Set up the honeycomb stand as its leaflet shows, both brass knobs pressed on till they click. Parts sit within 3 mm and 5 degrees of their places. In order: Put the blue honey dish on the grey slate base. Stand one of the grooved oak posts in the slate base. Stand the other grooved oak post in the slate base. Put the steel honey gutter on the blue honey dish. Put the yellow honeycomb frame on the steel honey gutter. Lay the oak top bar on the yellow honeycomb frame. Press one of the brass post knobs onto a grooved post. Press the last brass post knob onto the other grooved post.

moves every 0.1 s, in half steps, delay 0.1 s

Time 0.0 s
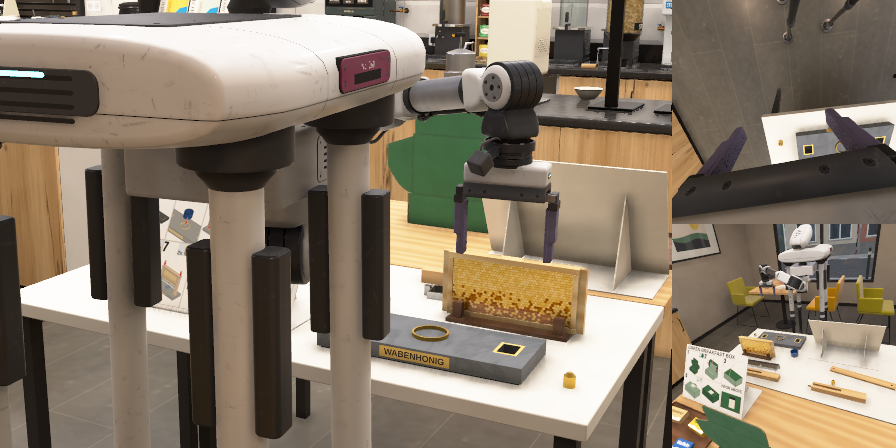C514 R556596569500600501408500538110e503558639

hold
R500494500
R500482500e500482500
R500466500e500464500
R500452500e500452500
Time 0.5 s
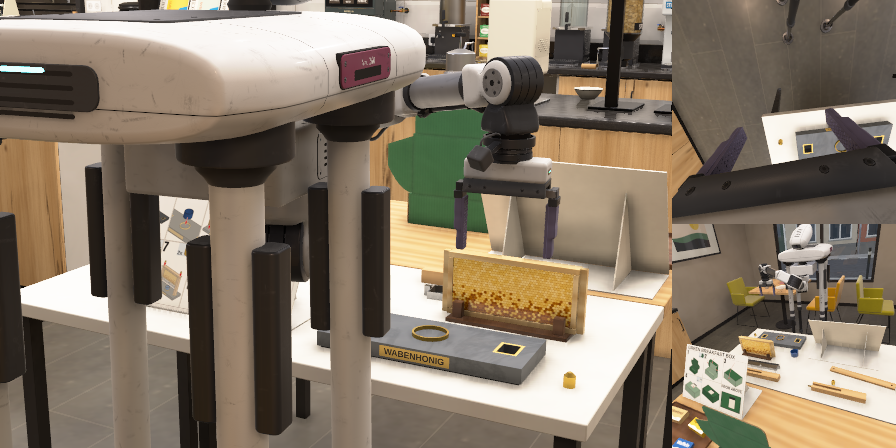C514 R556593569500600501408500539110e503554638

R500444500e500450497
R500448500e502454499
R500454500e502454499
R500456500e500454500
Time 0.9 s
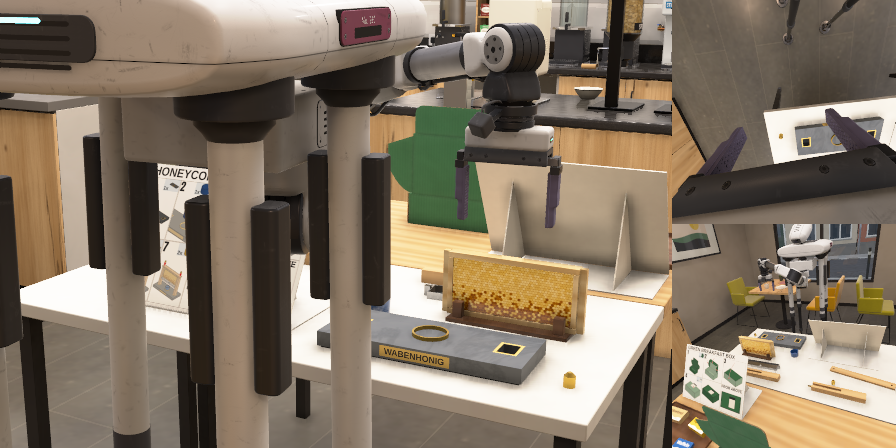C514 R556582568500600501408500539110e503544638

R500458500e500456500
R500468500e501462502
Re501478502
hold
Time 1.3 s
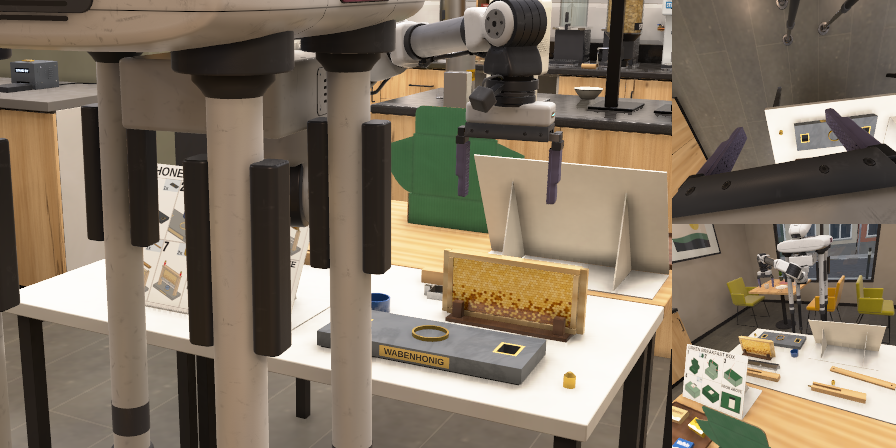C514 R556576568500600501408500539110e503537639

hold
R500498500
hold
E499502
E491514
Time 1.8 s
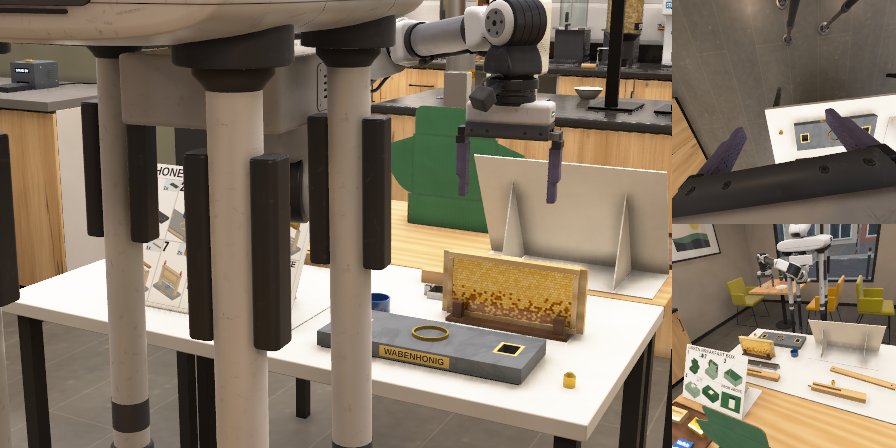C514 R556576568500600501408500539110e503537639

E479531
E471542
E476535
hold
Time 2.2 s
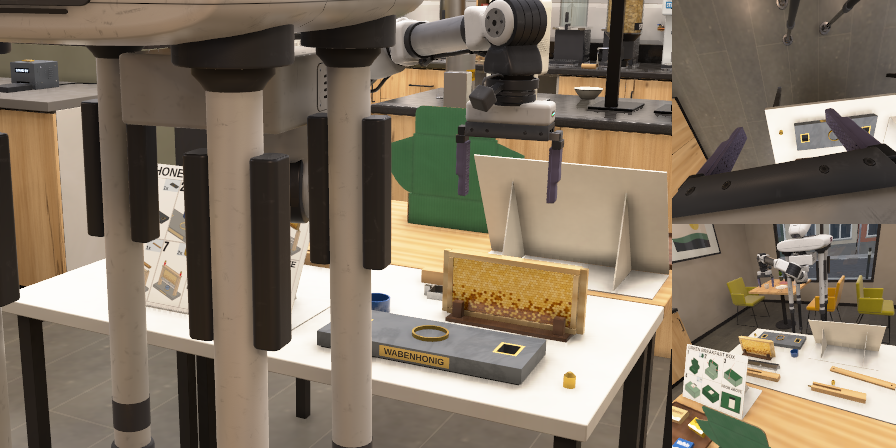C514 R556576568500600501408500539110e503537639

hold
hold
hold
hold
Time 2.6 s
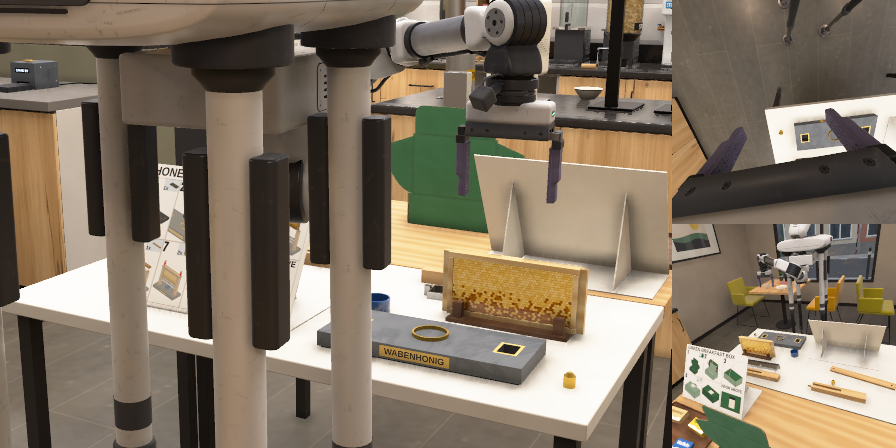C514 R556576568500600501408500539110e503537639

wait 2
B502502500
B507507499
B513513498
B519518497
B524523496
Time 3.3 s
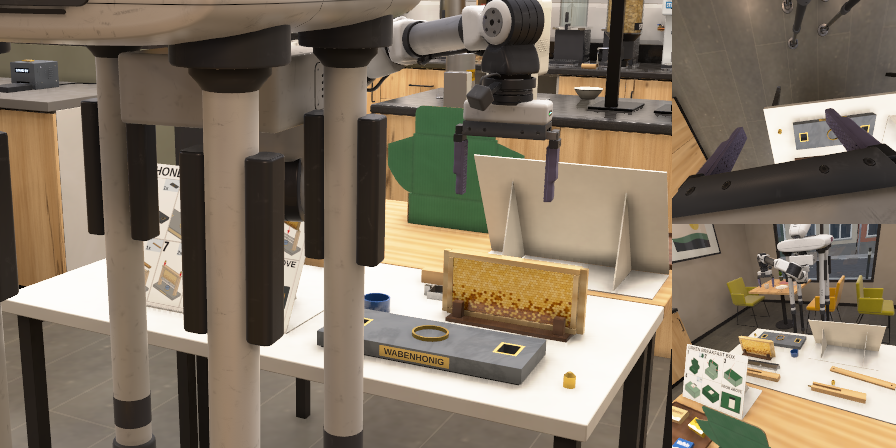C514 R555576572500600501408500539110e501537644

B529528495
B534532495
B538536494
B541539494
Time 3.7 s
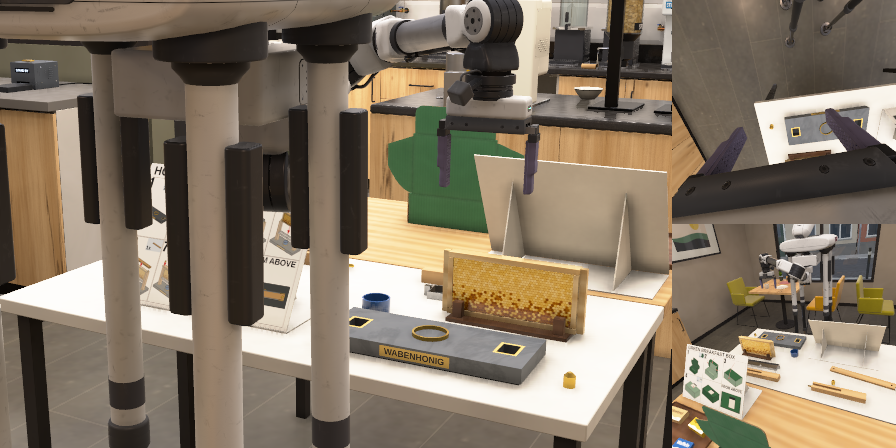C514 R549576587500600501408500540110e497537661

B544541493
B546543493
B547544493
B547545493
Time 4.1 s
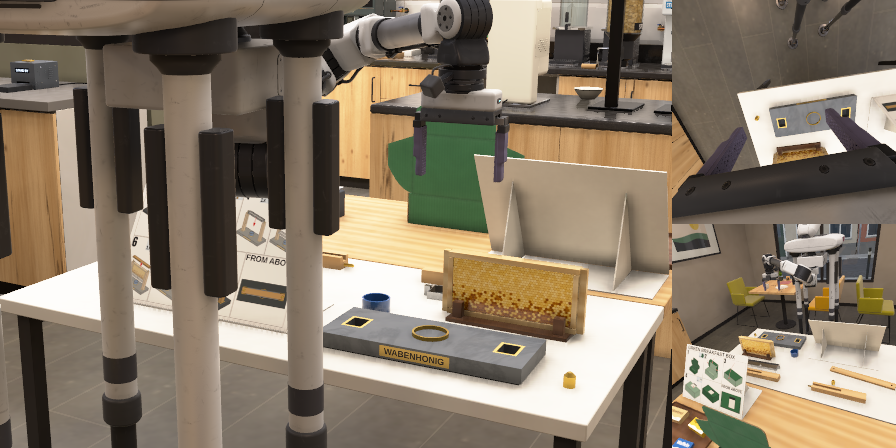C514 R542576609500600501409500542110e491537684

B547545493
B546544492
B545542493
B543540493
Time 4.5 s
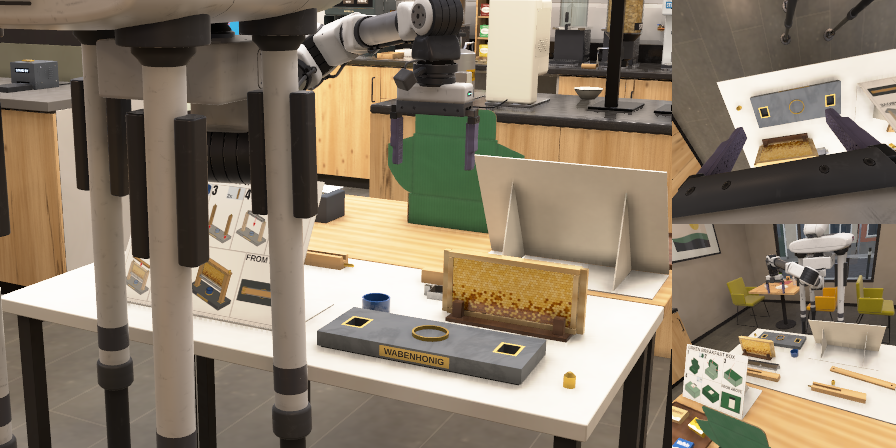C514 R535576632500600501410500544110e485537707

B539538494
B535534494
B531530495
B527525496
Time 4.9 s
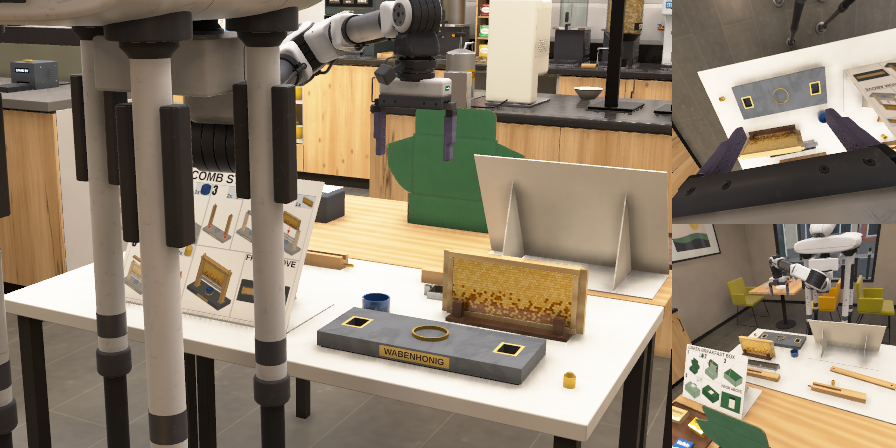C514 R529576650500600501411500545110e481537726

B522521497
B516515498
B510510498
B505504499
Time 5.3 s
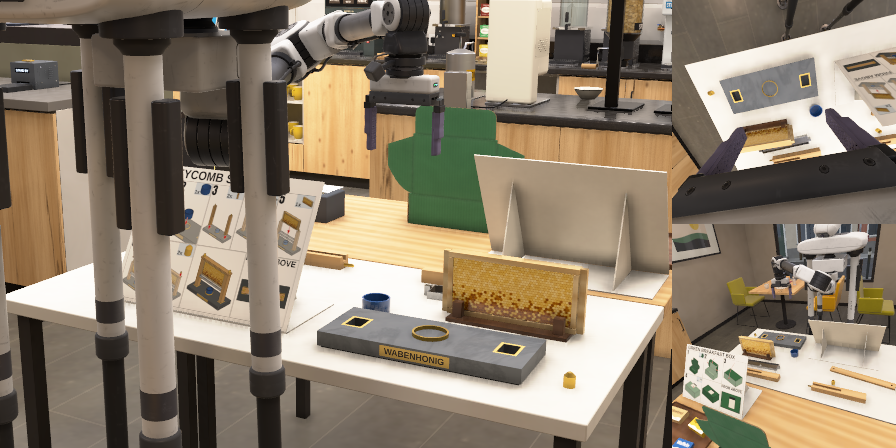C514 R526576661500600501411500546110e479537735

hold
hold
hold
hold
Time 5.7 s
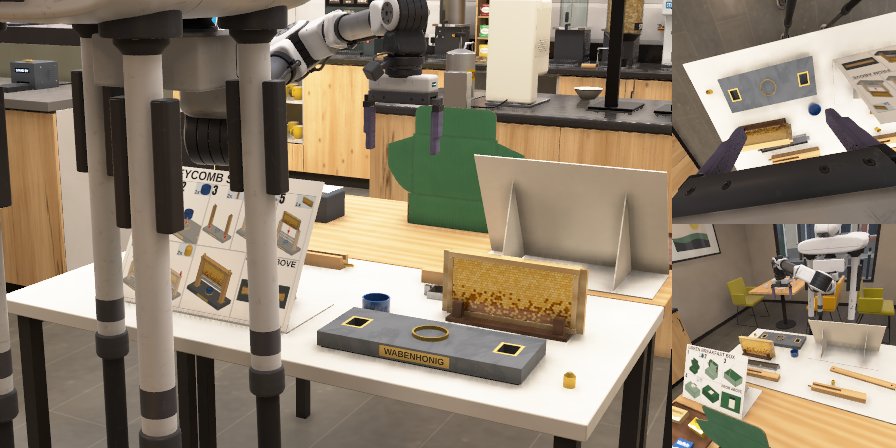C514 R527576661500600501411500546110e479537735

hold
hold
R499512507501492498500
R499530517504482498500
R497558536510466498500
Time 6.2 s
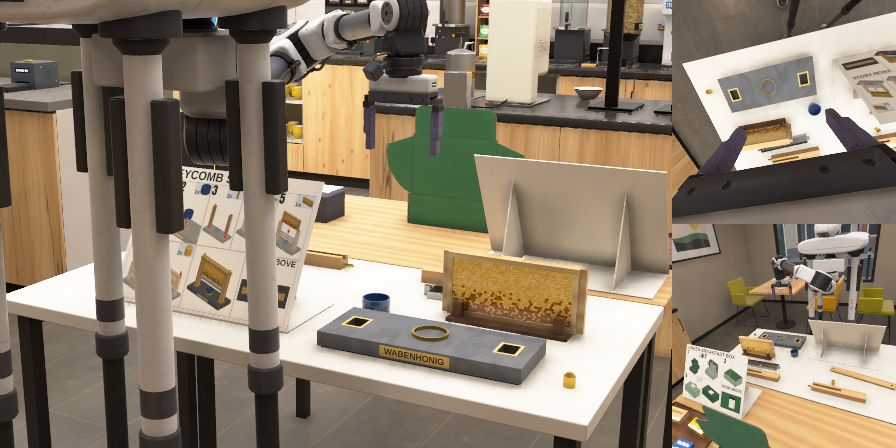C514 R527577662501600501410500543110e478537736

R495582550514450496467
R492602561517438495500
R491612568517432498500
R490614569520430501500
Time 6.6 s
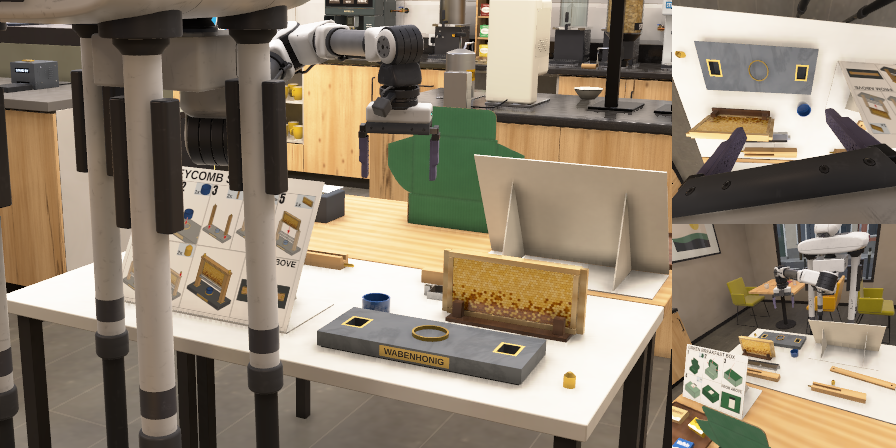C514 R526595672501599512400500508108e470538739

R489614571520430504500
R487614567519430505500
R487614567518430507500e518534507
R487614567518430510500e524546509
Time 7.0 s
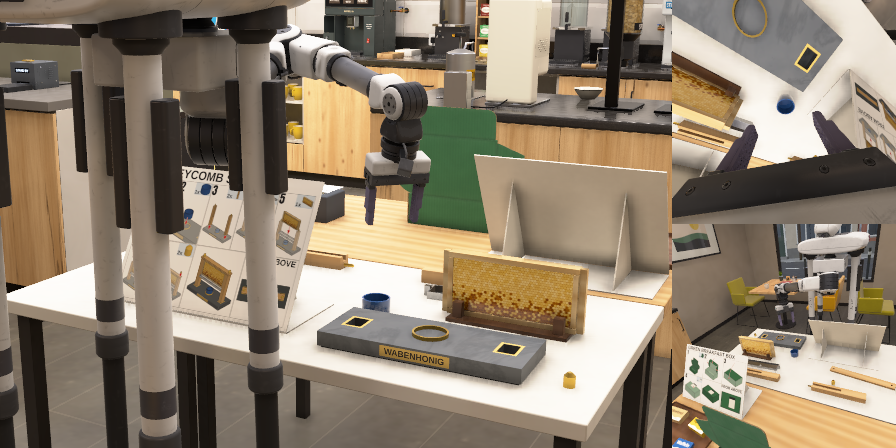C514 R523619687489597523409499459077e472541739

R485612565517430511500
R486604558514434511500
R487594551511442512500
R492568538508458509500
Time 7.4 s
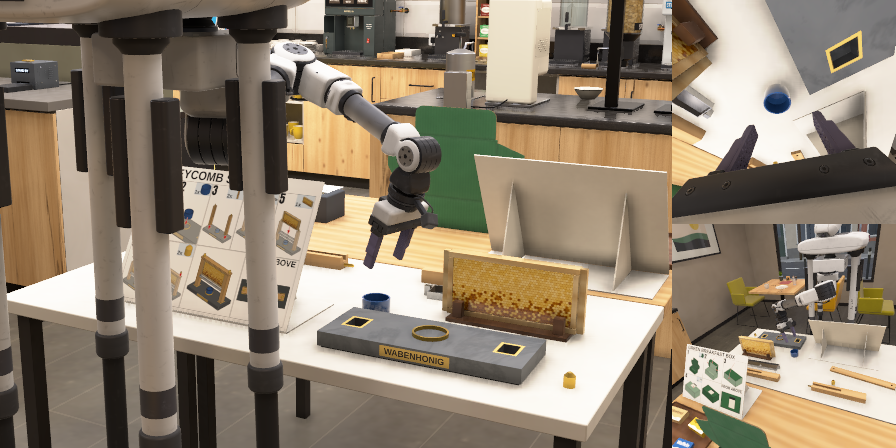C514 R521641699470593523439500421077e476552741

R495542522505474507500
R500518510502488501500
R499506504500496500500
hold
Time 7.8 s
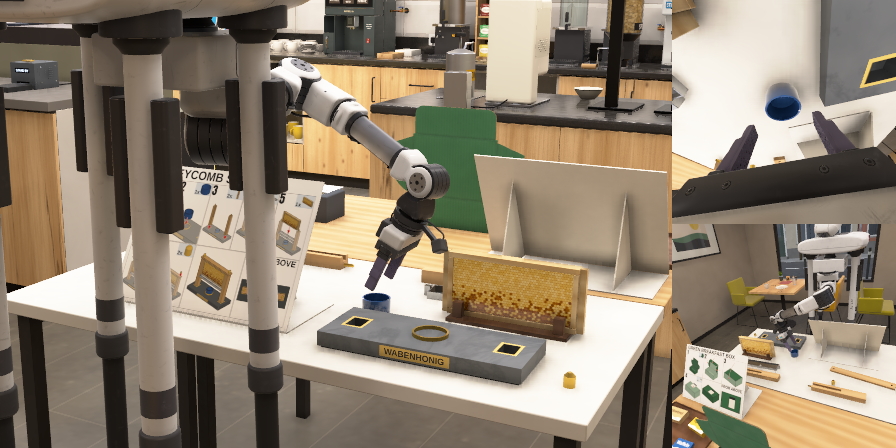C514 R520649703463591520453500412077e477556742

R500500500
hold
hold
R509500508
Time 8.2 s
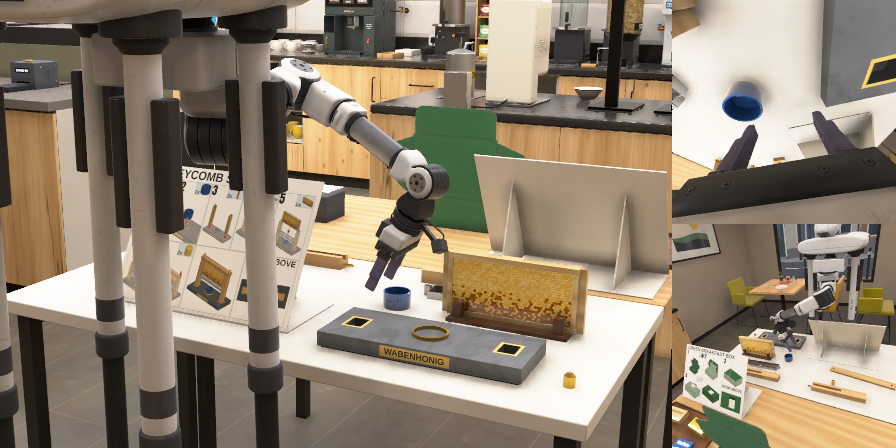C514 R520649704463591520453500412077e477556742

R522500521500500500508
R538500539
R549500550
R544500544
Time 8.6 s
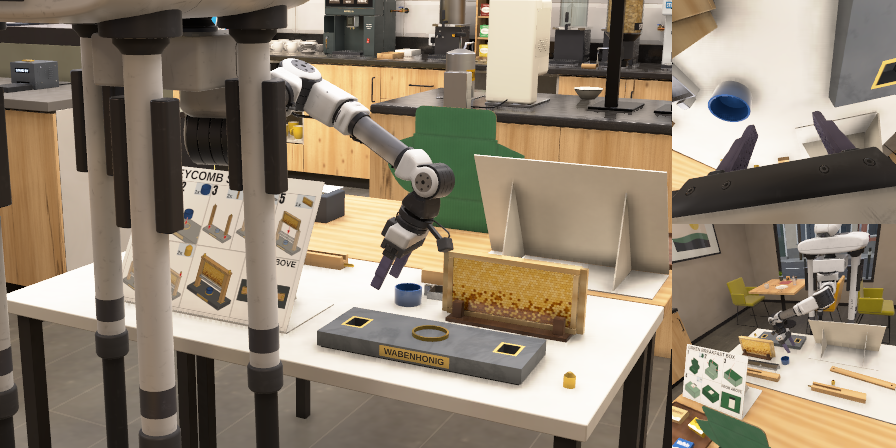C514 R525649709463591520453500412077e478556741

R530500530
R514500514501500498500
R505500507
R502500501
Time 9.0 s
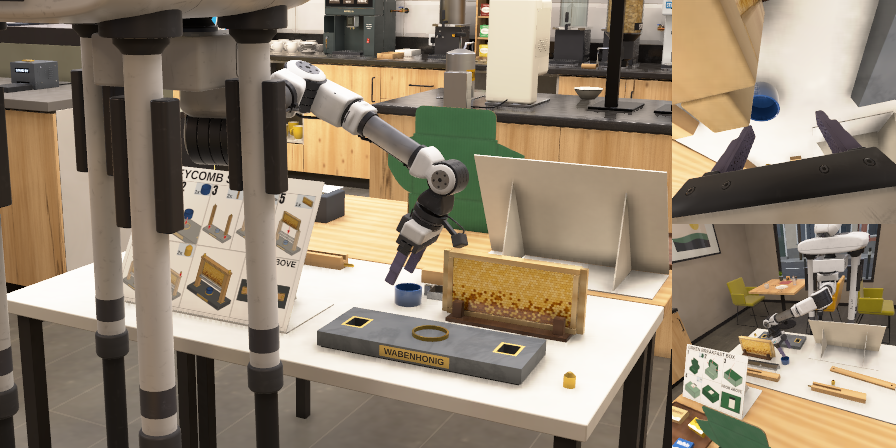C514 R531649714463591520453500412085e480557741

hold
hold
R511496512
R522492523
R530496530
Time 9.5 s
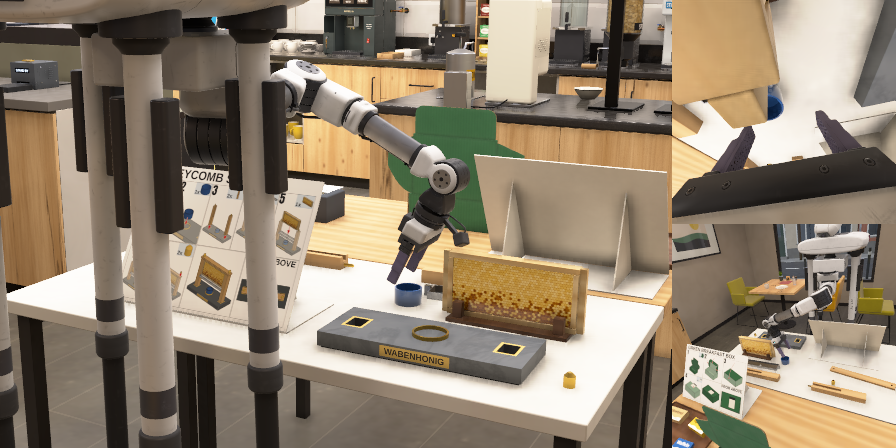C514 R533648716463591520453500412085e480557740

R528504528
R519508518
hold
R502500501
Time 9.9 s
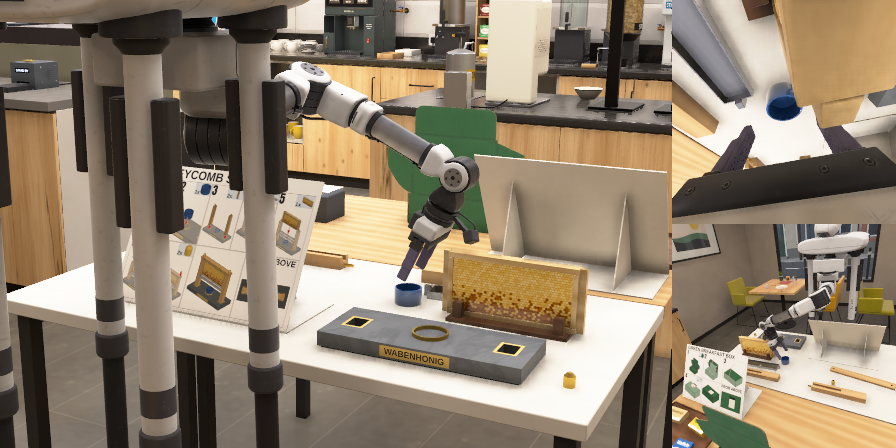C514 R537649720463591520453500412085e482558740

hold
hold
R500500500502500501500
hold
hold
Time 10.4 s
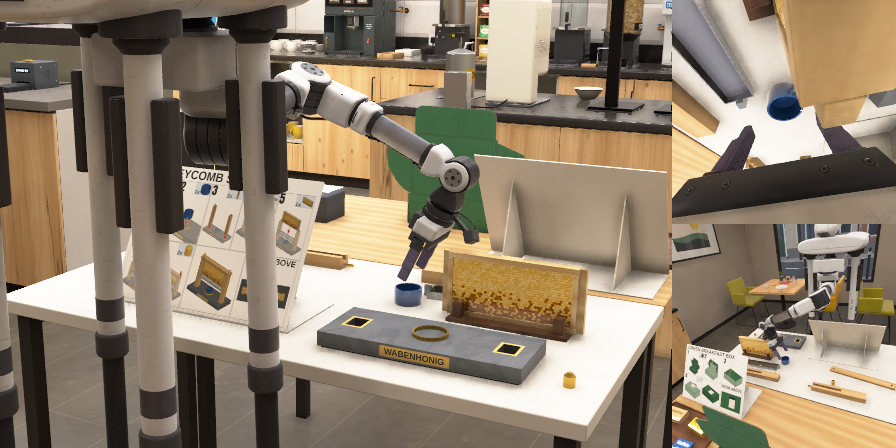C514 R537649720462590520453500412085e483558739

R500490500498498499500
R498480499498492496500
R497482497496478489500
R497492495494466482500
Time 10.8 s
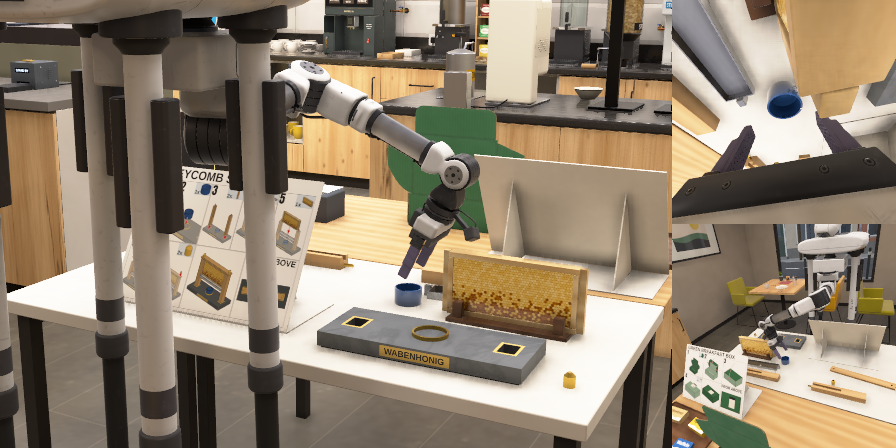C514 R537647720464591518457501410085e480556740

R497500495492454475500
R498504496493446471500
R498510499495442468500
R498514499498444467500
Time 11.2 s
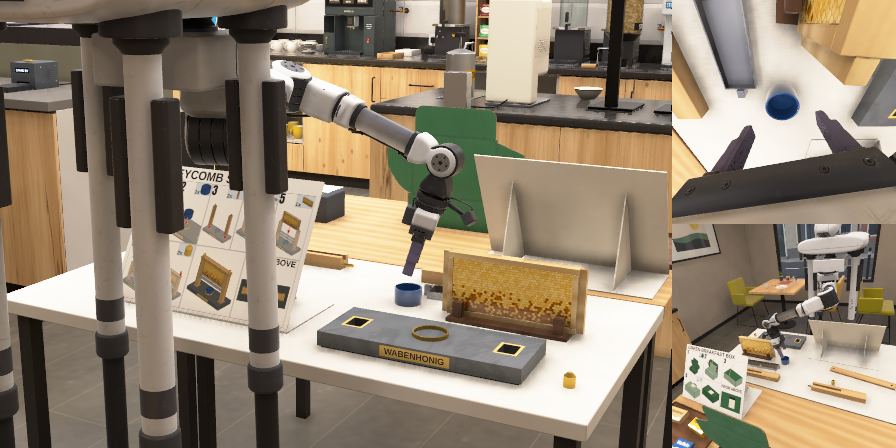C514 R536647719477597503489501401085e467558744

R497514500500450472500e437518511
R497512500502456476500e444518509
R497510500503468484500e459512506
R497506500503480490500e477504502
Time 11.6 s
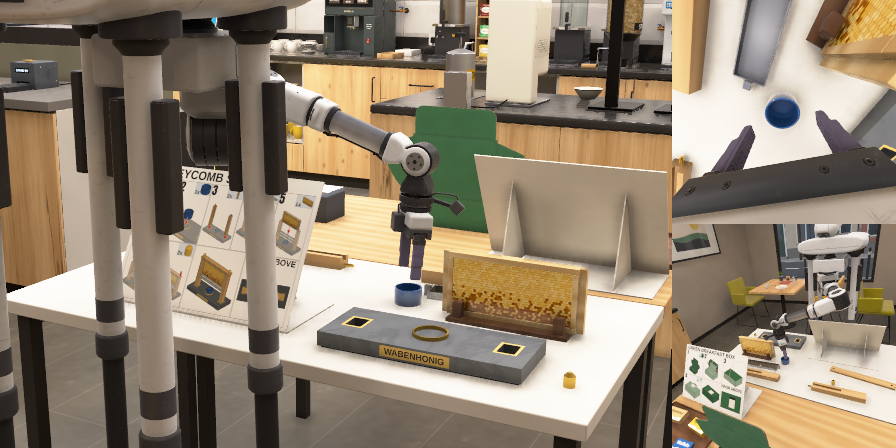C514 R536649719496600499524500403085e456561746

R499504502
hold
R500502500500500500500
R500500500
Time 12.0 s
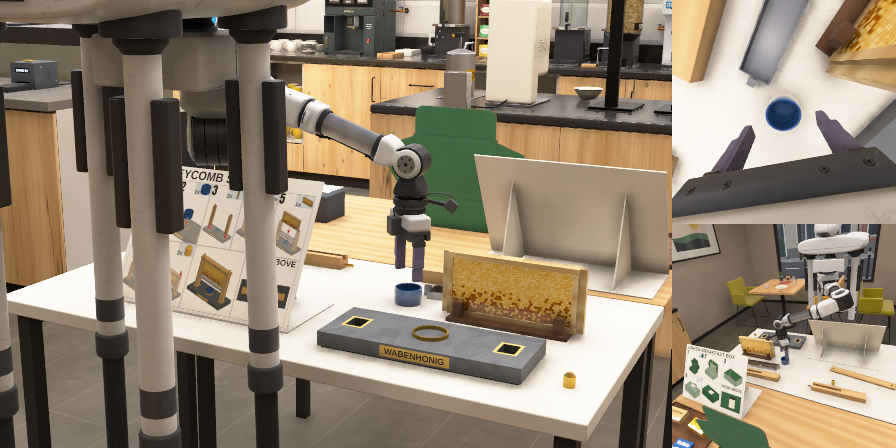C514 R536650720499600500530501404085e455561746

hold
hold
R500516500
R500534500
R500548500
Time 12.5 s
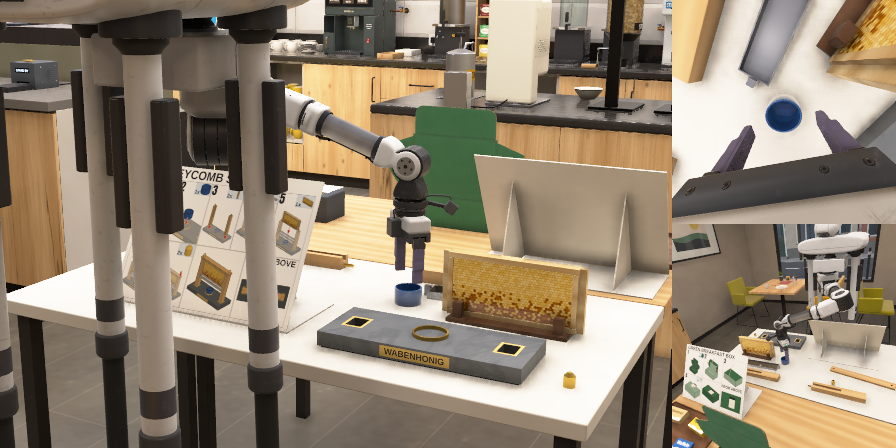C514 R536653720499600500530501404085e455563746

R500552500
R500544500
R498530499
R500514500
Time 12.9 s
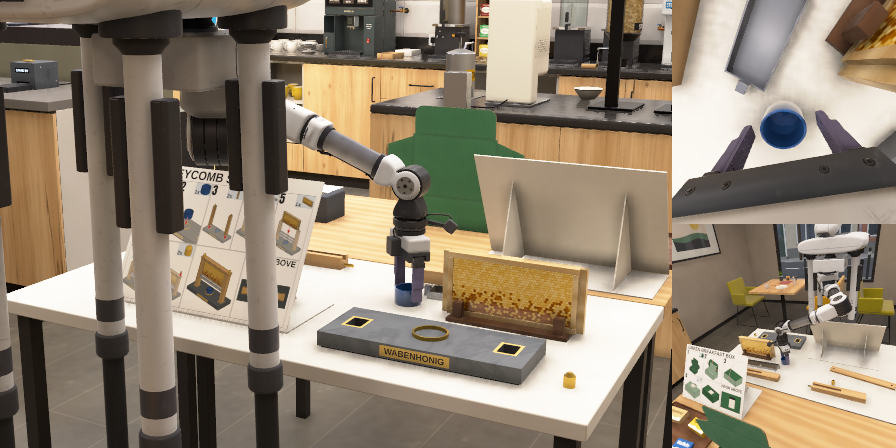C514 R536662720499600500530501404085e457568746

hold
hold
R500500500500500500460
R498500499500500500460
R500500500500500500460
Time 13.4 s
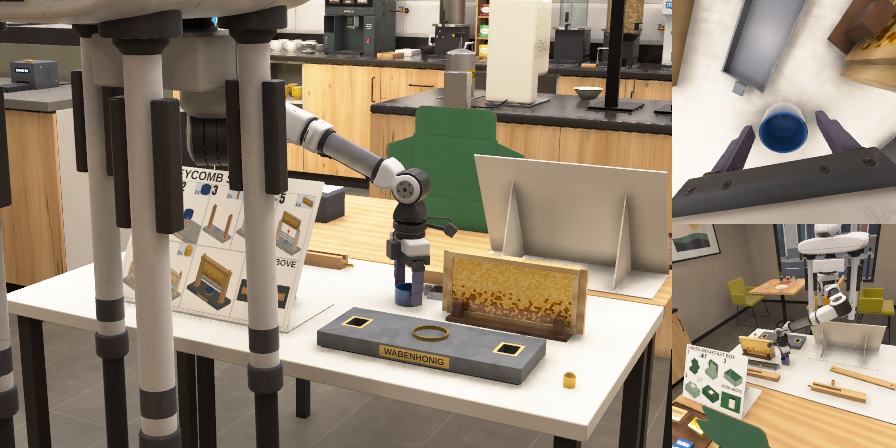C514 R536663720499600500529501404080e457568746

R500500500500500500463
hold
hold
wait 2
R500486500
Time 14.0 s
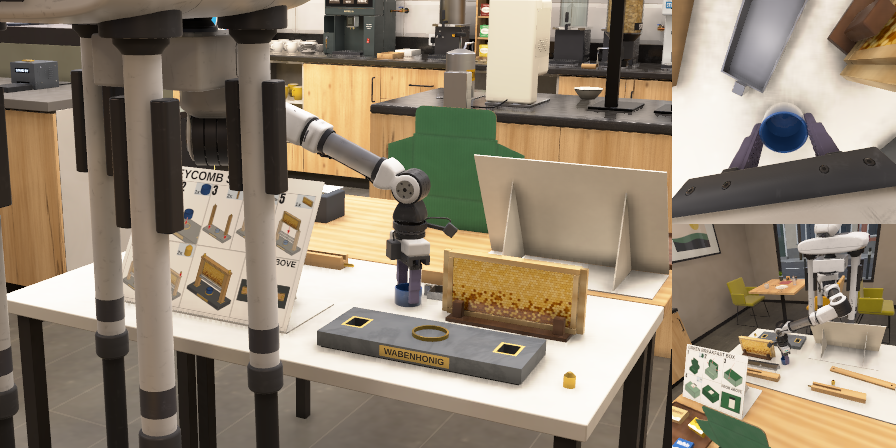C514 R536663720499600500529501404055e457568746

R499472494
R494454469
R488444439
R488442407
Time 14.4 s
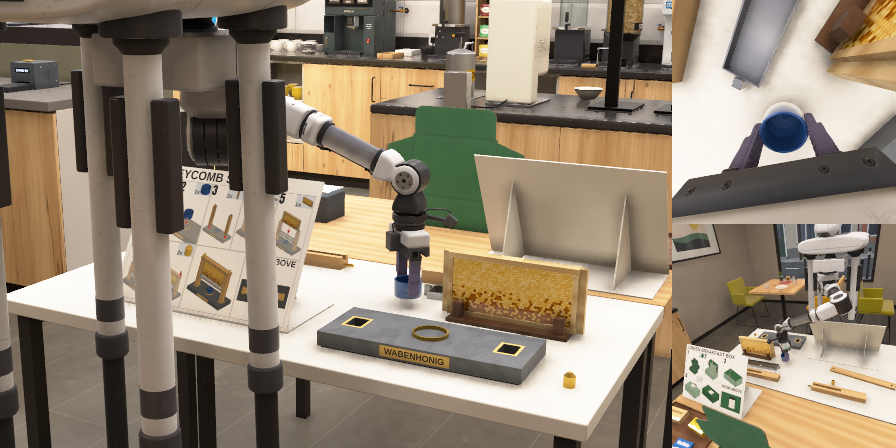C514 R535655714499600501530501404055e457563746

R492446390
R499460378
R508472373
R517482369
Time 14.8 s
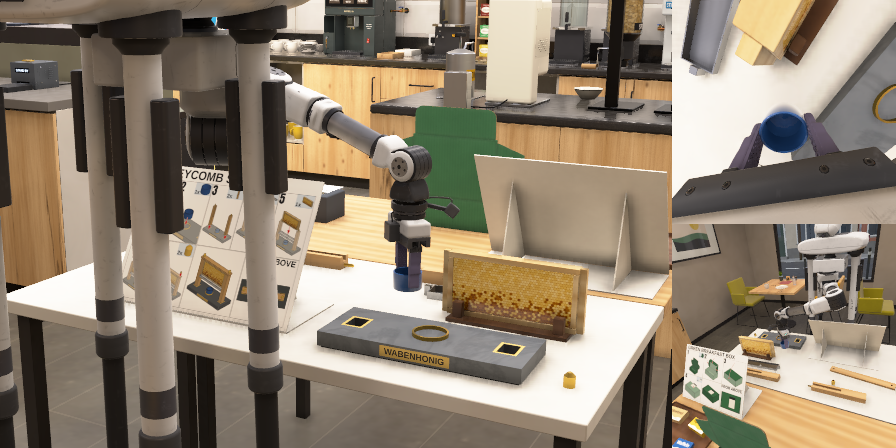C514 R534646690499600501529501404055e467560744

R521486370
R522492371
R523496374
R520512393
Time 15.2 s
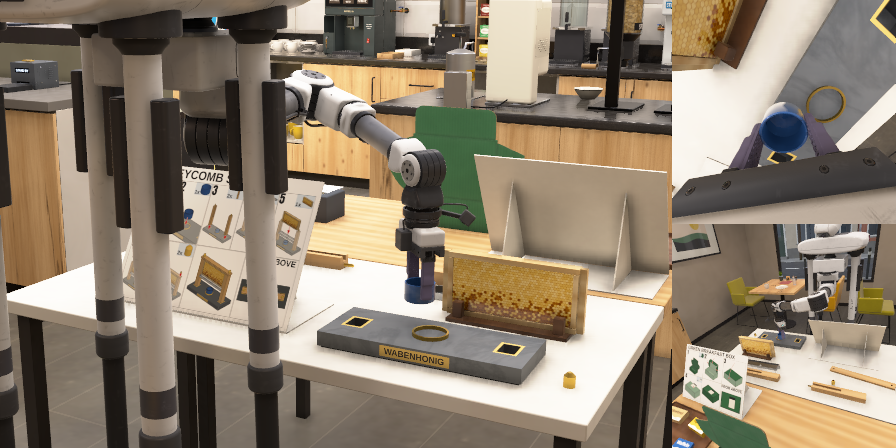C514 R538644663499600501529501404055e490562736

R515526419
R508532455
R504528483
R503518497
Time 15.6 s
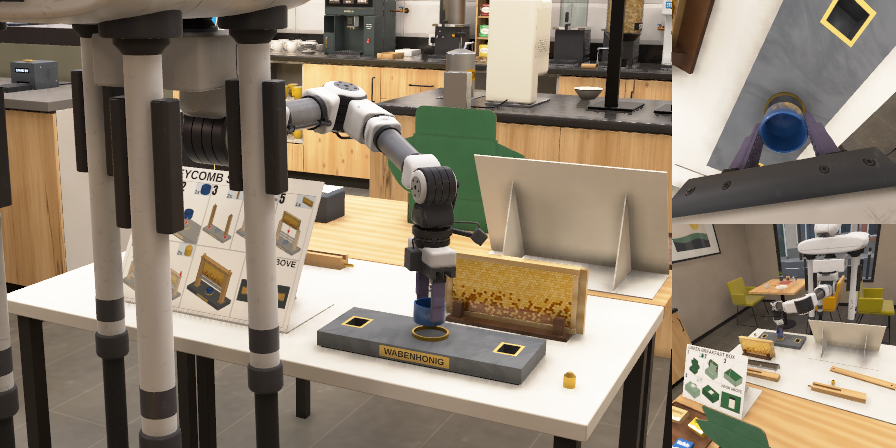C514 R540649652500600501530501404055e501567730

R500508500
hold
hold
R500500500
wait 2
R500502500
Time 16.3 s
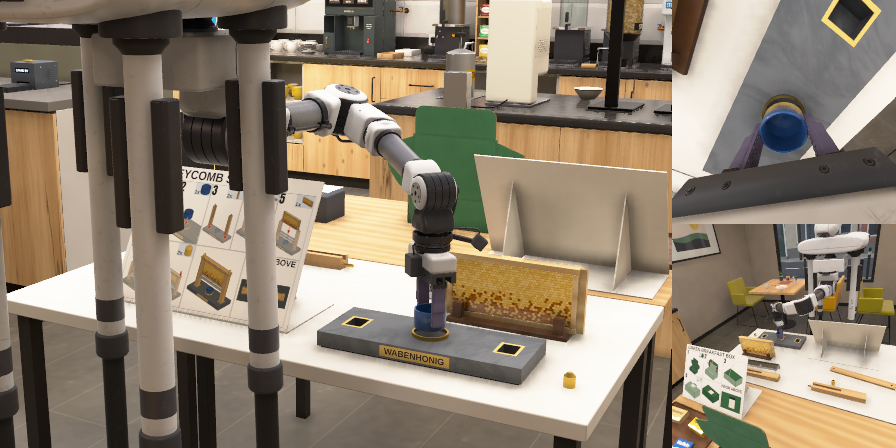C514 R540651652500600501529501404055e501567730

R502506501
R502510501
R502508501
R500506500
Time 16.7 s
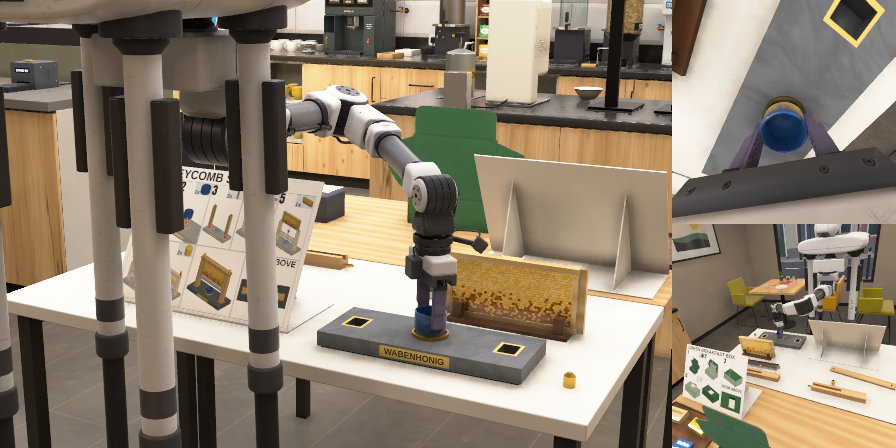C514 R540652652500600501529501404055e501568730

R500508500
R500510500
R500512500
R500510500
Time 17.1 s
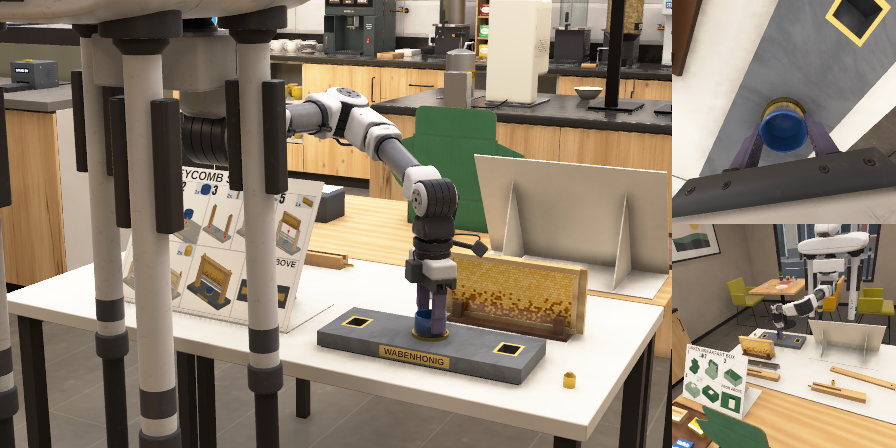C514 R540654652499600501529501404055e501569730

hold
hold
R502502501500500500525
hold
hold
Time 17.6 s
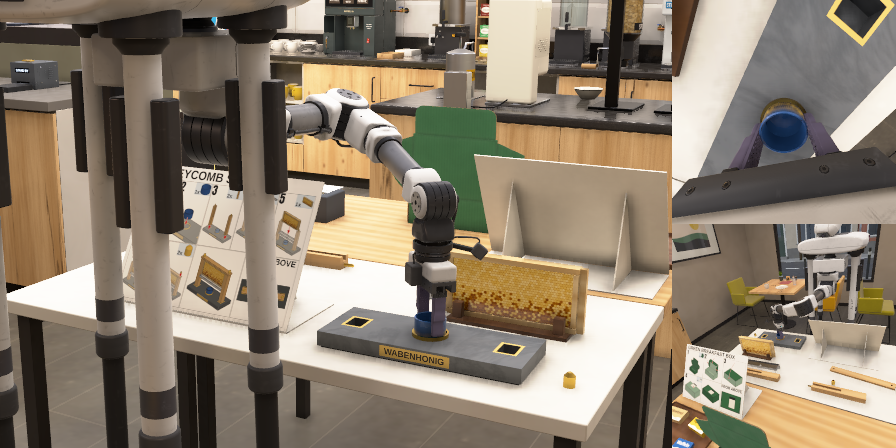C514 R540655652500600501529501404056e502570730

hold
hold
hold
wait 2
R500484500
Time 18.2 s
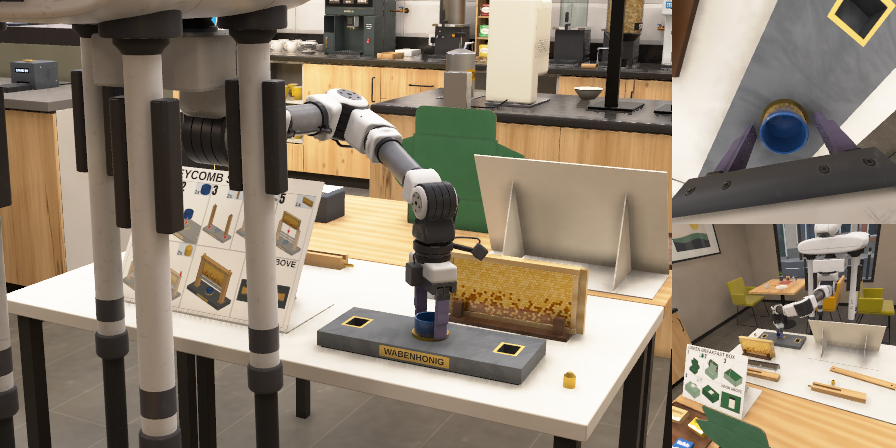C514 R541655652500600501529501404080e502570730

R502466501501496498490
R507446516502482494500
R514434537505466491500
R520430560509450486500
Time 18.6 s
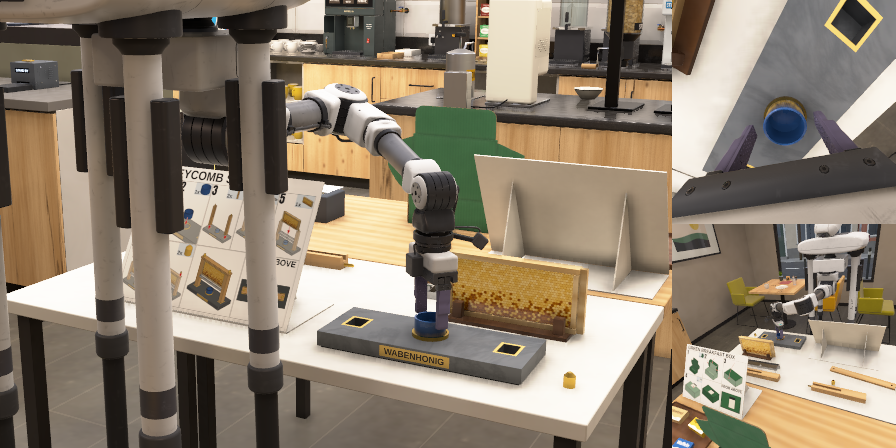C514 R542647654502600502537501407080e498564732

R524434571511438483500
R524438579514432483500
R525440583517432485500
R528446590520432488500
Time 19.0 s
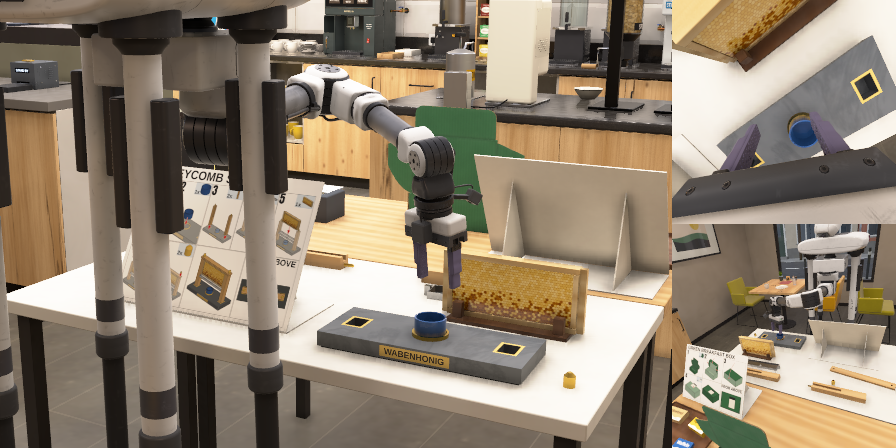C514 R546633669511599513573501432070e490554736

R527454597522432489500
R528462605523432491500
R527472612523432493500
R529484622524432496500
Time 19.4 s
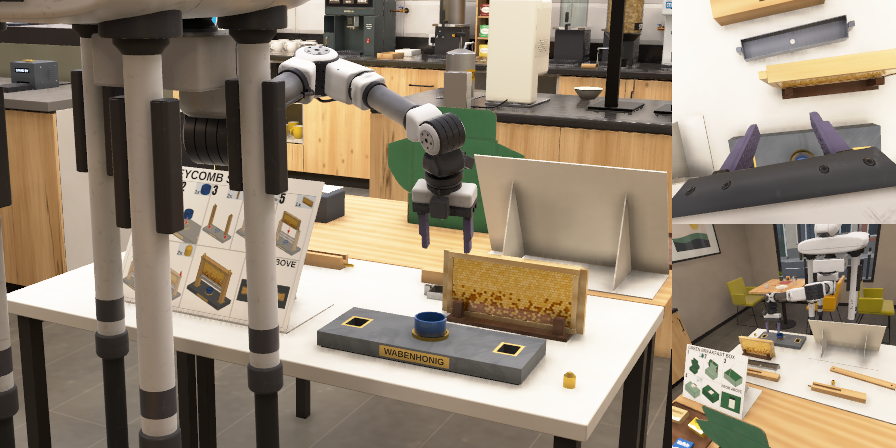C514 R552624689507594532597501474070e488547735

R531496626524432499500
R528510626524432502500
R527524622525432505500
R525538618522432508500
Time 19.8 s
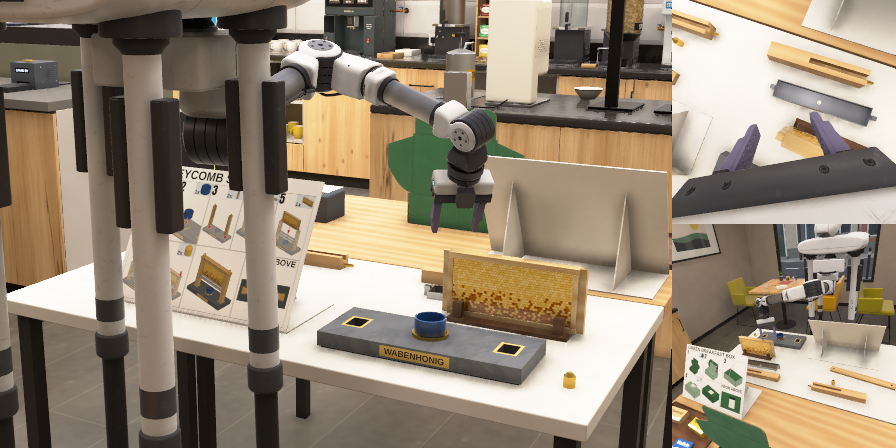C514 R558624715488588546597501523070e492547733

R524550610522432511500
R520564602521434512500
R521570592520436514500
R516568575516444513500
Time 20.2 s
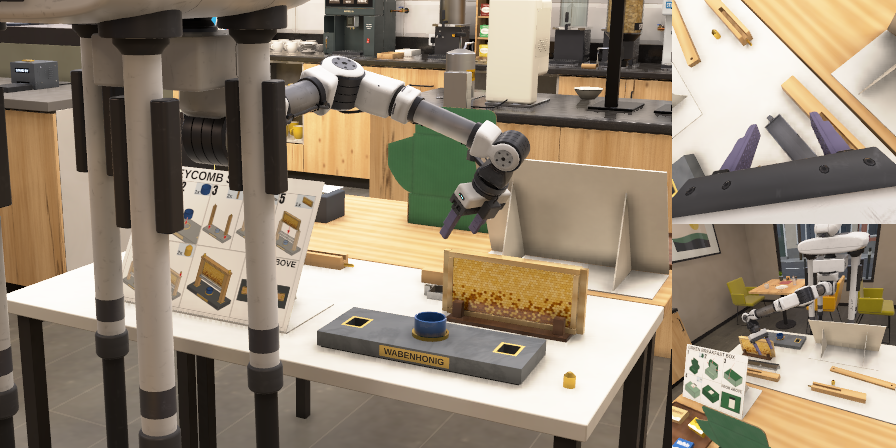C514 R563635736459579545575501566070e505560727

R514560558511454512500
R510554547508462509500
R509542536506472508500
R507530523505482507500
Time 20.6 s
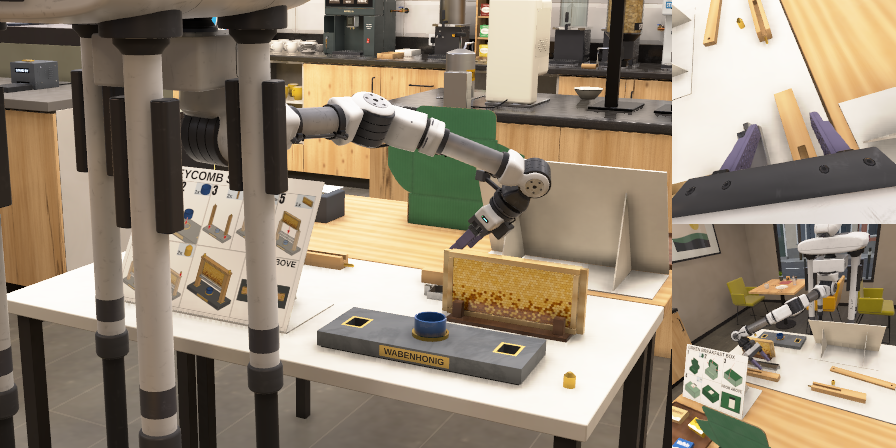C514 R565646748439572533549501587070e518576715

R505516509
hold
hold
R500502500
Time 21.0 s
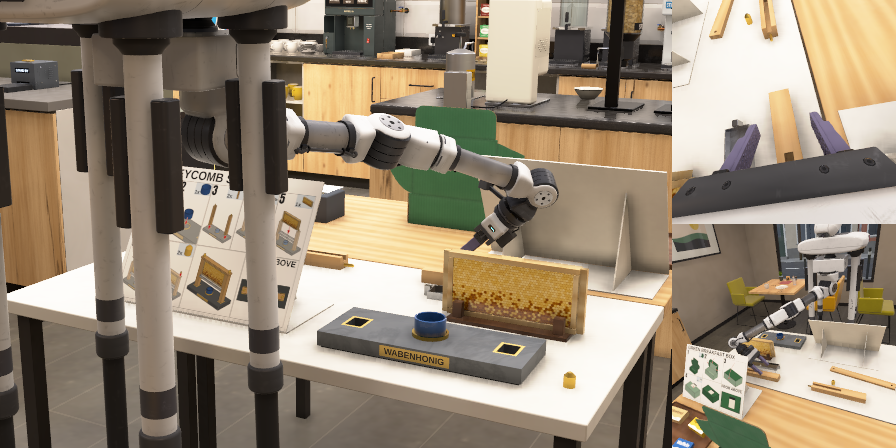C514 R566649750436570531544501590070e520580710

hold
hold
hold
R496510499
R488524498
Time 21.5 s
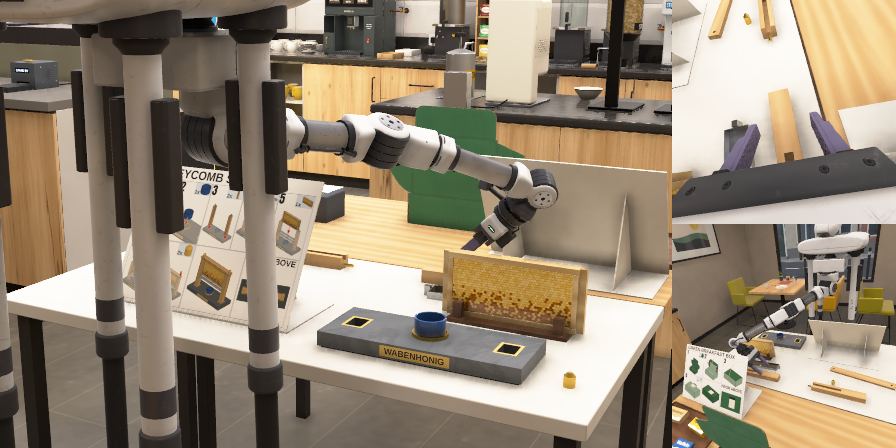C514 R566649750436570531545501590070e520580711

R482540500
R479550504498498499500
R481550505
R485540506
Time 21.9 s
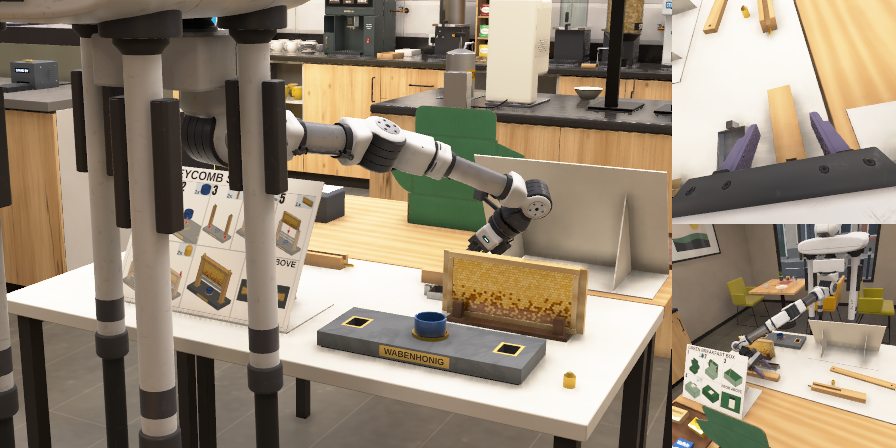C514 R562658750436571530544501590070e518584713

R489528504
R492520504
hold
R499504502
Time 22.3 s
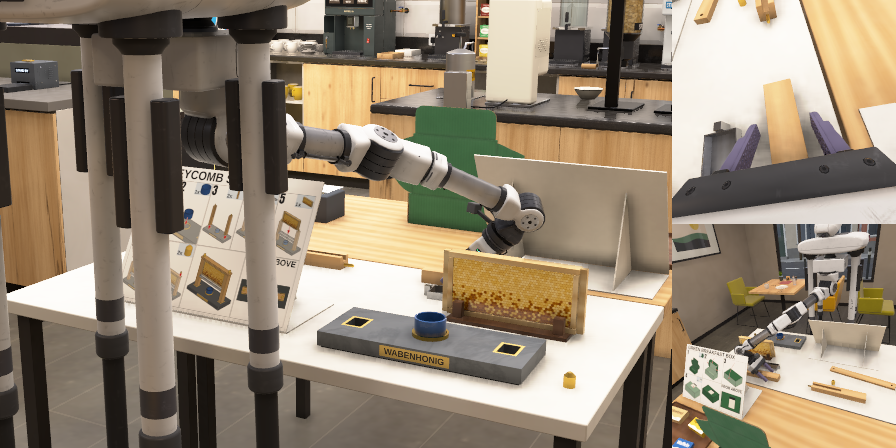C514 R560663751436571530544501590070e517586713

hold
R500500500500500500460
R500500500500500500460
R500500500500500500460
hold
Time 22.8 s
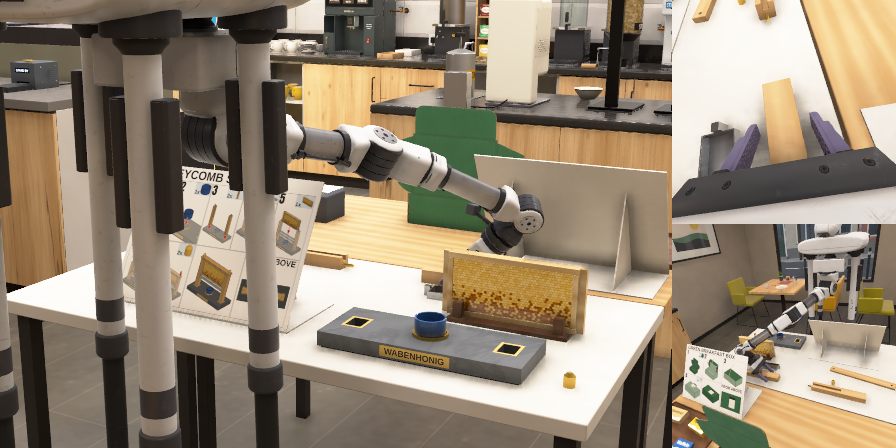C514 R560663751436571530544501590063e517586713

R500500500500500500465
hold
hold
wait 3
R498486499
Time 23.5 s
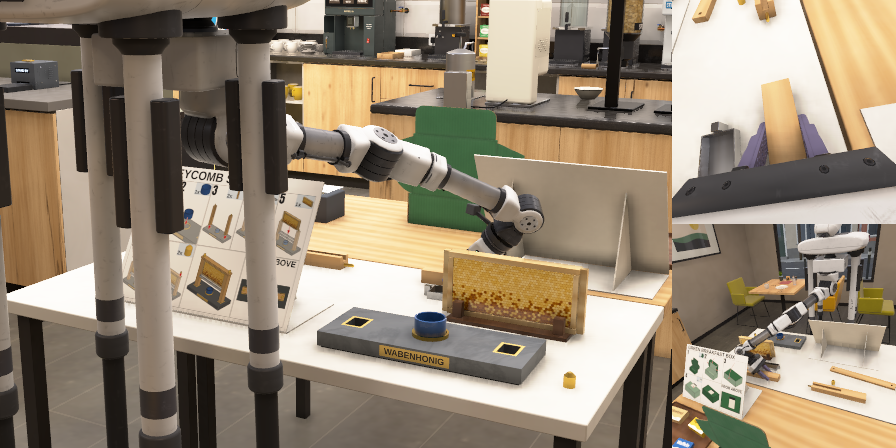C514 R560663751436571530544501590040e517586713

R498468499501504498500
R497452495496516492500
R493442489492528488500
R487436487489536486500
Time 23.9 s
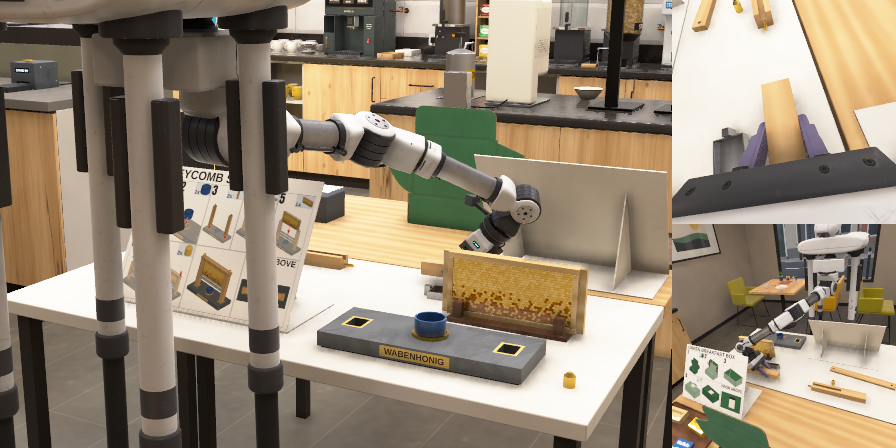C514 R560655750443574536553501585040e510576722

R485426480484546482500
R482418472478556479500
R478420464474562479500
R474430459471564482500
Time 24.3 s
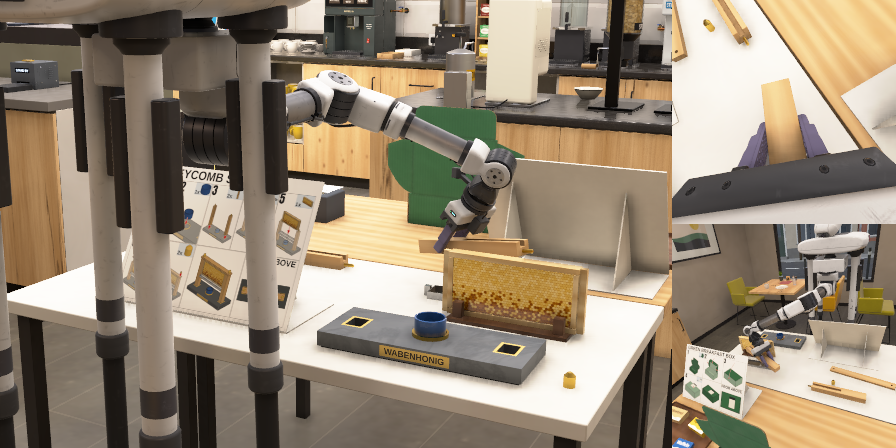C514 R556640746469585542581501559040e491557736

R472442452470566486500
R472450446468566489500e395468531
R470456439466566491500
R468460438465564495500
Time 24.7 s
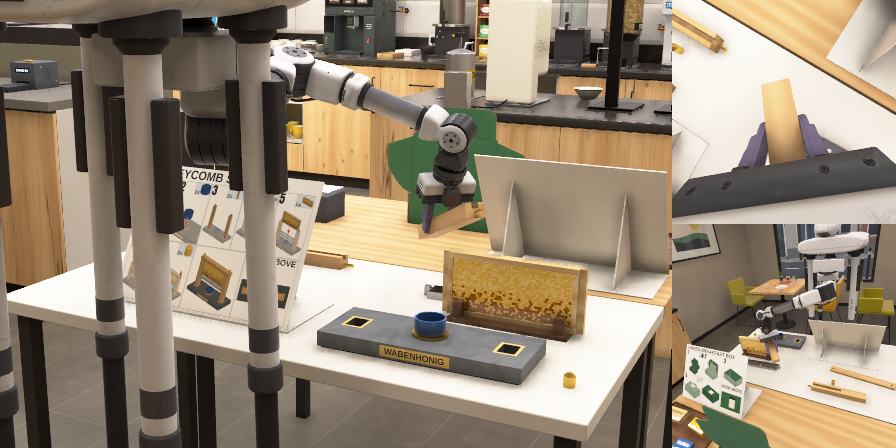C514 R550629735494595531599501516040e470549742

R466466434464566499500
R463470431465566502500
R460474429467566506500
R459478430468566510500
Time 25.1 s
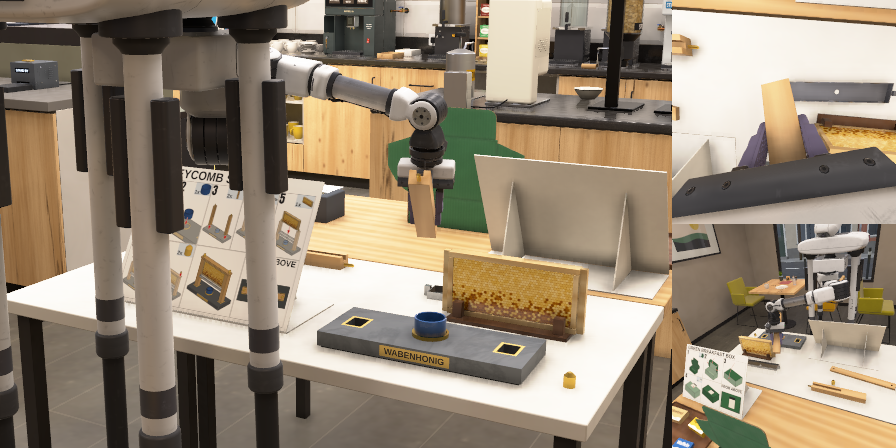C514 R542623722502600509595501470040e456549745

R457482429467566515500
R456486428469566519500
R454490426472566521500
R454496426475566524500
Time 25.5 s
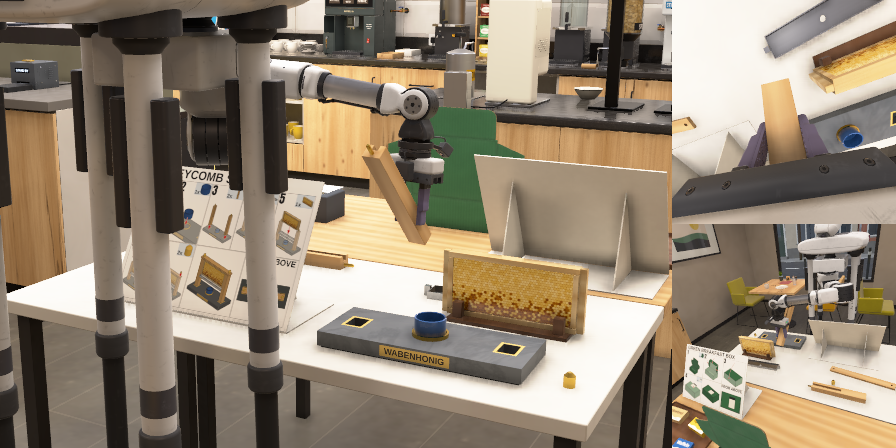C514 R533620708489599491571501430040e454552745

R453502428479566526500
R452508430482566529500e557526497
R453516431485564531500e570526493
R454524429488564534500
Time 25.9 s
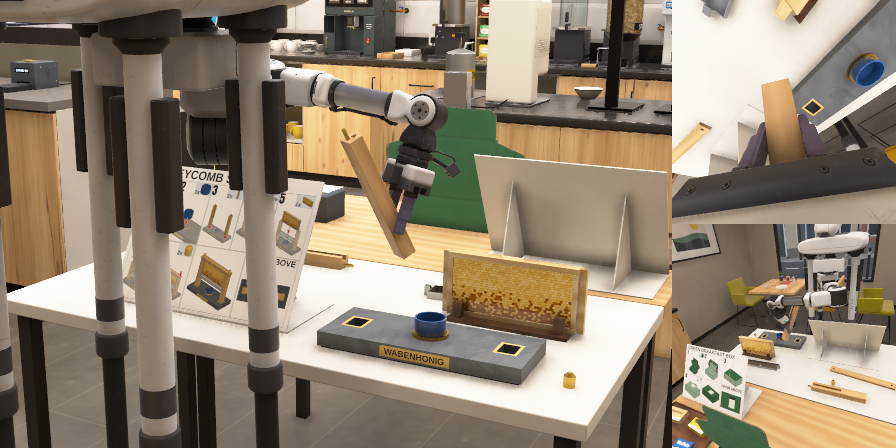C514 R523622694465593489532501405040e465557745

R454532429493566533500e601498474
R454540429496566533500e614484461
R456542433502564533500e624470446
R459542436505562532500e631488434
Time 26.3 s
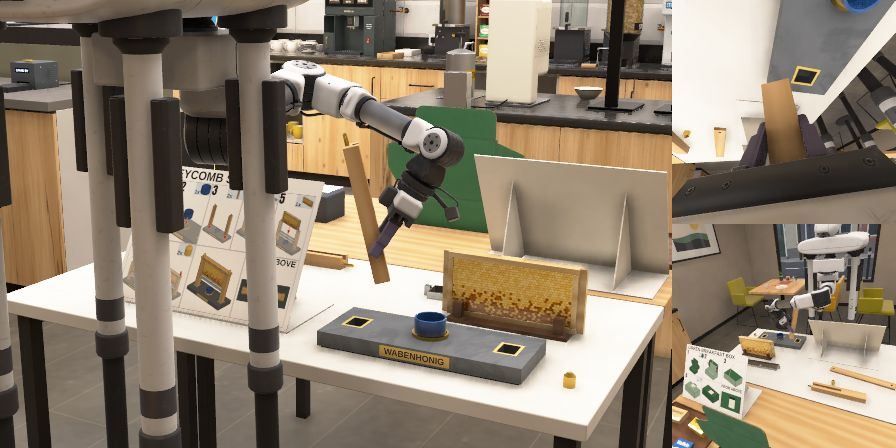C514 R513630680443582509486501401040e487555737

R466540444506556528500e624492423
R472536452507546523500e604504430
R483534470506528512500e565514452
R493530487502514504500
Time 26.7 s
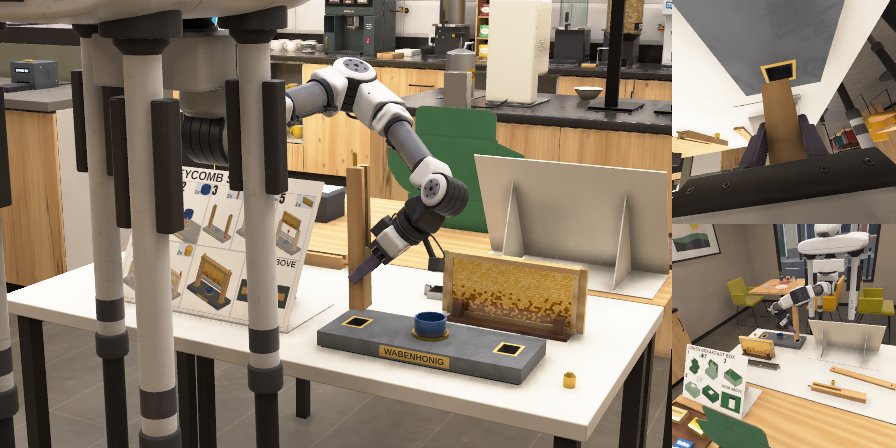C514 R507638670437570533454501411040e508556724

R498520499
R500506500500500500500
hold
hold
hold
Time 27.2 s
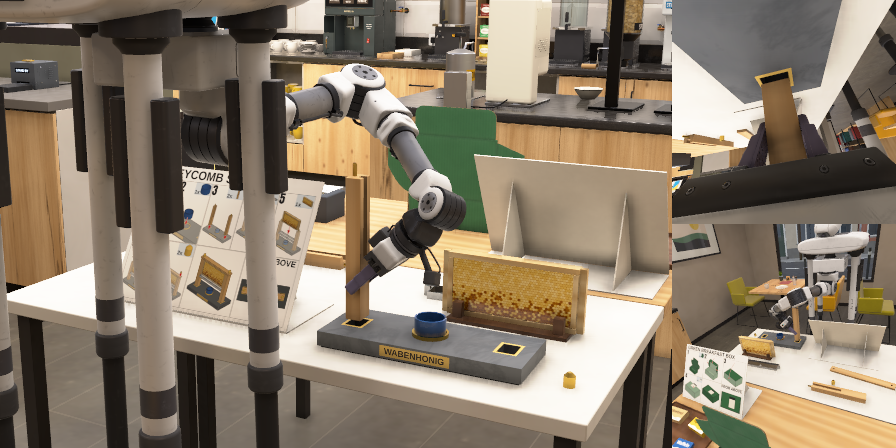C514 R507640670438570534453501412040e509557723

R500500500
R500504500
R500510500
R500510500
R501508498
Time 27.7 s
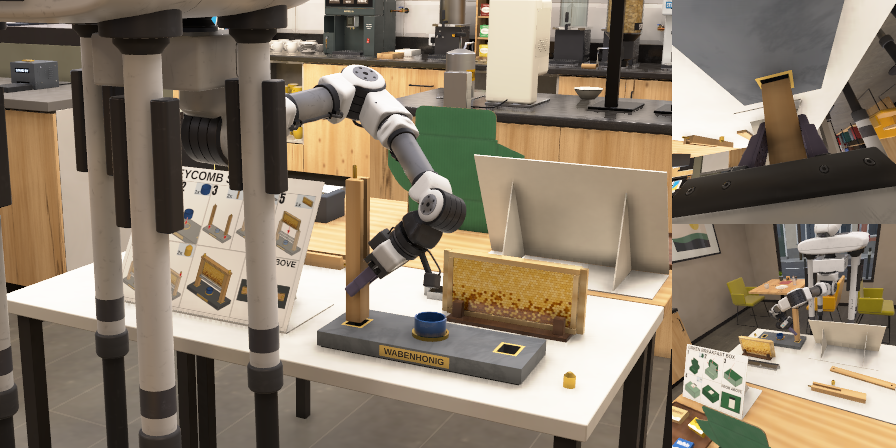C514 R507642670438570534453500412040e509558723

R501506498
R500508500
R499510502
R500510500
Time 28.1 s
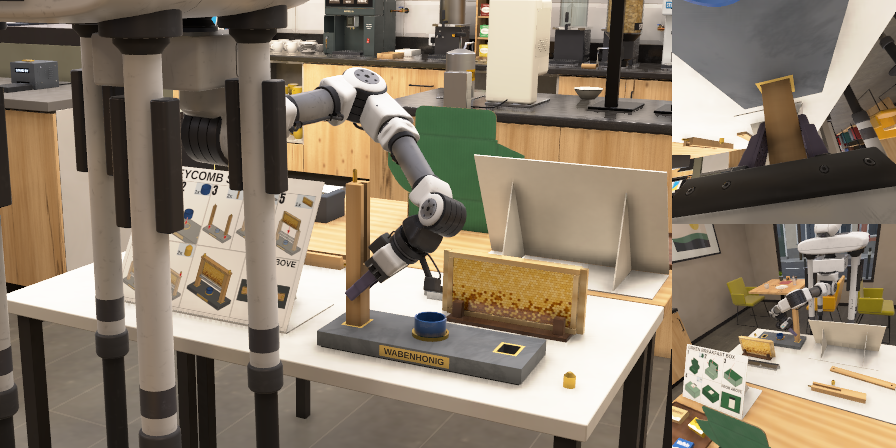C514 R507644670438570534453500412040e510560723

R500510500
R500510500
R500510500
R500510500
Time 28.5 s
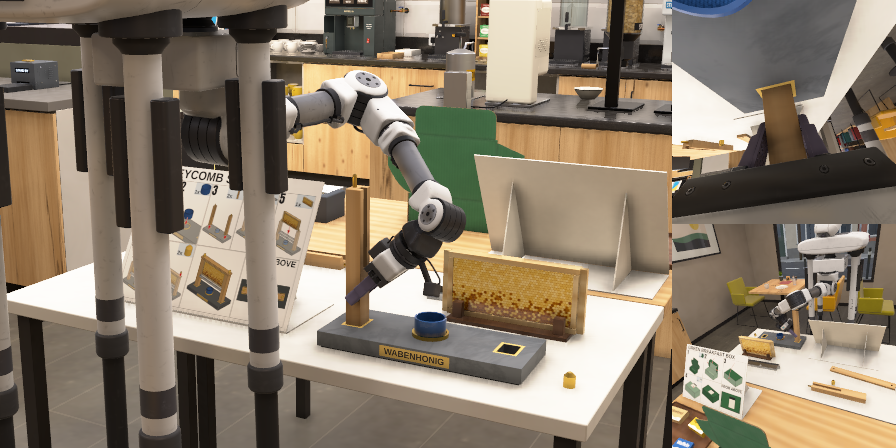C514 R507646670438570534453500412040e510561722

R500510500
R500510500
R500510500
R500510500
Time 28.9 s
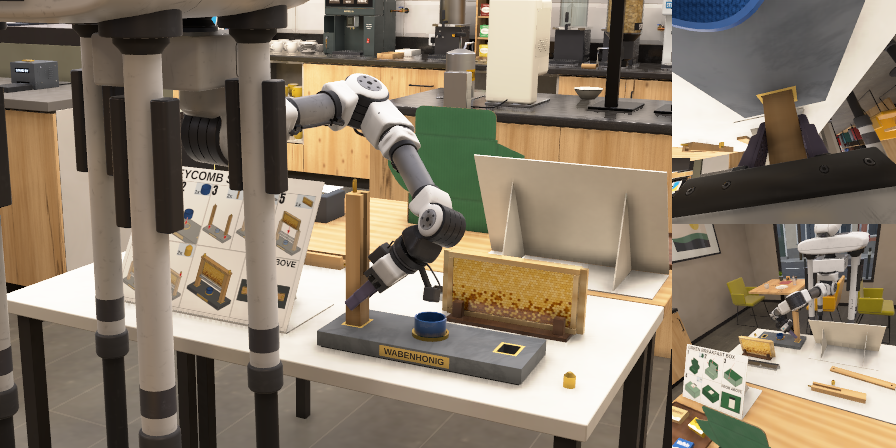C514 R507648670437570534453500412040e511563722

R503508500
hold
R500500500
hold
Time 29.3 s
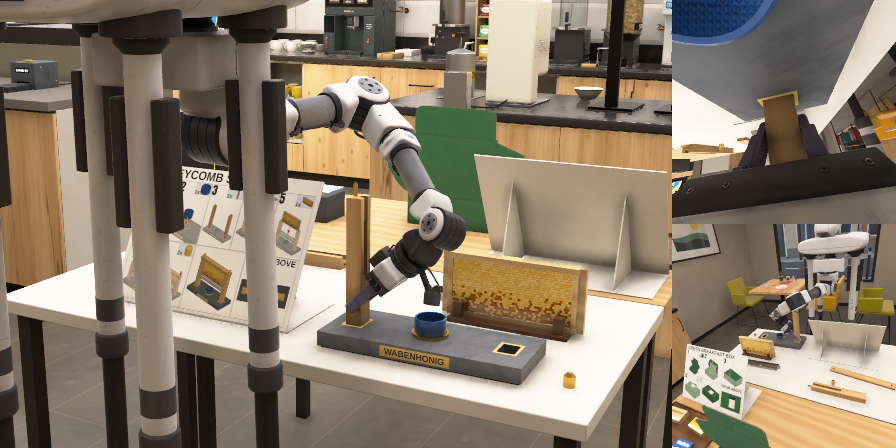C514 R507649670437570534453500412040e511563722

R500500500500500500525
hold
hold
hold
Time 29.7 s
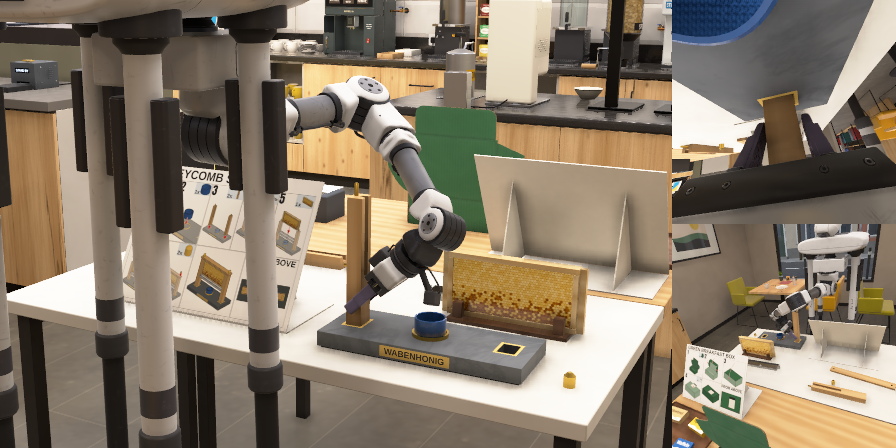C514 R507649670437570534453500412062e511563722

hold
hold
hold
hold
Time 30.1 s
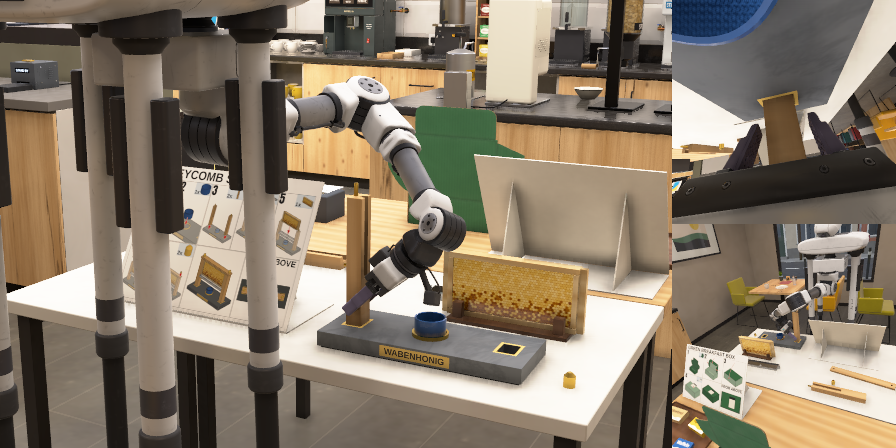C514 R507649670437570534453500412065e511563722

R509490495
R522478489500498500505
R542456480498496499500
R558442480497490495500
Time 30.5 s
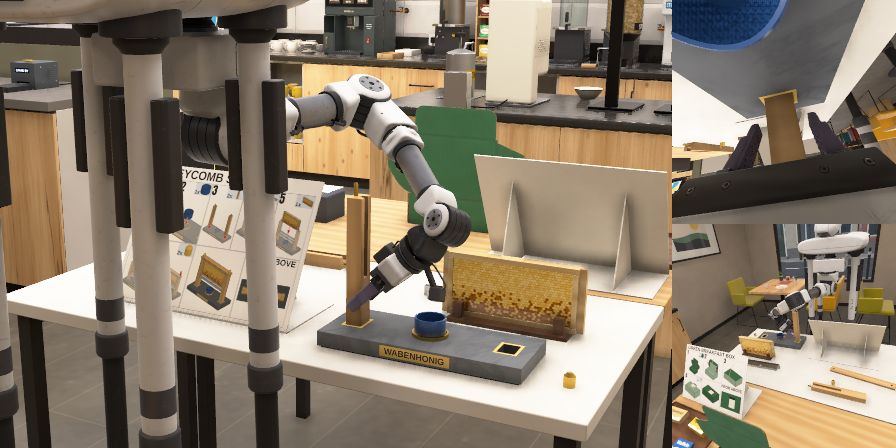C514 R512645668437571533454500411065e512561720

R565446493494470485500
R561460514492450475500
R552470532492440468500
R543472543494438467500
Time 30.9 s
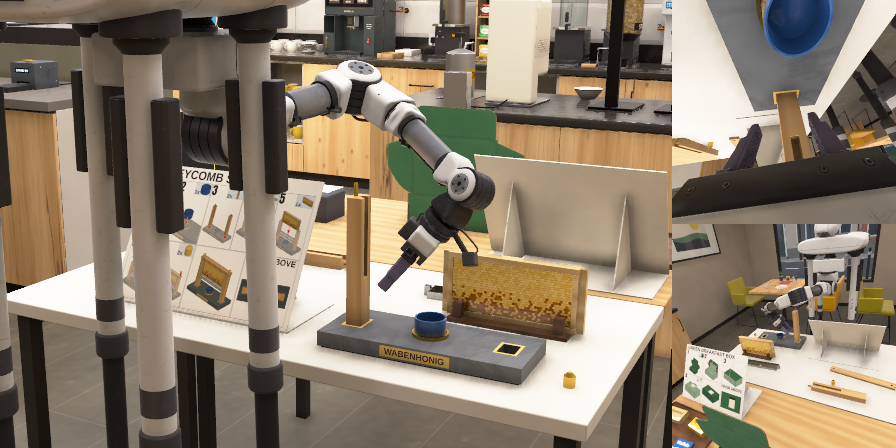C514 R524636669443581511482501402070e503554727

R524474553499438466500
R507476568504438467500
R488478581507438467500
R477478592508438468500
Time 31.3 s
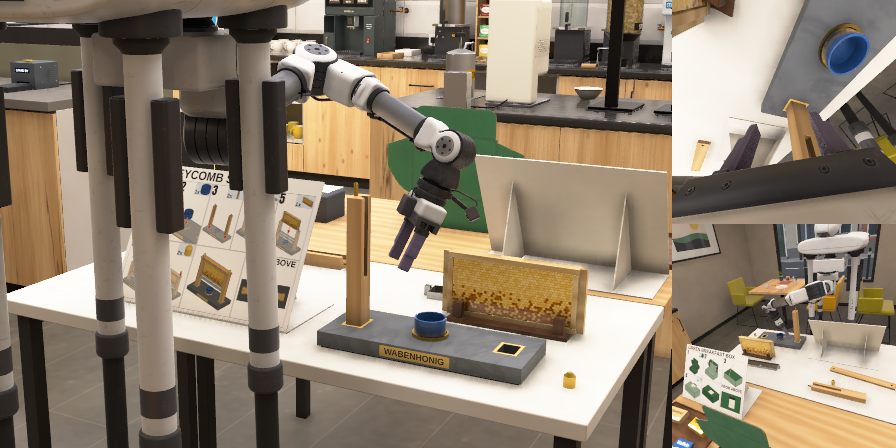C514 R526631682464593491526501403070e479546739

R468478600512438469500e339464526
R462480603516438471500e336492518
R454480610520440475500e340494503
R448482615523440478500e344502492
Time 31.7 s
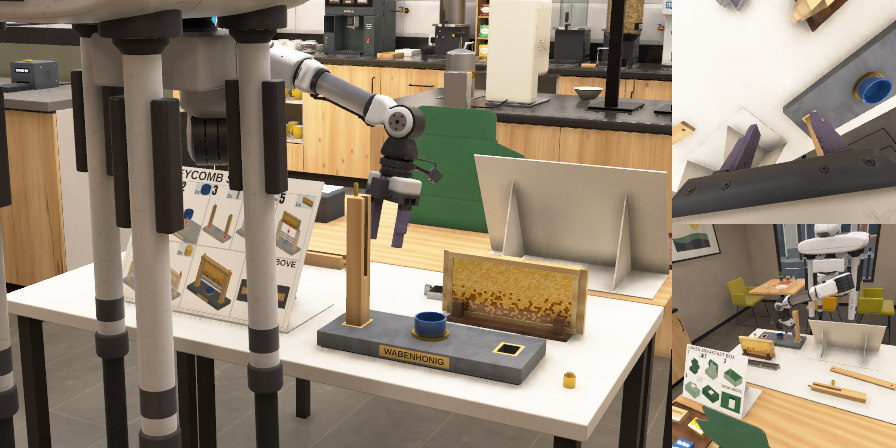C514 R519626703489599491565500424070e446542743

R445484618526438480500e355504482
R442490618528438482500e376498471
R442498618531440484500
R442504618533440488500e419496470
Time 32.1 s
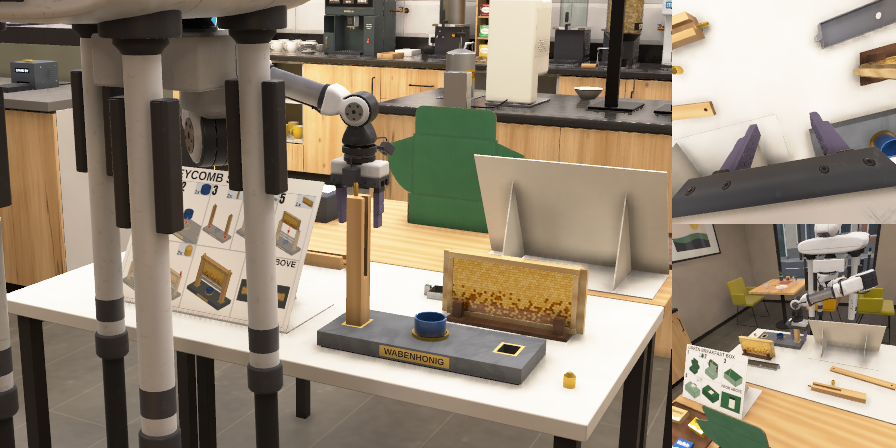C514 R508624728503600509591500459070e420540737

R442510615532438492500e438520481
R442516615532438495500e460522488
R441524614534438499500
R439528613536438503500
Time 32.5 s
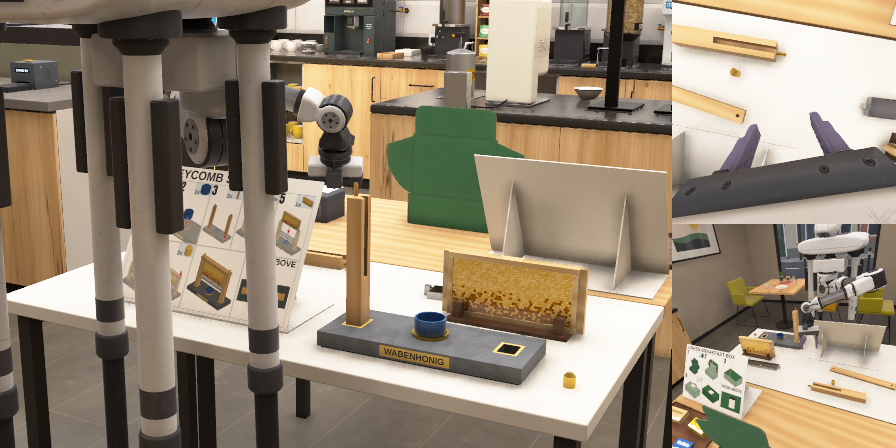C514 R496627752499595532600500502070e410544734

R439532610535438508500
R440536608532438511500
R440542606531440515500
R439546603532438518500
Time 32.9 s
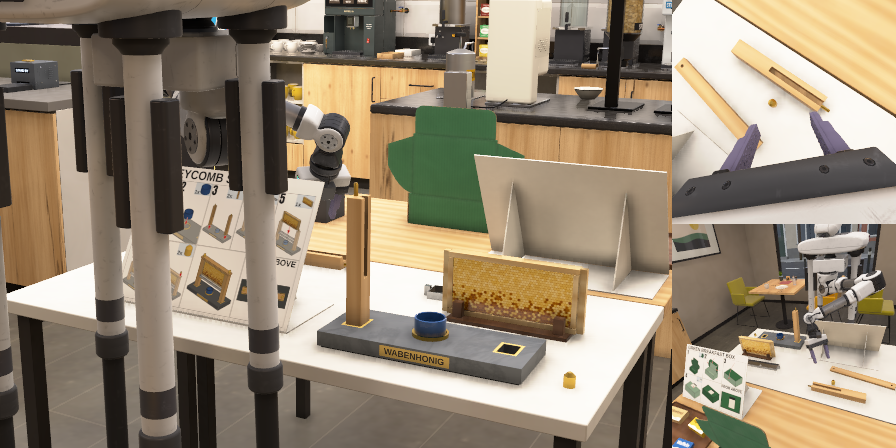C514 R484634774476585547589501545070e415547738

R439550600529438521500
R440552596527440524500
R446550585521444525500
R456546573518450522500
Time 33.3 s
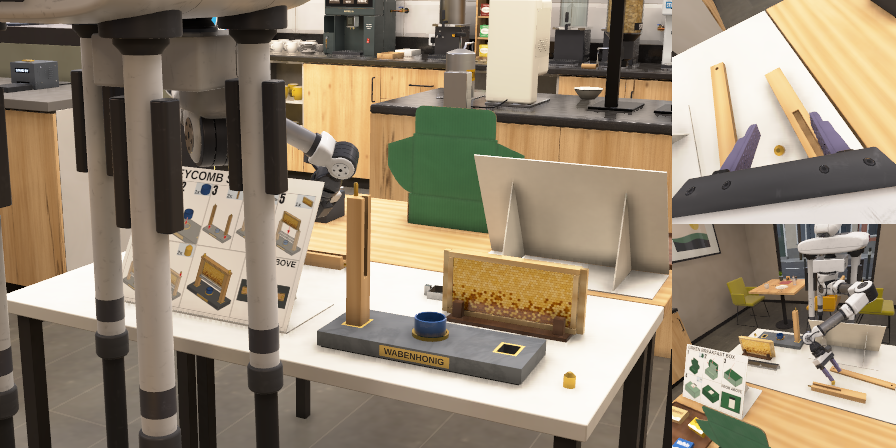C514 R472644793444570544563501578070e428559744

R468534552513464519500
R482522532508478512500
R493510515503490505500
hold
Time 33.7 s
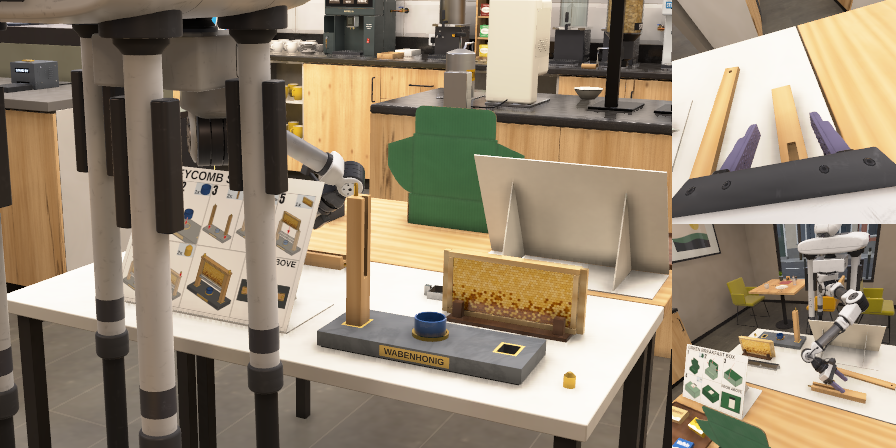C514 R467649801430562536546500589070e437567746

hold
hold
hold
R496512502
R491524505
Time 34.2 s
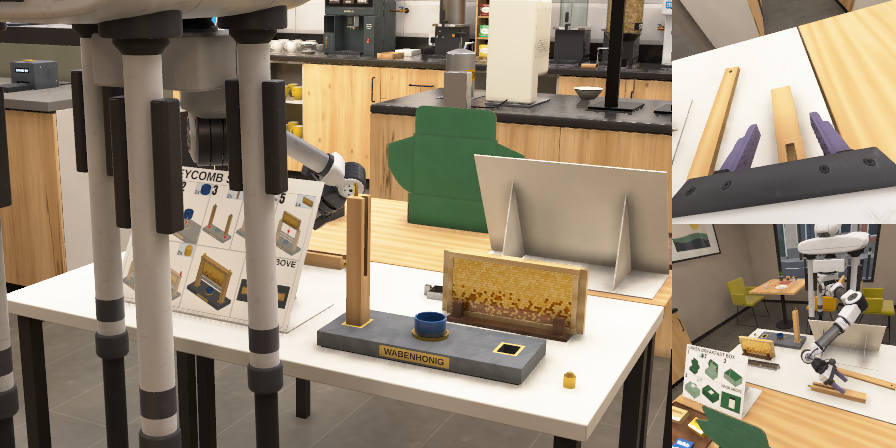C514 R467650801430562537547500588070e437567746

R484540507
R480546509
R480544509
R484536507
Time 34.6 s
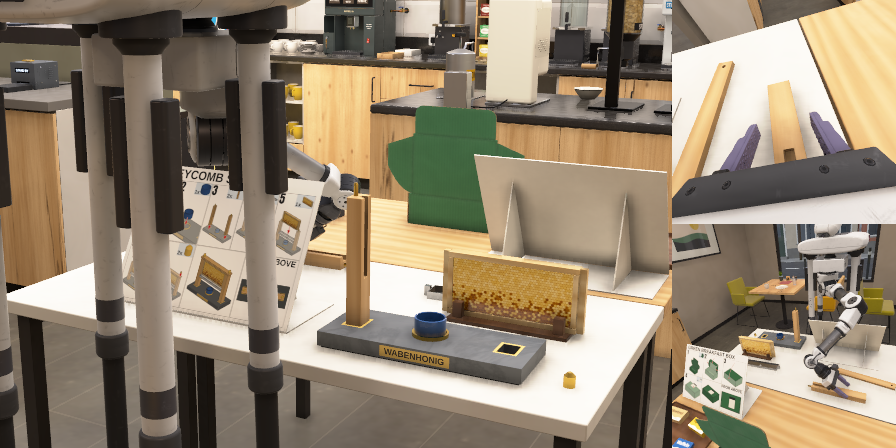C514 R463659803430562536546500589070e437572746

R488526506
R492520504
hold
R499504502
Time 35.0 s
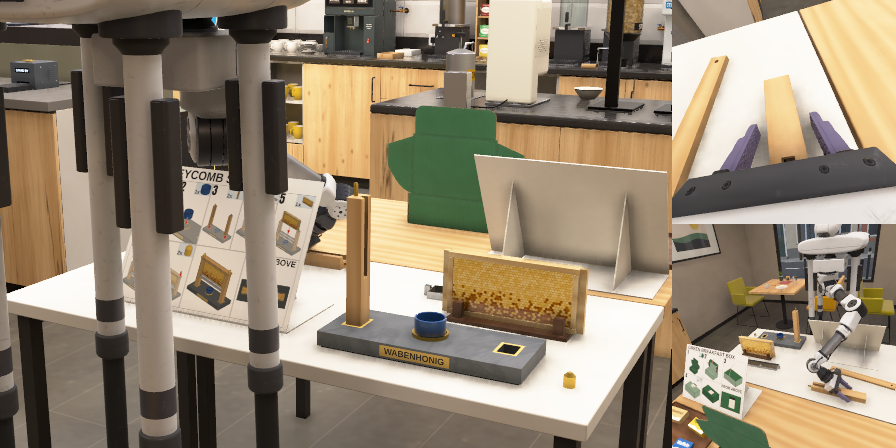C514 R461663804430562536547500589070e437575746

hold
R500500500500500500460
R500500500499500502460
R500500500499500502460
hold
R500500500502500501464
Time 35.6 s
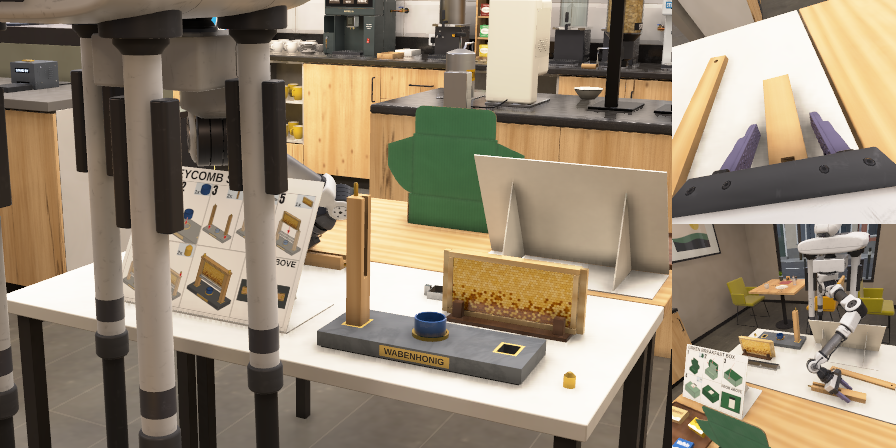C514 R461663804430562536547501588057e437575746

hold
hold
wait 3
R503480500500504500500
R508458496500512497500
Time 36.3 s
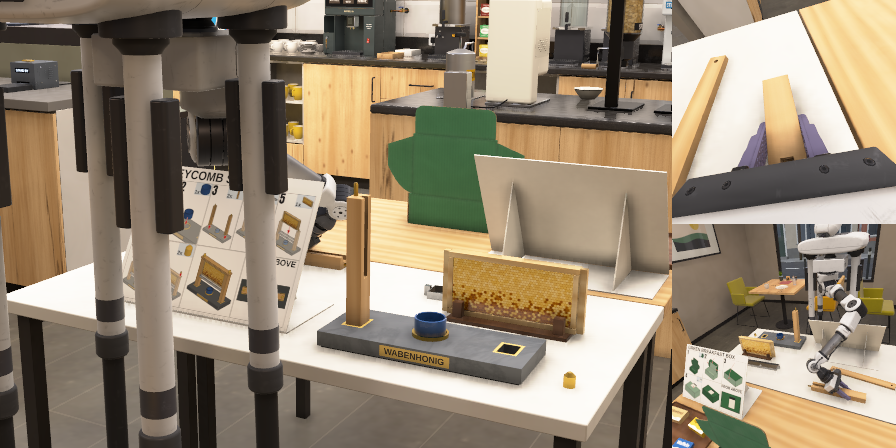C514 R461663804430562537547501588040e437574746

R527442489494538492500
R549440478487564487500
R561440470484580485500
R566440466483584486500
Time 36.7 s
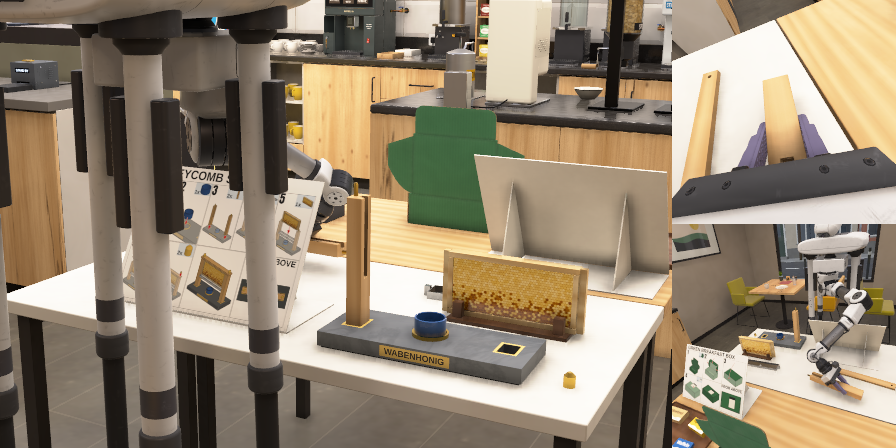C514 R468651801449568553572501569040e425559743

R566440463480588489500e435414463
R568440460478588492500e429432457
R567438456477588494500e424452454
R568440452477588497500e427476456
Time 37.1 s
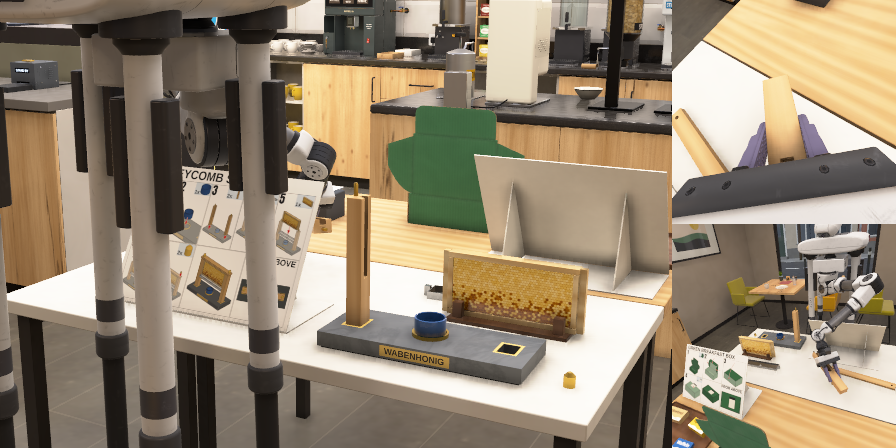C514 R481639793490578562599502515040e411545735

R569440448479590501500e439482461
R569442438479590504500e456488469
R568444429479588506500e471502482
R569448422481588510500e491506495
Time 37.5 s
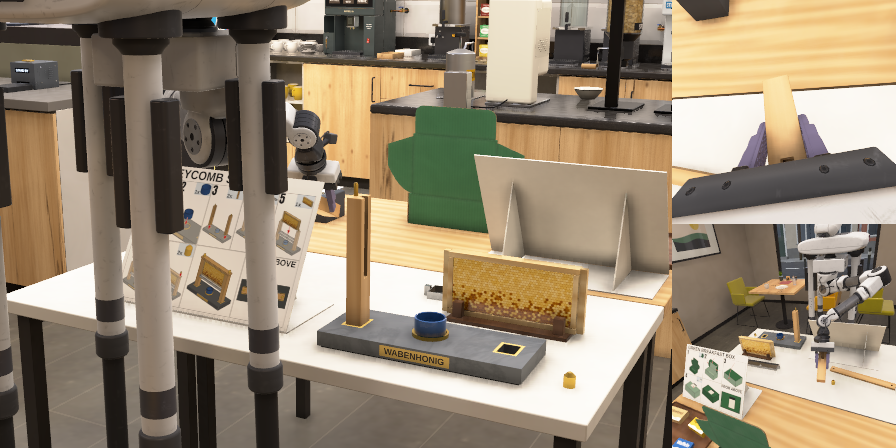C514 R494628781522587544589501454040e401542729

R569452412483588515500e511500506
R570456402486588517500
R570458392488588518500
R571462385489590520500
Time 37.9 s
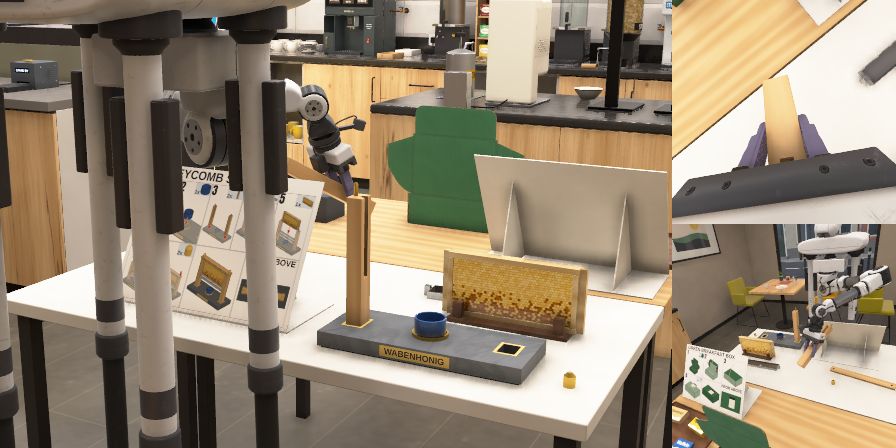C514 R508619763531594517545502411040e405541731

R570464376492590522500
R571468369497588523500
R571472362502588523500e609490537
R572476358505588522500e624512541
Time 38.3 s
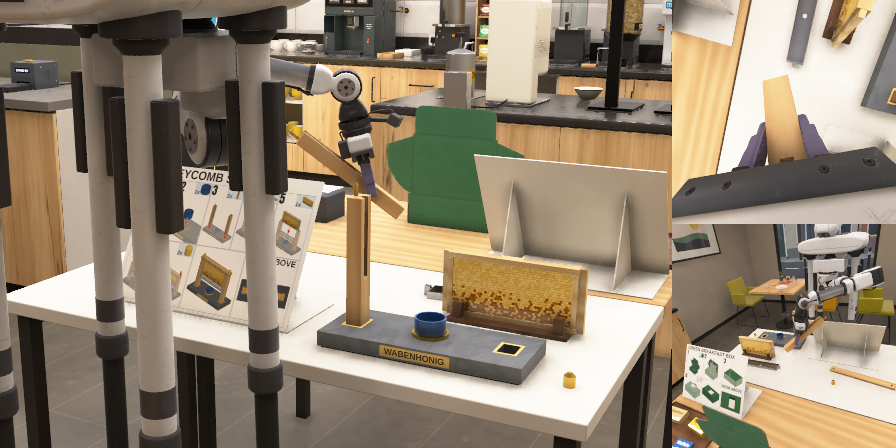C514 R521612737520598498484501401040e423539738

R570480361509588520500e636510533
R567484367510588519500
R563490376515588517500
R560494382517588514500
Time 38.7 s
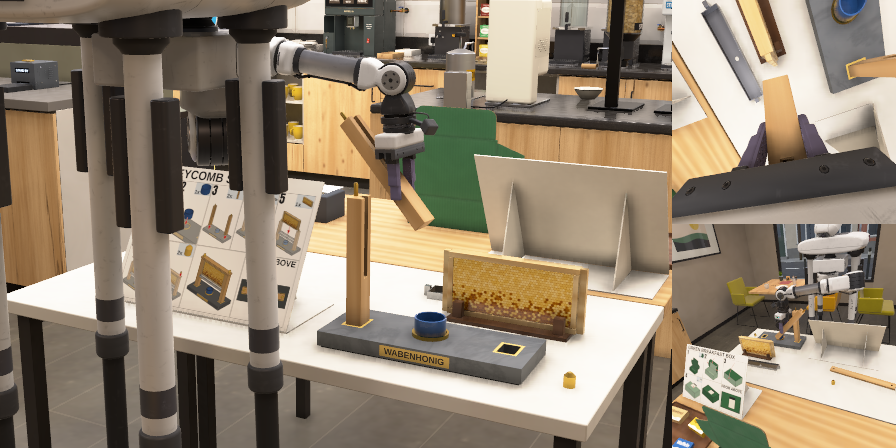C514 R535608709503600497429501430040e452539742

R557500392518586510500e644520485
R555506398519586508500e637526478
R553512406520586504500
R551514412523588501500
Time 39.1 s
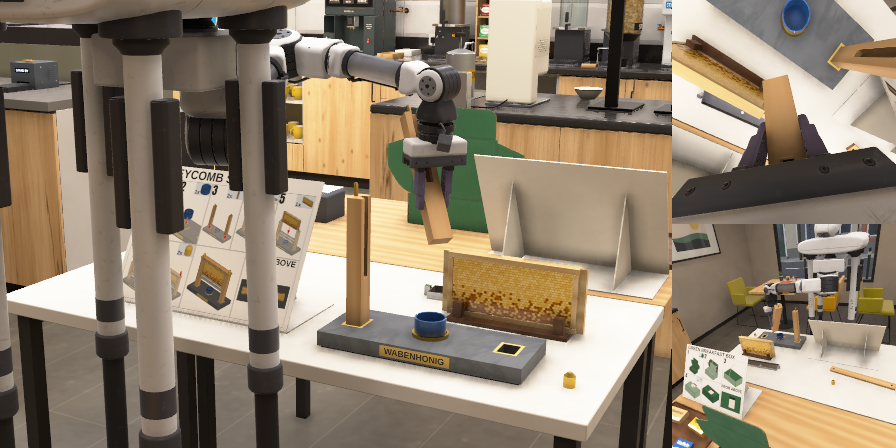C514 R546609687498599511401500485040e480541737

R546518419523588498500
R545524423521586494500
R543530429519586490500
R542532433517588485500
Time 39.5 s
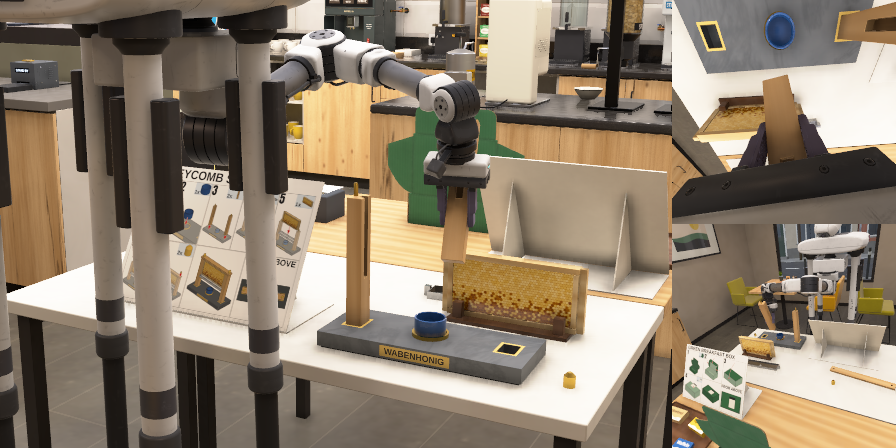C514 R556613670511597524411500545040e497541728

R539536436515588484500
R536538437512586482500
R535540435509586479500
R535540435508588478500
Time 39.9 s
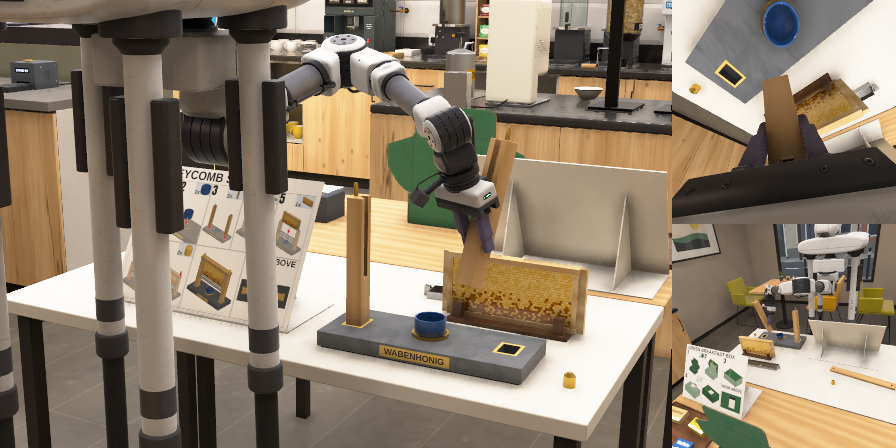C514 R564621657536591519454500589040e504544724

R533540434503588477500
R530538432499588476500
R526536433495584478500
R522534441495576481500
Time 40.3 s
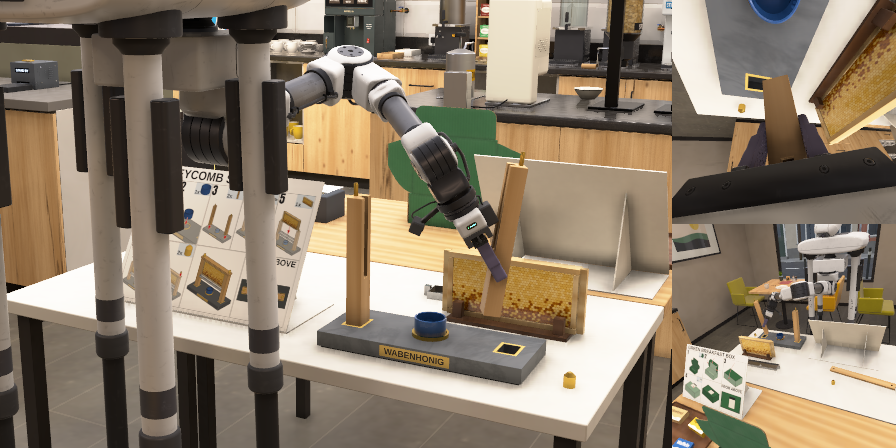C514 R571629643554584493514500599040e504551726

R516536461494552488500
R506536479495528493500
R502524494495510496500
hold
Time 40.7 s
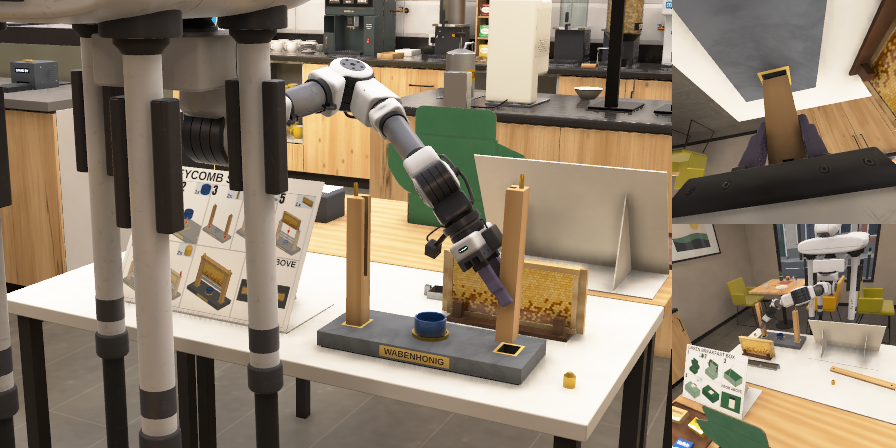C514 R573637635554579472546500589040e504557727

R502500501
hold
hold
hold
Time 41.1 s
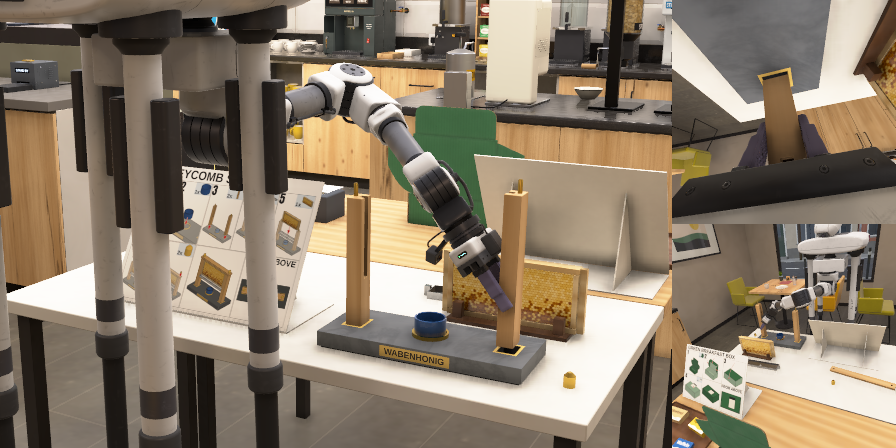C514 R574637635555579472546500589040e504557727

R500500500
R501504498501500498500
R503508497500500497500
R503508497
R501506498
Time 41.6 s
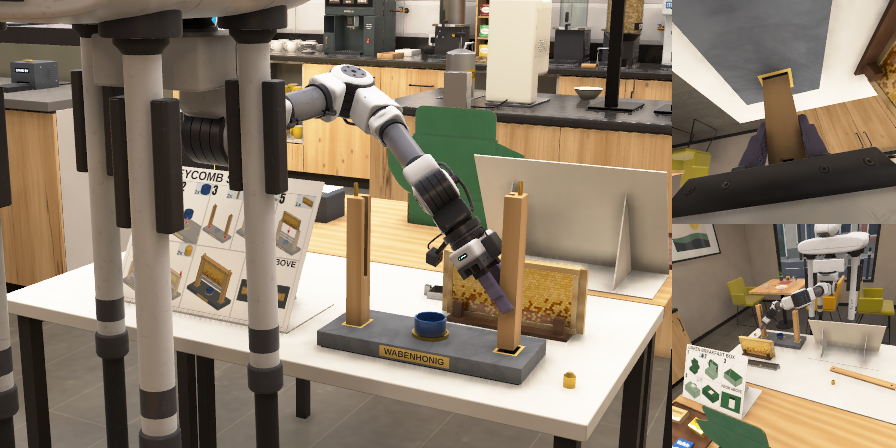C514 R574639635556578472546500589040e504559727

R500506500
R499508502
R499510502
R500512500
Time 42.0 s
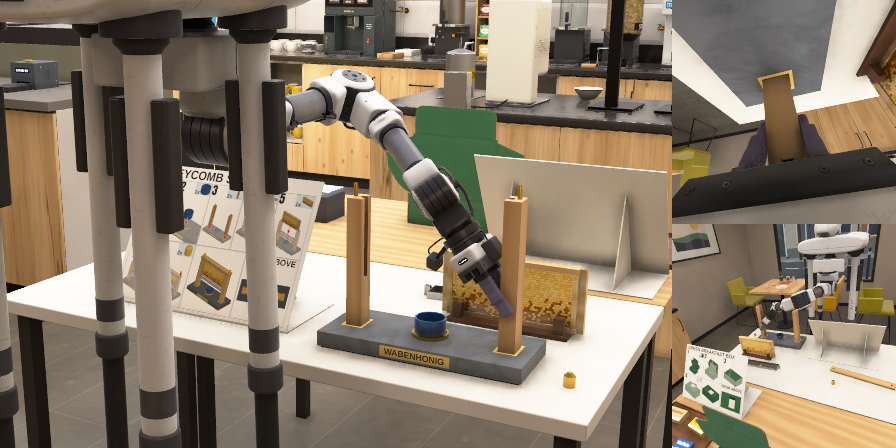C514 R574640635556578472546500589040e504561727

R501512498
R500510500
R500510500
R500510500
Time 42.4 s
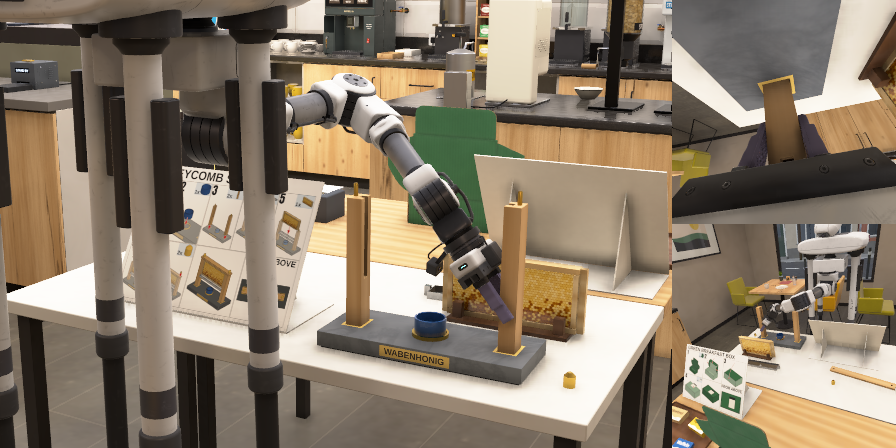C514 R574643635556578472546499589040e505563727

R500510500
R500510500
R500510500
R500510500
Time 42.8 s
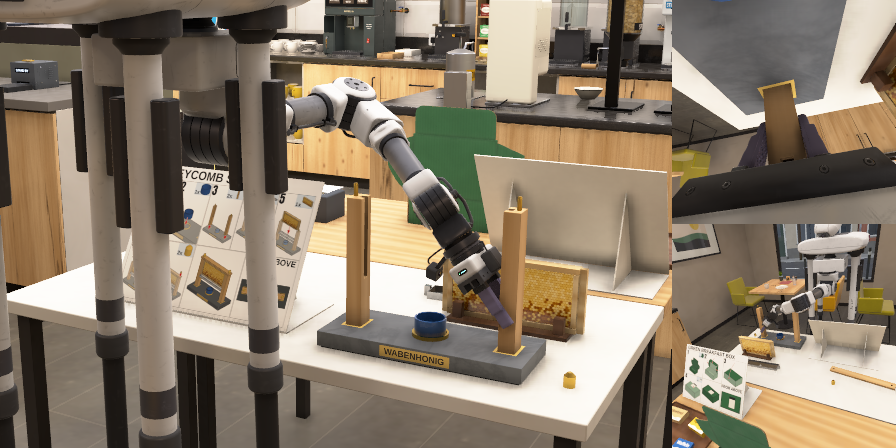C514 R574645635556578472546500589040e505565727

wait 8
R500500500500500500525
hold
hold
hold
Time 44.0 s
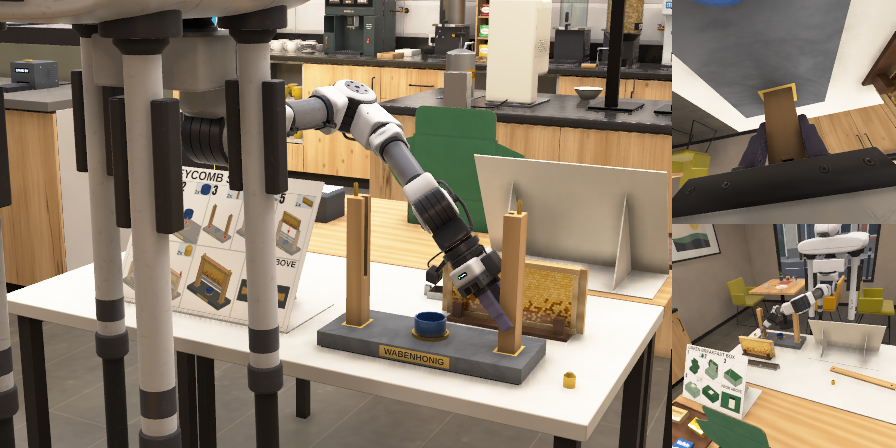C514 R574646635556578472545499589040e505565727

hold
hold
hold
hold
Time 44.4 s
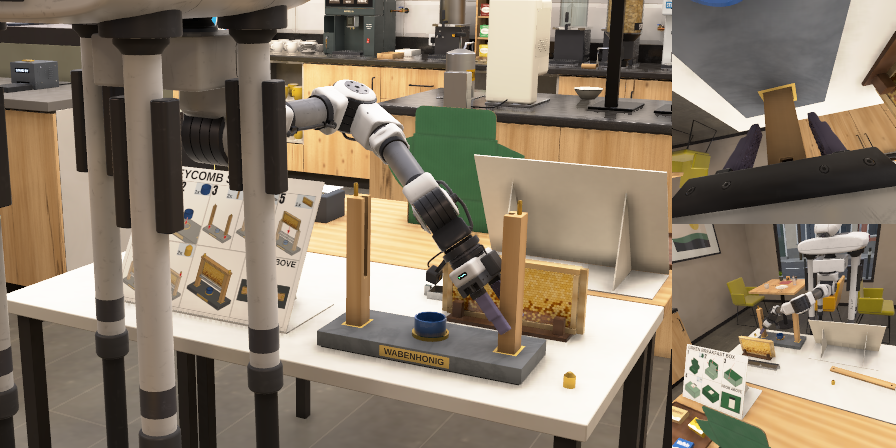C514 R574646635556578472545499589065e505565727

hold
R490488502
R480472509500500500515
R460444521502496501500
R443424536502486504500
R434412552502464507500
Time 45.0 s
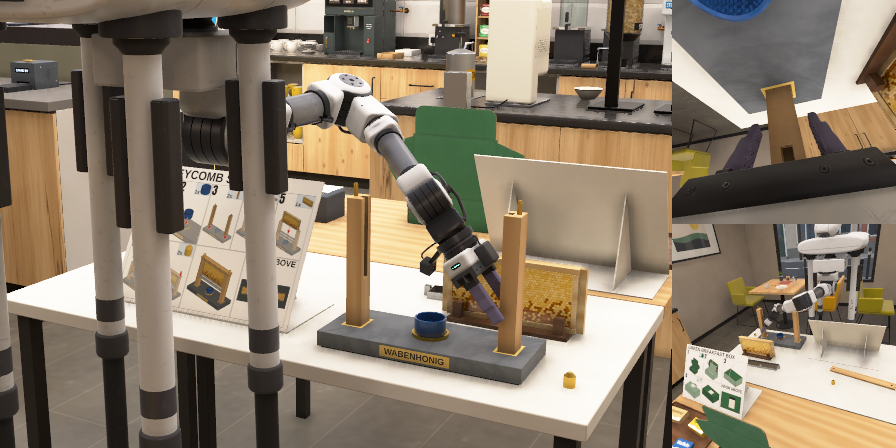C514 R569638638556578473544499590073e499557731

R439414569504442511500
R469422583503430515500
R504432591502426517500
R531438595500424516500
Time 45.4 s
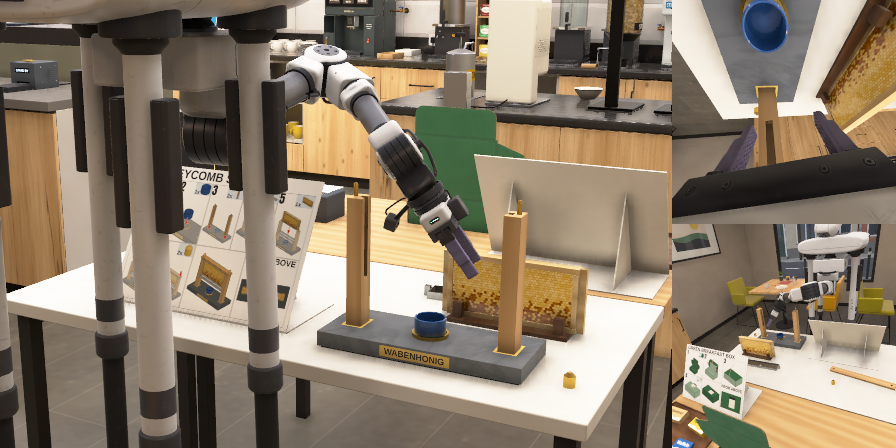C514 R559621653556583497505500600080e490544733

R544440598497424516500e500466487
R554442598496426515500e510508498
R558446599494426513500e517514495
R561450596491426514500e524500486
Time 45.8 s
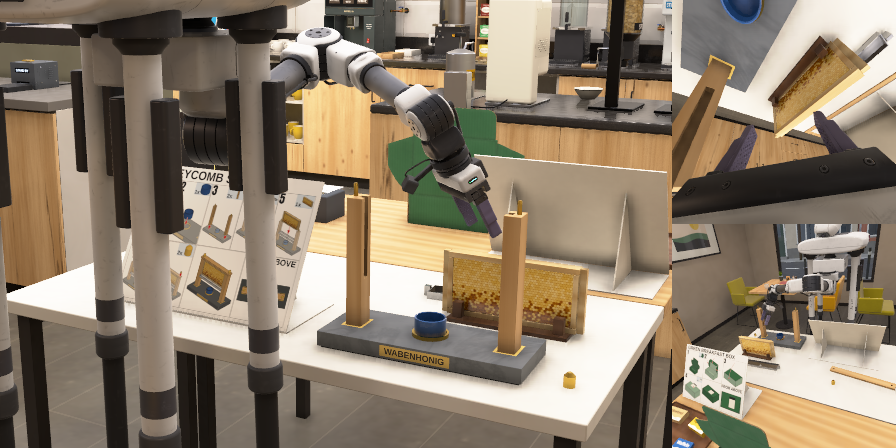C514 R568609672541589521455500589080e491542732

R562452595491426511500e528486479
R556462590490428510500e531494478
R547478585488428508500
R537496574487426507500
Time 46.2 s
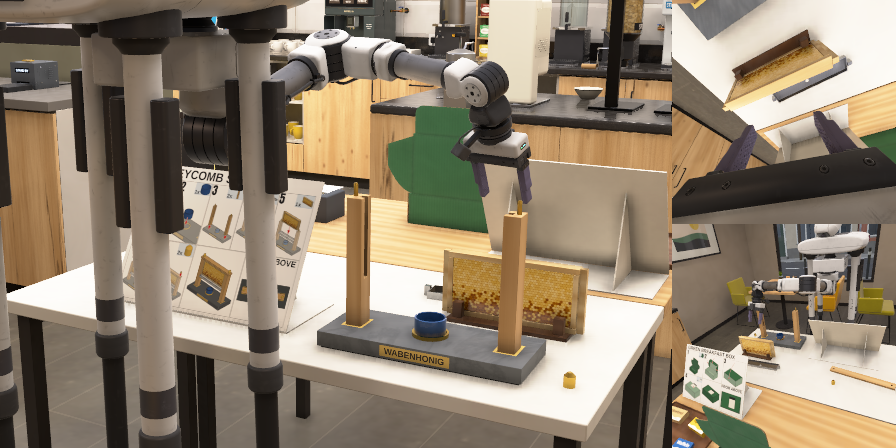C514 R580601691519594530416500555080e497541728

R530512568488426506500
R520528560487428503500
R513540554487428500500
R505554548486428499500
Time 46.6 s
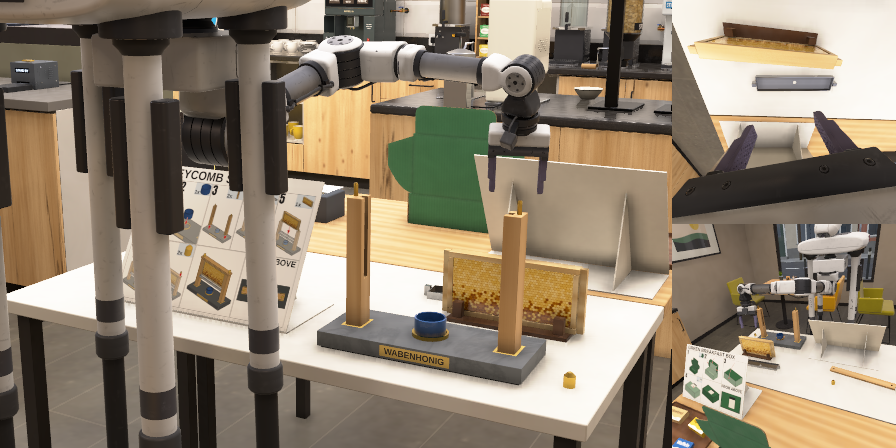C514 R585604704500597525400499505080e502546726

R499566543485428496500
R492578538485428493500
R485588534486428491500
R479602529486428491500
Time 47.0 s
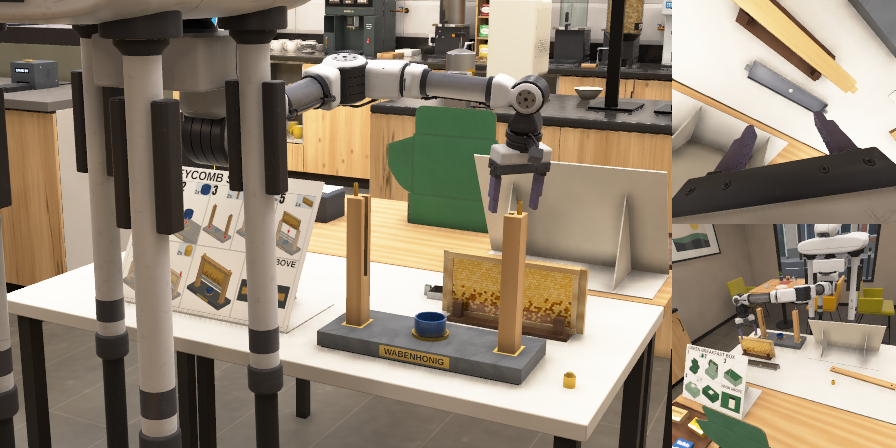C514 R585618712493599513411499455080e501556729

R477610525488428490500
R472612521490432490500
R472604516493440489500
R477578509495456491500
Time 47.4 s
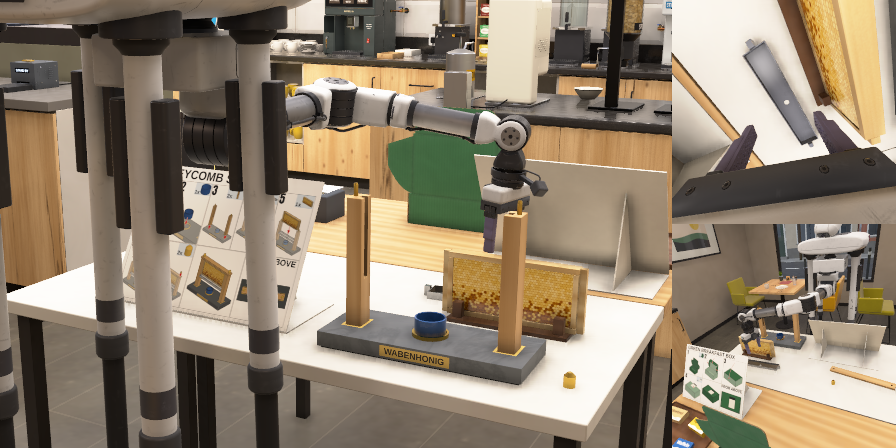C514 R580640718495600503443499418080e494568735

R487548507497472495500
R495522503
R499510502498496499500
R500502500
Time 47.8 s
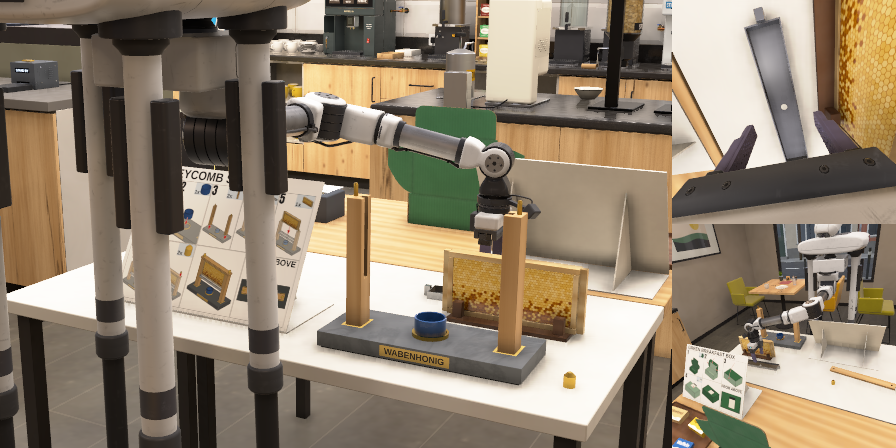C514 R577650719498600500458499409080e491572736

hold
hold
hold
R500510500
R500524500
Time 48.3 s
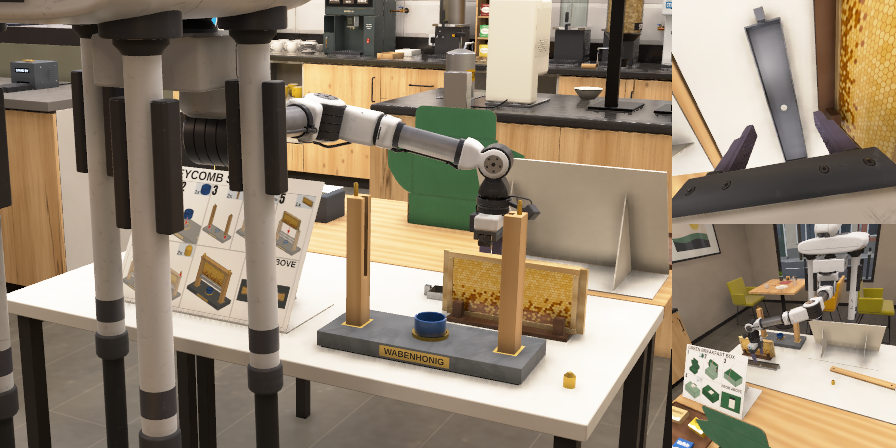C514 R577650719499600499458499409080e491572736

R501544498
R501554498
R500552497
R498540499501500498500
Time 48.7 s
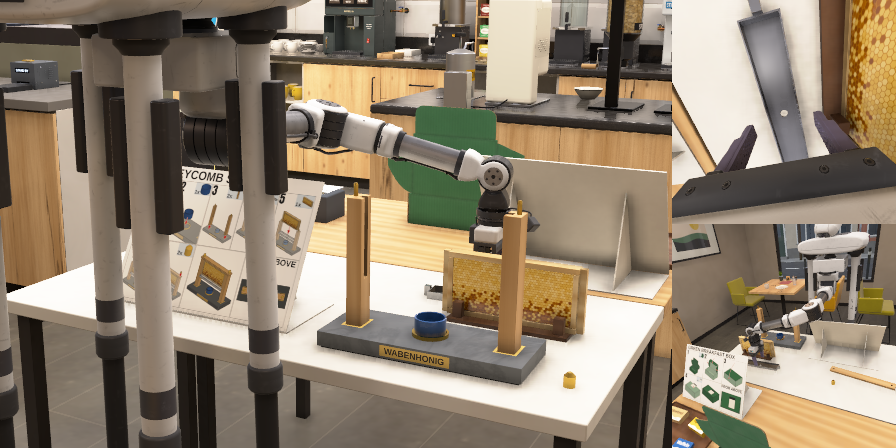C514 R578659719499600499458499409080e492577735

R500530500
R500522500
hold
R500504500
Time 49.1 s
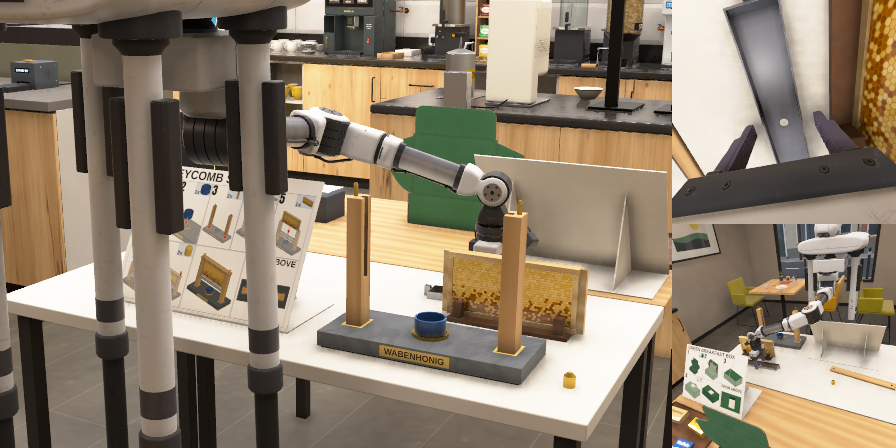C514 R578665718499600500458500409080e492580735

hold
R500500500500500500460
R500500500500500500460
R500500500500500500460
R500500500500500500465
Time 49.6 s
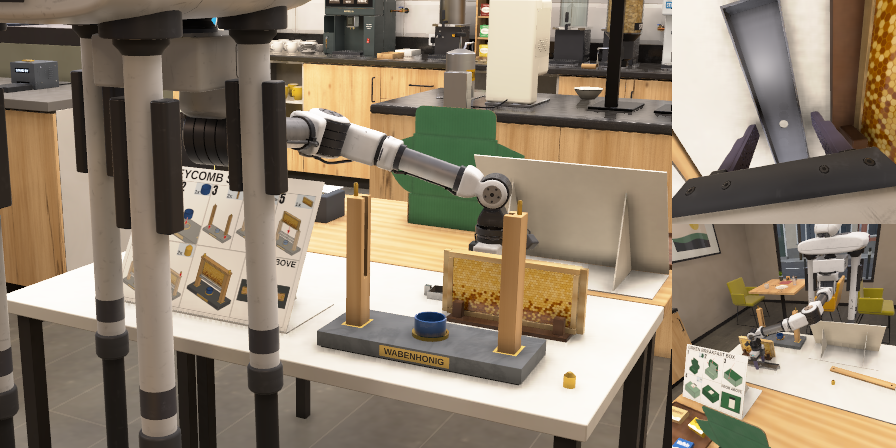C514 R578665718499600500458500409059e492580735

hold
hold
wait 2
R500484500
R500464500
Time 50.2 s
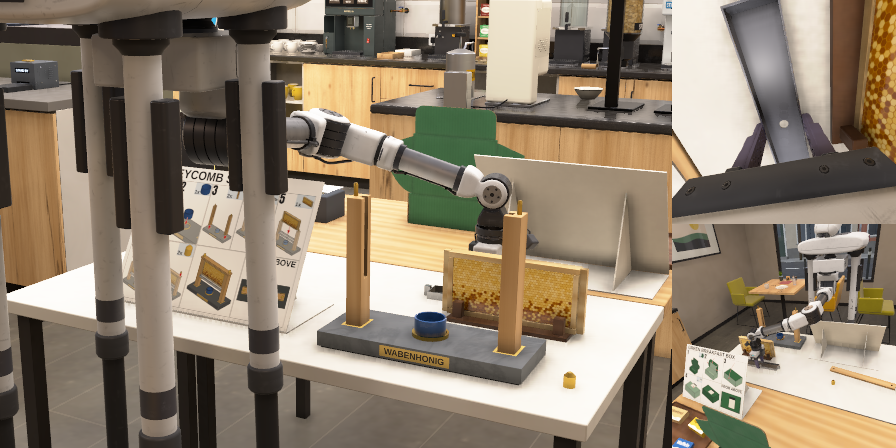C514 R577664718499600500458500409050e492579735

R500428500
R497398497500502500500
R495374496e483440512
R492364494
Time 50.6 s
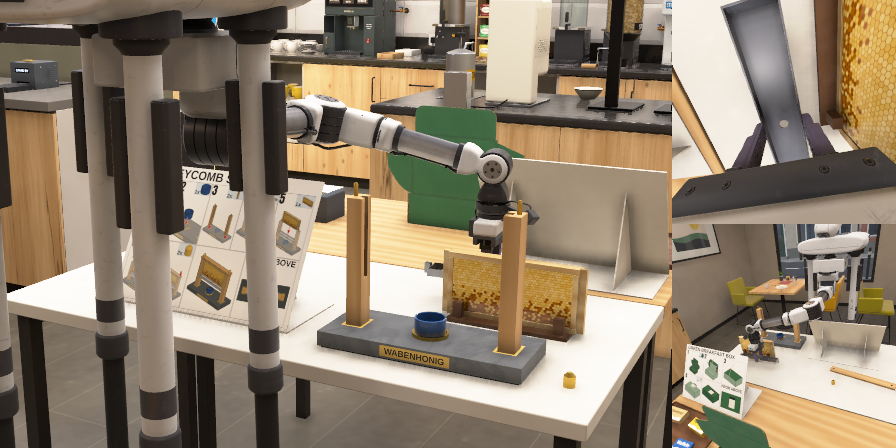C514 R577646718500600500457500410050e490570737

R486364479500502500500
R477370458
R469380436
R462390420499502502500
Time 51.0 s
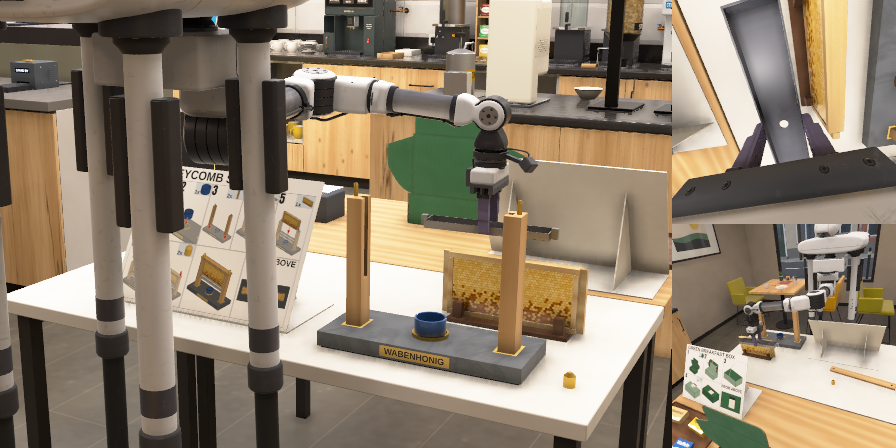C514 R573619711500600501456501410050e486556738

R457402408
R452410401
R451418396500502500500
R449424391
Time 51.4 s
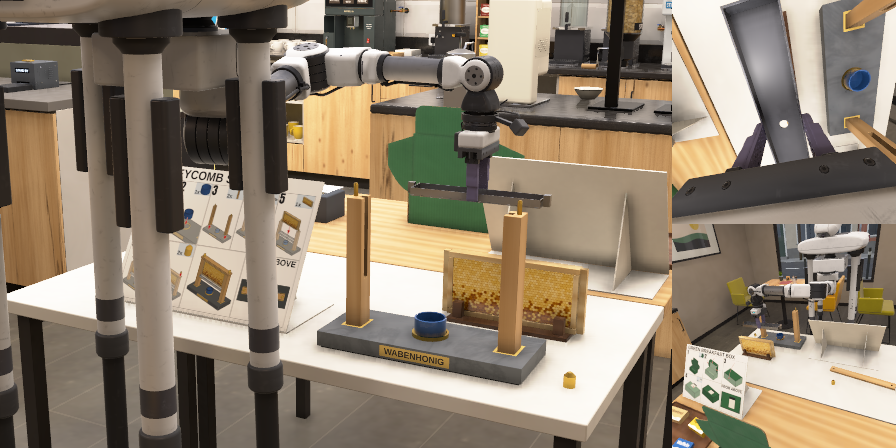C514 R563600692500600501455501411050e484544736

R449428389499502502500
R446430386499502502500
R444436385
R440446387499502502500e530480476
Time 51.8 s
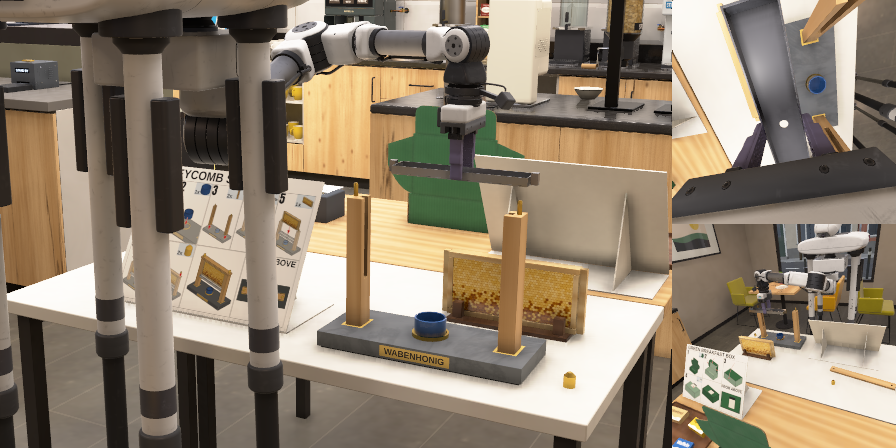C514 R552587669500600501454501411050e486534731

R440478399e538512485
R446510420e532516490
R464530452e519514495
R482530478
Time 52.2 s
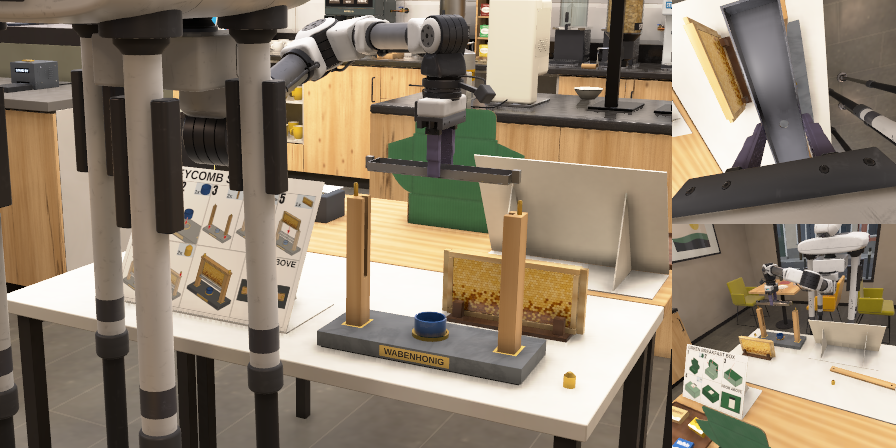C514 R541586653500600501453501412050e492536729

R495520493
hold
hold
hold
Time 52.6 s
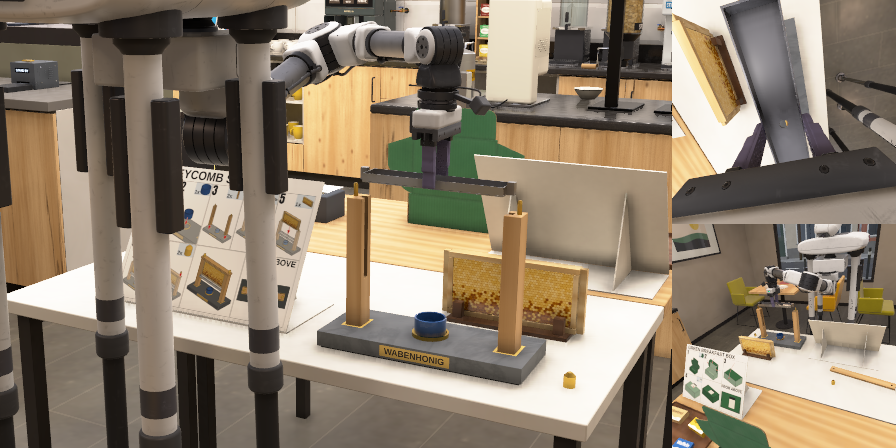C514 R541589653500600501453500412050e493537729

hold
R498502499
R498506499
R498516499
R500524500
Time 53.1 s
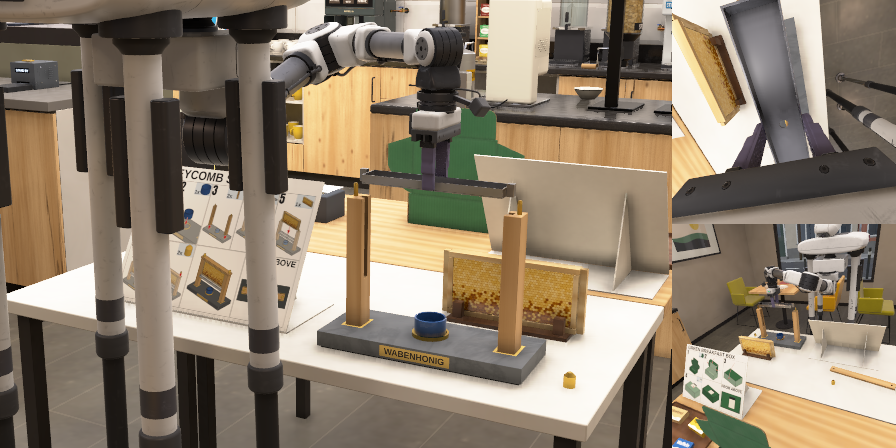C514 R540591652500600501453500412050e493538729

R500528500
R500524500
R498518499
R500512500
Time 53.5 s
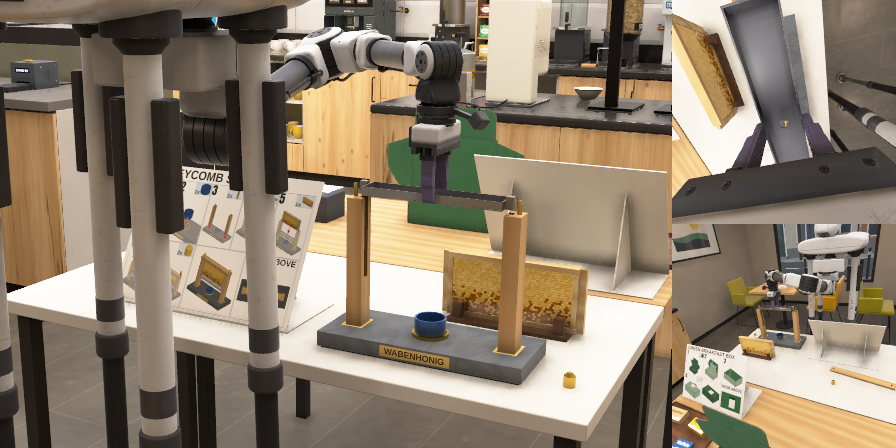C514 R540596652500600501453500411050e494540730

R500510500
R500508500
R500506500
R500504500
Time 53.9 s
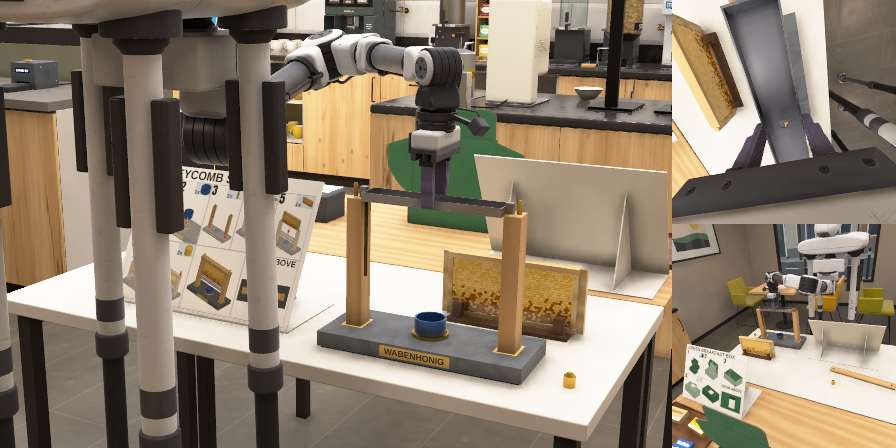C514 R540598652500600501453500412050e494541730

R500502500
hold
hold
R500514500
R500530500
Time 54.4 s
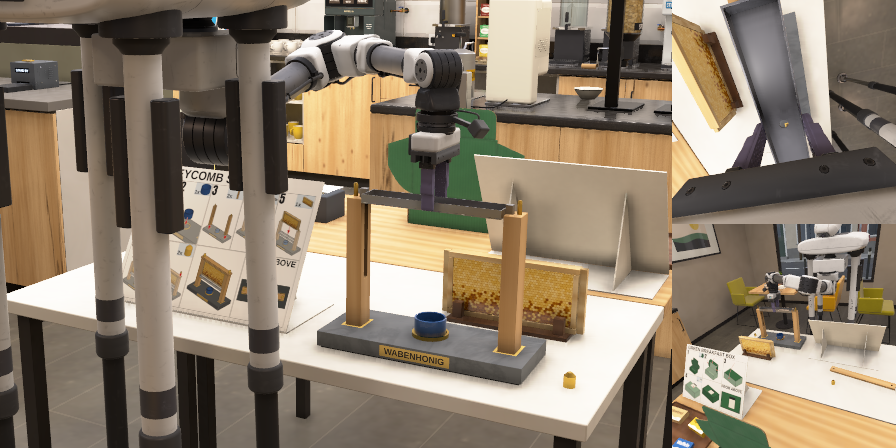C514 R540599652500600501453500412050e494541730

R500550500
R500562500
R498570499
R498570499
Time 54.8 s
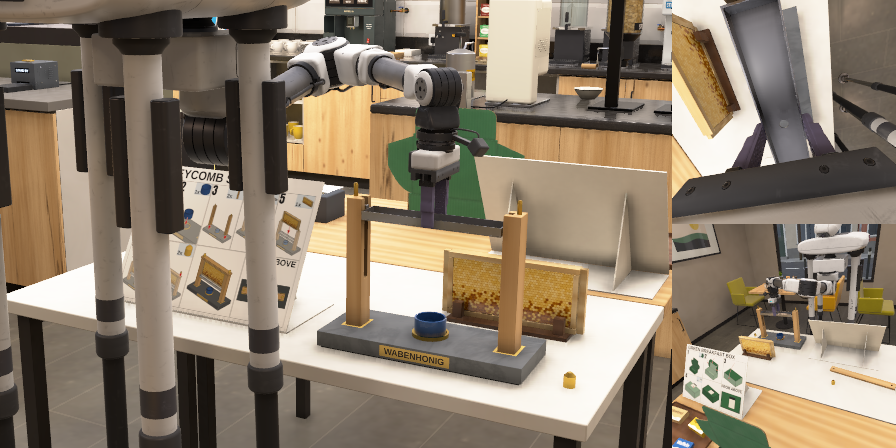C514 R541610652500600501453500411050e496546731

R498568499
R500568500
R500566500
R500560500
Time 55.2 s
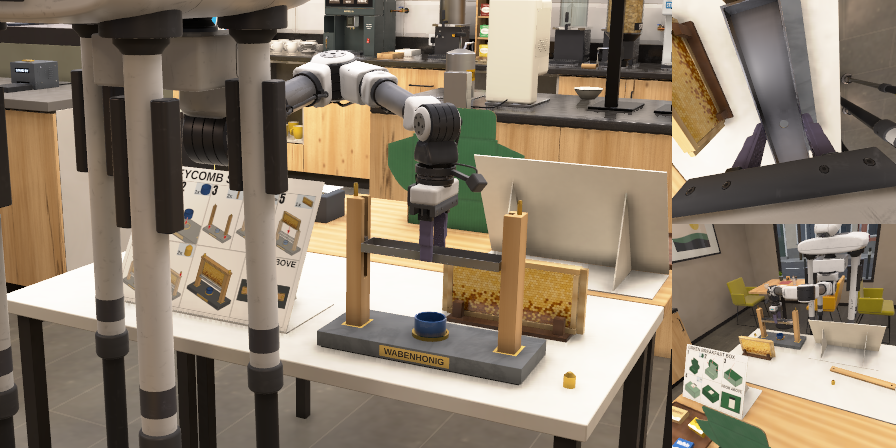C514 R541624652500600501453501412050e498553731

R500544500
R500528500
R498518499
R498512499
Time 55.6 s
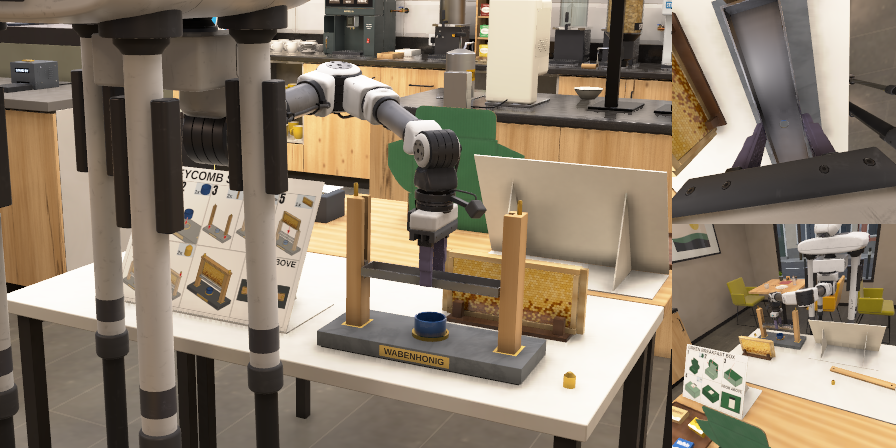C514 R541633652500600501454501411050e499557730

R500506500
hold
hold
hold
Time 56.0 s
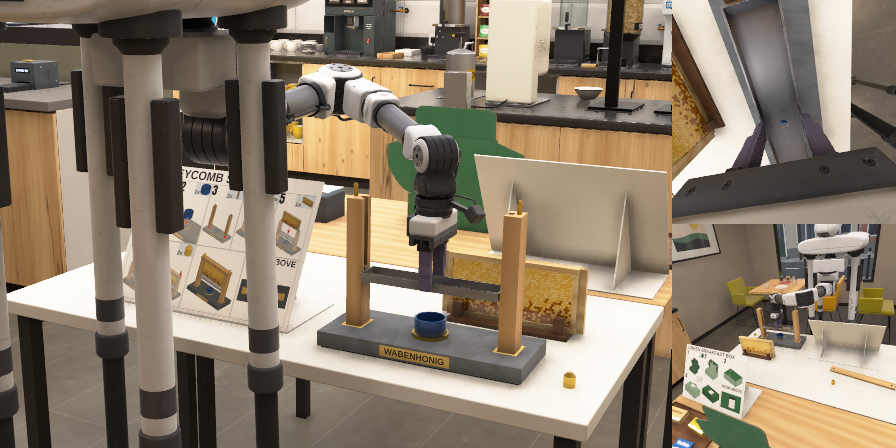C514 R541634652500600501453501412050e499557731

R500502500500500500525
hold
hold
hold
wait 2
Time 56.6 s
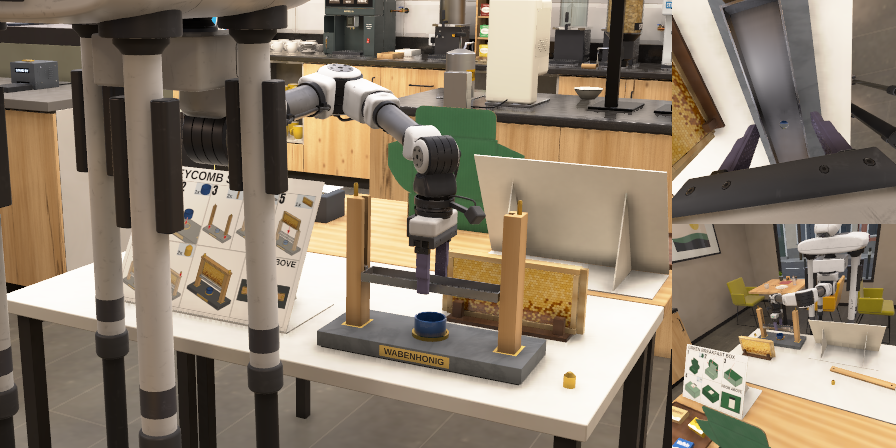C514 R541635652500600501453501412075e499557731

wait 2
R500488500
R500472503500500500481
R509450518e482482509
R522436536
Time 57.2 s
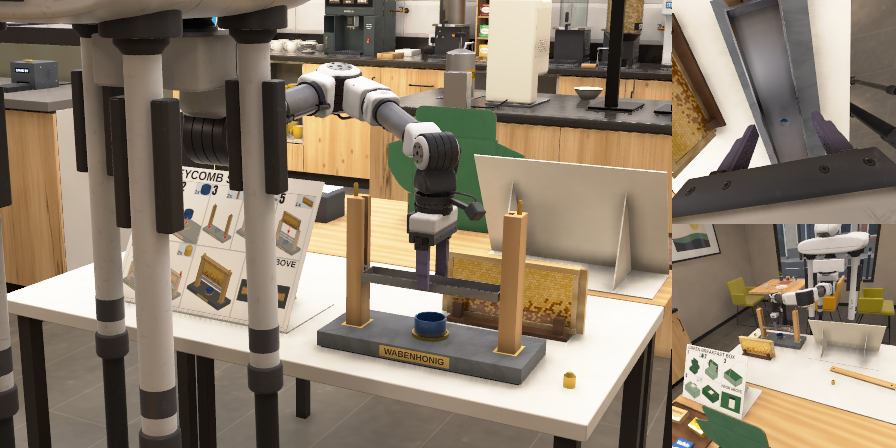C514 R541631653500600501453501412075e498555731

R546440561
R569452577502502501500
R589470580
R601488575
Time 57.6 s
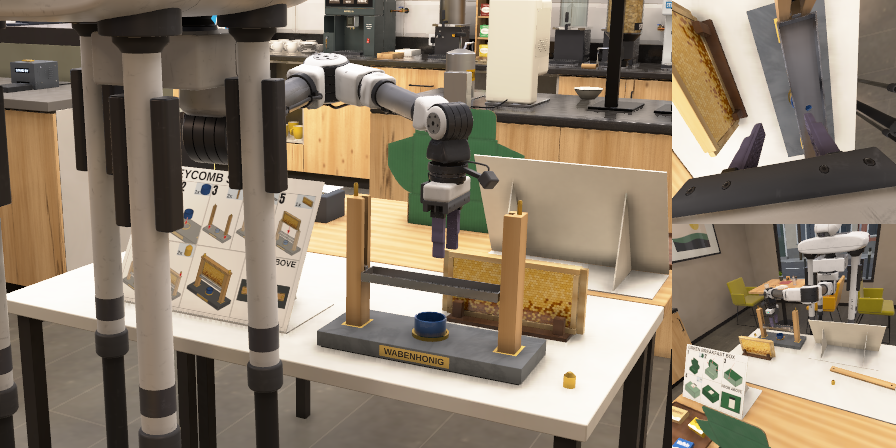C514 R551620665500600501453500412056e493551733

R605508570
R604522569
R593530566
R578534556
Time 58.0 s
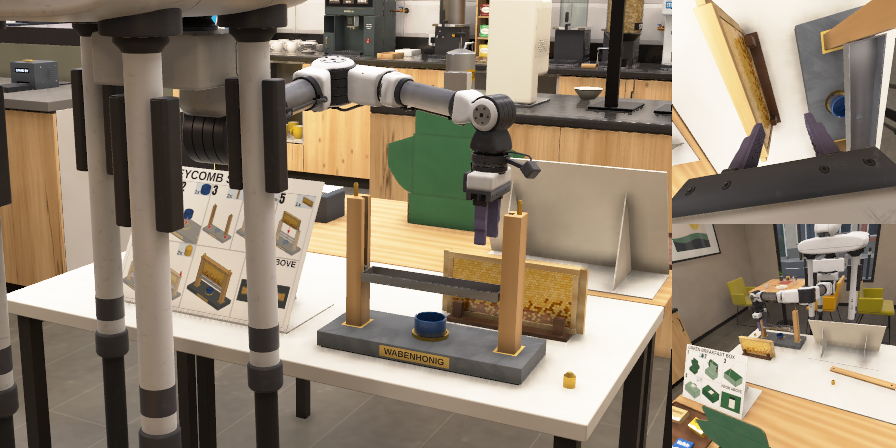C514 R572621679499600500452500412056e500555730

R554530539
R532520524501502498500
R514512511
hold
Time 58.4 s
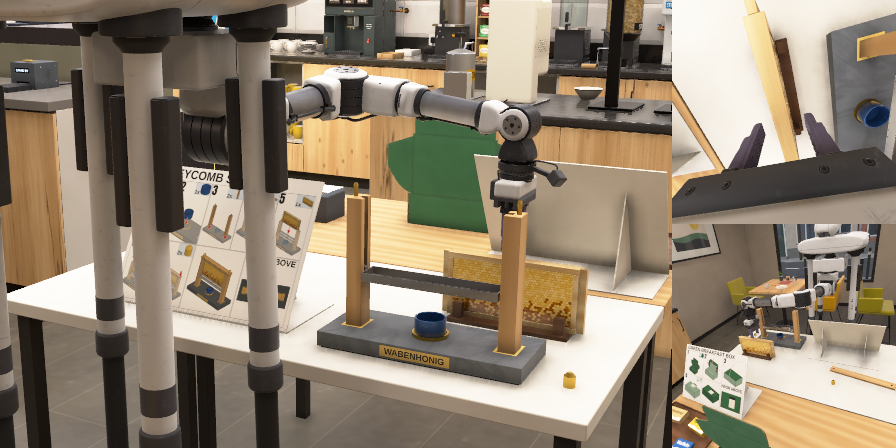C514 R582626687498600500452500412056e503558728

hold
hold
hold
R501516498
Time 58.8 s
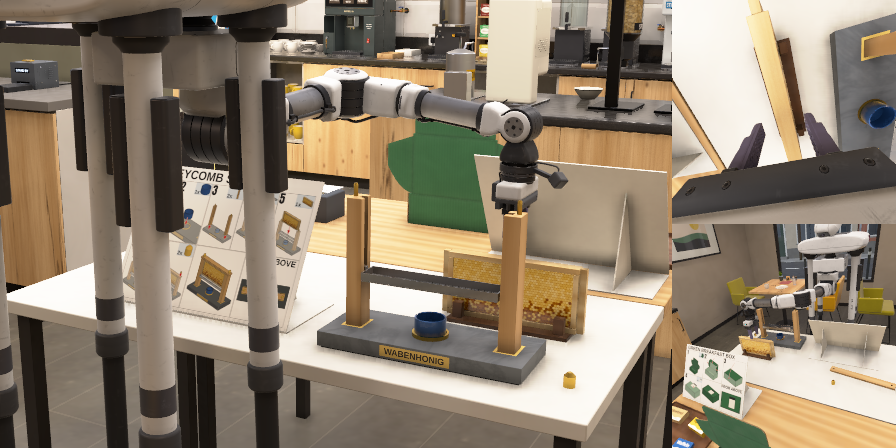C514 R582627687499600501452500412056e503558728

R501534498501500498500
R500548500
R500552500
R500544500
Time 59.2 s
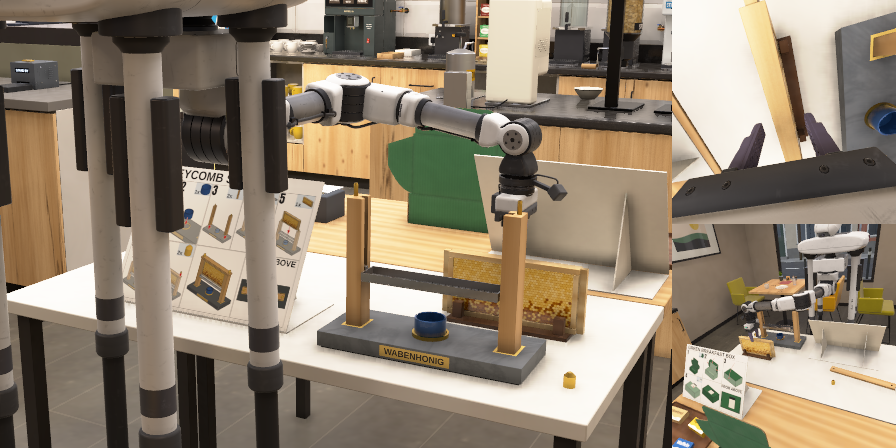C514 R583635687499600501452501412056e504563728

R500530500
R500516500
hold
hold
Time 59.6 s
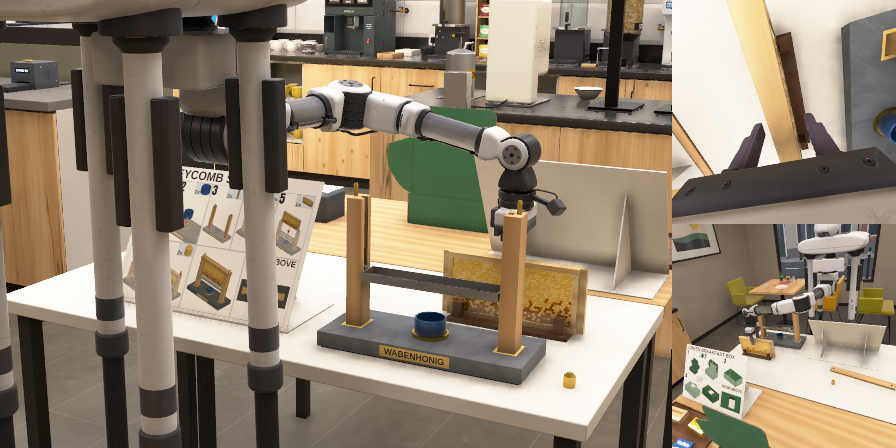C514 R583639687499600501452501412056e504565728

R500498500500500500460
R500498500500500500460
R500500500500500500460
R500500500500500500464
hold
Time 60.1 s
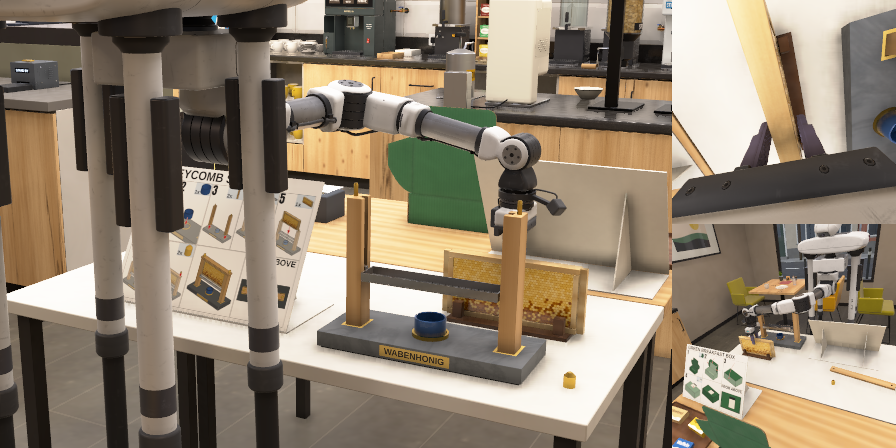C514 R583639687499600501452501412026e504565728

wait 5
R500486500
R500470500
R501434498
R498406496
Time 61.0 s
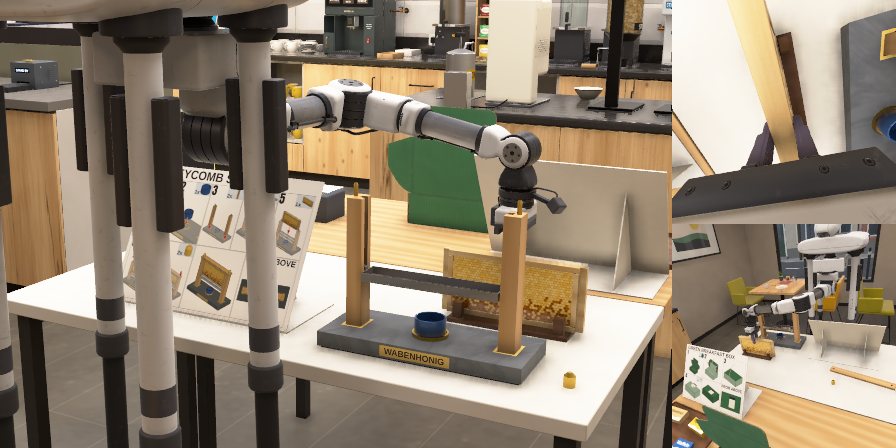C514 R583636687499600501452501412026e504562728

R488378493
R476372485
R463372475e476442504
R453380466e475446503
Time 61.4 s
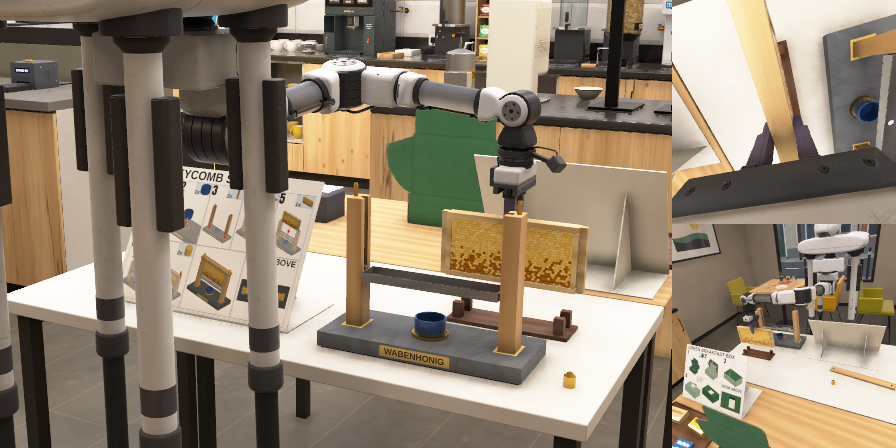C514 R579613685499600501452501412026e500550729

R444386457e469444503
R438388452498498499500e469440500
R435392450e470440496
R432394450
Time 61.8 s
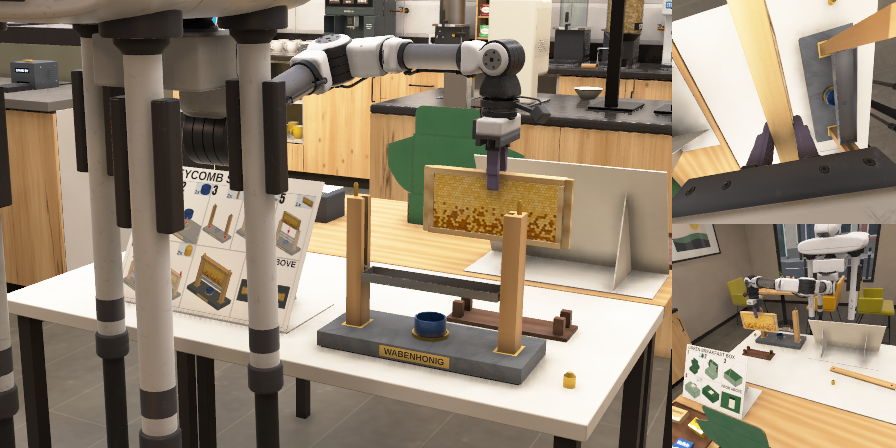C514 R568590676500600501452501412026e494538729

R431398446
R430400443
R428404439e494470488
R428414439502498501500e502480488
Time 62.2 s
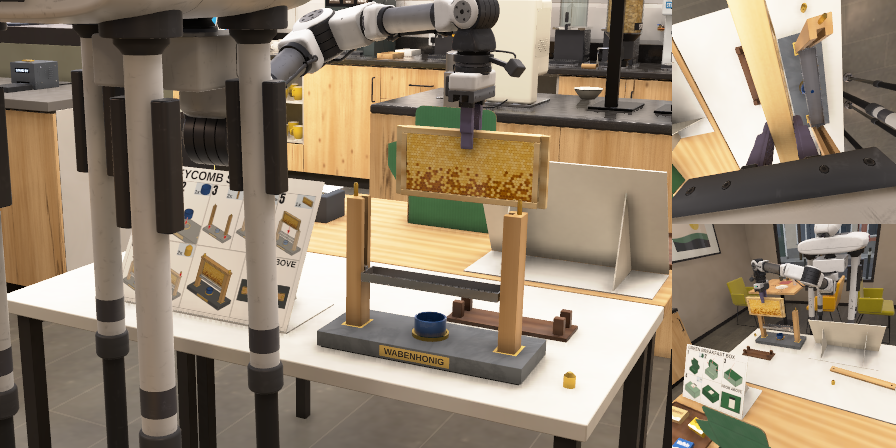C514 R554570666500600501453501412026e489528727

R435450437e507486488
R447486441e503486490
R468512461e503498497
R487520481e502502501
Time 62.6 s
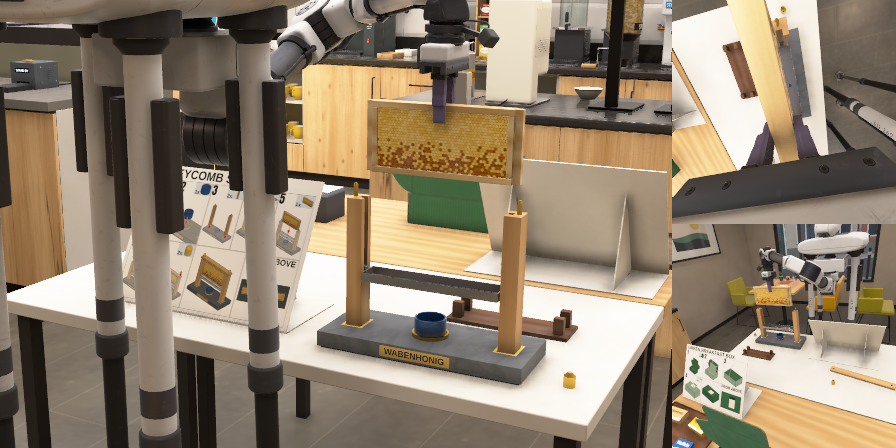C514 R541563654500600502453502412026e490526725

R498516496
hold
hold
hold
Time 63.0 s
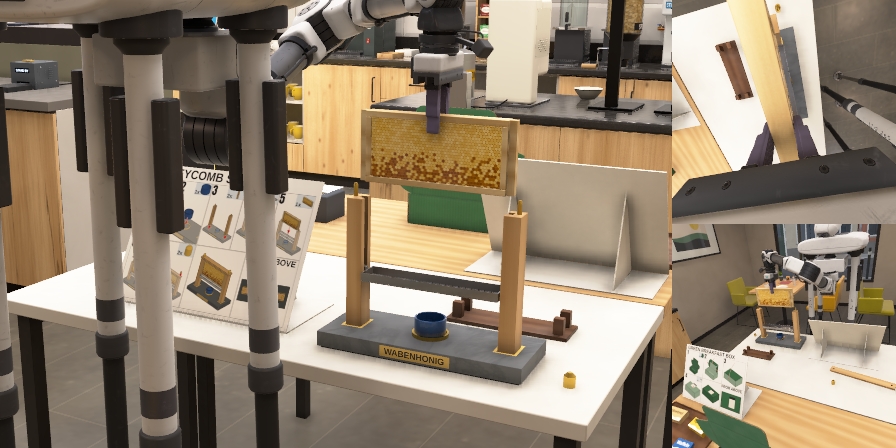C514 R540566653500600502453501412026e491526725

hold
R498498499
R498504499
R498512499
R499520502
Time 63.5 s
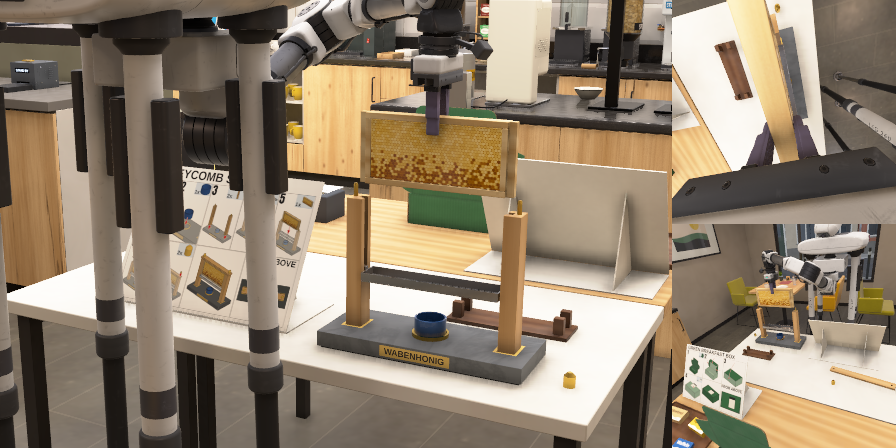C514 R540568652500600502453501412026e491527725

R499522502
R498520499
R498514499
R498510499
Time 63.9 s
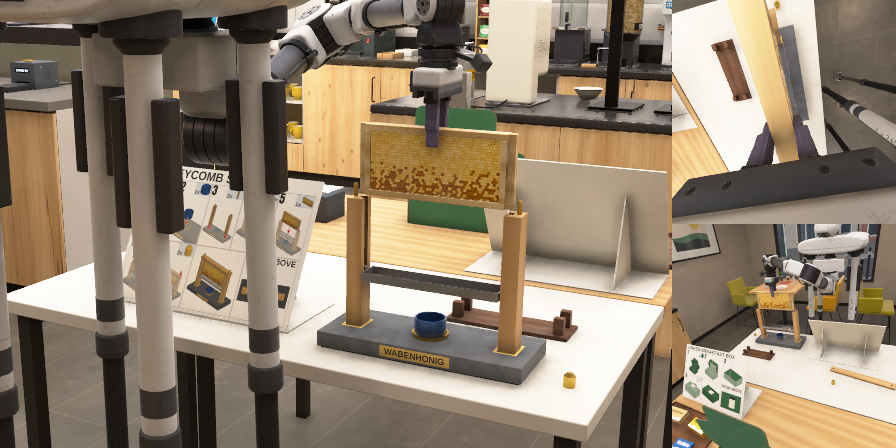C514 R540573652500600502453501412026e491529726

R500506500
R500504500
R500502500
R500502500
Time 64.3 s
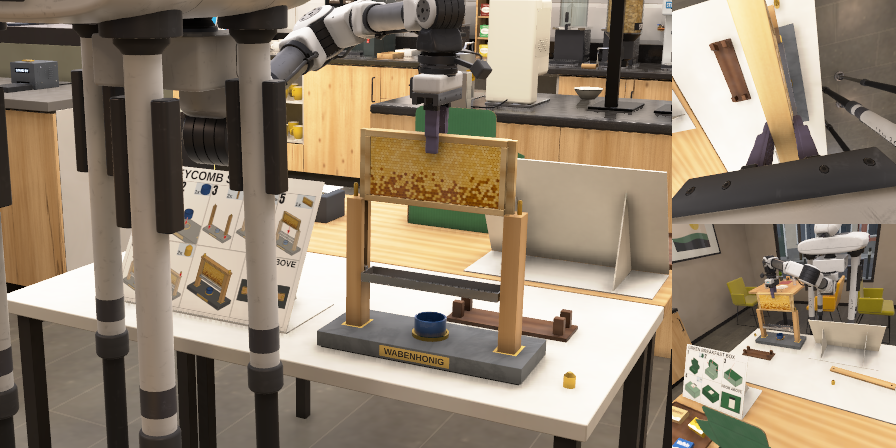C514 R540575653500600502453501412026e491530726

hold
hold
hold
R498512499
R500530500
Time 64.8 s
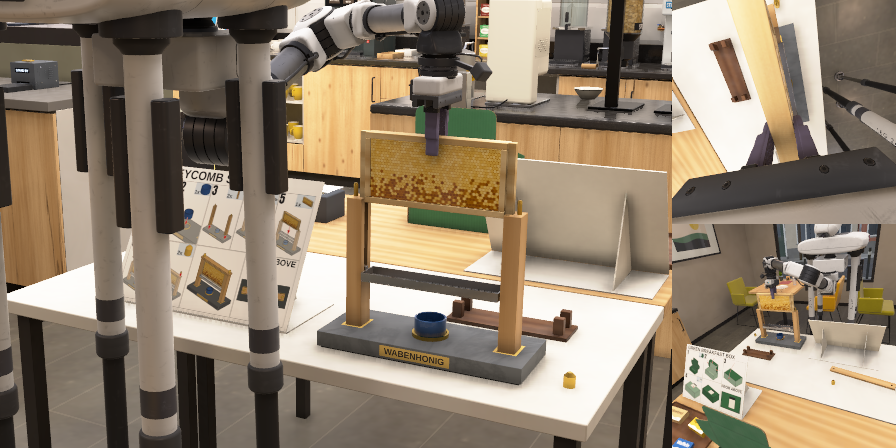C514 R540575653500600502453501412026e491530727

R499550502
R499560502
R498568499
R498570499
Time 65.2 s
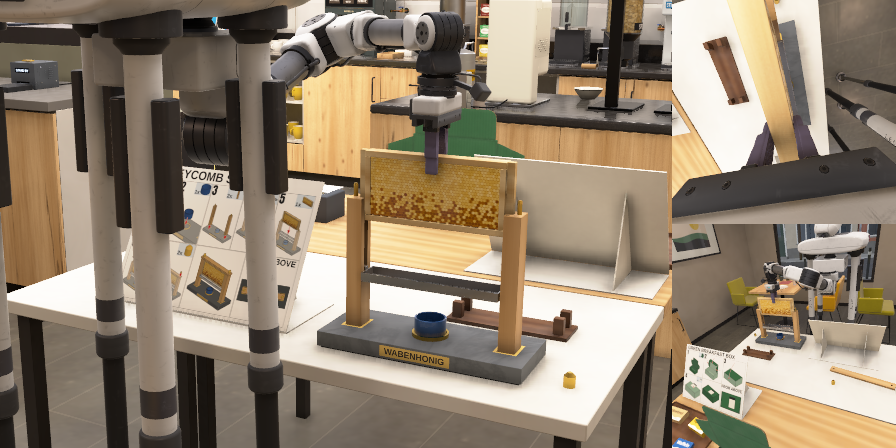C514 R540587653500600502453501412026e492535728

R498568499
R499562502
R500546500
R500528500
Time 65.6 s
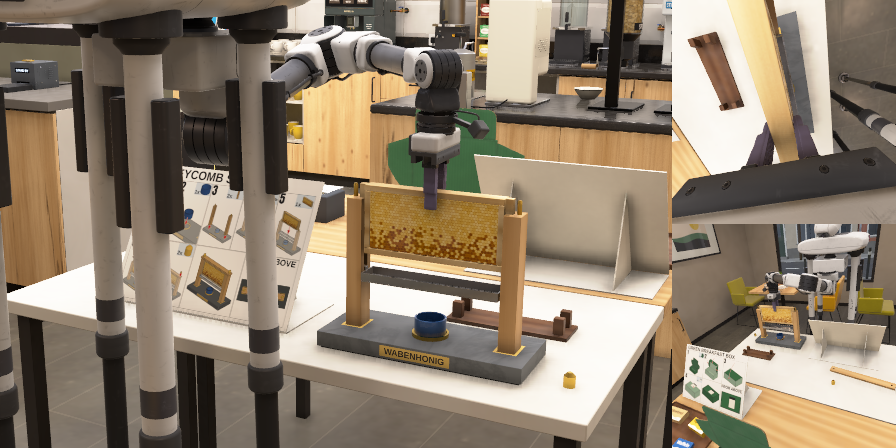C514 R541602653500600502453502412026e494540730

R498516499
R498510499
R498504499
hold
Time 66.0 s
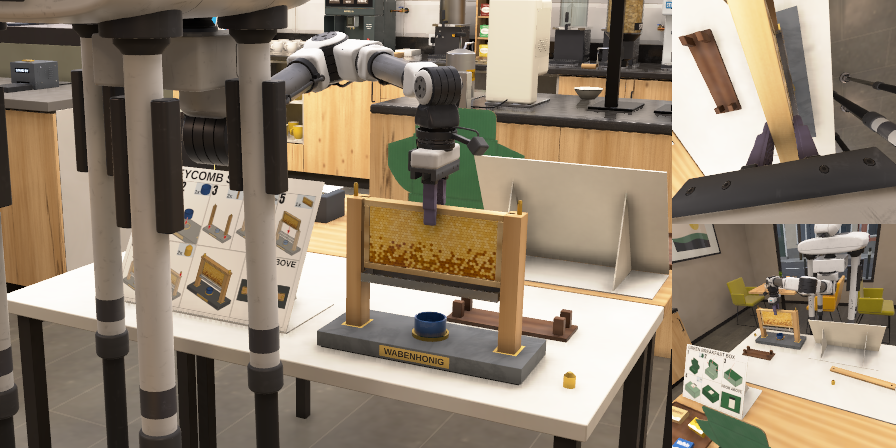C514 R540605652500600502453502412026e495541730

hold
R500496500
hold
hold
hold
R500500500500500500525
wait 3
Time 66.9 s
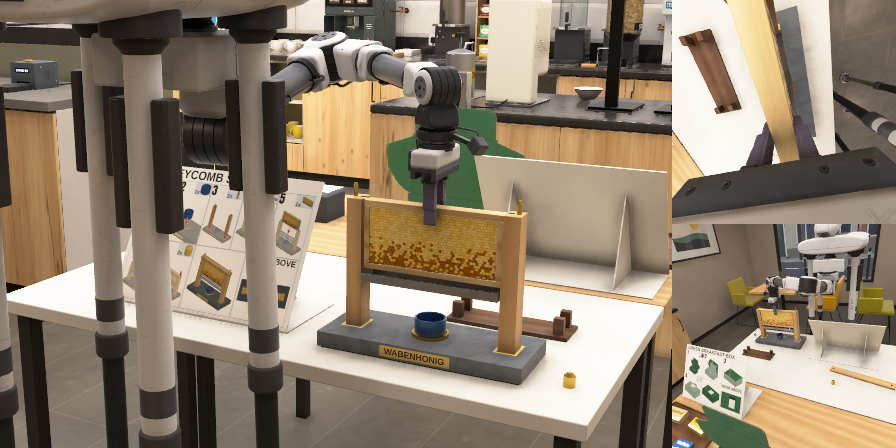C514 R541605652500600502453501412041e495542730

hold
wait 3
R500486500
R497470503500498500519
R485442519500492500500
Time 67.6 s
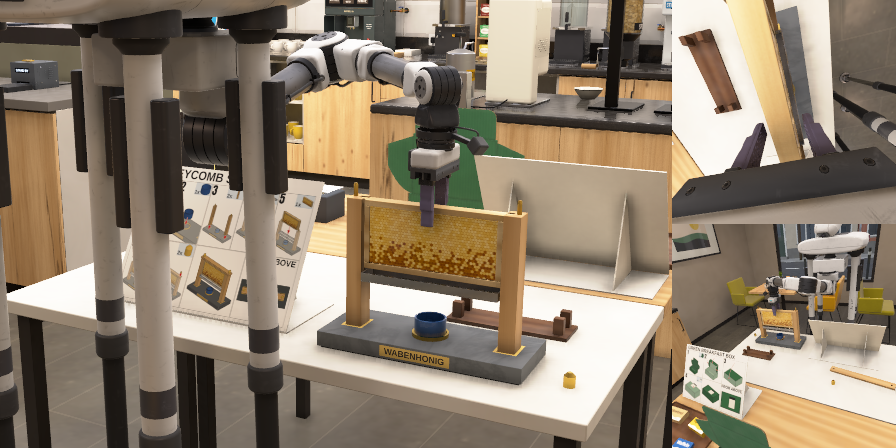C514 R541604652500600502453501412051e494540730

R467422537500482500500
R446410559500472500500
R432416577499462502500
R424436593499452502500e360488538
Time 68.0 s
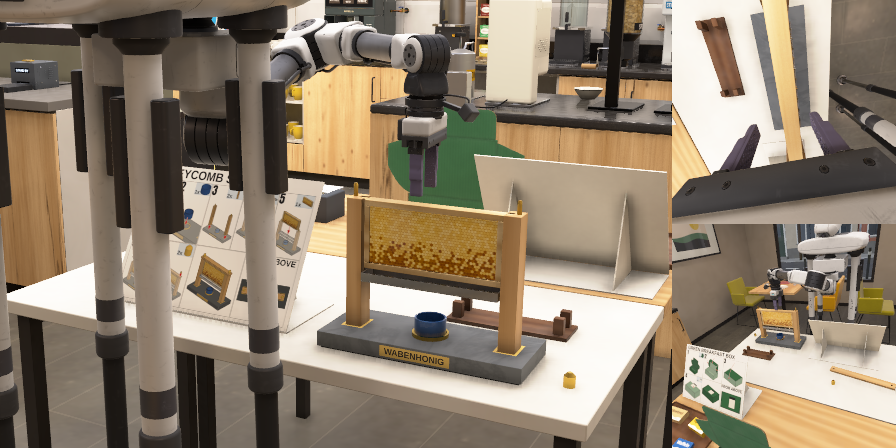C514 R533588661500600501467501406070e476533735

R420462605499444502500e348504534
R418494614500436503500e339518526
R418520616500432503500
R422542615502430501500
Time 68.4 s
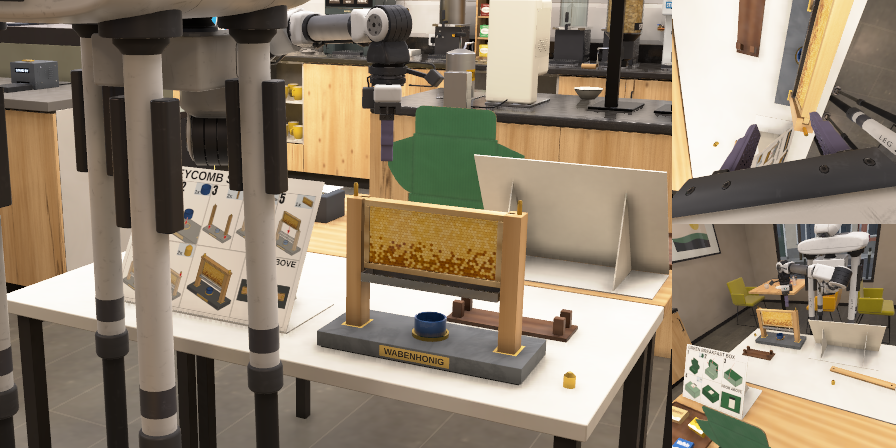C514 R517582683500600501507501400070e444536741

R426552613502430501500
R427560611500430500500
R429564610500430500500
R431570606502432501500e390544464
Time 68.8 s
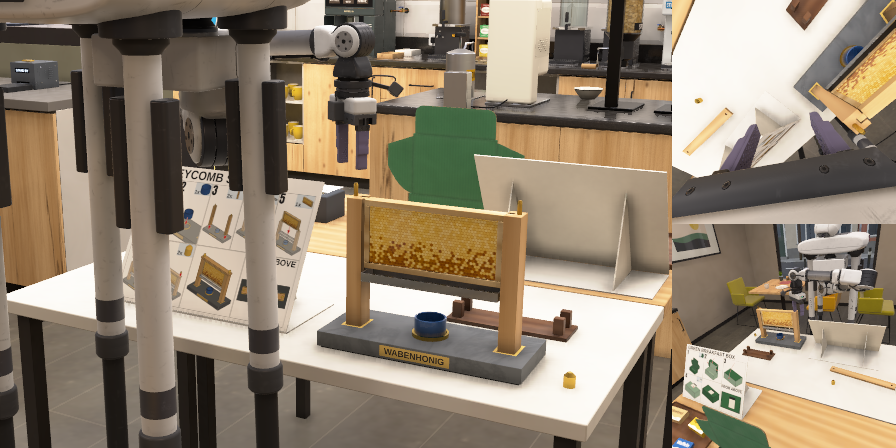C514 R502593706500600500553500415070e414544736

R434572606502432501500
R432574605500432500500
R428574604502430501500
R425574601502430501500
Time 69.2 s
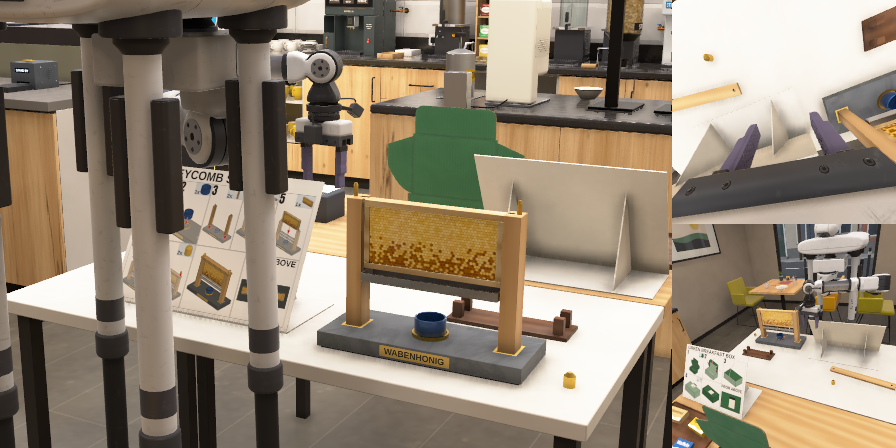C514 R488607727499600499586500450070e396552728

R422574599502428501500
R419574596502428501500
R416572594502428501500e455536463
R411570590503426500500e456542462
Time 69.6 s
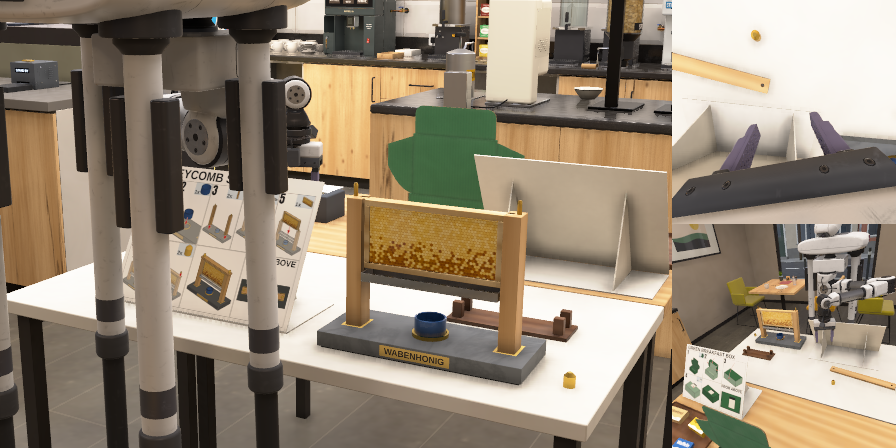C514 R473622747499600499600501498070e385559720

R405568585503426500500
R399566580502426501500
R397564576500426500500
R400558566502430501500
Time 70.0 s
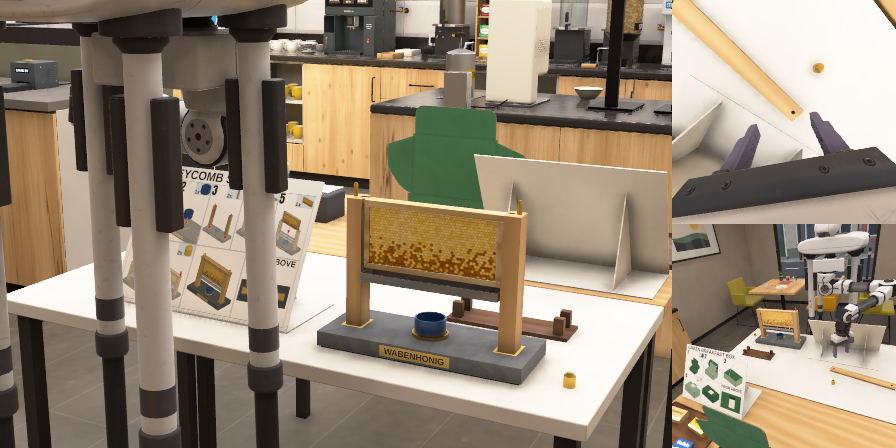C514 R453636764500600499588501548070e378566713

R407550553502438501500
R430534538502454501500
R455522523500470500500
R480510512
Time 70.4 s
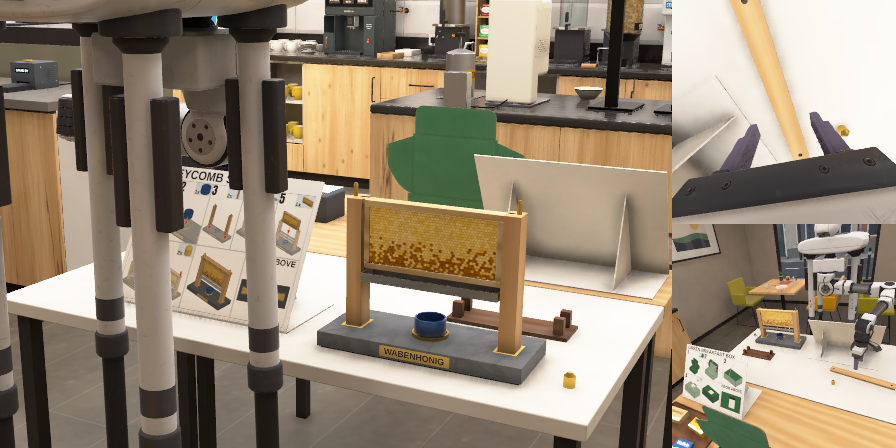C514 R437644774500600499562501578070e375570709

R492504504502496501500
R500500500
hold
hold
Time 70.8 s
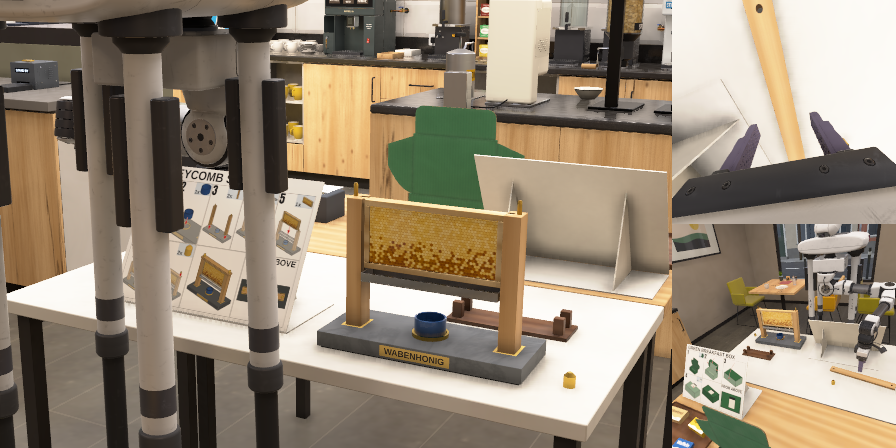C514 R435645775500600499559501580070e375570709

hold
Re508440509
Re516408515
Re523410519
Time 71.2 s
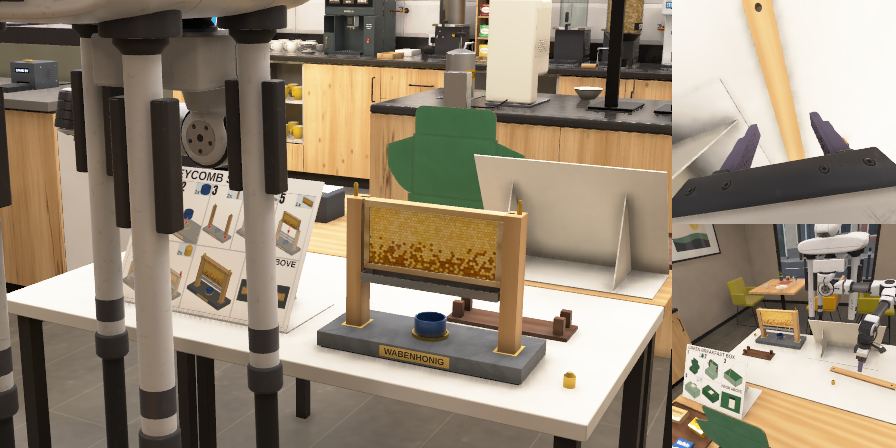C514 R435646775499600500560501580070e377560711

R498498499e523426513
R497500500e529430516
Re531434515
R499498502e524456512
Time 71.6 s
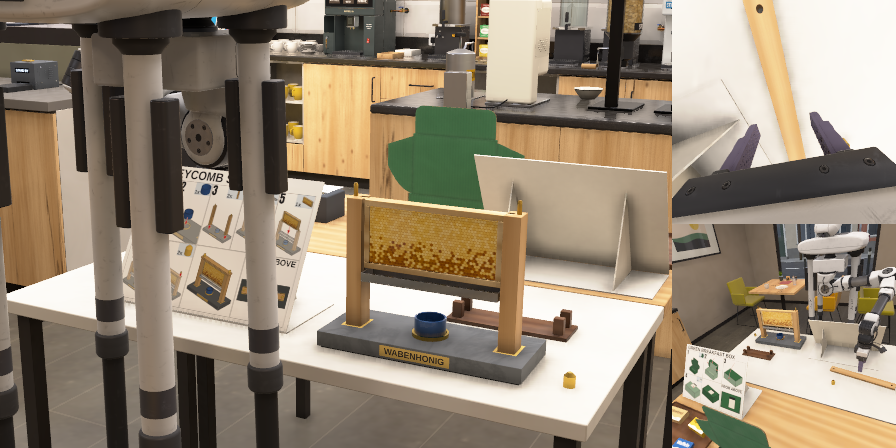C514 R435646775500600499560501580070e382546714

Re510480503
hold
hold
hold
R500514500
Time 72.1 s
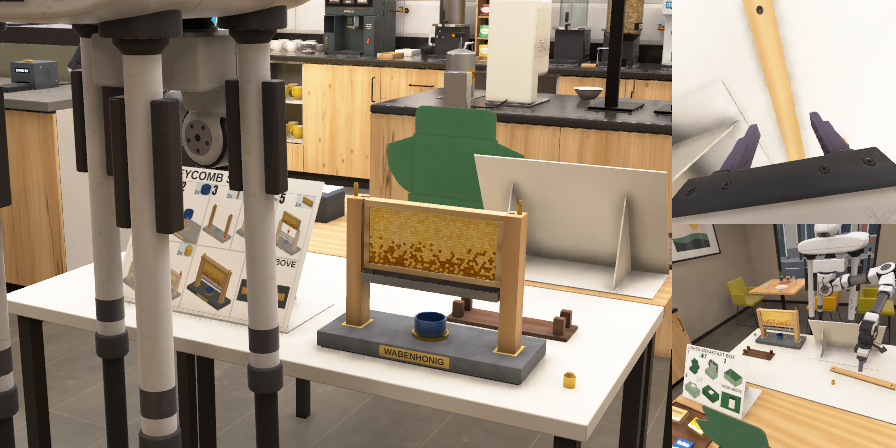C514 R435645775500600499560501580070e384543714

R500528500
R500536500
R500532500
R500520500
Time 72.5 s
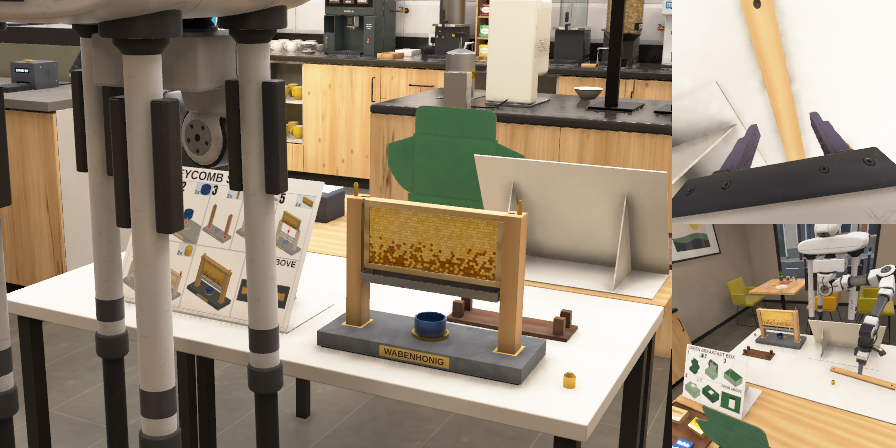C514 R435651775500600499560501580070e384547716

hold
R500502500
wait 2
R501516498
R504534498
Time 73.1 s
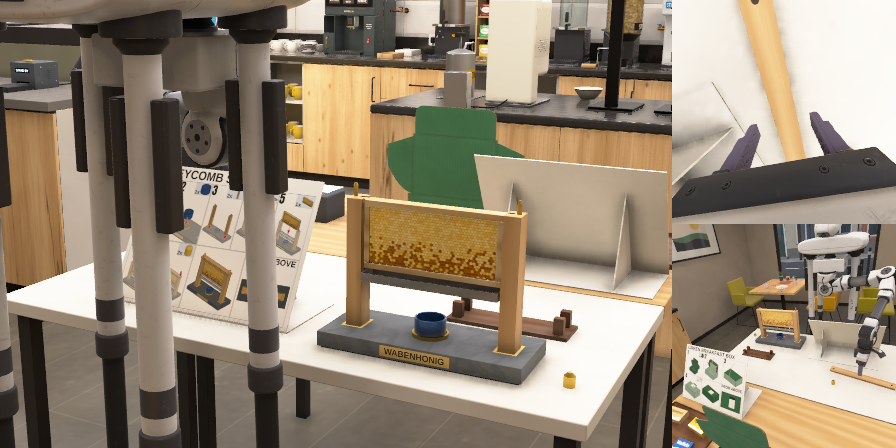C514 R435653775500600499560501580070e384548716

R503548500
R500550500
R500544500
R501530498
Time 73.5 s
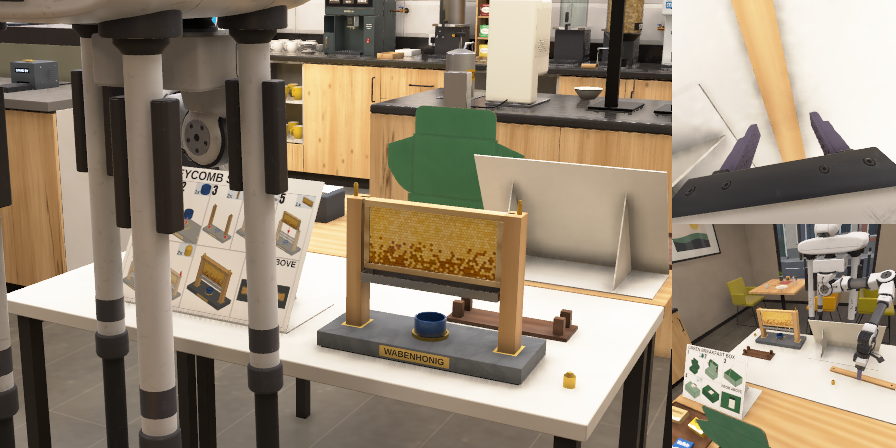C514 R436662775500600499560501580070e385554719

R500516500
hold
hold
R500498500500500500460
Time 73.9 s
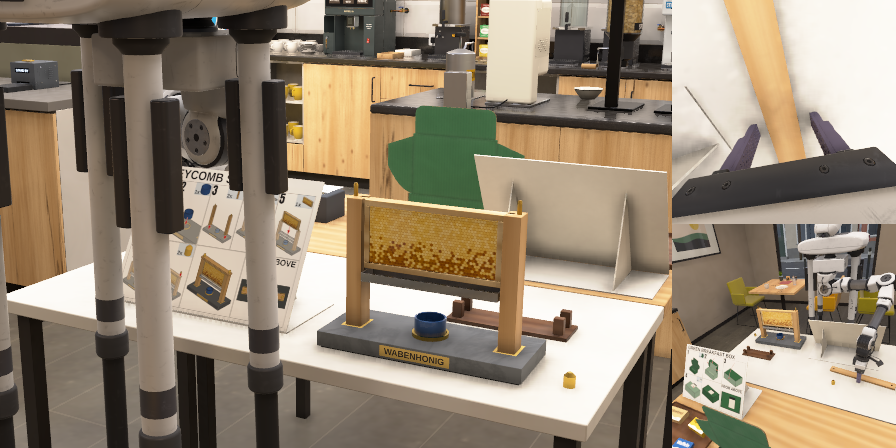C514 R436665775500600499560501580070e385555719

R500498500500500500460
R500500500500500500460
hold
hold
R500500500500500500474
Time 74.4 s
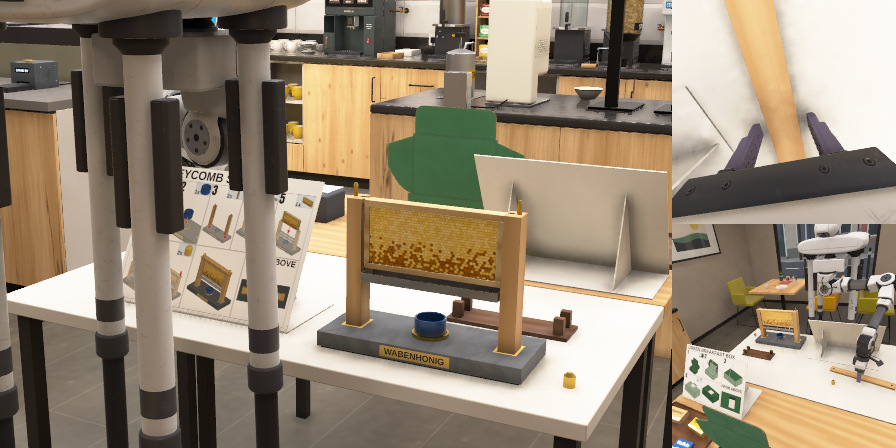C514 R436665775500600499560501580047e385555719

hold
hold
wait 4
R500484500
R507466501
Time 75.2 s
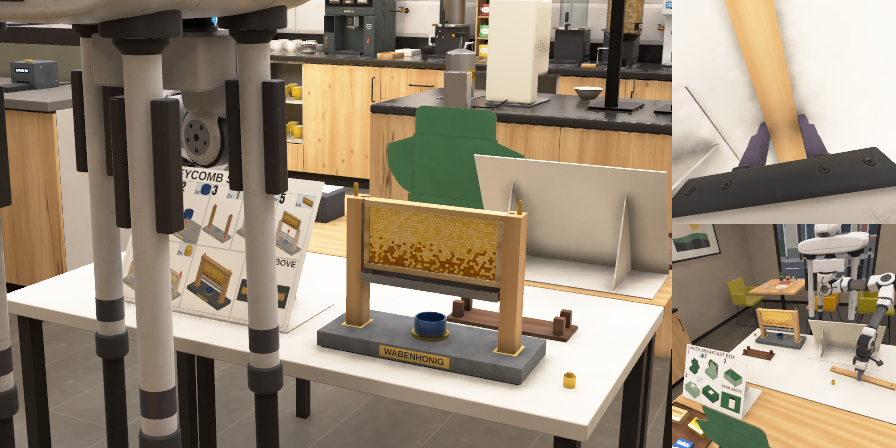C514 R436664775500600499560501580039e385555719

R535444505
R566432507
R592422511
R605416511
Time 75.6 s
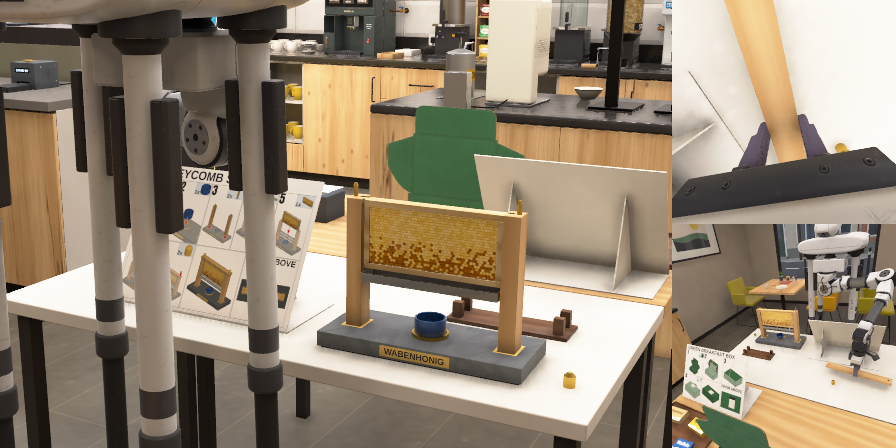C514 R447651776500600499560501580039e390547722

R608412503500506500500
R606408493498514499500e545468524
R600406478498526499500e529486516
R595404466500536500500e521490512
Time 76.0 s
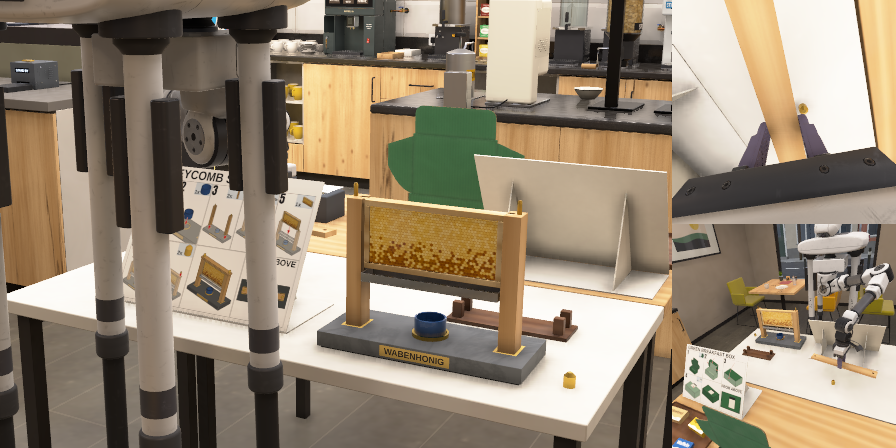C514 R469632774500600499567501574039e399541727

R588402453500544500500e517498511
R584400447500548500500e521494512
R581402439498552499500e521504515
R576402435498556499500e530490514
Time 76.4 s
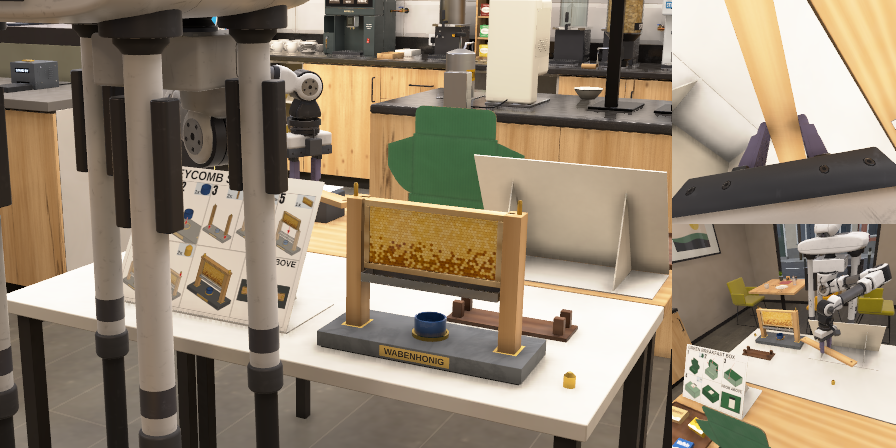C514 R486612764499600500588501548039e403540729

R574404431500558500500e535492518
R571402429500560500500e541500523
R569404425499564502500e545498524
R568406423497566500500e554478519
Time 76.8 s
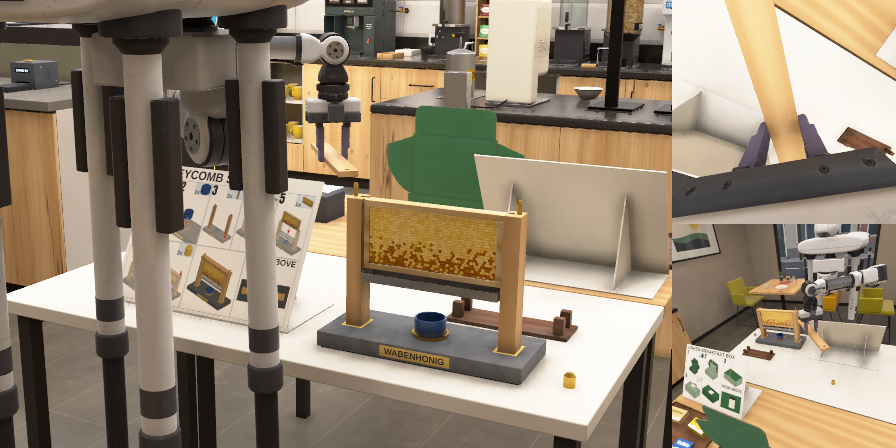C514 R500592749499600500600501506039e411538733

R567410418500568500500e561468514
R566414412500568500500
R566424407500570500500
R564434403498572499500
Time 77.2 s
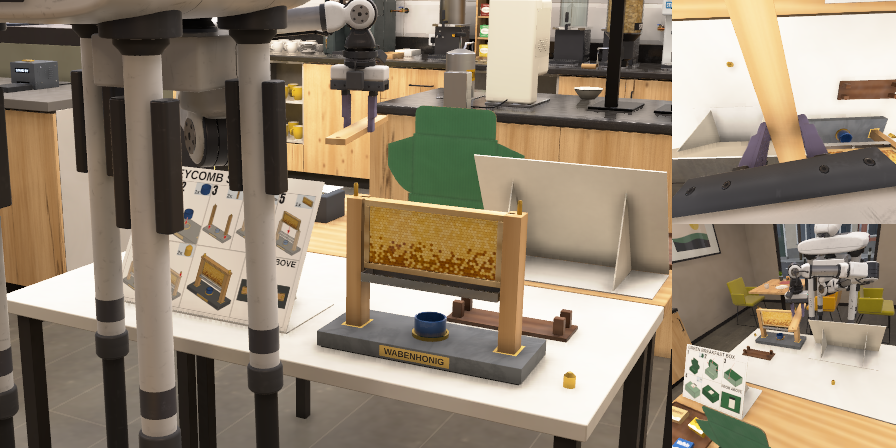C514 R513575731499600501591501459039e425532736

R561448397498572499500
R558460395499572502500
R554476389500572500500
R551492384498572499500
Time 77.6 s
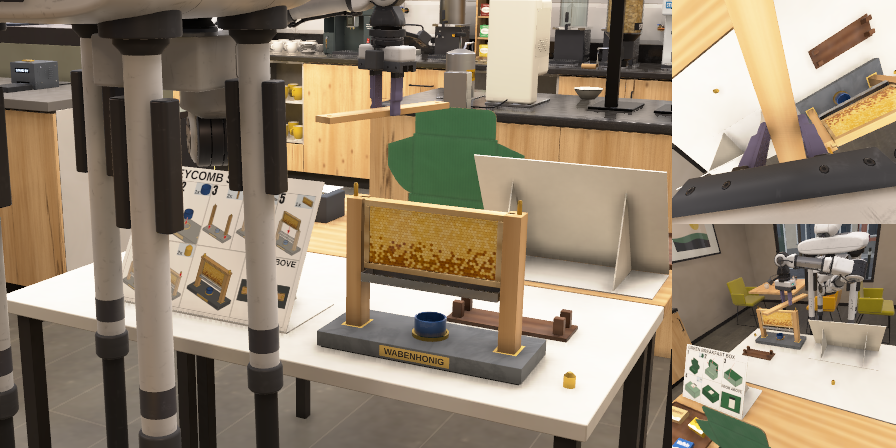C514 R525566710499600501558501419039e442529737

R545512379498572499500
R540526378500570500500
R534542376500568500500e608518498
R533552374498568499500
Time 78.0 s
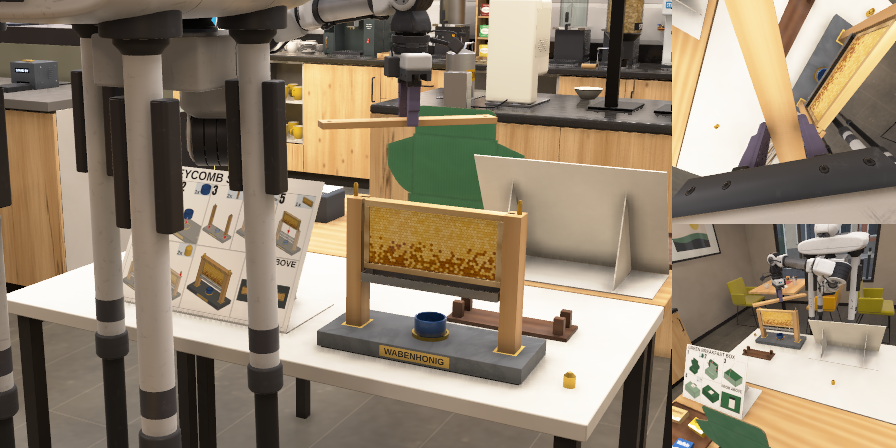C514 R533571685499600502512502401039e462530737

R530558375497568500500
R529556379499564502500
R527552391500558500500
R522548410498548499500
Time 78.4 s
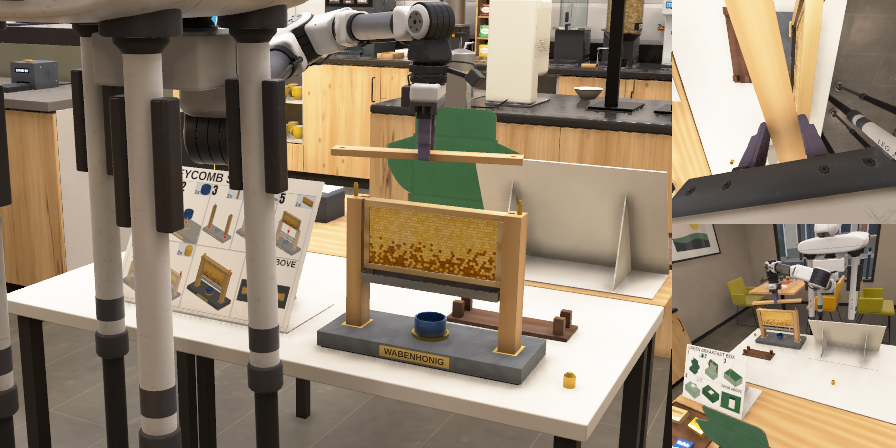C514 R539582660499600502466501406039e486534732

R513540443498530499500
R506532477498512499500
R502520494
R500508500500500500500
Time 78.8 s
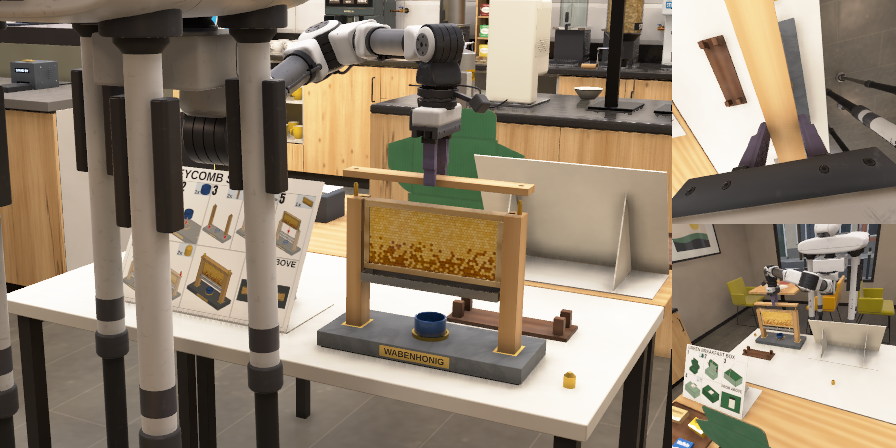C514 R541589652500600501453501411039e493537729

hold
R502500501500500500500
hold
hold
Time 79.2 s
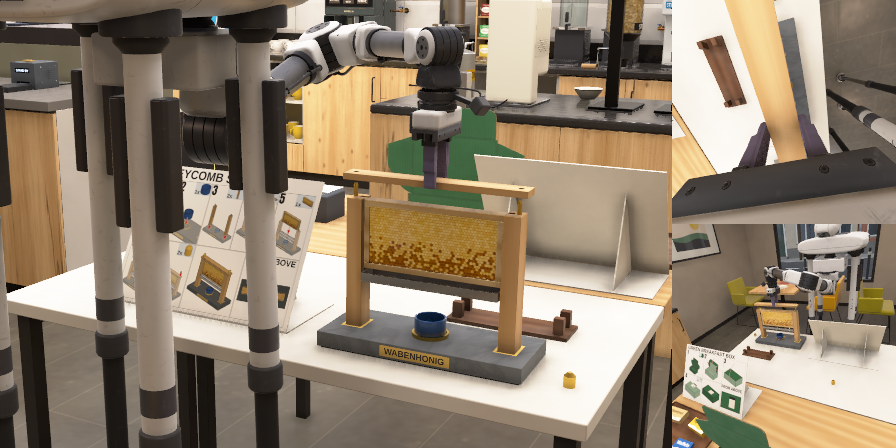C514 R541589652500600501453501412039e493537729

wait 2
R499504502
R499508502
R499508502
R500506500
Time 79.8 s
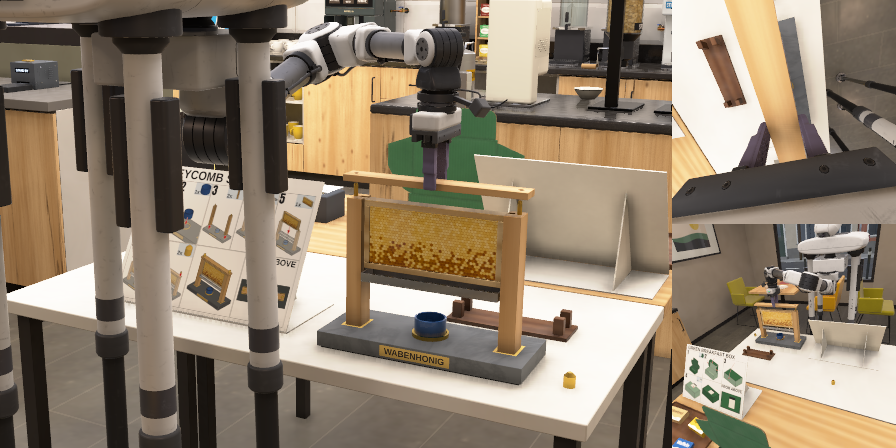C514 R541590653500600501453501412039e493537729

R500506500
R500508500
R500510500
R500512500
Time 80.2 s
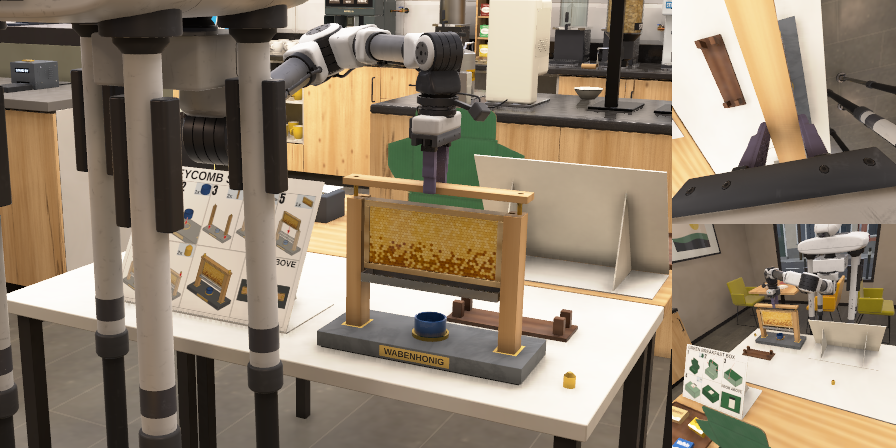C514 R541592653500600501453501412039e493538729

R500510500
R500510500
R500510500
R500510500
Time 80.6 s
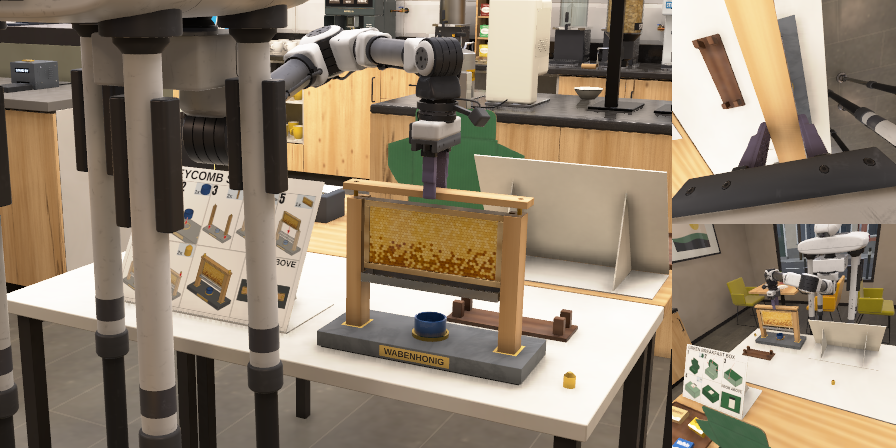C514 R541594653500600501453501412039e493539730

R500510500
R500510500
R500510500
R500510500
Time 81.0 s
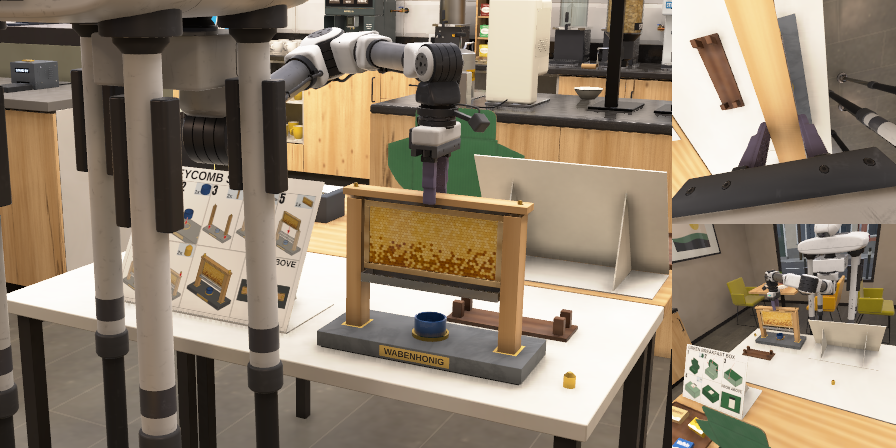C514 R541596653500600501453501412039e494540730

hold
hold
R500500500
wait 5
R500500500500500500526
hold
hold
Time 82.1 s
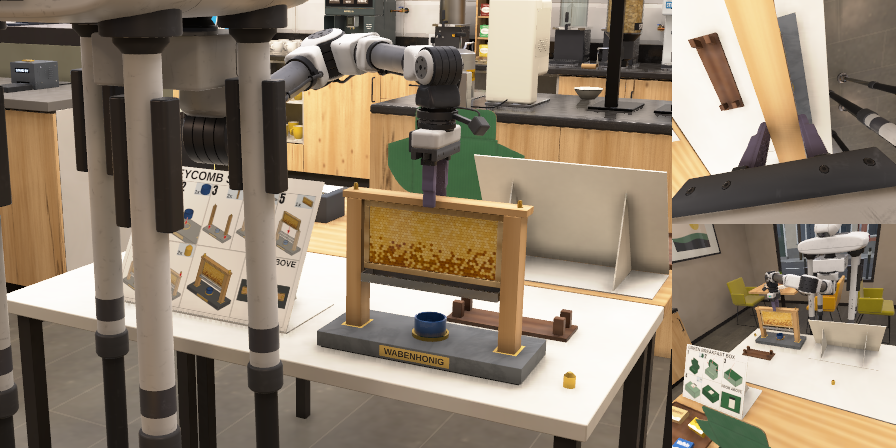C514 R541597653500600501453501412039e494540730

hold
hold
hold
hold
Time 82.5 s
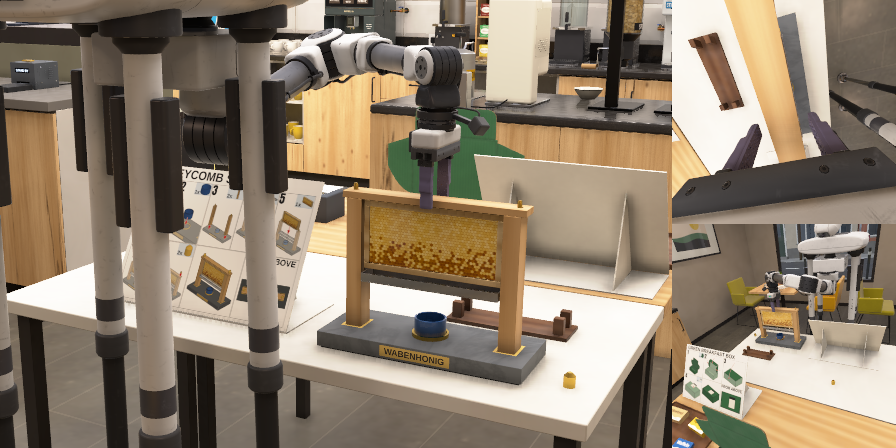C514 R541597653500600501453501412065e494540730

hold
R503484497500500500485
R511466493500496500500
R535444479502486504500
R562430465504474508500
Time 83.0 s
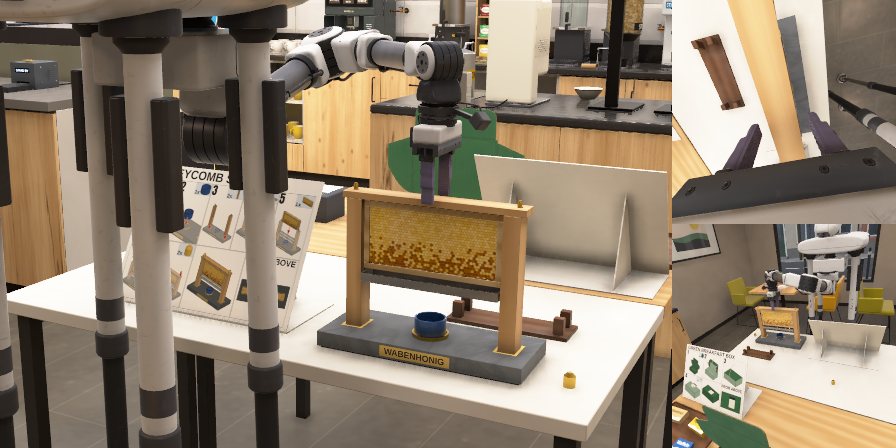C514 R542593652500600501455501411065e496537727

R586422449504464511500e576464423
R598428440504456511500e590488411
R605458431503450513500e595500399
R609490424501444514500e593506390
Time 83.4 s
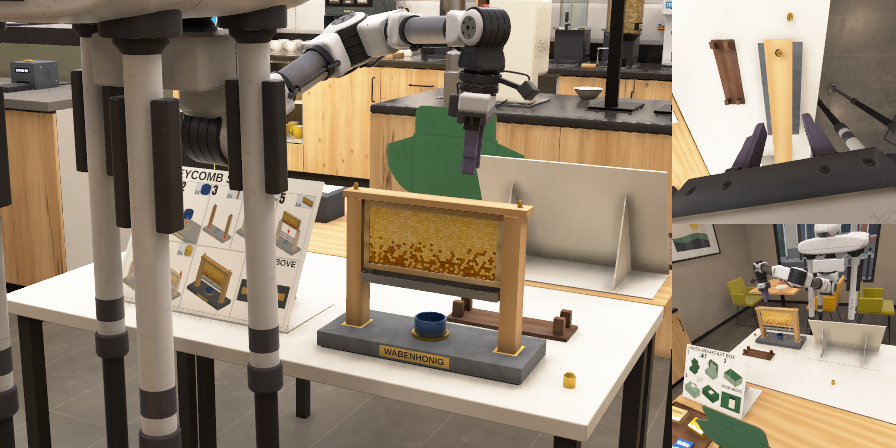C514 R559578641491600502480500402050e513532709

R610524419501442514500
R605548418500442513500
R595576425497440513500
R583598436496436515500
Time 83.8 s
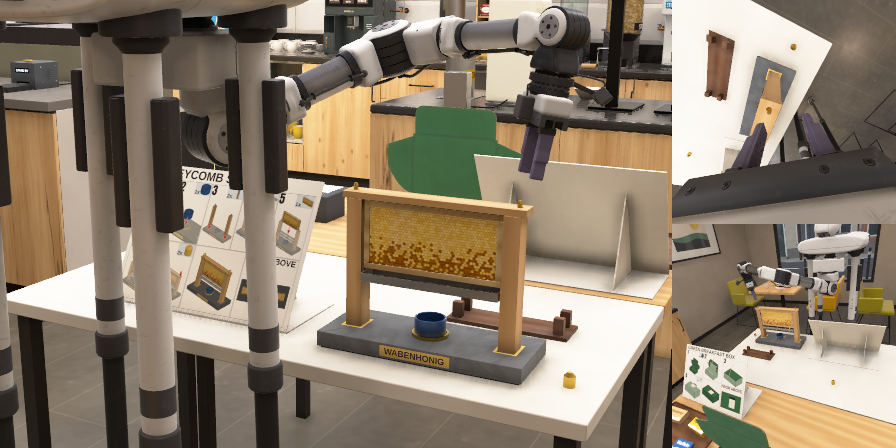C514 R581583624480598496520501402050e529538686

R564620454492432516500
R548634467490430515500
R531642481487430513500
R519644490486432511500
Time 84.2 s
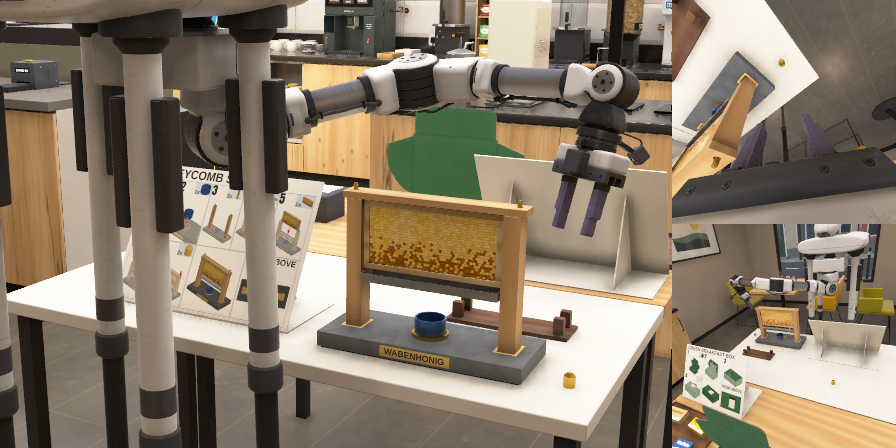C514 R592607614474594480563501422050e535554680

R510646500484432510500
R503646505485434509500
R498636512485440506500
R493622512486448504500
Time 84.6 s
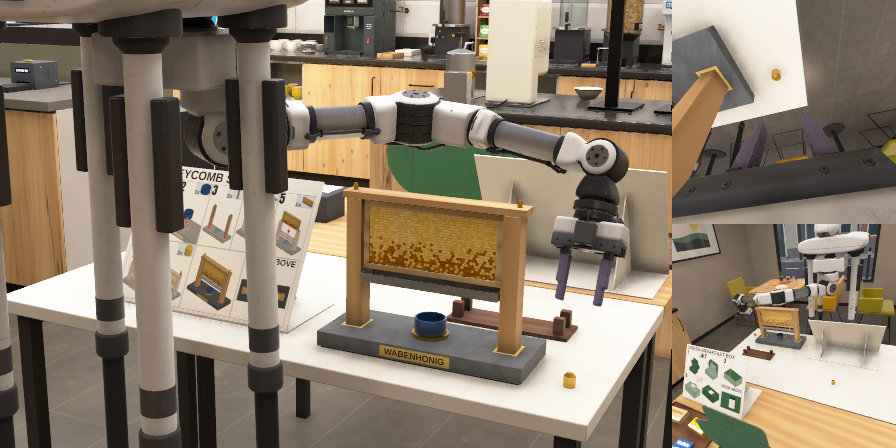C514 R594636614481590461591502459050e532571691

R494588511487462503500
R495556506492476501500
R497526503
R499510502500496500500
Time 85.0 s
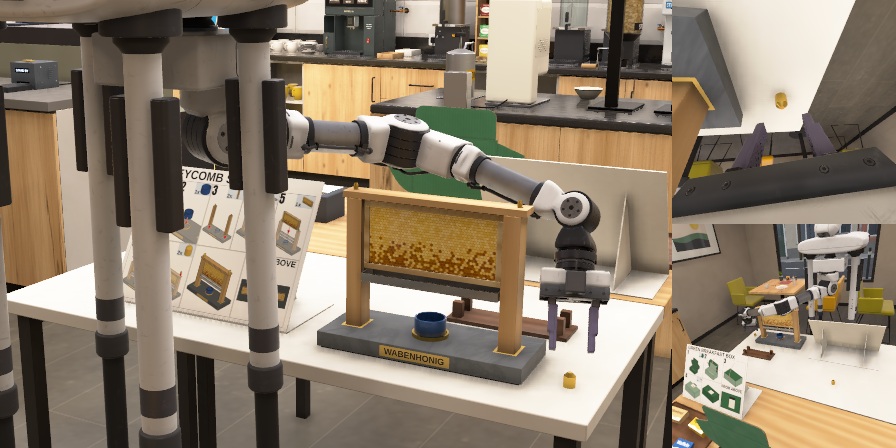C514 R593652616490586451598501482050e529579697

hold
hold
hold
Re507476495
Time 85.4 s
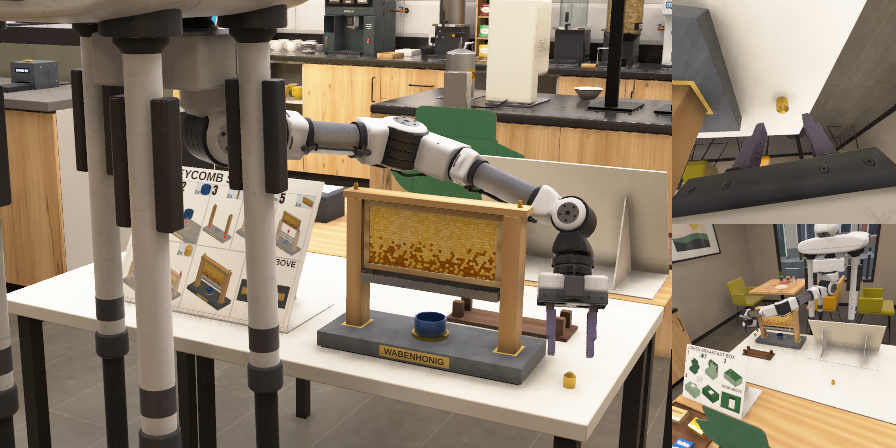C514 R594653616490586451598501483050e529579697

Re509446489
R500500503
hold
R499504502500500500500e517430467
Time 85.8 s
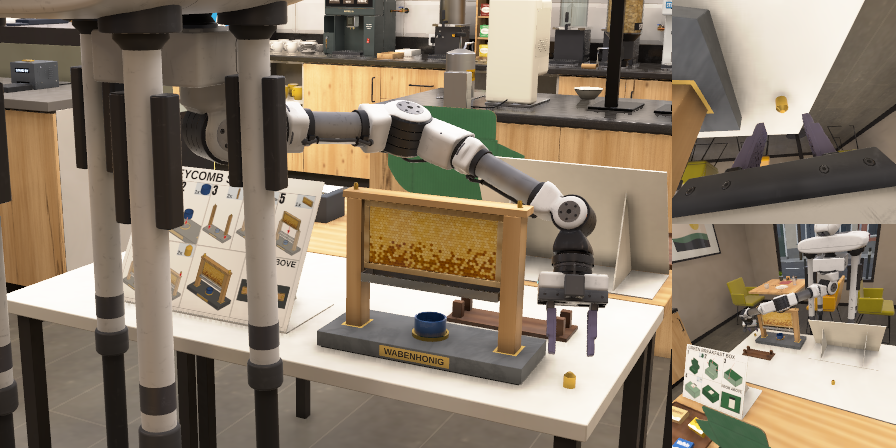C514 R593653616490586451598501483050e530572696

Re519402454
R507494504e514418455
Re508454465
R503498503
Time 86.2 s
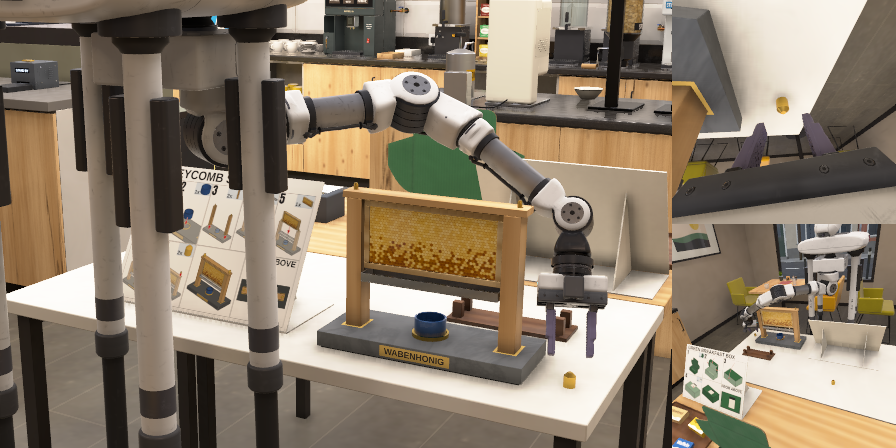C514 R593653616490586450598501483050e533556687

R500500503e502486488
hold
hold
hold
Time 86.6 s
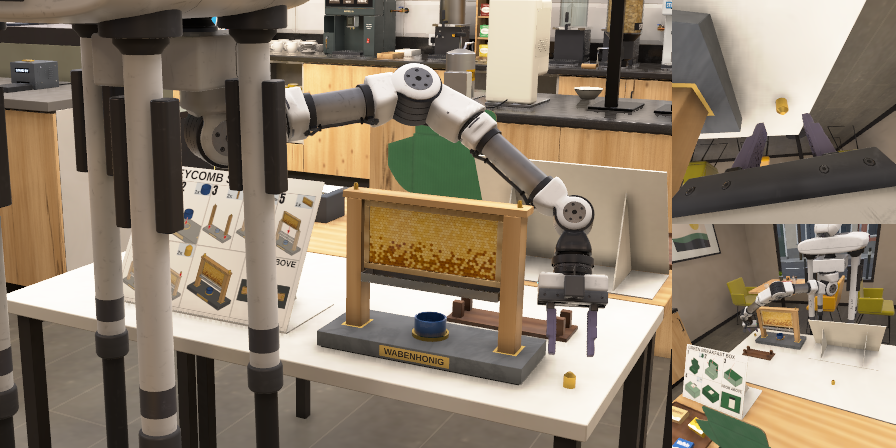C514 R594653616490586450598501482050e533554686

R498514493e500514503
R497528487e504532501
R496542486500502500500e504538498
R497544487
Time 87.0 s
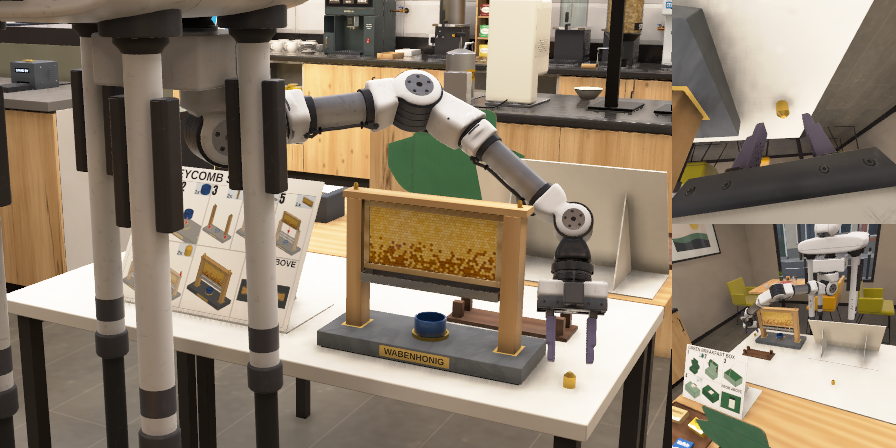C514 R593658614490586450598501482050e534560685

R498536490
R499526494
R500514497
R500506497
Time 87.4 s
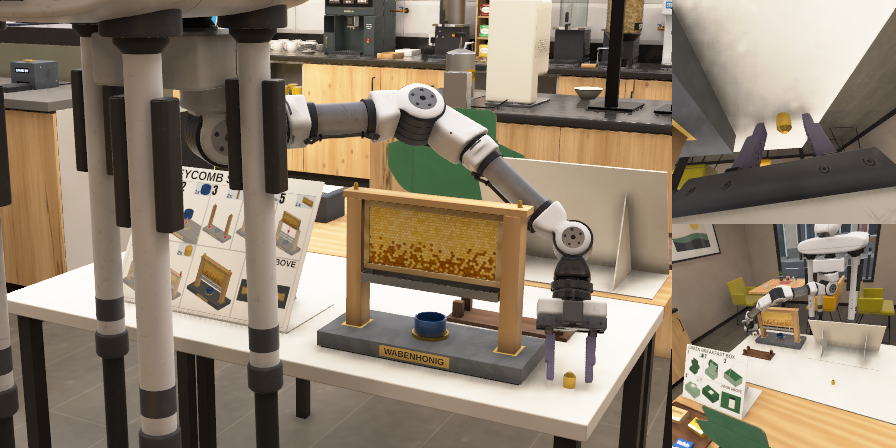C514 R593664613489586450598501482050e535564684

hold
R500500500500500500460
R500500500500500500460
R500500500500500500460
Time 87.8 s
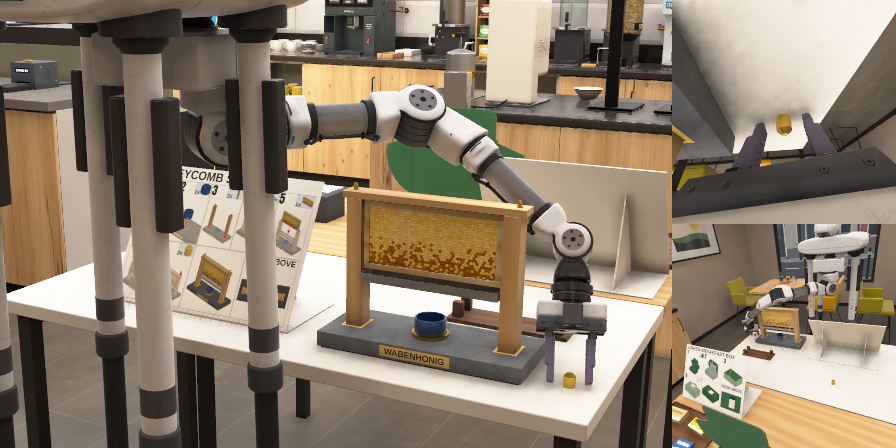C514 R593664612490586450598501482045e535564684

R500500500500500500464
hold
hold
hold
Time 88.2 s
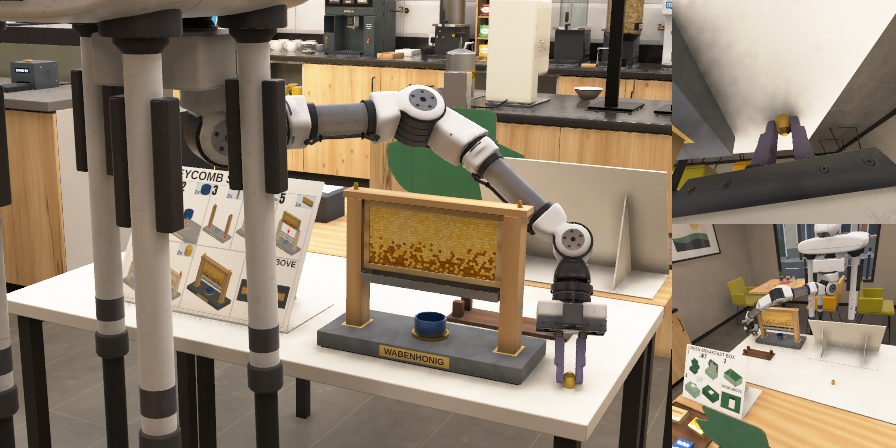C514 R593664612490586450598501482019e535564684

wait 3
R500484500
R501464498
R509430492500506500500
R514402486500512500500
R520378482500518500500
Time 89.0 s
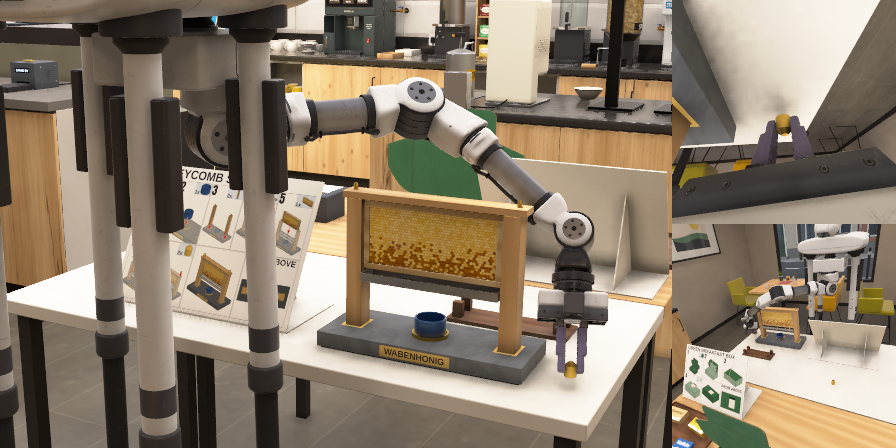C514 R594654612489586451598501479019e534557683

R517368483500520500500
R509362492500518500500
R498362506500516500500e484446510
R485364524500514500500e474444528
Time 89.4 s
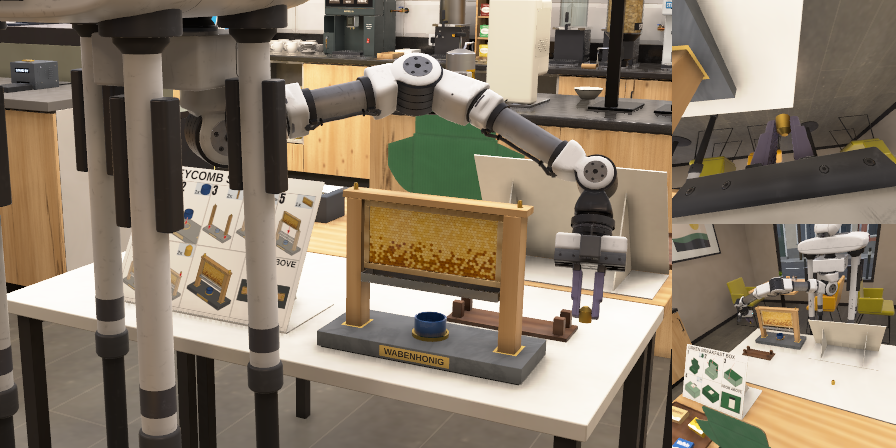C514 R596627609483587453594501467019e532545682

R474368535499510502500e468452546
R463374545499508502500e462460559
R455380551499508502500e460482571
R446386559500508503500e460500578
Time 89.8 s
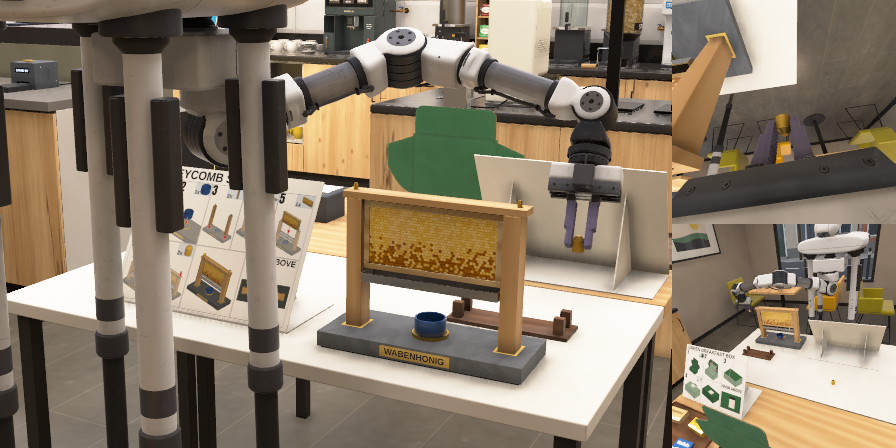C514 R591600617480587454592500460019e525536694

R438398563500508503500e457506578
R428442563499510502500
R426488556499510502500e450506570
R448520535e470528553
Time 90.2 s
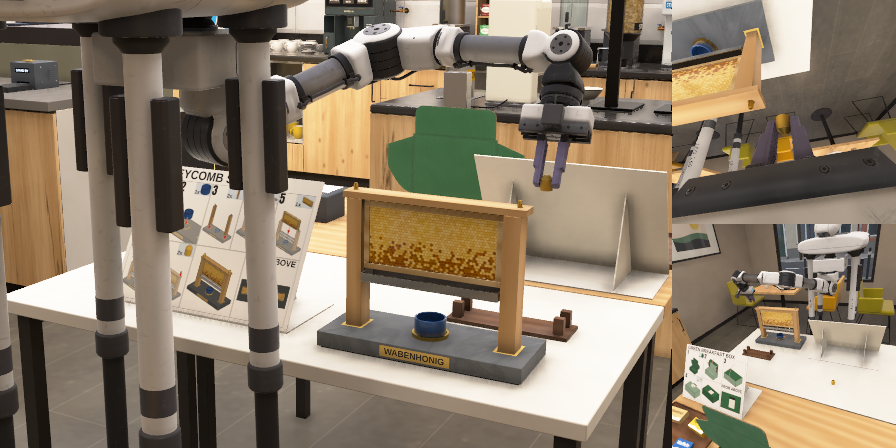C514 R578584630477587456589500455019e515537709

R475528515502504501500e490532528
R493522502
R498510499
hold
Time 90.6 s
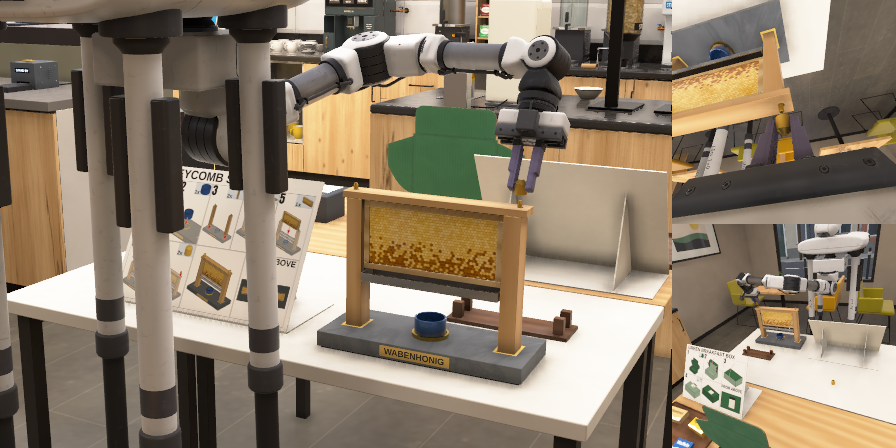C514 R573588633476587457588501452019e514541713

hold
hold
R500502500
R499508502
R499510502
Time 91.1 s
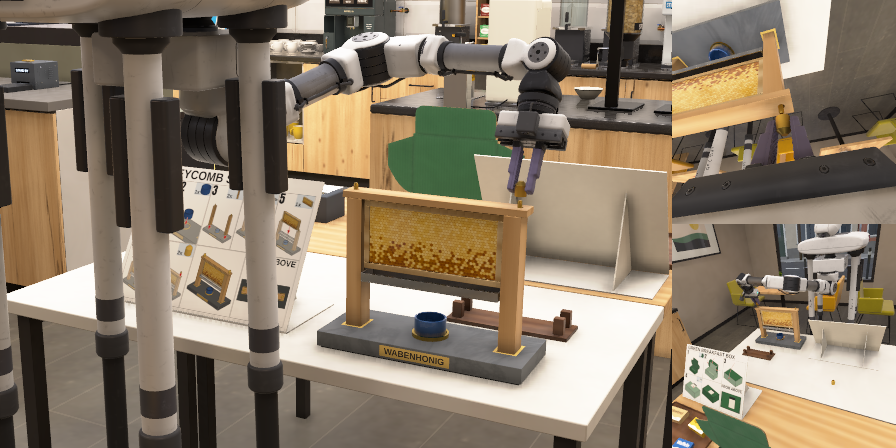C514 R573588633476587457588501452019e514541713

R500508500497500500500
R500506500
R500508500
R500510500
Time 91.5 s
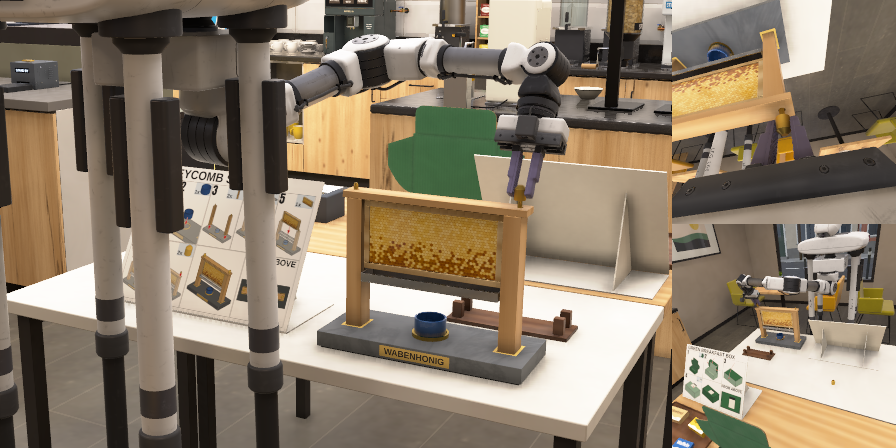C514 R573590633476586456588500453019e514542714

R500510500
R500510500
R500510500
R500510500
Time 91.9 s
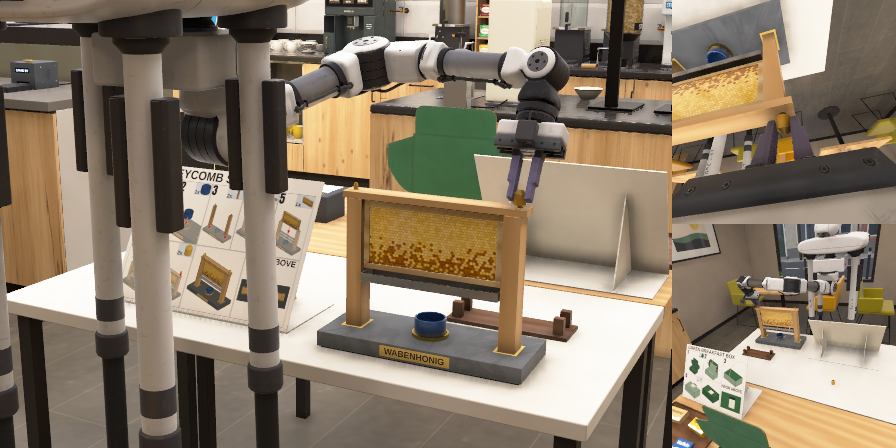C514 R573592633476586456588500453019e514543714

R500510500
R500510500
hold
R500500500
hold
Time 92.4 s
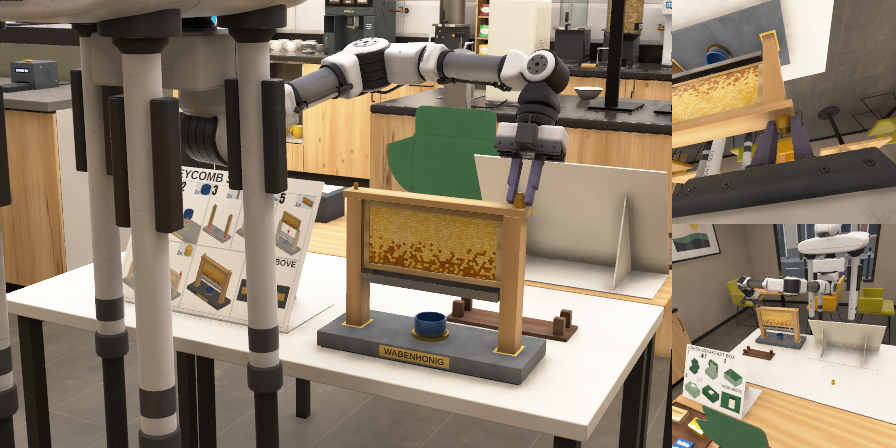C514 R573593633476586456588500452019e514543714

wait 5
R500498500
hold
hold
R500500500500500500526
hold
hold
hold
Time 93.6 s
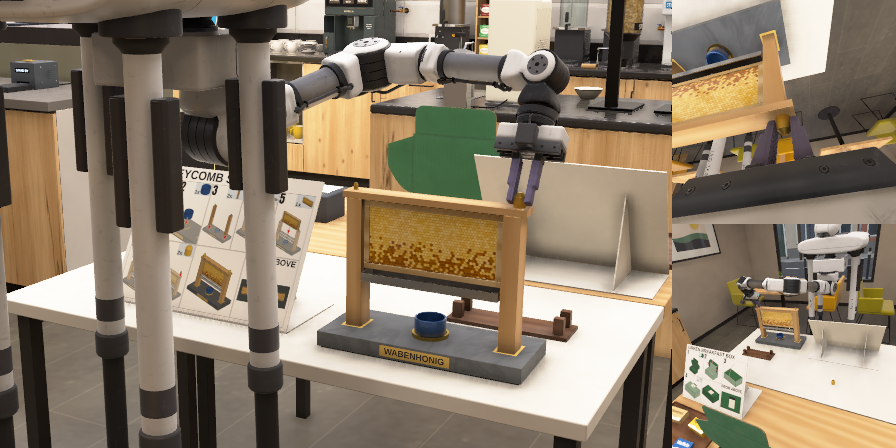C514 R573593633476586456588500452019e514543714

hold
hold
hold
hold
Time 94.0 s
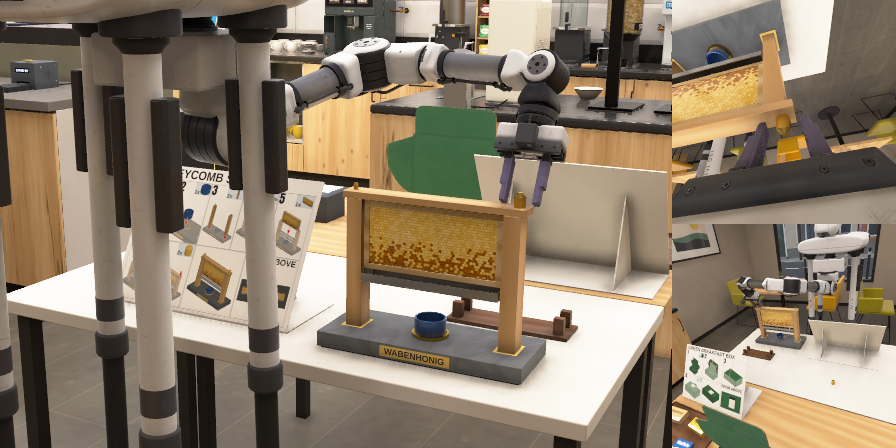C514 R573593633476586456588500452045e514543714

R500486500
R499468504500502500505
R493446525503514500500
R483436553504528498500
R463454586503538497500
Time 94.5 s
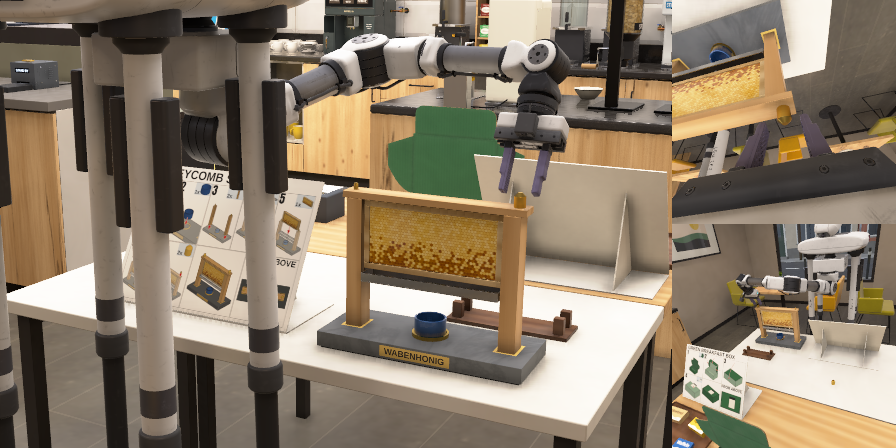C514 R572585637473587458585501447045e513539714

R443486608503538497500
R428514617504534498500
R422530615503528500500
R420538610501524498500
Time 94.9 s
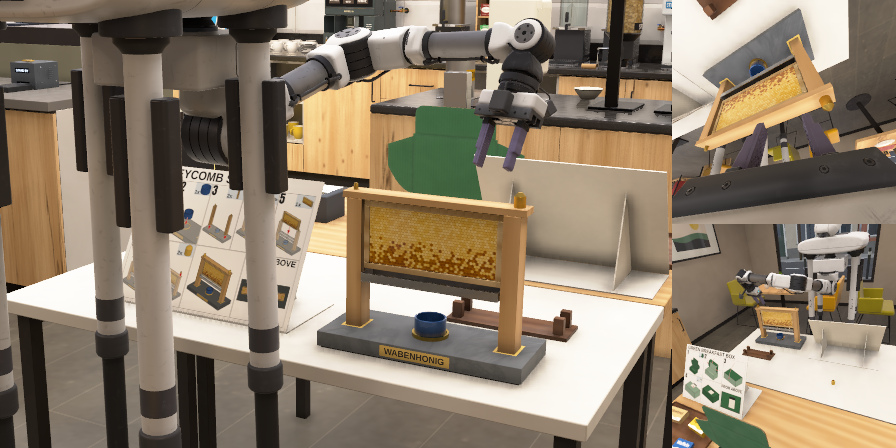C514 R560583658466588468569500428050e501540725

R420542610501522498500
R419544609503522500500
R418548606502520501500
R420550605501518498500e406508539
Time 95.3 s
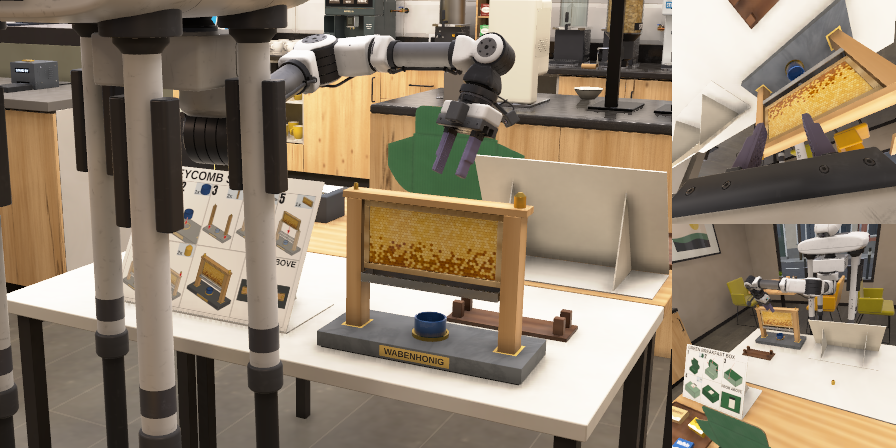C514 R544591681463589474557500418050e483545737

R420550605501518498500e402498531
R420550605501516498500e407504525
R422552605501516498500e411500518
R424554603501514498500e412492510
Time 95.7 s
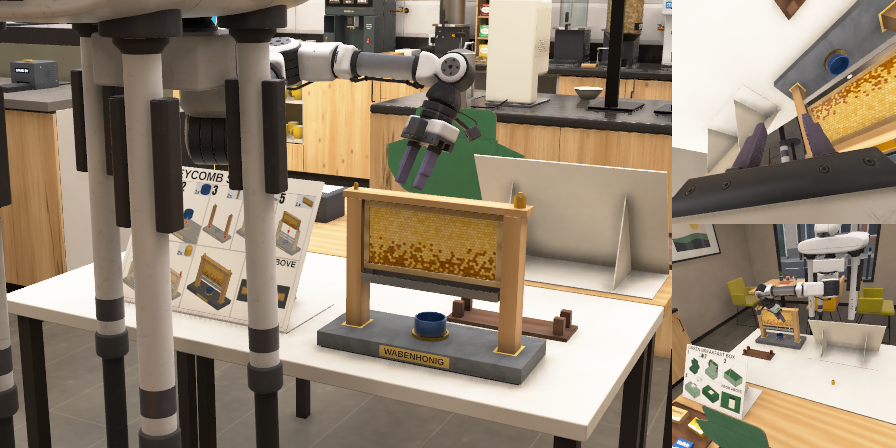C514 R529601702461589478547499412050e463545743

R424554603503514500500e417498507
R425556601503512500500
R427560603501512498500
R428562601500510500500e432518501
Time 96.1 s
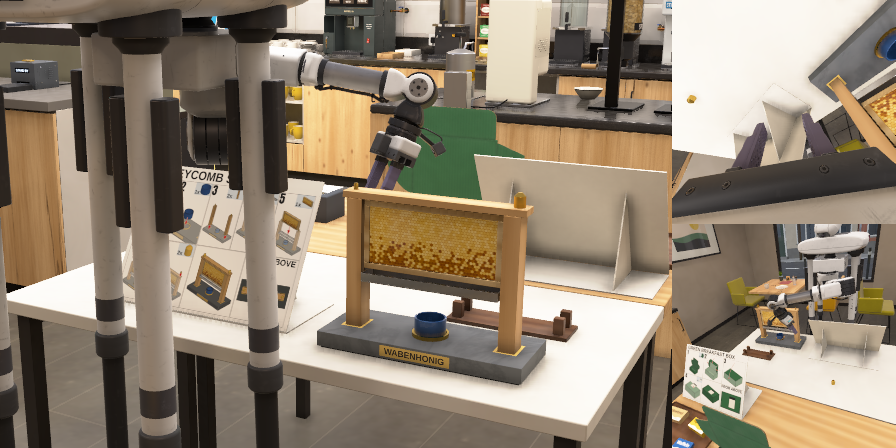C514 R513613723460590483539500408050e446548744

R429562600500508500500e443496494
R429564600503508500500
R431566601503508500500
R432568599501506498500
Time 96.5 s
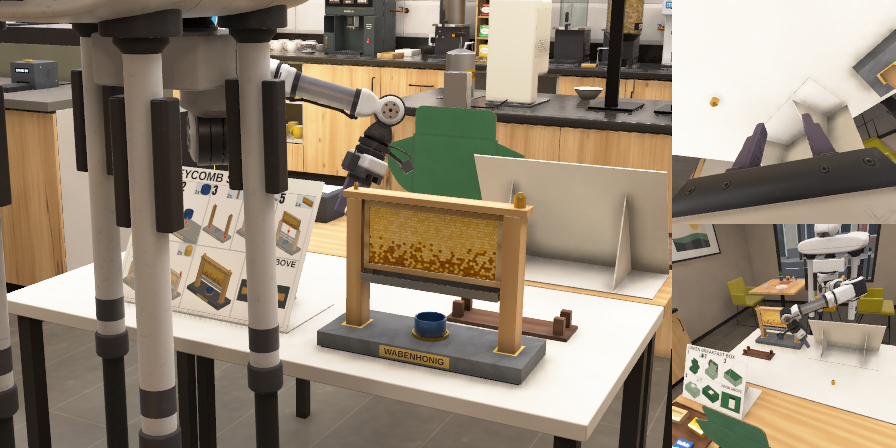C514 R499626744459590485533499406050e435550744

R433570598501504498500
R434572596503504500500
R437572596503504500500
R442568590
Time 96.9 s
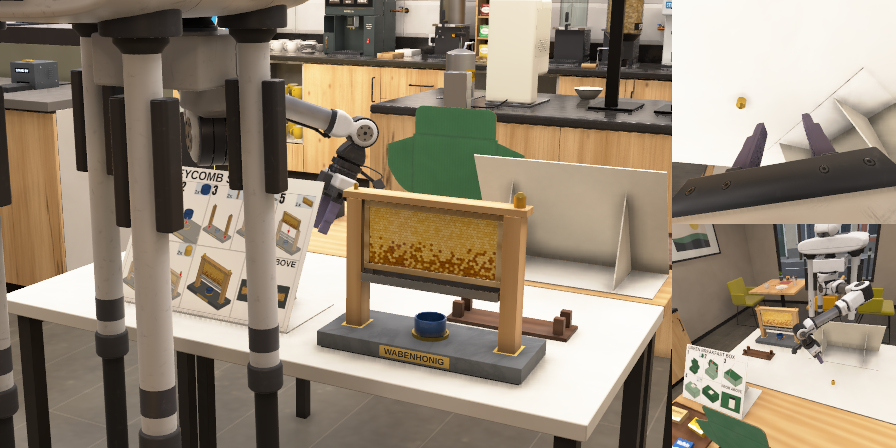C514 R486640764459590486530499405050e429557744

R448562579
R464544556
R479528535
R492512516
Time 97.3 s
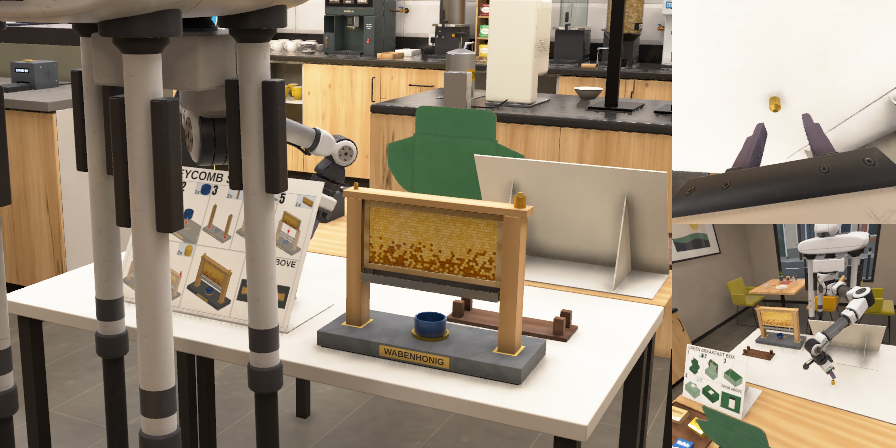C514 R476651778459590486530499405050e428563744

hold
R502500501
hold
hold
R500516497
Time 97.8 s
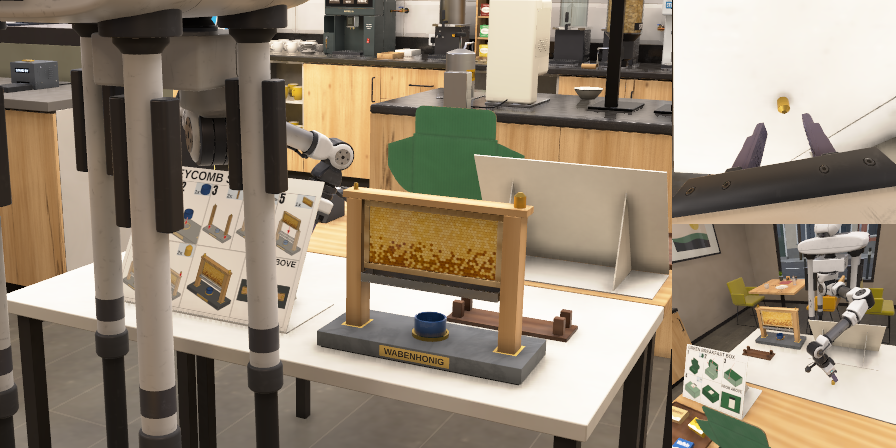C514 R476653780459590487530500405050e428564744

R498530496
R494542495
R491544498
R493538496
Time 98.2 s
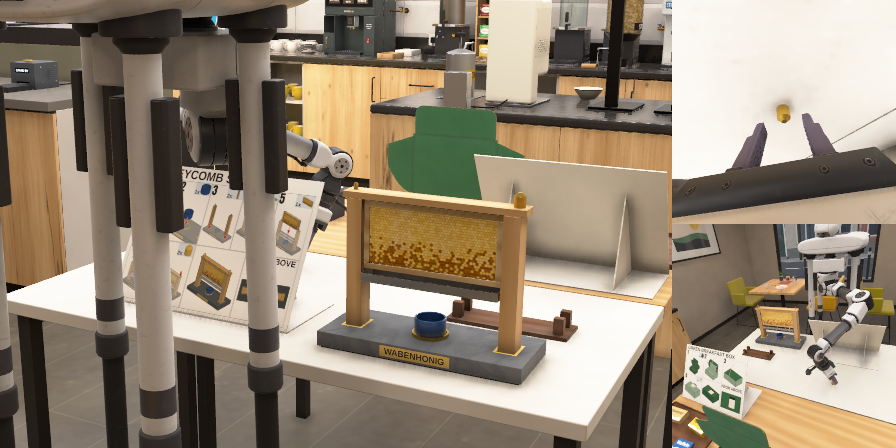C514 R474660779459590487530500405050e428568744

R494526498
R496514499
hold
hold
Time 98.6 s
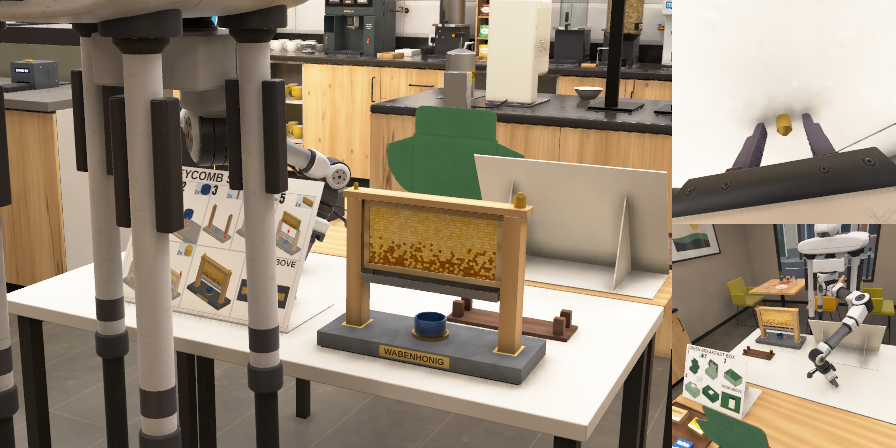C514 R474664779459590487530500405050e428570744

R500500500500500500460
R500500500500500500460
R500500500500500500460
hold
R500500500500500500465
hold
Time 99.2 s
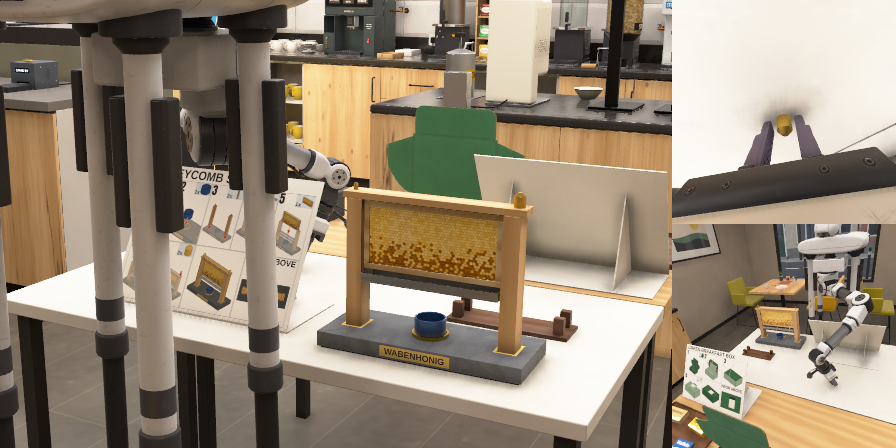C514 R474664779459590487530500405019e428570744

hold
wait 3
R501486498
R504470495
R516448474
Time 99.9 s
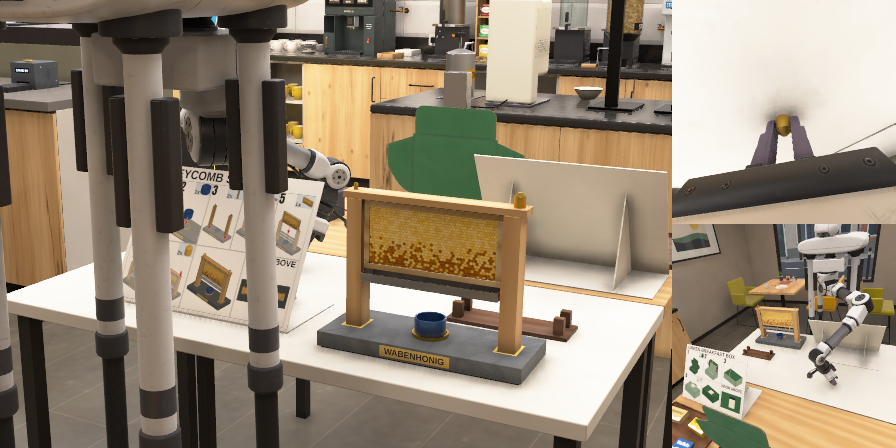C514 R474662779459590487530500405019e428568744

R530436450
R547424427
R553420416
R558418410
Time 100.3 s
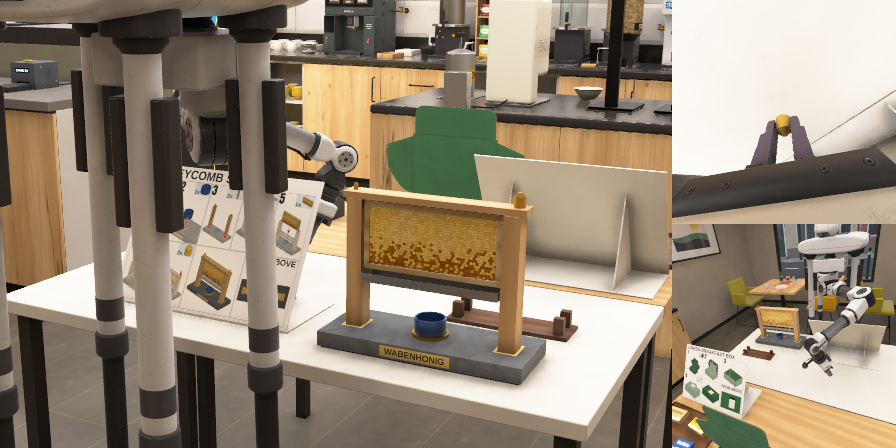C514 R481649767459590488530500404019e427559744

R556418409
R555418408
R551418405
R550416404
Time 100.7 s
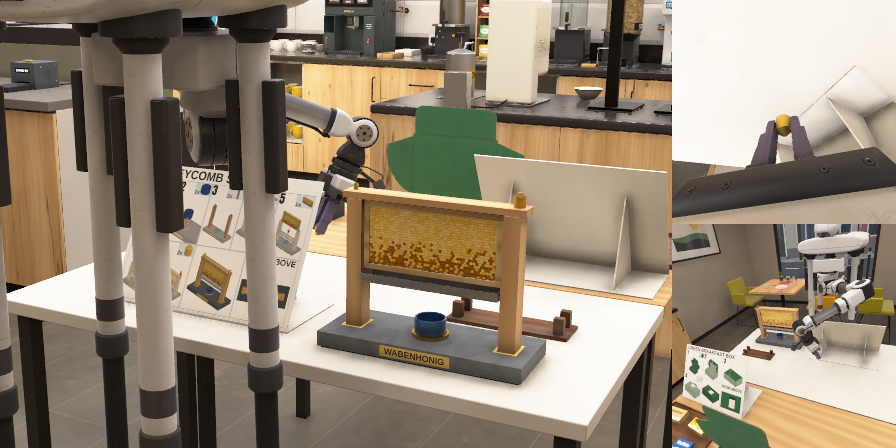C514 R491632749459590488529501404019e431549743

R544416405
R541416402
R537416401
R532414400
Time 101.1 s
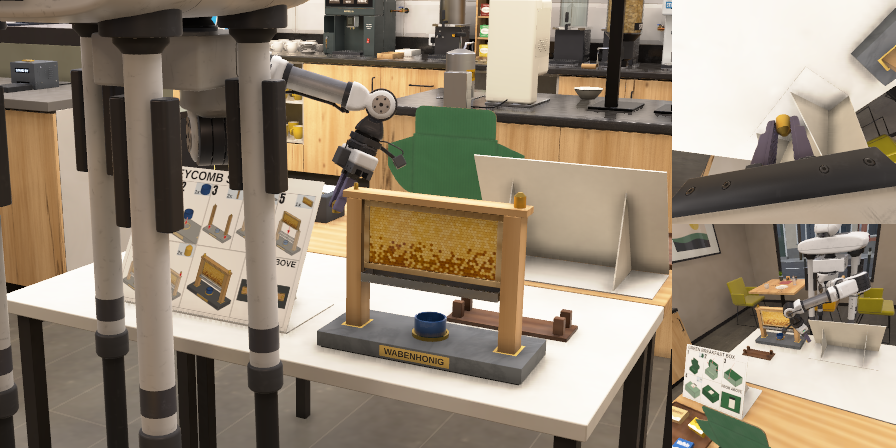C514 R500615729459590488529501404019e436539741

R529414398
R528416396
R525418394e539480496
R522420391e544494500
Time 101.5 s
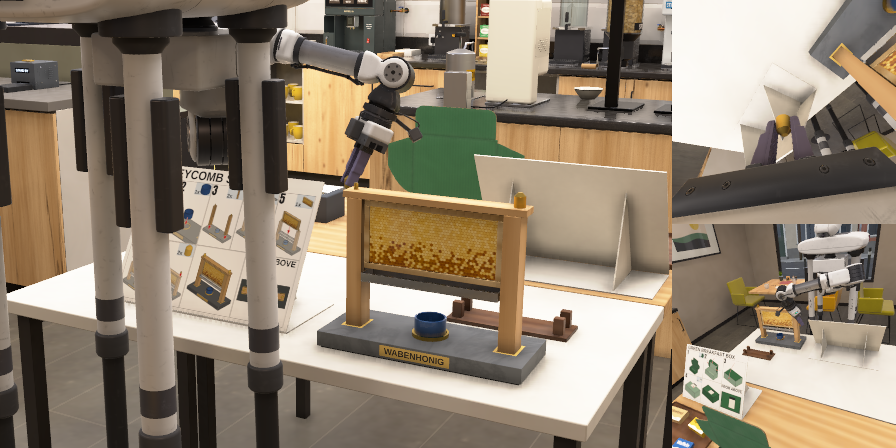C514 R505598709459591489529501404019e443531739

R519426389e551490498
R515438383e564496498
R508454380e568496496
R497486389e567520503
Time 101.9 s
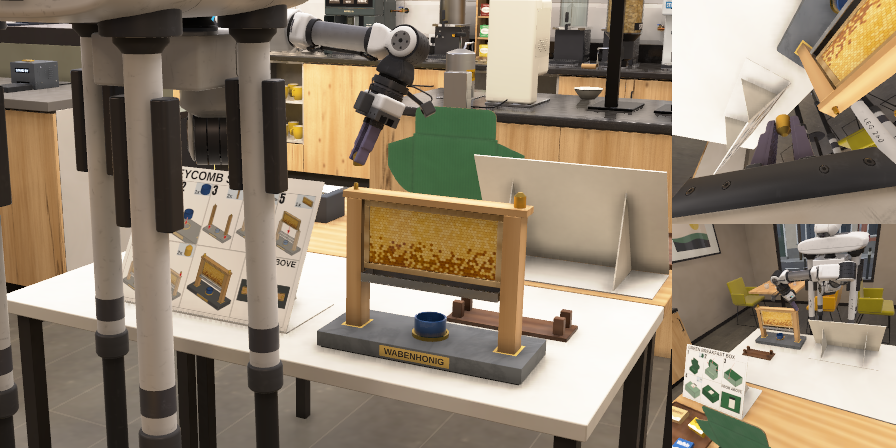C514 R508584686459591489529501404019e455529738

R489514409e557522503
R490528443e535520505
R496528473
R501518493
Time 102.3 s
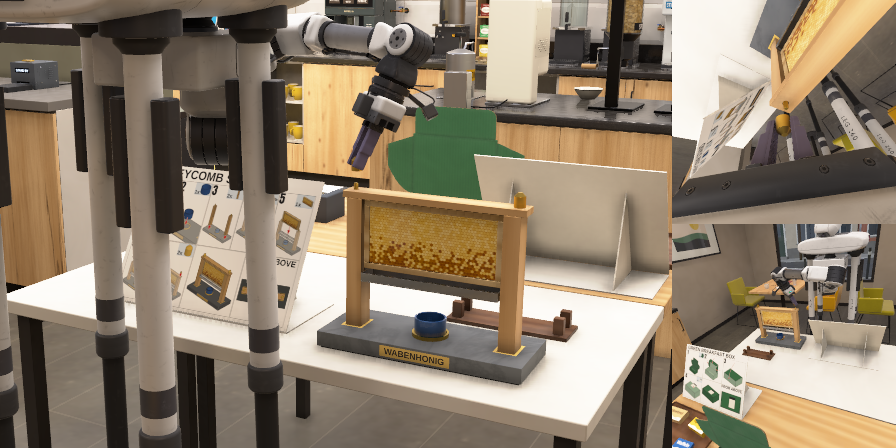C514 R506586670459591489529501404019e463532738

R501508498
hold
hold
R500500500
hold
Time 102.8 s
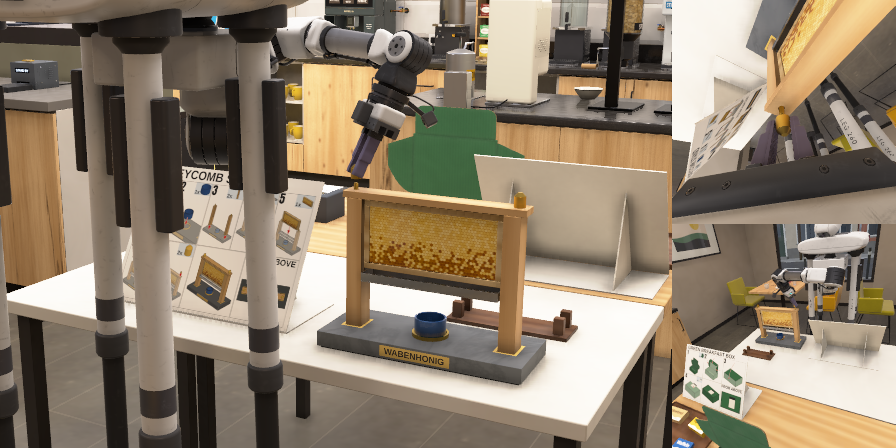C514 R506588670459591488529501404019e464533738

hold
R500502500
R500506500
R499508502
R499506502
R500506500
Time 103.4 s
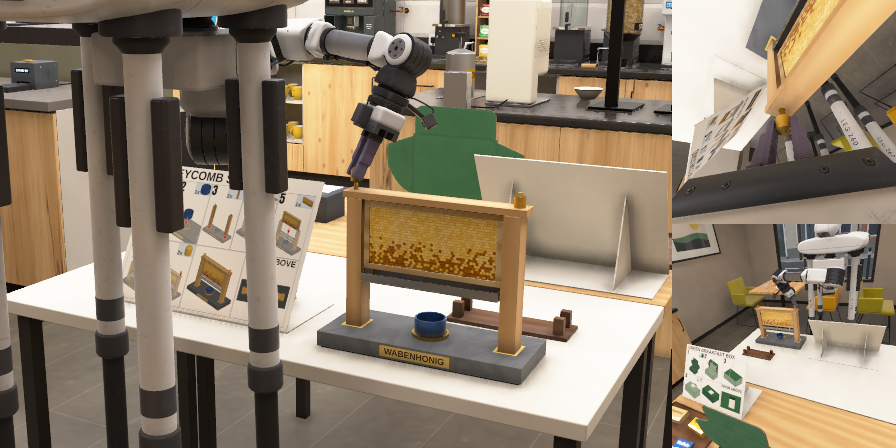C514 R506589670459591488529501404019e464534739

R500508500
R500510500
R500510500
R500510500
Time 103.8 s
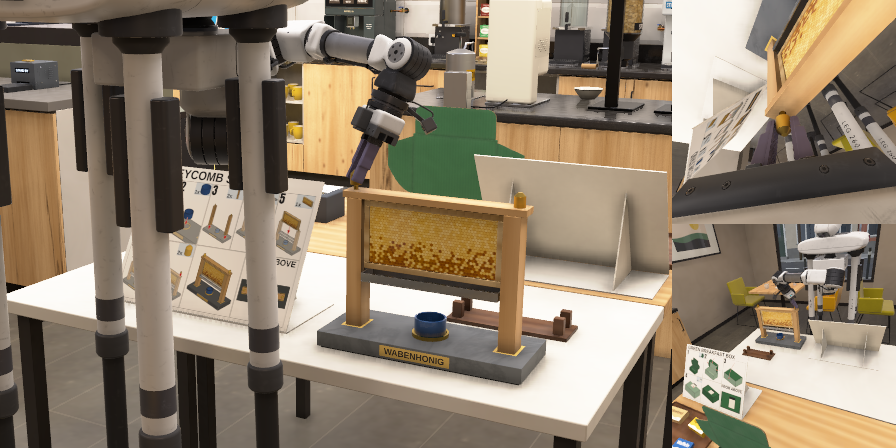C514 R506591670459591488529501404019e464534739

R500510500
R500510500
R500510500
R500508500
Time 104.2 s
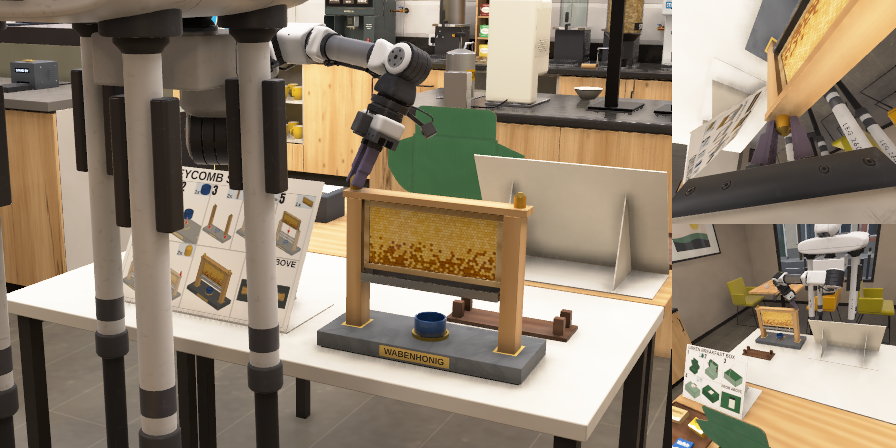C514 R506593670459591488529501404019e464535739

hold
hold
R500500500
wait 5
R500498500
hold
hold
R500498500500500500526
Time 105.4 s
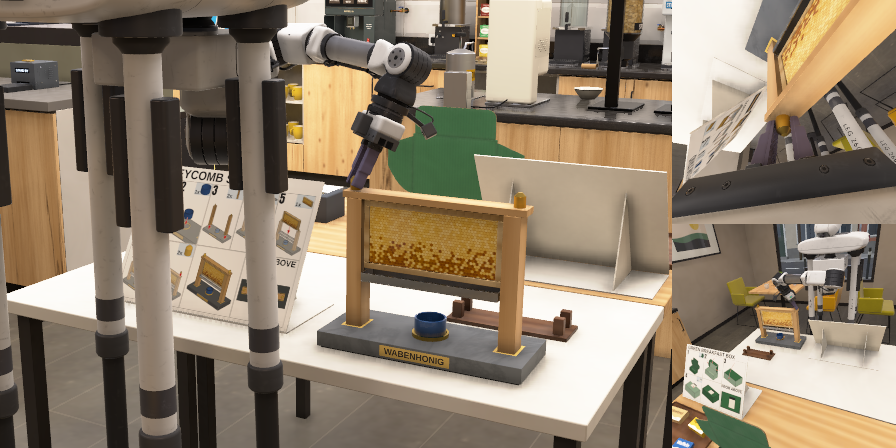C514 R506593670459591488529501404019e464535739

R500500500
hold
hold
hold
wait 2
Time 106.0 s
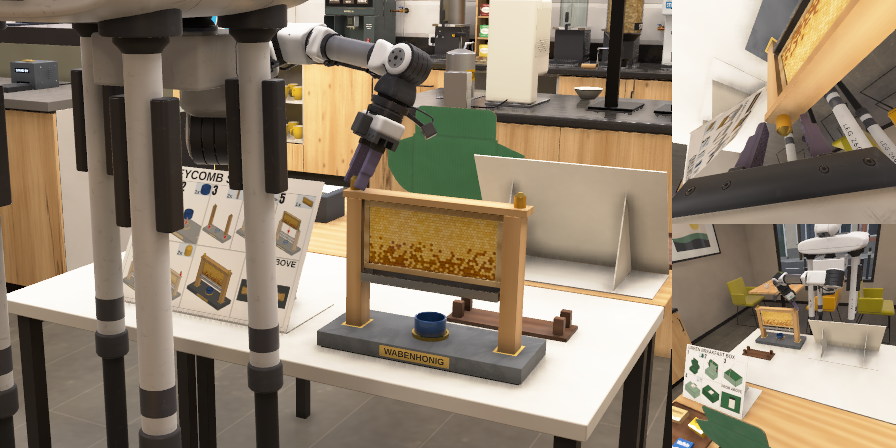C514 R506593670459591488529501404045e464535739

hold
R500486500
R502468501
R507440511
R514418524
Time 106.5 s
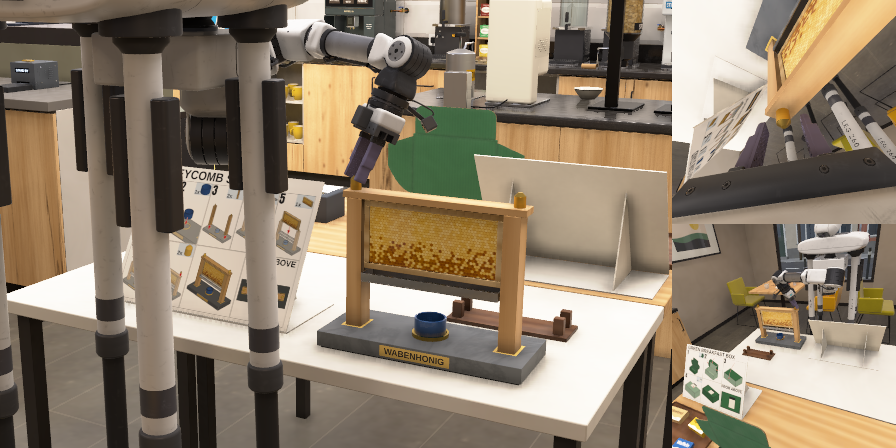C514 R506587671459591488529501404045e463532738

R521410540
R525416549
R521440543
R514464530
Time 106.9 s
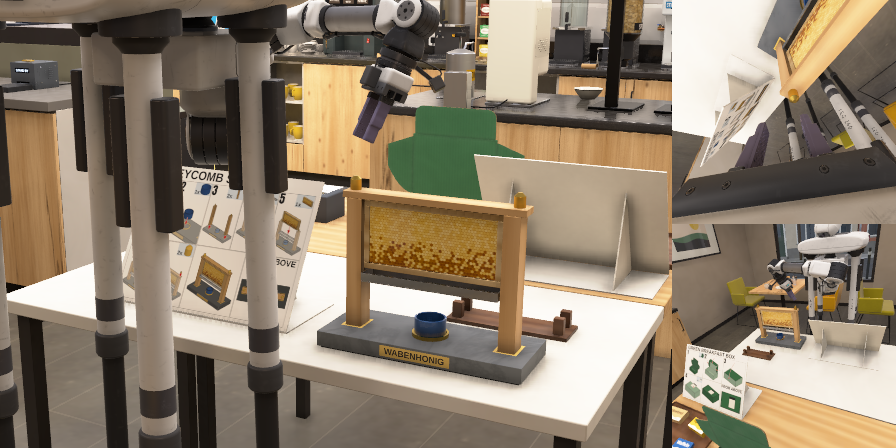C514 R511570679460591488529500404045e460528737

R507484513
R502492504
R500498500
hold
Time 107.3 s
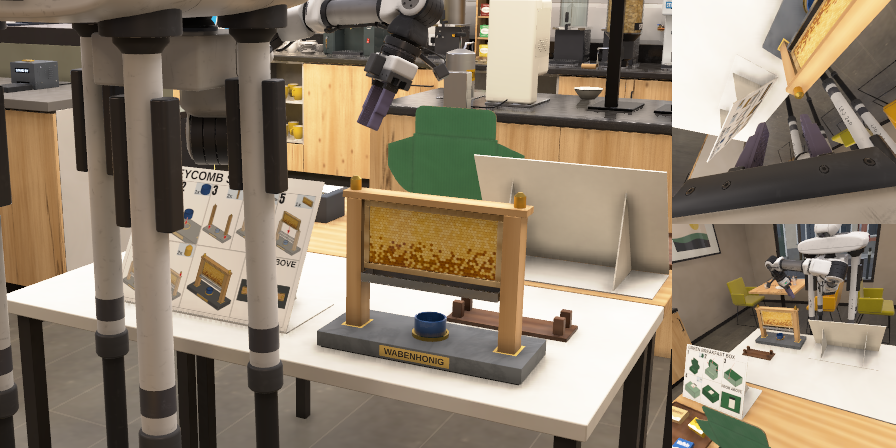C514 R512568681459591488529501404045e460527736

hold
hold
hold
hold
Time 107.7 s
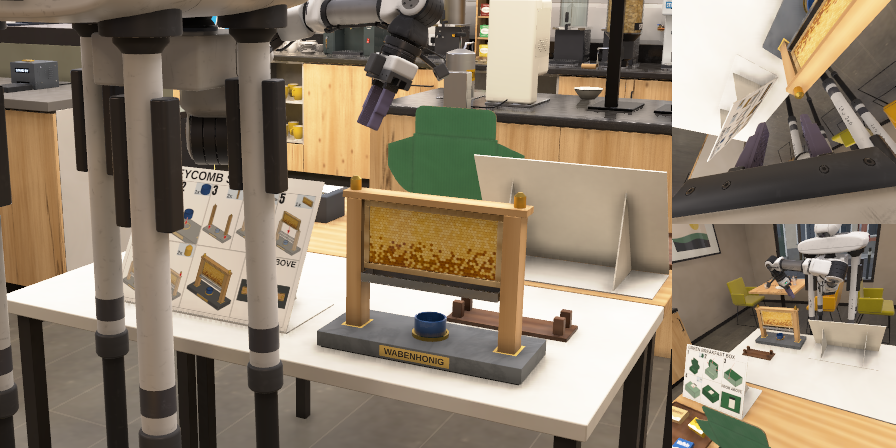C514 R512568681459591488529501404045e460527736

hold
hold
hold
hold
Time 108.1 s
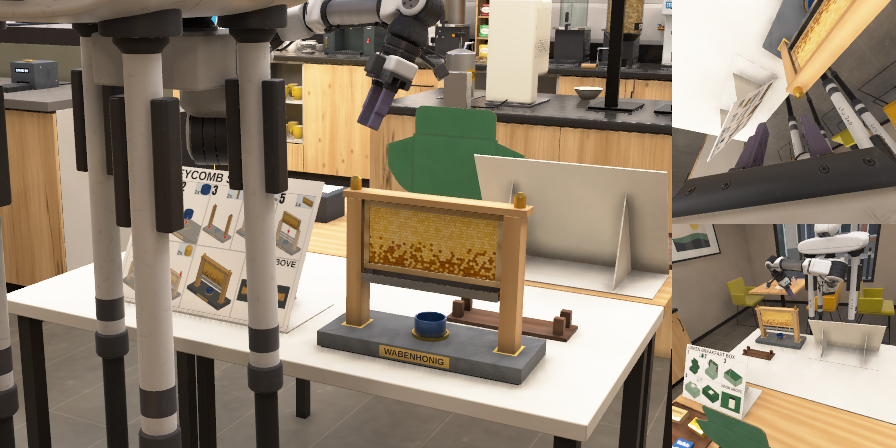C514 R512568681459591488529501404045e460527736

done
